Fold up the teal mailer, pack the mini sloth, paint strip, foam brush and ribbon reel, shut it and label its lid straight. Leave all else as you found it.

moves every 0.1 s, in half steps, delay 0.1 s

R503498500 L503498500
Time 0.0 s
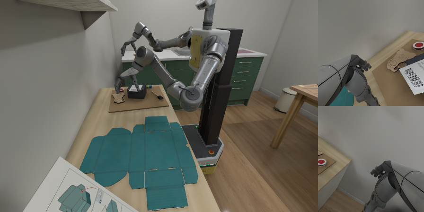C531 R429565589500600500401500486104t509490633i525612635m507613635r489613631e492559660 L448591455500600500599500514104t509510633i525388635m506387635r489387631e535583410

B499502500
B498506500
B496513499
B494520499
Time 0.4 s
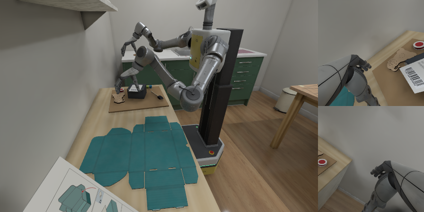C531 R430565588500600500401500485104t509490633i525612635m507613635r489613631e492559659 L449591454500600500599500514104t509510633i525388635m506387635r489387631e536583409

B492526499
B490531499
B489537498
B487543498
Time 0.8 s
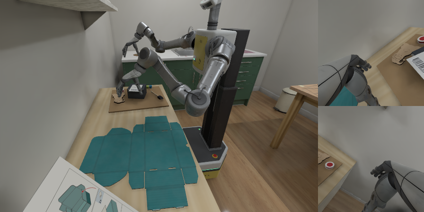C531 R436565576500600500401500486104t509490633i525612635m507613635r489613631e498559649 L454591443500600500599500514104t509510633i525388635m506387635r489387631e540583399

B485548498
B484552498
B483556498
B481560498
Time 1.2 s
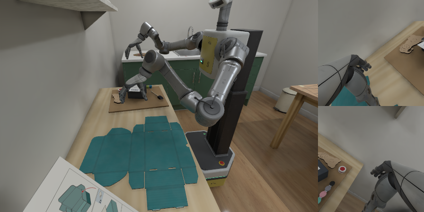C531 R447565554500600500401500487104t509490633i525612635m507613635r489613631e510559625 L465591421500600500599500513104t509510633i525388635m506387635r489387631e551583375

B480564498
B480566497
B479568497
B479568497
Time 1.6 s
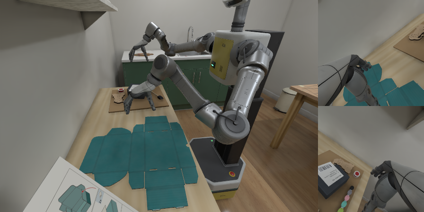C531 R458565532500600500401500487104t509490633i525612635m507613635r489613631e521559605 L475591398500600500599500512104t509510633i525388635m506387635r489387631e559583355

B479569497
B479569497
B479569498
B479568498
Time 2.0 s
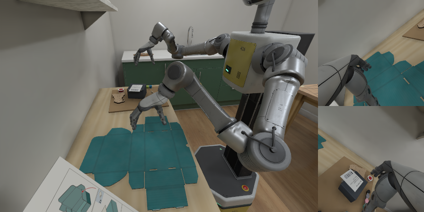C531 R473565501500600500401500488104t509490633i525612635m507613635r489613631e538559570 L489591367500600500599500512104t509510633i525388635m506387635r489387631e574583319

B479566497
B480563497
B482560498
B483556498
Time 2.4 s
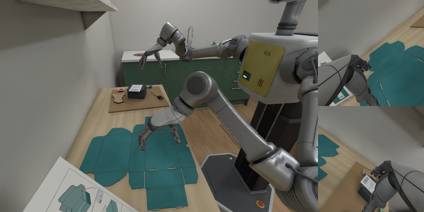C531 R486565475500600500401500489104t509490633i525612635m507613635r489613631e551559544 L500591341500600500599500511104t509510633i525388635m506387635r489387631e585583293

B484552498
B485548498
B487543498
B488538498
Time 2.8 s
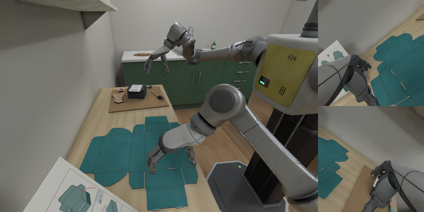C531 R494565457500600500401500490104t509490633i525612635m507613635r489613631e558559529 L507591323500600500599500510104t509510633i525388635m506387635r489387631e591583278

B490532499
B492526499
B494520499
B496513500
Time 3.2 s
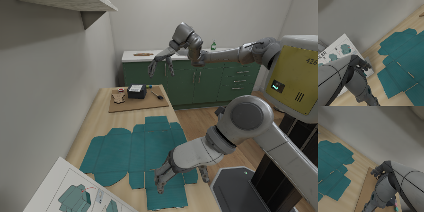C531 R499565445500600500401500490104t509490633i525612635m507613635r489613631e565559515 L513591311500600500600500510104t509510633i525388635m506387635r489387631e597583264

B498506500
hold
hold
hold
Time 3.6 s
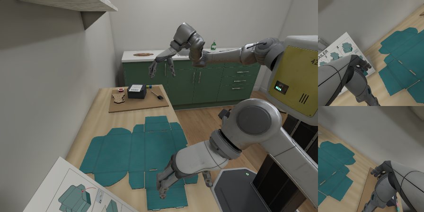C531 R500565443500600500400500490104t509490633i525612635m507613635r489613631e566559512 L513591309500600500600500510104t509510633i525388635m506387635r489387631e598583261

hold
hold
Li499500500m500502500
Li497500500m499521498r499511501
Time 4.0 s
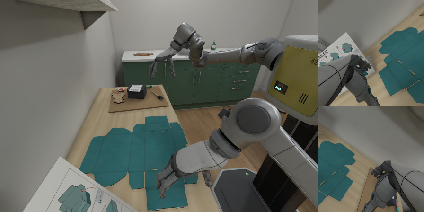C531 R500565443500600500401500490104t509490633i525612635m507613635r489613631e566559512 L514591309500600500600500510104t509510633i525388635m506387635r489387631e598583261

Li494500500m498547484r499545493
Li493500500m500558458r500563468
Lm501541454r501554444
Lm502517467r502525450
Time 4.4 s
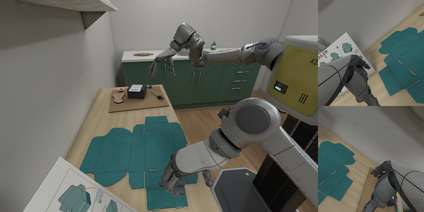C531 R500565444500600500401500490104t509490633i525612635m507613635r489613631e566559512 L513591309500600500600500510075t509510633i517388635m506449597r488452600e598583261

Lm501504487r501505473
Lm500501493r500500492
Lr500499497
Ri499500500m500498500 Lm500500497
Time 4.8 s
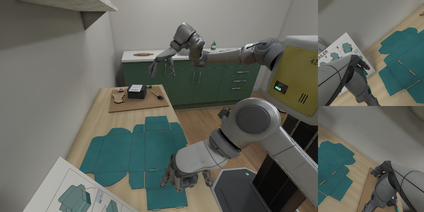C531 R500565444500600500401500490104t509490633i525612635m507613635r489613631e566559512 L513591309500600500600500510073t509510633i517389635m506453582r489457572e598583261

Ri497500500m499479498r499489501
Ri494500500m498453484r499455493
Ri493500499m500442458r500437468
Rm501458454r501447444
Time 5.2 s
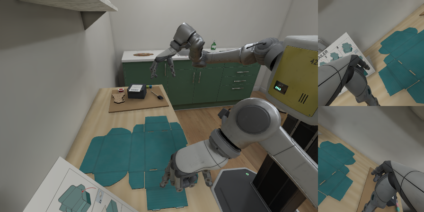C531 R500565444500600500401500490088t509490633i520612635m505576626r487582629e566559512 L513591309500600500600500510073t509510633i517389635m507453581r489456571e598583261

Rm502482467r502476450
Rr501495473
Rm500499493r500500492
Rm500500495r500500497
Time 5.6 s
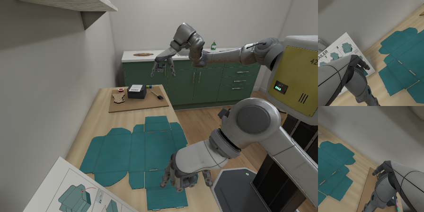C531 R500565444500600500401500490073t509490633i517612634m507547584r489543573e566559512 L513591309500600500600500510073t509510633i517389635m507453581r489456571e598583261

hold
R503500497500498500500t500502501i499498501 L500498500500502500500t500497501i499501500
R499512480500486500500t500501500i499499500 L492502503500508503500t500498501
R495522463502474501500t500502501i500498501 L483506507500516503500t501497500i500501500
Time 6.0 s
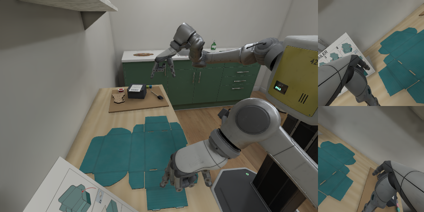C531 R500566443500600500401500488073t509491633i516612634m507547580r489543571e566559512 L513591310500600500600500508071t509509633i516391635m507453581r489456571e598583261

R493528457500470503500t500501500i500499500 L479510508500520503500t500497501i501500500m500500499
R493528454500470503500 L479508508499520504500t500488503i500509502m500500497r500500498
R493528457500470503500 L479508508499518504500t500497500i499497499m500500499r500501500
R493528457499468502500i500503499 L479506508502518504500i499497498m500500501r500500501
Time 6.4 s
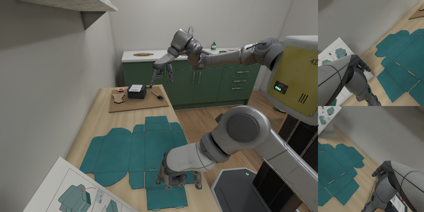C531 R498572433499600501406500466068t509492633i516607636m507547580r489543571e564562509 L508593311498600499600502494059t510501635i517400638m507453579r489456570e597583261

R494528455499468502500 L479508508502520504500t500503498
R494528455500470503500t500501500i500503499 L481508507500520506500t500499499i500499498
R493528454500470503500 L481508507500518506500t500497500i500501499
R493528457499468502500t500501500i500502499 L479508508500518503500t501496500i501504499
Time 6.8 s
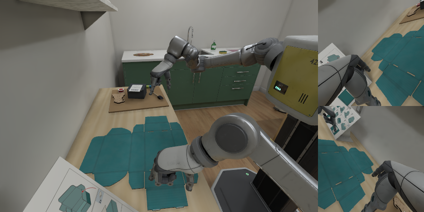C531 R496579423498600501417499445068t509492633i516607636m507547580r489543571e562566505 L503596313495600500598505479060t510502634i516398637m507453580r489456572e596582261

R493528457499468502500 L479508508500520503500t501496500i500501499
R493528457500470503500t500501500i500503499 L479506508500520506500t501496500i500502499
R494528455500470503500t500504501i500502499 L479506508500518506500t501496500i500503500
R493528457499468502500t500501500i500504499 L479508508500518503500t501496500i500505500
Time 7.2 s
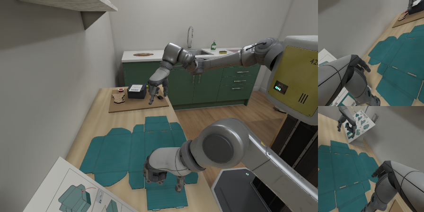C531 R494585413496600501432499427066t509494633i516605636m507547580r489543571e559568499 L498598315493600501594507465054t511497634i516401635m507453581r489456572e595581262

R493528457499468502500t500503501i500504499 L479508508500520503500t501496499i500506498
R493528457500470503500t500507501i500499500m500500498r500500499 L479508508502520504500t501495498
R493528457500470503500t500499500i500501500m500501500r501500500 L479508508500520506500t501495496i500505495
R493528457499470502500t500503500i500499500 L479508508499518504500t501496495i500505495
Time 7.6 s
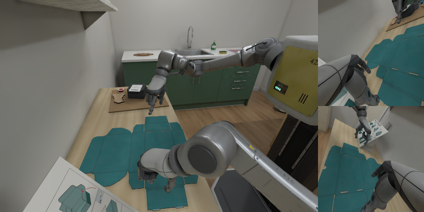C531 R492592404495600501452498413060t510499635i516604637m507547579r489543571e556570493 L492600317491600502587509452044t512491633i516408633m507453581r489456572e592580263

R493526457499470502500t500510501i500494501m500500498r500500498 L479506508500518503500t501496495i500504495
R493528457500470503500t500499500i500504499m500500501r499500500 L479506508500520503500t501496495i500504495
R493526457500470503500t499498499m500500501 L479508508500520506500t501495495i500504495
R493526457500468503500t499503500i500502500m500500499r500500499 L479508508500518506500t501496496i500505496
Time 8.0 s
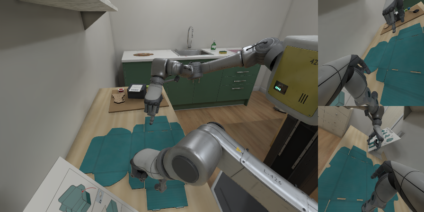C531 R490598394494600500473498404057t510501635i516601637m507547579r489543570e552571485 L487602319489599503579511439035t514485626i516415626m507453581r489456572e589579265

R493530457500468503500t500497499i500503499m500500501r500500501 L479506508500518503500t501497497i500504498
R493530457500470503500t500497499i500500499m500500501 L479506508500520503500i500504499
R495538463499474502500t499500500i500501500m500500501r500500501 L481508510499520504500t500498499i500504500
R497544470499480502500t500510501i500492502m500500497r500500497 L481508510499518504500t501496500i501505500
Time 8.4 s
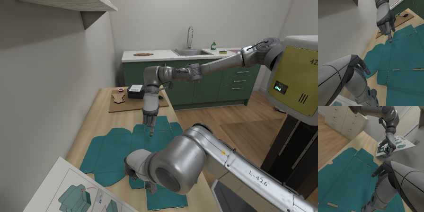C531 R488606384493600498497498400061t510498634i516605636m507547581r489543571e548571474 L482604320487599505568513428029t514481622i517420623m507453581r489456572e585577268

R499546480500486500500t500499500i500500499m500500499r501500500 L479508508500518503500i501504500
R499546489502490501500t500503500i500496500r501500500 L478510510500520503500t501495500i501505500
R501542496t499508500i500491500m500500498r500501498 L479520511499520504500i500504500
R503536500t500521500i500482500m500500497r500500497 L481530510499518504500t501496500
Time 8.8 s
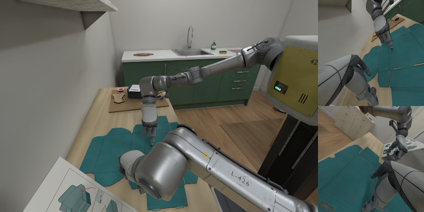C531 R487617380493600498507499400050t511505635i517595638m507547579r490544570e547574467 L476608322485599507555514418020t515476622i518426624m507453580r489456572e578575273

R502528501t500521499i501484499m500500497r500500497 L488552508500512503500t501496500i500502500
R502522501t498486498i500516496m500500502r500499503 L495566506500506503500t501496500
R502518504i500522496 L499546504t500496499i501505498m500500499r500500499
Rt496473499i500526496m500500504 L499518502500500500500t500492498i501510497m500500496r500500497
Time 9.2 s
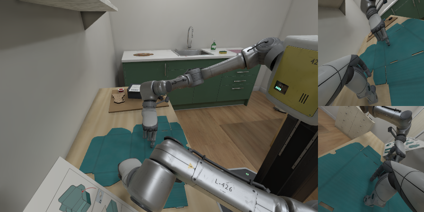C531 R487620379493600497507498400035t513519634i517593637m507547578r490543569e548576466 L474619324484598508550515414015t516472622i518428624m507453580r489456572e577578277

Rt496476498i500508499m500500502 Lt500499500i500501500m500501500r500501500
R501516508498500499500t497478497i500499500 Li499496502m500500501r500500501
Rt498482496i500495501
hold
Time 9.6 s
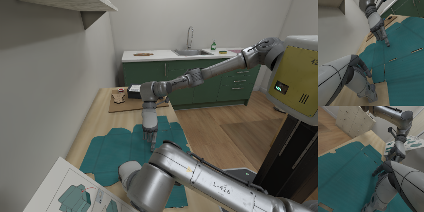C531 R487621379493600499507499400068t509493633i516608635m507547580r489543571e548576465 L474620323485598508550515415012t516469622i518430623m507453580r489457571e577579278

hold
Rt500500501i500494502 L504496501
Rt501503501i500493502 L503494503
Rt501505502i500493502
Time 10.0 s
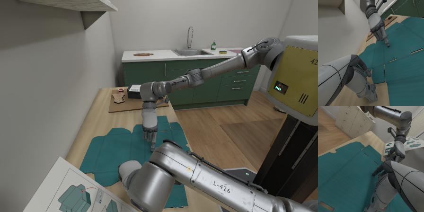C531 R487621379493600497507498400074t508487632i516608635m507547580r489543571e548577466 L474620324484598508550515415013t516470622i518428624m507453580r489456572e577579277

Rt501511503i500491502
Rt501520504i500484502m500500497r500501498
Rt502527504i501477503r500500497
R502512504t502533503i502471502m500500496r500500497 L500504503
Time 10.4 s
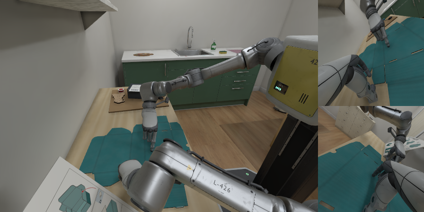C531 R487621379493600497507498400063t509495634i516601636m507547578r489544569e548576466 L474619324484598508550515415013t516470622i518428624m507453580r489456572e577579277

R502518504t501527502i502478501m500500497r500500497 L498514506
R502526504t500518501i501485500m500500497r500500497 L496522507
R500532506t500512500i501493500m500500497r500500497 L496524507
R500534506t499508500i500498500m500500497r500500497 L496518507
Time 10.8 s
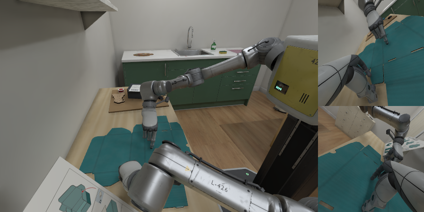C531 R486620379492600498507498400049t511504635i516591637m507547575r489543566e548576466 L474622325484598508550515415013t516470622i518428624m507453580r489456572e576579279

Rt499505500i500502500m500500497r500501497 L496508507
Rt499502500i500505500m500500497r500501497 L496504507
Rt499500499i500507499m500501497 L496504510t500500501
Rt499498499i500508499m500501500r500501500 L498504514
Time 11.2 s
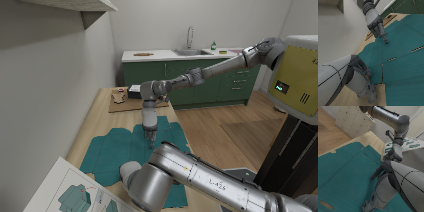C531 R486620380492600498507498400049t511504635i516592637m507547571r489544562e548576465 L473624326484598508550515415014t516470621i518428624m507453580r489456572e576580280

Rt499497499i500509499m500500502r500501502 L497504516500500500500
R500534503i500509499m500499504r500500504 L499506513
Rt499496500i500510499m500499504r500499504
Ri500511499m500500504r500499504 L500506506507500504500t501495501
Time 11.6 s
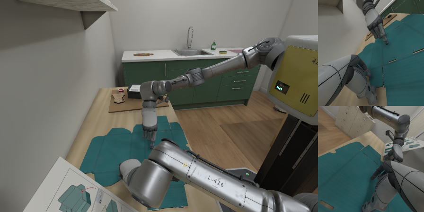C531 R486620379492600497507498400050t511503634i516592637m507547573r489545565e548576465 L473623328484598508550515414017t516474622i518428624m507453580r489456572e575580281

Rt499496500m500500503 L502502504520502510500
Rm500500502r500500502 L503500503531504516500t501493500
Rm500500502 L502498504534504519500
Rr500500502 L500496506526502515500t501492499
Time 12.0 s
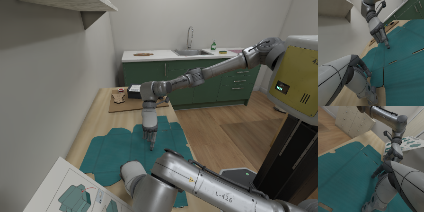C531 R487621379492600498507499400056t510501634i516600636m507547577r489544568e548576465 L473622328476594523546532417017t516474623i518428624m507453580r489456572e579584280

L499492510
Ri500504500m500500501 L498488511t502490498
L497482513t502489497
L498478517t502487497
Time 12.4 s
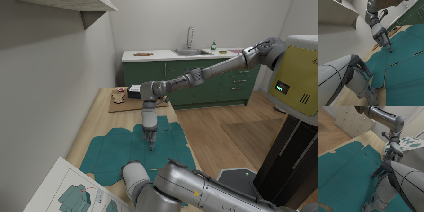C531 R486621379492600498507499400056t511501634i516600636m507547578r489544570e548576465 L473620328471591530544540420019t515476624i518428624m507453580r489456572e582587279

L497474521t503486496
Ri501504499 L496472529503500500500t503485496
L496474534t503484496
L497478537498500499500
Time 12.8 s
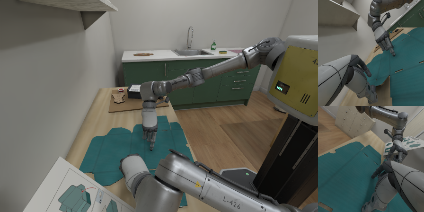C531 R486621379492600498507499400056t510501634i515600636m507547578r489544570e548576465 L473612331471591530544541420012t517469621i518428624m507453580r489456572e580584278

L494484543495500496500
L493490550492498493500
L492490552487498491500t500500501
L492498554484498491500t499503501
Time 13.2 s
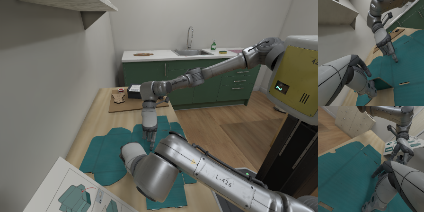C531 R486621379492600499506499400056t511502634i516601636m507547578r489544570e548576465 L472610339474593526545535418004t518461620i518428624m507453580r489456572e577583281

L492512554482498490500t499504502
L493524553485498492500t499505502
L493530547491498495500t499505501
L494538540t499505501
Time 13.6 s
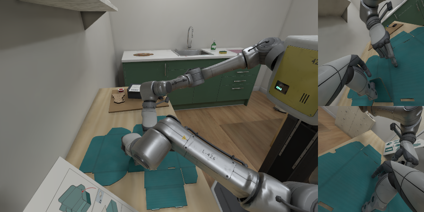C531 R486621379492600499506499400056t511502634i516601636m507547578r489544570e548576465 L471613350480597515548523415009t517465622i518428624m507453580r489456572e571580288

L496542534t499505500
L497536524
hold
Lt500501500
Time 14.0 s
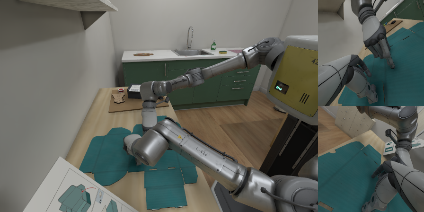C531 R486621379492600499506499400056t511502634i516601636m507547578r489544570e548576465 L470621356481597514549522415014t516471622i518428624m507453580r489456572e570583294

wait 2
L499502502t500501501
hold
L497506500t500500501
L494508500
hold
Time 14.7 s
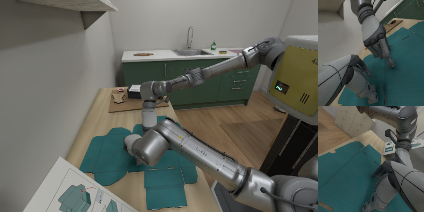C531 R486621379492600499506499400056t511502634i516601636m507547578r489544570e548576465 L470621356481597514549522415014t516471622i518428624m507453580r489456572e570583294

hold
hold
L502482480
L503454460
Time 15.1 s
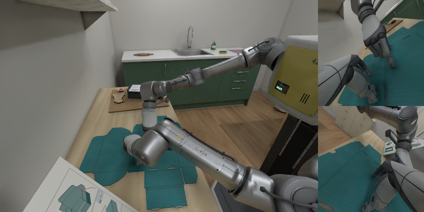C531 R486621379492600499506499400056t511502634i516601636m507547578r489544570e548576465 L470619354481597514549522415014t516471623i518428624m507453580r489456572e570583293

L504436450502502501500
L510436455503500500500e506470457
L528450471500486497500
L546466487498474493500
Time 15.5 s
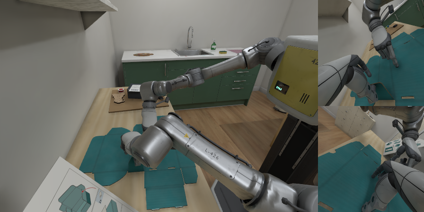C531 R486621379492600499506499400056t511502634i516600636m507547578r489544570e548576465 L472607346480597514550523416014t516471623i518428624m507453580r489456572e571579285

L558484498499468492500
L561496500499464492500t500499499
L561502503499462492500
L561502506501462493500
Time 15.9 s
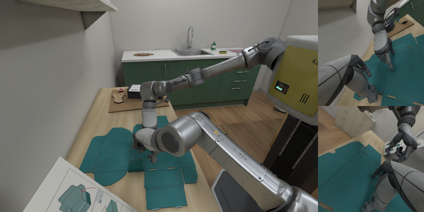C531 R486621379492600499506499400056t511502634i516600636m507547578r489544570e548576465 L485604344482598509571519432014t516470622i518428624m507453580r489456572e580583277

L562506515501464493500
L562508523499464492500
L562512533499464492500
L562514544500462494500
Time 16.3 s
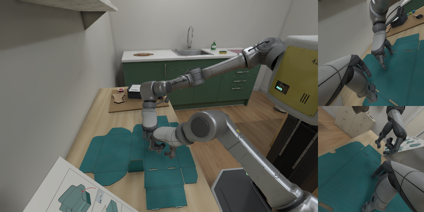C531 R486621379492600499506499400056t511502634i516600636m507547578r489544570e548576465 L499605347485599505588515454013t516470622i518428624m507453580r489456572e588592278

L562518560500462494500
L560524577500464494500
L559528587498466496500
L557528590500466497500
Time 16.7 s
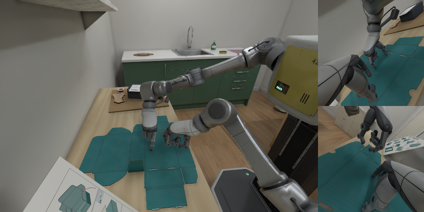C531 R486621379492600499506499400056t511502634i516600636m507547578r489544570e548576465 L513609360487599502597513480013t516470622i518428624m507453580r489456572e590603290

L557528590500466497500
L554532587498468496500
L538548568498476496500
L521560545500484497500
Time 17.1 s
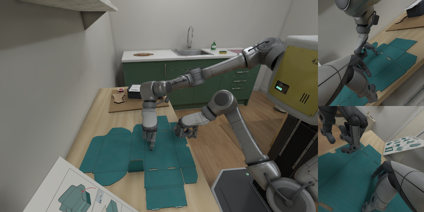C531 R486621379492600499506499400056t511502634i516601636m507547578r489544570e548576465 L525615378489599500599511504013t516470622i518428624m507453580r489456572e591612311

L510544522498492499500
hold
hold
hold
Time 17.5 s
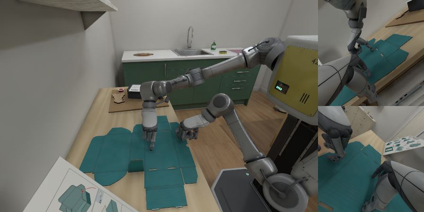C531 R486621379492600499506499400056t511502634i516601636m507547578r489544570e548576465 L527622382489599499599511510013t516470622i518428624m507453580r489456572e594616317

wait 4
L493510499e497498495
L487516499e498498493
L489514498e500498494
L491508498501498498500
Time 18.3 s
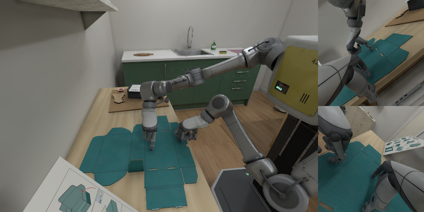C531 R486621379492600499506499400056t511502634i516601636m507547578r489544570e548576465 L526624382489599499599511509013t516470622i518428624m507453580r489456572e594615316

L490508499
L486506498500500500500
L483506498t500501501
L486508498i499497501
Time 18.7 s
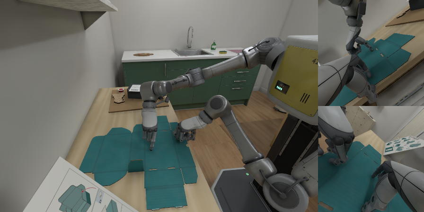C531 R486621379492600499507499400056t511502634i516601636m507547578r489544570e548576465 L524624382489599499599511510012t516470622i518430623m507453580r489456572e593615316

L489508498t500498501i499497501
L493508496499500502500t500497500i500502500
L495506496498500514500t500492499i501508498m500500498r500500497
L497502497496500529500t501486497i502513495m500500496
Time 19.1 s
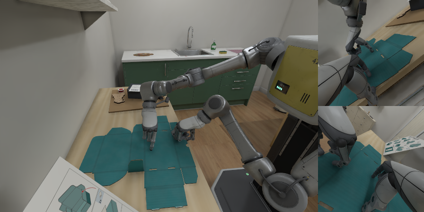C531 R486621379492600499507499400056t511502634i515601636m507547578r489544570e548576464 L523623382489599499599511510019t515475622i517428624m507453580r489456572e593614316

L498498496495500539500t501483497i502512495r500500497
L497496497497500537500t501494500i499493502m500500502r500500502e518506471
L494494498499500523500t501494500m500500502
L490490499t501493500m500500502
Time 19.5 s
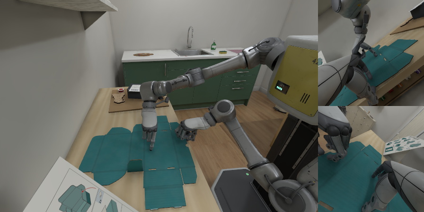C531 R486621379492600499507499400057t511501634i515601636m507547578r489544570e548576464 L523622382465594497593535509015t515475623i519435622m507453578r489456570e597616311

L490488499m500500502
L489484498499500502500t502489498
L484478497t503487497
L479472497t503484497
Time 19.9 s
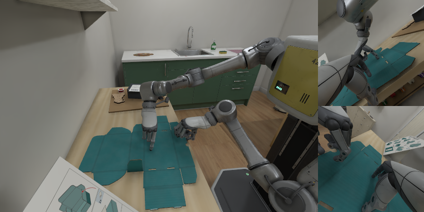C531 R486621379492600499507500400057t511501634i515602636m507547578r489544570e548576464 L522619382464593497593537509022t515479624i518428624m507453580r489456571e596616312

L473470497t503482496
L469472496t504479495
L464478495500500497500t501495498e472480499
L463480497501500496500t499505501e469478502
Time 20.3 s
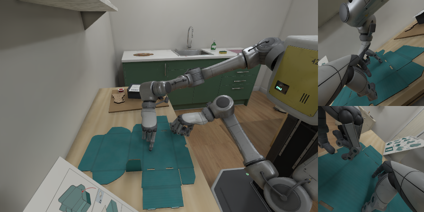C531 R486621379492600499507500400058t510501634i515602635m507547578r489544570e547576464 L516613381464593496593537509005t518462620i518428624m507453580r489456571e590612313

L454486494501500493500t499508502e470478503
L449498495501500493500t499506502e473480506
L446512495501500493500e479484503
L453520496501500493500e485488502
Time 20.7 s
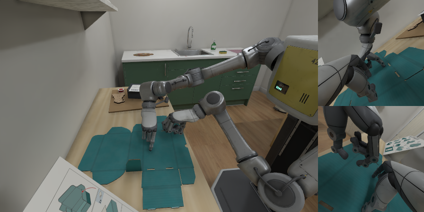C531 R486621379491600499507500400058t510501634i515602635m507547578r489544570e548576465 L508611380468595497594532510012t517469622i518428624m507453580r489456571e585608314

L473516497
hold
hold
L500500500
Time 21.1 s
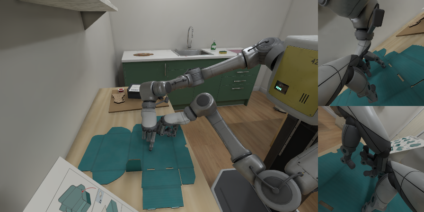C531 R486621379491600499507500400058t510501634i515602635m507547578r489544570e548576465 L501614380471596497595529510013t516470623i518428624m507453580r489456571e583607314

L503500500
L526498501501502493500
L553496504502502483500
L564494506501502477500
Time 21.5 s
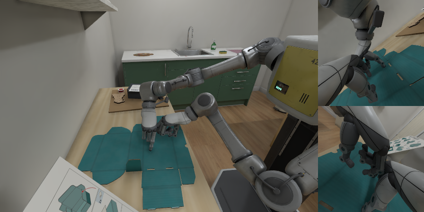C531 R486621379491600499507500400058t510501634i515602635m507547578r489544570e548576465 L504614380473596498596527509013t516470623i518428624m507453580r489456571e584607314

L567496506501502477500e509508508
L564506506502502483500
L560520505499502489500
L547540504
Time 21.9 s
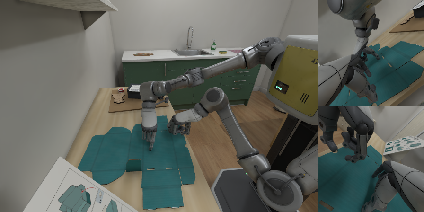C531 R486621379491600499507500400058t510501634i515603635m507547578r489544570e548575465 L520614381487599500599513508013t516470623i518428624m507453580r489456571e589611316

L527550503
L513536501500500497500
L504514501
hold
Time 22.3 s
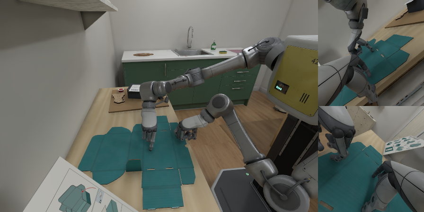C531 R486621379491600499507500400058t510501634i515603635m507547578r489544570e548575464 L526622381489599499599511508013t516470623i518428624m507453580r489456571e594615315

hold
L494510500
L490518499
L492514501
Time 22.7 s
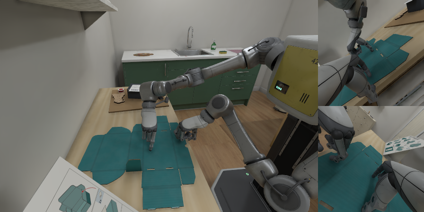C531 R486621379491600499507500400058t510501634i515603635m507547578r489544570e548575464 L525623382490599499599510508013t516470623i518428624m507453580r489456571e594615315

L493508499
L490508499
L487508499
L487508499
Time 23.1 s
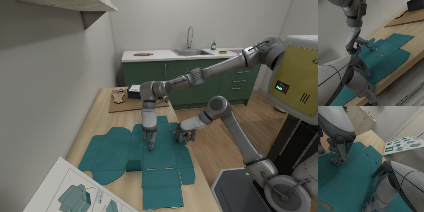C531 R486621379491600499507500400058t510501634i514603635m507547578r489544570e548575464 L524624382490599500599510508013t516470622i518429623m507453580r489456571e594615315

L486508498i499498501
L486508498
L486508498e490494494
Lt501494500e494496492
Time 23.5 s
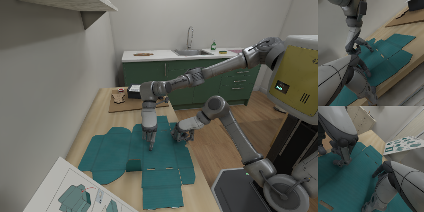C531 R486621379491600499507500400058t510501634i514603635m507547578r489544570e548576464 L522623382490599500599510508019t515476622i518428624m507453580r489456571e592613315

L493510496497500503500t501492500
L495506496497500516500t502490500i500501500
L495502496498500530500t502488500
L497500497497500537500t502487500
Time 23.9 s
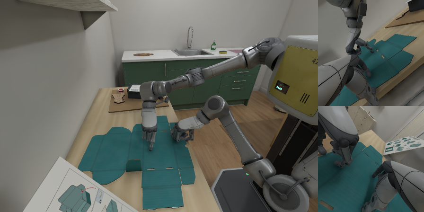C531 R486621379491600499507500400058t510501634i514603635m507547578r489544570e547576464 L521623382486599499599514507021t515477622i518428624m507453580r489456571e592614314

L497500497497500537500t502485499
L493498496497500524500t503483498
L490496496t503482497
L487492497t503480496
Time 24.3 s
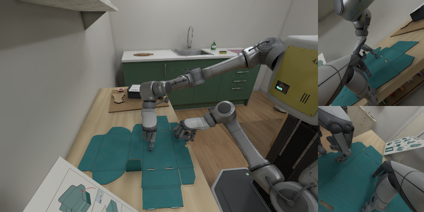C531 R486621379491600499507500400059t510500634i514603635m507547578r489544570e547576464 L521621382464593497593536507021t515478624i518428624m507453580r489456571e596616310

L486486498t504479495
L483480498t504479494e481488497
L477474499t504477494e476484497
L472474499t504477493
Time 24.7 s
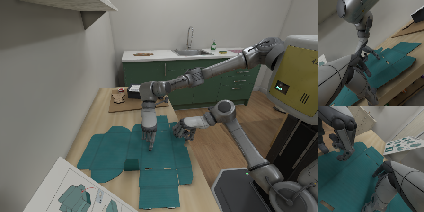C531 R485621379491600499508500400063t510497634i514605635m507547578r489544570e547576464 L520618381464593497593536507020t515476624i518428624m507453580r489456571e594614310

L467474498t504476493
L470478498501500498500t499506501
L464480498501500496500t497514504
L457488497501500493500t497515504
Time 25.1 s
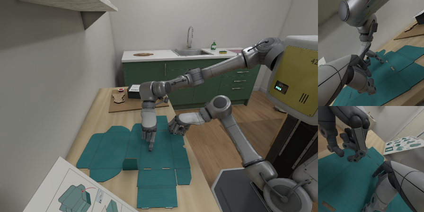C531 R485621379491600499507499400064t510496633i514605635m507547578r489544570e548576465 L513612381464593498593536507002t518459619i518428624m507453580r489456571e588611312

L452498497501500493500
L450510496501500493500e475478502
L453516496500500494500
L471512496500500497500
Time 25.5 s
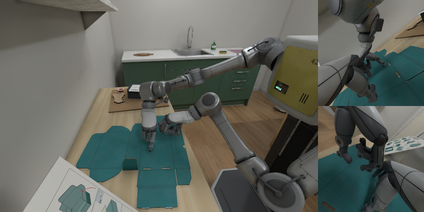C531 R485621379491600499507499400064t510496633i514605635m507547578r489544570e548576465 L504613380469595498595531508013t516470622i518428624m507453580r489456571e584607313

hold
hold
Li500499500
R510530506 L506498500t500501500i500498500
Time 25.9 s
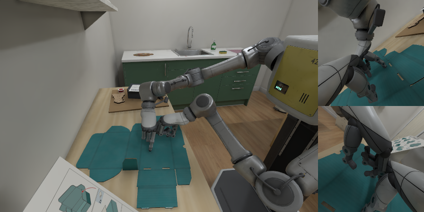C531 R485621379492600499507499400064t510496633i514605635m507547578r489544570e548575464 L500614380470595498595530507013t516470622i518429624m507453580r489456571e583606313

R517530507497498497500 L540494503500504503500t500502500i500497499
R526530507 L578490505500506506500t500501500
R534528506498498496500 L595494507501504508500t499502500i499497500e540530485
R536528505497496495500 L594500511499500510500t500502500e541530493
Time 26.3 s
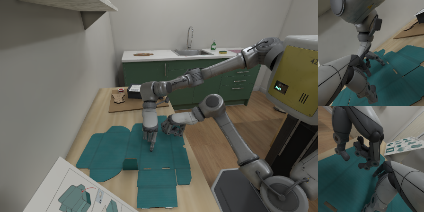C531 R487621380491600499509500400067t509494633i513607634m507547578r489544570e548576466 L511613380467594499594533505015t516471622i518426623m507453580r489456571e587609311

R533528505 L589512514498494509500t499503500i499498500e544532504
R530526505498498496500t501508502i504494502 L580522515498492509500i500499500e546530511
R531526504498496496500t501512502i503491502m500500498r500500498 L556538512499494507500t500502500i500499500e541526504
R531526504t501513502i504489503m500500497r500500497 L532550507e532520497
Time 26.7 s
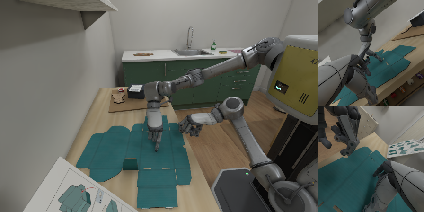C531 R493621380491600498513499401070t509491633i512608634m507547578r489544569e550578469 L530617383459591497591541508020t516474622i517424623m507453580r489456571e599617311

Rt501517502i504486503m500500497 L511536502e517510496
R514526502t501517503i504486503m500500497r500500497 L503512500
Rt501517502m500500497r500500497
Rt501518502m500500497
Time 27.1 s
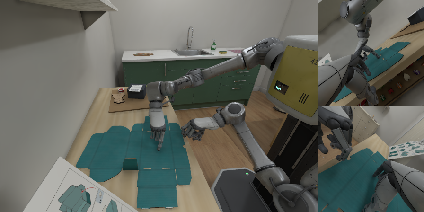C531 R495621380491600498513499401068t509492633i512606635m507547574r489544566e550579470 L531622384459591496591541508020t515475622i517424623m507453580r489456571e601619311

Rt501521502i504483502m500500497r500501497
Rt501521502m500500497r500501497
Rt501520502m500500497 L501500498
R509528502t501517502i504488502m500501497r500501498 L501500498
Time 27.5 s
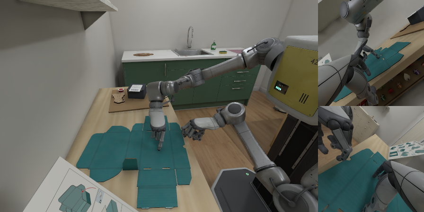C531 R495621380491600498513499401065t509494633i512604635m507547570r489545562e550579470 L531622383460591496591541508020t515475622i517424623m507453580r489456571e601619310

Rt501513502i504491502
Rt501511502i504494502
Rt501509501i504496501m500500502r500500501
Rt501508501i504497501m500499503r500499503
R509514502t501516501i504489501m500499504r500499504
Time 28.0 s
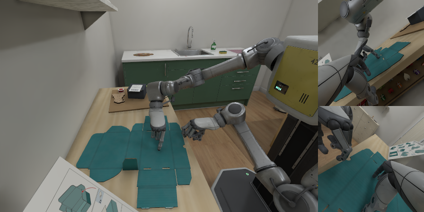C531 R495621380491600498513499401066t509494633i513604635m507548569r489546561e550579470 L531622383460591496591541508020t515475622i517424623m507453580r489456571e601619310

R509488502t501523502i504482502m500500502r500500502
R502464491498500499500t502529500i504473500m500501499r500501499
R490448478497502503500t501519499i502482499m500501497r500501497
R482448463500504506500t499491499i500510499m500499508r500498508 L506496500
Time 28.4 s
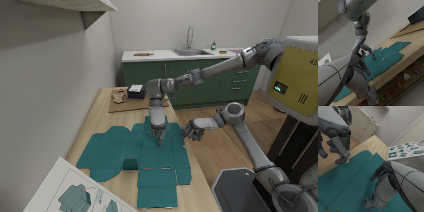C531 R495616379492600498513499401030t513518634i517582636m507548571r489546563e550577470 L531622383460592496591540508020t515475622i517424623m507453580r489456571e601619310

R473456452501506508500m500498509r500497508
R468462445499508510500t498489499i499512499m500499508r500498507
R467464444501508511500m500501503r500500502
R468466445501506511500t501503497i500497497
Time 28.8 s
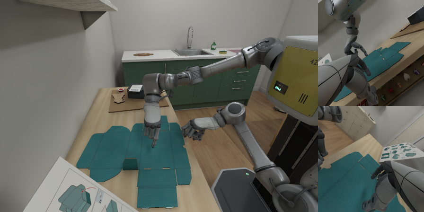C531 R488607369486599498508499400046t512508633i516594635m507546579r490543571e545572462 L531621383460591496591540508020t515475622i517424623m507453580r489456571e601619311

R468468445499506513500t500504500i500495500
R465476445499506513500t500500499i500499499
R467488447501504511500t501502496i500497496
R467498447499502510500t501503495i500498495
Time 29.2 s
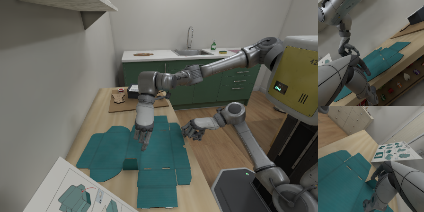C531 R480602357479598499504500400042t512511632i516590634m507547580r490543571e542566450 L531621383460591496591540508020t515475622i517424623m507453580r489456571e601619311

R466504448498500511500t501504495i500497495
R467508452498500511500t501505495i500496495
R472512456501500511500t501504495i500495495
R479516466499500510500t501503496i500495496
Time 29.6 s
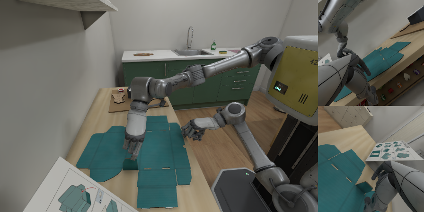C531 R472603346473596499504500400034t514516625i516585626m507547580r490543571e541563437 L531622383460591496591540509020t515475622i517424623m507453580r489456571e602619311

R487524481i500496498
R494530492t500502499i500496499
R498534499500500503500i500496500
R502534501t501505500i501495500
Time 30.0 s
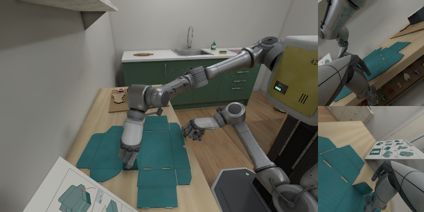C531 R469609342470595499504500400029t514519622i517580623m507547580r490543571e542563429 L531622383460591496591540508020t515475622i517424623m507453580r489456571e602619311

R500534503
R502526501t501506500i501495500
R502514501t500503500
R503510503t500504500i500495500
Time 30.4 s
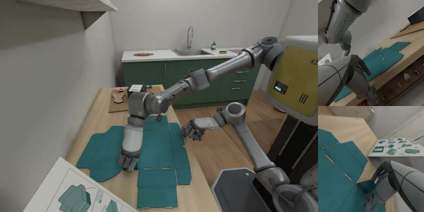C531 R468615342469595499504500400020t515524622i518574623m507547578r490543571e544566427 L531621383460591496591540508020t515475622i517424623m507453580r489456571e602619310

R502510501t501504500
Rt501504500m500500501
Rt501504500
Rt500501500i500498500
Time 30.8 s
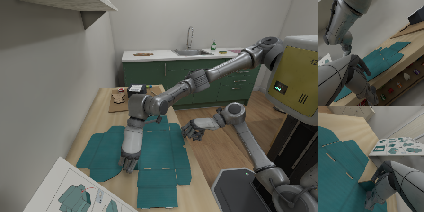C531 R468617342469595499504500400014t516529622i518571623m507547580r490543571e544566427 L531622383460592496591540509020t515475622i517424623m507453580r489456571e602619310

Rt500505499i501493498m500500498r500500498
R504498501t500502500i500497500m500500501r500500501
Rt501504500i501496500m500500501r500500501
Rt500503501i500497501
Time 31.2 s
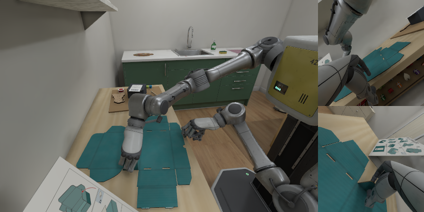C531 R468617342469595499504500400008t517532622i518567623m507547580r490543571e544566427 L531622383460591496591540508020t515475622i517424623m507453580r489456571e602619310

Rt500504501i500496501
Rt500504500i500496500
Rt501505500i501495500
Rt501505500i501494500
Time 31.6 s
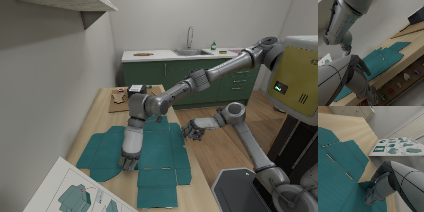C531 R468617342469595499504500400001t517537622i519562624m507547580r490543572e544566427 L531622383460591496591540508020t515475622i517424623m507453580r489456571e602619310

Rt500502500
Rt500502499i500499499
Rt501506498i501495497m500500498r500500498
Rt501511495i502491494m500500496r500500497
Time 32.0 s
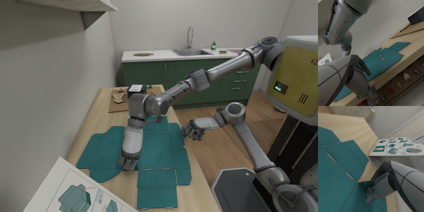C531 R468617342469595499504500400000t518539622i520558624m507547580r490543572e544566427 L531622383460591496591540508020t515475622i517424623m507453580r489456571e602619310

R511498496500496500500t501514495i502489494r500500497
R519496493500492500500t501512495m500500497r500500497
R521494492500492500500t501513496i501490495m500500497r500500497
R519494493500492500500t501512496m500500497r500500497
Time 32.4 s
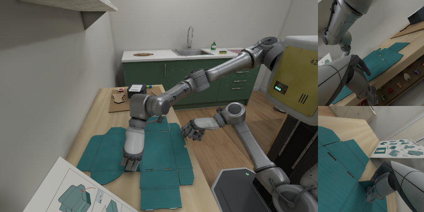C531 R470616340469595498507500400000t518541622i520556622m507548577r490543568e544567427 L531622383460591496591540508020t515475622i517424623m507453580r489456571e602619310

R514496496t501512495m500500497r500500497
Rt501513495m500500497r500501497
Rt501513494m500500497r500501497
Rt501513495m500500497r500501497
Rt501513495m500500497
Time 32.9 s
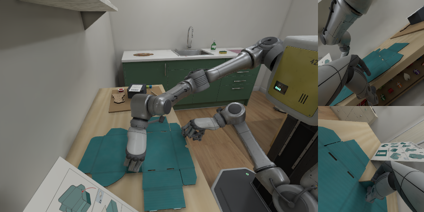C531 R472616339469595497510500401000t518541622i520556622m507549574r490544563e544567427 L531622383460591496591540508020t515475622i517424623m507453580r489456571e602619310

Rt501513495m500500497r499501498
R504496501t501513494m500500497
R506496500t501513494r500502499
Rt501513495m500499498
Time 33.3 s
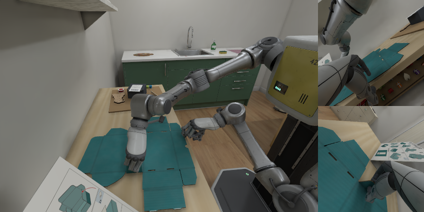C531 R472616339469595497510500401000t518541622i520556623m507550570r489545561e544567427 L531622383460591496591540508020t515475622i517424623m507453580r489456571e602619310

Rt501512495m500499498r500501500
R503498503t501512495
Rt501512495
Rt501512495
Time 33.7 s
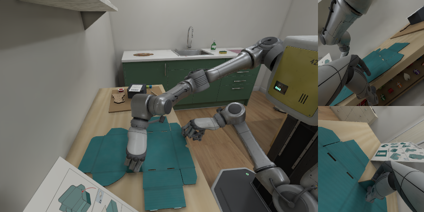C531 R472616339469595497510500401000t518542622i520556623m507549568r489547560e544567428 L531622383460591496591540508020t515475622i517424623m507453580r489456571e602619310

Rt501512495 B499500500
Rt501512495 B492500500
Rt501512495 B484500500
R509492502t501512495 B483500500
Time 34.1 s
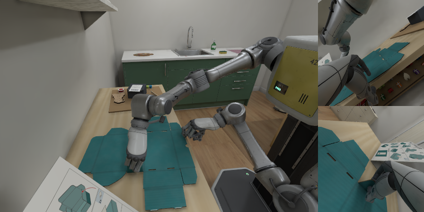C531 R473617339470595497510500401000t518542622i520556623m507549567r489547560e545567428 L532622383460592496591540509020t515475622i517424623m507453580r489456571e603619311

Rt501512495 B490500500
Rt501512495
Rt501512495
Rt501512495
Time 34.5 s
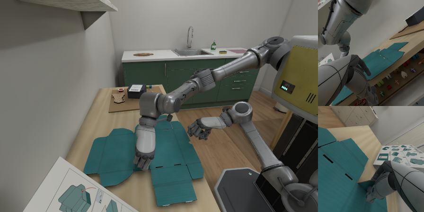C531 R479615340469595497510500401000t518542622i520556623m507549567r489547560e550567428 L538621384459591496591541508020t515475622i517424623m507453580r489456571e608619311

Rt501512495
Rt501512495
Rt501512495
Rt501512495i502490494
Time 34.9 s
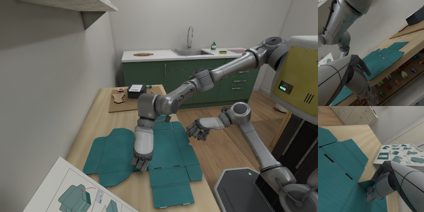C531 R478616340469595497510500401000t518542622i520556623m507549567r489547560e550567428 L537621384460591496591540508020t515475622i517424623m507453580r489456571e607619311

Rt500512495
Rt500512495
Rt500508497i501493496 Li500499500
R503498503t500502499i500498499 L502498501
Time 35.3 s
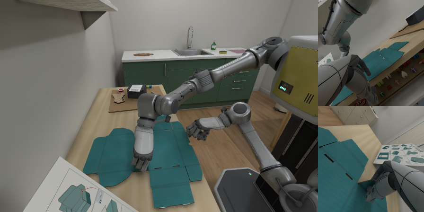C531 R478616340469595497510500401000t518542622i520556623m507549567r489547560e550567428 L537622384460591496591540508020t515475622i517424623m507453580r489456571e607619311

R503500503500498500500t500499500i500501500 L497500503t500501500
L496500502
R504498501500498500500 L496498502499498502500t500501500
R504498501 L496498502
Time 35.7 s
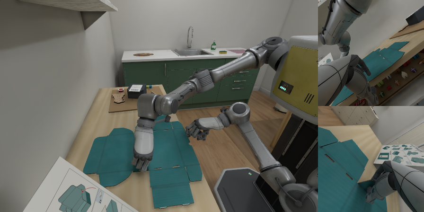C531 R478616340469595497511500401000t518540622i520557623m507549567r489547560e550567428 L536622384460591496591540509021t515476622i517423623m507453580r489456571e607619311

R503498503500498500500t500499500i500501500 L496500502t500501500i500499500
R503500503499496502500t499494500i499506500m500500501r500499501 L496500502502500501500
R504496501t499497500i499505500m500499503r500499503 L496498502t500501500
R504480501t499496500i499506500m500499505r500498505 L497498500499498502500
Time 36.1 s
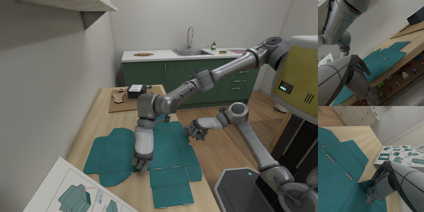C531 R478617340469595496513500401002t517537622i519561623m507549568r489546561e550567428 L535622384459591496591541509023t515476622i517422624m507453580r489456571e607619312

R503466503m500500505r500499505 L496500502499498502500t500501500i500499500
R503460503t499495500i499506500m500500503r500499505 L497500503
R505460504t500497500i500503501m500498505r500499505 L497500503t500501500
R506462505501500498500t499495500i499505501m500498505r500499504 L496498502
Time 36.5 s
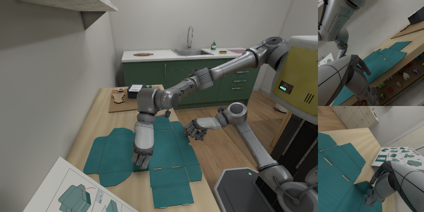C531 R479610340469595495513500401008t517533622i518567623m507548573r489544567e549565430 L534622384458591495590542510024t515477622i517421624m507453580r489456571e606618312

R506466511500500497500m500500506r500499503 L496498502500498503500t500501500i500499500
R511476523500500494500t499494500i499505500 L497500500
R515486537501500493500t500498500i500502500 L497500500
R517494547502502491500t499496500i499504499 L496500502
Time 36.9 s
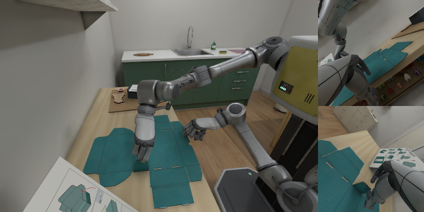C531 R480604344471596496513500401016t516528622i518572624m507547580r489543571e548563433 L533622384458590495590543511025t515478622i517420624m507453580r489456571e606618313

R519496551501502490500i500502500 L496500502t500501500
R520498550502500489500t499494500i499505500 L496498502
R520496550502500489500t500497500i500502500 L496498502499498502500i500499500
R519498548501500490500t499495500i499505500 L496500502
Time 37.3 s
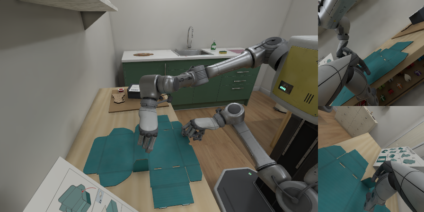C531 R484604355478598497513500401022t515523622i517576624m507547580r489543571e547566443 L531622385457590495590543511026t515479622i517420624m507453580r489456571e605618313

R519502548501500490500t500498500i500502500 L497500500t500501500
R514506544501502490500t499495501i499505500 L497498500
R513512543501502490500t500498500i500502500 L497500500
R509518538501500493500t499495503i500505501 L497502500500498503500
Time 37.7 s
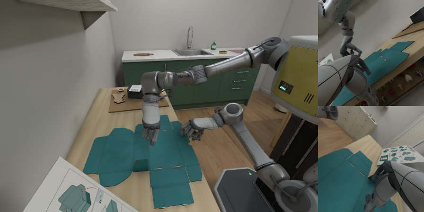C531 R488605365485599498511499401028t515519623i517581624m507547580r489543571e548568452 L530623385457590494589543511027t515480622i517419624m507453580r489456571e605618314

R506524535500500494500t500498501i500502500 L497502500i499499500
R505526534500502494500t499496504i500504503 L498502499
R503528532501502496500t500498502 L498502499
R503530532501500496500t498492506i500505506 L498502499
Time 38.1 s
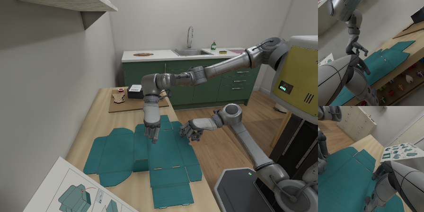C531 R489610373489599498511499401034t514515626i516585626m507547580r489543571e550571458 L529623385456590494589544512028t515480622i516418624m507453580r489456571e605618314

R502530531500500494500t499497502i500501501 L498500499t500501500
R502530531t499495504i500504503 L498500499
R503530530500502497500t500499501i500501501 L497502500
R503528518t499496504i500505505 L497502500500500503500
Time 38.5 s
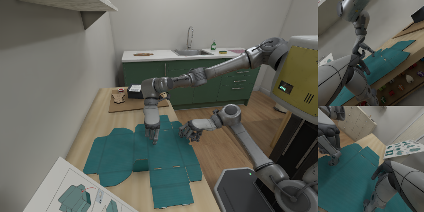C531 R489617379492600497510498401042t512510630i516589630m507547580r489543571e552574462 L528624385456590494589544512029t515481622i516418624m507453580r489456571e605618314

R503528505501500498500t500500501i500500501e503504497 L498502499i500499500
R503526500t500499502i500503503 L498502499
R503530500t499495502i500506503 L497502497
R502530501t498491502i500510503
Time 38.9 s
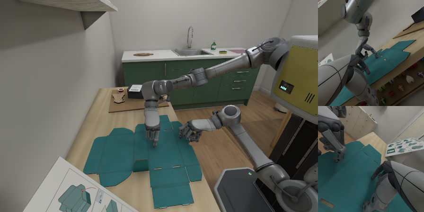C531 R489621381492600499510500401046t512508632i516592633m507547580r489543571e553575463 L528625385455589494588545512029t515481622i516418624m507453580r489456571e605618313

R502532504t497486501i500513502 L497502500
Rt497483499i500517500 L497502500e493496496
Rt497482498
Rt497482497i500501500
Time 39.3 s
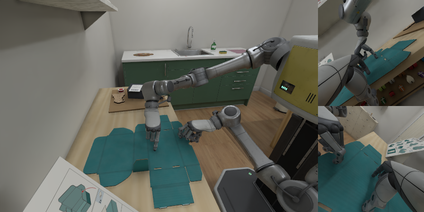C531 R490621379492600500510501401057t511504635i516606636m507547580r489543571e552575462 L528625384455589494588546512029t515481622i516417624m507453580r489456571e604617313

Rt499492498
Rt501512501i501487503m500500499r500500499
Rt502529502i501474504m500500497r500500497 L499498502
Rt503543501i502459503m500500496 L499498504
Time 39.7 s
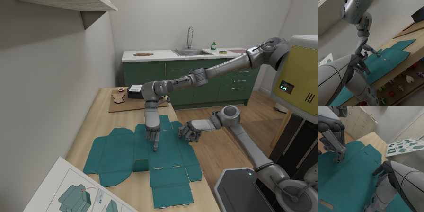C531 R489621381492600499510500401073t509490632i516612634m507547579r489543570e553575463 L527625385455589494588545512029t515481622i516417624m507453580r489456571e604617313

Rt503543501i502459503r500500497 L499500504
Rt501535500i502467501m500500497r500500497
Rt500521499i502480499m500500497r500500497
Rt499508499i502491499m500500497r500501497
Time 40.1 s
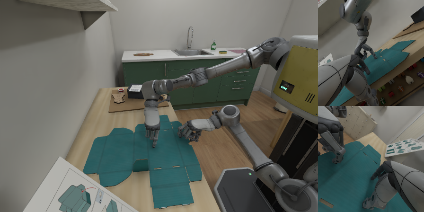C531 R489620381492600498510498401043t512510635i515592638m507547575r489543566e553575463 L527625386455589494588545512029t515481622i516417624m507453580r489456571e604617314

Rt498500500i501501500m500500497r500501497 L496500499
Rt498497500i501505500m500500497r500501497 L491500498
Rt498495500i501508500m500500497 L484502497
Rt498493499i501509499m500501498r500501499 L481502497500502500500
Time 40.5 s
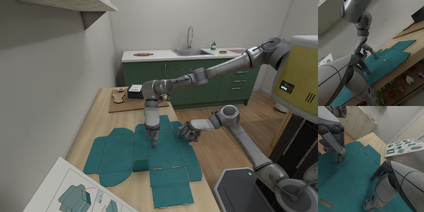C531 R489620381492600498510499401043t512509635i515590637m507547571r489545562e553575463 L526625385455589494588545512029t515481622i516417624m507453580r489456571e603617313

Rt498492499i501510499m500500501r500501501 L484498497
Ri501511499m500500503r500500503 L490486496
Rt498491500i501512499m500499504r500499504 L494478498t500499500i500502500
Rm500500504r500499504 L491472498t500496499i500503499m500500499
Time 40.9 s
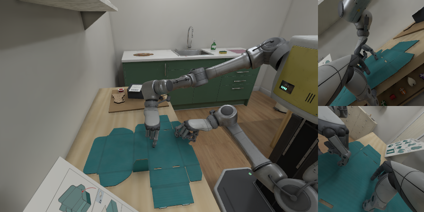C531 R489620381492600498510499401044t512509634i515591637m507547572r489545564e553575463 L524623385455589494588545511031t514482622i516418624m507453580r489456571e602616313

Rt498490500m500500504 L487472497t501492499i501506499m500500497r500500498
Rt499491499i500503499m500500506r500499505 L484470497500500497500t501490499i501506499r500500497
Rt498489498i500505499 L481468497500500494500t501487499i501506499m500500496r500500497e473484503
Rt498487498 L481470497501500493500t501488498i501504499m500500497r500500497e472482505
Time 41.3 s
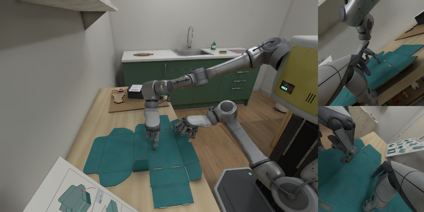C531 R489620380491600499510500401051t511506635i516601636m507547578r489543569e552575462 L522618384456590494589544512028t514483623i517424623m507453578r489456569e600615314

Rt498485498i501506500 L479474497501500493500t501486498i500505499m500500497r500500497
Rt498484498i501502500 L474478496502500491500t501487498i500504499m500500498r500499497
Rt498483497 L466482496502500489500t501487498i501506499m500499498
L456488496501500487500t501487498i501506499m500499498
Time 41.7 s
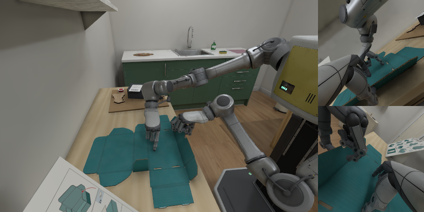C531 R489621380492600499510500401062t510498634i515607635m507547580r489543571e553575462 L518613383462592495591539512018t516475622i518430621m507453574r489455565e595612315

Rt499491498i502498500 L446496495501500487500t501486497i501507498r500500499
Rt499497499i501496501 L443510492502500489500t501486497i501507498
Rt500498500i502496501 L450516493501500493500t500499501i499493503m500501506r500501506e479482500
Rt500500499i502495501 L471512496
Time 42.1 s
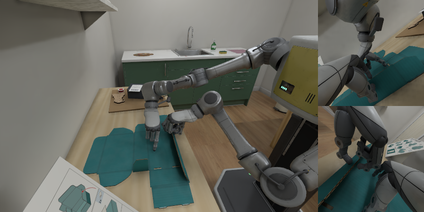C531 R489621380492600498510499401070t509491632i516607635m507547580r489543571e553576463 L507613382470595496595530512006t517467621i519438619m507452572r489455564e589608318

Rt500501500 L489504498t499504502r500501506
Rt501503501i502494502 Li499498501m500500503
Rt501504501i502493502
Rt501505501i502492502 L507500498t499502501i499499500
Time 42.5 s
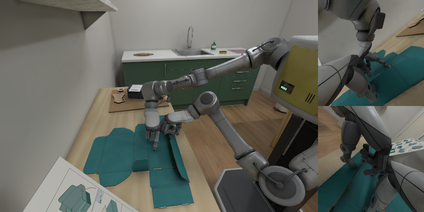C531 R489621380492600498510499400070t509491632i516608635m507547580r489543571e553576463 L505614382470595496595530512013t516470622i518429623m507453579r489457571e587606318

Rt501506502 L530486500
Rt501507502i502491502 L554470497501500496500t499504501i499497500
Rt501508501i501490502 L563462486502500486500i500498500
Rt501509501i501489502 L562464469501502477500t500502500i500498500e502500489
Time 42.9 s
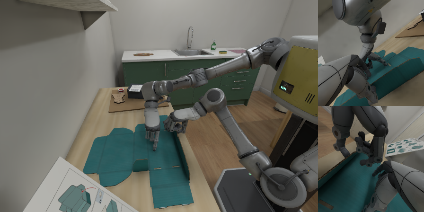C531 R489621381492600498510499400069t509492633i516608635m507547580r489543571e553575463 L513609381473596497595528512018t516474623i517427624m507453580r489457571e589608317

Rt502510502 L562478448501508477500e513502464
Rt502511502i502487503 L561492431500512479500t500501499i500498500e528510444
Rt502511502i502486503 L562498424499514480500t500500499e534512440
Rt502513502i502485503 L562500424499514480500t500501499i500498500e537510440
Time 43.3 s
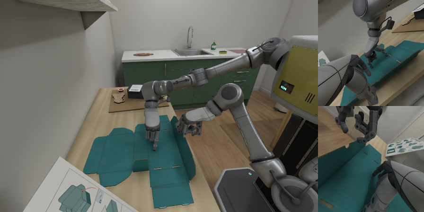C531 R489621381492600498510499400069t509493633i516608635m507547580r489543571e553575463 L527605369487599499599513506020t515475623i517425624m507453580r489457571e593609310

L562498424502514480500e540508439
R503520503t502515502i501484503 L555498429502514483500t500502500i500498500
R505498504t502516502 L538498445499508492500t499503500i499497500
R516480506i502483502 L523500462498502499500
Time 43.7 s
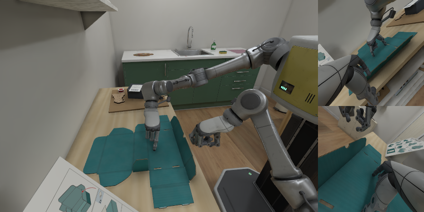C531 R489621381492600498510499400065t510495633i516606635m507547580r489543571e553575463 L540605354498600501600502496022t515477622i517422624m507453580r489457571e602611297

R547478510t502509501 L519498469497500503500t499504500i499496500
R577482512499500502500t499495500i500505499 L521498470499500504500t500502500i500498500
R592492514t499490499i499512499 L521502470500500506500t499504502i500496502
R587502513499500502500t499494499i498508499 L516512469t500502500i500498500
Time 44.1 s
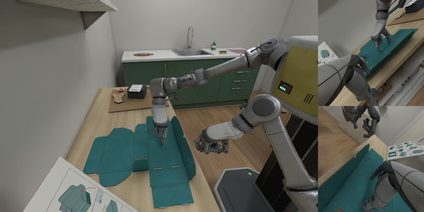C531 R503617383492600498510499400054t511503635i517598637m507547580r489543571e558580474 L544605346495600500600505495029t515480622i517418624m507453580r489457571e610612289

R566516510 L513528467500500503500t499504503i500495503
R540528506 L511542467500500503500i499497502
R518532500 L507556471t499504504i500496504
R508530499 L504558477
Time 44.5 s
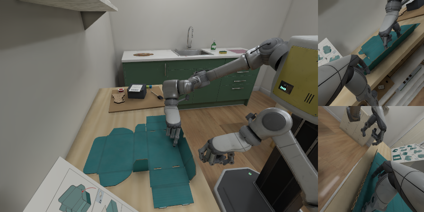C531 R512621385491600497510498400058t510500634i516601636m507547580r489543571e562584480 L546612340493600501600507495035t514484625i516414627m507453580r489457571e619614284

R506532502i500502499 L503538487
Rt500508501i501496501
Rt501515501i502490501m500500497r500500497
Rt501516501i502488501
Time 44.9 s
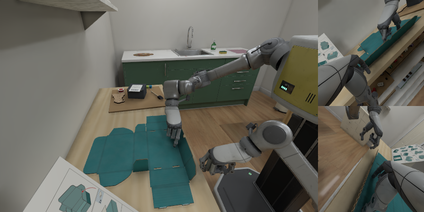C531 R512621384490599498511499401059t510499633i515600636m507547580r489543571e562584479 L546618337493600501600507495037t513486627i516412629m507453580r489457571e627615281

Rt501515501i502489501m500500496r500500497
Rt501514501i502490501m500500497r500500497
Rt501512501i502492501m500500497r500500497 L498498499
Rt501511501i502493501m500500497r500501497
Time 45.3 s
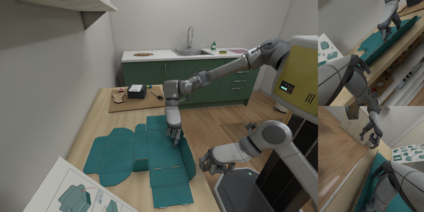C531 R512621384490599498510499401059t510499633i515600635m507547575r489543567e562584479 L546618337493600501600507495037t513486627i516412629m507453580r489457571e627615281

Rt500510501i501494501m500500497r500501497
Rt500509501i501495501m500500497 L500500500
Rt500508501i501496501m500501498r500501499
hold
Rt501509501i502495501m500500501 L480498498
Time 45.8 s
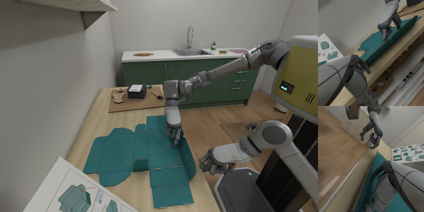C531 R512621384490599498511499401059t510499633i515600636m507548571r489545563e562584479 L546618337493600501600507495037t513486627i516412629m507453580r489457571e627615281

Rt501511501i502493501m500500501 L453498496
Rt501512501i502492501m500500499r500501499 L439492497
Rt501512501 L440482495e449480500
Rt501511501m500500498r500501498 L444476506e445478505
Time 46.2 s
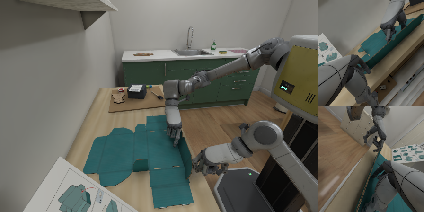C531 R512621384490599498510499401059t510499633i515600636m507548571r489545563e562584479 L538617336493600501600507495037t513486627i516413629m507453580r489457571e621613282

Rt501511501i502493501 L447474520i500498501
L457480537
Rt500510501i501494501 L468486549i500499500
Rt500510501r500500501 L480494544t500498500
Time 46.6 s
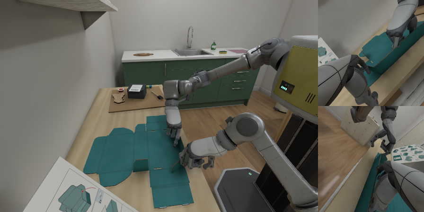C531 R512621384490599497510498401059t510499633i515600636m507548569r489546561e562584479 L526612341493600501600507496037t513486627i516412630m507453580r489457571e607609288

Rt500510501i501495501m500500501r500499501 L488502532t501492499i501506499m500500499r500500499
Rt500509501 L493506520t501485497i502515498m500500497r500500497
Rt501510501i502494501 L495506514t502478495i503522495m500500496
Rt501511501i502493501 L495506512t501481495i502519495r500500497
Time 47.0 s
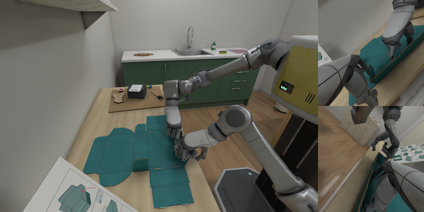C531 R512621384490599497511499401059t510499633i515600636m507548570r489545562e562584479 L524613348493600501600507496021t515475626i517423628m507453578r489457569e604610292

Rt501511501m500500499 L497506513t500484494i502516492m500500497r500500497
Rt501511501r500501499 L497504513t499492496i501507495m500500499r500500498
Rt501511501 L497502513t499501499i500497498m500500502r500500502
Rt500511501 L498502514t498510501i498488502m500501504r500500504
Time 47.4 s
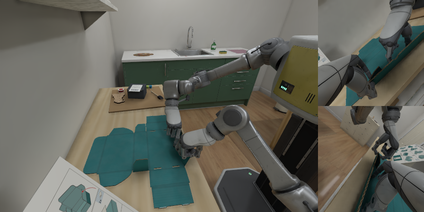C531 R512621384490599497510499401059t510499633i515600636m507548570r489546562e562584479 L523614350493600501600507496000t518462621i519438621m507453575r489457566e603610293

L499504513t499505502i499493503r500500504
L498506511t499505501i499496502m500500502
L496504510t500499500i500498501m500499502
L495504509t500497499i500502499m500499501
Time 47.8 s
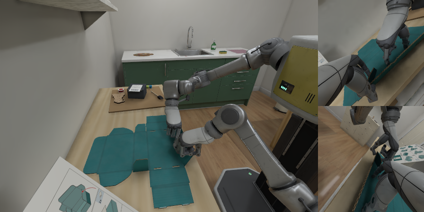C531 R512621384490599498510499401059t510499633i515600636m507548569r489546561e562584479 L523614353493600501600507495012t516469623i518429624m507454579r489457571e603610295

L493504508t500496499i500503499m500499498r500499498
L493504508t500493498i501507497m500500496r500500497
L492502509t501491497i502509497r500500497
L492502509t501490497i502509497m500500497r500500497
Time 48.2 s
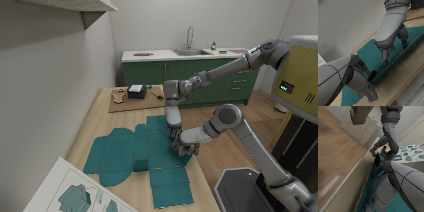C531 R512621384490599498510499401059t510499633i515600636m507548569r489546561e562584479 L522615354493600501600507495010t517468622i518431623m507453577r489456569e602611296

L493504508t500492497i501505498m500500497r500500497
L496488505t500493499i500503500m500500497r500500497
L497462503t499497500i499500501r500499497
L499446502t500499500i500500501r500499500
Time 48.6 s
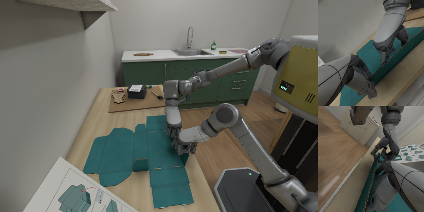C531 R512621384490599497510499401059t510499633i515600636m507548569r489546561e562584479 L521615356493600501600507495000t518461620i519438621m507453573r489456565e600610298

L500444500t500501499i501500499m500500502r500500502
Rt500510501i501494501m500500501r500499501 L500462500t500502499
Rt500510501 L500484500t499505501i499496501m500500504r500501503
Rt500510501 Lt499506502i499495502m500500504r500501504
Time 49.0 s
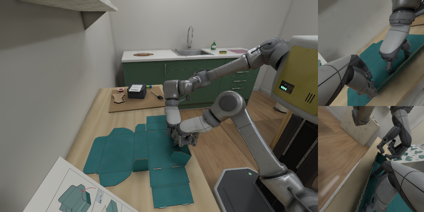C531 R512621384490599498510499401059t510499633i515600636m507548570r489546561e562584479 L521605356493600501600507495000t518461620i520437621m507453574r489456566e595607299

R500500500500500500500t500510501 L500502500i498495502m500500504
Lt499503501i499497501r500500503
Rt500506500 Li499498501m499500502
Rt500503500i501496500
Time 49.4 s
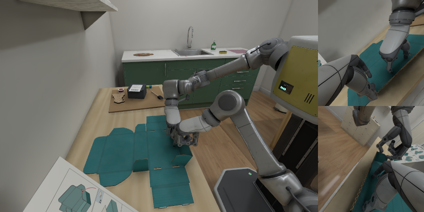C531 R512620384490599498511499401050t511506634i516597636m507548570r489545562e562584479 L520605356493600501600507495008t517467622i518432623m507453579r489457570e595607299

Rt500503500 Lt500501500
R500488500t499502500i500498500m500500501r500500501 L498498499500506500500t500503500i500497500
R492462501t499499500i500502500m500499504r500499504 L494494498499520502500
R487440502t499495500i500505499m500499508r500498507 L491488498497528500500t500503500i500497500
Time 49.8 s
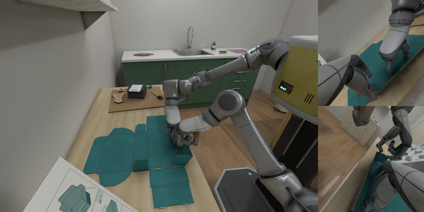C531 R511619384490599498511499401047t512508634i516594636m507548571r489545563e561582479 L520604356493600501599507491011t516469622i518429624m506453580r489457571e595606297

R492436509i500505499m500499508r500498507 L491486495497530500500t499504500i499496500
R495440517500502500500t500498499i500501499r500499505 L490486496497530500500i499497500
R497448524500504500500 L490486496499532502500t499505500i499495500
R503456527498508499500t500502500i500497500 L490488499499530502500t500502500i500498500
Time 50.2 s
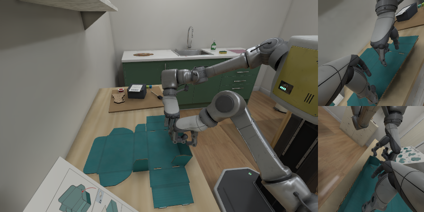C531 R509607386490599498510499400053t511503634i516599635m507546579r489543570e559577481 L517602355493600499596506472017t516473622i517425624m506453580r489457571e593602293

R509462529498514499500t500504501i500495501 L491490498497530500500t499505500i499496499
R514474526498518499500t500503500i500498500 L490490499498530499500t500503500i500498499
R517486523498522499500i500499500 L490492499500528500500t499505500i499495500
R520496520498526499500t500501499i500500499 L493494502499528502500t500502500i500498500
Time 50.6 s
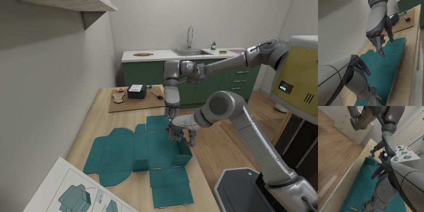C531 R511599392490599497500497400048t511506634i516594636m507546580r489543571e560574487 L515600355493600499587505450024t515477622i517421623m506453580r489457571e591597288

R522500517498528499500 L493496502499528502500t499505502i499496502
R522502517498528499500t500503500i500498500 L495498503499528502500t500503501i500498501
R522504517498528499500t500501499i500499499 L493500505499528502500t499505504i500495504
R522506517497528497500t500502500i500498500 L493502508497526503500t500501501i500498501
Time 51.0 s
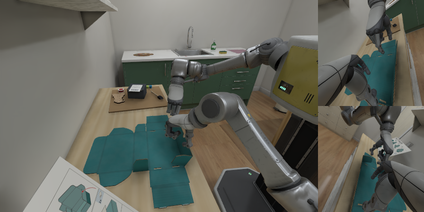C531 R515599397491600498477496403045t512508633i516594635m507546580r489543571e567579494 L513599356492600499572505431031t514482623i516417625m506453580r489457571e588592285

R522506517497528500500t500506500i500494500m500501499r500500499 L496504507497526503500t499504504i500496504
R522506517497528500500t500501499i500499499m500501501r500500501 L496506507499526502500i500498502
R521506516498526499500t500506500i500495500m499500500r500500499 L495508509499526502500t499506505i500494505
R521506516498526499500t500497499i500503499m500500501r500500501 L495508512497526503500t500502500i500498501
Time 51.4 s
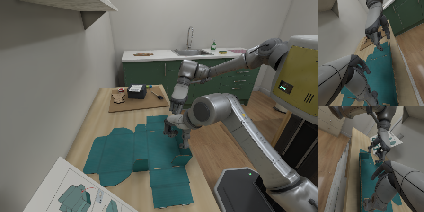C531 R520600401491600498457494410040t512512633i516590634m507547580r489543571e572584497 L511600358490600499557505418037t513486628i516412629m506453580r489457571e586589284

R522504514498528499500t500501500i500499500 L498510511497524503500t499506504i500496504
R524504516498528499500t500508499i501492499m500500498r500501498 L498510511499524502500t500501501i500500501
R522506517498528499500t500500497i500500497m500500501r500501500 L498510511499524502500t499504504i500496504
R521506516498528499500t500501499i500500499m499500500 L497512513497524503500t500500501i500499501
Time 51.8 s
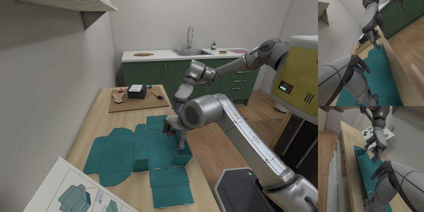C531 R524601404492600498441493420037t513514632i517588634m507547580r489543571e576588498 L510603360489599499542504409044t512491631i516408632m506453580r489457571e585588284

R522506514498528499500t500509499i501492499m500500498r500500499 L497516513497524503500t499504502i500496502
R522504514498526499500t500498498i500501497m500500501r500499501 L498524511499524502500t499502501i500499501
R522504514498526499500t500500499i500500499m500500501r500499500 L501536511499524502500t499505501i500495501
R522504514498528499500t499505498i500495499m500500498r500500498 L506546508499518502500t500502501i500499501
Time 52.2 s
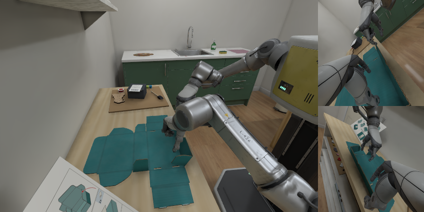C531 R528602407492600497425492434028t514520631i517581632m507547579r489544570e581593499 L509607363487599499524503403048t511493633i516404635m506453580r489457571e582586286

R522506517500528500500t499497498i499502498m500500501r500500501 L513556503t499504500i500496500
R522506517500528500500t500498498i500503499m500500501r500500501 L523552501500502497500t500501500i501500500
R522506514500528497500t499504500i500496499m500500499r501500500 L533534502501500493500t499503500i500497500
R522504514500528497500t500498499i500501498m500500501r500500501 L530522502501500493500
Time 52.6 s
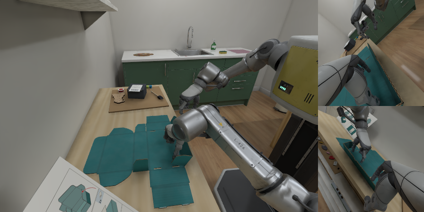C531 R533604411492600497411492454034t513516628i517586630m506547580r489543571e586599497 L512619364488599500516502401053t511497634i516401635m506453580r489457571e586591287

R522506514498528499500t500501499i500501500m500500501r500500501 L517530502
R516504512500520500500t500507498i501494498m500500499r500500499 L507530501500500497500
R506504505501510498500t500498498i500502498m501500500r500501500 L507530498
R500502497501502498500t499503500i500497499m500500499r500500499 Lt500497500i501500500
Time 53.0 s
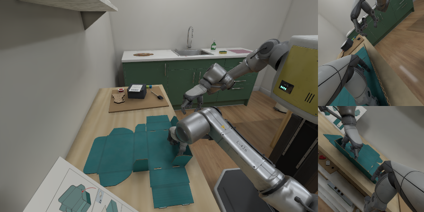C531 R537605415493600497405492470026t514521627i517580628m507547579r489543571e589602495 L515621365490599500515501401058t510501634i515399635m506453580r489457571e586591287

Rt500509497i501491497m500500497r500500497
Rt499498500i499501500m500500501r500500501 Li502500500
R500498500t499494499i499507500m500500502 Lt500496501i502500501
Lt501496501
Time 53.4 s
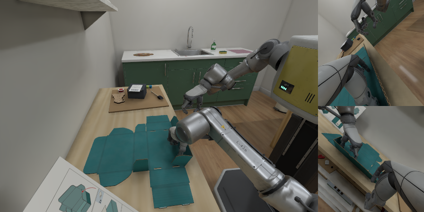C531 R537605414493600498405493471020t515525625i518575626m507547578r489543569e588602494 L515621365490599500515501401059t510501633i515399635m506453580r489457571e586591287

R497500500 Lt501495501i503500501
Ri500501499
R498500499
Lt501495501
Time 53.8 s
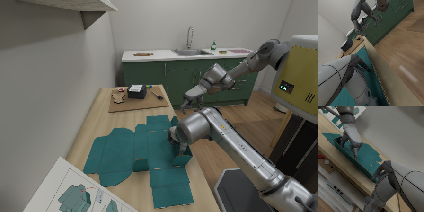C531 R536605414493600498405493470034t514516626i516586626m507547580r489544572e588602495 L515621365490599500516501401058t510501633i515399635m506453580r489457571e586592287

Lt501494501
R499504502t500498501i500502502
R498534511 Li503501501
R493562520 Lt501494501
R477562520t500499501i500501501 Lt501494501i503501500
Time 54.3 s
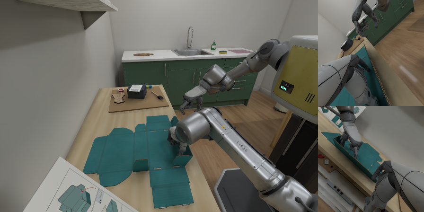C531 R536610416494600498405493470036t513515626i516588628m507547580r489544572e594604497 L515621365490599500516501401058t510500634i516398636m506453580r489457571e586592287

R461546511t500499501 Li502500500
R449518500t500499501 Lt500492501i501505501m500500499r500500499
R444494491 Lt501487501i501510501m501500497r500500497
R443478479 Lt501489501i501509501m501500496
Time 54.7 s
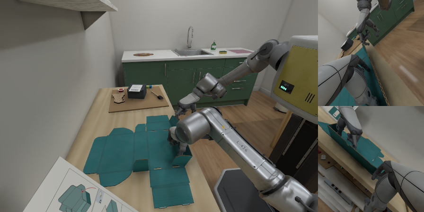C531 R529618418494600498405493470037t513514627i516588629m507547580r489544572e595604498 L515621365490599500516501401058t510500634i516399635m506453580r489457571e586592287

R450474469 Lt500489501r500500497
R463476457i500502501 Lt500489501i501508501m500500497r500500497
R477482445t500501498i500499498 Lt500491501i501506501m500500497r500500497
R488492450t500504499i500497499m500500499r500500499 Lt500491501i501505501m500500497r500499497
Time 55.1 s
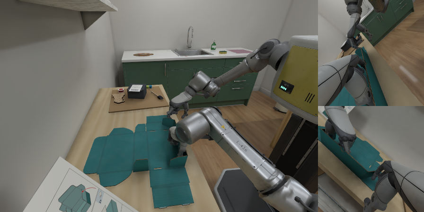C531 R518614412494600498405493470037t513514628i516588629m507547580r489544572e585602491 L515621365490599500515501401058t510501634i515399635m507453575r489457567e586592287

R496500462t500509499i501492499m500500497r500500497 Lt500492501m500500497
R498504475t501517497i502484497m500500496 Lt500492501i501504501m500499498r500499499
R499506480t501518496i503483496r500500497 Lt500492501i501505501
R500506484t501520494i503482494m500500497r500500497 Lt501491501i502506501
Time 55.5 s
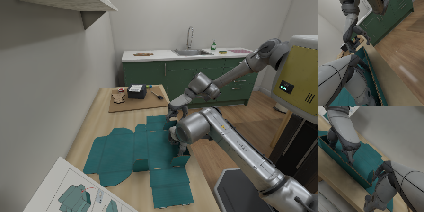C531 R517613404493600498405493471024t515523626i517578627m507547578r489544569e580602483 L515621365490599500515501401058t510501634i515399635m507453572r489456564e586592287

R501504487t499493499i499508498m500500504r500500503 Lt501489501i502507501r500499499
R501504487t498488500i498513499m500500502 Lt501489501i502508501m500499498r500499498
R500504484t500496499i499505500m500500502 Lt501489501r500499498
R501504487t501502499i499500500m500500502r500500501 Lt501489501m500499498r500499498
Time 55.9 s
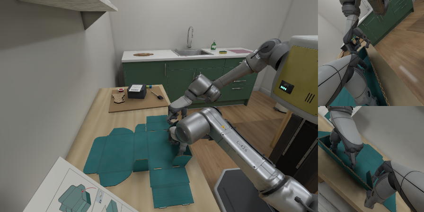C531 R517614401493600498405493471018t516527623i517576623m507547579r489544570e580603481 L515621365490599500515501401059t510501634i515399635m507452571r489455563e586592287

R501504487t501503499i500501500m500500502
R501504487t500501500i500500499m500500501 Lt500490501i501507501
R499504489t500505499i501494499m500500498r500500498
R498504490t501510498i502488497m500500496r500500497 Lt500491501i501506501m500501500r500500501
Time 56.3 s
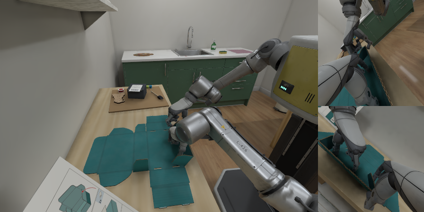C531 R517615398493600498405493470018t516528622i517578623m507547580r489544571e579604479 L515621365490599500515501401059t510501634i515399635m507451569r489454561e586592287

R498504490t501510497r500500497 Lt500491501m500501501
R496504489t500511497i501491497m500500497r500500497 Lt501491501r500501501
R496502489t500509498i501493499m500500497r500500497 Lt501491501
R495502490t500508499m500500497r500500497e493494496
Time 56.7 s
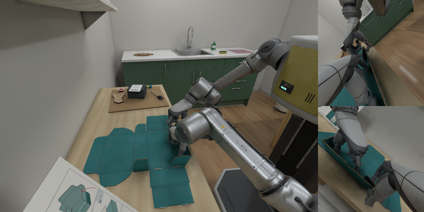C531 R516616396493600498405493470005t517536620i519567621m507547576r489544568e579604477 L515621365490599500515501401059t510501634i515399635m507452570r489454562e586592287

R495500490t499506499i500496500m500500497r500500497
R497480495t499504500i500498501m500500497r500501497
R498458496t499502500i500499500r500500498
R500446497t500501499i500500499m500500501r500500501
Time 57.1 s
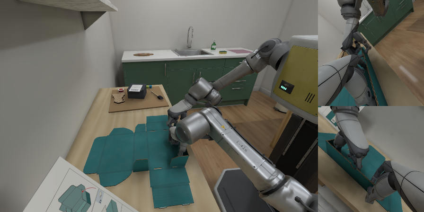C531 R516615394493600498405493470000t518540621i519563621m507547572r489544564e577603476 L515621365490599500515501401059t510501634i515399635m507452570r489455562e586591287

R501446498t500500499
R500466500t500499499i500501500r500500502
Rt499494501i499504501m500500502r500500503
Rt499493501i499505502m500501504r500499505
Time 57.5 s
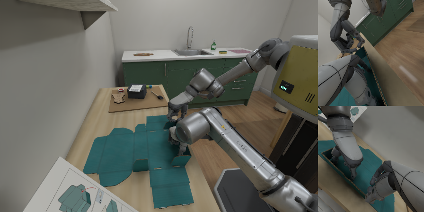C531 R516605394493600498405493470000t518540620i519563621m507547573r489544565e573599474 L515621365490599500515501401059t510501634i515399635m507452570r489455562e586591287

Rt499494502i499505502m500501504
Rm500501504r500500503
Rt500498501r500500502
Ri500501501m500500502
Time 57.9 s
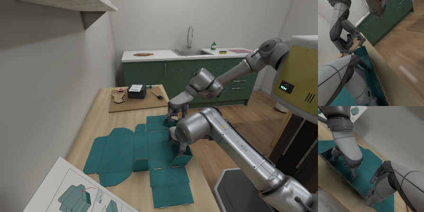C531 R516605394493600498405493470009t517533622i518569623m507548577r489543570e573599474 L515621365490599500515501401059t510501634i515399635m507452570r489455562e586591287

R498500499m500500502r500500501
hold
Rm500500501
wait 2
R474500514500486503500t500499500 L503516497
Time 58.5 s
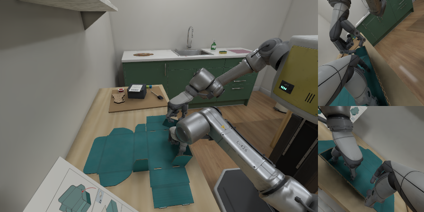C531 R516605394493600498405493470010t517532622i518570624m507547580r489543571e573599474 L515621365490599500515501401059t510501634i515399635m507452570r489455562e586591287

R448500526500470503500i500501500 L503504497
R440498532499466504500 L501490498t500491501i501508501
R441494533498466506500t500499500 L498480499t500492501i501507501
R442494532499466507500 L483480498503498503500t500498500i501501500m500500502r500500502
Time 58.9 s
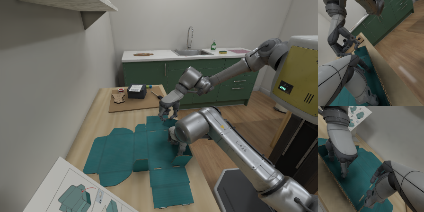C531 R505605399492600497413491452011t517531622i518571624m507547580r489543571e571595481 L515620364491600500516501401048t511493635i516405636m507452570r489455562e586591286

R441496533499466507500t500499500 L467490495502498504500t499504499i500496499m500500506r500501505
R440498532499466504500 L458498493499500504500t499509499i500491499m500500507r500501506
R440500532499466504500 L457500494499500504500t499506499i500495499m500500507r500501506
R439506529498466506500 L464504495499500504500t499506500i500495500m500501505r500501505
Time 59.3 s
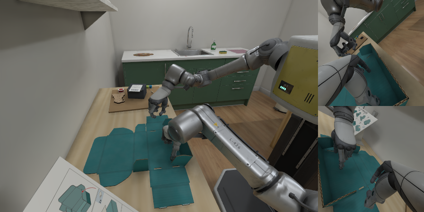C531 R490605406490599494431489429012t516530622i518571624m507547580r489543571e568584490 L506618363489599500516502401057t511498634i516399636m507452577r489456568e582587289

R441512525498468506500t500499500i500501500 L474508496499500504500t500502500i500498500
R443520522499468507500 L477512496t499503500i500497500
R444528518499466507500 L477512496500500503500
R444534515500466506500 L487514497500500503500
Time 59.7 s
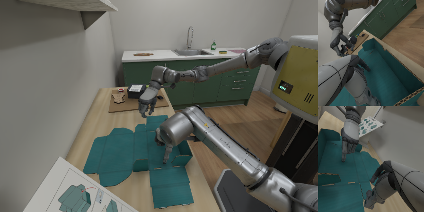C531 R478609411488599491449486415014t516530622i518572624m507547580r489543571e565579490 L500620363487599500516502401060t510501634i516396635m507453580r489457572e580587291

R446540513500468506500 L498516499
R457552507500474506500 L501522498
R470560500500482503500 L501528498
R484542500502492501500
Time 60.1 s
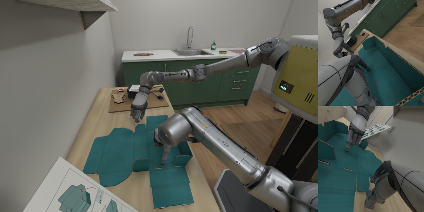C531 R467620413487598488470485406014t516530622i518572624m507547580r489543571e557575480 L499621363485599499516502401063t510504633i516396635m507453580r489456572e579586292

R493516499502498501500
L501528496t501497501
Li501498500
hold
R498508496
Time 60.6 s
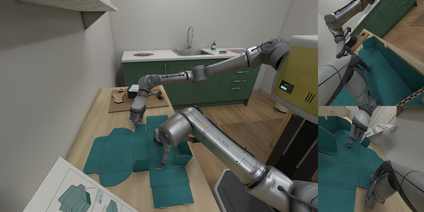C531 R467622413487598488471485405014t516530622i518572624m507547580r489543571e557575478 L499621363485599499516502401063t510504634i516396636m507453580r489456572e579586292

R498514493 Lt501497501
R498510493 Lt501496500
R501506493
R501506490 Lt500498500i501500500
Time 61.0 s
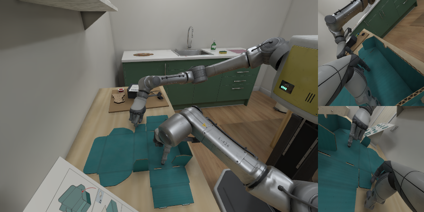C531 R466624412487598489471485405014t516529621i518572624m507547580r489543571e557575477 L499621363485599499516502401063t510504633i516396636m507453580r489456572e579586292

R501506487 Lt500493501i500505501m500500499r500500499
R502506486t500501501 Lt500492502i500506501m500500496r500500497
R502506486 Lt500493501i500505501
R501506490 Lt500494501i500503500m500500496r500500497
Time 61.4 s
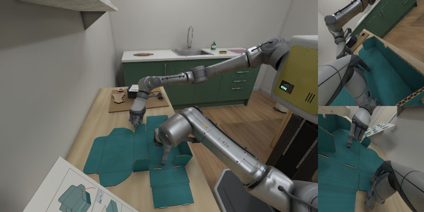C531 R467624410487598489471485405014t516529622i518572624m507547580r489543571e557576476 L499621363485599499516502401063t510504633i516397636m507453578r489456570e579587292

R501506493499500502500t500501502 Lt500494501r500499497
R501504496486498504500 Lt500494501
R504500498472496507500 Lt500495501i501502501
R503500500464496511500t500503501 Li501501501m500500501r500500501
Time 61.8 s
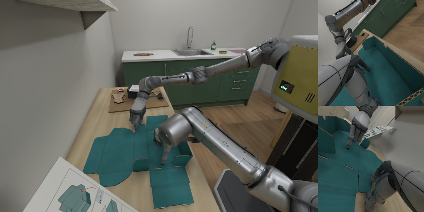C531 R467623409484596479473475407016t516527623i518572624m507547580r489543571e559578478 L499621363485599499516502401063t510504633i515397635m507453575r489455566e579586292

R503498500467496511500t501504500 Lt500496501
R501496496478498507500t501505499 Lm500500502r500501502
R499492492490500502500t501506499 Lt500495501i500502500
R501486490t501507498 Lt501492501i501504501m500499500r500500499
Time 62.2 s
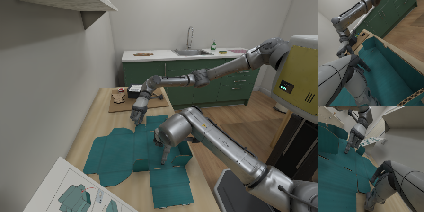C531 R467621409479591464476459412018t515526624i518572624m507547580r489543571e562583480 L499621363485599500516502401063t510505633i516397636m507453577r489456568e579587292

R502480489t502508498 Lt501490501i501506501m500500497r500499497
R503476484t502509498 Lt501491501i501505501
R503474479t502510497 Lt501492501m500500497r500499497
R504472471 Lt501493501i501503500
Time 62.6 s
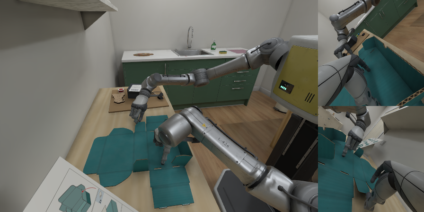C531 R467616408479591464476459412018t515526624i518572624m507547580r489543571e561582481 L499621363485599500516502401063t510505633i516397636m507453574r489455565e579587292

R504476469 Lt501494501i501502500r501500500
R506480463504500498500e488486492 Li501501500m500500501r500501502
R506486457508500497500 Lt501495501m500500502
R507492447512502495500 L501528496i501500501m500500503r500501503
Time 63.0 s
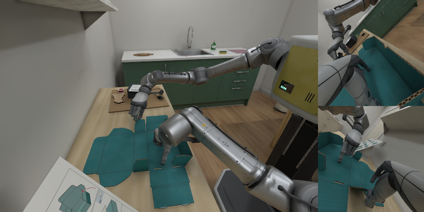C531 R468611403480592466476461411010t517533620i518572624m507547580r489543571e560579480 L499621363485599500516502401064t510505633i516397635m507453573r489456565e579587292

R505496443518502495500t500501501 Lt500496501m500500503
R505504443518502495500t500499501 Lr500500502
R507518447518502495500t500498501 Lm500500502r500500502
R507530453514502496500t500498501 Lt500496501i500502500
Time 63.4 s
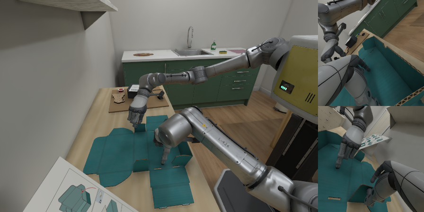C531 R469611391483596477473474407009t517534622i518572624m507547580r489543571e555575474 L499621363485599499516502401063t510504633i516396636m507453577r489456568e579587292

R503534457t500498501 Lt500493501i500505500m500500499r500500499
R503540463t500497501 Lt501491501i501506501m500500497r500500497
R505540470 Lt500492501i501505501
R503526481500500500500t500498500 Lt500493501i501504501m500500497r500499497
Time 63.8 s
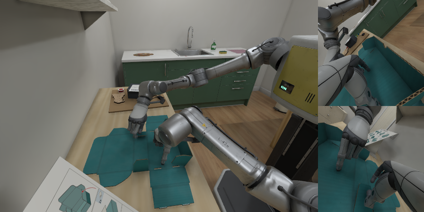C531 R470619383485597482472478406012t516531623i518572624m507547580r489543571e554577466 L499621363485599499516502401063t510504633i515397635m507453575r489456567e579587292

Lt500495501i501503501m500500499r500499499
Rt500499500 Li501502501
Rt500499500 Lt500496501i501501500m500500502r500500502
R499500504
R497478521 Lt501493501i501504500
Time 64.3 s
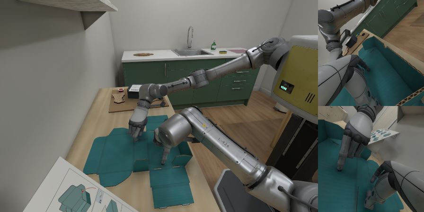C531 R470621381485597482472478406013t516530622i518572624m507547580r489543571e554578464 L499621363485599499516502401063t510504633i516397636m507453575r489455566e579587292

R494452540 Lt500494501m500500499
R493438550499496502500 L503528497501500498500t500495501i500503501m500500499r500500499
R498440557498492499500t500499500i499501500 Li500502501
R514452566504484495500 Lt500496501m500500501r500501501
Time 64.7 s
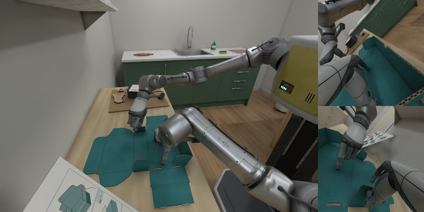C531 R470610390484597481474478406014t516529622i518572624m507547580r489543571e554575470 L499621363485599499516502401063t510504633i516397635m507453575r489455567e579587292

R530470575508478494500t500499500i500502500 Li501501500m500500502
R542488582509474489500t500499500i500501500 Lt500495501i501502501
R551502587509472487500t500499500i500501500 Lt500492501i501504501m499500500r500500499
R554510590509472489500t500498500i500501500e515482553 Lt500493501m500500498r500499498
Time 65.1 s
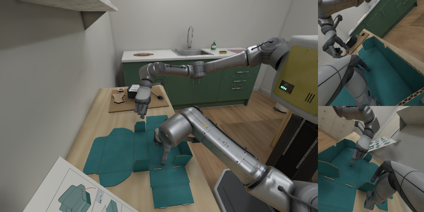C531 R477605407491598485489484402016t516528622i518574624m507547580r489543571e555569481 L499621363485599499516502401063t510504634i515397636m507453576r489456568e579587292

R554516587509474489500 Lt500491501i501506501m500500497
R549532583506476490500 Lt500488501i501509501m500500497r500499497
R543550575504478493500 Lt500488501i501508501m500500497
R533568556501484496500 Lt500489501m500500497r500499497
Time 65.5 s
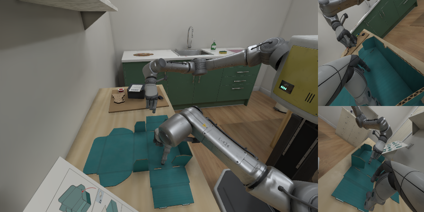C531 R489610426499599489506489401018t516527622i518574624m507547580r489543571e561568493 L499621363485599500516502401063t510504633i515397636m507453573r489455565e579587292

R522574535503490497500 Lt500491501i501506501m500500497r500499497
R511550515501494498500 Lt500492502i501504501m500499499r500500499
Lt500494501i501503500m500500501r500500501
Li501502500m500500503r500501503
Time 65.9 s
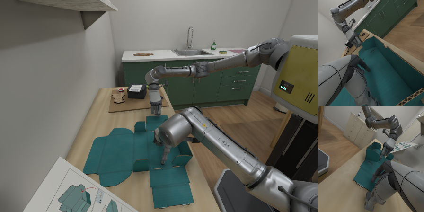C531 R493622433501599489513489401018t516527622i518574624m507547580r489543571e565573496 L499621363485599500516502401064t510505633i515397636m507452570r489455562e579587292

Li501503501m500500504r500501503
R500502497 L501528496i501502501m500500503r500501503
R500510494501500498500 L501530496t501495501i501501501m500500502
R499516492 L501532496t500496501m500500502r500500502
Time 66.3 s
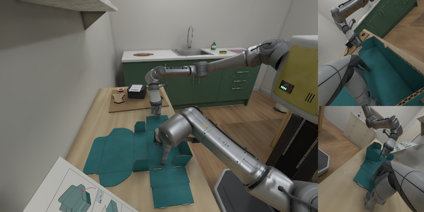C531 R493622433501599490513490401018t516527622i518574624m507547580r489543571e565573496 L499621363485599500516502401064t510504633i516397636m507453574r489456566e579587292

R499512492 Lm500500502r500500502
R499506492 Lm500500502
R501506487i499501500 Lt501493501i501503500
R502506483i499502500 Lt501490501i501506500m500500498r500500498
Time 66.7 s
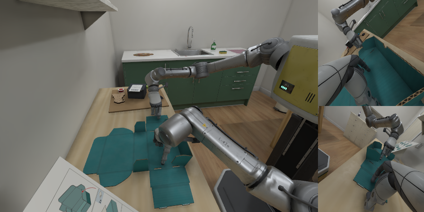C531 R493624431501599490513490401018t516526622i518573623m507547580r489543571e565574495 L499621363485599500516502401063t510505633i516397636m507453577r489456568e579587292

R502506483t500500501 Lt501490502i501506501m500500497r500500497
R500506484 Lt501491501i501505501m500500497
R501506487 Lt501493501i501503501m500500497r500499498
R499504492497500500500 Lt501494501i501502501m500500499
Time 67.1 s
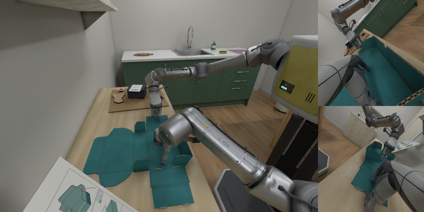C531 R494624429501600490513490401021t515524622i517575623m507547580r489543571e564574494 L499621363485599500516502401064t510505633i515397635m507453573r489455565e579587292

R498502496483500498500t500503501 Lt501495501m500500501r500500501
R498498499469500496500t501504501 Li501501500m500500503r500501502
R497496500463498494500t501505501 Li501500500m500500503r500501503
R498494499464498495500t501506500 Lt501496501
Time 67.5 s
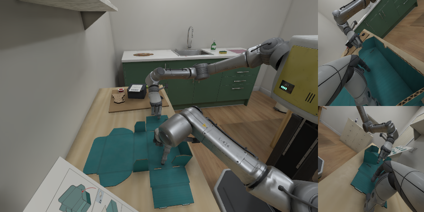C531 R494622429504596473513473405022t515523623i517575623m507547580r489543571e566577494 L499621363485599500516502401064t510505633i516397635m507453575r489456566e579587292

R500490494477500496500t501507500 Lm500500502r500500502
R499488492 Lr500500502
R499486489t502509498 Li501499500m500500502
R501484487t502511498
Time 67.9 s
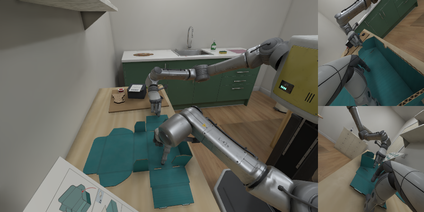C531 R494620429505593464512464408024t515522624i517575623m507547580r489543571e567578494 L499621363485599500516502401064t510505633i516398636m507453577r489456569e579587292

R502478483t502512497
R501474477t502513497e493488502 Lm500500501
R503476473t503514497 Lr500501501
R504478469t503515497
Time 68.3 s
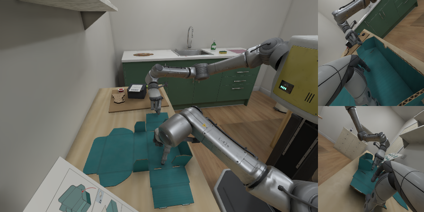C531 R494615427505593464512464407024t515521623i517575623m507547580r489543571e566576495 L499621363485599500516502401064t510505633i516398636m507453578r489456569e579587292

R505482464500498500500t503515497 Lr500500501
R504486459504498501500t503516497 Lt501496501
R507494450510498501500t502514499
R509498447511500499500
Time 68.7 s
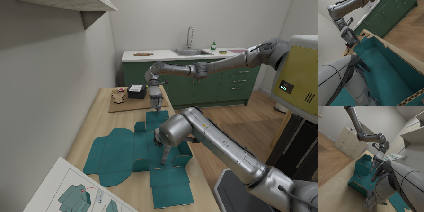C531 R494609420504595469513468406009t518536618i517575623m507547580r489543571e564574494 L499621363485599500516502401064t510505633i516397636m507453579r489456570e579587292

R508504464507500501500t500502502
Rt499496503 L501532496
R501504496500500500500t498493504
Rt498490504
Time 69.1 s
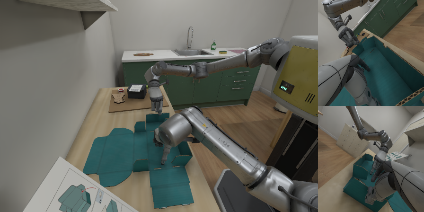C531 R495609416504596472513472405007t518538619i517575623m507547580r489543571e563573493 L499621363485599499516502401063t510504633i516397635m507453579r489456570e579587292

Rt498489504
Rt498488504
Rt497487504
R499516502502500501500t499494503i501497500
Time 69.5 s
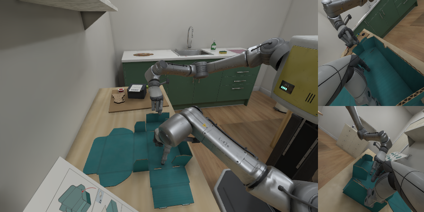C531 R495608416504596472513472405012t517533620i517575623m507547580r489543571e563573493 L499621363485599499516502401063t510504633i516397635m507453579r489456570e579587292

R498526506506500505500t499499501i500498499
R496532510512500508500t500505501i501493498m500500498r500500498
R496536510513500509500t500509500i502488495m500500496r500500497
R496538510512500508500t499505502i502489496r500500497
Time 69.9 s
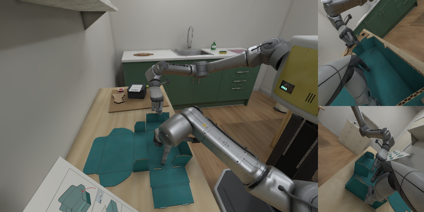C531 R495610418499598478514478403001t519542616i518571622m507547579r489543570e563573494 L499621363485599499516502401064t510505633i516397636m507453579r489456570e579587292

R498540511512500508500t499506502i502486495m500500497r500500497
R498522506508500509500t499507499i501491498m500500497r500500497
R500508503t500509497m500500497r500500497
R500500497504500501500t501514495i502491498m500500497r500500497
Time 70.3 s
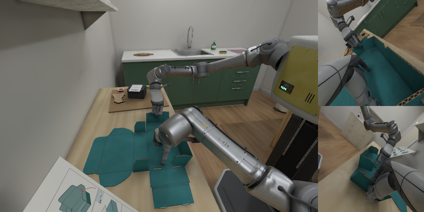C531 R494616420493599485515486402000t519544620i520559619m507547574r489543566e564574495 L499621363485599500516502401064t510505633i516397636m507453579r489456570e579587292

R500490494508502499500t501515495i502491497m500500497r500501497
R499480492510502501500t501515494i502490496m500500497r500501497
R498474490511500502500t501516493i501488495m500500497r500501497
R499472486511500502500t502516492i501487494m500501497r500501498
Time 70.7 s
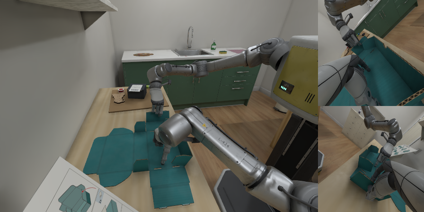C531 R494612420493599492514493401000t519545621i521559620m507547570r489544562e563571495 L499621363485599500516502401064t510505633i516397636m507453579r489456570e579587292

R500468482513502501500t502516492
R500466476514502502500t502517492r500502499
R502464467517500505500t502517491
R502466459519500503500t502517491
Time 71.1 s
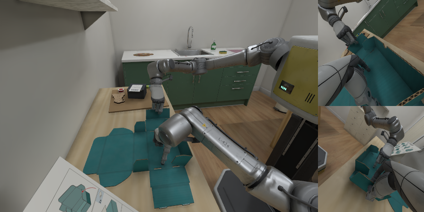C531 R494606417491600501513502401000t519545621i520559621m507548568r489546561e560567493 L499621363485599500516502401064t510505633i516397636m507453579r489456570e579587292

R503472452517502502500t502517491
R504478447517502502500t502517491e473476461
R505484446514500502500t502517491e473476458
R506490442514500502500t502518492i503486493
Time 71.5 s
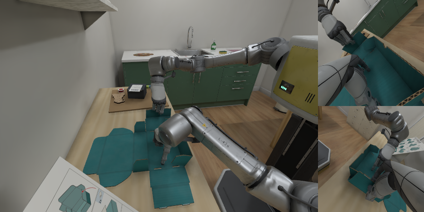C531 R495600408489598515512516402000t519544621i520559621m507548568r489547560e555561486 L499621363485599500516502401064t510505633i515397636m507453579r489456570e579587292

R506498442514500502500t502518492
R504502453510500501500t501509496i502493496
Rt500501500i500499499
R498504499t500501500
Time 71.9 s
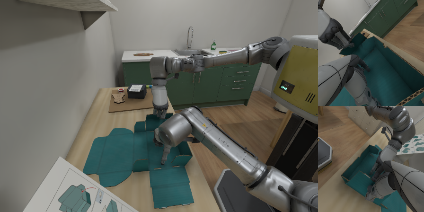C531 R497599398488596524511525404000t519544622i520561623m507548568r489547560e550558477 L499621363485599499516502401064t510504633i515397635m507453579r489456570e579587292

Rt500500499i500499499
R499502504497500500500t500500499
R499502504i500500499
R499502504498500499500t500498500i500502499
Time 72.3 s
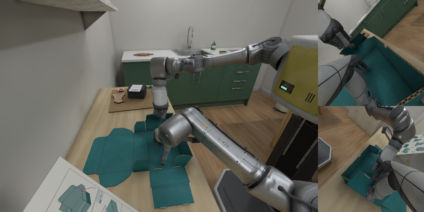C531 R497600399488597522511524403000t518542621i519561622m507548568r489547560e550559477 L499621363485599499517502401064t510505633i516397635m507453579r489456570e579587292

R500500503t499493500i499507500m500499503r500499503
R499488504496500499500t499494500i500505500
R499466510490498499500t498491500i499506501m500499506r500498505
R486456509487500499500m500500506r500498505
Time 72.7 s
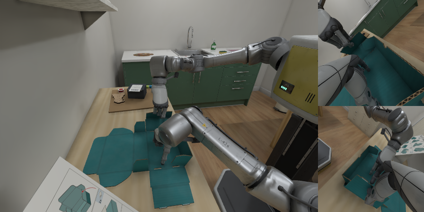C531 R497596400488598519512520403007t517534622i519567622m507547571r489545564e551558480 L499621363485599499517502401064t510505633i515397635m507453579r489456570e579587292

R466458505489506501500t499491500i499506501m500500507r500499505
R439472497492510503500t499496500i499504501m500500505r500499505
R414486488495514506500t500499501i500502501m499500504
R410510484496516507500
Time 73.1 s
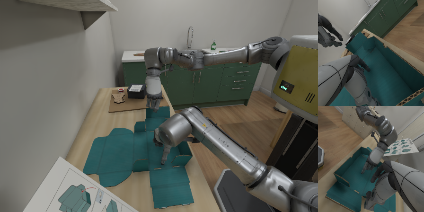C531 R487590400488598513506514401016t516527622i518573623m507547578r489544570e550555479 L499621363485599499517502401064t510505633i515397636m507453579r489456570e579587292

R418532487498516509500r500500501
R434554490499512507500t500501500m500500501
R450570493498508506500t500501500
R470562498
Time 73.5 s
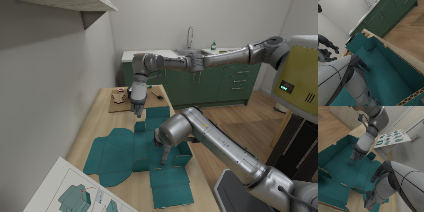C531 R471598397486598512496511401015t516529622i518573624m506547580r489543571e546555467 L499621363485599499517502401064t510504633i516397635m507453579r489456570e579587292

R487532499500502503500
hold
hold
R500504500
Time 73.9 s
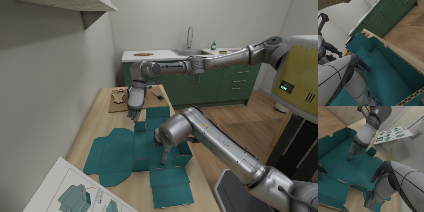C531 R468603397484598512494511401014t516529622i518572624m506547580r489543571e547558464 L499621363485599499517502401064t510504633i516397635m507453579r489456570e579587292

hold
R498504499
R498504499
hold
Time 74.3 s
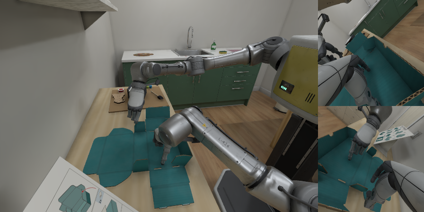C531 R468604397484598512494511401014t516529622i518572624m506547580r489543571e547558464 L499621363485599499517502401064t510504633i516397635m507453579r489456570e579587292

hold
hold
R497522500t500501500i500499500
R497542500t500504499i500496499m500500499r500500499
R497548500t500502500i499499500m501500500r500500501
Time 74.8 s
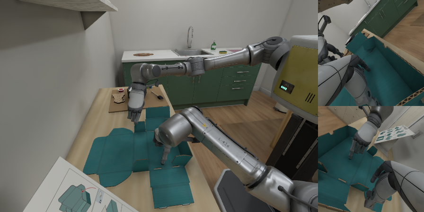C531 R468607397484598512494511401013t516530622i518572624m506547580r489543571e547559464 L499621363485599499517502401064t510504633i516397635m507453579r489456570e579587292

R498542499t501504500i500496500m500500501
R498540499t500502500i500498500m500500501r500500501
R498538499t500507498i501493498m500500498r500500497
R497524500t500501500i500498500m500501500r500500499
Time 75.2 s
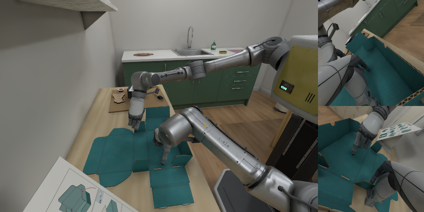C531 R468616397484598512494511401008t517534622i518569623m507547580r489543572e548564462 L499621363485599499517502401064t510504633i516397635m507453579r489456570e579587292

Rt500503499i500497499m500500499
R500500500t500498501i500501501m500500501r500500502
Rt500500501i500499501r500500501
Rt500503501i500497501
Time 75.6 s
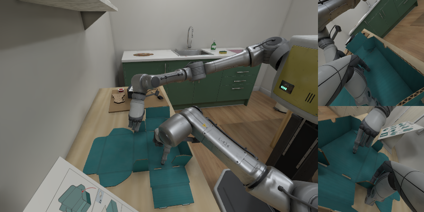C531 R468618397484598512494511401004t517536622i518566623m507547579r489543571e548565461 L499621363485599499517502401064t510504633i516397635m507453579r489456570e579587292

Rt501504500i501495500
Rt501505500i501495500
Rt501505500i501495500
Rt500500499i500495500
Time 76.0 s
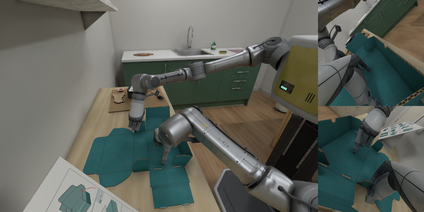C531 R468618397484598512494511401000t518539623i519562624m507547580r489543571e548565461 L499621363485599499517502401064t510504633i516397635m507453579r489456570e579587292

Rt500499500i500495500
Rt501503499i500499499
R500500500500500503500t501509498i501496497m500500498r500500498
R504492501500498506500t502513495i502492494m500500496r500500497
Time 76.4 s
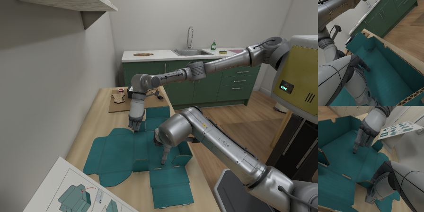C531 R468618397483598512494511401000t518540623i520557623m507547580r489543571e548565462 L499621363485599499517502401064t510504633i516397635m507453579r489456570e579587292

R510484501498498509500t502515494i502489494r500500497e505502528
R516482500498498511500t501514494m500500497r500500497e507502538
R520482502499498510500t502515494m500500497r500500497
R524484503499498510500t501515494m500500497r500500497
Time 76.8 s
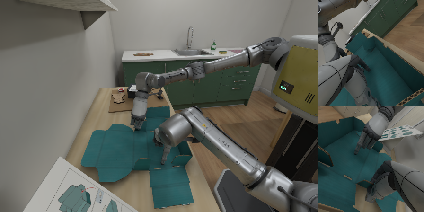C531 R470615398476597511495510401000t518541623i520557623m507548576r489544567e550566468 L499621363485599499517502401064t510504633i516397635m507453579r489456570e579587292

R527486503498498511500t501514493i502488493m500500497r500500497
R527490505498498511500t501513494m500500497r500501497
R529494504499498510500t501512494i503487492m500500497r500501497
R529498504501498511500t501512494m500500497r500501497
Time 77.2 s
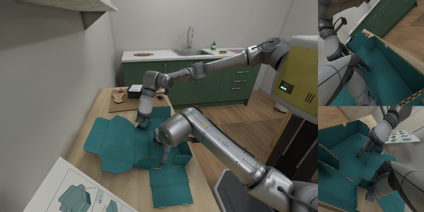C531 R475613398468594510496509400000t518543623i519558624m507548573r489544563e553569476 L499621363485599500516502401063t510504633i517396636m507453579r489456570e579587292

R529502504501496511500t501512494m500500497r500501498
R529506504499496510500t501512494m500500497
R529508504499498510500t501512494r500502499
R519508503t501512494
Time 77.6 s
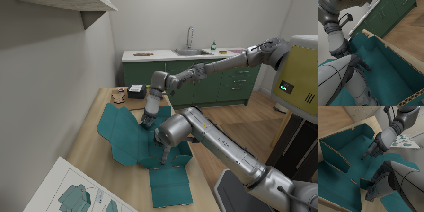C531 R480613399459591508497508400000t518543622i519558623m507548569r489545561e557572482 L499621363485599500516502401063t510504633i517396636m507453579r489456570e579587292

Rt501512494
Rt501512495
Rt501512495
R504506501t501513495i503487492
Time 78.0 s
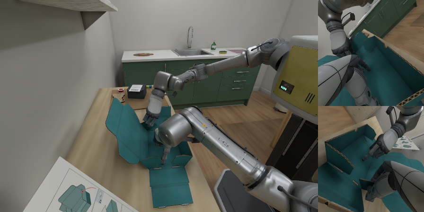C531 R482613399457590508497508400000t518543622i519558623m507548568r489547560e559574484 L499621363485599500516502401063t510504633i517396636m507453579r489456570e579587292

R510508504500502500500t501513494i503486491
R519510506502504501500t501514494
R523516507502502504500t500514494
R522518506501500508500t500513494i503485491
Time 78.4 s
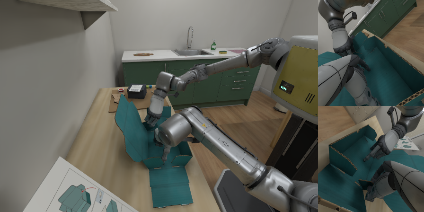C531 R484614400455589509496507400000t518543622i520558623m507548568r489547560e561576487 L499621363485599500516502401063t510504633i517396636m507453579r489456570e579587292

R522522506502500510500t500513494
R520522504502498510500t501513494
R513518503t501513494
Rt500513494
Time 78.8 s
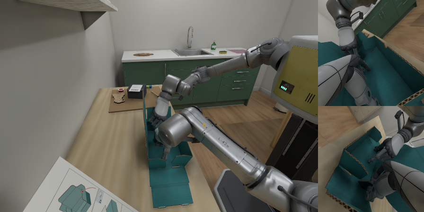C531 R488616400449586508497507400000t518543622i520558623m507548568r489547560e564579489 L499621363485599500516502401063t510504633i517396636m507453579r489456570e579587292

Rt500513494
Rt500513494
Rt501516492i503483489
R502510501t501521489i504478485
R502516501t502522488i505478484
R503518503t502523488i505477484
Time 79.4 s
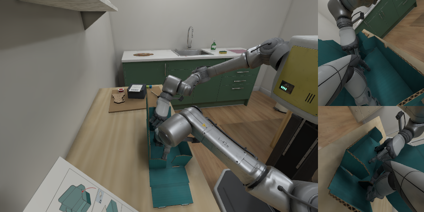C531 R488617400449585508497507400000t518543622i520558623m507548568r489547560e565580489 L499621363485599500516502401063t510504633i517396636m507453579r489456570e579587292

R503522503t502523488 L501526496
Rt502523488 L501488496
Rt503525488i505478486 L501442496
Rt503525488 L502400501502500501500t500500499i500499500m500500502r500500501
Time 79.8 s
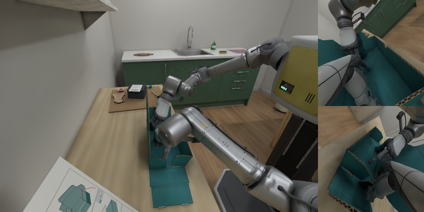C531 R488617400448585507497507400000t518543621i520557622m507548568r489547560e565580489 L499620362486599499516501401062t510502634i517396636m507453579r489456570e579586292

R505520507t503525489 L506390500503502500500t500502500i500498500
R503520505501502498500t503525488 L511402478507504498500m500500501
Rt503524488 L520420451514504496500
Rt503524488 L529446422520504496500t500502500i500498500e534498447
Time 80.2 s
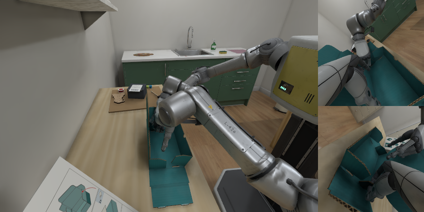C531 R488617400448585507497507400000t518543622i520557622m507548568r489547560e565580490 L500599361486599502515504401064t510504634i517394636m507453580r489456571e575577288

Rt503524488 L535470403525504496500
Rt503524488 L537482394529506494500t500504500i500496500
Rt503524488 L537486394529506494500t500502500i500499500
Rt503524488 L536486396528506493500t500504499i500497499
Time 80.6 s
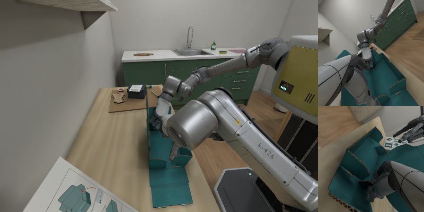C531 R488617400448585507497507400000t518543622i520557622m507548568r489547560e565580490 L508589339489597523511524404070t509507634i517390635m507453580r489456571e589579271

Rt503524488 L535486403525506493500
Rt503524488 L522492439517504496500i500497499
Rt503524488 L507498480t500501500
Rt503524488
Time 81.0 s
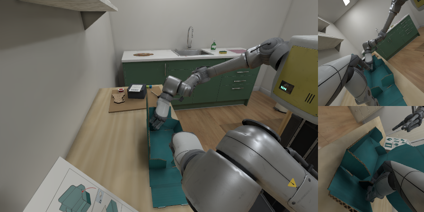C531 R488617400448585507497507400000t518543622i520557622m507548568r489547560e565580490 L514587324491592537509538408072t509510633i517390635m507453580r489456571e596580265

Rt503524488
Rt503524488
R503520505t503524488 L502500501
Rt503524488
Rt503524488 L503502503
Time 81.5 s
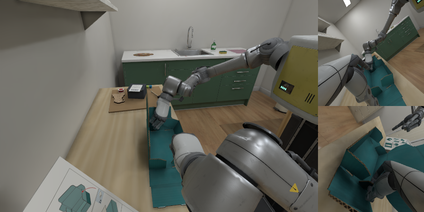C531 R488617400448585507497507400000t518543621i520557622m507548568r489547560e565580490 L514587324492592537509538408073t509510633i516389635m507453580r489456571e596580265

Rt503524488
Rt503524488 L502500501
Rt503524488
Rt503524488
Rt503524488 Lt501496501i500496499m500500501
Rt503524488 Lt504470505i503484493m499501516r500501507
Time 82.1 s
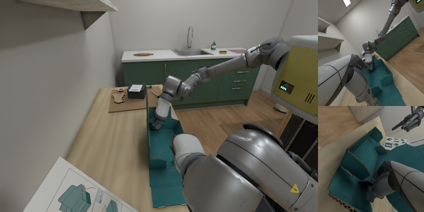C531 R488617400448585507497507400000t519543621i520557622m507548568r489547560e565580490 L514587324492592537509538408073t509510633i516389635m507453580r489456571e596580265

Rt503524488 Lt511432499i507469483m497469549r498493534
Rt503524488 Lt518405478i510464475m497412547r495450557
Rt503524488 Lt517415464i509476481m499390515r491395531
Rt503524488 Lm501418484r492401502
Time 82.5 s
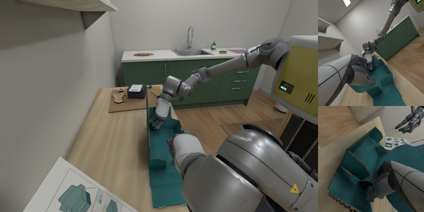C531 R488617400448585507497507400000t519543621i520557622m507548568r489547560e565580490 L514587324492592537509538408039t522430628i525354615m503396637r484431623e596580265

Rt503524488 Li503494494r499443480
Rt503524488 Lt502493493i501496495m500489490r501487490
Rt503524488 Lm500493493r501492492
Rt503524488 L500516506
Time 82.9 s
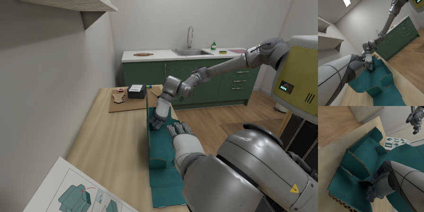C531 R488617400448585507497507400000t519543621i520557622m507548568r489547560e565580490 L514587324492592538509538408038t530396602i529346606m505338614r481350612e596580265

Rt503524488 L499546510504500498500i500501500
Rt503524488 L499568513507500498500i500501500r500498498
Rt503524488 L499574513508500499500i500497496
Rt503524488 L498574514507500501500
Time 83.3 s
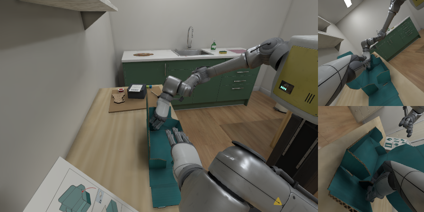C531 R488617400448585507497507400000t519543621i520557622m507548568r489547560e565580490 L514600326493591542509542410036t530395601i528351611m505335610r481343605e598587268

Rt503524488 L498572514506500500500
Rt503524488 L499572513506500500500
Rt503524488 L498572514506500500500
Rt503524488 L498568511506498500500
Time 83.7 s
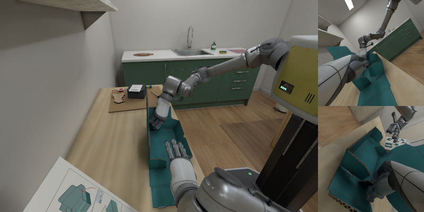C531 R488617400448585507497507400000t519543621i520557622m507548568r489547560e565580490 L513614328494589546509546412038t530395601i528349609m505335610r481343605e600592272

Rt503524488 L499556510
Rt503524488 L499542507502500501500
Rt503524488 L498534506i501497495
Rt503524488 L495532503i502503503
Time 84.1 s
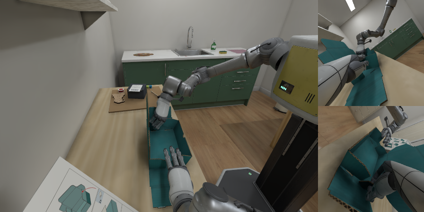C531 R488617400448585507497507400000t519543621i520557622m507548568r489547560e565580490 L512625330493587549510550414040t530395601i526344604m505335610r481343605e601597277

Rt503524488 L493532505i504504504
Rt503524488 L489530509i504504505
Rt503524488 L485528511i505505505
Rt503524488 L485526514i506505505
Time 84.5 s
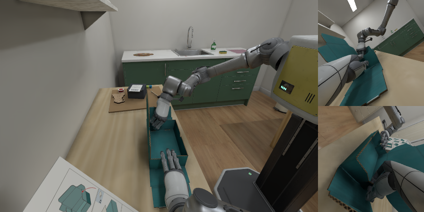C531 R488617400448585507497507400000t519543621i520557622m507548568r489547560e565580490 L509629332494586551511551415041t530395601i521342600m505335610r481343604e597598281

Rt503524488 L491528513i508506506
Rt503524488 L495528509i508506506r497503503
Rt503524488 L499526504i509507506r496504505
Rt503524488 L502524504491502498500i510506505
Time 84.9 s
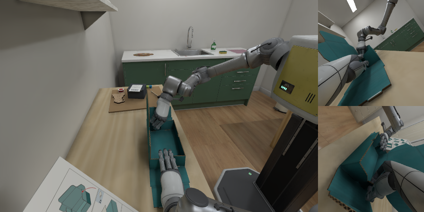C531 R488617400448585507497507400000t519543621i520557622m507548568r489547560e565580490 L507631333492585552510552415041t530395601i522341599m505335610r484340600e595597283

Rt503524488 Li512506504r495507508
Rt503524488 Li512505505r495509511
Rt503524488 Li512506507r494510512
Rt502521491i504481489 Li510507509r493510512
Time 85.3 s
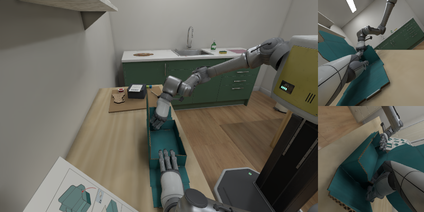C531 R488617400448585507497507400000t519543621i520557622m507548568r489547560e565580490 L507631333492585552509552415041t530395601i529341597m505335610r485339599e595598283

Rt501509497i502492496 Li508509510r493510512
R502518504t500499500i500499500 Li507512513r492511513
R502516504i500501500 Li507510512r492511513
R499506504t500501500i499499500 Li506510512r491510511
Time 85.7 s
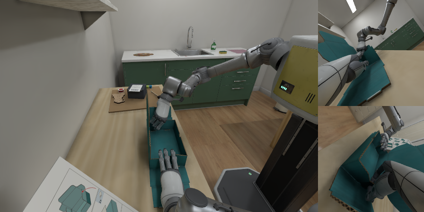C531 R489618400449586508497507400000t518542622i520558623m507548568r489547560e565581489 L507631334492585552509553415041t530395601i531342598m505335610r484340600e595598283

Rt500501500i500500499 Li506510512r490512513
R500498500t500500499i500501500 Li505512514
R500498500t499496499i499504499 Lr491512513
R498494499t500498499i500502500m500499504r500499503 Lr492513514
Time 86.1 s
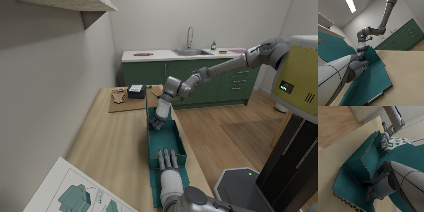C531 R489618401449586508496507400000t518541622i519559623m507548568r489547560e565581490 L506631334492585552509552415041t530395601i530342600m505335610r481340601e595598283

R505474497t499496500i499505500 Li507510511r492514515
R513452498i499503501m500500506r500498506 Li507510511r492515515
R517440496t499494501i499506501m500500502r500498506 Li507511511r492516516
R517438496t500497501i500502501m500500502r500498506 Li507512512r493516516
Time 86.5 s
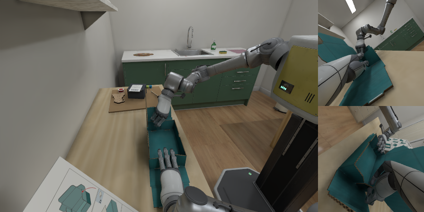C531 R490611401449586508496507400003t518537621i519564623m507547573r489545565e565578491 L506630334491585552508552415040t530395601i529343601m505335610r481341603e595598283

R515434498500498494500t499495500i499505500m499500502r500499504 Li507512513r493515515
R516432500501498487500t500498500i500502500m499500506r500500503 Lr493516515
R513438503500496476500t499495500i499505500m500500502 Li507512512
R512446508499494467500t500498500i500501500m500500502r500500501
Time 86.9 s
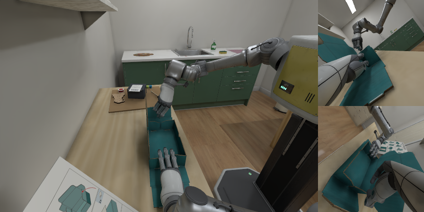C531 R494597401454588508498508400010t517532622i518569624m507547577r489544571e562570493 L506630334491585552508553415040t530395601i528343603m505335610r481343605e595598283

R511450512498492463500t499495500i499504500m500500502 Li508513512r492515514
R508452518496492462500t500499500i500501500 Li509512512
R505462528495492466500t499496500i499504500m500500502
R501472538494492473500t500499500i500501500
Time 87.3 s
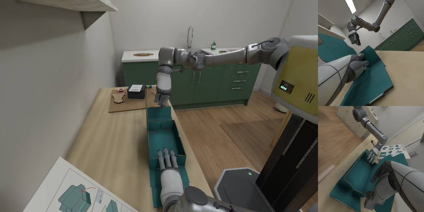C531 R498586405480598503506504400015t516528622i518573624m507547580r489544571e557557493 L506630334491585552508553416040t530395601i528344604m505335610r481343605e595598283

R497484546495494482500t499496500i499504500 Lr492515514
R495494551494496489500t500499500i500501500
R493498550492498493500t499496500i499504500 Li510513512
R492500552494498495500t500499500i500501500
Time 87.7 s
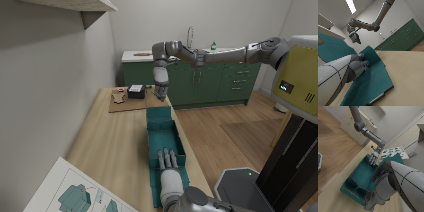C531 R498584414488599498510499400020t516526622i517576624m507547580r489544571e558556496 L506630334491585552508553416040t530395601i528345604m505335610r481343605e595598283

R492502549494496495500t499496500i499504499
R492502549494496495500t499494501i499506500
R495500530495498496500t498492503i499508503
Li511511511
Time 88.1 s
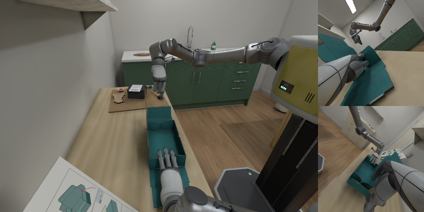C531 R496584425492599492512493401028t515520623i516581624m507547580r489544571e562556502 L506630334491585552508553416039t530395601i528346605m505335610r481344605e595598283

R498500499
R500500497 Li511512511
Li511511511
Li511511510
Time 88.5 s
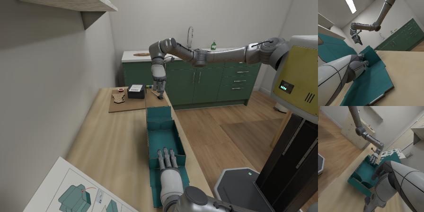C531 R496584426492599492512493401034t514516625i516586627m507547580r489544571e562556502 L506630334491585552508553416040t530395601i528344604m505335610r481343605e595598283

Li511513511
R500498494
hold
Li510513511
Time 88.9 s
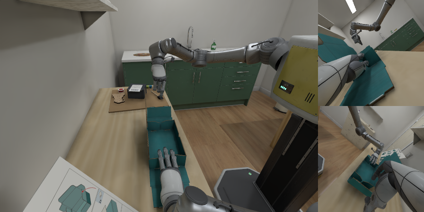C531 R496583425492599492512493401034t514516625i516586627m507547580r489544571e562556502 L506630334491585552508553416039t530395601i529346605m505335610r481343605e595598283

hold
Li510513512
hold
Rt499496504i501505505m499500509
Rt497488508i503515509m499507529 Li510512511
Rt496479508i505522508m499534549
Rt496481504i508518503m501560543 Li510512511
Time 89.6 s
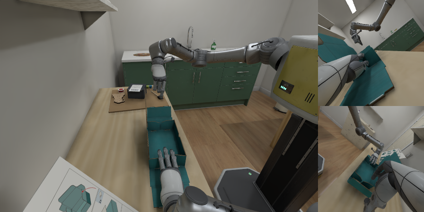C531 R496583425492599492512493401050t512508631i518598634m505549600r489544571e562556502 L506630334491585552508553416039t530395601i529346605m505335610r481343605e595598283

Rt498486500i505507500m503551524
Ri504503499m500531504
Rm500514500
hold
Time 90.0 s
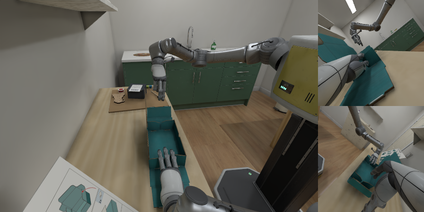C531 R496583425492599492512493401102t509490633i525610636m507606635r489544571e562556502 L506630334491585552508553416039t530395601i529346605m505335610r481343605e595598283

R498500499t500502501i501500500m500502501
R497504503
R498506506498500499500t501504500m500497500 Li510511511
R498508509497500500500t501503500i500499499m500496500
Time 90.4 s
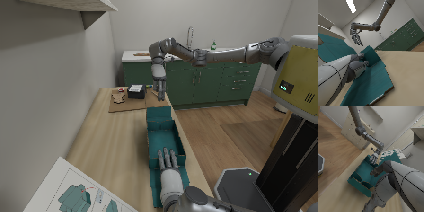C531 R496584426492599492512493401102t509491633i526608636m507611635r489544571e562556502 L506630334491585552508553416039t530395601i529346605m505335610r481343605e595598283

R498508509m500495500
R498508509498500499500i500501499m500496500 Li510512512
R496506507498498499500t500503500i500501498m500495500
R498506506497498500500t501506501i500499498 Li510513513
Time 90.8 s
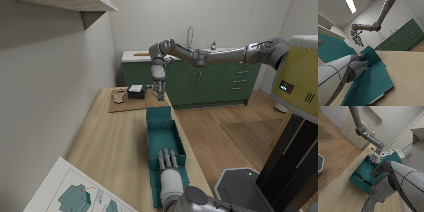C531 R496586428493599490512491401094t509494633i526603637m507605635r489544571e563557503 L506630334491585552508553416040t530395601i529343603m505335610r481343605e595598283

R498508506t499501500i500505499m500498500
R498508509t500515502i500496501m500489500r500500497 Li510514514
R498508509498500499500t500499499i500498499m500497500r500499500 Li509515514
R498510506497500500500t500501499i500493499m500496500r500500501 Li509516514
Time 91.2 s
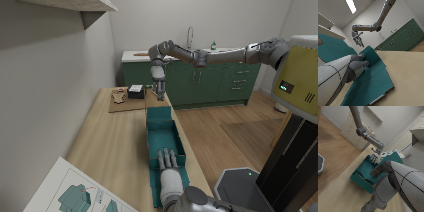C531 R495587431493599489513490401080t511504636i525603638m507597635r489544570e565558504 L506630334491585552509553416040t530395601i529344603m505335610r481344605e595598283

R498510506497500500500t500499498m500498500 Li509516514
R498510506497500500500t501506499i500497499 Li510512511
R498512506496500499500t501508500i500496500m500495500 Li510511510
R498514506t501504500i500495500m500496500 Li510511509
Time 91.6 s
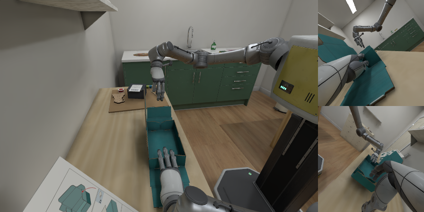C531 R495589432493599486513487402075t511506634i525599636m507595635r489543572e566560505 L506630334491585552509553416039t530395601i529346605m505335610r481343605e595598283

R498516506497498500500t501504500i500494500m500495500 Li510511510
R499520504496498499500t501504500i500496500m500496500
R499524502493500499500i500496500m500495500 Li510511510
R498532499491500498500t501504500i500496500 Li510511511
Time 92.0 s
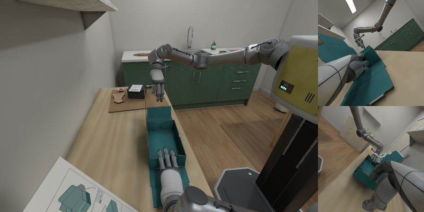C531 R495593434493598483513484402065t512510634i525593636m507589635r489544572e567562505 L506630334491585552509553416039t530395601i529345605m505335610r481343605e595598283

R500536497491500498500t501504500i500496500m500495500
R500538497490500499500t501504500i500495500
R500536497490498499500t501504500i500495500 Li510512511
R500520497t501504500i500495500 Li510511511
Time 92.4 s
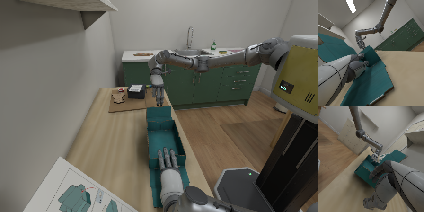C531 R495600434495597476513477404055t513515634i525588636m507584636r489544572e568567505 L506630334491585552508553416040t530395601i529344603m505335610r481344605e595598283

R500506497t500507500m500496499r500500499 Li510512511r493515514
Rt501515498i500493499m500492498r500500497 Li509513512
Rt500501500i500498500m500499500r500500499 Li509513512
R500500494t499495500i500501500m500503501r500500501 Li509513512
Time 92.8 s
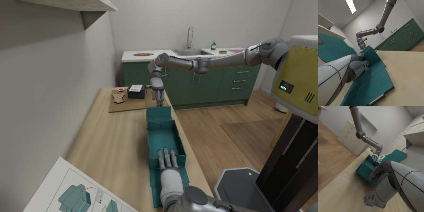C531 R495603434495596473514474404041t514523634i525582635m507580635r489544570e569569504 L506630334491585552508553415039t530395601i529345604m505335610r481344605e595598283

R501502477493500499500m500505501e500506494
R503504457483500498500e496518486
R504502450479498497500e497524479
R505498449481498497500
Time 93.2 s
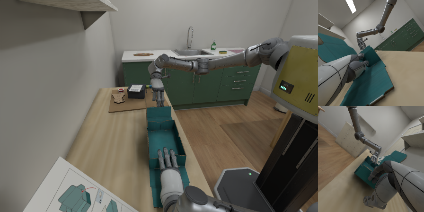C531 R495603429496595468514469406048t513519634i525583635m507582635r489544571e569571503 L506630334491585552508553416039t530395601i529345605m505335610r481344605e595598283

R505494446484498500500 Li509512511
R505494446487500499500
R507496447489500498500m500501500
R505500446491500498500 Li509511511
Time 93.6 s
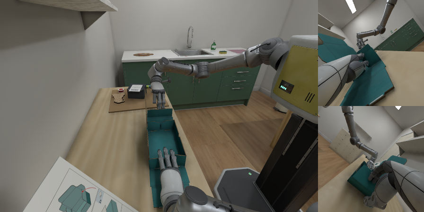C531 R496602418497590456514457411048t513519634i525583635m507582635r489544571e568575498 L506630334491585552508553416039t530395601i529346605m505335610r481344605e595597283

R506506444493498499500
R505512446494498500500
R505520449496500499500 Li509512511
R507526453t500501500i500499500m500499500
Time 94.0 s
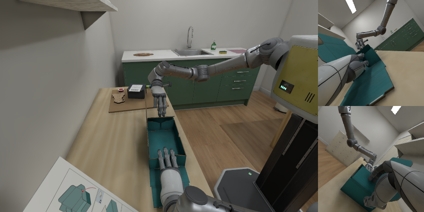C531 R498603406499587451515452414048t513518634i525582635m507583635r489544571e567579493 L506630334491585552508553415040t530395601i529344604m505335610r481344605e595597283

R512530468501502498500t500503500
R516534482504500498500t501510499i500495500m500495499r500500498e506510500 Li509512511
R514536491508500499500t501518497i499491499m500492498r500500497
R504536495510500501500t500511498i500494499m500495499r500500497
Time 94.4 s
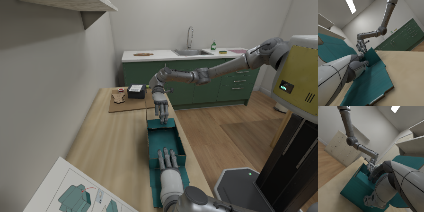C531 R500609399500587451514452413043t514522634i525581635m507582635r489544571e567583490 L506630334491585552508553416039t530395601i529345604m505335610r481343605e595598283

R501532496511500502500t499494501i501502500m500502501r500500502
R501530490514502502500t498490502i501505501m500505502
R501526487519502503500t498489502 Li509511511
R499526492523502501500t499496500
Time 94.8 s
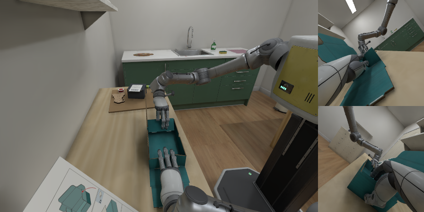C531 R501615399497592460514461409044t514521634i526582636m507581635r489544568e566582490 L506630334491585552509553415039t530395601i529346605m505335610r481344605e595598283

R501532490527500500500t500501500r500500504 Lr493515514
R502534489527500500500r500499506
R501532490518500497500m500499500r500498507 Li509512511
R502530494510500495500i500499500r500499508
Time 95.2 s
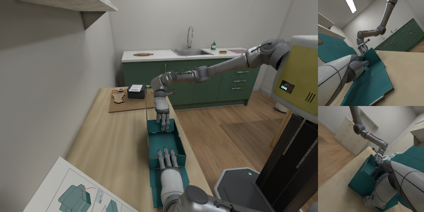C531 R500617398494597475513476404046t513520634i526582636m507582636r489543563e564578489 L507630334491585552509553415040t530395601i529344604m505335610r481344606e595597283

Rr500500509 Li509512511r493514514
Ri500499500r500500510
Rr500500511 Lr493514514
Rr500500511 Lr493516516
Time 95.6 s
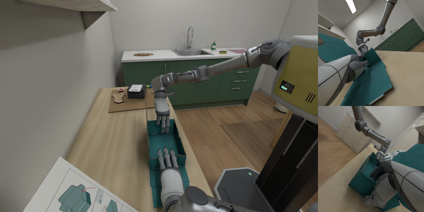C531 R501618398494598479513480403045t514520634i526582636m507581636r489543565e563578488 L506630334491585552508553416039t530395601i529346605m505335610r481341603e595598283

Rr500500511
Rr500501512 Lr493516515
Rr500501513
Li509510510r493515513
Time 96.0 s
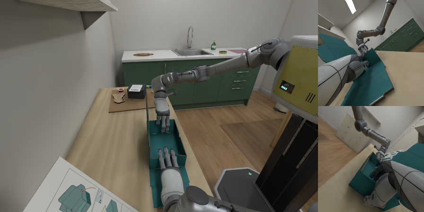C531 R501618398493597479513480403044t514520634i526581636m507581636r490543566e563578488 L507629334491585552508553416039t530395601i529346605m505335610r481344606e595598283

Rr499502514
Rr499502514 Lr493514512
Rt500501500i500498500m500499500r499503514
R500522497t500503499r500501506
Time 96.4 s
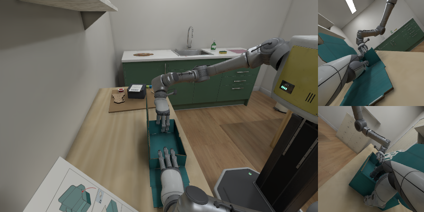C531 R501617399493597478513480403044t514520634i526581636m507581636r489542568e563578489 L507630334491585552508553415040t530395601i529343603m505335610r481346607e595598283

R501518498498498493500t501508499i500496499m500496499r500501502
R500514500t501517496i499491498m500492497r500502500
R500510503498498493500t502527493i498486497m500486496r500501498 Li509513513r492512511
R500504506t502525493r500501498
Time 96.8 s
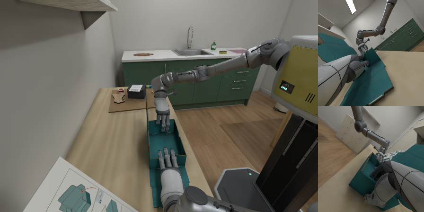C531 R501617398494597477513478403034t515526634i526576635m507576634r489544567e563578489 L506630334491585552508553415040t530395601i529343603m505335610r481345607e595598283

R500500506t503530490i499490497m500490497r500501498
R500496503504502495500t502529489r500501497 Li508514513r492512511
R500494503511502496500t502529489i499489497m499490497
R499492504514502499500t502529489i499488497m499489497r500500498 Lr492512511
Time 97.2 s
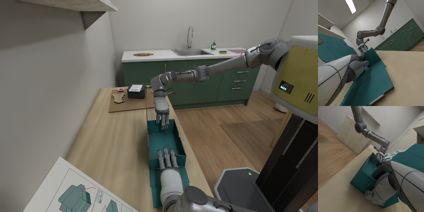C531 R500617400496598478513479403015t516535632i524567633m507566632r489547564e563577489 L506630334491585552508553415040t530395601i529344604m505335610r481344606e595598283

R499492504517502499500t502527489i499487497m499488496r500500498 Li509513512
R499494504513502498500t501524490i499487496m500488495 L507518495
Rt500517494i499491498m500492498 L508498494
Rt498510497i500496499m500496499r500499498 L509482492i509511511r493512512
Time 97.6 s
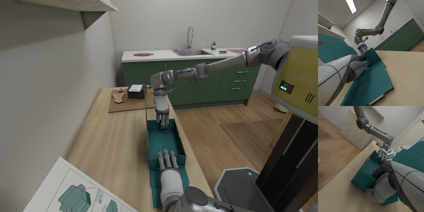C531 R500616401496599489512490401007t517540632i525563633m506563632r489548562e561574489 L506630334492585552509553415039t530395601i529346606m505335610r480345606e595598283

Rt497505499i500500501m500499501 L512470492r496508508
Rt497502500i500501501m500501501 L512460484i506505504r499507507
Rt497500500i500502501m500501501 L510454471i506502500
Rt497501500i501500500m500499500r500499501 L507462471i496495495r506494494
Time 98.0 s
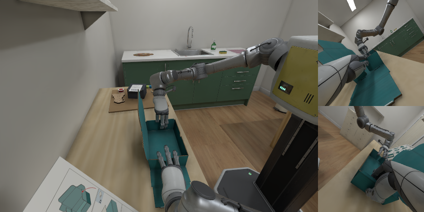C531 R500616402496599490512490401008t517539633i525563635m507563634r489547560e561574489 L508623331494587549510550414034t530395601i537356616m505335610r474355617e597596279

Rt498500500m500499500r500499503 L505482488i494490491r507490491
Rt498499500r500498504 Li493491492
Rt499499500i500501500m500500501r500499504 L502500501i494494494r502493493
Rm500501501r500499504
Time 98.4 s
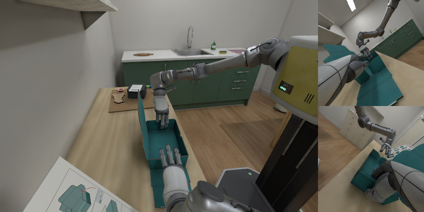C531 R500616402496599489512490401010t516538633i526564635m507564634r489545563e561573489 L508619328494587548510549413038t530395601i532347607m505335610r481347609e597594276

Rr500499504
Rt499497500i500503500m500504500 L503498500
R505498504t499496501i500503501r500499505 Lr500500499
Ri500503501 L503498500
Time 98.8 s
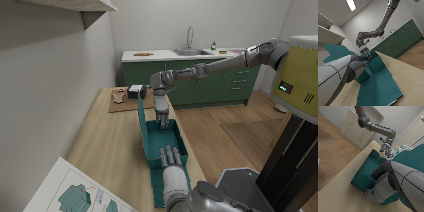C531 R500616402496599489512490401014t516536634i526566635m507566635r489544568e561573490 L509619327494587548510549413039t530395601i529345605m505335610r481344606e597594276

hold
Rt500499500
hold
Rt500502499i500499499
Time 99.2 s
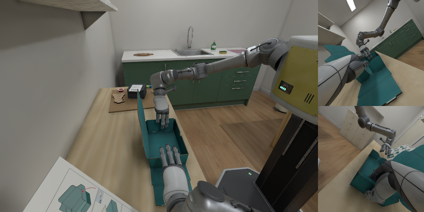C531 R500616402496599489512490401019t516533634i526568636m507568635r489543571e561573490 L509619327494587548510549413039t530395601i529345605m505335610r481344605e597594276

Rt501509498i499496499m500497499r500500499
Rt502516496i499492498m500494498r500500497
Rt502523493i498488497m499490496
Rt503527489i498486495m499488494r500500497
Rt502526488i498485494m499488494r500500497
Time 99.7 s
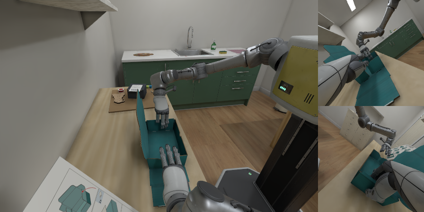C531 R500616402496599489512490401009t517540633i525565635m507565634r489544568e561573490 L509619327494587548510549413039t530395601i529345605m505335610r481344605e597594276

Rt502526488i498485494
Rt502526488m500489495r500501497
Rt502527487i497483493m500487494r500501497
R503498500t502528487i497482493r500501497
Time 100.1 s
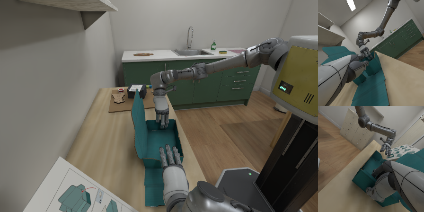C531 R500616402496599490512490401004t517543632i526564635m506563633r489544565e561573490 L509619327494587548510549413039t530395601i529345605m505335610r481344605e597594276

Rt501528487r500501497
Rt501528487
Rt501528487m498487494r500501498
Rt501528487r500501499
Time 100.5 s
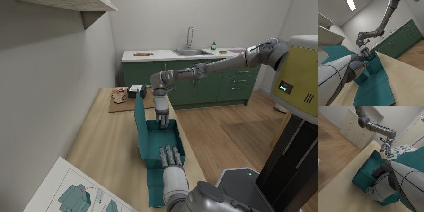C531 R500616402496599490512490401004t517543632i526563635m508563633r489546561e561574490 L509619327494587548510549413039t530395601i529345605m505335610r481344605e597594276

Rt501528487
Rt501528486
Rt501528486
R502498501497500500500t500526488i497486494m500488494
R502500504486498498500t499521491i497488495m500490496
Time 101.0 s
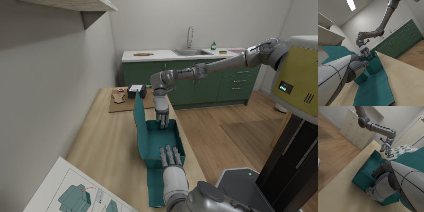C531 R500616402496599489512489401004t517542633i526563635m506563634r489546560e561574490 L509619327494587548510549413039t530395601i529345605m505335610r481344605e597594276

R501504508474498499500t498518493i497488496m500492497
R502508510470500498500t498516494i498489496m500493497
R501512508473500497500t497514495
R502520504484498497500t497513495i499490496m500493497
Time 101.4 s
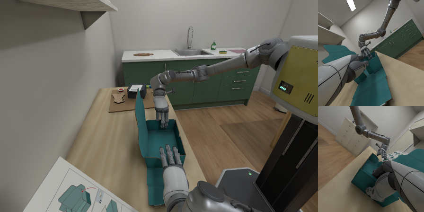C531 R500617403498595469513470405005t517542633i526564635m507563634r489547560e566580492 L509618327494587548510549413039t530395601i529345605m505335610r481344605e597594276

R502528501493498496500t497512495m499494497
R503536500t501514495i498492497
R503542500t501513495
R503544500504500495500t501513496m500495498
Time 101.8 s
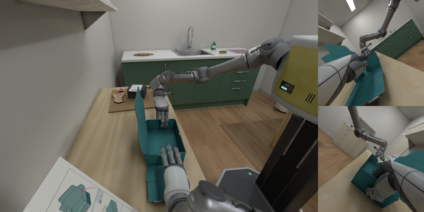C531 R500617403497594466514466407005t517542632i526564635m506563634r489547561e567581491 L509618327494587548509549413039t530395601i529345605m505335610r481344605e597593276

R504544498510502495500t501512496e495502490
R497502500498500499500t501512496i499492497e498502496
Rt501512496e501508496
Rt501512496
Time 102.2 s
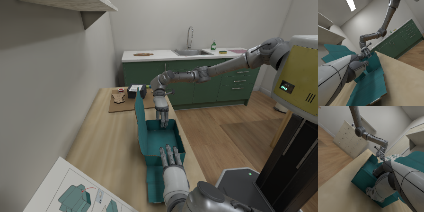C531 R499617403496594465515466407005t517543632i526564635m507564635r489547561e567581492 L508619327494587548510549413039t530395601i529345605m505335610r481344605e596594277

Rt501512496
Rt501512496
R503504500500500497500t501511496
R506512500501500496500t501511496
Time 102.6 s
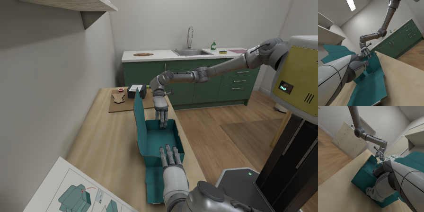C531 R499617403496594465514466407005t517543632i526565635m507564635r489547561e567581492 L509619327494587548510549413039t530395601i529345605m505335610r481344605e597594276

R507520501500500494500t501511496
R510528501501500493500t501512496
R510534501t501511496
R511536499507500492500t501511496
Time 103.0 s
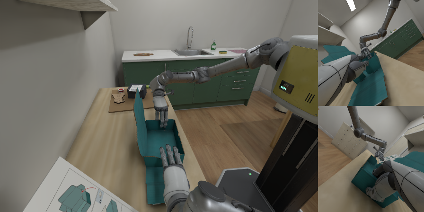C531 R500617403497594465514465407005t517543632i526565635m507564635r489547561e567581491 L509618327494587548510549413039t530395601i529345605m505335610r481344605e597593276

R511536499511500494500t501511496
R499500502500500500500t501511496
Rt500511496
Rt500511496
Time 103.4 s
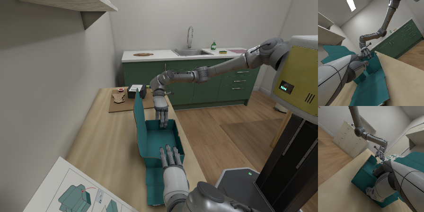C531 R499617403496594466514466407005t517543632i526565635m507564635r489547561e567581492 L508619327494587548510549413039t530395601i529345605m505335610r481344605e597594276

Rt501511496
Rt501511496
Rt501511497i499492498
R506502500501500498500t500505499i499496499m500497499
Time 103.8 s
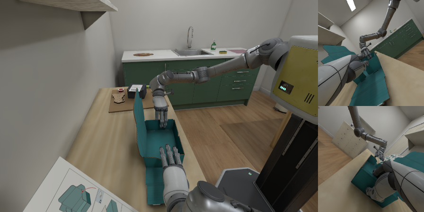C531 R499617403496594466514467407005t517543632i526565635m507564635r489547561e567581492 L509619327494587548510549413039t530395601i529345605m505335610r481344605e597594276

R507502498504500495500t500501500i499500500m500499500
R510504498507500495500t500500499i500501500m500501500
R510504498507500495500t500501499i500499499m500499499
R508500499508500497500
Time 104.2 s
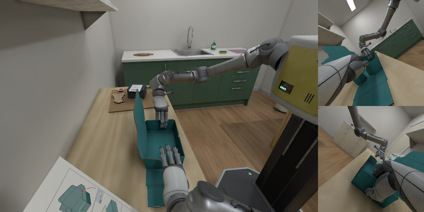C531 R500616403498595469513469406008t517541633i526566636m507565635r489547561e566580491 L509619327494587548510549413039t530395601i529345605m505335610r481344605e597594276

R507496498510500498500t500501500i500500499m500500499
R505494497t500497500i500504500m500504500
R503494497503500500500t499492500i500507500m500508500r500498503
R503496500t498489501r500499506
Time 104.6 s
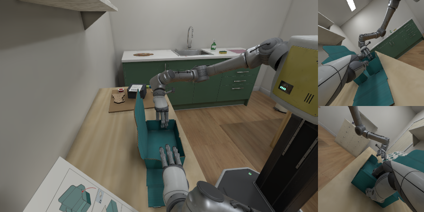C531 R501616402499596473512474404012t517539633i526568635m507568635r489546560e565578491 L509619327494587548510549413039t530395601i529345605m505335610r481344605e597594276

Ri500503500m500503500r500499507
Rr500499506
R503482500500504500500t500497501i500501501m500501501r500499505 L503490497497500500500
R501454498500508500500 L499478492493500499500
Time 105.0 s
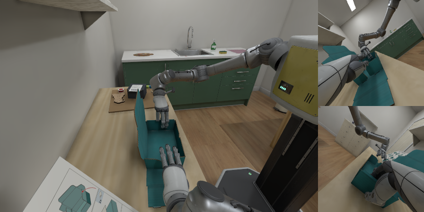C531 R501616402499596474512474404027t515530634i526572635m507572635r489544568e565578491 L509618327494587548510549413039t530395601i529345605m505335610r481344605e597594276

R503432497509508502500t500498500i500502500m500502500r500499502 L498468487490502499500
R504424493521504503500t500501500i500499500m500499500 L499466486489502501500
R498438469526502504500t500497500i500502500m500503500 L500468484489502501500
R488464438525502508500t500499500i500500499m499500500 L498468485490500499500
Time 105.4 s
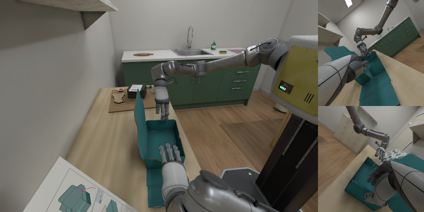C531 R500602401496599484508484402029t515528634i526574636m507573635r489543571e562571493 L508612324494591541509542410039t530395601i529345605m505335610r481344605e595590274

R481494419519502512500t499496500i500504500m500504500 L498468485490500499500
R479514415514502512500i500503500 L498468485489502498500
R486538437508500509500 L501466487489502498500
R495562469502500507500e499524467 L499466489490500499500
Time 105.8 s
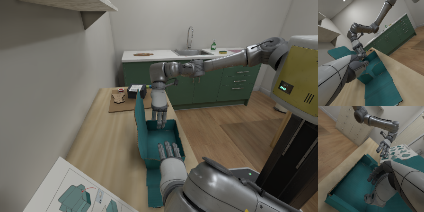C531 R496602385490599497507498400036t514524634i526577636m507577635r489543571e553565479 L507606320496594534508534406039t530395601i529345605m505335610r481344605e593584271

R501576493 L499466489489502501500
R503578503 L499466489489502501500
R503564503500500503500 L498466487489500501500
R502544501 L498468487489500498500
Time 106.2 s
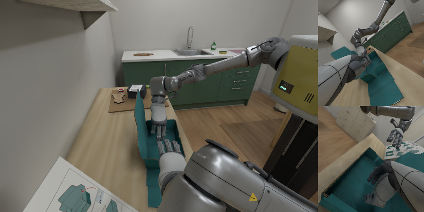C531 R495619383487599498507499400037t514524634i526577635m507578635r489543571e555573474 L506598316496597525508525404039t530395601i529345605m505335610r481344605e590577269

R503530500 L499468486489502498500
R503532505 L498468487490502499500
R502536507 L497478492493502499500
Rt500501500i500503501 L497490497496500499500
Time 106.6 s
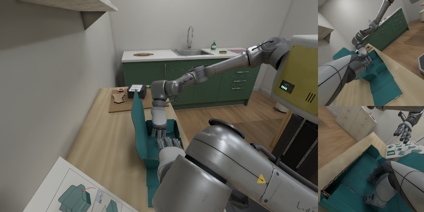C531 R495620382486599497507498400037t514523634i525575635m507578635r489543571e555574473 L506592313497598518507519402039t530395601i529345605m505335610r481344605e588573268

Ri500504501
R497502500500500500500 L497502503500500500500
Ri500505502
hold
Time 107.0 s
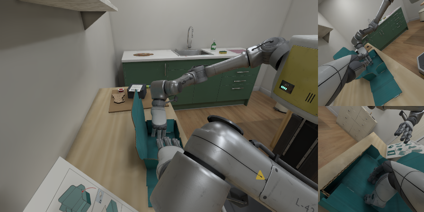C531 R495620382486599497508498400037t514524634i525577635m507578635r489543571e555574473 L506593313497598517507518402039t530395601i529345605m505335610r481344605e587572268

Ri500503501 L504494501
R503504505
R502502504 L502500501
Rt500498501 L502522513508500499500
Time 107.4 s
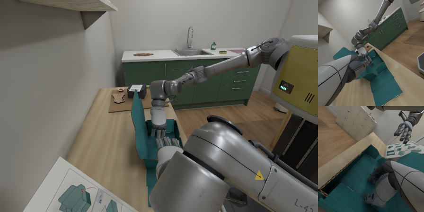C531 R495620382486599497508498400036t514525634i525577636m507578635r489543571e555574473 L506592313497598517507518402039t530395601i529345605m505335610r481344605e588572268

L503552530518500500500
Ri501503501 L504572538523500501500
Ri501503500 L502576540524500503500
Rt500498500 L502574540524500503500
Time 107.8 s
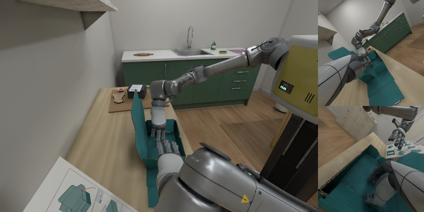C531 R495620382486599497508498400037t514524635i525577636m507578635r489543571e555574473 L506604320497595531507531405039t530395601i529345605m505335610r481344605e590579271

L502574540524500503500
L502570537520500502500
Rt500497500 L503564530516500500500
L503550521510500501500
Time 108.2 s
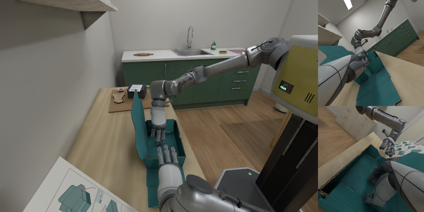C531 R495620382486599497508498400037t514524634i526578635m507578635r489543571e555574473 L506620328496589546506546412039t530395601i529345605m505335610r481344605e592590278

L501538514
L498530511
L494528513
L491528513
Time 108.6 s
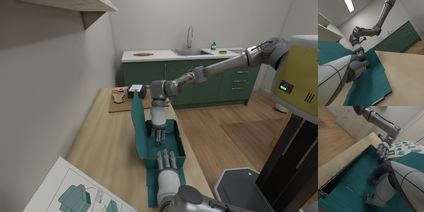C531 R495620382486599497508498400038t514524634i526578635m507578635r489543571e555574473 L505628331496587549506549413040t530395601i529344603m505335610r481344605e592594283

Ri500503501m500501500 L494532513r500501501
R503486503500500497500t500497499i500503501 L498528509i502503504r498501502
R504464501498500493500 L500522503r496503504
R504444501495500493500t499495500i500502500m500503500 Li504505506
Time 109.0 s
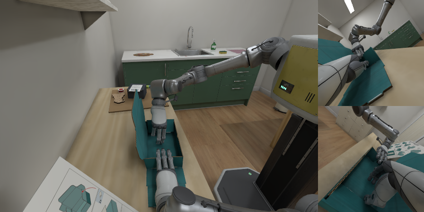C531 R495618382487599497508498400041t514522634i526581636m507578635r489543571e555574473 L504631333494586551505551414041t530395601i526341599m505335610r484337596e590594286

R507432504493498496500t499495500i500499499m500501500 Li505506507r495507509
R509424511491498498500t498491500i500502499m500504500 Li505506508r495507510
R510424516490500499500t499493501i500499500m500501500 Li506506508r494508511
R510438525489500498500i500503500m500504500 Li507507508r494509512
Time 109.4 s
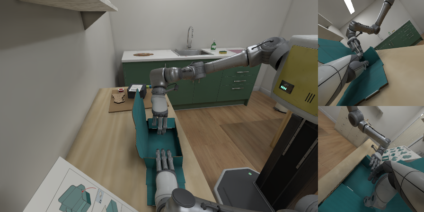C531 R497603383490599491508492401048t513517633i526582635m507581636r489543571e554569476 L503631333494585552505552415042t530395601i526340598m505335610r484337596e590595286

R508452534486498498500t500501500m500502500 Li507509510r493511514
R507462541484498497500t500499500i500505500m500505500 Li507509510r492511514
R506466545484498497500t500501500i500501500m500501500 Li507508509r492512514
R507472546483498498500t500498500i500503500m500503500 Li507508509r491513515
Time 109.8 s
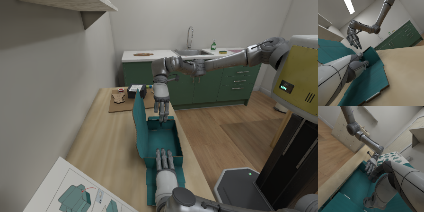C531 R499593390491598480509481402053t513516634i526585636m507585636r489543571e556567485 L503631334494585552505552415040t530395601i527343602m505335610r484338598e590595286

R504482546483498498500t500500499i500501500m499500500 Li508509510r492515517
R502492549483498495500t499496500i500504500m500504500 Lr491514515
R500498548483498495500t500499500i499500500m500501500 Li508509510r492516516
R500506548483498495500t499497501i500503500m500503500 Li508510510r491516516
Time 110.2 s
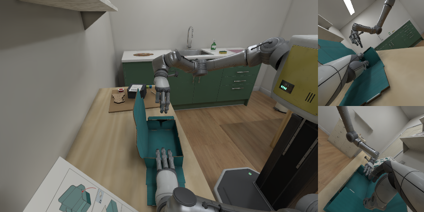C531 R500589401493594466510466406058t512513634i526588636m507588636r489543571e563570495 L503630334493585552505553415040t530395601i528344603m505335610r483342604e590595286

R497512548481498494500t500499500i500501500m500501500e526516525 Lr491515514
R496514550480498496500t499497500i500504500m500504500 Li508510510r491514513
R498516551480498496500t500499500i500501500m500501500 Li508509510
R499516550480498496500t499497500i500504500m500504500 Li508509510
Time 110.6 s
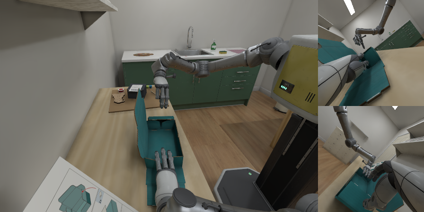C531 R500591411495588454510454412063t512512634i526590636m507591636r489543571e568573500 L503630333493585553505553415039t530395601i528345605m505335610r480347609e590594286

R497514548483498495500t499494500i500506500m500506500 Li508509510
R498510533489498498500t499491500i500509500m500509500 Li509508508r495509508
R499506513t499491500i500508500m500509500 Li509510510r495508508
Lr495507507
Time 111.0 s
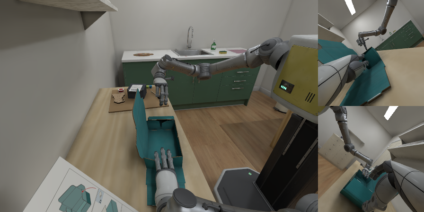C531 R500594419497583444510444418080t511503634i526599636m507599636r489543571e573578502 L503629333493585553506553416040t530395601i528344604m505335610r479348609e590594286

Li509511511r496506506
Ri500501500 Li509509509
Li509510509
R498500499 Li509509508r497506506
R495500496 Li509510509
Li509509508r497505505
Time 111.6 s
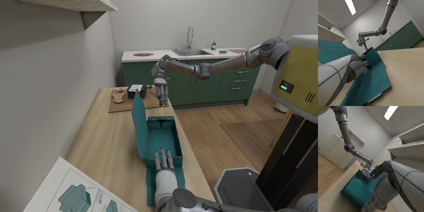C531 R500594419498583444510445417086t510500634i526602636m507602636r489543571e573578502 L503629333493584553506554416039t530395601i528345605m505335610r480346608e590594286

Li509510508
Li510508507r497505505
Li510509507r497504504
R500508497498500499500t500498500i500502500m500502500 Li510507505
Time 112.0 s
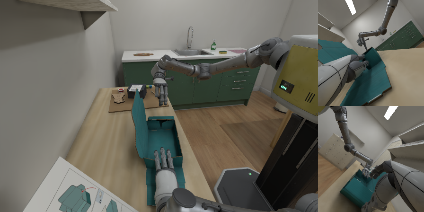C531 R499594419498583444510445417086t510500634i526602636m507602636r489543571e573578502 L503629333494584553506553416039t530395601i529345605m505335610r480345607e590594286

R506540487491502498500 Li509507505r497504504
R513566474486502498500t500498500i500502500 Li509505503r497504504
R513566464486502498500 Li509505503
R511548457490502499500 Li509504502
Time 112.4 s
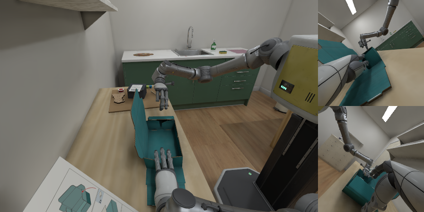C531 R501601416498580439509440421089t510498634i526604636m507604636r489543571e575584500 L503630333494585553507553416040t530395601i529344603m505335610r480344606e590594286

R507524453e499518477 Li509504502
R504506453i500499500m500498500e492504482 Li509504502r497505506
R502490464i500501500m500500499 Li509504502
R501484474t500508501i500496501m500496500r500500499 Li509504502
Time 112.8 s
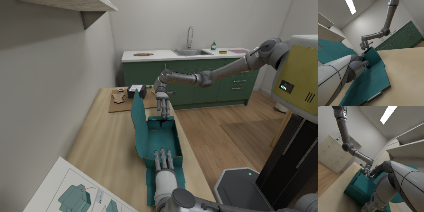C531 R502607406498577436508436423090t510498634i526604636m507604636r489543571e576589495 L503630333494585553507553415041t530395601i530342601m505335610r481343604e590594286

R502484480t500500499i500499500m500499500r501500500 Li509503501r497507508
R502490483t500498499i500497499m500495500r500500501 Li509503501r497508509
R500496484502500501500t499496499m500495500r500500501 Li509502500
R499498486504502501500i500496500m500495500 Li509502500r496508509
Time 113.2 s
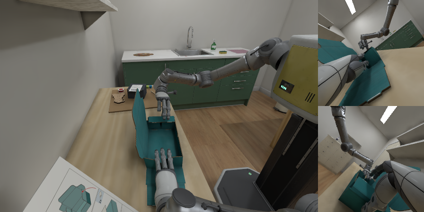C531 R503605401498577436508436423087t510498634i526602636m507601635r489543571e574589493 L503630333494585552506553415041t530395601i530341599m505335610r482342603e590594286

R501500490506502500500i500494500m500495500 Li508502500r496509510
R500502494506500500500i500494500m500495500 Li508502500r495509510
R500504497504500501500i500495500m500495500 Li508503501
R498506499504500501500i500494500m500495500 Li508503501
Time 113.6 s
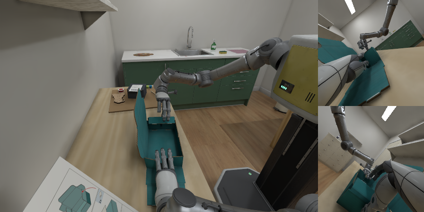C531 R502605399497579439508440421082t510495633i526595635m507593635r489543571e573588493 L503630333493585552506553415042t530395601i531339596m505335610r482343604e590594286

R499508502506500500500i500494500m500496500 Li507503501r495509509
R499506502507500501500i500495500m500495500 Li507503502
R500506500507500501500t500504501i500499500m500499500 Li507503502r494509509
R499506502506502500500t501512501i500497500m500497499r500500498 Li507503502
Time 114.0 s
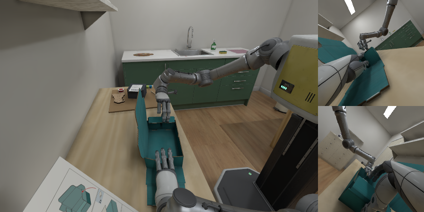C531 R502606400497582443508443418077t510496633i526589635m507588635r489543571e573587493 L503630333493585552506553415043t530395601i531339596m505335610r482345606e590594286

R499506502507502501500t501524501i499491499m500492498r500500497 Li506503502
R500510500510500501500t501524500i499490499m500491498r500500497 Li506504502
R501520498513500501500t501530498i499488498m499488497r500500497 Lr494507508
R500530497516502500500t499519498i499493499m500494498r500500497 Li505504503
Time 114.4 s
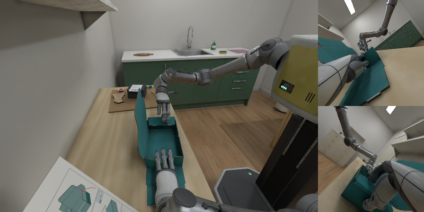C531 R502608400496585447508448415051t512514635i525581635m507581634r489543569e572586494 L503630333493585552505552415043t530395601i531338595m505335610r482344606e590594286

R500532497518502500500t498513498m500496499r500500497 Li503505504r494507508
R500528497521502500500t496496501i500500501m500503502r500501497 Li502505507r494509509
R498524496521500500500t499507497i500485498m500487500r500501497 Li501506508r494508508
R500520497523500501500t499509497i500483498m500485499 Li501506508r494510510
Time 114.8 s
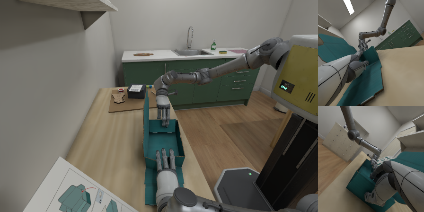C531 R502614400495591459507460409031t515528634i524576634m507575632r489543565e570584494 L504631333493585552505552415042t530395601i532340595m505335610r481343606e590595286

R500510500523502501500t501515495m500485498r500501498 Li501507510r494508507
R499508504521502500500t501517495i499489498m499489498 Li501507511r494506506
R498506509520502499500t501519495i499490498r500501499 Li501508511r494506505
R498506511520502499500t501518495i499489498m499490497 Li501509512
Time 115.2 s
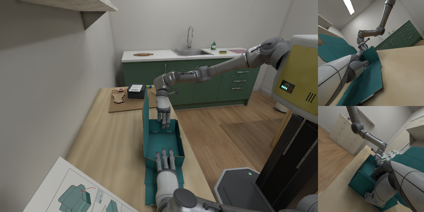C531 R502616400495596474506474404021t515529633i525567634m507566634r489545562e567580492 L504631333493585552505552415042t530395601i531339595m505335610r480347609e590594286

R498506514521502500500t500517495i498487497m500488496 Li501509513r496505504
R497504516520502499500t500517494i498485495m500486494 Li501510514r497502502
Rt500516494i498484494m499485493 Lr498502502
R499506510506500500500t500515495i498486495m499486494r500501499 Li501513516r499501501
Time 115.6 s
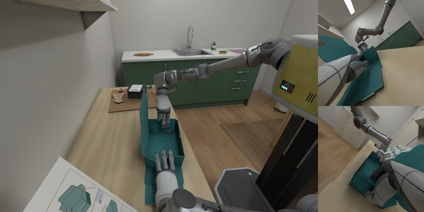C531 R502615402495599487505487401019t516533632i525568636m507568635r489545562e564575492 L503631333494585552505552415043t530395601i530338594m505335610r477347609e590594286

R499506510t499512496i498489496m499488495 Li501513517r499501501
Rt499511497i498489497m500489496r500501499 Li501515518r500501501
Rt499510497i499490497 Li501515518
Rt500519493i498485495m499485493 Li501516519r501501501
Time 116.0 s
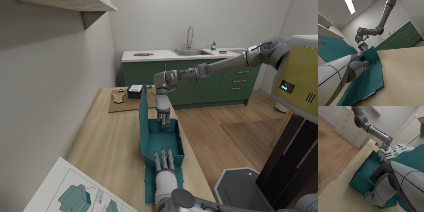C531 R502615402495599489505489401019t516532632i525568635m507567635r489546561e563575492 L503631333495585552506553415043t530395601i530338595m505335610r477346607e590594286

R499508513t501524492i498482494m499482492 Li500517520r502501501
R499508513503502500500t501524491m499482491e500494506 Li500518520r503501502
Rt501522492i497482493 Li500519521
R501508514501502498500t500522492m498481491r500500499 Li500520521r502501501
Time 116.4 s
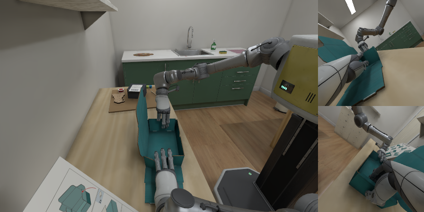C531 R502615402495599489505489401018t516534632i526568635m508567635r489547561e564574492 L503630333495585552506553415042t530395601i530339597m505335610r479345607e589594286

Rt500522492 Li500520521r501500500
R501508514503502500500t501522492 Li500521521
R499508513t500522492 Li500521521
Rt500522492 Lr501500500
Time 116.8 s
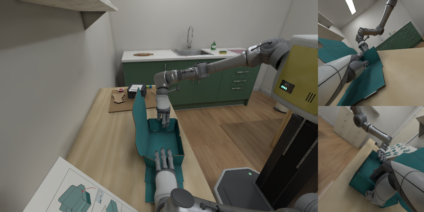C531 R502615403494599489503489401017t516534632i524567635m508567635r489547560e564574493 L503630333496585553506553415041t530395601i529342600m505335610r481344606e589594286

R499508513t500522492 Li501520520
Rt500522492 Li501520520
Rt500521492m498481490 Lr499500500
Rt500521492 Li502520520
Rt500521492
Rt500521492 Li502521521
Rt500521492m498480490 L502512507489502501500r500499500
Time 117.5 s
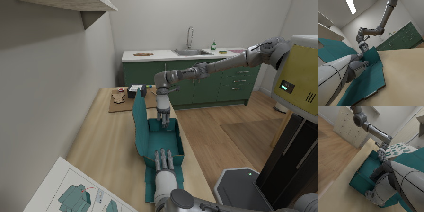C531 R502615403494599489503489401017t516534632i524567635m508567635r489547560e564574493 L503630333496585553507553416041t530395601i528342601m505335610r481344605e589594286

R499508510t500521492 L498492511489506501500i502522521
R501508508501502498500t500522492 L495474514490508502500i502519518
R502508504t500523492i499485495m497482491 L493460508490508502500r499500500
R502508501t500524492 L498452490493506502500i502506505r499499498
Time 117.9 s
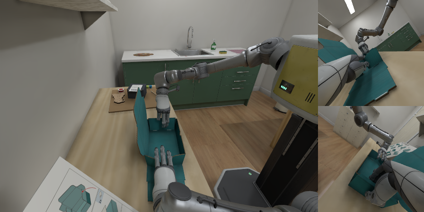C531 R502615403495599489503489401017t516532632i524565634m508566634r489547560e564574493 L502627335498586551504551414037t530398604i529357616m505335610r481343605e587592287

Rt500524492 L504452469t501497497i500498498
R502508501t500524491 L506464466t500499499i499486487r500501500
Rt500525491 L505484483i498484485
Rt501526491 Li499488487
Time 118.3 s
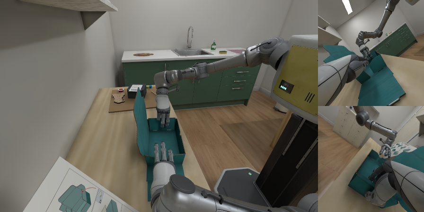C531 R502615403495599489503489401017t515531633i526564634m505564634r489547560e564574493 L503618330498587549501549413033t531395601i530358617m505335610r481343604e587588283

Rt501526491i497487495 Li499494494
Rt500526491
R500508503500500500500t500513496i499493497m501492496
R502506504497500500500t500500499i501500500m500499500 Li500500499
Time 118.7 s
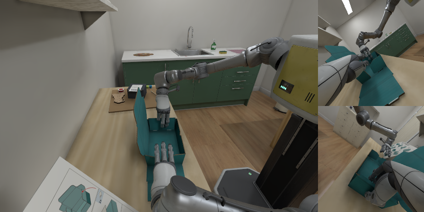C531 R502615403495599489503490401017t515530633i525564634m505564634r489547560e564574493 L503618329498587549501549413039t531395601i529344604m505335610r481344605e587588283

R502506504494498500500t500499500i501500500m500501500 Li500499498
R503506505493498502500i500501500 L502498501i500500499
R503506505490498502500t500500501m500501500
R503504505489498501500i500500499 Li500501501
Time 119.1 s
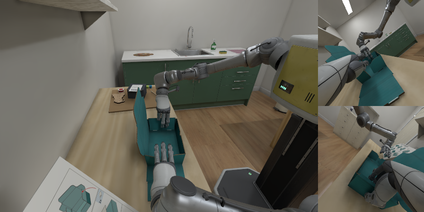C531 R502616403494599485504485401022t515527633i526566635m505566634r489547560e566576494 L503618329498587549501549413039t531395601i529345604m505335610r481344605e587588282

R505502504484498500500t500497500i500504500m499505500r500500501
R503504503482498500500t499493500i500512501m500512501r500498505
R503506503479498500500t499496500i500509501m501510501
R503508503480498498500t499495500i500511500m502509501r500498507
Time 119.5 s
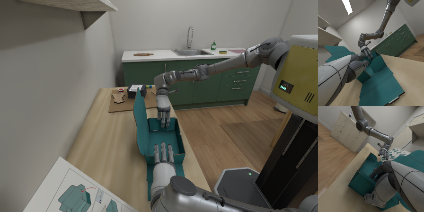C531 R502616403494597475506476403031t514524633i526572635m504571634r489546561e568578495 L503618329498587549501549413039t531395601i529345604m505335610r481344605e587588282

R503512500487500499500i499509499r500499503
R501518498501500498500t500499500r500500503
R502524494514500499500i500501500r500500504
R502528494523502499500t500501501i501497501r500499506
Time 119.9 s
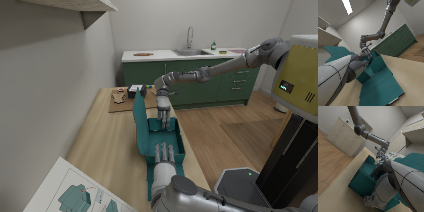C531 R502617403494594467507468406046t514520633i525584635m506580635r489545564e570581495 L503617329498587549501549413039t531395601i529345604m505335610r481344605e587588283

R502528494520502496500i501496501r500499508
R503526497510500495500r500499509
Ri500498500m501500500r500499510
Rr500499511
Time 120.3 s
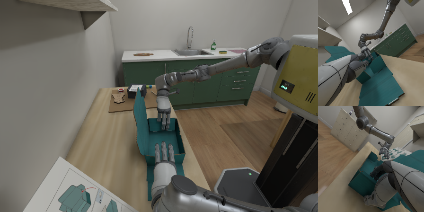C531 R502617402492597478506479402044t514521634i526582636m507581635r489544563e567578494 L503618329498587549501549413039t531395601i529345604m505335610r481344605e586588283

R504526498502500494500i499498500r500499512
Ri499497500r500500514
Rm500499501r500500515
R503528500t500503500i500499500m499497500r500501510
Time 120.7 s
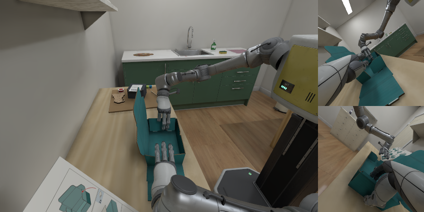C531 R502617402491597479505479402044t514521634i526582636m507581635r489542565e568578495 L503618329498587549501549413039t531395601i529345604m505335610r481344605e586588283

R503528503t500507499i500496499m499497499r500502506
R502528504t501508499i500495499m499497499r500502504
R502528507t500507499i500494499m500496499r500501503
R502524510t500505499r500500504
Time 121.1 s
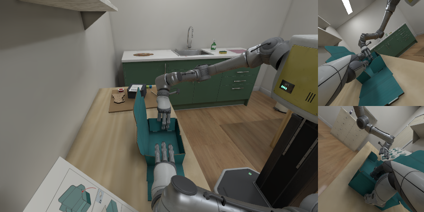C531 R502617403491597478506479402038t514526634i526581635m507580635r489544564e567578495 L503618329498587549501549413039t531395601i529345604m505335610r481344605e586588283

R502522510504498493500t500505499m500497499
R502520510t500504499i499496499m500497499
R502518510505500494500
R501516511507502492500t500503500m500497500
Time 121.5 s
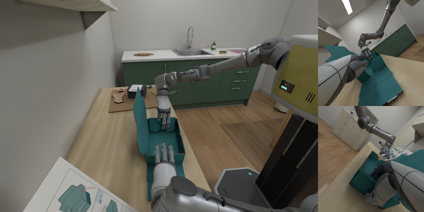C531 R502617404491598480506481402033t515529633i525579635m507578635r489544563e567577495 L503618329498587549501549413039t531395601i529345604m505335610r481344605e587588283

R501514511507502492500t500502500
R501512514505500494500t500502500i500496500
R499512513504500493500t500502499i500495500
R501512511504500493500t500502499
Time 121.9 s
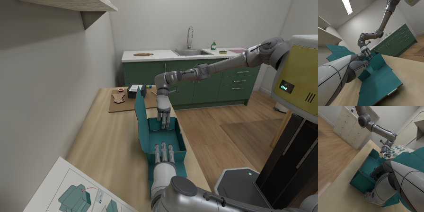C531 R502617405492598484506485401032t515530633i525578635m507578635r489544564e566576495 L503618329498587549501549413039t531395601i529345604m505335610r481344605e587588283

R502512507t499502500
Rt499501500
Rt499501500
hold
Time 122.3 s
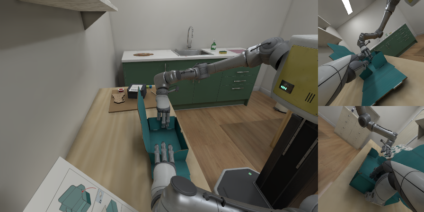C531 R502617406494599486506486401031t515531633i526577635m507578635r489544564e566575495 L503618329498587549501549413039t531395601i529345604m505335610r481344605e587588283

hold
R502512504t500501500i500498500m500498500r500500502 L522482506500494500500
R502510504t500500501i500501500m500499500r500500501 L540466512500488500500e550522464
R503508503t500499500m500501500 L549456514497486503500
Rt500501500i500499500m500500499 L545450516492486506500
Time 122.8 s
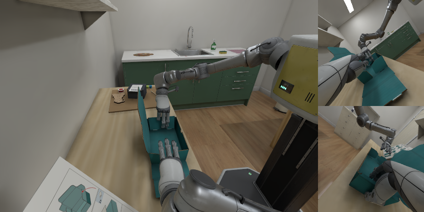C531 R502617406494599486506486401032t515530634i526578636m507578636r489545564e566575495 L508613330495588548506548412039t531395601i529345604m505335610r481344605e592590278

R503506503t500500499i500499500 L528446519482488511500
R503504503m500499500r500500501 L511444523474490514500
Rt500498500i500502500m500502501 L506444524471490517500
R503502503t500499500 L504444522470490519500
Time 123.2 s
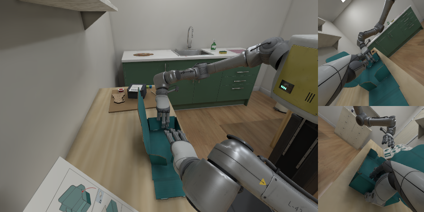C531 R502617406495599486506486401034t515529633i526579636m507579635r489545564e566575495 L512600334481594529511532406039t531395601i529345604m505335610r481344605e599589270

R503502500t500498500i500503500m500503500r500499501 L504444522469492518500
R503500500t500499500 L503444521469492518500
Rt500499500m500502500 L503446521469490518500
R503498500m500502500 L504450520471490517500
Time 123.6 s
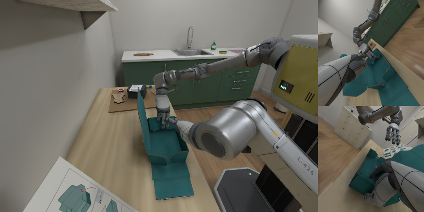C531 R502617405495599486505486401039t515527633i526582636m507583636r489544564e566575495 L512589338467594504516510402039t531395601i529345604m505335610r481344605e594582268

Rm500501500r500500501 L504468514482494511500
Rm500499500
Rm500498500
Rm500498500
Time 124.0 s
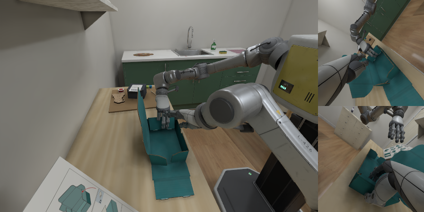C531 R502617405495599486505486401039t515527633i526582636m507583636r489544565e565575495 L512585339463593495518503402039t531395601i529345604m505335610r481344605e592579269

Rm500498500
L502498501
R503498503
R505498504m500498499 L502498501
Ri500499500r500500499 L502498501
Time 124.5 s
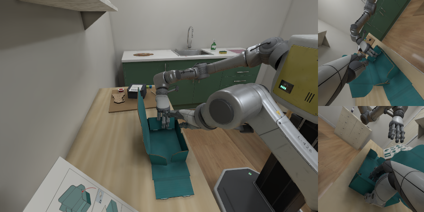C531 R502617406495599486505486401039t515527633i526582636m507582636r489544565e566575495 L512585339463593496518503402039t531395601i529345604m505335610r481344605e592579269

Ri500498500
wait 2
Lt500501501i500501501
Lt496514514i497507508m499513512r500504504
Lt489548532i492516516m499559526r502534523
Lt483584534i490531524m500604502r505587516
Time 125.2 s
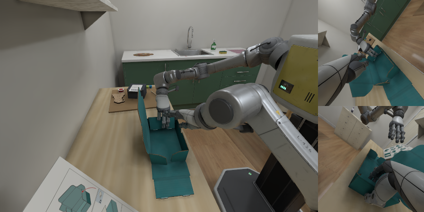C531 R502617406495599486505486401038t515526633i526581636m507581635r489544564e566575495 L512584339463593496518503402040t529402608i527349609m504343618r481347608e592579269

Lt483595519i491531520m502597463r508604473
Li495526514m504556446r506572447
Rm499499501 Lt494539495r504526455
hold
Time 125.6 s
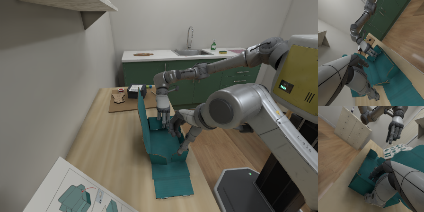C531 R502617406495599486505486401038t515526633i526581636m507581635r489544564e566575495 L512584339463593496518503402063t511495637i517382632m506450593r488454592e592579269

Ri499499499 Lm500501497r500501493
Rm500499500
L500502503t500498501i500503501r500499497
Ri501500500 L495506506499500502500
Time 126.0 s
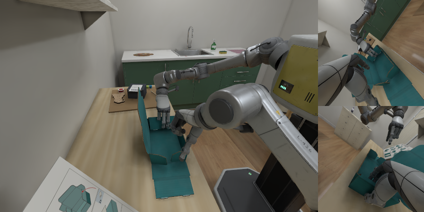C531 R502616406495599486505486401038t515526634i525580635m506581636r489544564e566575495 L512584339463593496518503402073t509510633i516388634m507453581r489457572e592579269

Rm500499499 L492510506t501495501i500505501
L492512506497498503500t500493502i500510503m500500499r500500499
Rm501500499 L492512506t500501500i500502500r499500500
L492510506497498503500t500500499i500502500r500501500
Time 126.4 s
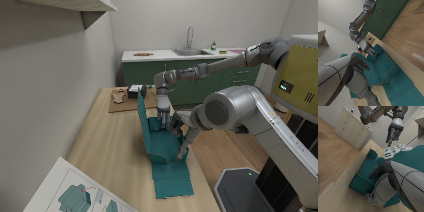C531 R502617406495599486505486401038t515526634i526580635m506580635r489544564e566575495 L510587340462592495519502402066t509505634i516394636m507453581r489456571e591580270

L491510508497498503500t501498499i500501499
L491510508t500497500i500501500
L491510508499498502500t500490502i500512501m500500498r500499498
L492512506497498503500t500499500i500500499m500499500r500499500
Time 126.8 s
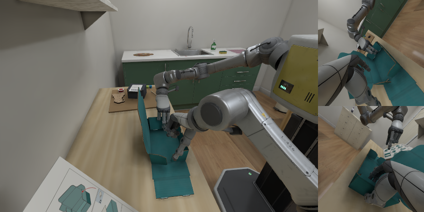C531 R502617406495599486505486401038t515526634i526580635m507581635r489544564e566575495 L507589342461592493520501402061t510503634i517397636m507453580r489457571e590581272

Ri499500501 L492512506497498503500t501498499i500501499
Rm499500501 L492512506497498503500t501497499i500500499r500500501
L492510506t502493499i500505500m500500501
Rt500501499 L492510506499498502500t501496500i500506499
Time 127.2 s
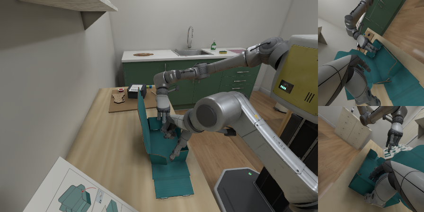C531 R502617406495599486505486401038t515526634i525581636m507581635r489544564e566575495 L505592343459591490521499402056t511498634i517401635m507452580r489456571e589582274

L491512508497498503500t501496499i500505497
Ri500500499 L491512508497498503500t501495497i500504498
Rt500501500m501500499 L492510506t501487499i500510500m500500498r500500499
Ri501500499 L492510506497498503500t500499499i499501499m500501500r500501500
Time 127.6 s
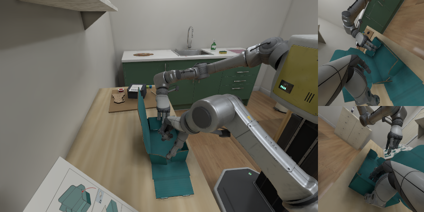C531 R502617406495599486505486401038t515527633i525580636m506581636r489544564e566575495 L502595344458590488523498403045t512491633i517408633m507453580r489456571e588583276

L492512506t501500497i500502495
L492512506497498503500t500501495m500500501r500500501
L492510506t501498495i500502495
L492512506500498503500t501496495i500504495
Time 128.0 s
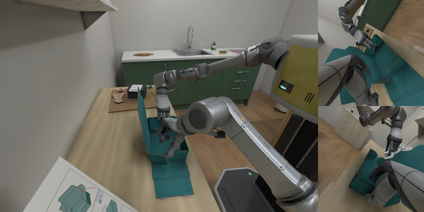C531 R502617406495599486505486401038t515527633i526581635m507581635r489544564e566575495 L500598346457589486524497403038t513487629i517413629m507453580r489457571e588585278

L492516506500498503500t501496495i500505495
Ri499499501 L493518505t501497496i500505497
Rt500501501 L497520503499500502500t500498497i500504499
L499526502t500498499i500504500
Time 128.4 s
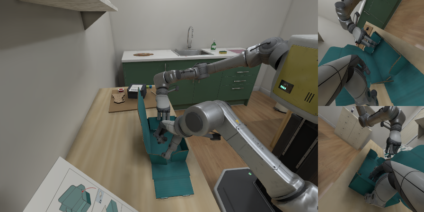C531 R502617406495599486505486401038t515527633i526581635m507581635r489544564e566575495 L498602347456589486525497403031t514482623i517418624m507453580r489457572e587586280

L500528500499500502500t501495500i501505500
L501530498t501492500e506520511
L501532498t502490500i501505500
Ri500499499 L502530501t499499500i500504499m500500499r500500499
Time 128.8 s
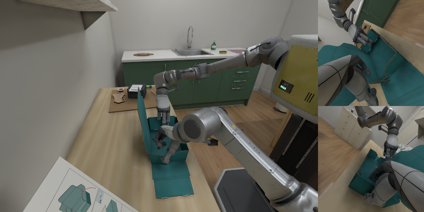C531 R502617406495599486505486401038t515527634i525581636m507581635r489544564e566575495 L497608347456588485525496403023t515478622i517424623m507453580r489457572e589590281

Rt500500499 L500526503t500493498i501512496m500500497r500500497
Ri501499499 L500524503t500499500i500502500m500500501r500500499
L502518501t501496500i500501501m500500501r500500501
Li500500501
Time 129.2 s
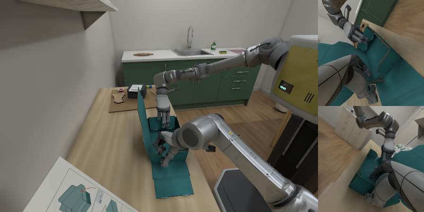C531 R502617406495599486505486401038t515526633i526580635m507581635r489544564e566575495 L497615348456588485525496403013t516471622i518431622m507453579r489457570e591593283

Lt501490497i502511496m500500498r500500498
Lt500498500i500500501m500500501r500500501
Ri499500500 Lt501497501i500501502m500500501r500500501
Ri499500501 Lt500499502i499501503
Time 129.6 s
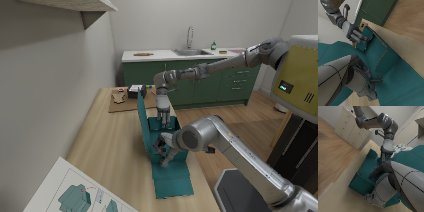C531 R502617406495599486505486401038t515526633i526580635m507581635r489544564e566575495 L497616348456588485525496403004t517465620i519436621m507453579r489457570e591593283

Lt500497501
Lt501495500i501505500
Lt501495500i501506500
Ri500499500 Lt501495500i501506500
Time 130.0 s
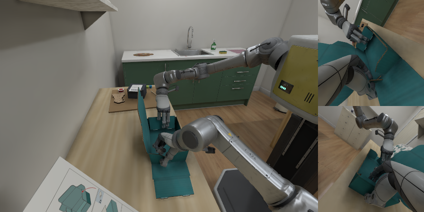C531 R502617406495599486505486401038t515526633i525581636m507581635r489544564e566575495 L497616348456588485525496403001t518462622i519438624m507453580r489457572e591593283

Lt500499500i500506500
Lt500495498i500504497m500500499r500500499
L500498503t501488495i502510493m500500497r500500497
L498498511t502479490i504518487m500500496
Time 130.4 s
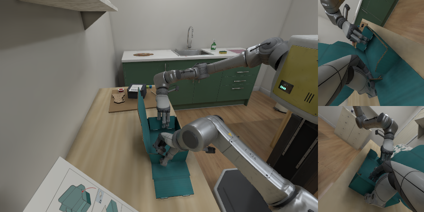C531 R502617406495599486505486401038t515526633i525580636m507581635r489544564e566575495 L497616348456588485525496403000t518461623i519442625m507453580r489457572e591593283

L500498516t502480491r500500497
L504504511t502480490i504520486m500500497r500500497
Ri500499499 L506508505t501481491m500500497r500500497
L509510502t502479490i505522485m500500497r500500497
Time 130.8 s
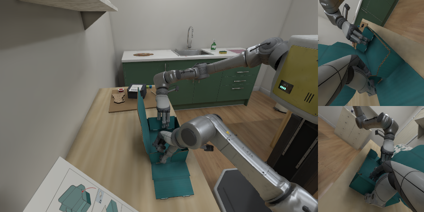C531 R502617406495599486505486401038t515527633i525581636m507581635r489544564e566575495 L496616350456588485525496403000t519457621i520443623m507453576r489456568e590594285

L509512502t502479490m500500497r500500497
Lt502479490m500500497r500499497
Lt502479490m500500497r500499497
Lt502479490m500500497
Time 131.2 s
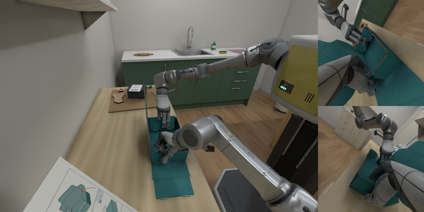C531 R502617406495599486505486401038t515527633i525580635m507581635r489544564e566575495 L497617351455588485525496403000t519457621i520443623m507453572r489456564e591594285

Ri501499500 Lt502479490m500499497r500499498
R503498500494498500500 Lt502479490
R503498503482494500500 Lt502479490r500499499
R503498505472492499500 Lt502479490r500499499
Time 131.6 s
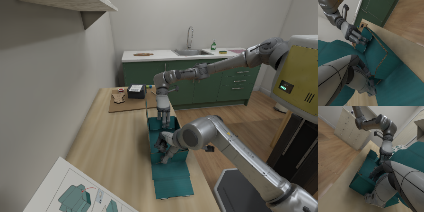C531 R502616406495598482507483402038t515527633i526580635m507581635r489544564e566576495 L497617351455588485525496403000t519457621i520443623m507452568r489455561e591594285

R500498506469490499500 L503506500t502479490
R502504504476490500500i499500500 Lt502479490
R503510500 Lt502479490
R503516497504498501500t500499500r500500501 Lt502479490
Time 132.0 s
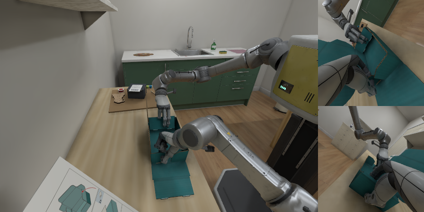C531 R503616406497593463513464408038t515526633i526581635m507581635r489544564e570581495 L497617351455588485525496403000t519457621i520443623m507452568r489454560e591595285

R502520494513500501500i500499501 Lt502479490
R504524493518500500500e484484491 L502506501t502479490
R504526493524502500500t500501500e481482488 Lt502479490
R502526494523502499500 Lt502479490
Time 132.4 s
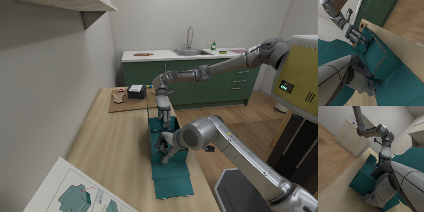C531 R502617405494596473514474405040t514525633i526581636m507581635r489545561e568579495 L497617351455588485525496403000t519457621i520443623m507452568r489454560e591595285

R504526495 L501506498t502479490
Rr500499505 Lt502479490
Ri499499499 Lt501479490
Rr501498507 Lt501479490
R504520501t499497501i500498499m499497500r500499513 Lt501479490
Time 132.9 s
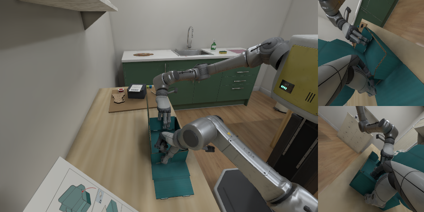C531 R502618405493598479513480403039t515526633i526581636m507581635r489545560e566577494 L497617351455588485525496403000t519457621i520443623m507452568r489454560e591595285

R505516504500500494500t500501500i500496500m499499500r500499512 Lt501479490
R503512505497500495500t500507499i500494499m499497499r500500509 Lt501479490
R502510507495498493500t500506499r500501505 Lt501479490
R502508507t500505500m500498500r500501503 Lt501479490
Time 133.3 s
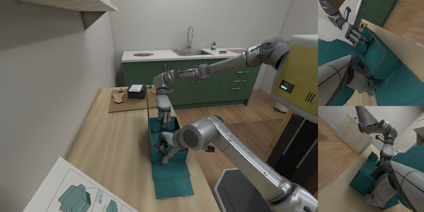C531 R502617406493597478513479403037t515526633i526580635m506580635r489543565e567577495 L497617351455588485525496403000t519457621i520443623m507452568r489454560e591595285

R501504508504500495500t500503500i500496500 Lt501479490
R501502508510500495500t500502500m500499500 Lt501479490
R501500508517502496500t500502500i500495500m500498500 Lt501479490
R499498507517502496500t500502500m500497500 Lt501479490
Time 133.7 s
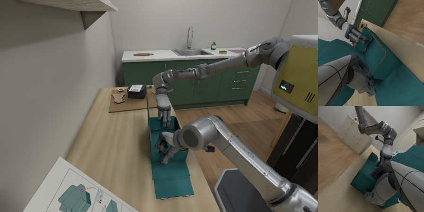C531 R502617407495598479513480403031t515531633i526578635m506578635r489545567e567576496 L497617351455588485525496403000t519457621i520443623m507452568r489454560e591595285

R499498507513500498500t500502500i499494499 Lt501479490
R500498506508500499500t500502499i499494499m500496499 Lt501479490
Rt500502499i499494499m500496499 Lt501479490
Rt500502499i500494499 Lt501479490
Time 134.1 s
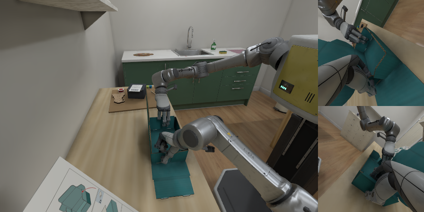C531 R502616408496599488513488402027t516533633i525577636m506577635r489544568e564573495 L497617351455588485525496403000t519457621i520443623m507452568r489454560e591595285

R502500504503500500500t499502500i500494499 Lt501479490
Rt499503500i500494499m500496499r500500499 Lt501479490
Rt500504499i499493499m500496499 Lt501479490
Rt500505499i499492499m500495499r500500498 Lt501479490
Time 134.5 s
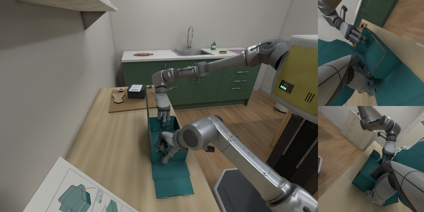C531 R502616409496599489513489401023t516536633i526575635m506575635r489544568e564573495 L497617351455588485525496403000t519457621i520443623m507452568r489454560e591595285

Rt500505499i499492499m500494499 Lt501479490
Rt500506499i499491498 Lt501479490
Rt500508498i499490498m500493498 Lt501479490
Rt500509497i499490497m500493498 Lt501479490
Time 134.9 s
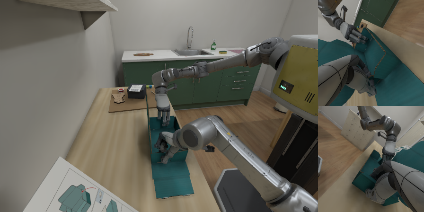C531 R502616409496599489513489401018t517539632i525573636m506573635r489544566e564573495 L497617351455588485525496403000t519457621i520443623m507452568r489454560e591595285

Rt500510497i499489498m500492498r500500499 Lt501479490
Rt500511496i499489497 Lt501479490
Rt500512496i499489497m500492497 Lt501479491
Rt500514495i499488496m500491496r500501499 Lt501479491
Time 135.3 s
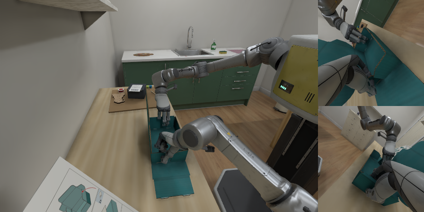C531 R502616409496599489513489401015t517540632i525571636m507571635r489544565e564573495 L497617351455588485525496403000t519457621i520443623m507452568r489454560e591595285

Rt500515495 Lt501479491
Rt501516494i498487496m499490496 Lt501479490
Rt501517494r500500499 Lt501479490
Rt501518493i498486496m499489496 Lt500479490
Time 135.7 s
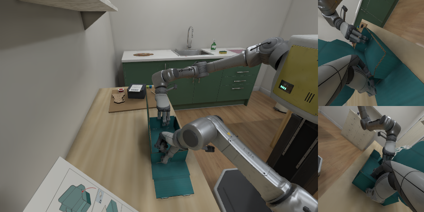C531 R502616409496599489513490401013t517541632i526570635m507570634r489545564e564573495 L497617351455588485525496403000t519457621i520443623m507452568r489454560e591595285

R500496503493500499500t501519493 Lt500479490
R499496507479500497500t501520492i498485496m500488496r500500499 Lt500479490
R499496513469498496500t501521491i498484495m500487495 Lt500479490
R499494513466498496500t501522490i498483494m500486494 Lt500479490
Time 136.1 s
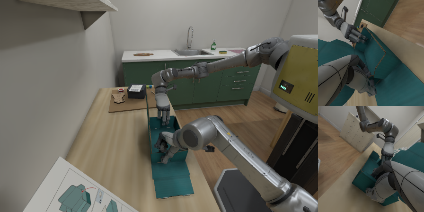C531 R502616409497598482513482402012t517542632i526570636m506570635r489545563e566574496 L497617351455588485525496403000t519457621i520443623m507452568r489454560e591595285

R499494510473500497500t501522490i498482493m499485493r500500499 Lt500479490
R500496506487500497500t501523490m499484493 Lt500479490
Rt501523490i497481494r500501498 Lt500479490
R502496501498500499500t501524489i496481493m499483492 L501506496t500479491
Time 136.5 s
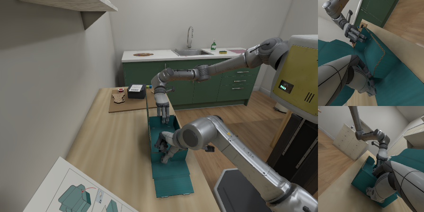C531 R502616410499594465513465407010t518543632i527569636m507570635r489546563e569579497 L497617351455588485525497403000t519457621i520443623m507452568r489454560e591595285

Rt502525488i496480493 Lt500479491
Rt502526488 Lt500479490
R500496503493500499500t502526488r500500499 Lt500479490
R498496506481500497500t502526488m499483492 Lt500479490
R496496507474498496500t501526488 Lt500479490
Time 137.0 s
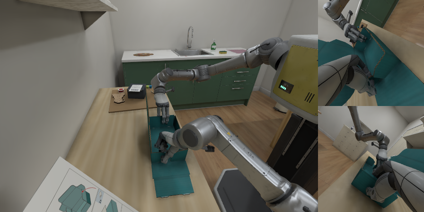C531 R502615410499593463514463408010t518543632i526569636m507569635r489547562e570580497 L497617351455588485525497403000t519457621i520443623m507452568r489454560e591595285

R498496509471498496500t501524488i497479492m499482491r500500499 Lt500479490
R499498507477498496500t501523489m499481490 Lt500479490
Rt501523490 Lt500479490
Rt501523490 Lt500479490i505522485
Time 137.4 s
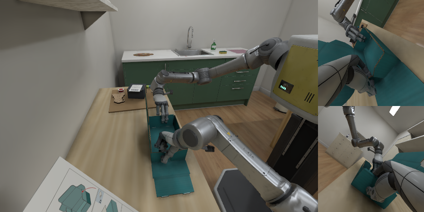C531 R501616411503585447514447416010t518544631i526570636m507570636r489547560e571584494 L497617351455588486525497403000t519457621i520443623m507452568r489454560e591594285

Rt501523489 Lt500479490
R502492501494500500500t501523489 Lt500479490
Rt501523490 Lt500479490
Rt500523490 Lt500479490
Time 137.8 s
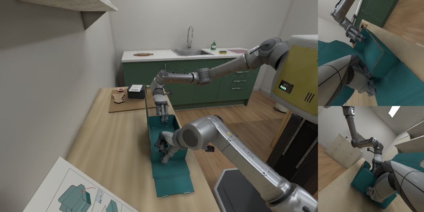C531 R501615411502585447514447416010t518544631i526570636m507570636r489547560e571584495 L497617351455588486525497403000t519457621i520443623m507452568r489454560e591594285

R501494498503500500500t500512496i499489497m499490496 L501506496t500479490
R501494496517500502500t500501500i500500501m500500501e485476502 Lt500479490
R501494493527500505500t500499500i500501500m500501500 L500504497t500479490
R502498491530500505500 Lt500479490
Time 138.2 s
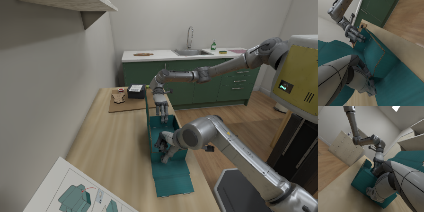C531 R501615411501590456514456411013t517542632i526572637m507572637r489547560e570582495 L497617351455588485525496403000t519457621i520443623m507452568r489454560e591595285

R502498491533500505500 L498502496t500479490
R502498491533502505500 Lt500479490
R502498491533502505500t501503499 Lt500479490
R502498491533502505500t501504499m500498500 L500502497t500479490
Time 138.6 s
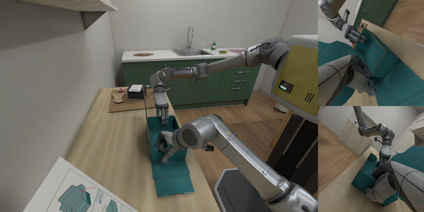C531 R501616410498598479515479403016t517540632i526572636m507572637r489547560e566575496 L497617351455588485525496403000t519457621i520443623m507452568r489454560e591594285

R502500491536502505500i499498499m500498499 Lt500479490
R504502490536502505500t501505498 L500502497t500479490
R504502490534500506500m500498499 L500502497t500479490
R504502493534500506500t499495502i500497500m499497499r500497511 L500500497t500479490
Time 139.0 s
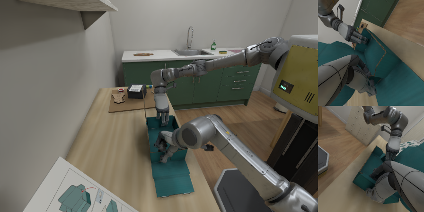C531 R501616410494600505514506401014t517541632i525571636m507571636r489547560e561569492 L497617351456588485525496403000t519457621i520443623m507452568r489454560e591594285

R504500493526502504500t499498501i500496499m499496498r500497510 Lt500479490
Rt500504499i500494498m499494498r500498505 Lt499479490
R502500501504500501500t500508498i499494498m500494498r500500497 Lt499479490
Rt500507498r500500497 Lt499479490
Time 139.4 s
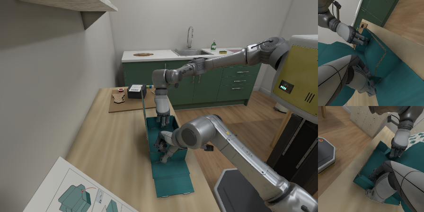C531 R501617409492598520513521403013t517539633i525568635m506568635r489544569e557565488 L497617351456588485525496403000t519457621i520443623m507452568r489454560e590594285

Rt501513495i499492498m500492497r500500497 Lt499479490
Rt502524489i498486495m499487494r500501497 L501500498t499479490
Rt502527487i498485494m499485493 L500500500t499479490
Rt502526488i498485495r500501497 Lt499479490
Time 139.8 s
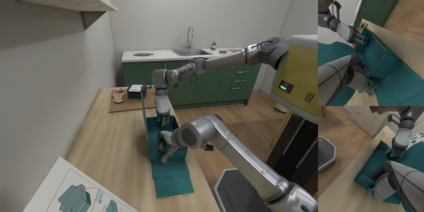C531 R501617410492598520513521403006t517543631i525565634m506565634r489544564e557565488 L496617351456588485525496403000t519457621i520443623m507452568r489454560e590594285

Rt502526488 Lt499479490
Rt502526488m499486494r500501498 Lt499479490
Rt502527487i498485494m499486494 Lt499479490
Rt502527487m500485494r500501499 Lt499479490
Rt502527487 Lt499479490
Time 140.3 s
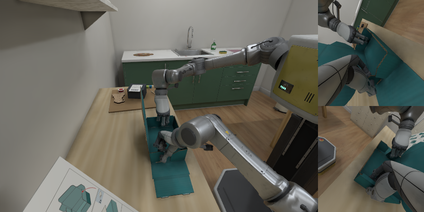C531 R501617410492598520513521403004t518543632i525564634m506564634r489546561e557565488 L496616351456588485525496403000t519457621i520443623m507452568r489454560e590594285

R503498497t502528487 Lt499479490
Rt502528487m498485493 Lt499479490
R501498498t502528487 Lt499479490
Rt502528486 Lt499479490
Rt502528486 Lt499479490
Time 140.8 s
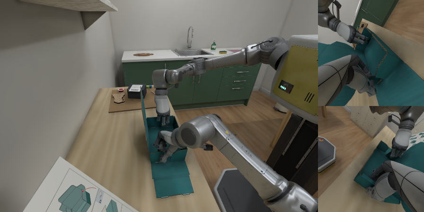C531 R501617409492598520513521403004t518543632i525564634m506564634r489546561e557565488 L496616351456588485525496403000t518457621i520443623m507452568r489454560e590594285

R501496498497500500500t501525488i498487495m500487493 Lt499479490
R502496501486500498500t500520492i498489497m500489495e506502511 Lt499479490
R500498506473498495500t499516493i498492497m500491496 Lt499479490
R501498508466498494500t499513495i498493498m499492497 Lt499479490
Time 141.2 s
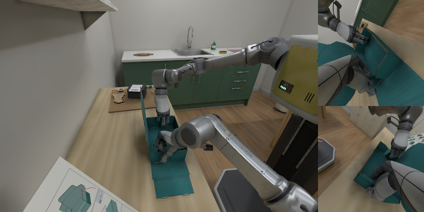C531 R501616409492598516513516402004t518543632i526564635m507564634r489546561e558565489 L496616351456588485525496403000t518457621i520443623m507452568r489454560e590594285

R501498508464500495500t498511496i499493498m499493497 Lt499479490
R499498507464500495500t498509497i500494498 Lt499479490
R498498509464498495500t498508497m500494497 Lt499479490
R501498508464498495500t498508497i499496498 Lt499479490
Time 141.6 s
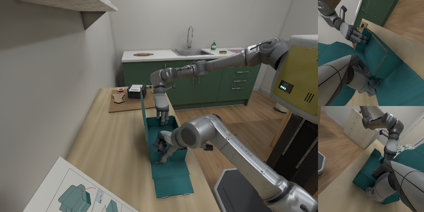C531 R500616410496599489515490402005t517543632i525564635m506564635r489546561e563571494 L496616351456588485525496403000t518457621i520443623m507452568r489454560e590594285

R501498508467500495500t497508497m500495497 Lt499479490
R500498506479500497500t497507498 Lt499479490
Rt497507498 Lt499479490
Rt497507498i500496499 Lt499479490
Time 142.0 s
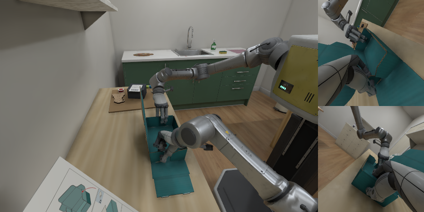C531 R500616411499594467515467407006t517542632i525564635m507565635r489546561e567577496 L496616352456588485525496403000t518457621i520443623m507452568r489454560e590594285

Rt497507498 Lt499479490
Rt497507498 L504502498t499479490
Rt497507498 L506506500t499479490
Rt497506498 L507510498t499479490i505522484
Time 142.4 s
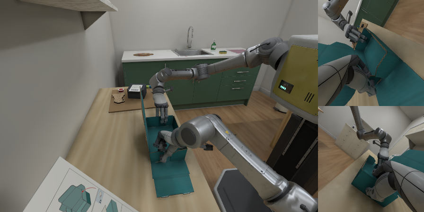C531 R500616411499594467515468407006t517542633i526564635m507565635r489546561e567577496 L496616351456588485525496403000t518457621i520443623m507452568r489454560e590594285

R501502498t497506498 L507508498t499479490
R501508498t497506498 L504506498t499479490
R503512500498500499500t497507498 Lt499479490
R503516500t497506498 Lt499479490
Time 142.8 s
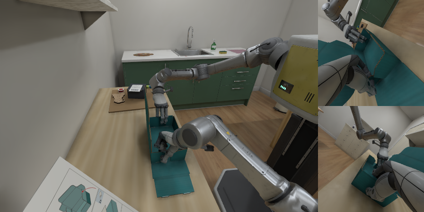C531 R500616410499594467515467407006t517542633i526564635m507564635r489546561e567577496 L497617352455588485525496403000t518457621i520443623m507452568r489454560e591594285

R503522500498500499500t496506498 Lt499479490
R503526500t496506498 Lt498479490
R503526497504500498500t500507497m500495498 Lt498479490
R503526497510500498500t500507497 Lt498479490
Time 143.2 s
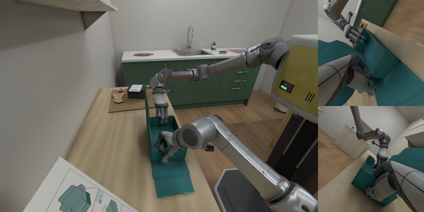C531 R500617411498594465516466407006t517542633i526564635m507565635r489546561e568578495 L497617351455588485525496403000t518457621i520443623m507452568r489454560e591594285

R503526497511500496500t500507498 Lt498479490
R504526495512500495500t500505499i499497499m500496499 Lt498479490
R504528495512500495500t500502500i500499500m500499500 Lt498479490
R504528495511500496500t500500499i500499500m500499500 Lt498479490
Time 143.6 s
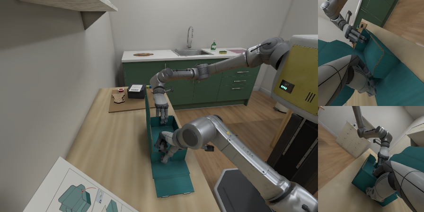C531 R500617410497595470516471406006t517543633i526564635m507565635r490546560e567577495 L497617351455588485525496403000t518457621i520443623m507452568r489454560e591595285

R504528495510500495500t500500499i500499500m500499500 Lt498479490
Rt500501500i500499500 Lt498479490
Lt498479490
Lt498479490
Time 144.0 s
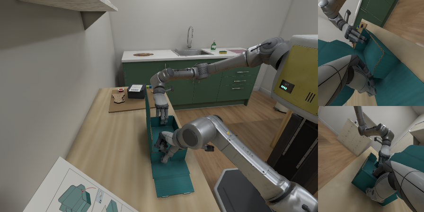C531 R500617410495596474515475404008t517541633i526565636m507565636r490546559e566576495 L497617351455588485525496403000t518457621i520443623m507452568r489454560e591595285

Ri500499499m499499499 Lt498479490
R504528498508498494500t500500499i500501499m499501499r500501502 Lt498479490
R503528497510498495500t500502499i499499499m499499499 Lt498479490
R501528498511498494500t500498499i499503500m500502499r500501503 Lt498479490
R501528498511498494500t500499500i499501500m500501499 Lt498479490
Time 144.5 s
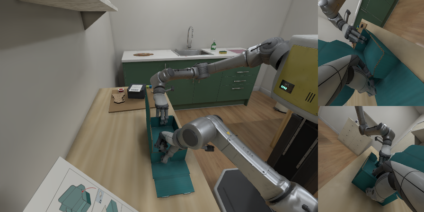C531 R500617410495597475516476404009t517541633i526566635m506566635r490546559e566575495 L497617351455588485525496403000t518457621i520443623m507452568r489454560e591595285

R501520498507498492500t499496500i500504500m500504499 Lt498479490
R501512498499498492500t500498500i500501500m500502499r500501504 L500504500t498479490
R501502498497500492500t499495501i500503500m500504500r500501506 Lt498479490
R501494498495500493500t499494501m500502501r500499507 Lt498479490
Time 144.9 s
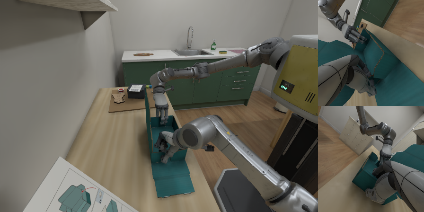C531 R500617411495597476517477404015t517539632i525569635m506570634r490546560e566575495 L497617352455588485525496403000t518457621i520443623m507452568r489454560e591595285

R501490498497498495500t499493501r499497509 Lt498479490
Rt499495501 Lt498479490
Rt499497501r500499503 Lt498479490
Lt498479490
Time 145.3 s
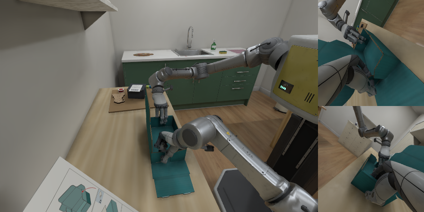C531 R499616410499596474516474405024t516532633i525571635m507572635r489544571e565575495 L497617351455588485525496403000t518457621i520443623m507452568r489454560e591595285

Rt500499500 Lt498482492i504519487
Rr500499500 L501502498t499492497i502509495
Lt500501500i500500501
L501500498i500499500
Li499500500
L498498499i500500499
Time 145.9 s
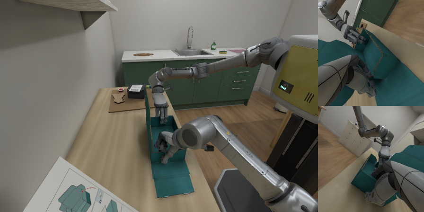C531 R499616411499597474516474405026t515530634i525571635m507572635r489543571e565575495 L497618351456588485525496403000t518459621i520442623m507452568r489454560e591595285

L498496499t500501500i500499500
Lt499505500i499494500m500500501r500500501
Lt499507500i499491500m500501506r500502505
Li499493500m500502508r500501506
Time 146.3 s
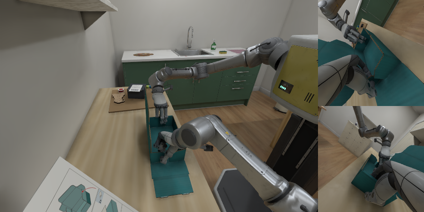C531 R499616411499597474516474405026t515530634i525571635m507572635r489543571e565575495 L497617351456588485525496403000t518462621i519439623m507452569r489454561e590594285

Lt500502501m500501508r500501506
Lm499500506r500501506
Lm500500503
Lm500500502r500501503
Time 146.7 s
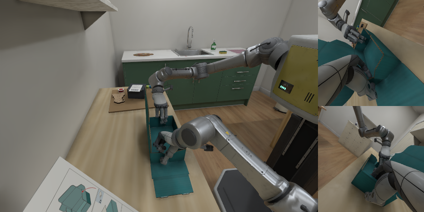C531 R499616411499597474516474405026t515530634i525571635m507572635r489543571e565575495 L497617351456588485525496403006t517465622i519433623m507454579r489456570e590594285

L503498497m500499502
Lr500500501
hold
hold
R504474498500502500500t500498500i500502500m500501500e493486502 L503500500
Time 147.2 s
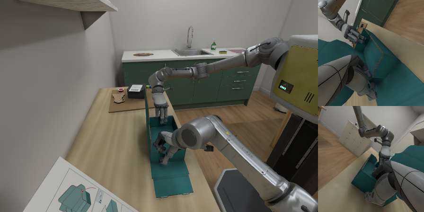C531 R499616411499597474516474405026t515530634i525571635m507572635r489543571e565575495 L497617351456588485525496403006t517465622i519433623m507453580r489457571e591594285

R503446497503502500500t500497500i500503500m500502500e489470506
R502428494511502502500e477454501
R503426484523502504500t500498500i500502500m500502500
R496446454526502510500m500502500
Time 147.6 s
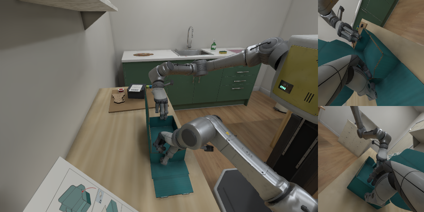C531 R500604410497598480515481403031t515527634i525574635m507574635r489543571e562565496 L497617351456588485525496403006t517465622i519433623m507453580r489456571e591594285

R487474424523502513500t500498500i500502500
R485508412517502515500
R487534421511502512500 L501498498
R494558455506500508500
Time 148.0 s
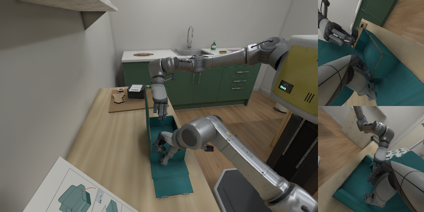C531 R497601397490599494515496401034t514526634i525576635m507575635r489543571e555562487 L497617351456588485525496403006t517465622i519433623m507453580r489456571e591594285

R500572484
R503576500
R503564503
R502536501
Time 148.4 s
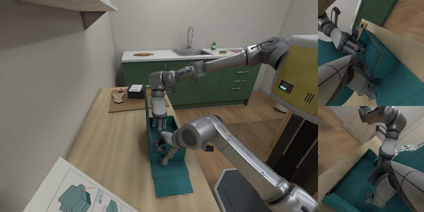C531 R495615391487599497515499401034t514525634i525576635m507576635r489543571e555569480 L497617351456588485525496403006t517465622i519433623m507453580r489456571e591594285

R503512500499500502500
hold
hold
R503498500
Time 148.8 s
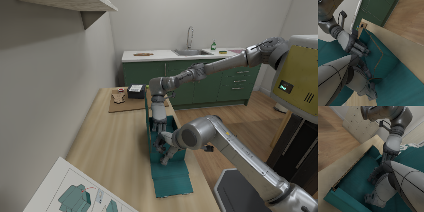C531 R495620391486599497515499401034t514525634i525576635m507576635r489543571e556572480 L497617351456588485525496403006t517465622i519433623m507453580r489456571e591594285

hold
R502502504i500501500
R501506511t500505500i500498500m500498500
R499512513t501512498i500495499m500495499r500500497
R499516510t501518495i499490498m500492497
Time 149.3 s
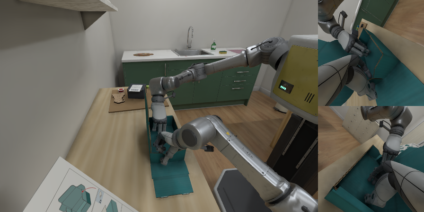C531 R495620392486599496515498401033t515528634i525579635m507575635r489543571e557572481 L497617351456588485525496403006t517465622i519433623m507453580r489456571e591594285

R501520508t499497500i500496500m500501500r500500501
R501524508i500495500
R499526510t498488503i501495501m500505502 L500500506507502501500t500502500i500498500
Ri501494500 L499500513520508502500
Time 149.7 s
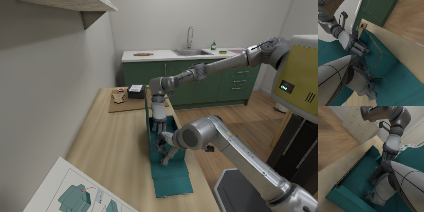C531 R495620392486599495515497401028t515531633i525579635m507573634r489543571e557572481 L497617351456588485525496403006t517465622i519433623m507453580r489456571e591594285

Rt499500500i500498500m500499500 L498500517527512503500t499503500i499497500
Rt500505499i500496499m500497499r500501498 L497496519527512503500
R501528508t500508499m500496499r500500497 L497496521523512501500t499503500i499497500
Rt500508499i499494500m500496499r500500497 L496496523521512503500
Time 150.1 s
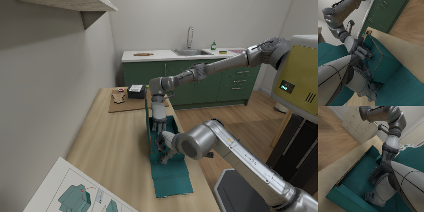C531 R495620392486599495515497401030t515530633i526579635m507573635r489543571e557572481 L497617355454589503518513403011t517468622i518430623m507453580r489456571e593596284

Rt500509498i499492499m500497499r500500497 L494496522521510503500t500503500i500498500
Rt500508498i499492499r500500497 L493496520520510502500
Rt499501500i500494500m500501500r500500497 L491496519518508500500
Rt498488503m500506502r500500505 L487498521517508499500
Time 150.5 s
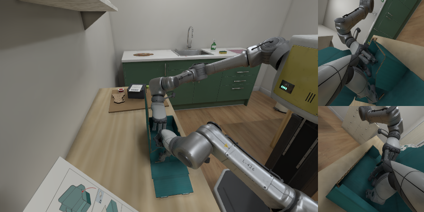C531 R495620392487599494515496401019t517539632i525579634m507569633r489544567e557573481 L496616360453586521510528405015t516472622i518428623m507453580r489456571e594597285

Rt498487503i501496502 L483498520513506498500
Rt497486502i501495501r500500505 L483498517507504498500
R499526510t497486502i501495501 L482498514503502497500
Rt498488502i501494501 L482498511501500496500
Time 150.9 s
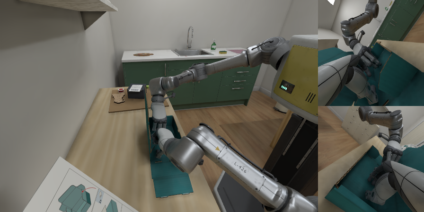C531 R495620392487599494515496401028t516532633i525578635m507575635r489543571e557572481 L493615364455584531506537407016t516472622i518428623m507453580r489456571e591596288

Rt498489502 L488498508
Ri500494500 L495500503501500498500
Ri500494499 Lt500499499
Rt499493500i500493499
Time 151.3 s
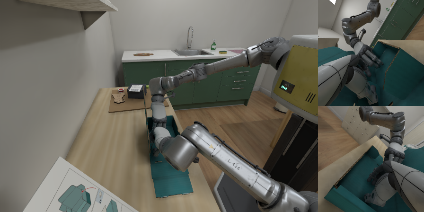C531 R495620392487599494515496401034t514525635i526577636m507575635r489543572e557572481 L490615365457584532507538408016t516472622i518428623m507453580r489456571e588595290

hold
Rt499494500
Ri499493499 L497500503
Rt500498501 L496502505
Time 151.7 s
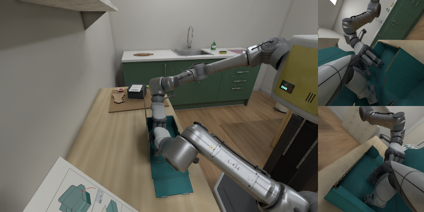C531 R495620392486599494515496401037t514523634i526576636m507575635r489543572e557572481 L490615365457584532507538408015t516471621i518428623m507453580r489456571e588595290

Ri499492499 Lt500500501
Rt500499501
Rt500499500i499491498
Rt500501500
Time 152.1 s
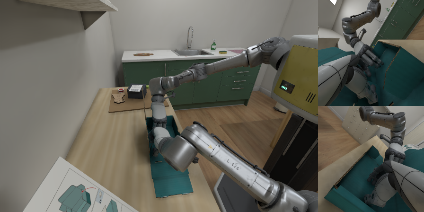C531 R495620392486599495515497401036t514523635i526577636m507575635r489543572e557572480 L490615366457584532507538408015t516471622i518428623m507453580r489456571e588595290

hold
Ri499490498 L510494498496498505500
Rt500502500i499489498 L522486493493498508500
L525470490492498503500
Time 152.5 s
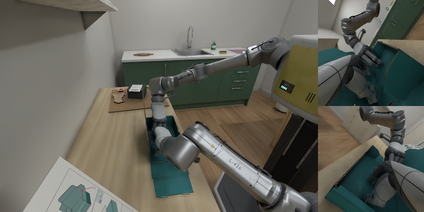C531 R495620392486599495515497401036t514524634i526577636m507575635r489543572e557572480 L491615365455584530507537407015t516471622i518428623m507453580r489456571e589596289

Rt500502500i499489498 L522456490491498495500t500501500i500499500
Rt500502500 L523452480489500485500
Rt500503500i500491498 L526454470489500477500
L530466454490500472500
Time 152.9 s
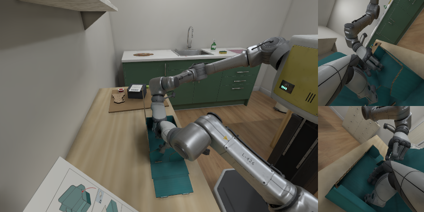C531 R495620392486599496515498401033t514525634i525574635m507575635r489543572e557572480 L498605360462590523510528405016t516472622i518427623m507453580r489456571e589590282

Ri500492499 L530478439490502469500t500501500
Ri500501501 L528498426490502469500
Ri500507502 L526512416491502471500i500499500
Ri500509502 L521526412493502475500
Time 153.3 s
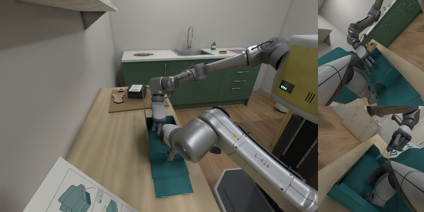C531 R495620393485599497515500401026t515528634i525566634m507575635r489543572e556572481 L504603346479596516514520403017t516472622i518427623m507453580r489456571e589583275

Rt500498501i500511502 L517536414494502479500t500501500i499499500
Ri501512502 L514536427495502485500
Rt499497501i501513502 L507518461497502492500
Rt499496501i501513503
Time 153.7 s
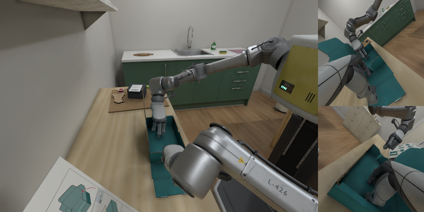C531 R495620393485599498515500401026t515529634i525569634m507575635r489543572e556572481 L509610329492599513515514402018t516473622i517426623m507453580r489456571e593580268

Ri501513503
R499500502500500500500t499495501i502514503 L499500502500500500500
Ri502515503 L500500500
Rt500498501i502512502
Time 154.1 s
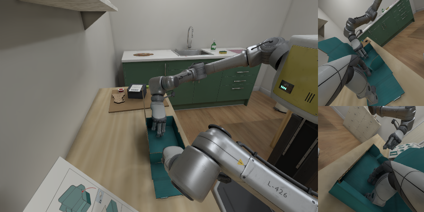C531 R494620394486599498515500401034t514526634i526578636m507575635r489543572e556571481 L508610329493599513515514402018t516473622i517425623m507453580r489456571e593579268

Rt500501500i501507501
hold
R506508500t500502499i501505501 L502502494
R508520497500500500500i501504501 L507514471497500495500
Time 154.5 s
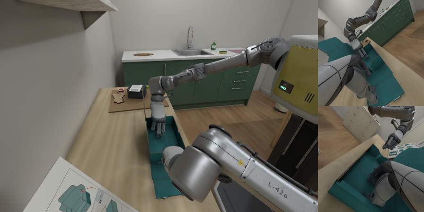C531 R494620394485599497515499401035t514526635i526579636m507575635r489543572e556571481 L509610329492599513515514402018t516473622i517425623m507453580r489456571e593579268

R511532496498500499500 L513528452495500490500
R508534499i501505501 L510552464497500492500
Ri502506501 L505566483
L498544496
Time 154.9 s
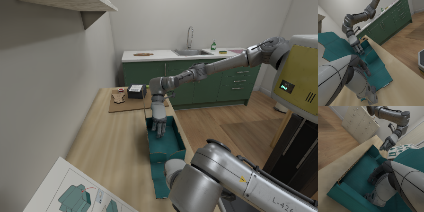C531 R495620393485599495514497401032t515526634i524575635m507575635r489543572e557572481 L511618322498599511515511402018t516473622i517425623m507453580r489456571e595580267

R507532504i503507501 L499512502498500499500
L500500503
hold
Rt500500501i503506502 L500502500
L499510502500502500500
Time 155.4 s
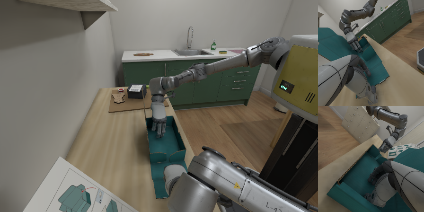C531 R495620393485599495514498401032t515526634i525575635m507575635r489543572e557572481 L511622321498599510515511402018t516473622i517425623m507453580r489456571e595582268

R507532504503498497500i504506502 L497518503
Ri504506502 L496512505
L498506506
L498506511
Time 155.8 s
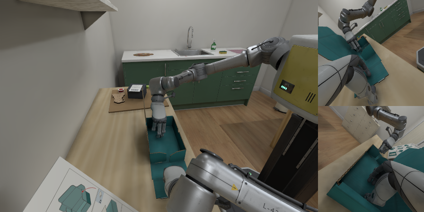C531 R495620393485599496514498401032t515527634i525575635m507575635r489543572e557572481 L511624321498599510514511402018t516473622i517426623m507453580r489456571e595582269

L497506516
L497506519i500499501
L497506516
Rt500501500 L497506513
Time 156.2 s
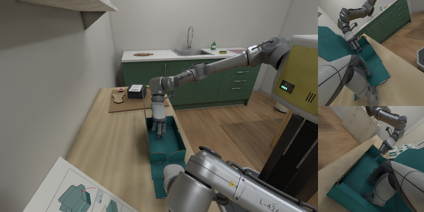C531 R495620392486599495515498401033t515526635i526575636m507575635r489543572e557572480 L510624323498599510514510402020t516475622i517426623m507453580r489456571e594583269

L498506509504500501500t500498501i500501500
L498502506517502502500t500494500i500504499m500500498r500500499
L499498502531502504500t501490499i501508497m500500496r500500497
L499496502537500506500t501487498i501509496
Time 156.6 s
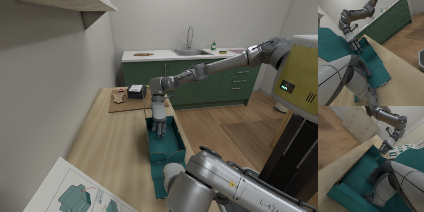C531 R495620392486599496515498401033t514526634i526575636m507575635r489543572e557572480 L510623324498599515514515402023t515478622i517427624m507453580r489456571e594583270

L497494503534500506500t501495500i499496501m500500502r500500501
L498490509523502504500t501494500m500500502
Rt500502499i502507501 L498486514m500500502
Rt500503499 L498484514t502491500m500500501r500500501
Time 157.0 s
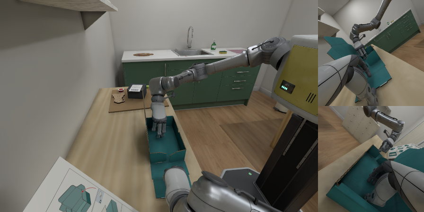C531 R495620392486599496515498401033t514525635i526574636m507575635r489543572e557572481 L510621324494593536513536408023t515479623i518427623m507453579r489456570e598587270

R506532505 L499482513t502488499
L498478517t502486498
L496474523t503485498
L496474529t503483497
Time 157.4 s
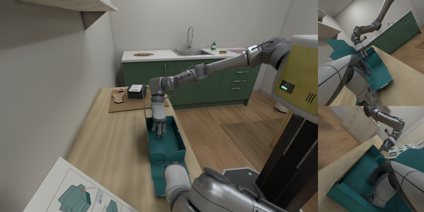C531 R495620392486599496515498401033t514525634i526575635m507575635r489543572e557572481 L510617325494593536513537408026t514482624i517425624m507453580r489456571e598586269

Rt501504500i502507502 L495476533t503481497
L495482536498502499500t504481496
Rt501505500 L496486541494500498500t504480497
Ri502509503 L495492554491500498500t503481497
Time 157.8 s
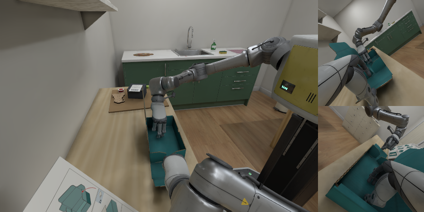C531 R495620392486599496515498401033t514525634i526573635m507575635r489543572e557572481 L509611328494594535514535407022t515478622i517425624m507453580r489456571e595584269

Rt501506500 L495500557489502498500t502487499
L498504536t500497502
Ri501509502 L501504511t499503503
Lt498507504
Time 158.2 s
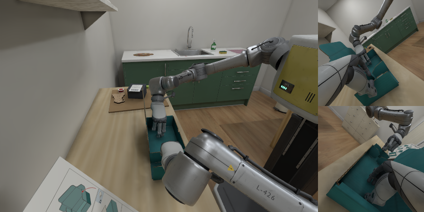C531 R495620393486599495515497401031t515528634i526575636m507575635r489543572e557572481 L508609337496596528513528405003t519458618i517425624m507453580r489456571e591583272

Lt498510504
Rt500502499 Lt497513504
Ri502509501 Lt497514504
Lt497515505
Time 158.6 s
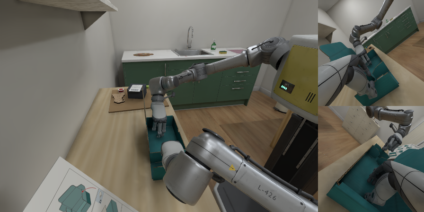C531 R495620393486599495515497401030t515528634i525574636m507575635r489543572e557572481 L508609337495596528513529405008t518463620i517425624m507453580r489456571e591583272

Lt497515505
Rt500501500 Lt497515505
Lt497515504
Ri503510502 Lt497515504
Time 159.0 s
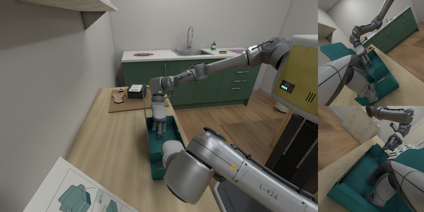C531 R495620393486599495515497401031t515528634i525574635m507575635r489543572e557572480 L508608337495596528513529405014t517469620i517425624m507453580r489456571e591582272

Lt497515505
Rt500500501
hold
hold
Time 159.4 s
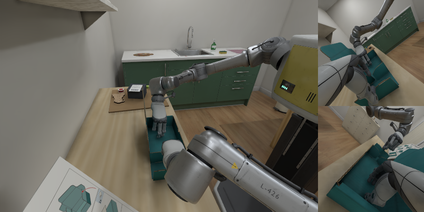C531 R495620393486599495515497401031t515528634i525574635m507575635r489543572e557572480 L509607337495596528513528405019t516474621i517425624m507453580r489456571e591582272

L494528498496500502500t498508504i500501500
Rt500499500 L492536493489500504500t500498502i500504500
Rt500498500 L492540491488500505500t500497502i500505500
L491544492489500506500t500498503i501505500
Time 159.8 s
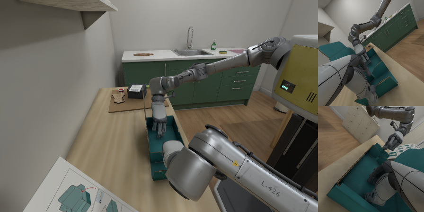C531 R495620393486599496515498401030t515528634i525574635m507575635r489543572e557572480 L508609336494597521514522403012t517468619i517427624m507453580r489456571e591581271

Ri503511502 L495546493488500505500t499502504i500505500
L497546492488500505500t499506506i501505500
Rt500498501 L498542493492500503500t498508508i501505500
Lt499507504i501505500
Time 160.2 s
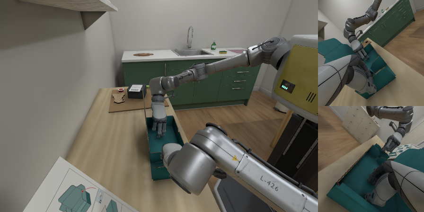C531 R495620393486599495515497401030t515528634i525574635m507575635r489543572e557572480 L508613334490599513513514402000t519458618i518432624m507453580r489456571e592582271

Rt499497501i503511502 Li500505500
Li500505500
Li500505500
Rt499496500i503512502 Li501506500
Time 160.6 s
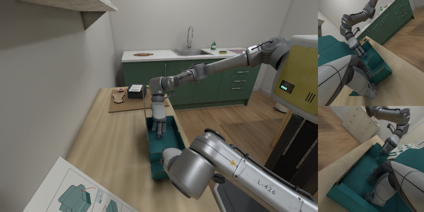C531 R495620393486599496515498401030t515528634i526574635m507575635r489543572e557572481 L507616333489599512513514402004t517466622i519439624m507453580r489456571e593583271

Li500501500
Lt501494498i501504497m500500499r500500499
Rt499496501 Lt501487496i502509494m500500497r500500497
Ri503513502 Lt502481493i503515490m500500496
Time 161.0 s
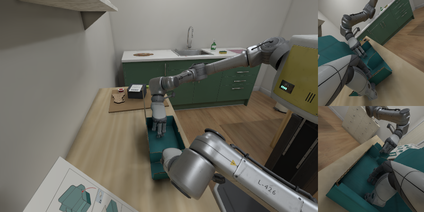C531 R495620393486599495515497401031t515527634i526574635m507575635r489543572e557572481 L507616333489599512513514402001t517465622i520442624m507453580r489456571e593583271

Lt501483494i502513492r500500497
L499500502t501483493i502513492m500500497r500500497
L497492503496500499500t501483493m500500497r500500497
Rt499495501i503514502 L498482506491500498500t502483493m500500497r500500497
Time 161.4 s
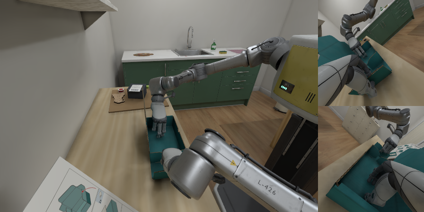C531 R495620393486599495515497401031t515527634i526574635m507575635r489543572e557572481 L507616333489599512513514402000t518461621i521447621m507452577r489456567e593583271

L496474507489498498500t501483493m500500497r500499497
L495470509487498499500t501483493m500500497r500499497
L495468512487498499500t501483493m500500497r500499497
L495466517486498498500t501483493m500500497
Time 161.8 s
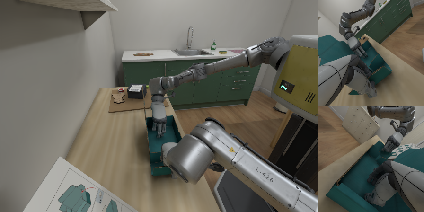C531 R495620393486599495515497401031t515528634i526574635m507575635r489543572e557572481 L507611335490599504514505401000t518461621i521446621m507451573r489455563e588578272

Rt499494501i503514502 L494464524484500497500t501483493m500500497r500499498
L492462533481500497500t501484493i502514491m500500497
Ri503515502 L491468540481498497500t501484493m500500497r500498499
Rt499493501 L492472546483498498500t501485493
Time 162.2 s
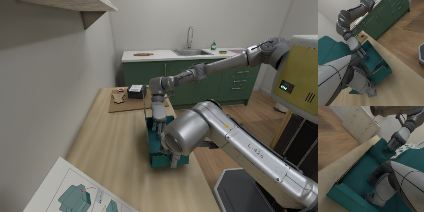C531 R495620393486599495515497401031t515528634i526574635m507575635r489543572e557572481 L506604340493599491515492401000t518459622i521446622m507451569r489454560e581572276

L492476549483498498500t501485493
L491482553484498500500t501485493
L491490553486498498500t501485493
L490494550489500498500t501487495i502513493
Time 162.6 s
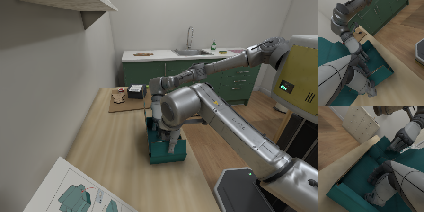C531 R495620393486599495515497401031t515528634i526574635m507575635r489543572e557572481 L505600349494598481516482403000t518459622i521446622m507451568r489453560e574569283

Rt499492501 L495496530493500499500t500495499i500505498
Ri503516502 Lt500500499i500500499
L500496500t500500499i500499499
L503498497503502500500t501497499i501502499
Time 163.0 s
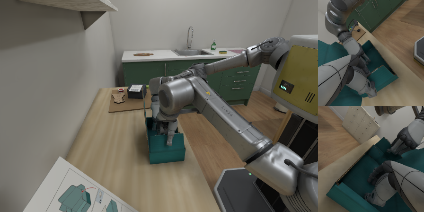C531 R495620393486599495515497401031t515527634i525574635m507575635r489543572e557572481 L504600355495597474517476404000t518461623i520445623m507451568r489453560e570567288

L504500495t501497499i501502499
Rt498491501 L501502496t500500499i501499499
L501502496t499505499i500494499m500500501r500501501
L503496497503500500500t500501499m500501504r500502504
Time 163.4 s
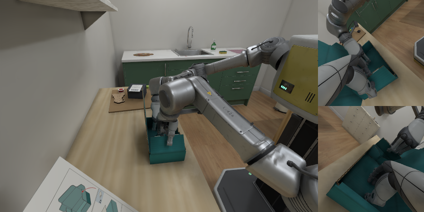C531 R495620393486599495515497401031t515527634i525574635m507575635r489543572e557572481 L504600355495597476516477404000t518462622i521444623m507451568r489453560e571567288

Ri503517502 L504478493507500501500t500504500i499493500
L503460487511500502500t499504500i498495501m500501506r500502505
Rt498490501 L504454480514502502500t499509500i498492501m500500506r500501505
L505460473514502502500t499505500i498495501m500500506r500501506
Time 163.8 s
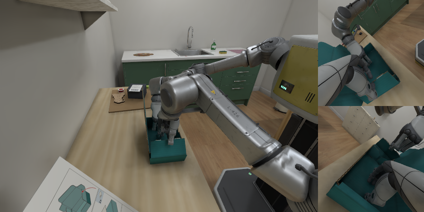C531 R495620393486599495515497401031t515527634i525574635m507575635r489543572e557572481 L505595353494598480516482403006t517466622i520436622m507452572r489455564e572566285

Ri504517502 L507470456514502502500t499505501i499494501m500501504
L510480440516500500500i499496500m500501503r500500503
L513486431516500500500t499506500i499493500m500500502
Ri504518502 L514486433517502502500t500502500i500497500r500500501
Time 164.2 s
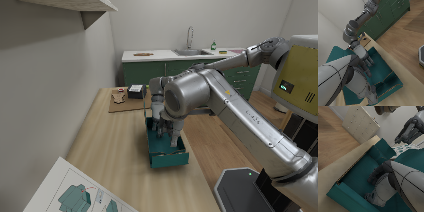C531 R495620393486599495515497401031t515527634i525574635m507575635r489543572e557572481 L506588345492599492515493401016t516473622i518429624m507453578r489456570e577566276

Rt498490502 L514484433517502502500t499505500i499496500
L512486438516502500500t499506500i499495500m500500501
L507492461t499504500
hold
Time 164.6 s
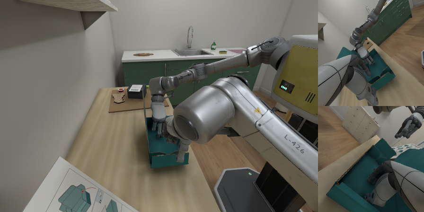C531 R495620393486599495515498401032t515527634i526575635m507575635r489543572e557572481 L509584331490599504514506401024t515479622i517423624m507453580r489456571e586567266

Lt500499500
Lt500498500
Rt498490501 L499500502500500500500
Lt500501503i500496504m499500504
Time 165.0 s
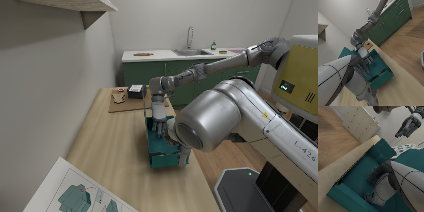C531 R495620393486599496515498401032t515527635i526575635m507575635r489543572e557572481 L510584329490599505514507401027t515480622i517420624m507453580r489456571e587567266

Rt498490500 Lt497510509i502485510m499495523
Lt495522511i506475511m498472545
Lt495526508i506478507m500446548
Ri503517502 Lt497520502i506485502m499443530
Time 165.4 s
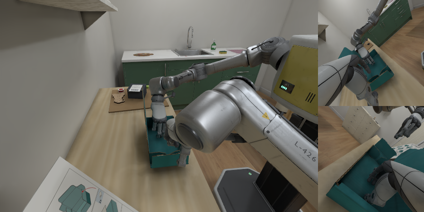C531 R495620393486599495515498401035t514524634i526575635m507575635r489543572e557572481 L510584329490599505514507401048t512489631i518404634m506448606r489456571e587567266

Rt499494501 Li504493499m502464508
Rt499495501 Lt499504499m502483500
hold
Rt499496501 L500502500t500499500i501498499m501499500
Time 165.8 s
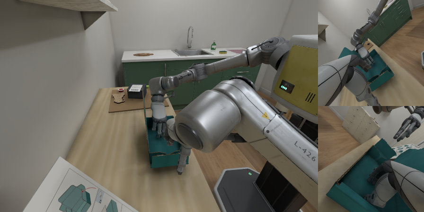C531 R495620393486599495515497401035t514523634i526575636m507575635r489543572e557572481 L510584329490599505514507401102t509509633i525391636m506391635r489456571e587567266

L498504496t500497501m500503500
Rt499497501 L499506492503500500500t500489502i500501500m500508500r500500498
Ri502516502 L501506490t501497500i500497499m500502500r500501500
Rt500497500 L501506490t500498500i500498499m500502500
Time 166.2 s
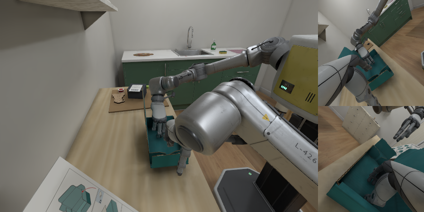C531 R495620393486599495515497401035t514524635i526576636m507575635r489543572e557572481 L510585328490599506514508401096t509506634i525394637m507392635r489456571e588567265

L501508490503500500500t500501499m500501500r500500501
Rt500498500 L501508490t500497500i501499499m500504500
L501506490503500500500i501501498m500504500
Rt500499500 L501506490t500497500i501495498m500502500
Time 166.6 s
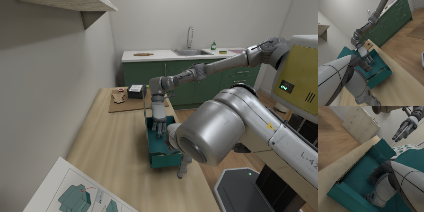C531 R495620393486599495515497401035t514524634i526576636m507575635r489543572e557572481 L510586326490599508514509401090t510502634i525397638m507395635r489457571e590568264

Rt500499500i503515501 L499506489502502501500t500485501i499500500m500507500r500500498
Rt500500501 L499508489503502500500t500500499i500495499m500503500r499500500
Rt500501500 L501508490503500500500t500499499i500502499m500505500r500500501
L502510491503500500500t500501499i501505499m500504500r500500501
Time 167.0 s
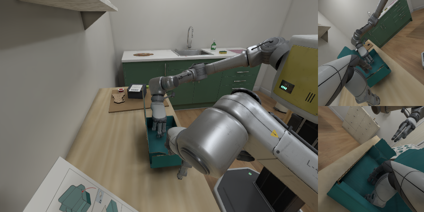C531 R495620393486599495515497401035t514524634i526576635m507575635r489543572e557572481 L510587324490599510513511401079t511493635i525395637m507401635r489457570e591569263

Ri502513502 L501510493503500500500t501496500i500508499m500505500
Rt500501500 L499510492503500500500t501495500i500510500m500505500
L499512492504502501500t501495500i500509500m500504500
Rt500502500i502512502 L499516492504502501500t501496500i500504500m500504500
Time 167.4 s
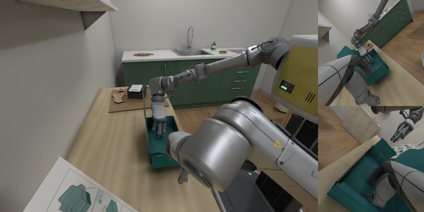C531 R495620393486599495515497401035t514525634i526576635m507575635r489543572e557572481 L511590322490599512513513402072t511493634i526403635m507406635r489457571e593570263

L501520493504500501500t501496500i500504500m500504500
Rt500503500 L501524496507500501500t501496500i500504500m500505500
L498530499508500499500t501496500i500505500m500504500
Rt501504500i502511502 L498536499510500501500t501496500i500505500m500504500
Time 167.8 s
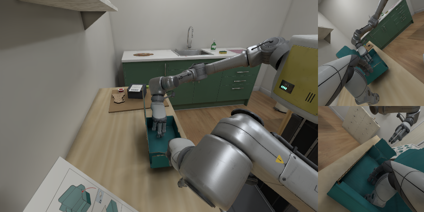C531 R495620393486599495515497401035t514525634i526576635m507575635r489543572e557572481 L511594320489598516512518402061t512488634i526410636m507412635r489457571e595573262

L500538500509502502500t501496500i500505500m500504500
L500538500509502502500t501496500i500504500
Rt501504500 L499522502t500492499i500504499m500504499r500500499
Rt501505500i502510502 L499508502503500500500t501484498i499508499m500508498r500500497
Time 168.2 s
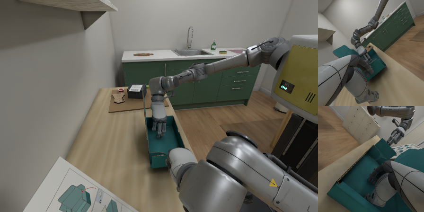C531 R495620393486599495515497401035t514525634i526576636m507575635r489543572e557572481 L511601321488597523511525404051t513483634i526416636m507417635r489457571e597579264

Lt500500501i500501500m500499500r500500501
Lt499505501i500498501m500497501r500500501
Rt501506499 L499502504
Ri502509501 L496504520510500501500
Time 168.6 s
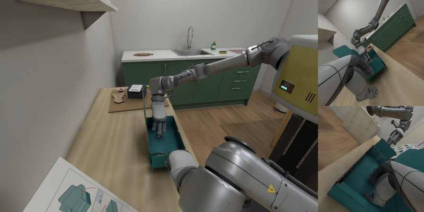C531 R495620393486599495515497401034t514525635i526576636m507575635r489543572e557572481 L511602321488596525511526404043t514478634i525419635m507418635r489457571e598580264

L493504539519502503500
L493502547519502503500
Rt501506499i502508502 L492496552517500502500e491518522
L492494552517500502500e490514520
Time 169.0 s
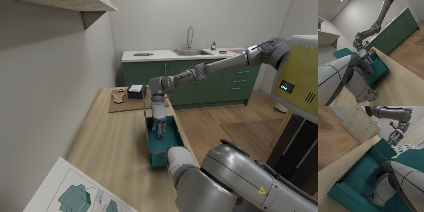C531 R495620393486599495515498401034t514526635i526577636m507575635r489543572e557572481 L509603328487593534509536407048t513481634i525417636m507417635r489457571e597584267

Ri502507502 L493494550514502502500e487516523
Rt501504499 L492496552511502502500e486516528
L492500552509500502500
Rt500502499 L492506552507500501500
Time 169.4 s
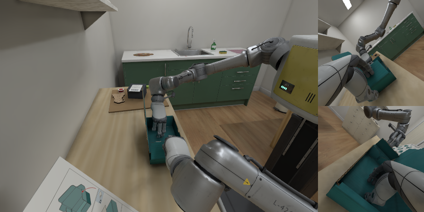C531 R495620393487599495515497401030t515529634i526575636m507575635r489543572e557572481 L508601340486589544508545411048t513481634i525418636m507417635r489457571e595587272

Rt500499500 L492512552507500501500
Rt499496501 L493520550i501499499
L496528544t500498500i500501500m500502500
Rt499496501i502510501 L505532531498500499500t500495500i500503500
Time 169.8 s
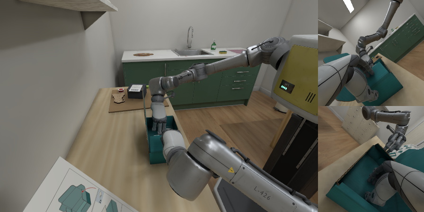C531 R495620392487599494515496401028t515530633i525574636m507575635r489543572e557572481 L506604351486586548508550413048t513481634i525418635m507417635r489457571e592590278

Rt499495501 L513534519495500496500t501490499i499505500m500504499r500500498
Rt499494501 L509536511493500496500t500499500i500501500m500501500r500500501
Rt499493501i502510502 L503536505490500499500t500501500r500500501
Rt499493501 L500534506487498499500t500502500r500500501
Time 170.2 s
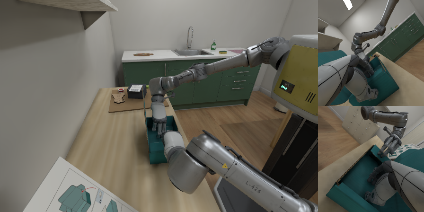C531 R495620392486599495515497401028t515530633i525574635m507575635r489543572e557572481 L508610355487588546509547412041t514478634i525420635m507420635r489457570e593593281

Rt499492501 L498530506484498497500i501500500
L499526507481498497500
Rt498491502 L499528507479498497500
Ri503511503 L499530507476498494500r500500504
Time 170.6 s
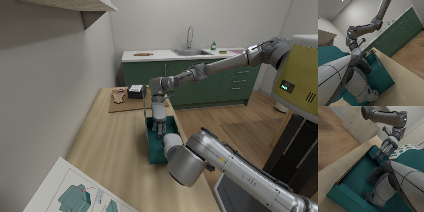C531 R495620392486599495515497401029t515529633i525574635m507575635r489543572e557572480 L508615356487593535510537408045t514480634i526419636m507419635r489456567e592592281

Rt498491502 L501532508474498493500r500500504
Rt498490501i503512502 L501530508483500493500t500499500r500500507
Li499501500
Rt498490501 Lr500501510
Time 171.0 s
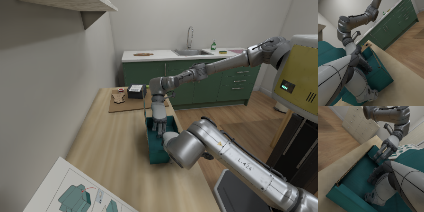C531 R495620392486599495515497401030t515528634i525573636m507575635r489543572e557572480 L507617356488597519512521403045t514480634i526419635m507419635r489455563e588589282

Ri503513502 Lr500501510
Lr500501511
Ri504513502 Lr500500512
Lt500498500r500500512
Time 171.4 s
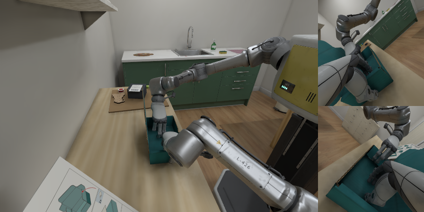C531 R495620392486599495515497401031t515527634i525574635m507575635r489543572e557572480 L507618357488598519512520403045t513480634i525420636m507419635r489456566e588589282

Rt498490502 Lr501500512
Lt500499500r501500513
Ri504514502 L500516500t500498500i500501500m500501500r500500506
L501514498t501492499i500504499m500504499r499499502
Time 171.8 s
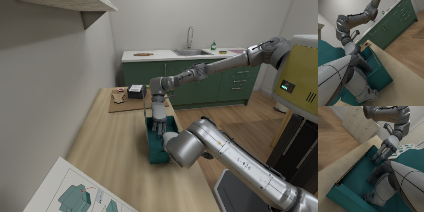C531 R495620392486599495515498401031t515527634i526574635m507575635r489543572e557572480 L507617356488597519512520403044t514480634i525420636m507419635r490457568e588589282

Rt498489501 L501510496504500495500t501482497i499509499m500508498r499499499
Ri503513502 L501506493t503471492i499514497m500513496r500499498
L501500493500500494500t502472492r500499497
L502498494494500495500t503469489i499509497m499508497
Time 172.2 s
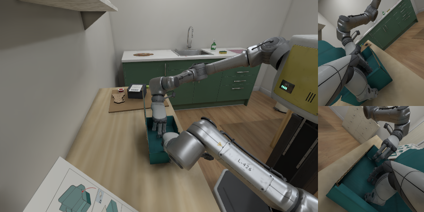C531 R495620392486599496515498401031t515528635i526575635m507575635r489543572e557572480 L508617355488597520512521403030t514475634i525429634m507428633r489455567e588589281

L501494498486500495500t502472490i499506498m499505498r500499497
Rt498489501 L500490503477498493500t502471489i499511497m499510497
Rt498489500i502514502 L499490504474498493500t502473490i499512497m500510497r500499497
L499490504476498494500t501473490i499512497m500510498
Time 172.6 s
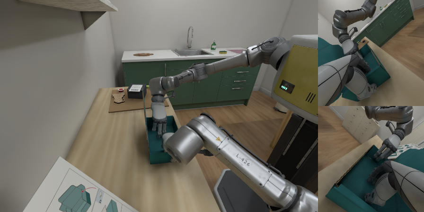C531 R495620392486599496515498401031t515527635i526574635m507575635r489543572e557572480 L508617353492599508513509401012t516464632i524435632m506435631r489453563e586585281

Rt498489500 L499490507478498494500t501473489i499508498m500507499r500500498
Rt499493501i502515502 L499490510480498496500t501473488i499510497m500509497
Rt499495501 L499492510481500497500t501472488i499511497m500510497
Rt499496501 L499492510483500498500t501470486m500510496
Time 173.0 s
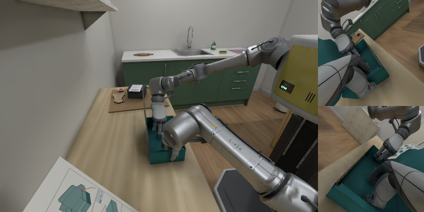C531 R495620392487599495515497401037t514522634i526575635m507575635r489543572e557572481 L508617353496599490514490401004t517461632i524441632m506441631r489453561e579579284

Rt499497501 L499492507487498499500t501469486i499511496m499510496
Lt501468485m499510496
Rt500498501 L499494504497500500500t501468485
Rt500498500 Lt501468485i498510496
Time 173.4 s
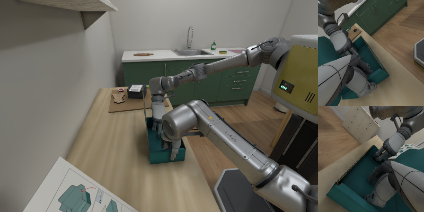C531 R495620393486599495515498401036t514523635i526576636m507575635r489543572e557572481 L508617353497598482515483403004t517462633i525442633m507442632r489453561e578578285

Ri501513501 Lt501467485
Rt500499500 Lt501467485m499510495
Lt500467485
Rt500500501i501512502 L500494503510502501500t499473489i499507498m499507497
Rt500501500i501511502 L501492498524502503500t498478491i500504499m499505498
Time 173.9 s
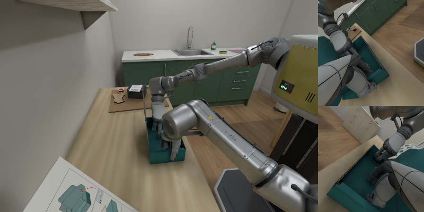C531 R495620393486599496515498401036t514524634i526577635m507575635r489543572e557572481 L508617353497598482514482403004t517462633i524442633m507442632r489453561e578578285

L501492496533502505500t497481493i500503499m499504499
Rt500501500i501510502 L500494494536502505500t496483494i500502499m500503499
Rt500502500 L501494493536502505500t496485494i500502499
Rt500503500 L501496493537502506500t495487495i500501499m500503498
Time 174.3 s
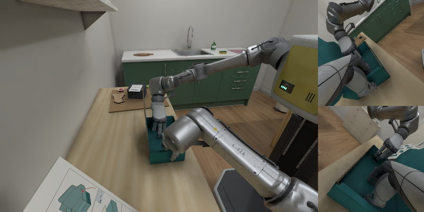C531 R495620393486599495515498401036t514524634i526576635m507575635r489543572e557572481 L508616353494600506513507401005t517462634i525440634m507441633r489453561e586584280

Ri501510502 L501500493536502505500t495488496
Rt501504500 L501504493531502504500t495489497i500502500
Ri501509502 L500508494523500501500t494489497m500505498
Rt501505500 L500514497510500501500t495490497
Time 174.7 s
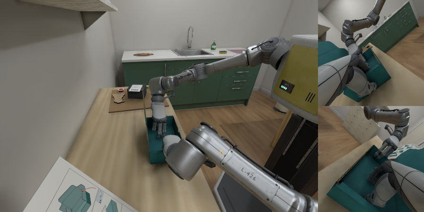C531 R495620393486599495515497401036t514524634i526576636m507575635r489543572e557572481 L508616352491595528511529405006t517461633i525439634m507439633r489453561e591589279

Ri500508502 L500518500503500500500t495491497m499506497
Rt501506499 L499522502t495492497
L499524502497500497500t495492497
Rt501506499i501508501 L499524502493500496500t501490497i499504498m500503499
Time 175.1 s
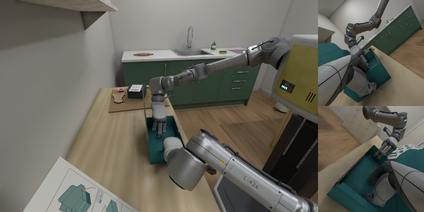C531 R495620393486599495515497401035t514525635i525576636m507575635r489543572e557572480 L508617352489594533511534407006t517461633i526439635m506439634r489453561e592591279

L500524503490500496500t501490497r500501499
L500524503490500496500t500491498
Ri502508502 L500524503490500494500t500496499i499502499m500502499
Rt500502500 L499524504490498494500t500501500i500500501m499500500r500500501
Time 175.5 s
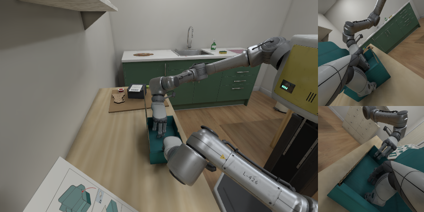C531 R495620393486599495515497401031t515528634i525576635m507575635r489543572e557572480 L508617352489595528511529405006t517460633i526438635m507438634r489453560e591590279

Rt500501500i503507502 L499524504491498495500t500501500
L500524503491500495500r500499501
L500522503490500494500
L500522503490500494500t500500499i500499500m501499500
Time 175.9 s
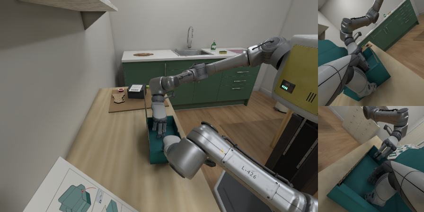C531 R495620393486599495515497401031t515528634i525575636m507575635r489543572e557572480 L508617352489597523512524404008t517462633i526438636m506438634r489453559e590588279

Rt500500499 Lt500503500i500496500m501496500r500500502
Rt500499500
Ri502508501 Lt500503500
Lt500501500r500500503
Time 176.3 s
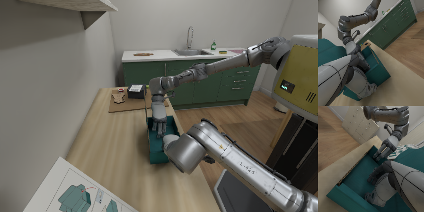C531 R495620393487599494515496401030t515528634i526575636m507575635r489543572e557572480 L508617352489598519512520403013t516464633i526435636m507435634r489453559e589588280

Rt500499501 Lt500498500i500501500m500501500
Rt500498501 L500516500500500494500t500499500i500499499m500499500
Rt499497501 L500506500502502494500t500498500i500501500m500501500r499500503
L498496499507502495500t500503500i500495500m500496500r499500504
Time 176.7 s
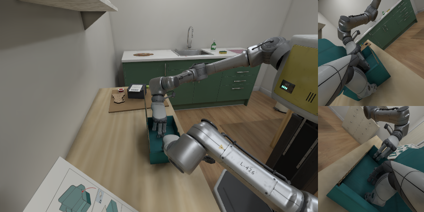C531 R495620393486599495515497401030t515529634i526575635m507575635r489543572e557572480 L508617352489597520512521403014t516464633i526434635m507434634r489453560e589588280

Rt499496501 L497484497508500497500t500501500i500498500m500499500r499500506
Ri502507502 L497468497t499505501i500495500m500495501r500502506
L498456499t499503501i500498500m500498501r501502504
Rt499495501 L499446502498500499500t499506501i500495500m500495501r501502503
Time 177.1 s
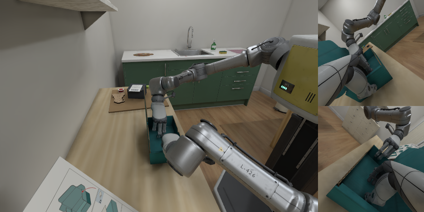C531 R495620393487599495515497401030t515529634i526575635m507575635r489543572e557572481 L507614352491597524512525404019t516466633i526431635m507431634r488453567e589587279

L499440502496500499500t500501500i500499500m500499500r501502503
Rt499495501 L500438500494500498500t499504500i500497500m500497500
Rt499494501 L500434500494500498500i500498500m500497500
L500452500
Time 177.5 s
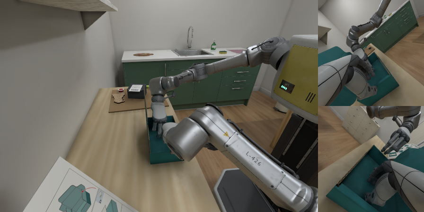C531 R495620392487599495515497401030t515528634i526575635m507575635r489543572e557572481 L508601352491597521512522403026t515470634i526428635m507428635r489456571e585581277

L499480502
Rt499494501
Rt499493501
hold
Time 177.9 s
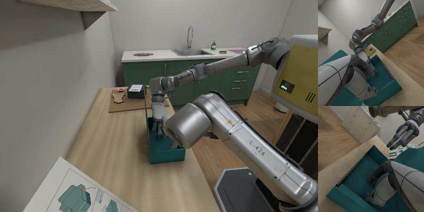C531 R495620392486599495515497401031t515528634i526574635m507575635r489543572e557572481 L508594352492598520512521403031t515473634i526426635m507425635r490456571e583577277

R502520504
R502498501503500500500t499493501
R502470501503502500500 L500500500
R503438500t500501500 L503498500499500502500
R505416507t501504499i499496499
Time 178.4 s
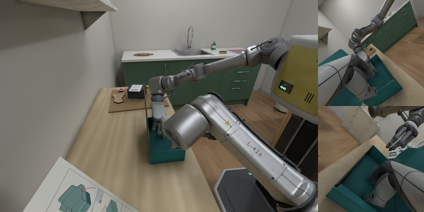C531 R495618393487599496514498401040t514521635i527581637m507575635r489543572e556571481 L507595352492598520512521403031t515473634i526426635m507425635r490456571e583577277

R507418517t501505499i498494498
R504440538501500498500i498494499
R503472564502500494500i499497499
R503492578501500493500 L502500501
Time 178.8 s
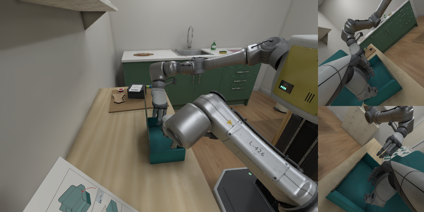C531 R496602397487599497514499401034t515526634i526576636m507575635r489543572e555563486 L507595352492598520512521403032t515473634i526426635m507425635r490456571e583577276

R505500582502500494500
R505510563
R502522534
R501526511500500497500
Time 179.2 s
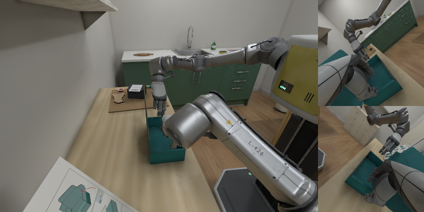C531 R496602413490599498514500401032t515526634i525575635m507575635r489543572e560562495 L507595352492598520512520403032t515473634i526426635m507425635r490456571e584577276

R502520501
R503518500
R502522501503500500500i500502501
R500524503i501503502
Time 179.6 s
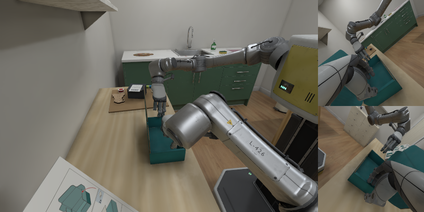C531 R496604414491600497514499401031t515526634i525573634m507575635r489543572e560563495 L508595352492598520512521403032t515473634i526426635m507425635r490456571e584577276

hold
Ri501504502
Ri501505502
R502522504
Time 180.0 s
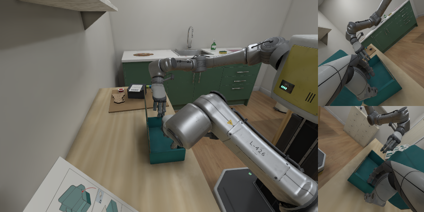C531 R496605414492600497514498401031t515527634i525572634m507575635r489543572e560563495 L508595352492598520512521403032t515473634i526426635m507425635r490456571e583577277

Ri501506503
hold
Ri501507503
Lt500501500i500499500
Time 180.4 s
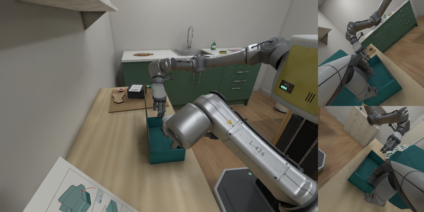C531 R496605414492600497514498401031t515527634i525573635m507575635r489543572e560563495 L508595352492598520512521403032t515473634i526426635m507425635r490456571e583577277

R502516504i501508502 L513486479497490497500m500499500
R502504504 L531468453494476495500
R503488503i501507501e496486502 L544460432493468496500t500502500i500499500m500499500
R503470503e495478503 L546464421494466495500
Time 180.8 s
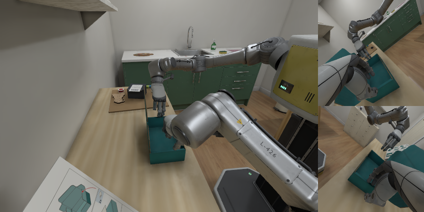C531 R496604414492600498514499401033t515527634i526576637m507575635r489543572e560562496 L512591345492598516524517404033t515474634i526425635m507424635r490456571e590575268

R503454508502504501500i500499499 L544472414495468493500
R505452515500508500500i499496498 L541478411495470493500i500499500m500499500
R504456522501514498500t500498500m500502500 L540484410497470495500
R505460528500520497500t500499500m500501500 L537486407497470495500
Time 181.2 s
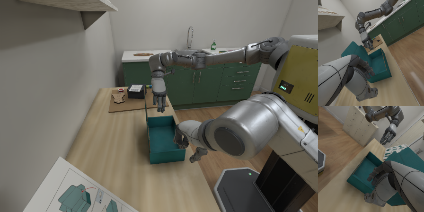C531 R496597416492600499511499401034t515527634i526578636m507575635r489543572e560558498 L519585328492599510545513411035t514475634i526424635m507424635r490456571e601572257

R506468529500526497500t500497500i500501500m500503500 L535488406497472495500
R506478529500528497500t500499500m500501500 L535488409497472495500
R506484529498528496500t500497500i500503500m500503500 L535488409495470496500
R508484531498526496500t500499500i500501500m500501500 L535486409494470495500
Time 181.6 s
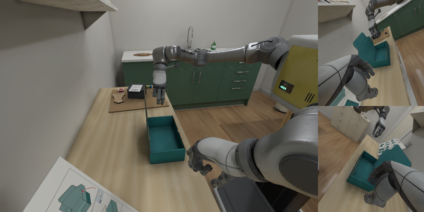C531 R497590422494600500493500400037t514524634i525577635m507577635r489543572e564555504 L527583308494600507564510424036t514475634i526423635m507423635r490456571e617568246

R506484529498526496500t500497500i500503500m500503500 L537486407495472493500
R506486529500528497500t500499500i500501500m500501500 L535488409497472495500
R508486531500528497500t499497500i500503500m500503500 L535488409497470495500
R509484529498526496500t500499500i500501500m500501500 L537486407497470495500t500501500i500499500
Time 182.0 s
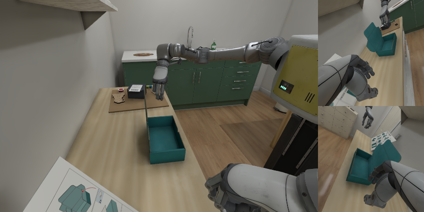C531 R498586429497600500472499404041t514522634i526580635m507580635r489543572e568553511 L535580287496600503579505439036t514475634i526423635m507423635r490456571e633560239

R506484529498526496500t499497500i500503500m500503500 L537486407495470493500e552472487
R506486529500526497500 L535488409495472493500
R504490522500520497500 L524492436495480496500
L511496475
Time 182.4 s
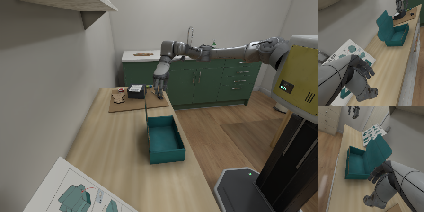C531 R500583435500600500452500413047t513519634i526583635m507583636r489543572e574550517 L543577264500600501592501460037t514476634i526422635m507423635r490456571e648553235

L503498497498498499500
hold
hold
hold
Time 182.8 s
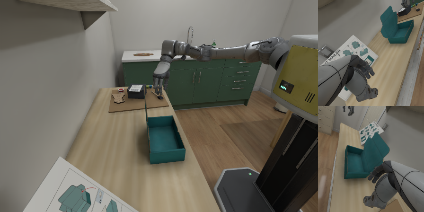C531 R500583436500600500450500413048t513519634i526583635m507583636r489543572e574550517 L543577263500600500593500462037t514476634i526422635m507423635r490456571e648553235

hold
R505498504 L506496502
R503498505
hold
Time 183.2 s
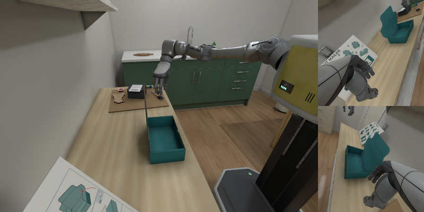C531 R500583436500600500450500413048t513519634i526583635m507583636r489543572e574550517 L544577263500600500593500462037t514476634i526422635m507423635r490456571e648552235

hold
hold
B501497500
B504489501
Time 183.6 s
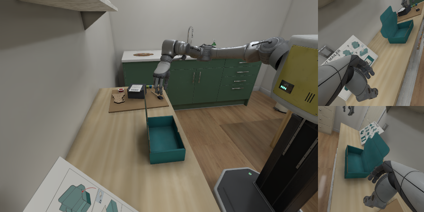C531 R500583436500600500450500413048t513519634i526583635m507583636r489543572e574550518 L544577263500600500593500462037t514476634i526422635m507423635r490456571e648552236

B508477502
B512465502
B516456503
B519448504
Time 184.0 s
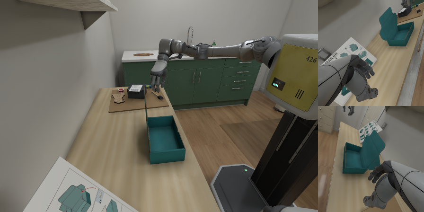C531 R495583446500600500450500413048t513519634i526583635m507583636r489543572e570550526 L539577273500600500593500463037t514476634i526422635m507423635r490456571e645552244

B520443504
B521441504
B521441504
B520444504
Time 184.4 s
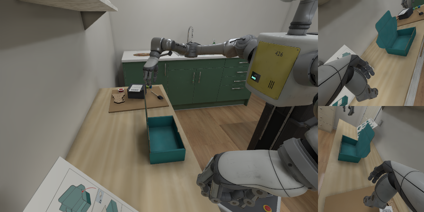C531 R482583468500600500452500412048t513519634i526583635m507583636r489543572e557550548 L529577296500600500593500464037t514476634i526422635m507423635r490456571e636552267

B518449504
B515457503
L505500497 B512467502
B508479501
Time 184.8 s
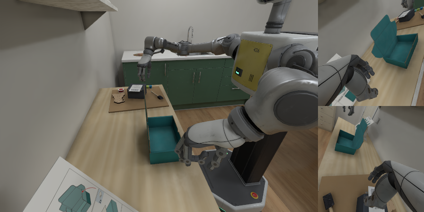C531 R472583487500600499453500412048t513519634i526583635m507583636r489543572e545550568 L521576315501600499594499465037t514476634i526422635m507423635r490456571e627552288

B503491501
R507496492502500501500
hold
hold
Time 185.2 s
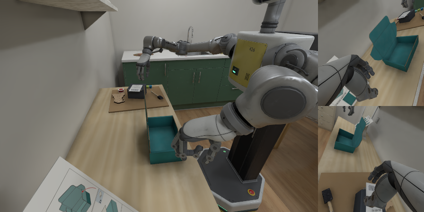C531 R471583489500600500453500412048t513519634i526583635m507583636r489543572e542550573 L520577318500600500594500465037t514476634i526422635m507423635r490456571e625552293

hold
hold
hold
hold
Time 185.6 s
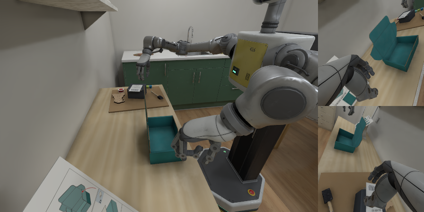C531 R470583490500600500453500412048t513519634i526583635m507583636r489543572e542550573 L519577318500600500594499465037t514476634i526422635m507423635r490456571e625552293

hold
R502498501
hold
Rt499497501i499504501m500496498
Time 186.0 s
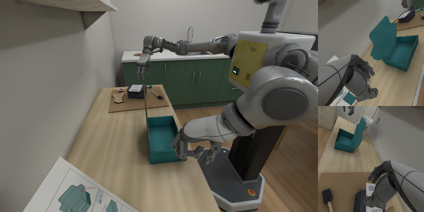C531 R470583489500600500453500412048t513519634i526583635m507583636r489543572e542550573 L520577318500600500594500465037t514476634i526422635m507423635r490456571e625552293

Rt498489502i497513502m499482488
Rt497479501i495519501m499467468
Rt496477498i494523498m500470458
Rt498482497i494517497m501485463
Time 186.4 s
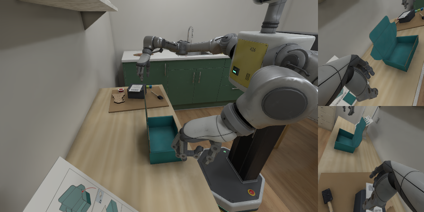C531 R470583489500600500453500412058t511503636i522599637m505556613r489543572e542550573 L520577318500600500594500465037t514476634i526422635m507423635r490456571e625552293

Rm501496477
hold
Ri499500500m500499495
R502498501t500503501i499498501m500500498
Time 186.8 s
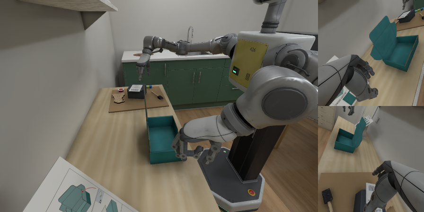C531 R470583489500600500453500412074t509490633i517613634m507547582r489543572e542550573 L520577318500600500594500465037t514476634i526422635m507423635r490456571e625552293

R484500500500508500500t500505501i499497501
R463502497501518498500t500510502i500492502m500500498r500500498
R454502494501524498500t500502500i500497501m501500500r500500499
R453502493501524498500t500503501i501494502m501500500
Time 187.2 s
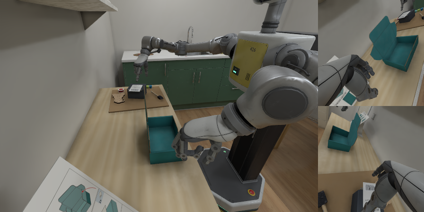C531 R464583488501600501443501418063t510497635i516606636m507547579r489543570e538551569 L520577318500600500594500465037t514476634i526422635m507423635r490456571e625552293

R453502496501524498500t500513501i501485502m500500498r500500499
R453502496503524500500t500500499i500499499m499500500r500500501
R453502496503524500500t500498498i500502498
R454502494503524500500t499495498i499505498m500500502
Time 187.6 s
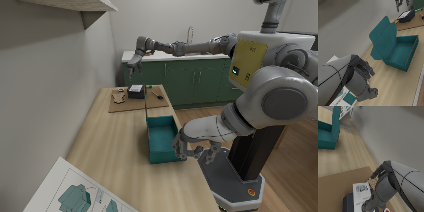C531 R454584487503600502431503427055t511502635i517599637m507547579r489543570e534551564 L520577318500600500594500465037t514476634i526422635m507423635r490456571e625552293

R453502496502524501500t501502499i500498499
R453502496502524501500t500504501i500496501
R453502496501524498500t501516501i501484501m500500498r500500498
R453500496501526498500t501503500i500497500m499500500r500501500
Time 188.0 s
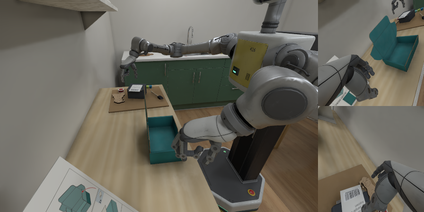C531 R444585486505600502419505441055t511502634i516599636m507547580r489543571e529552556 L520577318500600500594500465037t514476634i526422635m507423635r490456571e625552293

R453502496503526500500t500501499i499500499m500500501r500500501
R453502496503524500500t500499498i499502497m500500501r500500501
R453504496502524501500t501503497i500497496
R454508497502524501500t501506499i501495500
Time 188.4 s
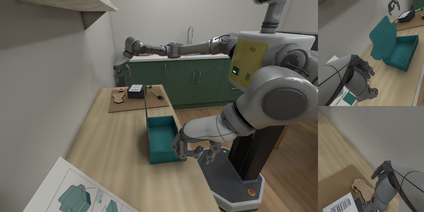C531 R433586485507600502410507457047t512507633i516593634m507547580r489543571e523551547 L520577317500600500594500465037t514476634i526422635m507423635r490456571e625552293

R453514499503524500500t501515499i501486499m500500498r500500498
R454522497503522500500t501502498i500498497m501500500r500500501
R466546496502518501500t501502496i500500497m500500501r500500501
R482570500502512501500t499504499i500497500m500500499r500500499
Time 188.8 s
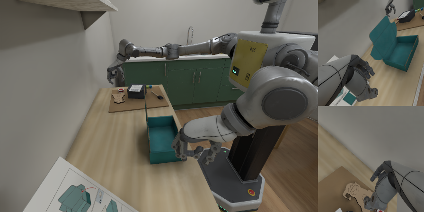C531 R422592483509600502404509474035t513515630i517587631m507547580r489543572e518552534 L520577317500600500594500465037t514476634i526422635m507423635r490456571e625552293

R493554502t499496500i499502499m499500500r500500499
Rt500499499i500502500r500499500
R503500503t500507498i501493498m500500499r500500499
Rt501521496i502480496m501500496r500500497
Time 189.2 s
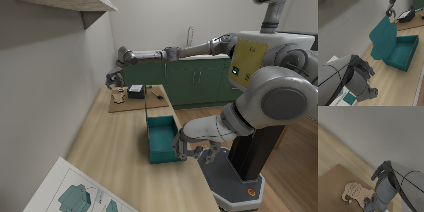C531 R421599483509600502403509476036t513515629i516587631m506547580r489543571e518555532 L520577318500600500594500465037t514476634i526422635m507423635r490456571e625552293

Rt499496500i499503499m500500501r500500501
Rt498493501i499508500m500500502r500500502
Rt499490498i500504495
R500500503t501503493i500498494
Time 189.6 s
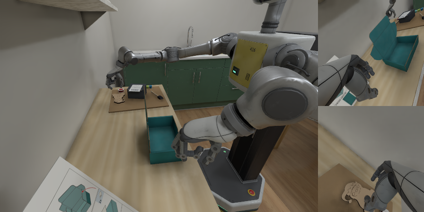C531 R421599483508600502403509476032t514517629i517583628m507547580r489543571e518556532 L520577317500600500594500465037t514476634i526422635m507423635r490456571e625552293

Rt501500496i500501497
Rt499495501i499508503
Ri500507504
Ri500504503
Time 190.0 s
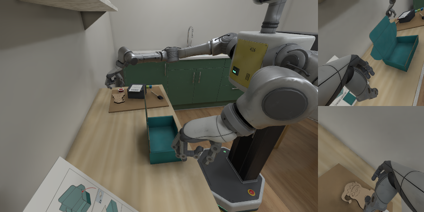C531 R420599483509600502403509476035t514515626i516586627m507547580r489543571e518556531 L520577317500600500594500465037t514476634i526422635m507423635r490456571e625552293

R503510505500500503500
R505536507498502509500e508524509
R505556507495502512500e514536515
R505562507497502513500
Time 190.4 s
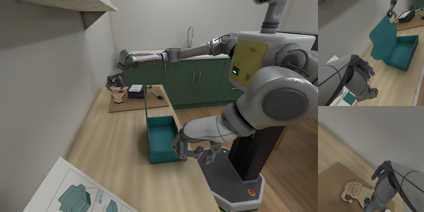C531 R421605484505600501403505477038t513514627i516588629m507547580r489543571e520558533 L520577317500600500594500465037t514476634i526422635m507423635r490456571e625552293

R505560504498502511500
R505556504
R503548503499500504500
R503534503
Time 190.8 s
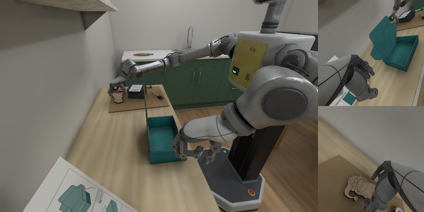C531 R421618484499600500402499478038t513514627i516588629m507547580r489543571e523567535 L520577317500600500594500465037t514476634i526422635m507423635r490456571e625552293

R503524503t501502499i500499499
R503512503t500506499i500496499m500500499r500500499
R502512501t501512499i501489499m500500497r500500497
R500512500t501521497i502480496m500500496
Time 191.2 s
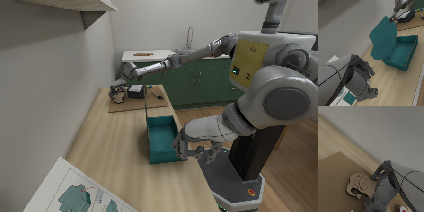C531 R421621484498600500403498478033t514516625i516584628m507547579r489543570e524569534 L520577318500600500594500465037t514476634i526422635m507423635r490456571e625552293

Rt503530493i504473492r500500497
R503514503t502526494m500500497r500500497
Rt501524494i504476492m500500497r500500497
Rt501523494i503476491m500500497r500500497
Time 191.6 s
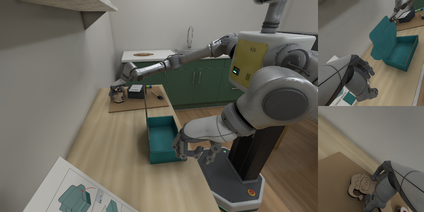C531 R421621484497600500403497478026t515522625i517581627m507547574r489543566e524570534 L520577317500600500594500465037t514476634i526422635m507423635r490456571e625553293

Rt501523494m500500497r500501497
R503512503t501524494i503476491m500500497r500501497
Rt501524494m500500497r500501497
Rt501524494m500500497r500501498
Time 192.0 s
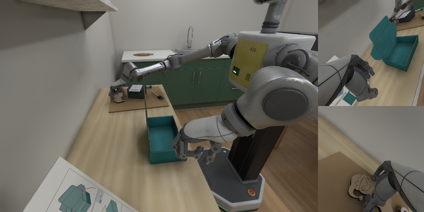C531 R420621484497600500403497478027t515521624i517579626m507547571r489544563e524570534 L520577317500600500594500465037t514476634i526422635m507423635r490456571e625553293

Rt501524494m500501497r500501498
R503502503t501524494i503478492r500501499
R503484503t501524494r500502499
R503454503t501524494
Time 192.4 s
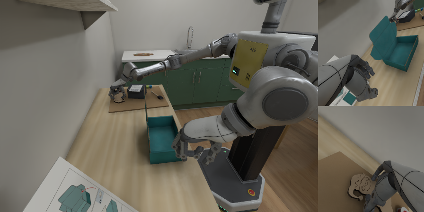C531 R421621484498600500403498478027t515521624i517579626m507548568r489546561e524570534 L520577317500600500594500465037t514476634i526422635m507423635r490456571e625553293

R503420503t501525494
R504402501t502526490i505476487
R504398501t502526490e483446507
R508400497t502526490
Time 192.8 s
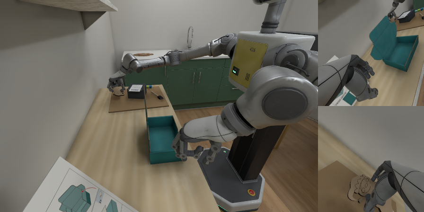C531 R421604484497600500403497478025t515522624i517578625m507548568r489547560e523564537 L520577318500600500594500465037t514476634i526422635m507423635r490456571e625552293

R519406490t501526490i503477489
R540424479t502526491i503477490
R566448462498502499500t501526491
R584474454t502527490
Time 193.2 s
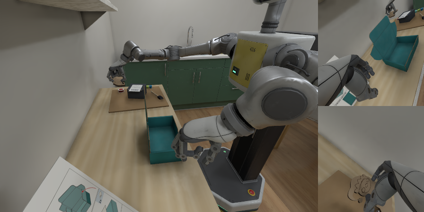C531 R427587480497600500402497478026t515522624i517578624m507548568r489547560e521555541 L520577317500600500594500465037t514476634i526422635m507423635r490456571e625552293

R590492449500502497500t502527490
R590498446t502527490e505510504
R591500445500502497500t502526490
R593500446t502526490
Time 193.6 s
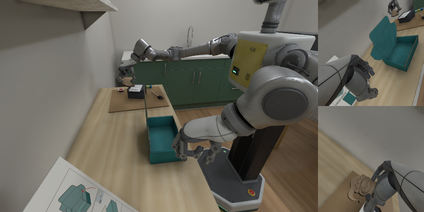C531 R446584469497600499402497480025t515522623i517579624m507548568r489547560e524557544 L520577317500600500594500465037t514476634i526422635m507423635r490456571e625552293

R593500446500502497500t501526490
R593502446501502498500t501526491
R591502445501502498500t501526491
R591500445500502497500t501527491
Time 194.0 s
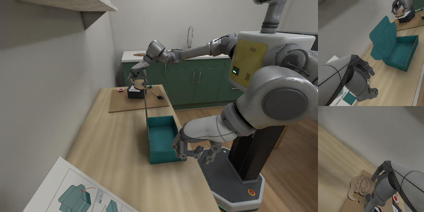C531 R465585457496600500402496482026t515522623i517579624m507548568r489547560e524561542 L520577317500600500594500465037t514476634i526422635m507423635r490456571e625552293

R591500445500502497500t501527491
R590502443t501527491e487512451
R587500438501502498500t501527491e484506443
R578502430t501527491e475482438
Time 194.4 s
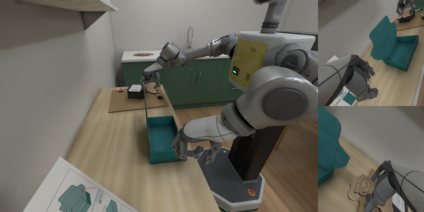C531 R484585444497600499401496484026t515521623i517578624m507548568r489547560e522565534 L520577318500600500594499465037t514476634i526422635m507423635r490456571e625552293

R566504422t501527491i503477491e468450437
R551506415500502497500t501527491e466436430
R536506411t502527491e471438418
R523508408t501527490e478448416
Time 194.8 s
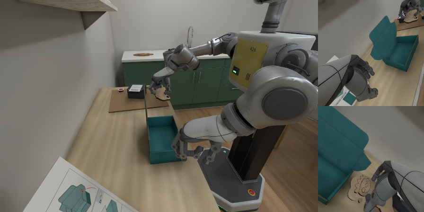C531 R498586424497600500401497485026t515521623i517578624m507548568r489547560e515554515 L520577317501600500594499465037t514476634i526422635m507423635r490456571e625552293

R513510407t501527490e489472410
R507510407t501527490
R504510408t501527491
R501508408t501527491
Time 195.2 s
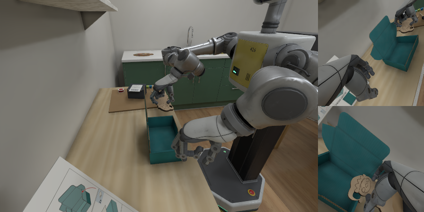C531 R499589403498600500401498485026t515522623i517579624m507548568r489547560e514550495 L520577317500600500594499465037t514476634i526422635m507423635r490456571e625552293

R503508406t501527490e514496406
R503510406499500502500t501527490e513466410
R501510408499502502500t501527490e518466410
R501506426t501527490e521484425
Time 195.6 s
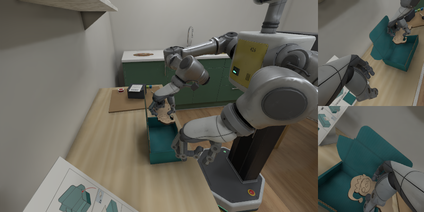C531 R499591385498600501401498486026t515522623i517579624m507548568r489547560e516547480 L520577317501600500594499465037t514476634i526422635m507423635r490456571e625552293

R502502464t501527490
R501498493t501527490
Rt501527490
R502498504t501527490
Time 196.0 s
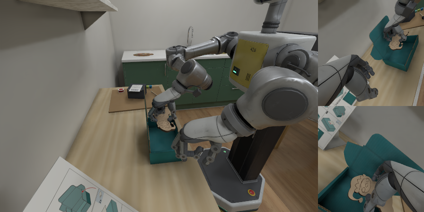C531 R499592377498600500401498486026t515522623i517579624m507548568r489547560e518545471 L520577318500600500594500465037t514476634i526422635m507423635r490456571e625552293

R503512503t501527490
R502538501t501527490
R502560501t500527490
R502566501t500527490
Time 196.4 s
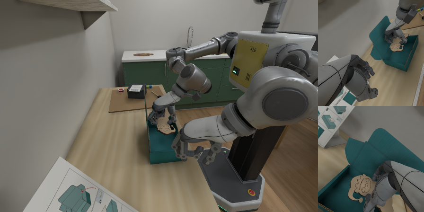C531 R499598377498600500401498486026t515522623i517579624m507548568r489547560e519548471 L520577317500600500594500465037t514476634i526422635m507423635r490456571e625552293

R502564504t500527490e508532499
R503560503t500527490e510530495
R503556503t500527490e510530498
R503554503t500527490
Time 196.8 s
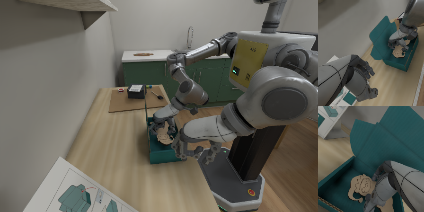C531 R499612377498600500401498486026t515522623i517579624m507548568r489547560e521555471 L520577317500600500594500465037t514476634i526422635m507423635r490456571e625552293

R500546503t500527490
R502532501t500527490
R503518503t500515495i502487496
R503508503t500501500i500498500
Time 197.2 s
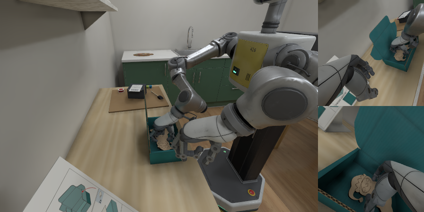C531 R499621377498600500401498486026t515522622i517579624m507548568r489547560e522561471 L520577317500600500594500465037t514476634i526422635m507423635r490456571e625552293

Rt500499501i500499500
Rt500498501i500501499
Rt500498501i500501500
Rt500498501i500502500
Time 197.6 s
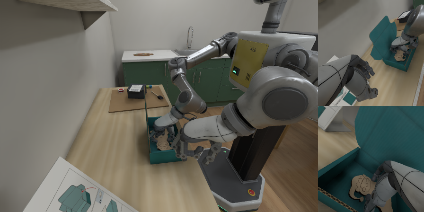C531 R499622377498600500401498486028t515520623i517580624m507548568r489547560e523562471 L520577317500600500594500465037t514476634i526422635m507423635r490456571e625552293

Rt499495502i499505501
Rt498493504i499509504m500499505r500498505
Rt499495503i500508505m500498508r500497507
Ri500506504m500498508r500497507
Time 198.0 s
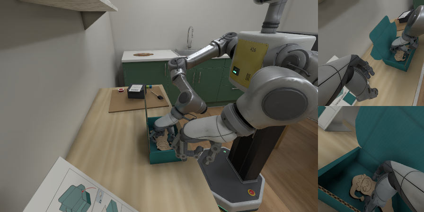C531 R499622377498600500401498486035t514516626i516588628m507547572r489545564e523562471 L520577317500600500594500465037t514476634i526422635m507423635r490456571e625552293

Rm500500507r500499506
Ri500499499
Ri500498499m500501503r500500503
hold
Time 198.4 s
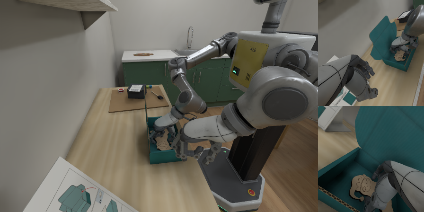C531 R499622377498600500401498486036t514516626i516589628m507547579r489544570e523562471 L520577317500600500594500465037t514476634i526422635m507423635r490456571e625552293

Rt499497500i500498499
R503488503
R503460503t499496500
R502430501t500499500e489460498
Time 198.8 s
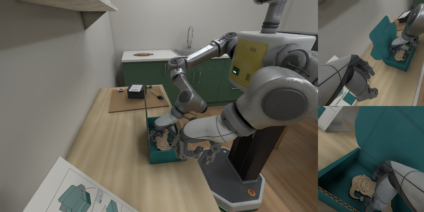C531 R499618377498600500401498486037t513513626i516587627m507547580r489544571e522560471 L520577317500600500594500465037t514476634i526422635m507423635r490456571e625552293

R500406503t500501500e484444500
R502394510500498500500t500502500e483444507
R501396523500492500500e480446523
R497418548501486498500t500501500e475456553
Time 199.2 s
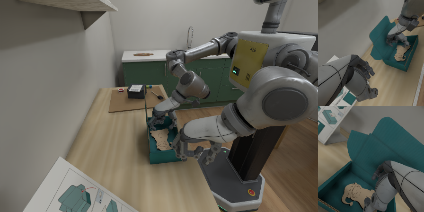C531 R499598379497600499401497484036t513514626i516587627m507547580r489544571e518548474 L520577317500600500594500465037t514476634i526422635m507423635r490456571e625552293

R497452582501478498500e472476590
R495480605501472498500e474490621
R496492614500468497500
R496494614503468497500
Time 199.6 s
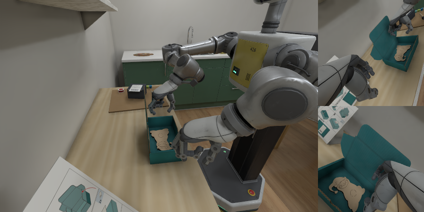C531 R498591396498600499405497468036t513515626i516587627m507547580r489544571e513545491 L520577318500600500594500465037t514476634i526422635m507423635r490456571e625552293

R497494612503468497500
R496496611501468498500e513490634
R493496611500468497500e521480633
R489494613500468497500t500501500
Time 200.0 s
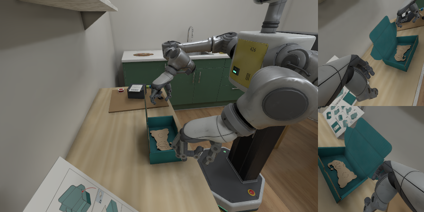C531 R497590420498600499416498446036t513515626i516587627m507547580r489544571e514544520 L520577317500600500594500465037t514476634i526422635m507423635r490456571e625552293

R483496613500468497500
R477494611498466499500t500501499i500499499
R473496609497466500500
R469496608497466500500t500501500i500499500
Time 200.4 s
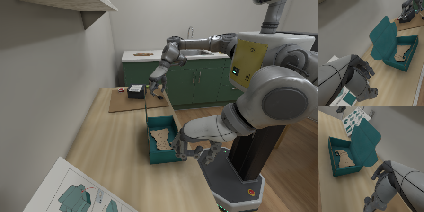C531 R493589443499600499432498427035t514516626i516586627m507547580r489544571e522539548 L520577318500600500594500465037t514476634i526422635m507423635r490456571e625553293

R464496607496468499500t500504500i501496500m500500499r500500499e558450586
R460496606496468499500t500501499i500499500m500500501r500499500
R459496607497468500500t500503500i500497499m500500499r500500499
R460496606494468500500t500498499i500501499m500500501r500500501
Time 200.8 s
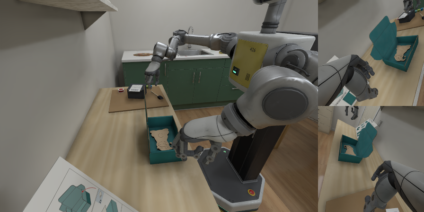C531 R484589468499600496455496411031t514518625i516583626m507547580r489543571e537527570 L520577318500600500594500465037t514476634i526422635m507423635r490456571e625553293

R460494606494468500500t500501500i500499500
R461494604496468502500t500506499i501495499m500500498r500500498
R461496604497466500500t500501499i500501500m500500501r500500501
R461496604497466500500t500503499i500498499m500500499r500500499
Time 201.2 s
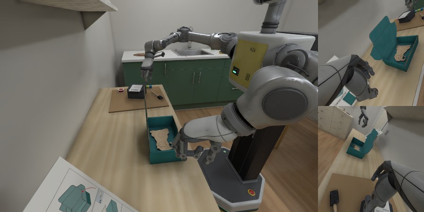C531 R476588488499600492475492403027t515521625i517580625m507547579r489543570e543525575 L520577318500600500594500465037t514476634i526422635m507423635r490456571e625553293

R463496603497466500500t499496499i499503499m500500501r500500501
R463496603497466500500t500498500i500501500e483520485
R463498603498466499500t500505499i501495499m500500499r500500499e470518474
R461502602498466499500t500501499i500499499m500500501r500500501e459522461
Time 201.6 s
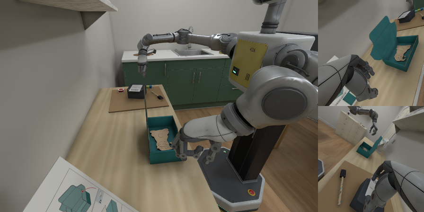C531 R467587510500599488500488401030t514518624i516583625m507547580r489543571e543529576 L520577318500600500594500465037t514476634i526422635m507423635r490456571e625553293

R464512599498468499500t500503499i500497499m500500499r500500499
R471532581498474499500t500498499i500503499m500500501r500500501
R483564552501482498500
R494568524i500502500
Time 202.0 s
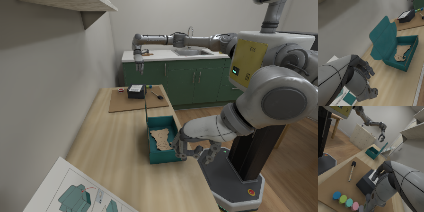C531 R459594530503599485523485404027t515521622i517581623m507547580r489543571e534537566 L520577318500600500594500465037t514476634i526422635m507423635r490456571e625552293

R501538508
R505510504503498500500
hold
hold
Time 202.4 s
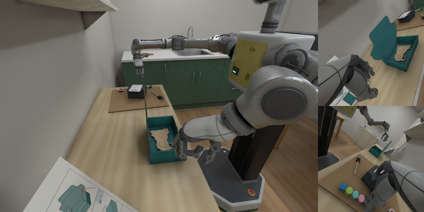C531 R459599531504599486524486404028t515520622i517582624m507547580r489543571e533540564 L520577318500600500594500465037t514476634i526422635m507423635r490456571e625552293

R501526498507500501500
R502552501511500502500e494514489
R503562503513500503500
R503558503513500503500
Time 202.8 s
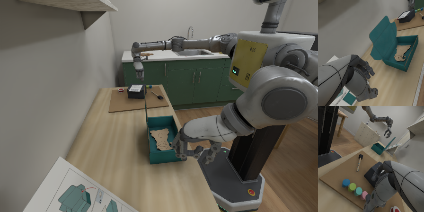C531 R459608531502600493524492403028t515520622i517582624m507547580r489543571e532542564 L520577318500600500594499465037t514476634i526422635m507423635r490456571e625553293

R504556501510500504500
R503550500
R502538501
R502526501502502501500
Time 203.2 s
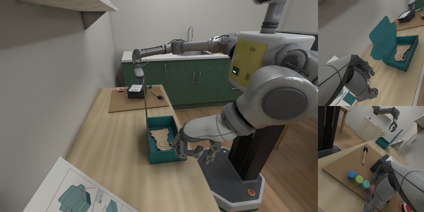C531 R459619531501600497525497403028t515520622i517582624m507547580r489543571e532546562 L520577318500600500594500465037t514476634i526422635m507423635r490456571e625552293

R503512500
hold
hold
R503498500t500502500i500498500
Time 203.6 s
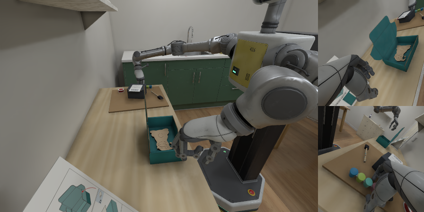C531 R459621532501600498524498403028t515520622i517582624m507547580r489543571e532548562 L520577318500600500594500465037t514476634i526422635m507423635r490456571e625552293

Rt501505500i501495500
hold
Rt501504500i501495500
Rt501504500i500495500
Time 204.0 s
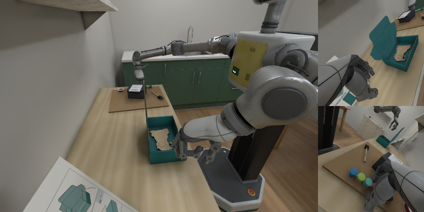C531 R459621532501600498524498403021t515524622i518577624m507547580r489543571e532548562 L520577318500600500594500465037t514476634i526422635m507423635r490456571e625552293

Rt501504500i500495500
Rt501504500i500495500
Rt501504500i501495500
Rt501504500i501495500
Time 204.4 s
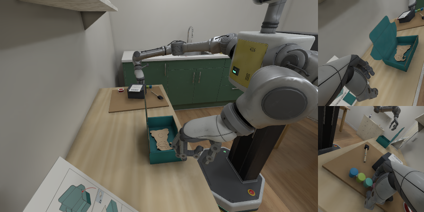C531 R459621531501600498524498403014t516529622i518571624m507547580r489543571e532548562 L520577318500600500594500465037t514476634i526422635m507423635r490456571e625553293

Rt501504500i501495500
Rt501504500i500495500
Rt501504500i500495500
Rt501504500i500495500
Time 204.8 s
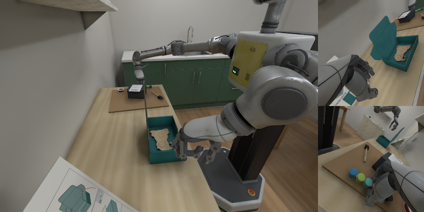C531 R459621531501600498524498403006t517534622i519565624m507547580r489543571e532548562 L520577318500600500594500465037t514476634i526422635m507423635r490456571e625553293

Rt501504501i501494500
Rt501504500i501494499
Rt500501500i500498499
Rt501506498i501494497m500500499r500500499
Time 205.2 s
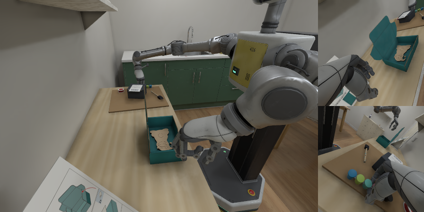C531 R459621531501600498524498403000t517537623i519561625m507547580r489543571e532548562 L520577318500600500594500465037t514476634i526422635m507423635r490456571e625552293

Rt501511496i502489494m500500496r500500497
Rt502515494i503486492
Rt501514494m500500497r500500497
Rt501514495i501487493m500500497r500500497
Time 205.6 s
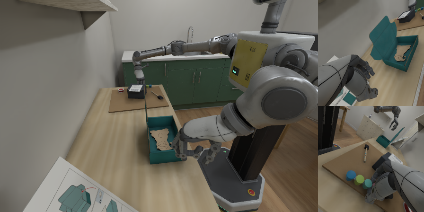C531 R459621532501600498524498403000t518540622i521559623m507547576r489543569e532548562 L520577318500600500594500465037t514476634i526422635m507423635r490456571e625553293

Rt501511496i499489494m500500497r500500497
Rt501507498i500493497m500500497r500500497
Rm500500497r500501497
Rm500500497r500501497
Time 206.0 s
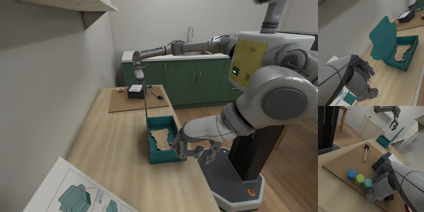C531 R459621531501600498524498403000t518540622i519559623m507547573r489544565e532548562 L520577318500600500594500465037t514476634i526422635m507423635r490456571e625552293

R503498500t501508497m500500497r500501497
Rt501508497i501492496m500500497
R503498500t501509497m500501498r500501498
Rt501509497i501491496m500501498
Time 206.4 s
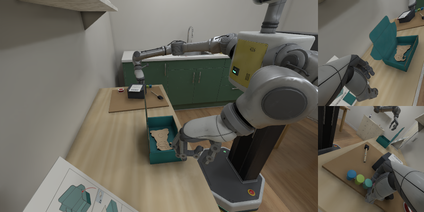C531 R459621531501600498524498403000t518540622i519559623m507547569r489545562e532548562 L520577318500600500594500465037t514476634i526422635m507423635r490456571e625552293

Rt501509497m500501499r500502499
Rt501509497
R503486500t501510496
R503468500t501510496i502490495
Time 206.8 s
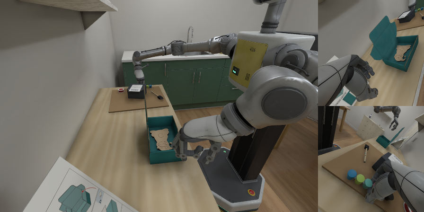C531 R459620531501600498524498403000t518540622i519559624m507548568r489547560e532548562 L520577318500600500594499465037t514476634i526422635m507423635r490456571e625553293

R502442501t501511496e500468506
R502418501t501511496e499456507
R505404497t501512496i502489495e504452511
R508402491500502500500t501512495i502489494e505456512
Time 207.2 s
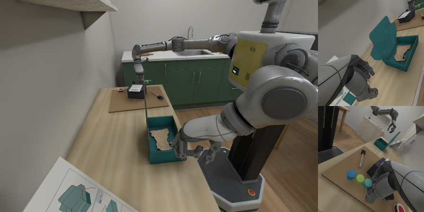C531 R459607531500600498524498403000t518540622i519559623m507548568r489547560e533542565 L520577318500600500594499465037t514476634i526422635m507423635r490456571e625552293

R513414474500512500500t501513495i502488494e516456522
R524432446498524499500t501514494i502487493
R534458428498532499500t501514494
R539482417497536500500t501514494
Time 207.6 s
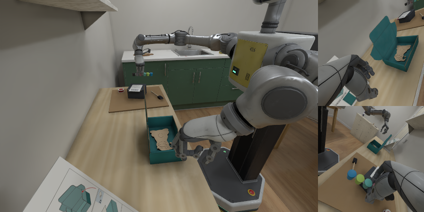C531 R463591523500600499512499401000t518540622i519559623m507548568r489547560e538532571 L520577318500600500594499465037t514476634i526422635m507423635r490456571e625552293

R540494412497536500500t501514494
R540500412497538500500t501514494
R537500413497538500500t501514495e513478509
R539500414499538502500t501514495
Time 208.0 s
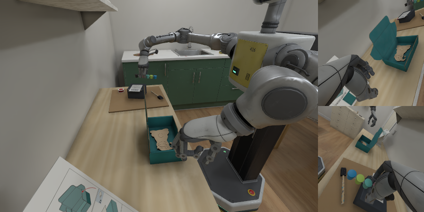C531 R471590502500600499480499402000t518540622i519559623m507548568r489547560e545526577 L520577318500600500594499465037t514476634i526422635m507423635r490456571e625553293

R540500412499538502500t501514494
R541498411499538502500t501514494
R540500410497536500500t501514494
R540500410496536502500t501513494
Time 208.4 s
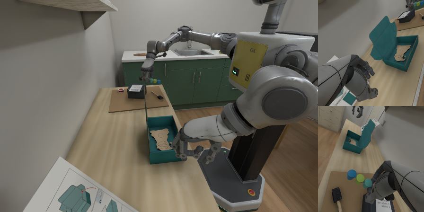C531 R480589483500600499454499411000t518540622i519559623m507548568r489547560e543524575 L520577318500600500594500465037t514476634i526422635m507423635r490456571e625553293

R540500410497538503500t501513494
R540498412499538502500t501514494
R538500411499538502500t501514495
R538500411499536502500t501514495
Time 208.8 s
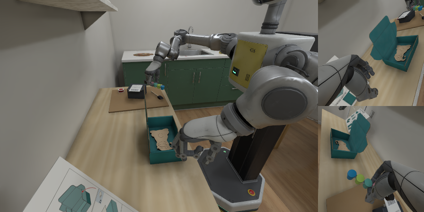C531 R487589466499600499433499426000t518540622i519559623m507548568r489547560e537529570 L520577318500600500594499465037t514476634i526422635m507423635r490456571e625553293

R538500411499536502500t501514495
R538500408499536502500t501514494
R534502404499536504500t501514494
R529504403498532506500t501514494
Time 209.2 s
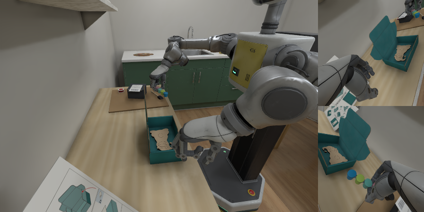C531 R495590443497600498413497450000t518540622i519559623m507548568r489547560e522541547 L520577318500600500594499465037t514476634i526422635m507423635r490456571e625553293

R525506402499528507500t501514494
R519508402498524509500t501514494e465522373
R514508403498520511500t501514494
R510510407497516513500t501514494
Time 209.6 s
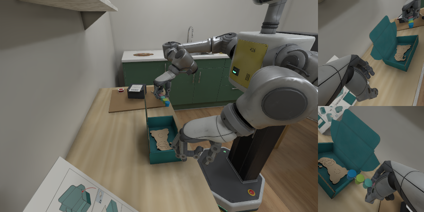C531 R498591424492600497406491466000t518540622i519559623m507548568r489547560e515546526 L520577317501600500594499465037t514476634i526422635m507423635r490456571e625553293

R505512406495514514500t501514494
R504514405497512516500t501514494e501520387
R503514406497512516500t501514494e507514389
R503512406495512514500t501514494e515514393
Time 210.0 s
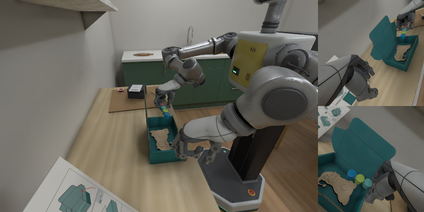C531 R499594403481598497405481476000t518540622i519559623m507548568r489547560e513551501 L520577317501600500594499465037t514476634i526422635m507423635r490456571e625552293

R503512406495512514500t501514494e521512391
R503512406497510516500t501514494e529510392
R504510429497508513500t501514494e526510419
R502504467t501514494
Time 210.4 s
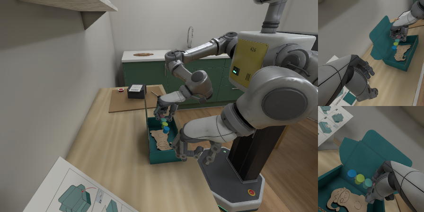C531 R499597382471596496405471485000t518540622i519559623m507548568r489547560e518553478 L520577317501600500594499465037t514476634i526422635m507423635r490456571e625552293

R500500497t501514494
Rt501514494i502488494
Rt501514494
R502498501t501514494
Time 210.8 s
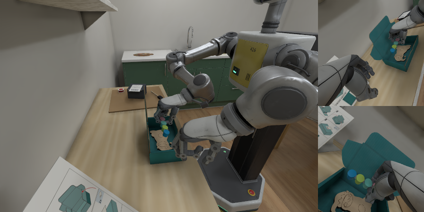C531 R499597380470595496406469486000t518540622i519559623m507548568r489547560e519554473 L520577318500600500594499465037t514476634i526422635m507423635r490456571e625552293

R500502500t501514494
R486524501t501514494
R473550500500502500500t501514494
R474562499t501514494e510528495
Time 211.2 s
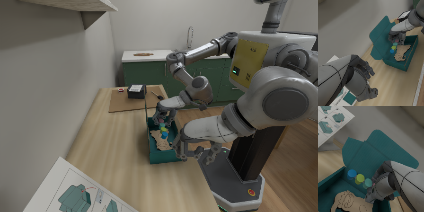C531 R496601379470595496406469486000t518540622i519559623m507548568r489547560e520555473 L520577317500600500594500465037t514476634i526422635m507423635r490456571e625552293

R484562500t501514494e510526495
R494560500499500502500t501514494e511528496
R500554503t501514494
R502542504t501514494
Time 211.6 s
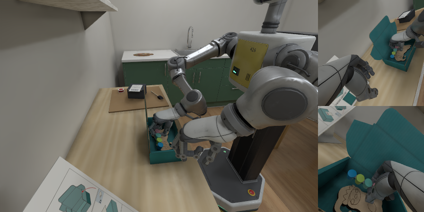C531 R493615379469595496406469487000t518540622i519559623m507548568r489547560e522561472 L520577317500600500594500465037t514476634i526422635m507423635r490456571e625552293

R502530504t501510496i502491496
R503514503t500504499i500497499
Rt500499500i500500499
Ri500500499
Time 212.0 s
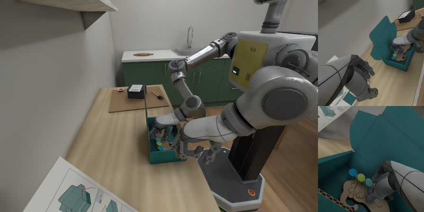C531 R493620379469595496406469487000t518540622i519561624m507548568r489547560e523565472 L520577318500600500594500465037t514476634i526422635m507423635r490456571e625552293

R502500501t500498500i500500499
Rt500498500
Rt499496500i499502500
Rt498491501i499508500m500499504r500499503
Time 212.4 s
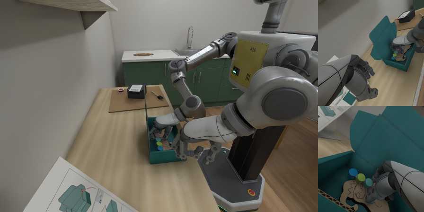C531 R493620379469595496406469487000t518539621i519562624m507548568r489547560e523565472 L520577317500600500594500465037t514476634i526422635m507423635r490456571e625552293

Rt498485501i499513500m500498507r500497506
Rt497484501i498512500m500498508r500497507
Rt498485501i499510500m500500507r500498507
Rt498487502i499507500m500501505
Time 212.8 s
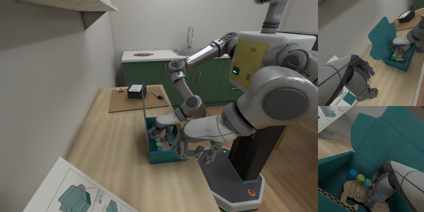C531 R493620379469595496406469487012t517531621i518572623m507546575r489544567e523565472 L520577318500600500594500465037t514476634i526422635m507423635r490456571e625552293

Rr500500503
Rt498489502m500500502
Ri500502500r500500501
Rt498490503i500501500
Rt498491503
Rt498492503i500500501
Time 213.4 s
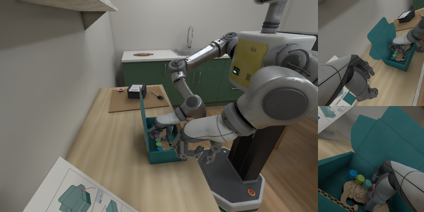C531 R493620379469595496406469487019t516526621i517575623m507547580r489543571e523565472 L520577318500600500594500465037t514476634i526422635m507423635r490456571e625552293

R500500503
R502478504t499493503i500499500
R505448504t499494503e490472499
R512416505t501503500i500499500e484454500
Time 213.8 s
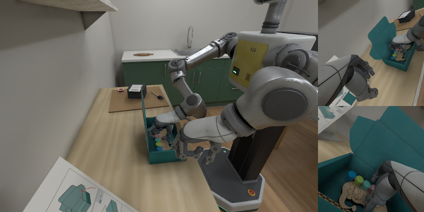C531 R493617379469595496406469487024t515520624i517574624m507547580r489543571e523564473 L520577317500600500594500465037t514476634i526422635m507423635r490456571e625552293

R519400509t501508499i500499500e484450500
R520400520503498497500t501509498e482452514
R515412540502498494500i500499500e479460532
R507444570502496489500e476474564
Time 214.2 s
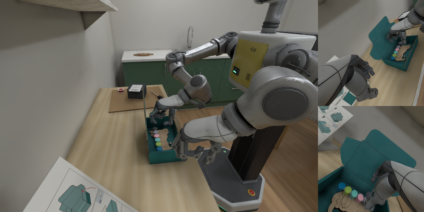C531 R496596382470595496406470486016t516527623i517573624m507547580r489543571e519554475 L520577317500600500594500465037t514476634i526422635m507423635r490456571e625552293

R502474595503494484500e476490591
R498488608505494483500e480492605
R498494611505494483500e487494606
R501494608505494483500e494494607
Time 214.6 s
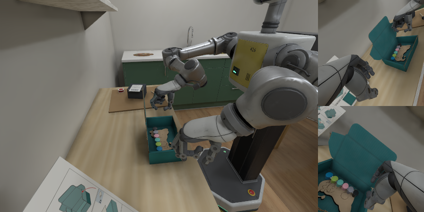C531 R497591402481598496404480482015t516529622i517573624m507547580r489543571e514551493 L520577318500600500594500465037t514476634i526422635m507423635r490456571e625552293

R500494606505494483500e500490609
R498492608505492483500
R497494609505492486500
R494494609502492489500
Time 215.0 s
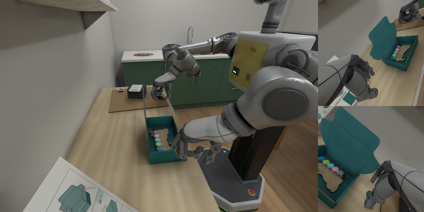C531 R497590425492600498403492476015t516529622i517573624m507547580r489543571e514549518 L520577317500600500594500465037t514476634i526422635m507423635r490456571e625552293

R493494608501492493500e531484616
R491494610501492496500e540480615
R490494608501490498500e548478615
R488494607499490502500e558482610
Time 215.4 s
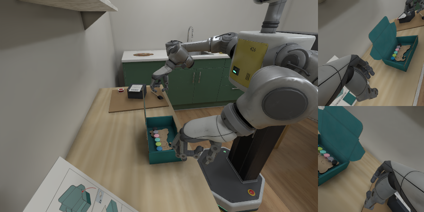C531 R495589448497600499405496470015t516529622i517573624m507547580r489543571e521546543 L520577318500600500594500465037t514476634i526422635m507423635r490456571e625552293

R488494607499490504500e568480611
R488494607499490504500e574474603
R488496607498490506500e581468596
R487496606498490506500
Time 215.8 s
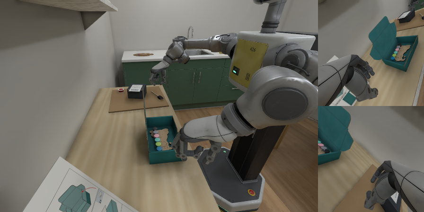C531 R492588471494600497408493462015t516529622i517573624m507547580r489543571e535541567 L520577318500600500594500465037t514476634i526422635m507423635r490456571e625552293

R487496606498490506500t500499500i500501500
R487504603499490504500
R490520593497490503500
R493550563497494503500
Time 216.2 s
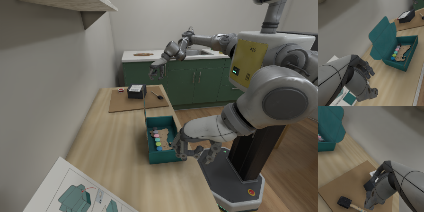C531 R489589495490599495412489454016t516528622i517574624m507547580r489543571e559532587 L520577318500600500594500465037t514476634i526422635m507423635r490456571e625553293

R498570533
R499550510
R500516503500500500500
R503498500
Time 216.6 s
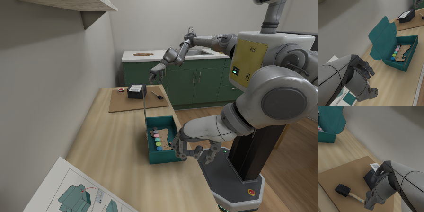C531 R488600499490599494412488453016t516528622i517574624m507547580r489543571e562536589 L519577318500600500594499465037t514476634i526422635m507423635r490456571e625553293

hold
hold
R502502501500498500500
R502526501503494497500
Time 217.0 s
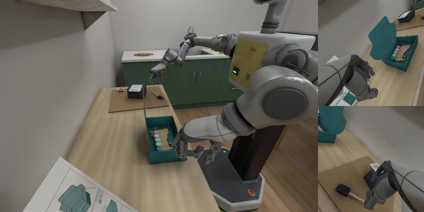C531 R488599499490599494412488453016t516528622i517574624m507547580r489543571e562536589 L520577318500600500594500465037t514476634i526422635m507423635r490456571e625553293

R502552501505488491500e481510488
R500564503506484490500
R500562503505486491500
R503558503504492493500
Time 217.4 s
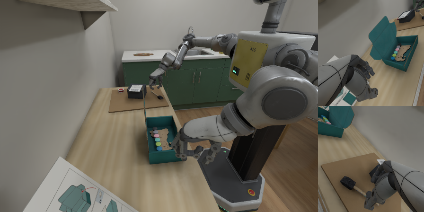C531 R488611500496600498417495445016t516528622i517574624m507547580r489543571e559538587 L520577318500600500594499465037t514476634i526422635m507423635r490456571e625552293

R502550501503496497500
R502540501
R503530500
R503516503
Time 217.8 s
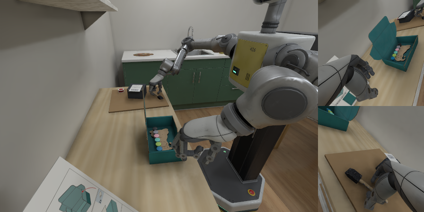C531 R488621500499600499418498442016t516528622i517574624m507547580r489543571e557544586 L520577318500600500594500465037t514476634i526422635m507423635r490456571e625553293

hold
Rt500503500i500497500
Rt501505500i501495500
hold
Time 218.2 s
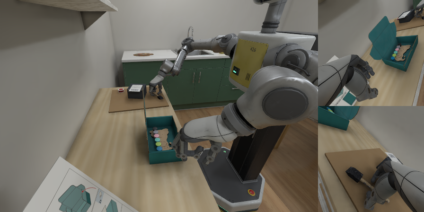C531 R488622500498600499418498442013t516530622i518572623m507547580r489543571e557546586 L520577318500600500594500465037t514476634i526422635m507423635r490456571e625553293

Rt501504500i501496500
Rt501504501i500496501
Ri500496501
Rt501504501i500496501
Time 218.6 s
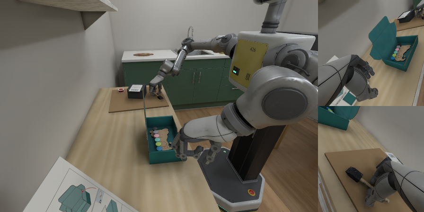C531 R488622500498600499418498442007t517535622i518568623m507547580r489543571e557546586 L520577318500600500594500465037t514476634i526422635m507423635r490456571e625553293

Rt501505500i501495500
Rt501505500i501495500
Rt501505500i500495500
Rt500502500i499500500
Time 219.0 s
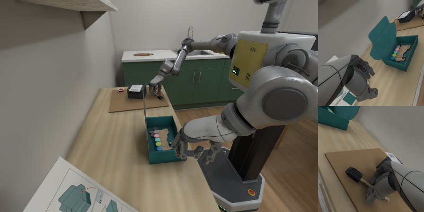C531 R488622500498600499418498442000t518540623i519563624m507547580r489543571e557546586 L520577318500600500594500465037t514476634i526422635m507423635r490456571e625553293

Rt500505498i500496498m500500499r500500499
Rt501510496i502491495m500500497r500500497
Rt501514494i503486493m500500496
R503502500t501513495r500500497
Rt501513495m500500497r500500497
Rt501513495m500500497r500500497
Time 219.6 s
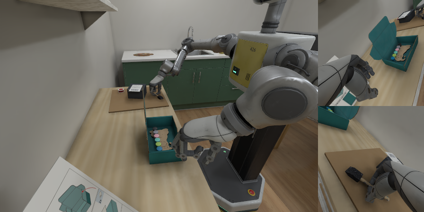C531 R488622500498600499418498443000t518542621i520562622m507547576r489543568e557546586 L520577318500600500594500465037t514476634i526422635m507423635r490456571e625553293

Rt501513495m500500497r500500497
Rt501513495m500500497r500501497
R503490500t501513495m500500497r500501497
R503470500t501513495m500500497r500501497
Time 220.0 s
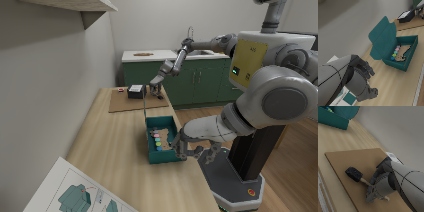C531 R488622500498600499418498443000t518542621i520562622m507547573r489544564e557546586 L520577318500600500594500465037t514476634i526422635m507423635r490456571e625553293

R502442501t501513495i501488494m500500497r500501498
R502418501t501513495m500501498
R503404500t501513495r500502499
R502400494t501513495m500502499
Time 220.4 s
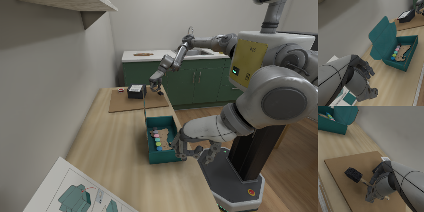C531 R488609500498600499418498443000t518542622i519562623m507547569r489545561e558535587 L520577318500600500594500465037t514476634i526422635m507423635r490456571e625552293

R507410474500506500500t501513495m500501499e487450491
R512428444500514500500t501513495e463480475
R515452420500522500500t501513495
R518478404498526499500t501513495
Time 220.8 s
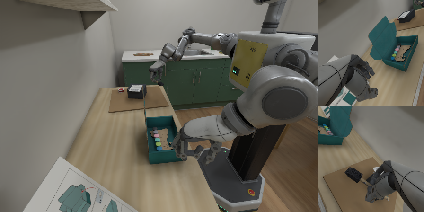C531 R489592494498600499415497447000t518542622i519562623m507549568r489547560e555529585 L520577318500600500594500465037t514476634i526422635m507423635r490456571e625553293

R520494395500526500500t501513495
R522498394500528500500t501513494
R522498394500528500500t501513494e407538388
R522498394502528501500t501512495e411530377
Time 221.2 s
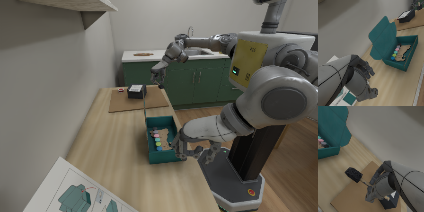C531 R493590472498600499406498465000t518542622i519562623m507549568r489547560e537538570 L520577318501600500594499465037t514476634i526422635m507423635r490456571e625553293

R520500395501526498500t500512495e423528373
R520502395501524498500t500512495e434522367
R518502398500522497500t500512495
R518502401500520494500t500512495
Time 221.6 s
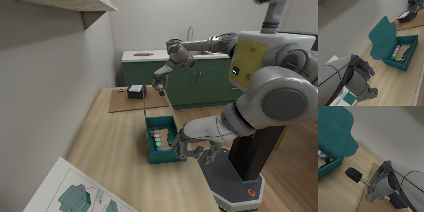C531 R498590446499600500401499487000t518542622i519562623m507549568r489547560e518545536 L520577317501600500594499465037t514476634i526422635m507423635r490456571e625552293

R517504403501516490500t500512495
R515506401501512490500t500512495e477488384
R514508403501510487500t500512495e483472392
R511508406499508486500t500512495e492482397
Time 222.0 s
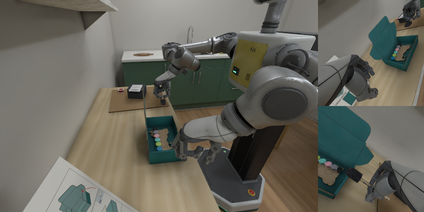C531 R500591426505600500400505497000t518542622i519562623m507549568r489547560e513545516 L520577317501600500594499465037t514476634i526422635m507423635r490456571e625552293

R510510407499506483500t500512495e500498406
R510510407497504482500t500512495
R510512407497504482500t500512495
R510512407496506483500t500512495
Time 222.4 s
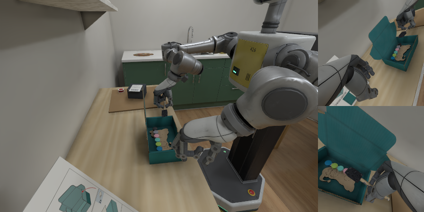C531 R503594405518598500402518503000t518542622i519562623m507549568r489547560e513543494 L520577317500600500594499465037t514476634i526422635m507423635r490456571e625552293

R510512407496504483500t500512495e518486410
R510510407496504483500t500512495e522470405
R508506430498504487500t500512495e522482426
R504500469t500512495
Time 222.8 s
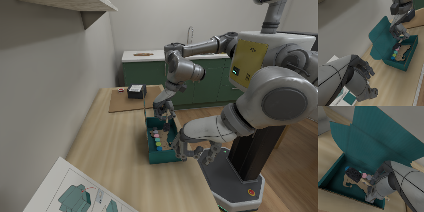C531 R505597384532595499406532506000t518542622i519562623m507549568r489547560e517541474 L520577317500600500594499465037t514476634i526422635m507423635r490456571e625552293

R500498497t500512495
Rt500512495
Rt500512495
Rt500512495
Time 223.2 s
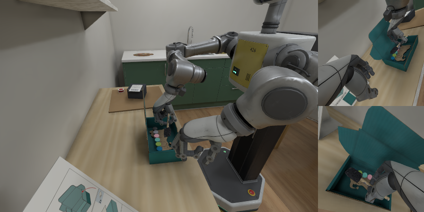C531 R506597380534594498406534507000t518542622i519562623m507549568r489547560e518540470 L520577318500600500594499465037t514476634i526422635m507423635r490456571e625552293

R503504500t500512495
R500530500t500512495
R497556503t500512495
R499568504t500512495
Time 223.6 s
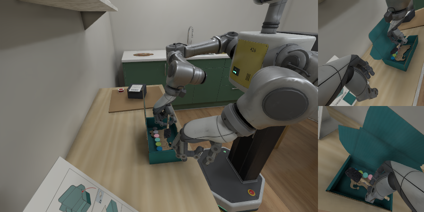C531 R506602379534594498406534507000t518542622i519562623m507549568r489547560e519544469 L520577317500600500594500465037t514476634i526422635m507423635r490456571e625552293

R500566503t500512495
R502562501t500512495
R503554503t500512495
R502542504t499512495
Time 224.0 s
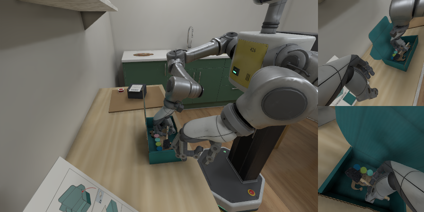C531 R505615379534594498406535507000t518542622i519562623m507549568r489547560e520551469 L520577317500600500594500465037t514476634i526422635m507423635r490456571e625552293

R502528504t500509497i502491496
R502514504t500503499i501497499
Rt500501500i500501501
Rt500501499i499502501
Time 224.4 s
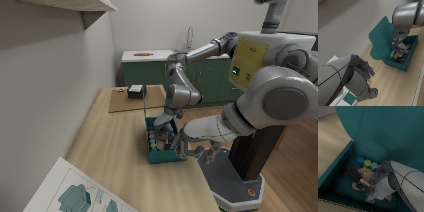C531 R505621380534594498406534507000t518540622i520560622m507549568r489547560e521555469 L520577318500600500594500465037t514476634i526422635m507423635r490456571e625552293

Rt500501499i499503501
Rt500501499i499504501
Rt500499499i499506502
Rt500498499i499509502
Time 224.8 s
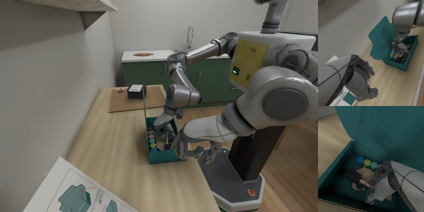C531 R505621379533594497406533507000t518538622i519560621m507549568r489547560e521555469 L520577317500600500594500465037t514476634i526422635m507423635r490456571e625553293

Rt500498499i499510503
Rt500498499i498511503
Rt500499500i498511504
Ri498512504
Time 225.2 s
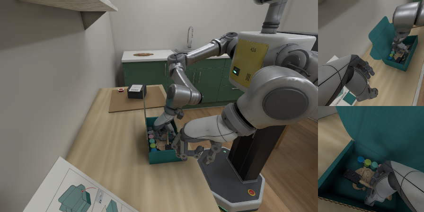C531 R505621379533594497406533507004t517535621i519563620m507549568r489547560e521555469 L520577317500600500594500465037t514476634i526422635m507423635r490456571e625552293

R500506503t500501501i498512505
Ri498513505
hold
R500502503i497514506
R500480503i497514506e497480497
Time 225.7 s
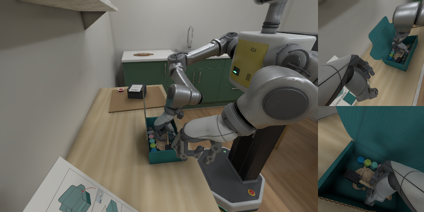C531 R505621379533594497406533507004t517536622i519564621m507549568r489547560e521555469 L520577318500600500594500465037t514476634i526422635m507423635r490456571e625553293

R500450503i497514506
R500418503t500499500i499506502m500500501
R503396505t500498500i501493498m500499506r500498505
R503394518500498503500i502490497m500498508r500497507
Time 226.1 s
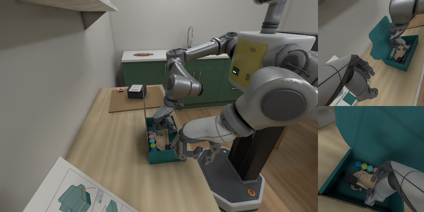C531 R505608379534594497406534507011t517536622i516578627m507549568r489547560e519549469 L519577317500600500594500465037t514476634i526422635m507423635r490456571e625552293

R498406536500498506500t500498500m500498508r500497507
R493438566502498510500m500500506r500499506e478460555
R489468591501496514500m500500504
R487486606501496517500r500500503
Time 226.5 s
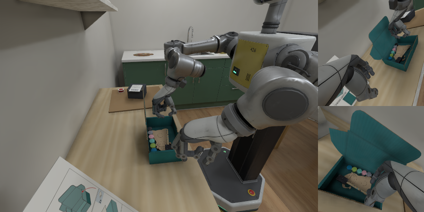C531 R504592389527596498404527506007t517534622i518569624m507547578r489543569e515538477 L520577317500600500594500465037t514476634i526422635m507423635r490456571e625552293

R487492609503496518500m500500502
R487494609503496518500
R487494609503496518500t500499500e495490600
R483494607502496515500
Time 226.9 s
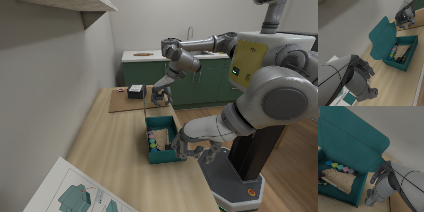C531 R500591412513599498401513503008t517534622i518569624m507547580r489543571e512537500 L520577318500600500594500465037t514476634i526422635m507423635r490456571e625553293

R476494606502496513500t500498500i500501499
R465496603502496513500i500501500
R457496598501496511500t500498500i500502500e519490597
R448496593502496507500t499498500i499502500
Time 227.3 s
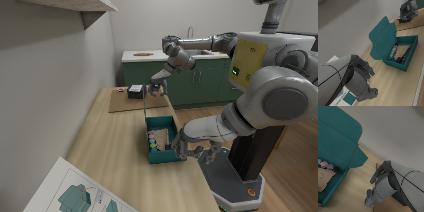C531 R493590434503600499400503500010t517532622i518569624m507547580r489543571e513536522 L520577318500600500594500465037t514476634i526422635m507423635r490456571e625553293

R440496589502496504500
R434496583500496503500t499496500i499503500
R431496581t500498500i500502500
R430496580499498502500t499495500i499505500e526490558
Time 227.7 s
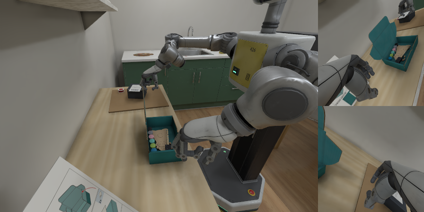C531 R479589453500600500400500496014t516529622i518572624m507547580r489543571e519534541 L520577318500600500594500465037t514476634i526422635m507423635r490456571e625553293

R429498581499496502500t500498500i500502500e525488554
R427496580500496503500t499496500i499504500e523486547
R427496580500496503500t500498500i500501500
R428496578t499495500i499504500
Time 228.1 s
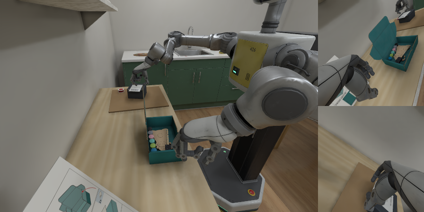C531 R463589470499600500400499494020t516525622i517576624m507547580r489543571e525531553 L520577318500600500594500465037t514476634i526422635m507423635r490456571e625552293

R430496580499498502500t500498500i500501500
R429496581499496502500t499496500i499504500
R428496578t500499500i500501500
R428496578500498503500t499496501i499505501e505494507
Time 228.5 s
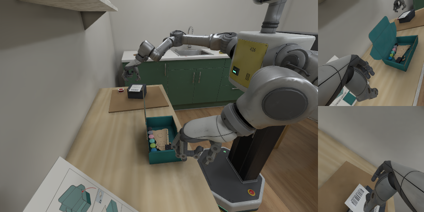C531 R447588487499600500400499491025t515522622i517579624m507547580r489543571e529530559 L520577318500600500594500465037t514476634i526422635m507423635r490456571e625552293

R428496578500496503500t500499500i500501500
R428496578t499496502i500504502
R430498577500498503500t500498501i500502501
R432506574500496503500t499495504i500505504
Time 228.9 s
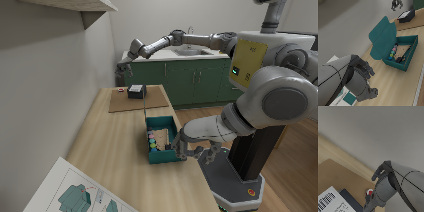C531 R430588504499600500401499489030t514519623i516583625m507547580r489543571e529529560 L520577318500600500594500465037t514476634i526422635m507423635r490456571e625552293

R436520569t500497502i500502501
R455548548500498503500t499495504i500504504
R477570523i500504503e486540477
R493552508t499496502e490524484
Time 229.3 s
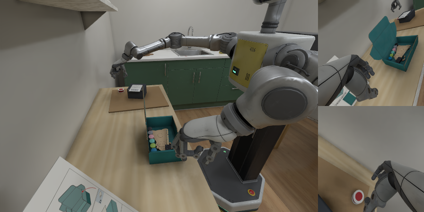C531 R418597517498600500401498486038t513513628i516589630m507547580r489543571e526535555 L520577318500600500594500465037t514476634i526422635m507423635r490456571e625553293

R502518501t500499501i500501501e498514493
Re497506495
Rt500500501
hold
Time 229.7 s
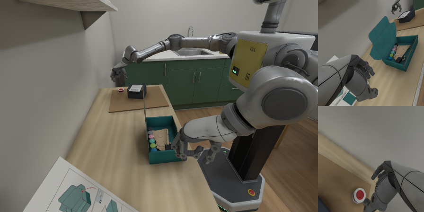C531 R418600517498600500401498486040t513512629i516590631m507547580r489543571e526536555 L520577318500600500594500465037t514476634i526422635m507423635r490456571e625552293

Rt499497502i501503502m499500504
Rt498493504i503511505m499502522
Rt497485504i505516504m498525544
Rt497482502i506514503m500558548
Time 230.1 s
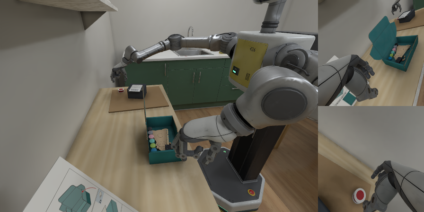C531 R418600517498600500401498486056t511504633i519601635m506550605r489543571e526536555 L520577318500600500594500465037t514476634i526422635m507423635r490456571e625552293

Ri507511500m501560530
Rt499493499m502536509
Rm501516500
hold
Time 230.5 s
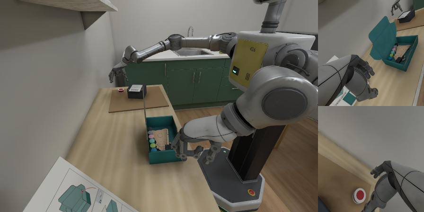C531 R418600517498600500401498486103t509490633i526611635m507608635r489543571e526536555 L520577318500600500594500465037t514476634i526422635m507423635r490456571e625552293

Rt500502500i500499500m500502500
R503504500
R503510500t500503501
R503514503t500502500i500500499m500497500
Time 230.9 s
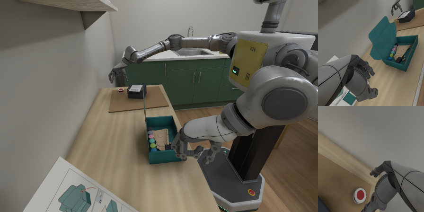C531 R418601517498600500401498486100t509492633i525607637m507610635r489543571e526536555 L520577318500600500594500465037t514476634i526422635m507423635r490456571e625552293

R503514503t500506501i500504499r500500499
R504514501t500501500i500506498m500499500r499500500
R503512500t500502500i500503498m500497500r500500501
R502512501t501503499i500497499m500495500r500500501
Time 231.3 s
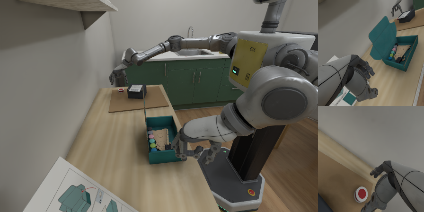C531 R418604517498600500401498486096t510496634i525608636m507608635r489543571e526538555 L520577318500600500594500465037t514476634i526422635m507423635r490456571e625552293

R503514503t501503500i500494499m500495500
R503514503t501504500m500495500
R503512503t500504500i500504499m500497500r500500499
R503512503t500510501i500502501m500495500r500500498
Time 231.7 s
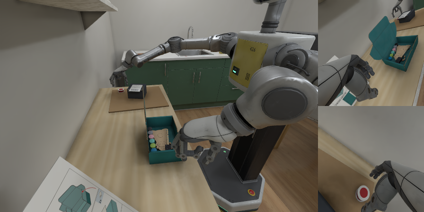C531 R418607517498600500401498486085t510500634i525601636m507602635r489543572e526540554 L520577318500600500594500465037t514476634i526422635m507423635r490456571e625552293

R504514501t500501500i500497500m500498500r500500499
R503514500t500502500i500493500m500495500
R503512500t500501499i501492499m500495500r500500501
R504512501i501498499m500495500
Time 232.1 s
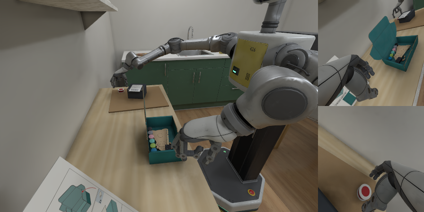C531 R418611517498600500401498486077t511504634i525598636m506597635r489543571e526542554 L520577318500600500594500465037t514476634i526422635m507423635r490456571e625552293

R503514503t501504500i500497500m500495500
R502520501t501505500i500495500m500496500
R502524501t501505500
R503526503i500496500
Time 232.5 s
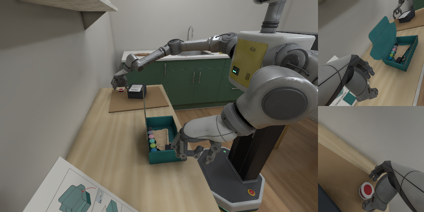C531 R418615517498600500401498486066t512509634i526593635m506591635r489543571e526544553 L520577318500600500594500465037t514476634i526422635m507423635r490456571e625552293

R504524501t500505500m500497500r500500499
R504514501t500501500i500499500m500499500r500500501
Rr500500501
Rt500499500r500500501
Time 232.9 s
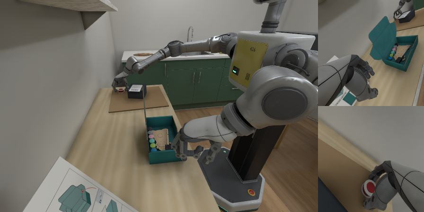C531 R418619517498600500401498486061t512513634i526590635m506589635r489543572e526547552 L520577318500600500594500465037t514476634i526422635m507423635r490456571e625552293

Rt500501500i500498500m500498500
Rt501505500i500495500m500495500
Ri500495500
Ri500495500m500495500
Rt501504500i500495500m500495500
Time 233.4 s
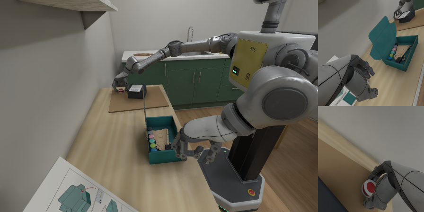C531 R419619517498600500401498486053t513515634i526585635m506584635r489543572e526547552 L520577318500600500594500465037t514476634i526422635m507423635r490456571e625552293

Rt501504500i500495500m500495500
Ri500495500m500495500
Rt501504500i500495500m500495500
Rt501505500i500495500m500495500
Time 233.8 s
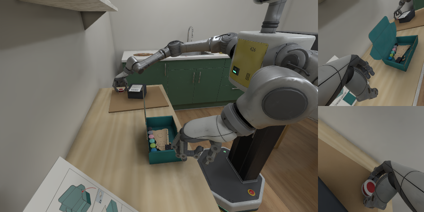C531 R419619517498600500401498486046t513517634i526579635m506579635r489543572e526547552 L520577318500600500594500465037t514476634i526422635m507423635r490456571e625552293

Ri500495500m500495500
Rt501505500i500495500m500495500
Rt501505500i500495500m500495500
Rt500501500i500497500m500501500
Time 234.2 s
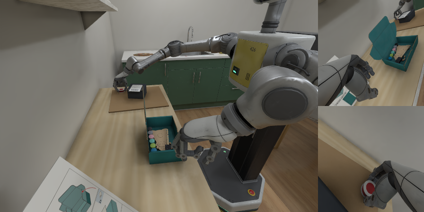C531 R419619517498600500401498486038t513519634i526573636m506573636r489543572e526547552 L520577318500600500594500465037t514476634i526422635m507423635r490456571e625552293

Rt500507499i499497499m500498499r500500499
Rt501514498i499495498m500495498r500500497
Rt502520497i499492498m500491497
Rt501518497m500492497r500500497
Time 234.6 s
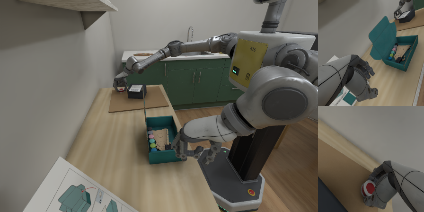C531 R418619517498600500401498486036t514520634i525573635m506573635r489543570e526547552 L520577318500600500594500465037t514476634i526422635m507423635r490456571e625552293

Rt501518497i499491498m500491497r500500497
Rt501518497r500500497
Rt501518497r500500497
Rt501518497r500501497
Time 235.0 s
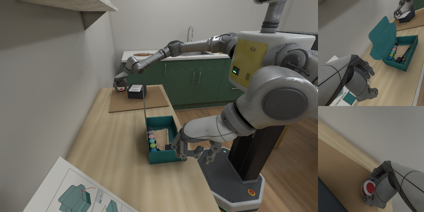C531 R419619517498600500401498486035t514521634i526572635m507573635r489543566e526547552 L520577318500600500594500465037t514476634i526422635m507423635r490456571e625552293

R502498501t501518497r500501497
R502482501t501518497r500501497
R502458501t501518497r500501497
R502430501t501518497m500490497e498458506
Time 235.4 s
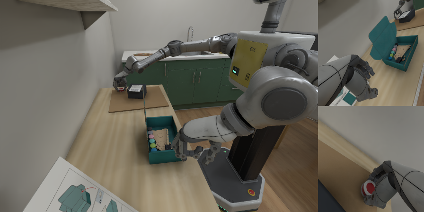C531 R418616517498600500401498486035t514521634i526572635m507573635r489545563e526547553 L519577318500600500594499465037t514476634i526422635m507423635r490456571e625552293

R504410501t501518497r500501498
R511402494498496499500t501518497r500502499
R520406483498492499500t501518496
R539430462500484500500t501518496
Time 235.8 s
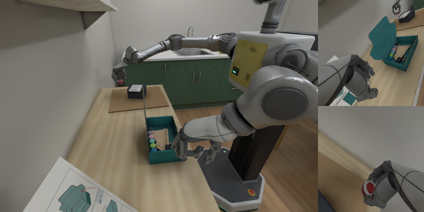C531 R419598516497600499401497484035t514521634i526572635m507573636r489547560e527536556 L520577318500600500594500465037t514476634i526422635m507423635r490456571e625552293

R559454442500474500500t501518496
R571478432498468499500t501518496e514478520 Le494500500
R575492427500466497500t501518497
R576500426500466497500t501517497
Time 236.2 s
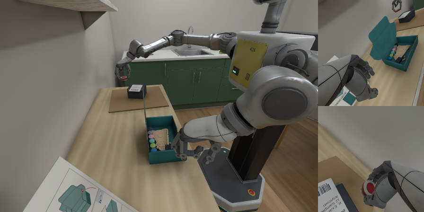C531 R432589503497600499406497466035t514521634i526572635m507573636r489547560e530530562 L520577318500600500594500465037t514476634i526422635m507423635r490456571e625552293

R577500424498466499500t501517497
R577500424498466499500t501518496
R576500426498466499500t501518496
R577502424498466499500t501518496e495492493
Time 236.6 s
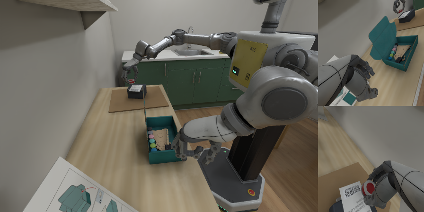C531 R448589487497600499418497443035t514521634i526572635m507573636r489547560e533529565 L520577318500600500594499465037t514476634i526422635m507423635r490456571e625552293

R577502424500466497500t501518497e492496491
R576500426500464497500t501518497m499490496e488498484
R576498426498464499500t501518497
R577500424498466499500t501518496i499492498
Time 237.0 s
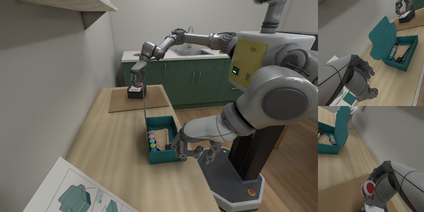C531 R464590471498600499435498424035t514521634i526572635m507573636r489547560e532527563 L520577318500600500594499465037t514476634i526422635m507423635r490456571e625552293

R576500426498466499500t501518496
R576500426498466499500t501518496
R575498424498466499500t501518497
R573500423498468499500t501518497
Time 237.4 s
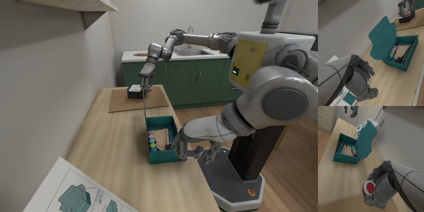C531 R480590454498600498456498410035t514521634i526572635m506573636r489547560e529528559 L520577318500600500594500465037t514476634i526422635m507423635r490456571e625553293

R567500421500468500500t501518497e470500452
R559504418500470500500t501518496e467502441
R550506413499472502500t501518496e465510434
R537508410499476504500t501518496e464516426
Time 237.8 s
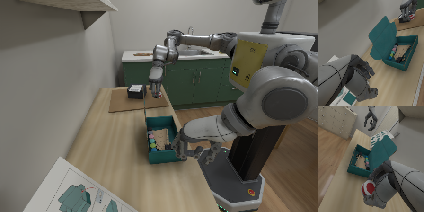C531 R494590436498600498478498403035t514521634i526572635m506573636r489547560e522529549 L520577317500600500594500465037t514476634i526422635m507423635r490456571e625553293

R527510409499480504500t501518497e466516417
R516512410500482506500t501518497e469516411
R507510407499484507500t501518497e475516411 Le494500500
R504514408498486509500t501518496e480518408
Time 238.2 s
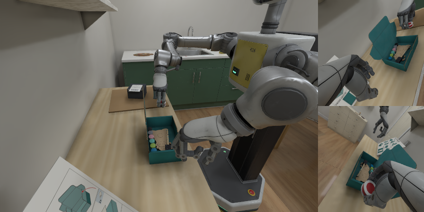C531 R498593413495600498495498400035t514521634i526572635m506573636r489547560e514533526 L520577317500600500594499465037t514476634i526422635m507423635r490456571e625552293

R501514408498488509500t501518496
R500514409498488509500t501518496
R500512415498488509500t501518497
R500506449t501518497
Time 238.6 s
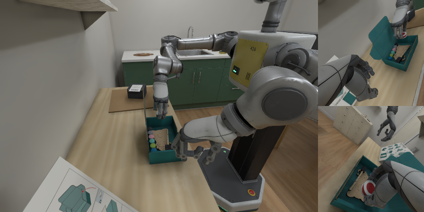C531 R498597395490599497503498400035t514521634i526572635m506573636r489547560e512535510 L520577317501600500594499465037t514476634i526422635m507423635r490456571e625552293

R500500484497498503500t501518497
Rt501518496
Rt501518496
Rt501518496
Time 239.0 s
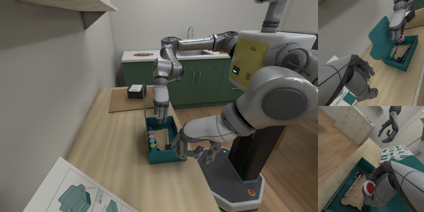C531 R498597390488599496506497400035t514521634i526572635m506573636r489547560e511536504 L520577318500600500594500465037t514476634i526422635m507423635r490456571e625552293

Rt501518496
Rt501518497
R500498503t501517497
Rt500517497
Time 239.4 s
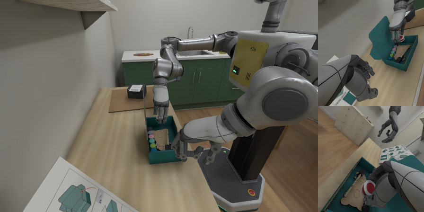C531 R498597390488599496506497400035t514521634i526572635m506573636r489547560e511536504 L520577317500600500594500465037t514476634i526422635m507423635r490456571e625552293

R502498504t501518496
Rt500518496
Rt500518496
R499514502t500518497
R496540502t500518497
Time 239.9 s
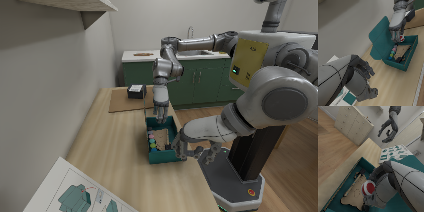C531 R498597390488599496505497400035t514521634i526572635m506573636r489547560e511536504 L520577317500600500594500465037t514476634i526422635m507423635r490456571e625552293

R496558502t500518497
R499560502t500518496
R502556501t500518496e504534490
R502552501t500518496
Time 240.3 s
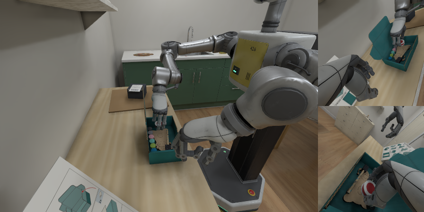C531 R496610390489599496506497400035t514521634i526572635m506573636r489547560e512545503 L520577317500600500594500465037t514476634i526422635m507423635r490456571e625552293

R502544501t500518496
R503532503t500518497
R502518504t500509499i499496499m500495498
R502508504500502500500t500501500i500501500m500500501
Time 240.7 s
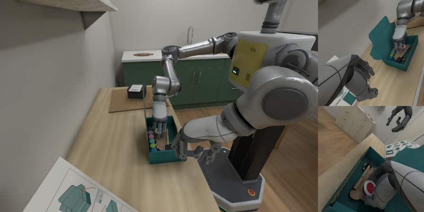C531 R496618390488599496506497400035t514521634i526572635m506573636r489547560e513549502 L520577317500600500594500465037t514476634i526422635m507423635r490456571e625552293

Rt500499500m500501500
Rt500499500i500501500
Rt500499500i500501500m500501499
Rt500498500i500502500m500501500
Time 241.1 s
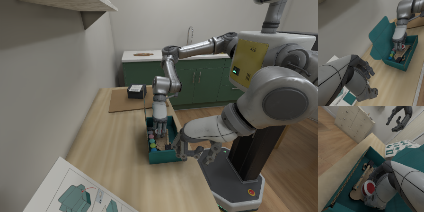C531 R496618390488599496505497400037t514520634i526573635m506574636r489547560e513550502 L520577317500600500594500465037t514476634i526422635m507423635r490456571e625552293

Rt499494500i500506500m500505500
R502508504t498490500i500514500m500511500r500498505
Rt498486500i499518500m500512499
Rt497485501i499517500r500499506
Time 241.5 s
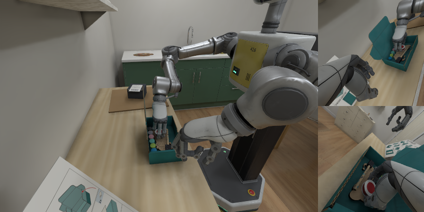C531 R496618390488599496505497400048t513518633i526582635m506582636r489546563e513550502 L520577317500600500594500465037t514476634i526422635m507423635r490456571e625552293

Rt499494500i499514500r500499506
Rt500503500i500511500
R502504501502500501500t501507500r500498504
R502504501t501506500r500499502
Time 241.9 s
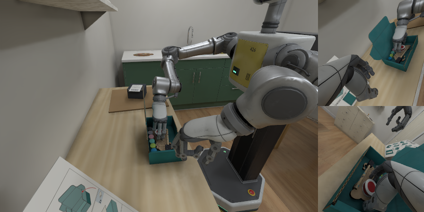C531 R496618390488599495505496400064t512510634i524593634m506588635r489544570e513550502 L520577318500600500594500465037t514476634i526422635m507423635r490456571e625552293

Ri501503501
Ri502501501
Ri502500501
R502490501i502499501
R503464503i501498501
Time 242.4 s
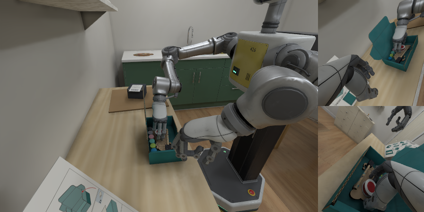C531 R496618390488599495505496400061t513513634i525593635m506588635r489543571e513550502 L520577318500600500594500465037t514476634i526422635m507423635r490456571e625552293

R502428501i500496500
R503402503i499496499
R502398515500504500500e492428512
R499406534500514497500
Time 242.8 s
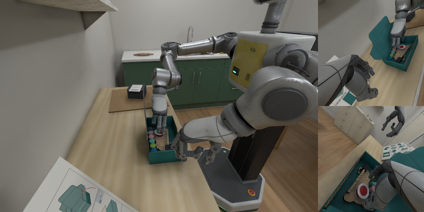C531 R496605390488599496505496400059t513513634i526589636m506588635r489543571e512542504 L520577317500600500594500465037t514476634i526422635m507423635r490456571e625552293

R495426557500524497500t500502500i500499500
R491452577500530497500t500506500i500497500m500498500r500500499
R490472590500536494500t500501500i500499500m500499500r500500501
R490478593500538494500r500500501
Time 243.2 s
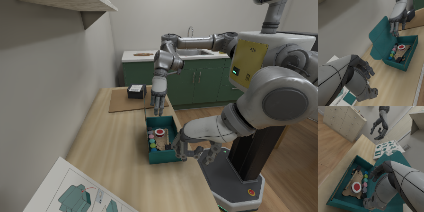C531 R495589403489599498485496401054t513517634i526587635m506587635r489543571e513532520 L520577317500600500594500465037t514476634i526422635m507423635r490456571e625552293

R490478593498538496500
R492480591498538496500
R490480593500538494500r500500499
R490480593501536496500e524486569
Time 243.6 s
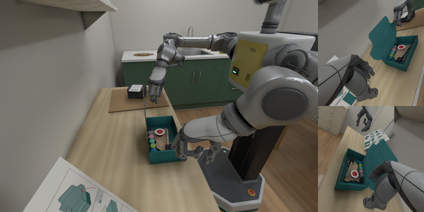C531 R493584421491600498461495408056t513515634i526587635m506587635r489543572e516532534 L520577318500600500594500465037t514476634i526422635m507423635r490456571e625552293

R489478591501536496500i500499500m500499500e527480566
R490478593500538494500e531480565
R490480593500538494500
R489478594501538496500
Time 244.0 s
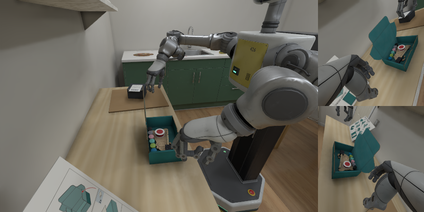C531 R490579443495600500434496425055t513515634i526586635m506586635r489543571e524528553 L520577318500600500594500465037t514476634i526422635m507423635r490456571e625552293

R490478593501538496500
R490480593500538494500
R489480594500538494500t500503500i500499500m500499500
R490478593500538497500t500507500i500497500m500497500r500500498
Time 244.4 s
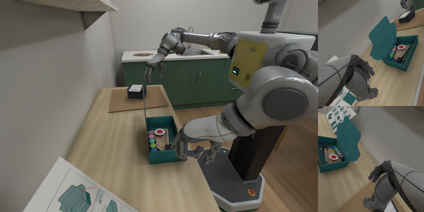C531 R488575460498600500418498443055t513515634i526586635m506586635r489543571e531525562 L520577317500600500594500465037t514476634i526422635m507423635r490456571e625552293

R492482573501530498500t500502500i500499500m501500500r500500501e532478533
R497492537501514498500t500498500r500500501
R499498510501504498500m500501500
hold
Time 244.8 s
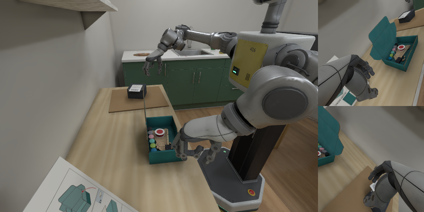C531 R486572474500600500408500461052t513517634i526585635m507586635r489543571e538521570 L520577318500600500594500465037t514476634i526422635m507423635r490456571e625553293

hold
B498503500
B493511500
B486523500
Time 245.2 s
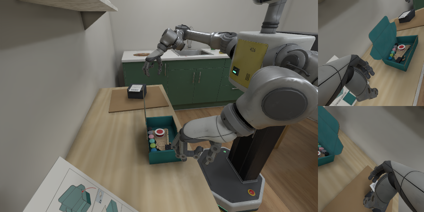C531 R486572474500600500408500462053t513516634i526585635m507585635r489543571e538521570 L520577317501600500594499465037t514476634i526422635m507423635r490456571e625552293

B480534500
B475542501
B471548501
B469552500
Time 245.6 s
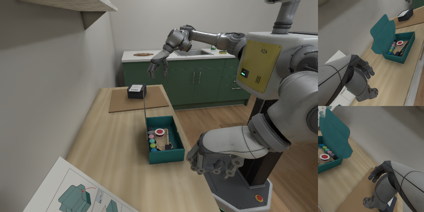C531 R496572462500600500408500461053t513516634i526585635m507585635r489543572e548521557 L530577305500600500594499465037t514476634i526422635m507423635r490456571e636552280

B469551500
B472546501
B476539501
B481531500
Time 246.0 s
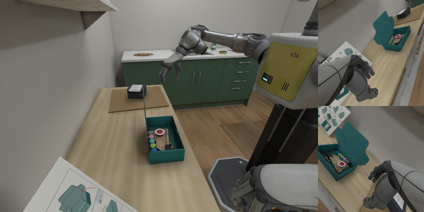C531 R512572441500600500408500461053t513516634i526585635m507585635r489543572e564521537 L546577284500600500594500465037t514476634i526422635m507423635r490456571e651552261

B488520500
hold
hold
hold
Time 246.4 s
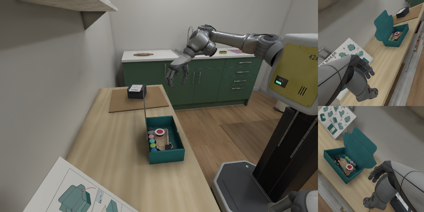C531 R519572433500600500408500461053t513516634i526585635m507585635r489543572e571521529 L553577276500600500594500465037t514476634i526422635m507423635r490456571e658552252

hold
hold
hold
hold
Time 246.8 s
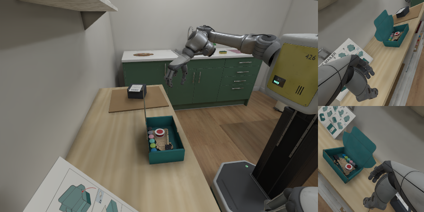C531 R519572433500600500408500461053t513516634i526585635m507585635r489543572e570521529 L553577277500600500594500465037t514476634i526422635m507423635r490456571e658552252

hold
hold
hold
hold
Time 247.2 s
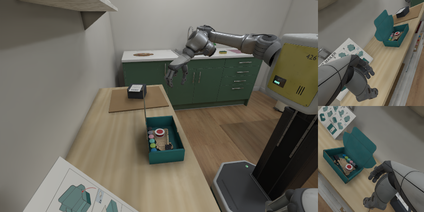C531 R518572433500600500408500461053t513516634i526585635m507585635r489543572e570521529 L553577277500600500594500465037t514476634i526422635m507423635r490456571e658552252

Re494534498
Re490572496
Re488584489
Re488588484
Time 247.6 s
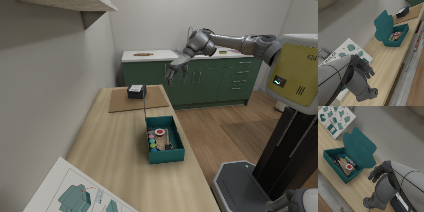C531 R519572433500600500408500461053t513516634i526585635m507585635r489543572e569528529 L553577276500600500594500465037t514476634i526422635m507423635r490456571e658552252

Re490594481
Re490592472
Re491592465
Re492594458
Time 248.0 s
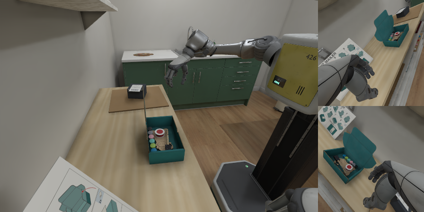C531 R519572433500600500408500461053t513516634i526585635m507585635r489543572e567553524 L553577277500600500594500465037t514476634i526422635m507423635r490456571e658553252

Re494564465
hold
hold
R499498502500500500500t500501500 L499496507500498500500m500499500
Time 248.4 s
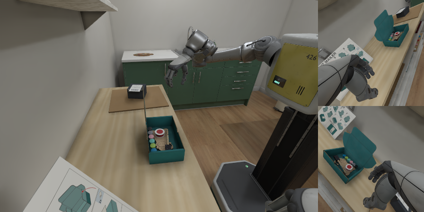C531 R519572433500600500408500461053t513516634i526585635m507585635r489543572e567561520 L553577276500600500594500465037t514476634i526422635m507423635r490456571e658552252

R485494502491504498500 L474492533508492499500t500501500i500499500
R467492501481510494500 L446486562518484497500t500502500m500498500
R459494501477512493500 L434484575521480497500
R458494503477512493500t500501500i500499500m500499500 L434484578521480497500i500499500m500498500
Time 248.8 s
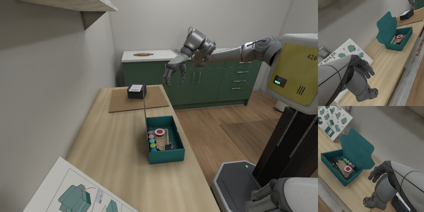C531 R515571433502600493406500465052t513517634i526585635m507585635r489543572e567562519 L547576283501600507596500471039t514477634i526422635m507422635r490456571e651554253

R460490502477512493500t500504500r500500499 L437484578523480499500t500501500i500498500
R462488501476512494500t500501500r500500499 L438482576521480500500t500502500
R460490500477512496500t500502500 L437484578521480500500m500499500
R459494498478512494500t500506500i500497500m500497500r500500499 L435484576523480499500i500499500m500499500
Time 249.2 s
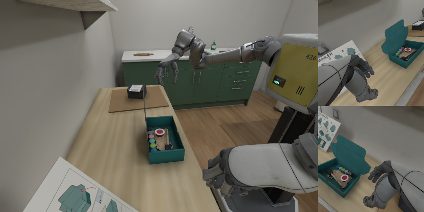C531 R506570432507597476404500473049t513519634i526584635m507585635r489543571e567565518 L532572300502597523599501486042t514478634i526420635m507420635r490456571e633558257

R453496496477512493500t500501500i500498500m500498500r500500501 L435484576523480499500t500501500m500498500
R450496493476512494500t500505499i500497500m500497500r500501500 L435486576523480499500t500501500i500499500
R450500490481510497500t500499500i500500501m500499500r500500501 L434488575521480500500t500501500
R450504488486508498500t500502500i500499500 L432490571518480500500t500499500i499500500m500501500
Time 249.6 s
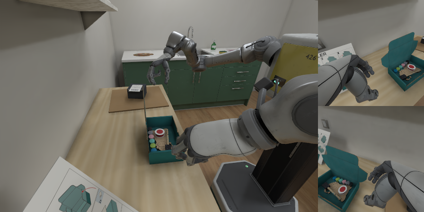C531 R495568430509591459402502482044t514522634i526582635m507582635r489544571e566568514 L517569317500592539600500501045t514480634i526419635m507418636r490456571e616563265

R454506483490506499500t501512498i499494499m500494499r500500498 L430496561514484499500t500495500i499503500m500503500
R456508480493504499500t500501501i500497500m500498501r500500501 L427504550511488499500t500499500i500502500m500502500
R461508481t500498500i500499500r500500501 L431512535507494501500i500501500
R463510481499502502500t500503500i500497500m500498500r500499500 L439516521t500492499i500504500m500505499r500500499
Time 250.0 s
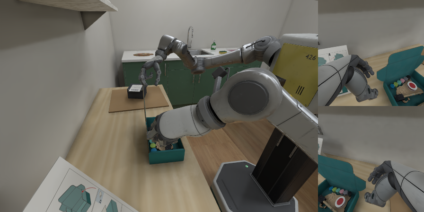C531 R484570426510587451401503485032t515529633i525578635m507578635r489544570e563569508 L501569331496587549599497512040t514477634i525421635m507420636r490456571e601566276

R466508481t500500501i500499500m500498500r500499500 L444514512t500499500i500501500m500502500r500500501
R469508481t500499500r500500499 L450514512t500497500i500504500m500504500
R482504490t500509498i500495499m500494498r500501499 L469510508t500493499i500505499m500504499r499500500
Rt500499500i500499500m500499500r500501500 Lt502480495i499511498m500510497r500500497
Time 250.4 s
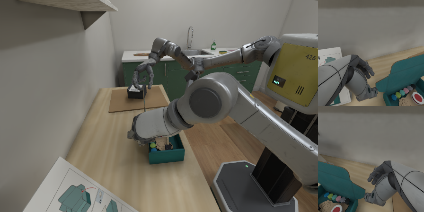C531 R476572422510586451401503486034t515527634i525577635m507577635r489543571e559568501 L488572334496587550599497513036t514475634i525423635m507423635r490456571e592566284

R504498501t500501500m500499500r500500501 Lt500500501i500501500m500501500r500501500
Rt499495501i500501501 Li500497501m500497501r500500501
L503498500m500495502
hold
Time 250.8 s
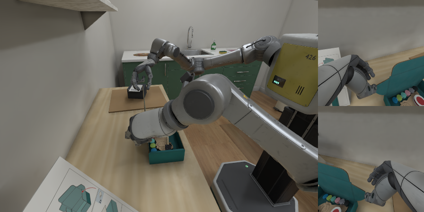C531 R475573421509586451401502486031t515528634i525576635m507575635r489543571e559568501 L487573335495587550599498513026t515469634i525427635m507427635r489457571e591566285

L500500500
R503498500 L501498498
hold
L503498500
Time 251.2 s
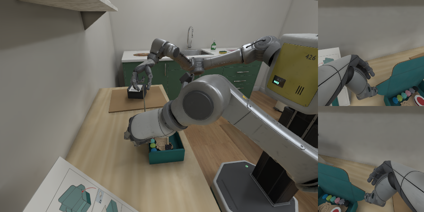C531 R475573421509586451401502486032t515527634i525575636m507575635r489543571e559568501 L487573334495587550599498513031t515473635i525426635m507425635r489456571e591566285

R503498500
hold
R502506494 L500506506
R505520486 L500520516
R507532477i500499500m500499500 L499530523m500501500
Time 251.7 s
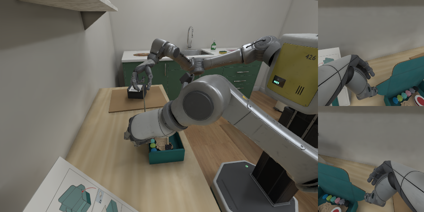C531 R475574420509586451401502486032t515527634i525575636m507575635r489543571e559570500 L486574335495587549599498513032t515473635i525426635m507425635r489456571e591568286

R507534474 L497534527
R506532476t500502500m501500500 L497534527i500501500
R507534477500502500500t500501500m500499500 L500534527t500499500
R507526483 L500524521
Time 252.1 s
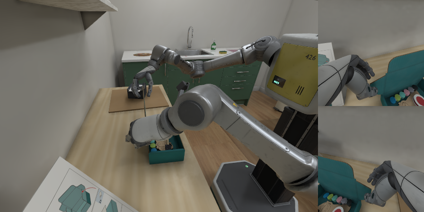C531 R476581415509586451401502486031t515527634i525574636m507574635r489543571e559573497 L486581340496587550599498513031t515473635i525426635m507426635r489456571e591571288

R505510491
hold
L503498500
Rt500503500i501496500m500497500 Lt501495500i500503500m500504500
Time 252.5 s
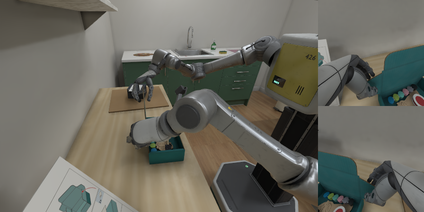C531 R476585413509586451401503487030t515528634i525574636m507573635r489543571e560575496 L485584343495587550599498513030t515472635i525426635m507426635r489456571e590573290

Rt501504500i501495500m500496500 Lt501494500i500505500m500505500
Ri500494500m500496500 Lt501494500i500505500m500505500
Rt501504500i500494500m500496500 Lt501495500i500505500m500505500
Ri500494500m500496500 Lt501495500i500505500m500505500
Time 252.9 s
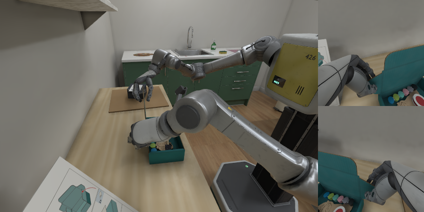C531 R476585413509586451401503487021t515531634i526568636m507569635r489543571e560575496 L485585343495587550599498513019t516466635i525431635m507431635r489456571e590573290

Rt500503500i500494499m500496500 Lt501495500i500505500m500505500
Rt501503500i500494499m500496500 Lt501495500i500505500m500505500
Rt501504500i500495500m500496500 Lt501495500i500505500m500505500
Rm500496500 Lt500500499i500506500m500505500
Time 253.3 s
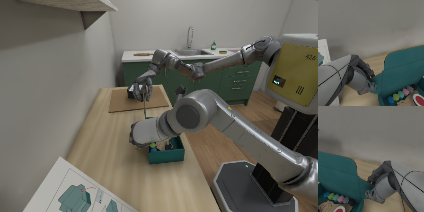C531 R476584413509586451401503487011t516535634i526561635m507564635r489543571e560575496 L485584343495587550599498513007t517461635i525437636m507437636r489456571e590573290

Rt501504500i500496500m500496500 Li500506500m500506500
Rt501504500i500495500m500496500 Lt500502500i500505500m500506500
Rm500496500 Lt501492498i500502498m500502498r500500499
Rt500499500i499499500m500495500 Lt502483495i499505497m499504496r500500497
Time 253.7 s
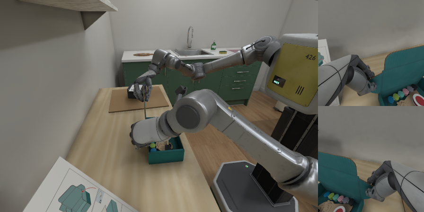C531 R476584413509586451401503487002t517539634i526557636m507559635r489543571e560575496 L485584343495587550599498513002t517461634i525444636m507444636r489456571e590573290

Rt500504499i499497499m500499499 Lt503475491i498508495m499507494
Rt501513496i498493497m500496497r500500498 Lt502479492i497510496m499509495r500500497
Rt502521492i497489495m499494495r500500497 Lt501481493m499510495r500500497
Rt502522491i497489495m499492496r500500497 Lt501481493r500500497
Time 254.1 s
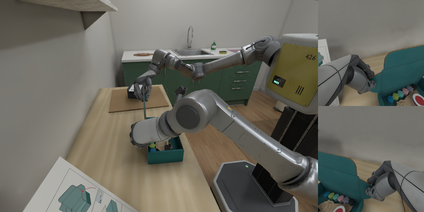C531 R476585413509586451401503487000t517541634i526556636m507556634r489543570e560575496 L485585343495587550599498513000t517456634i525443635m507442634r489456568e590573290

Rt502521492i497488495r500500497 Lt501481492i498511495r500500497
Rt502520492r500500497 Lt501481492r500499497
Rt502520492r500500497 Lt501481492r500499497
Rt501520492r500500497 Lt501480492i498510496r500499497
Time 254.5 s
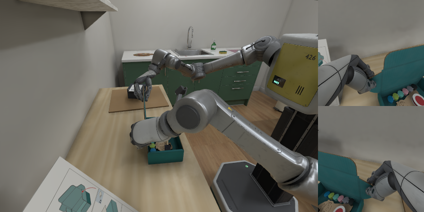C531 R476585413509586451401503487000t517542634i527555635m506556634r489543566e560575496 L485585343495587550599498513000t517457634i525443635m506443634r489456563e590573290

Rt501520492r500501497 Lt501480492
Rt501520492r500501497 Lt501480492r500499498
R504496501t501520492r500501497 L504496501t500481492
Rt501520492r500501498 Lt500480492r500498499
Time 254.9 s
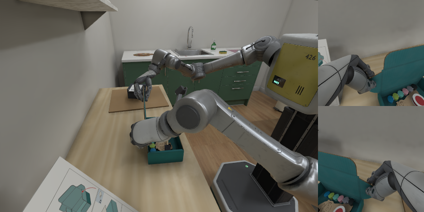C531 R476585413509586451401503487000t517542634i527555635m506556634r489544562e560575496 L485585343495587550599498513000t517457634i526443635m506443635r489455561e590573290

Rt501520492 Lt500480492m500509495
Rt501520492r500502499 Lt500480492
Rt501520492 Lt500480492
R503498500500502500500t501520492 L504498501500498500500t500480492
R510498501501516498500t501520492 L509496502501484498500t500480492
R516498500500530497500t501520492 L514496505501470496500t500480492
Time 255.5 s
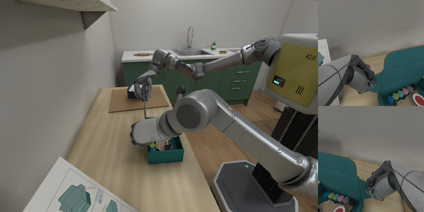C531 R477584413508587450401503490000t517542634i527555635m506556634r489547560e560576496 L486584343494587550599498516000t517457634i526443635m506442635r489453560e591574290

R518498500498536496500t501520492 L519496506501464496500t500480492
R520498499500536494500t501520492 L517498507501464496500t499480492
R518498495501536493500t501520492 L516498509501464493500t499480492
R518498492501536490500t501520492 L516498512502464491500t499480492
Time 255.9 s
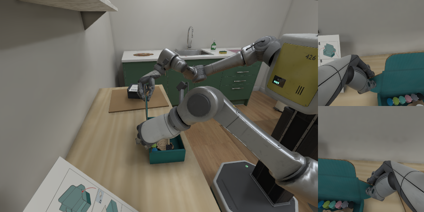C531 R480584413497586450401506516000t517542634i527554635m506557634r489547560e561580492 L488584343484587548591494541000t517457634i526444635m506441635r489453560e591578292

R519498490499536489500t501520492 L515498513504464490500t499480492
R521498489499536489500t501520492m500491495 L514498518504464490500t499480492
R520498486498536490500t501520492m500490495e491502462 L516498522505464491500t499481492
R522500484495536493500t501520492 L517500523507464492500t499481492
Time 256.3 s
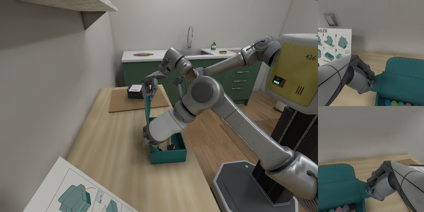C531 R482584413491587451409513539000t517542634i527554635m506557634r489547560e561581487 L491584344478587545578488562000t517456634i526443635m506441635r489453560e589580296

R523500483494536495500t501520492m499491496 L517500523507466495500t499481492i497511495
R523502480493536496500t501520492m499492496 L517500526507466498500t499481492m500508496
R526504480490536499500t501520492i495488495 L522502527509466502500t498481492i497512495
R531506480489534504500t501520492i495487494m500493497 L525506530510466506500t498481492
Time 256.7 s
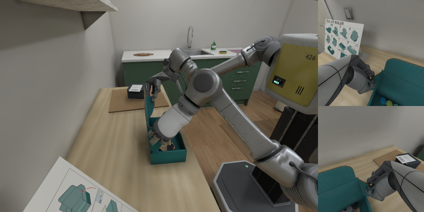C531 R486584410479585451426519564000t517542634i527556636m506556633r489547560e561585478 L494584347467585541555482581000t517456634i526441635m507443634r489453560e587584305

R534510479486532507500t501520492m500494497 L528510532512468511500t498481492m499508497
R537514479484530510500t500520492i497486494 L529512534512472513500t498481492i497511496e513538530
R540520479480526514500t500520492 L533520535515476519500t498481492e526546522
R543528482477520517500t500520492e541552493 L538528533518480522500t498481492
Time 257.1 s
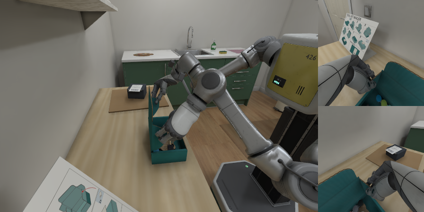C531 R492586408461577450443522579000t517541634i526558636m507557634r489547560e567594473 L499585351449578537535479591000t517457634i525439636m507441635r489453560e591593310

R544538483477516520500t502521491i496486494m499491496e553558507 L540538530520486523500t502479492i498514495m499511495
R544546486476510521500t502521492e563562516 L540548527519490527500t502479492m499512494
R540554488478500526500t502522491e573562535 L537556522516500530500t502479491
R534560492481490528500t502522491 L532562518513510530500t502479491
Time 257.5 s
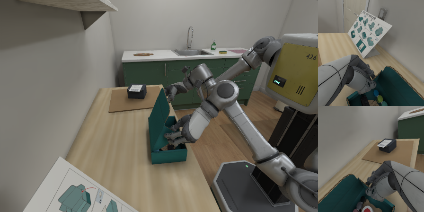C531 R500590407443562446450526583002t517541634i527558636m506559635r489547560e576604475 L507590354431563537527475593003t517457634i526438636m507438636r489453560e600603311

R527564497486488522500t502522491 L525566511507512525500t502478491i497515494
R520560502492492515500t502522491 L519562506504510517500t502478491
R511540499t502523491 L509542505503508508500t502478491
R504518495497494500500t502523491 Lt502478491
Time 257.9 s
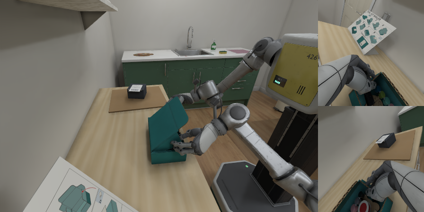C531 R506601408434546440443522579003t517540634i527559636m506560635r489547560e591614484 L513601355421547541534478591004t517458634i527438636m507438636r489453560e619614308

Rt502523492i495485495 Lt502478491i496514495
Rt502523492 Lt502478491
Rt502521493i496486495m500489495 Lt502480492i496513495m499512494
R498500499t502518494i497488495m500491495e491492511 L499504502t502483494i497511496m499511495
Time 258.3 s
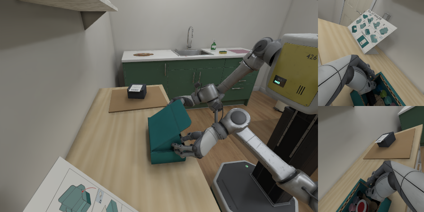C531 R506603409434544440443522579004t517539634i526559637m506560636r489547560e593615485 L513603355421545541535478591004t517458634i527438636m507438636r489453560e621615308

R499496502t501513496i498491497m500493497 L498504499t502485495i497510497m499510496
Rt500504499i499497499m499498499 Lt501487496i498509497m499509496
Rt500500499i499500500m499500500 Lt501488496i498508497m499508496
Rt500499500i499501500m499501500 Lt501488497i499507498m499507497
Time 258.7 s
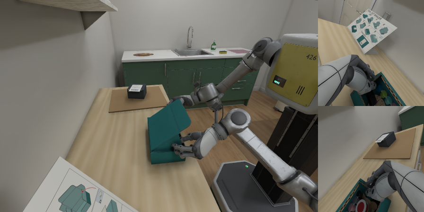C531 R506602409435545439442522579005t516538635i527559637m507560636r489547560e592614486 L513603354421545542535478591004t517459634i526439636m507438636r489453560e621614307

R500498500 L500504503t501489497
Ri499501500m500501500 L500504503i498506498
Rt500498500i499503500m500503500
Rt499494499i500509499m500506499r500499503 Lt502489497
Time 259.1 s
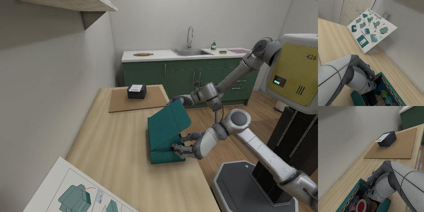C531 R506602409435545438442523578008t516536635i526561637m506561636r489547560e592614487 L513603354421545542536478591005t517459635i527438636m507438636r489453560e621614307

Rt498490499i500514499m500509500r500499506
Rt499494500i500510498m500507500r500499506
Ri499503499r500499506 Lt501491497
Rt500501501i500498500r500498505
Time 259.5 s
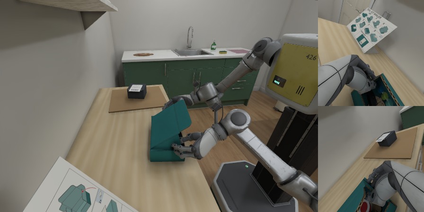C531 R506602409436545438441523578027t515528634i526573636m506570636r489546565e592614487 L513603354422545543536477590003t517458634i526439636m507438636r489453560e621614307

R507498501t500502500r500498504
R523492504i500498500 Lt501492497
R540488506
R549486505t500501500
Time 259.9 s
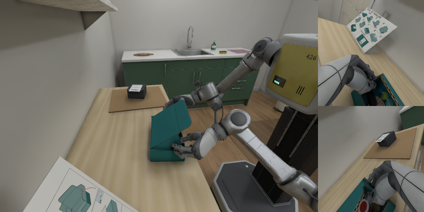C531 R508602409436545438441523578025t515530634i526571636m506571636r489543571e593614487 L513603354422545543536477590003t517458634i526439636m507439636r489453560e621614307

R546486508t500499500i500501500m500501500e515506508 Lt501491498i500504499m500506498
R537484525e511500523
R530482545i500502500m500501500e517498539
R517482563t500498500i500502500m500502500e520494553
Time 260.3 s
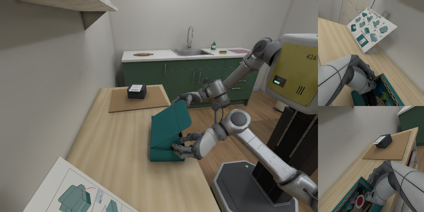C531 R517599412436545438441523578026t515529634i526571635m506572636r489543571e596616490 L513603354422545543536477590003t517458634i526439636m507439636r489453560e621614307

R506482575t500499500e521486564
R501482581t499497500i500503500m500504500e523482568
R500482575i500503500e521480564
R500488545
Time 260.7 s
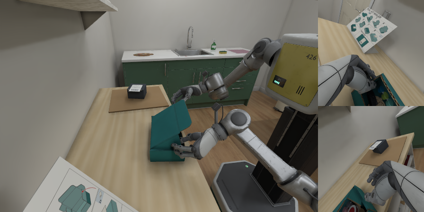C531 R519595427436545438441523578030t515528634i526574635m506574636r489543571e602614503 L513603354422545543536477590003t517458634i526439636m508438636r489453560e621614307

R501496514
hold
hold
R503498500
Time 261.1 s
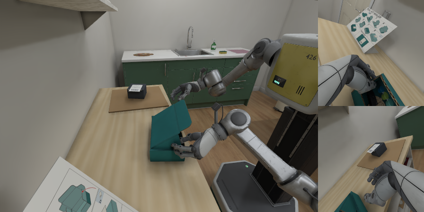C531 R519594433436545438441523577034t514526634i526576635m506576636r489543571e603612508 L513603354422545543536477590003t517458634i526439636m508438636r489453560e621614307

R500498500501498498500t500499500
R489494504501488493500t500497500i500503500m500503500
R476488509502478486500t500499500i500501500m500501500
R471486512502472483500t499496500i500503500m500503500
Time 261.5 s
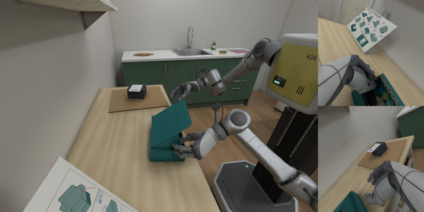C531 R518594433439547436439524575035t514525634i526577636m506577636r489543571e602611509 L513603354422545543536477590003t517458634i526439636m508438636r489453560e621614307

R471484509502472483500t500499500i500501500m500501500
R471484509502472483500t499496500i500504500m500504500e464442543
R471484509502472483500t500499500i500501500m500501500
R472486507502472483500t499496500i500503500m500503500
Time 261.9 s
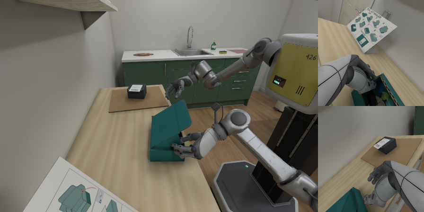C531 R512591435460554426428532562041t514522634i526579636m506580636r489543571e595600518 L513603354422545543536477590003t517458634i526439636m508438636r489453560e621614307

R470486503502472483500t500499500i500501500m500500499
R469488499502472483500t499496500i500504500m500504500
R467490495502472483500t500499500i500501500m500501500
R468492491502472483500t499496500i500503500m500504500
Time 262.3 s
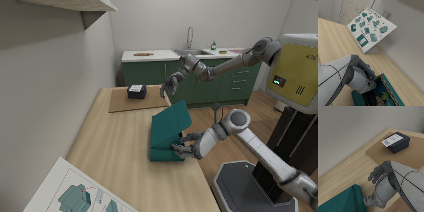C531 R506590435484559421422541546046t513520634i526582636m506582635r489543571e588588524 L513603354422545543536477590003t517458634i526439636m508438636r489453560e621614307

R468494485503472484500t500499500i500501500m500501500
R468498479503474484500t499496500i500504500m500504500 Lt501491497i499503499m499507497
R467500474503474484500t500499500i500501500m500501500
R465502467503474484500t499496500i500504500m500504500
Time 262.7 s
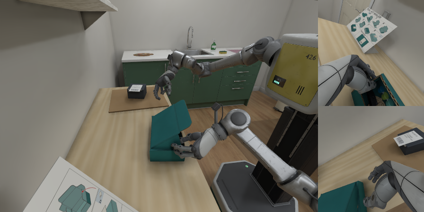C531 R500589432508560421420551530052t513517634i526585636m507585635r489543571e578579521 L513603354422545543536477590003t517458634i526439636m508438636r489453560e621614307

R465506461503476484500t500499500i500501500m500501500
R466508457502476486500t499496500i500504500m500504500
R466508454502476486500t500499500i500501500m500501500
R466510448502476486500t499496500i500504500m500504500
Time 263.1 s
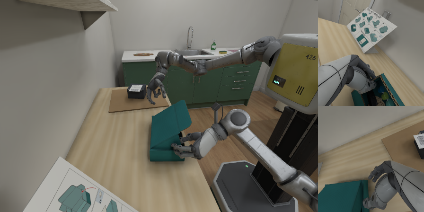C531 R493591424531559425422561515058t512514634i526588636m507588635r489543571e566573510 L513603354422545543536477590003t517457634i526439636m507438636r489453560e621614307

R465512443502476486500t500498500i500502500m500502500
R472512432503480487500t499495499i500505500m500505500
R478514422502484491500t499493499i500507500m500507500
R488514420501490496500t499491500i500510500m500509500
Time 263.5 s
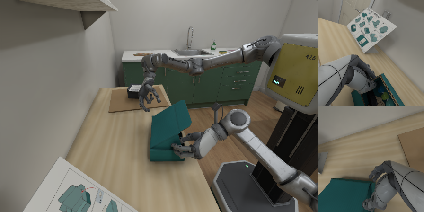C531 R486594412551554433428570502065t512510634i526592636m507592635r489543571e554566491 L513603354422545543536477590003t517457634i526439636m507438636r489453560e621614307

R497512422501496498500t498490500i500510500m500510500
R501510423
R503508428
R504506456
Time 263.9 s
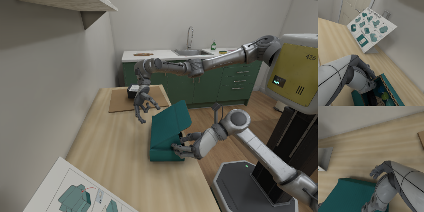C531 R484597395556553437431572498088t510499634i526604636m507603635r489543571e550564474 L513603354422545543536477590003t517458634i526439636m507438636r489453560e621614307

hold
hold
hold
R513506488500500503500
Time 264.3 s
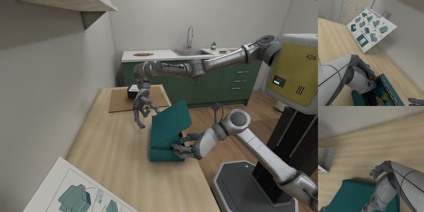C531 R484598389556553436430572499090t510498634i526604636m507604635r489543571e550564470 L513603354422545543536477590002t517457634i526439636m507438636r489453560e621614307

R525514474
R529516470499500504500
R528516474499500504500t500501500i500499500m500499500e507518501
R524516481500500506500t500503500m500498500
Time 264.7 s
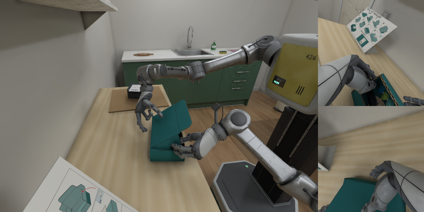C531 R489601384554555436428570499090t510498634i526604636m507604635r489543571e551569471 L513603354422545543536477590002t517457634i526439636m507438636r489453560e621614307

R519512490501500508500t500509501i500496501m500495500r500500498
R512506495t500501500i500501500m500499500r500500501 L502496501
Rt500501500i500500499m500501500r500500501 L502494501t501493497m499505497e494494495
Ri500501499 Lt500498499i500501500m500502499
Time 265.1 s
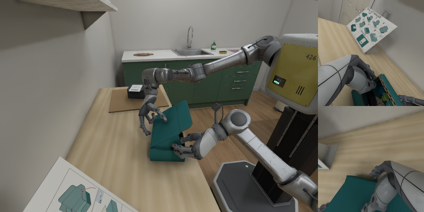C531 R491603382552557436426567499087t510498634i526602636m507601635r489543570e552571472 L513603354422546543536477590002t517457634i526439636m507438636r489453560e621614307

L502494501t500501500i500499500m500499500
Rt501504501
Lt500501500i500498500m500499500
Rt501505501 Lt500502500m500499500
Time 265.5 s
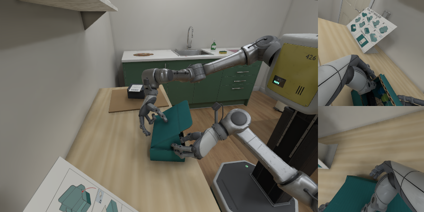C531 R491603381552557436426567499090t510497634i526603635m507603635r489543571e552571472 L513603354422545543537477590005t517458634i526438636m507437637r489453560e621614306

Lt499504500i500497500m500497500
Lt499507500i500494499m500494499r500501503
Rt501505500 Lt498509501i500492500m500492499r500503507
Rt501506500 Lt499507500m500495499r500503507
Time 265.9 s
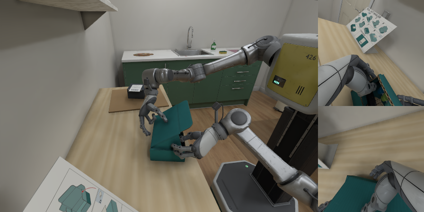C531 R492603381552557436426567499089t510497633i526603635m507603635r489543571e552571472 L513602354422545543537477590017t516465634i526432635m507431636r489455563e621614306

Rt501506501 Li499497500r500502507
Rt501506501
L504498501m499501500r500500503
L520492499
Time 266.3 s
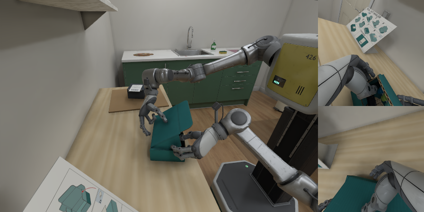C531 R492603381552557436426567499088t510499634i526603635m507603635r489543571e552571472 L513602354422545543537477590024t515469634i525429636m507429635r489457570e621614306

L538488499
L547486498e522504490
L546486496t500502500i500499500m500499500e522502487
L543484482e524500479
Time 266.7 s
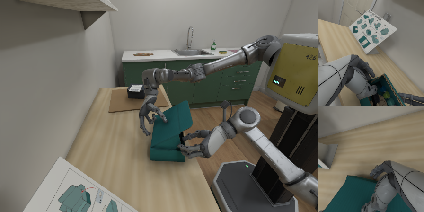C531 R492603381552557436426567499087t510500634i526603635m507603635r489543571e552571472 L522600354422545543537477590024t515469634i525429635m506429635r489456571e626615304

L537482464t500502500i500498500m500498500e528494468
L526480440t500502500i500498500m500497500e533484454
L516480424e536476444
L515480417t499503500i500497500m500497500e540470439
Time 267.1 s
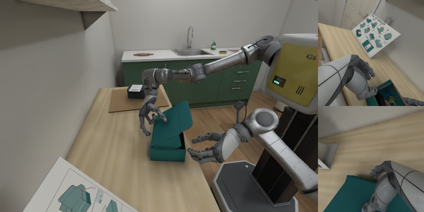C531 R492603381552557436426567499087t510500634i526603635m507603635r489543571e552571472 L527596344422545543537477590028t515471634i525427635m506427635r489456571e631613298

L515480423e539470444
Rt500503501 L510486453
hold
Lt500501500
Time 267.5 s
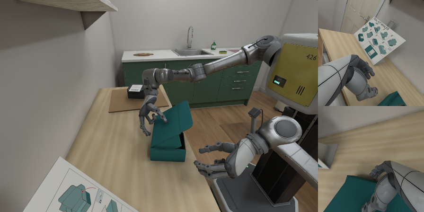C531 R492603381552557437426567499086t510500634i526603635m507603635r489543571e552571472 L529593331422545544537477590033t515474634i525424636m506425635r489456571e639608287

L500498503
hold
Rt500502500
R506500502500502506500t499500500i500499500m500499500 L504496501494504500500t500503500i500497500m500497500
R512502505499504510500m500499500 L504492501484514497500
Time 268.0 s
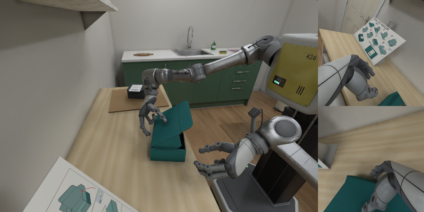C531 R492603381552557436426567499086t510500634i526603635m507603635r489543571e553571473 L529593331422546544537477590034t514475634i525424636m506424635r489456571e639607286

R516504506499506513500t500499500 L507488501477520496500i500497500m500497500
R515506508501506514500t500505500i500497500m500498500r500500499 L507488501476522494500t499503500i500497500m500497500
R513506506500506516500t500512501i500494501m500495500r500500497 L507488501476522494500m500497500e495456458
R512506505500504516500t501520501i499491501m500491500 L506488500477520496500t499505500i500496500m500495500e495454458
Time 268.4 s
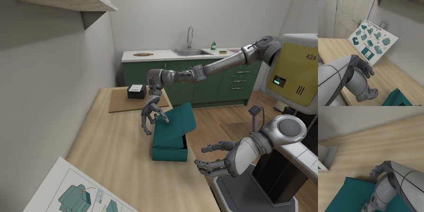C531 R494604382544562435420560503086t510499634i526600635m507601635r489543571e555576478 L531592331431555546549490586042t514478634i525420636m507420635r489456571e639599278

R510506504500502516500t500514501i499495501m500494500r500500497 L506488500477520496500t500502500i500498500m500498500
R507508504501502517500t500497499i500504499m500504500r500500502 L507490501476522494500t499505500i500495500m500495500
R507508504501502517500m500506500r500500503 L507488501476522494500t500502500i500498500m500498500
R507508504501500514500t499491498 L507488501476522494500t499505500i500495500m500495500
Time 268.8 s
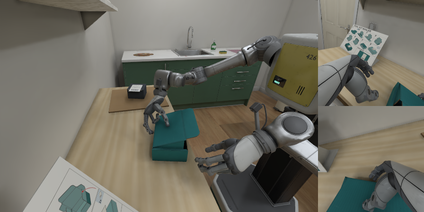C531 R495605382535566434413550505075t511506635i525597636m507598635r489543569e558579482 L532590330440566545562504578051t513482634i525416636m507415635r489456571e638590270

R509506502500500516500i500501500m500500499 L507488501476522494500t500502500i500498500m500499500
R507508501501500517500t500499500m500499500 L506488502477522496500t499505500i500495500m500496500
R506508502501500517500t500504501i500497500 L507488504477522496500t500502500i500498500m500498500
R506508502501500517500i500499500 L509488502477522493500t499505500i500496500m500495500
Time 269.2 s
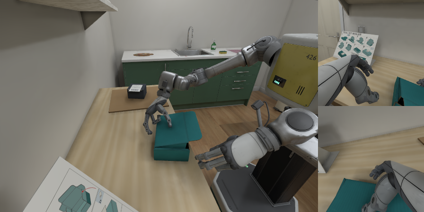C531 R495606382528570434409542505083t510500633i525600635m507599635r489543571e560582483 L533589330449575542573513567057t513486634i525412636m507413635r489456571e637582266

R506508502501500517500t500503500 L507488504477522493500t500502500i500499500m500498500e487448478
R506508502500500516500t500508501i500498501m500497500r500500499 L506488502477520496500t499504500i500495500m500495500e487450481
R506508502499500513500t501513501i500494501m500494500r500500497 L508494518477520496500t500502500i500498500m500498500
Rt501519500i500492500m500492499r500500497 L516502546476522494500t499505500i500495500m500495500
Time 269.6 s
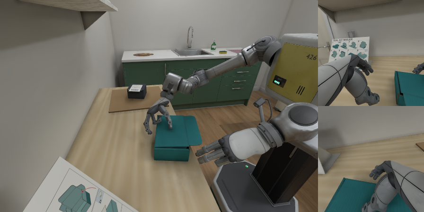C531 R496607382520573435405531505081t510501633i525598635m507598635r489543571e562585485 L535587330458584535583520551065t512490634i525409636m507408635r489456571e635572261

Rt501517500r500500497 L520506565476522494500t500502500i500498500m500498500
Rt500498499i500505499m500504500r500500502 L520508571476522494500t499505500i500495500m500495500
Ri500507500r500500503 L518508567477520496500t500502500i500498500m500498500
Rt499495500 L517506563480520496500t499505500i500495500m500495500e457574558
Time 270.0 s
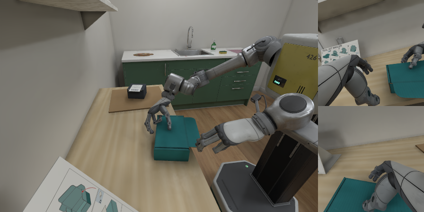C531 R496607382519573435404528504068t512508634i525592635m507592635r489544568e562585485 L539589342466591525591525533073t511493634i525404636m507404635r489456571e625572264

Rt499495500r500500503 L516506554481518494500t500501500i500499500m500499500e474644602
Rm500501500r500500503 L519510554481516494500t499504500i500496500m500496500e478652627
R503506503 L521512564478518494500t500502500i500498500m500499500e469606617
L522512572476520494500t499505500i500495500m500495500e457550582
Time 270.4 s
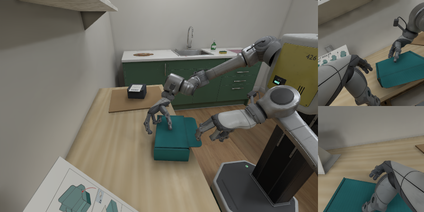C531 R496607382518574435404528505079t511503634i525598636m507597635r489543571e562586485 L543591353472595515595525516080t511497634i525401636m507400635r489456571e618595283

L520516574477520496500t500502500i500498500m500498500
Rt500501500 L517522566481516497500t499504500i500496500m500495500
L512528559487510497500t500502500i500498500m500498500
L509530550494506498500t499505500i500495500m500495500
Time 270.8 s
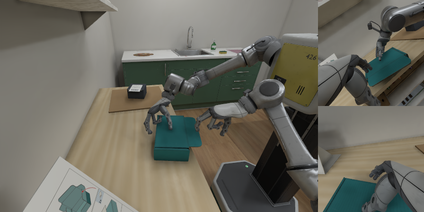C531 R496607382518574435404528505079t511502634i525598636m507598635r489543572e562585485 L547596370476597502597524497091t510503634i526395636m507395636r489456571e608602300

Rt500502500r500501501 L505530542m500498500
L504532538t499504500i500496500m500495500
L502532537t499504499i500496499m500495500
Rt500503501 L503522527500500500500
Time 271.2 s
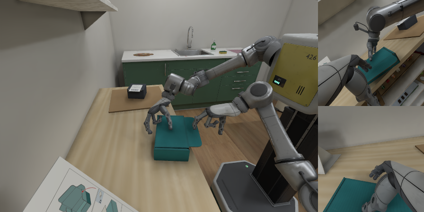C531 R496607382518574435404528505079t511502633i525598636m507598635r489543572e562585485 L548602378477597501597523495100t509507634i526391636m507392636r489456571e608605305

Rr501501501
L502502501
Rt501503500
L502498501
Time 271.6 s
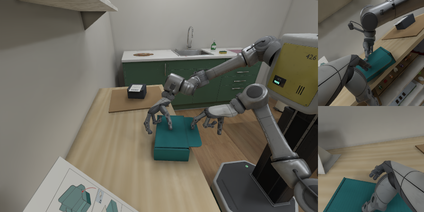C531 R496607382518574435404528504079t511503634i525598636m507598635r490544572e562585485 L548605381477597501597523495104t509510633i526388635m507388636r489456571e608607308

Rt501504500
R503508503t500502500i500498500m500497500r499500500 L503500503
R506508502498500499500i500501500m500499500 L507502504500498500500e498498499
R510508504498498496500t500510500i500496500m500495500r500500499 L513504506
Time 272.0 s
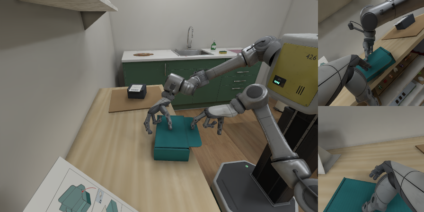C531 R496607382518574435404528504078t511504634i525598636m507597635r490544571e562585485 L549605381477597501597523495104t509510633i526387635m507388636r489456571e608607308

R513508503t501523499i500490500m500490499r500500497 L515504508500496500500
R513508503500498497500t501524499i499488500m500489499r500500497 L513508506
R509508502500498497500t502532496i499485499m500485498r500500497 L509516502
R504510501500500497500t501525496m500491499r500500498 L506524500500500503500
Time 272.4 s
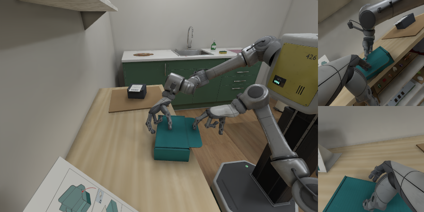C531 R498607383521573435405530502058t513514634i525588636m507587634r489544569e562585486 L551607383477597501597523497104t509510633i526387635m507388636r489456571e609608309

R503512500500502497500t500512498i500498500m500498500r501500500 L503526500
R501512498500502497500t499499500i501503500m500500501r500500502 L503530500
Rt498489500i501508500m500505501 L501532498500500500500
R503512500500502497500t499492501i501502500m500500501r500500503 L500534500500500500500
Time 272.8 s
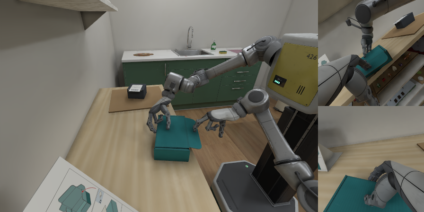C531 R498607383523573435405532502046t514523633i525584635m507586635r489544569e562584486 L552611383474597501597526497104t509510633i526387635m507384634r489456571e614610307

R503510500t498488501i500504500m500503500 L500536500500500500500m500505501
R503510500498500496500t499496500i500499500m500499500r501500503 L501536498500500500500m500507502e516504488
R503508500t499496500i500504500m500504500r501500503e499498502 L501536498500500500500m500508502
R503508500498502496500t499496500i500506500m500506500 L498532499500500500500m500506502
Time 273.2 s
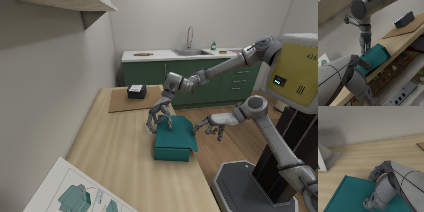C531 R498607383524573436406533502059t512512634i526588635m507588635r489544570e562584485 L552617383471596500596529497104t509510633i526387635m507385634r489456571e617612306

R503510500498502496500r500500503 L498522499
Ri500503500 Lm500499500
Li500504501
Lm500497499
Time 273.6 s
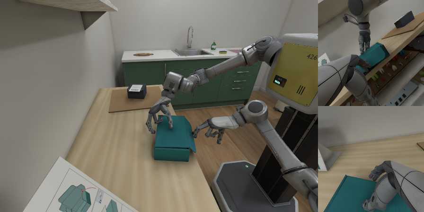C531 R498607383524573436406534503069t512509634i526593635m507594635r489543572e561583486 L552620383468595501595532497104t509510633i526384634m507390636r489456571e620612304

R502510501498502496500t500499500r500501501 L498510499500500494500i500505502m500498500
R502508501498504490500 L500516494498504496500i500506502
R500506503496506486500t500499500i500501500m500501500 L499518492498506499500i499507502
R500504503496504486500 L490516494
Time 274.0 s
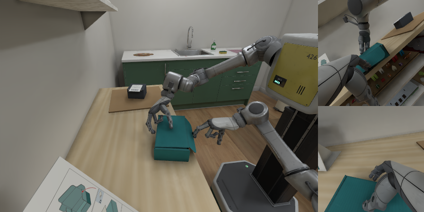C531 R498606383526572436407537504070t512508634i526594635m507594635r489543572e561583485 L552620382467594502594533495104t509510633i526384634m507388636r489456571e621612303

R502504501498502487500t500498500i500502500m500502500 L480512498500500497500i499507502
R500504503498502487500r501500500 L480504498
R502504501496502486500t500498500i500502500m500502500r501500499 L484500500498498496500m500497499
R502502501496502486500 L484496500497498497500m500495499
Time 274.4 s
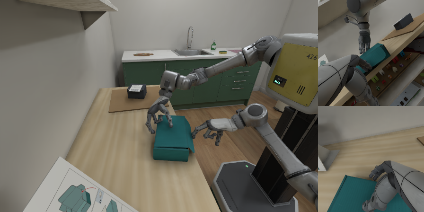C531 R498606383531569435410544505073t511506634i526595635m507596635r489544573e559581484 L550621382465594502594535495102t509510633i526393636m507391636r489456571e621611301

R503502500496502489500 L487494499498500499500m500493499
R506504500498502493500i500501500r500500499 L492496501i499498499m500492499
Li499497499m500491499
R507504498r500499499 L497498500i500496499m500490499
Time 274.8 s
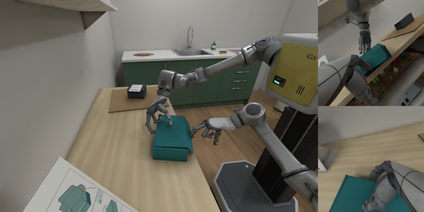C531 R497605383534567434413549504075t511506634i526597635m507597635r489544572e559580483 L548620382465594502593535495100t509510633i525396637m506393635r489456571e620611302

Rr501499498 Lm500489499
Li500497500m501488499
Li500498500m501487498
Lm501486498
R507504498500502500500t500499500i500499500r500499499 L501502498m500486498
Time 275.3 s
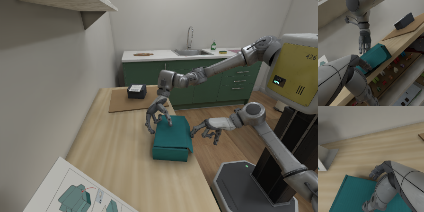C531 R497605383535567434413549504075t511506634i526597635m507597635r489544572e559580483 L548620382465594502594535495101t509510633i525395637m507392636r489456571e620611302

R507506498499502504500t500504500i500497500m500497500r500499498 L513506498m500485498
R507508501499504507500t500510500i500494501m500494500r500500497 L518512497500502500500i500496499m500485498
R507508501499504507500t501519499i499490500m500490499r500500497 L515518498i501495499e515500486
R506508500499504507500t500513499r500500497 L510524498500502503500i501495498e513500488
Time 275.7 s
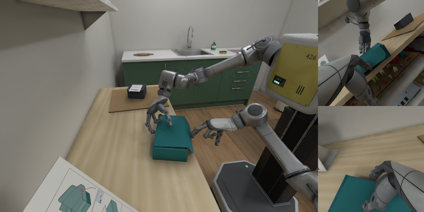C531 R497606383532569434411545505069t512509634i526594636m507594635r489544571e559581484 L550621381465594502593535494104t509510633i525393636m507383635r489456571e622612301

R506510500499504510500t499493499i500503499m500503500r500499501 L501530498500500503500i500497499m500498499
Rt498487500m500507501 L496530499500500500500m500503501
R504508501r501499502 L489522501i500499500m500506502
R502508501498502493500t500499500i500499500m500499500r501499501 L480510501m500506502
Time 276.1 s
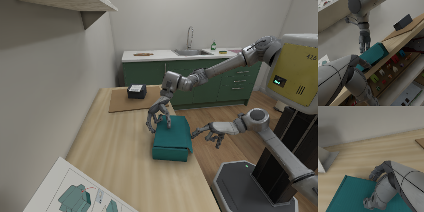C531 R498606384526571435408539506064t512512634i525592635m507592635r489544571e561582485 L552625381460592502592540494104t509510633i525387635m507377632r489456571e626612300

R502506501498502487500t500498500i500501500m500500499 L483492501m500503501
R502504501496502486500t500497500i500503501m500501500 L489484501m500500501
R502502501498502487500i500504500m500503500r500501501 L489482501
R503502500496502489500t500499500i500501500 L489480501500500497500
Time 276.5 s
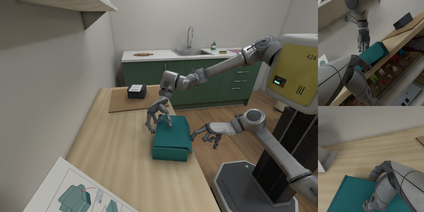C531 R497606384530569434410544506070t512508634i525594635m507594635r489542571e560581484 L549625381462593502592538494104t509510633i526388635m507391636r489456571e624612300

R503502500496502489500t500498500i500501500m500502500 L490480502500500497500m500493499
R504502501498500490500 L492482503m500492498
Li500498499m501491498
Lm501491498
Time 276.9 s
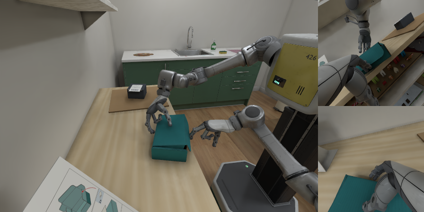C531 R497605384535567434414550505075t511505634i525597636m507597635r489543572e558580483 L547621381464593502593536494104t509510633i526388635m506391636r489456571e620611301

Li500499500m501491498
Lm501491498
Rr501500499 Lm501491498
hold
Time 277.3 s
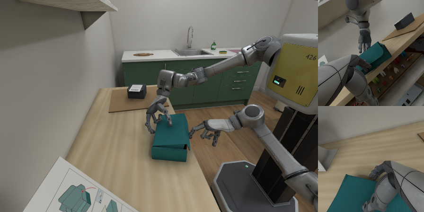C531 R497605384535567434414550505076t511505634i525597636m507597635r489543572e558580483 L547621381464593502593536494104t509510633i526387635m506389636r489456571e620611301

hold
Lm502493498
Ri500501500m500501500
R504502501498502496500t500499500 L497494500
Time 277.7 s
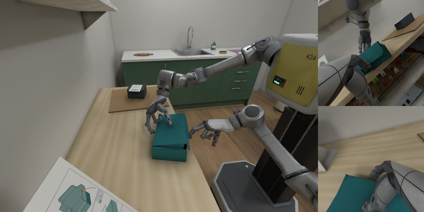C531 R497605384535567434414550505076t511505634i525597636m507597635r490544572e558580483 L547621381464593502593536494104t509510633i526387635m506387635r489456571e620611301

R503502500498502493500 L494488500
R503500500498502490500t500499500i500501500m500501500r500500499 L493484502m501494499e481488497
R503500500498502490500 L492484503
R503498500498502487500t500498500i500502500m500502500 L490480502m501494500
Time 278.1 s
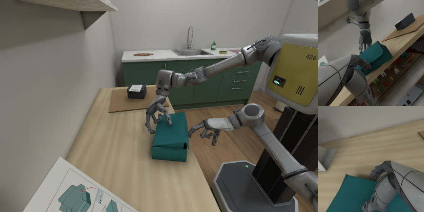C531 R497605384537565434416553505077t511504634i526598636m507598635r490544572e558579483 L546619381464593502593536494104t509510633i526387635m507386635r489456571e619610301

R500496500498502485500t500499500i500501500m500501500 L487474502
R500494500499502483500t500497500i500503500m500503500 L490472502m501495500
R500494500498502485500i500502500 L493474502
R500496500498500490500 L496482502m500496499
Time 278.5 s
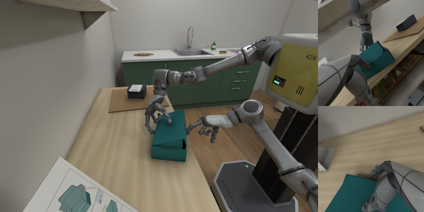C531 R497604384543561433421562505081t511503634i526599636m507600635r489544571e556577481 L544615382464593502593536494104t509510633i526387635m507385636r489456571e615608302

Lm500497499
hold
Lm501497499
Ri500501500
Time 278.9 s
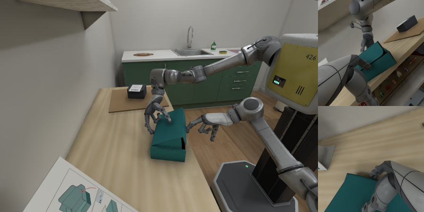C531 R496604384546558433424565505084t510501634i526601636m507601635r489544571e556576480 L543613382464593502593536494104t509510633i526387635m507386636r489456571e614608302

R503498500500502497500 L499492504m501497499
R502496501500502494500 L499486507500498500500
R500496500498500493500r500499500 L495482509500496497500m501497499
L489482509
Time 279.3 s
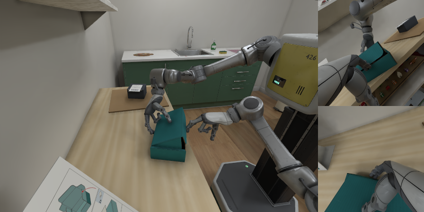C531 R496603384547557432426567505085t510501634i526602636m507602635r489544571e555575479 L543612382464593502593536495104t509510633i526387635m507387635r489456571e612608305

R503498500500500497500 L484486510500500494500
L481490507
L485492505500502497500
Rm499499500r500501501 Lm501494499e486488498
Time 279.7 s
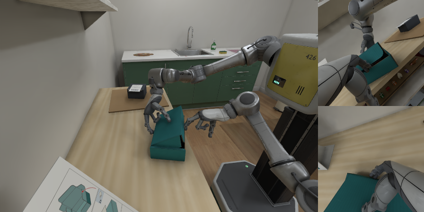C531 R496603384548556432427568505085t510501634i526602636m507602635r489543571e555575478 L540610384467594501594533496104t509510633i525388635m507389635r489456571e609607307

Rt500499500
hold
R503500500t500501500m500499500 Lm501494499
R506504500501500511500t500502500 L499494502498500496500
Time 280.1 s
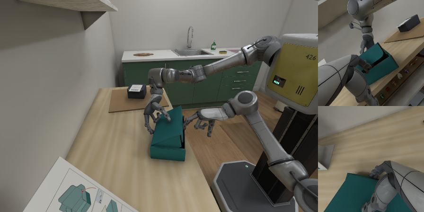C531 R496603384548556432427568505086t510500634i526602636m507603635r489543572e555575478 L539609384467595502594533496104t509510633i525388635m507388635r489456571e607606306

R511508499502500525500t500509501i500497500m500496500r500500498 L497490500499500492500
R517510499502500528500t500509501r500500497 L502490501i501497499m500494499
R517512499500500524500t500509501m500496500r500500497e516520522 L507494501500500506500
R513510498500500516500t500508500i500499500r500500497 L506498500499500510500m500493499
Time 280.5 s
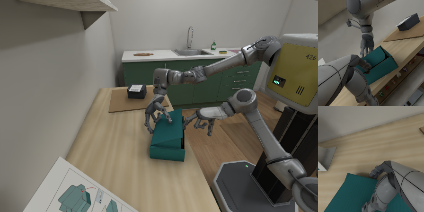C531 R497604384538564433417556505082t511502634i526599636m507602635r489544570e558578483 L540608384471596501595529496104t509510633i526389635m507388636r489456571e607606307

Rt500507500i500499500m500496500
Rt500507500r500501498 Li500496499m500494499
Rt500508500i500498500m500495500r500501498
Rt500508500 L500498500i500495498
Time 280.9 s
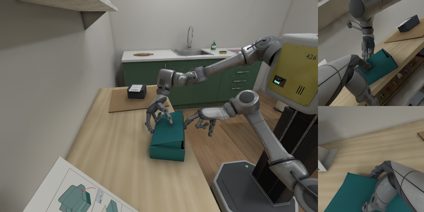C531 R498604384536566434415552505080t511503634i526598636m507602635r489544567e558578484 L540609384467594501594533496104t509510633i526389635m507387636r489456571e607606307

R507510498500502506500t500506500i500499500 L507494498m499495499
R510512498501502514500t500499500i500501500m499500500r500499505 L520488496i500495498
R513514498500502521500t500498500m500497500 L522478490500500497500i500498499
R514518499499500528500t500499500m500499500r500500506 L519466485500500494500i500499500m500502500
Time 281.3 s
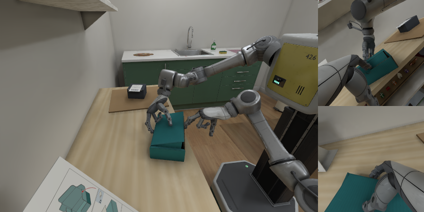C531 R498605384532568434412547506076t511507634i526597636m507600635r489544566e559579484 L542608384467594501594533496104t509510633i526388635m506383635r489456571e608606306

R514522499501500533500t500503500 L513460482500500494500m500504501
R513524498501500533500t500510500i500497500m500496500r501501501 L512460481498500493500m500505500e478480491
R510522498497500521500t501516500i500493500m500493500r501501498 L508472488500500494500m500503500
Rt501518499i499492500m500492499r501500497 L504488495
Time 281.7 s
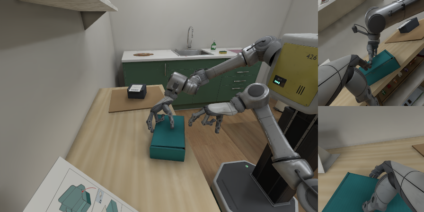C531 R499607384513576436403522507072t512509634i526596636m507598635r489543570e564586488 L546599379471596501596529495104t509510633i526388635m506387635r489456571e605603305

Rt500512499i500493500m500493499r500500497
Rt500508500i500495500m500495500r500500497
Rt500505500i500497500m500497500r500500497
Rt500503500i500498500r501501497
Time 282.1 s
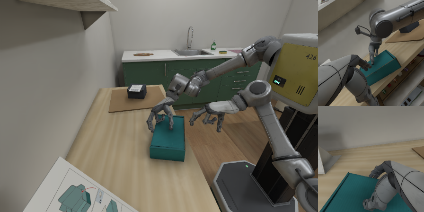C531 R499607384512575435403522506067t512512634i526594636m507596635r489543566e564587488 L546599379472596501596528496104t509510633i526388635m506387635r489456571e605603305

R507516498t500502500i500499500m500498500 L500498500
Rt500501500m500499500r500502500 L499500502
Rt499500500i500499500r500501502 L500500500
Rr500500503
Ri500499500r500500504
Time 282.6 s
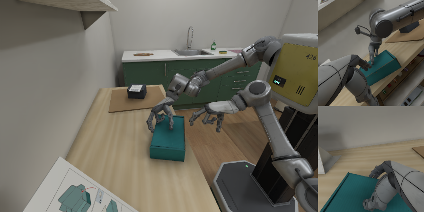C531 R499607384512575435403522506068t512512634i526595635m507597635r489544564e564587488 L546599379472596501596528496104t509510633i526388635m506387635r489456571e605603305

Rt500499500
R504506498t500498500i500499500r500501504 L495496496498504499500t500497501i500502501m500501501
R497478500 L482488481498516496500t500493502i500503501m500503501
R491450511502504501500r501500502 L472480468498528493500t501496500
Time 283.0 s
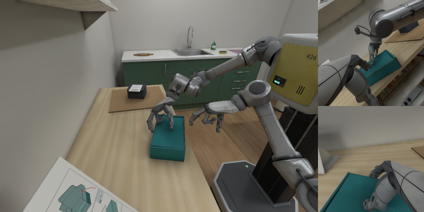C531 R499607384513575436403522507069t512511634i526596635m507598635r489543567e564587488 L545598379473596501596527493104t509509633i526389635m506388635r489456571e605603304

R486436531509510505500t500498500r500500502 L472476462500532494500t500497500i500503500m500504500
R485442553516516509500i500498500m500498500r500500503e481458521 L473474461500532494500t500498499m501504499
R484454566520520510500m500497500e484460524 L474476463500532494500i500501499
R482464572525522508500t500501500i500498500e487464521 L471476466498532496500t501496500i500499498m500505500
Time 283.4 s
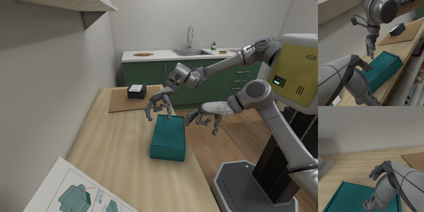C531 R495595392503581441403516517068t512510634i526594635m507595635r489544571e561580491 L538594371479598506593522470093t510504634i525396637m507393635r489456571e606593291

R481468573525522508500t500501500m499500500e487464518 L470480468498530496500i500501498m500505500
R482468572525524508500t500509500i499496500m500497500r500500499 L470482471500526494500t500491501i500497499m500505500r500500499
R481470573526524510500t500502500i500498500m500498500r500499500 L470484476498526496500t500499500i500495499m500501500r500500501
R481472573526522510500t500503500i500495500m500495500 L472484478497524497500t500498500i500501499m500502500
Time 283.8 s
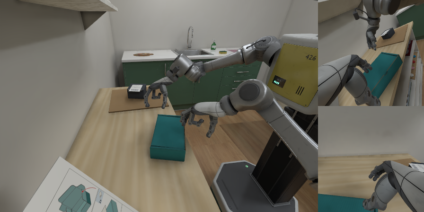C531 R489588411487591460408504538060t513515634i525590635m507591635r489544571e558571497 L531590364485599508584517448085t511497634i525393636m507398635r489456571e606579279

R478474574526522510500t500504500i500497500m500497500 L472486481497522497500t500498499i500507499m500505500r500500501
R475476574527524508500t501513499i499494500m500494499r500500497e489466506 L472488483498522496500i500510500
R472480574527524508500t500501500i500499500m500499500r500501500e489466506 L472490483497522497500t501496500i500505500m500505500
R469482571526524510500t500499500i500498500m500497500e490470502 L472490486497522497500t501494500i500506500m500505500
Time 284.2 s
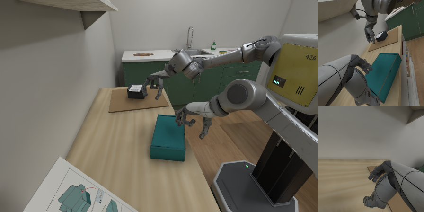C531 R483584427476595481416489553048t514522634i525585635m507586635r489543570e557565499 L525588360489599508574513434076t511495634i525402635m507403635r489456572e603570276

R468486570526524510500e491478498 L474490487497520497500i500505500m500505500
R463488572526524510500i500498500e490478494 L474490487497520497500t501495500i500505500m500505500
R460494569526524510500t500502500i500499500e491480495 L472490489497520497500t501496500i500505500m500505500
R459494568526524510500t500507500i500497500m500497500r500500498e489482488 L471490488497520497500t501495500i500505500m500505500
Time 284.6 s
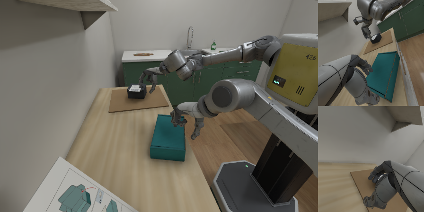C531 R476582442469595501426475562050t513518634i525584635m507585635r489544571e556561500 L519586357492599507564510424065t512489634i525408635m507409635r489456572e600565276

R458494569526524510500t500501500i500498500m500498500r500499500e491486486 L472492489496520499500t501495500i500505500m500505500
R459496568525524511500t500503500i500497500m500498500e489484485 L474490487496520499500t501496500i500505500m500505500
R459498568525524511500t500498500i500499500m500499500 L474490487495520496500t501496500i500505500m500504500
R457500566526522510500t500499500i500498500m500498500 L474490487495520496500t501496500i500505500m500505500
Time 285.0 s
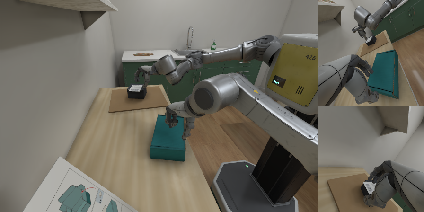C531 R466581457464590525440458568044t514521634i525582635m507583635r489543571e554557498 L513585354495600505551507415053t513484634i525414635m507415635r489456572e595560278

R460504561526522510500t500503500i500498500 L472492489496520499500i500505500
R466510553525524511500t500499500i500499500m500500501 L472492489496520499500t501497500i500505500m500505500
R477520538525524511500t500499500m500499500 L474490487497520497500t500497500i500505500
R484528524526522510500t500499500m500499500 L474490487497520497500t500497500i500505500m500505500
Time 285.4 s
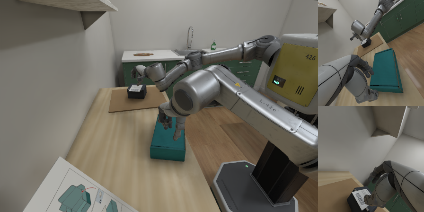C531 R457582471465581547456441568043t514522634i525580635m507581636r489543571e552557493 L506583352498600503537503407043t514480634i525420635m507421635r489456572e589556283

R491536513526522510500 L472492486494520498500t500497501i500504500
R496536505523520510500 L477492490494516498500t500497500
R502520501513510506500 L488492495497508500500t501496500
Lt500496499i500502499m500503499r500500499
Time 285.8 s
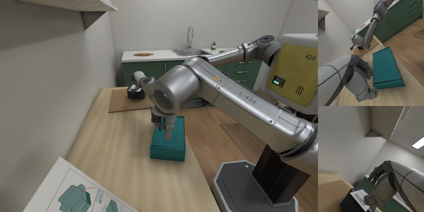C531 R455589474469568566470427562043t514521634i525580635m507580635r489543571e550562478 L500582349500600500525500403035t514476634i525425635m507425635r489456572e582551289

L504496501500500500500t500501500i501500500m500500501
R504498501 Lt500499500m500500501
Lt500494499i500502500m500502499
Lt500501500i500499500m500500499
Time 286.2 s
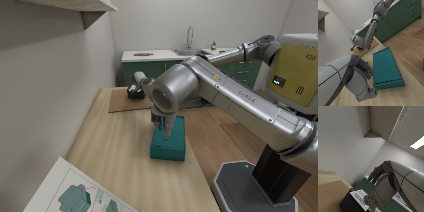C531 R455589474469568566470427562043t514521634i525580635m507580635r489543571e550562478 L501582349500600500524500403031t515473634i526426635m507426635r489456571e581551289

Ri500499500 Lt500500501i500499500m500499500r500500501
R503512503t500501500m500499500
R502534504
R502548504t500502500i500499500e503520476
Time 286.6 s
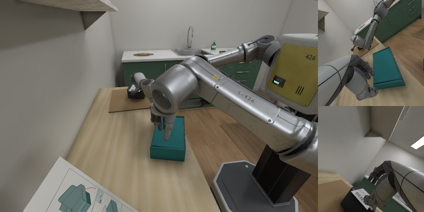C531 R455592474469568566470427562042t514521634i525579635m507580635r489543571e550563478 L501582349500600500525500403032t515474634i526425635m507425635r489456572e581551289

R502548504t500507499i500497499m500497499r500501498
R500540506t500502500i500498500m500498500r500501500
R499530510t500501500m500499500
R499516513t500504499i500498500m500498500r500500499
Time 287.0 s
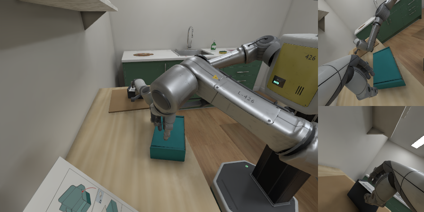C531 R454602475469568566470427561036t514525634i525577635m507577635r489544571e551567475 L500582349500600500525500403032t515473635i526425635m507425635r489456572e581551289

R498504514t500501500i500499500m500499500r500499500
R498498514t500503500i500496500m500496500
R497498513t500502501i500496501m500496501r500500501
R498498509i500496500m500496500
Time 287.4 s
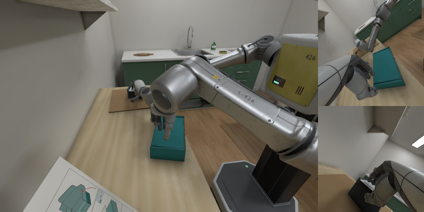C531 R453603478469568566470427562031t515527634i525574635m507575635r489543571e552568475 L500582349500600500525500403032t515473635i526425635m507425635r489456572e581551289

R502498504t500504499
Rt500501500
Rt500501500i500497500m500498500
Rt500502500i500496500m500496500
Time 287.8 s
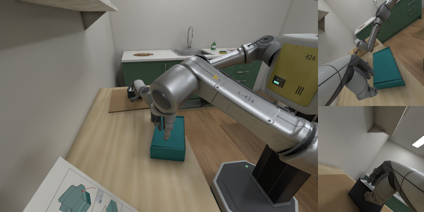C531 R453603479469568566470427562025t515530634i525571635m507572635r489544571e552568475 L500582349500600500525500403032t515473635i526425635m507425635r489456572e581551289

Rt501504500i500495500m500496500
Ri500495500m500495500
Rt500503500i500495500m500496500
Rt500503500i500495500m500496500
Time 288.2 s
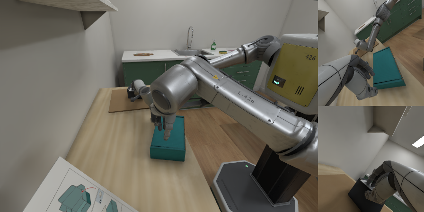C531 R453603479469568566470427562016t516534634i525565635m507567635r489544571e552568475 L500582349500600500525500403032t515473635i526425635m507425635r489456572e581551289

Rt500503500i500495500m500495500
Rt501503500i500500499m500501500
Rt501503501i500501500m500501500
Rt501503501
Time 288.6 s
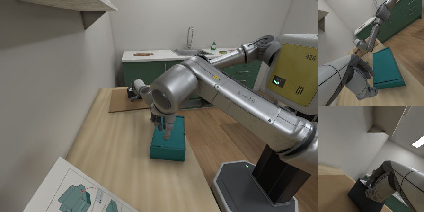C531 R453603479468568566470427562011t516538634i526564635m507565635r489544571e552568475 L501582349500600500525500403032t515473635i526425635m507425635r489456572e581551289

Rt501504500
Rt501506500
Rt501506500
Rt501506500
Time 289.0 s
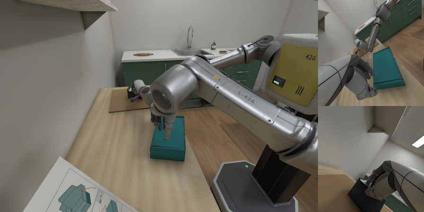C531 R453603479468568566470427562009t517540635i526565636m507566636r489544571e552568475 L501582349500600500525500403032t515473635i526425635m507425635r489456572e581551289

Rt501506498i500495499m500497499
Rt501510496i499493498m500495498r500500498
Rt501511495i499492497m500494497r500500497
Rt501507497i499495498m500496499r500500497
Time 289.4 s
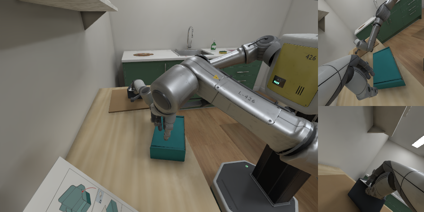C531 R453603479468568566470427561006t517542635i526564636m507565635r489544570e552568475 L501582349500600500525500403032t515473635i526425635m507425635r489456572e581551289

Rt500506498i499495498r500500497
Rt500505498r500501497
Rt500505499
Rt500507498i499495499r500501498
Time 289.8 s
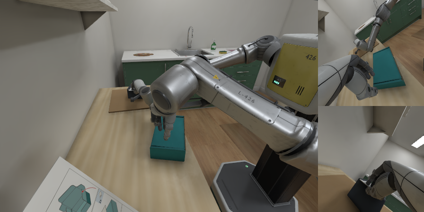C531 R453603479468568566471427561004t517543634i526563635m507564635r489544566e552568475 L501582349500600500525500403032t515473635i526425635m507425635r489456572e581551290

Rt500508497i499494498m500496498
R503500503t500509497r500501498
R502494501t500510497i499493498m499495498r500501498
R503486500t500511497r500501498
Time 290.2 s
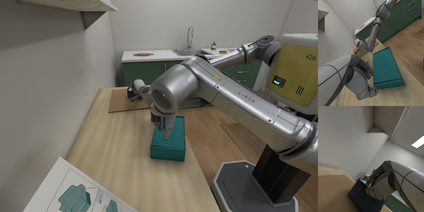C531 R453603479468568566471427561003t517544634i526563635m507564635r489545564e552568475 L501582349500600500525500403032t515473635i526425635m507425635r489456572e581551290

R503476497t500511496i498492497m499495498r500500498
R501466496t500510496i498490496m500497499r500500498
R501458493t500509496
R504454495500498503500t499508497i499493498m500497499r500501499
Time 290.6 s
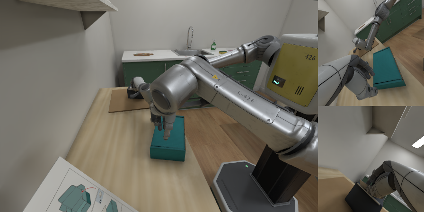C531 R453597478468568566470427562000t518548633i525560634m506560634r489546561e551566476 L500582349500600500525500403032t515473635i526425635m507425635r489456572e581551290

R505448494502492504500t499508497i499494498r500501499
R505444494502486504500t499508497e496470534
R504440495500484506500t499508497
R505446497500484506500t498508497
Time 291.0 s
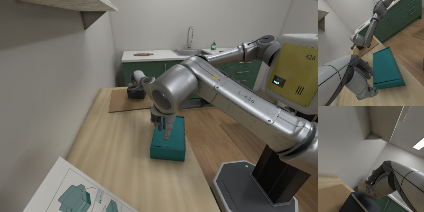C531 R453586477461567564468426559000t518547633i526559635m506560634r489547560e550561483 L500582349500600500525500403032t515473635i526425635m507425635r489456572e582551289

R504470498t498508497
Rt498508497
Rt498508497
Rt498508497
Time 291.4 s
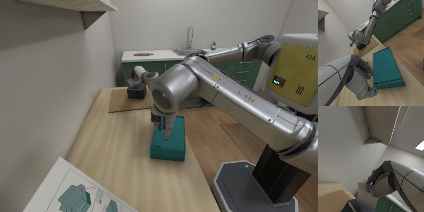C531 R453581476457566562466425557000t518547633i526559634m506560634r489547560e551557489 L500582349500600500525500403032t515473635i526425635m507425635r489456572e582551289

R507494495500496503500t498508497
R520480483499482507500t497508497
R532470472501470511500t497508497
R539468462499464513500t497508497e516486557
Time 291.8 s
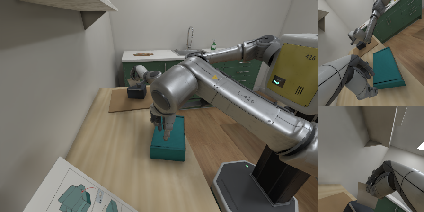C531 R456577472447564556463423552000t518547633i526559634m506560634r489547560e553557496 L500582349500600500525500403032t515473635i526425635m507425635r489456572e581551289

R544472453499464513500t497508497
R549482442502464513500t497507497
R554492433502464513500t496507497
R559496427499464513500t496507497e511504521
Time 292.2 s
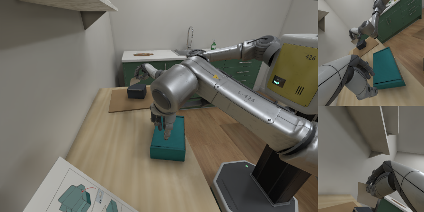C531 R464573461430558541458420542000t518547633i526559634m506560634r489547560e556555504 L501582349500600500525500403032t515473635i526425635m507425635r489456572e581551289

R562496424499464513500t496508497e506502511
R563498422502464513500t496508498e506506508
R562502421502464513500t496508498e505510504
R561504418499464513500t496508497e501512496
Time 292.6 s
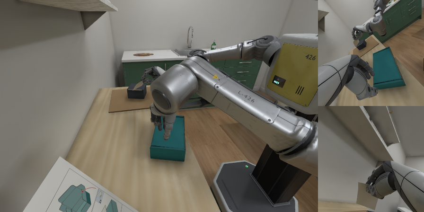C531 R476572444416550521456415530000t518547633i526559634m506560634r489547560e558556508 L501582349500600500525500403032t515473635i526425635m507425635r489456572e581551290

R563504417499466513500t496508496e498514487
R564508415501468511500t495508496e496516483
R563510414502470510500t495508497e493518475
R561512413501472508500t495508497e491522468
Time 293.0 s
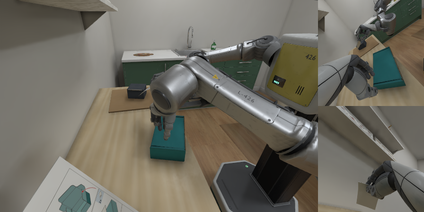C531 R491574423409542498458411518000t518547633i526559634m506560634r489547560e557560505 L500582349500600500525500403032t515473635i526425635m507425635r489456572e581551290

R560514414499472510500t495508497e489520461
R560516414499474510500t495508497e490524457
R558516413501476508500t495508497e490526451
R558516413502476507500t495508497e490522448
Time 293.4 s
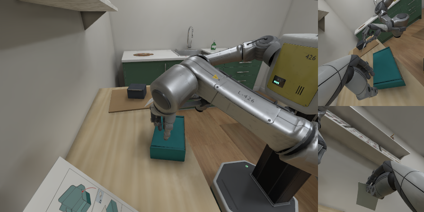C531 R502577406409537483461409511000t518547633i526559634m506560634r489547560e556563498 L500582349500600500525500403032t515473635i526425635m507425635r489456572e581551290

R557518414501476508500t495508497e492524448
R553524422499476507500t495508497e495524451
R543534436500480506500t495508497e499524459
R525548463500488503500t495508497e504526471
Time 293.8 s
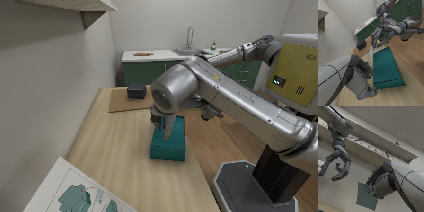C531 R513582387411532468465406505000t518547633i526559634m506560634r489547560e554569487 L501582349500600500525500403032t515473635i526425635m507425635r489456572e581551290

R509556487t495508497e509528484
R507552498500498500500t495508497e511528491
R513544501t495508497e511526494
R516536500t495508497e511522494
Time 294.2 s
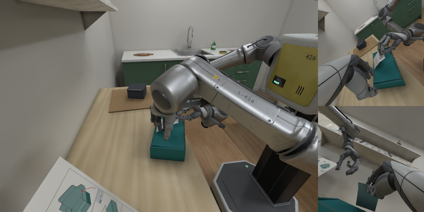C531 R516593384412531465466406503000t518547633i526559634m506560634r489547560e556575482 L500582349500600500525500403032t515473635i526425635m507425635r489456572e581551290

R516530500t495508497e509520492
R514528499t495508497e508518494
R513524501t495508497e508516494
R507512501t495508497
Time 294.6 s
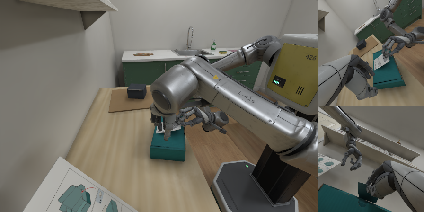C531 R519600383412531464466406503000t518547633i526559634m506560634r489547560e558580481 L501582349500600500525500403032t515473635i526425635m507425635r489456572e581551290

Rt495508497
R502498501t495508497
Rt495508497
Rt495508497 L502502513
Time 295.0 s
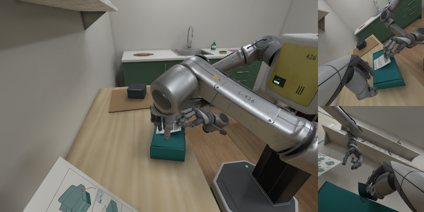C531 R519601383412531464466406503000t518547633i526559634m506560634r489547560e559581481 L500582349500600500525500403032t515473635i526425635m507425635r489456572e581551290

Rt495509497 L499516544500504500500
Rt495509497 L496530574500506500500
Rt495508497 L494536588502506501500
Rt495508497 L496536590502506501500
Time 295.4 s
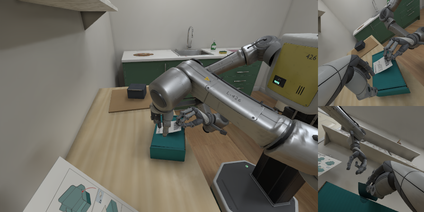C531 R519601383412531465466406503000t518547633i526559634m506560634r489547560e559581481 L500587360500600501522500402032t515473635i526425635m507425635r489456572e579553294

Rt495508497 L497534588502506501500
Rt495508497 L495536584e474514554
Rt495508497 L496540574502504501500
Rt495508497 L498542560502504501500
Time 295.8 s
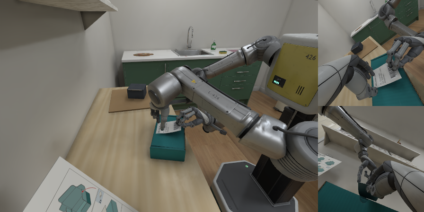C531 R519601383412531465466406503000t518547633i526559634m506560634r489547560e558581481 L498596380501600501517501402032t515473635i526425635m507425635r489456572e572559308

Rt495508497 L499544534
Rt495508497 L501542511500502503500
Rt495508497 L503532500
Rt497506498i499496499m500498499 L504520498
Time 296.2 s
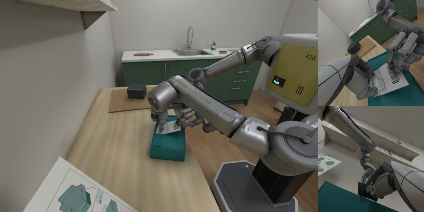C531 R519601384412531465466406503000t518547633i526559634m506560634r489547560e558581481 L497605384500600502516502401032t515473635i526425635m507425635r489456572e572562312

Rt499502500i500499500m501500500 L503516500
Rt500500499i500500499m500501500 L503516500
R500498500t500500499i500501499m500502500
R500496500t500500499i500501500
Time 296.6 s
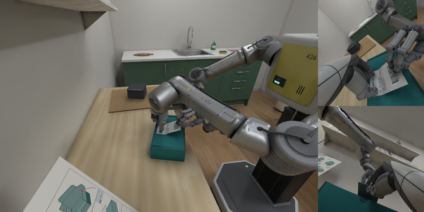C531 R519601384412531465466406503000t518545634i526560634m507560634r489547560e558581481 L497605384499600501516501401032t515474634i526425635m507425635r489456572e572563312

Rt500499500i500502501m500502501
Rt500498500i500503500m500503500
Rt499493500i500505500m500505501r500499503
Rt498491500r500499505
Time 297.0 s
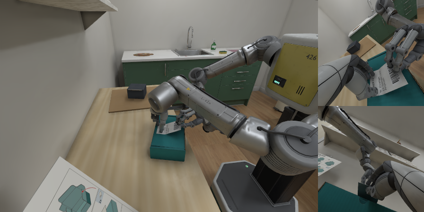C531 R519601383412531464466406503004t517543634i526562634m506563634r489547560e558580481 L497605384499600501516501401032t515473634i526425635m507425635r489456572e572563312

Rt498490500i500503501r500499506
Rt499492501r500499506
Rt499495501r500499505
Rr500498504
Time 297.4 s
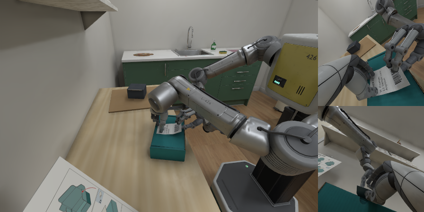C531 R519601383412531464466406503018t515532634i526566635m507566635r489545568e558581481 L497605384499600501516501401032t515473634i526425635m507425635r489456572e572563312

hold
Lt500501499
Rt500501500r500500501
Lt500501500
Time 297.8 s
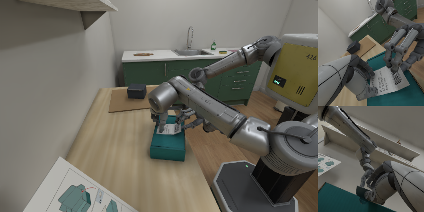C531 R519601383412531464466406503019t515531634i526566635m507566635r489543571e558580481 L497605384499600501516501401033t515474634i526425635m507425635r489456572e572563312

Rt500501500 Lt500499500
Rt500501500 Lt500491499i499503499m500503499r500500498
Rt500502500 Lt501484497i499507499m500507498r500500497
Lt502480495i499509498m500509497r500500497
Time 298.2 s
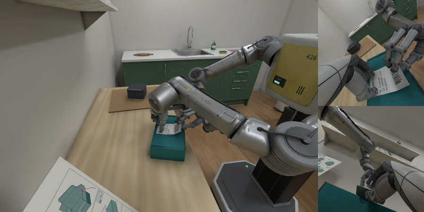C531 R519601384412531465466406503017t516533634i526566635m507566635r489544571e558580481 L497605384499600501516501401030t515473633i525427635m507427634r489456571e572563312

Lt501483496r500500497
Rt500501500 Lt498509503i501495502m500494503r500500499
Lt497516504i501490503r500500503
Lt497517504i501488503m500491503
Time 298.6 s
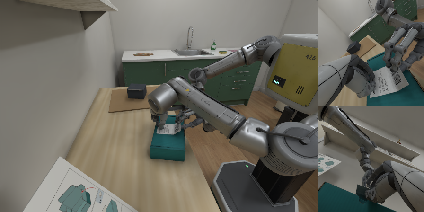C531 R519601384412531464466406503016t516534634i526566635m507566635r489544571e558580481 L497605385499600502516502401012t517460631i525433633m507432633r489456568e572564312

Lt497516503i501489502m500492502
Lt497515503i501490502m500493502
Lt497516503i501492502m500494502
Lt497516503m500495502
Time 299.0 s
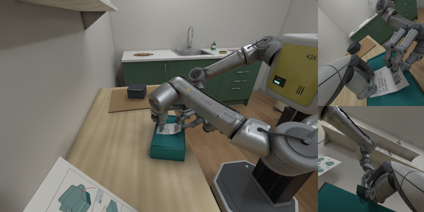C531 R519601384412531464466406503015t516535634i526566635m507566635r489544571e558580481 L497605385499600502516502401027t516468633i525424635m507425635r489456571e572563312

Lt497515502
Lt497515501
Lt497515501i501499500
Lt498514501m500498501
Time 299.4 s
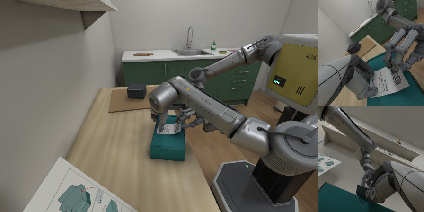C531 R519601384412531464466406503015t516535634i526566635m507566635r489544571e558580481 L497605385499600502516502401035t515473634i526421636m507424636r489456571e572563312

Lt498512501i501500500
Li500501500
Li500502500m500499501
hold
R503498500 Lt498510501i499503499
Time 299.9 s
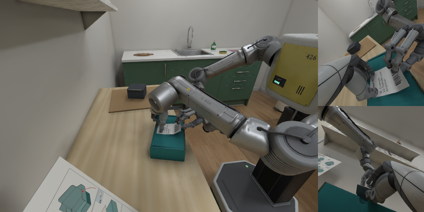C531 R519601384412531464466406503015t516535634i526566635m507566635r489544571e558580481 L497605385499600502516502401036t514475634i526422636m507424636r489456571e572563312

R507498498 Li499503499
R510500498 Li499503499m501499500
R513500498 Lt498509501
R513500498
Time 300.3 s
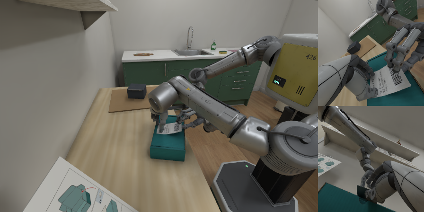C531 R520601384412531465466406503016t516534635i526566635m507566635r489544571e559581481 L497605385499600502516502401035t514475634i525425635m507424636r489456571e572563312

R513500498
R513500498 Lt499508502
R515498498 Lm500500501
R520498496
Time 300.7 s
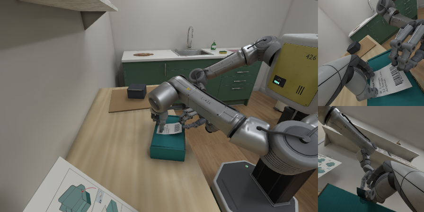C531 R523601383412531464466406503016t516534634i526566635m507566635r489544571e559582481 L497605385499600501516501401034t514475634i525425635m507424635r489456571e572563312

R521498497e501502493 Lt499508501
R520498496 Lm499501500
R511498496
hold
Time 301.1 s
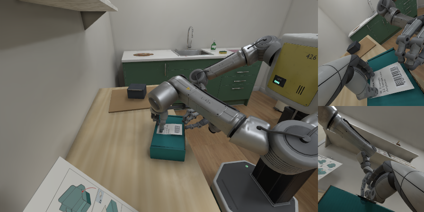C531 R527600383412531464466406503016t516534634i526566635m507566635r489544571e560583480 L497604385499600501516501401034t514474635i525425635m507424636r489456571e572563312

Lt499507501
hold
hold
hold
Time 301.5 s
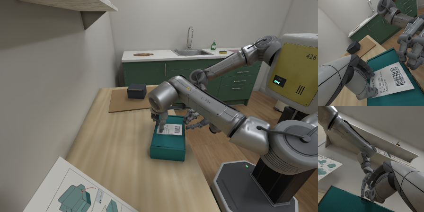C531 R528600383412531464466406503016t516534634i526566635m507566635r489544571e560583479 L497604385499600501516501401033t514474635i525425635m507425636r489456571e572563312

R498500499 Lt499507500
R498502499 Lm500501499
hold
Lt499506501
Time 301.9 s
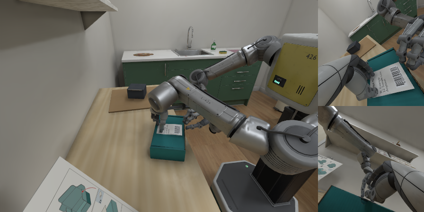C531 R527600383412531465466406503016t516534634i526566635m507566635r489544571e560583479 L497605385499600501516501401033t514475634i525425635m507425635r489456571e572563312

hold
R501498498t500499500i500501500m500501501
R507486501t500497500i500503500m500503501 L504502495t499506501
R514470505t500499500i500501500m500501500 L507484495
R518466519t500497500i500504500m500503500e502496525 L520476496
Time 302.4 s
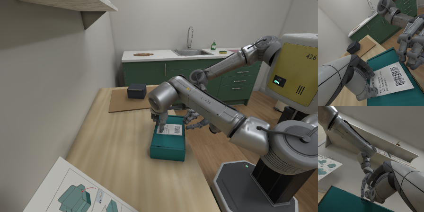C531 R528599383412531464466406503018t516533634i526567635m507568635r489544571e560583480 L497605385500600501516501401033t514475634i525425635m507425635r489456571e572563312

R519470538t500500499i500501500m500501500 L540478498t500498500
R517476553t499497500i500504500m500504500e515500559 L545492497t501495500m500500501
R512480559t500499500i500501500m500501500e524504567 L537504498t501495499
R510484562t499496500i500504500m500504500e520494565 L525516498
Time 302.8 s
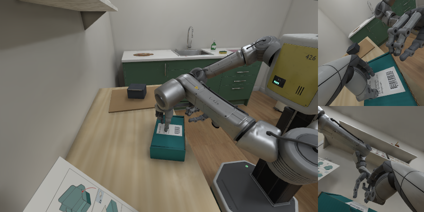C531 R532592392412531464465406503024t515531634i526571635m507571635r489544571e563583492 L505602384499600502516502401035t514476635i525425635m507425635r489456571e576564305

R510484562t500499500i500501500m500501500e514482560 L515520498t500498500
R511484560t499496500i500503500m500504500e514478557 L510520498t500499500
R512482559t500499500i500501500m500501500e514474557 L504514498
R512482559t499496500i500504500m500504500e515472556 L503512500
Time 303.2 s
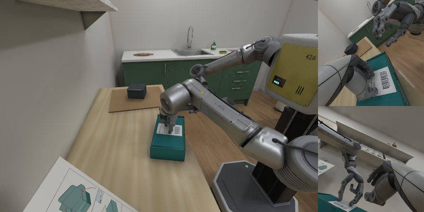C531 R533590403412531464465406503028t515529634i526573635m507573635r489544571e565579502 L507605383499600502516502401032t515474634i525425635m506426635r489456571e577566304

R509484559t500499500i500501500m501500500e516470557
R509484559t499496500i500503500m500503500e519468557
R509482559t500499500i500501500m500501500e522468557 Lm501499500
R509482559t499496500i500504500m500504500e525466557
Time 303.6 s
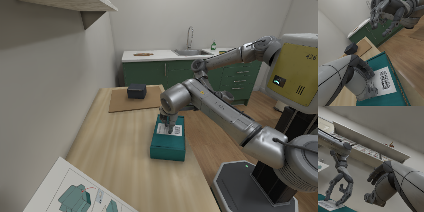C531 R536586417412531464466406503034t514526634i526576635m507576635r489544571e569573515 L507605384499600502516502401033t514474634i525425635m506426635r489456571e577566304

R511484557t499494500i500506500m500506500e525462554
R507488541t499491500i500509500m500509500 L504496498
R504494517t499491500i500509500m500509500 L507476498t500499500
L524470497
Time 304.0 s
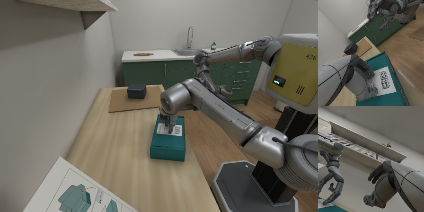C531 R537583429412531464465406503050t513518634i526584635m507584635r489544571e574565526 L508604383500600501516501401032t515474634i525425635m507425635r489456571e577566304

L548482494
L551500494m499500500
L537514495
L520524499
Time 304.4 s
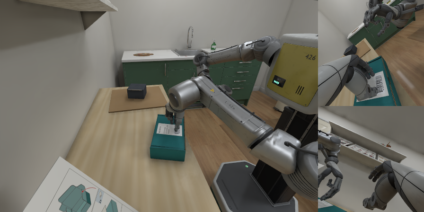C531 R538582429412531464466406503058t512514634i526588635m507588635r489544571e574565526 L515601383499600502516502401032t515473634i525425635m507425635r489456571e580567299

L506526500
L503518500
hold
hold
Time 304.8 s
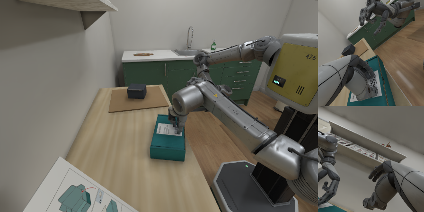C531 R537582429412531464466406503059t512514634i526588635m507588635r489544571e574565526 L517605383499600502516502401032t515473634i525425635m506425635r489456571e582569298

hold
Lm501500501
Lt500500501
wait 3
L501480498t500501500
L502452494501498498500t500502500i500498500m500498500
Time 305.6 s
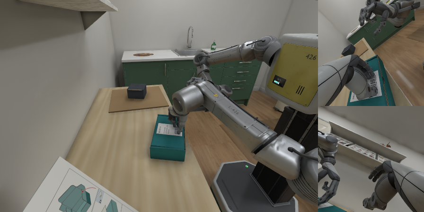C531 R537583429412531464466406503059t512514634i526588635m507588635r489544571e574565526 L517605383499600501516501401031t515473634i525425635m507425635r489456571e582569298

L506438478500496500500t500503500m500498500
L512442460500494500500t500501500m500499500
L511454448500492500500t499503500i500497501m500497500
L511464443500490500500t500501500i500499501m500499500
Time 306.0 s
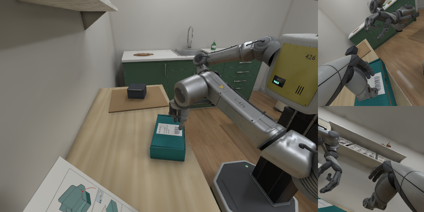C531 R537583429412531464466406503059t512514634i526588635m507588635r489544571e574565526 L518594378499600501519501402036t514475634i525424635m507423636r489456571e582564294

L512472444501490498500t499504500i500496500m500496500
L511472443500490500500t500501500i500500499m499500500
L511472443498490499500t499503500i500497500m500497500
L512470444498490499500t500500499i500499500m500500499
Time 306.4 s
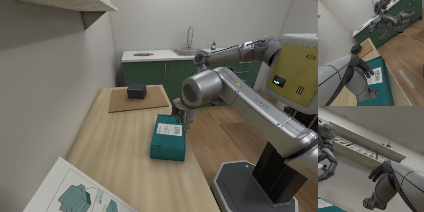C531 R537583429412531464466406503059t512514634i526588635m507588635r489544571e574565526 L520587364499600501527502404041t514478634i525421635m507421636r489456571e590559283

L511470445498490499500t499504499i500496500m500496499e525474466
L511470445498490499500t500501500i501500500m500499500
L511470445500490500500t499504500i500497500m500496500
L512472444500490500500t500502500m500498500
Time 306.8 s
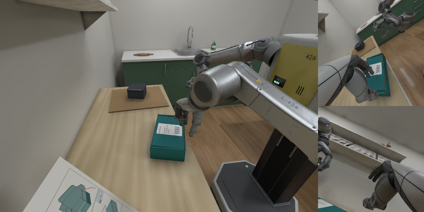C531 R537583428412531464466406503059t512514634i526588635m507588635r489544571e574565526 L522581354499600501534501406046t514480634i526418635m507418635r489456571e594555277

L511472443498490499500t499505500i500494500m500495500
L511472443498492499500t500501500i500499500m500499500
L511470445498492499500t499503500i500497500m500497500
L511472448500490500500t499506500i500494500m500494500
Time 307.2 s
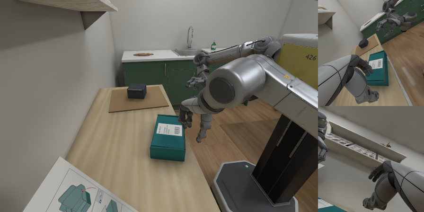C531 R537583428412531464466406503059t512514634i526588635m507588635r489544571e574565526 L524575341499600500540501408054t513484634i526414635m507414635r489456571e601551271

L507482468t499509500i500491500m500491500
Lt499509500i500491500m500491500
L502498501498500499500
hold
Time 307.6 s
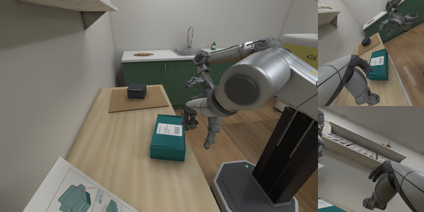C531 R538582428412531465466406503059t512514634i526588635m507588635r489544571e574565526 L525572334499600501544501410070t512492634i526406636m507406635r489456571e605548267

hold
L503498500
hold
hold
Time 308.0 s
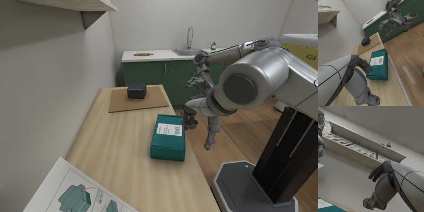C531 R537583428412531465466406503059t512514634i526588635m507588635r489544571e574565526 L525572334500600500544500410075t511495634i526404636m507403635r489456571e605548267

hold
hold
hold
hold
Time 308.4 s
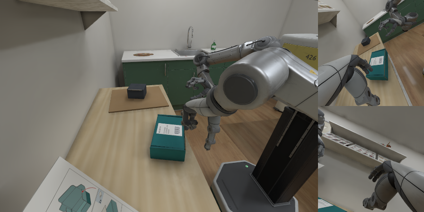C531 R537583428412531465466406503059t512514634i526588635m507588635r489544571e574565526 L525572334500600500544500410075t511495634i526404636m507403635r489456571e605548267

hold
hold
hold
hold
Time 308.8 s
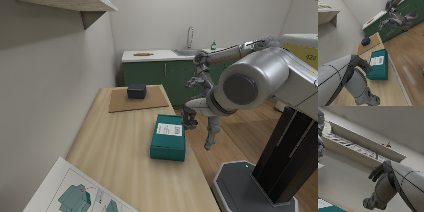C531 R537583428412531465466406503059t512514634i526588635m507588635r489544571e574565526 L525572334500600500544500410075t511495634i526404636m507403635r489456571e605548267

done
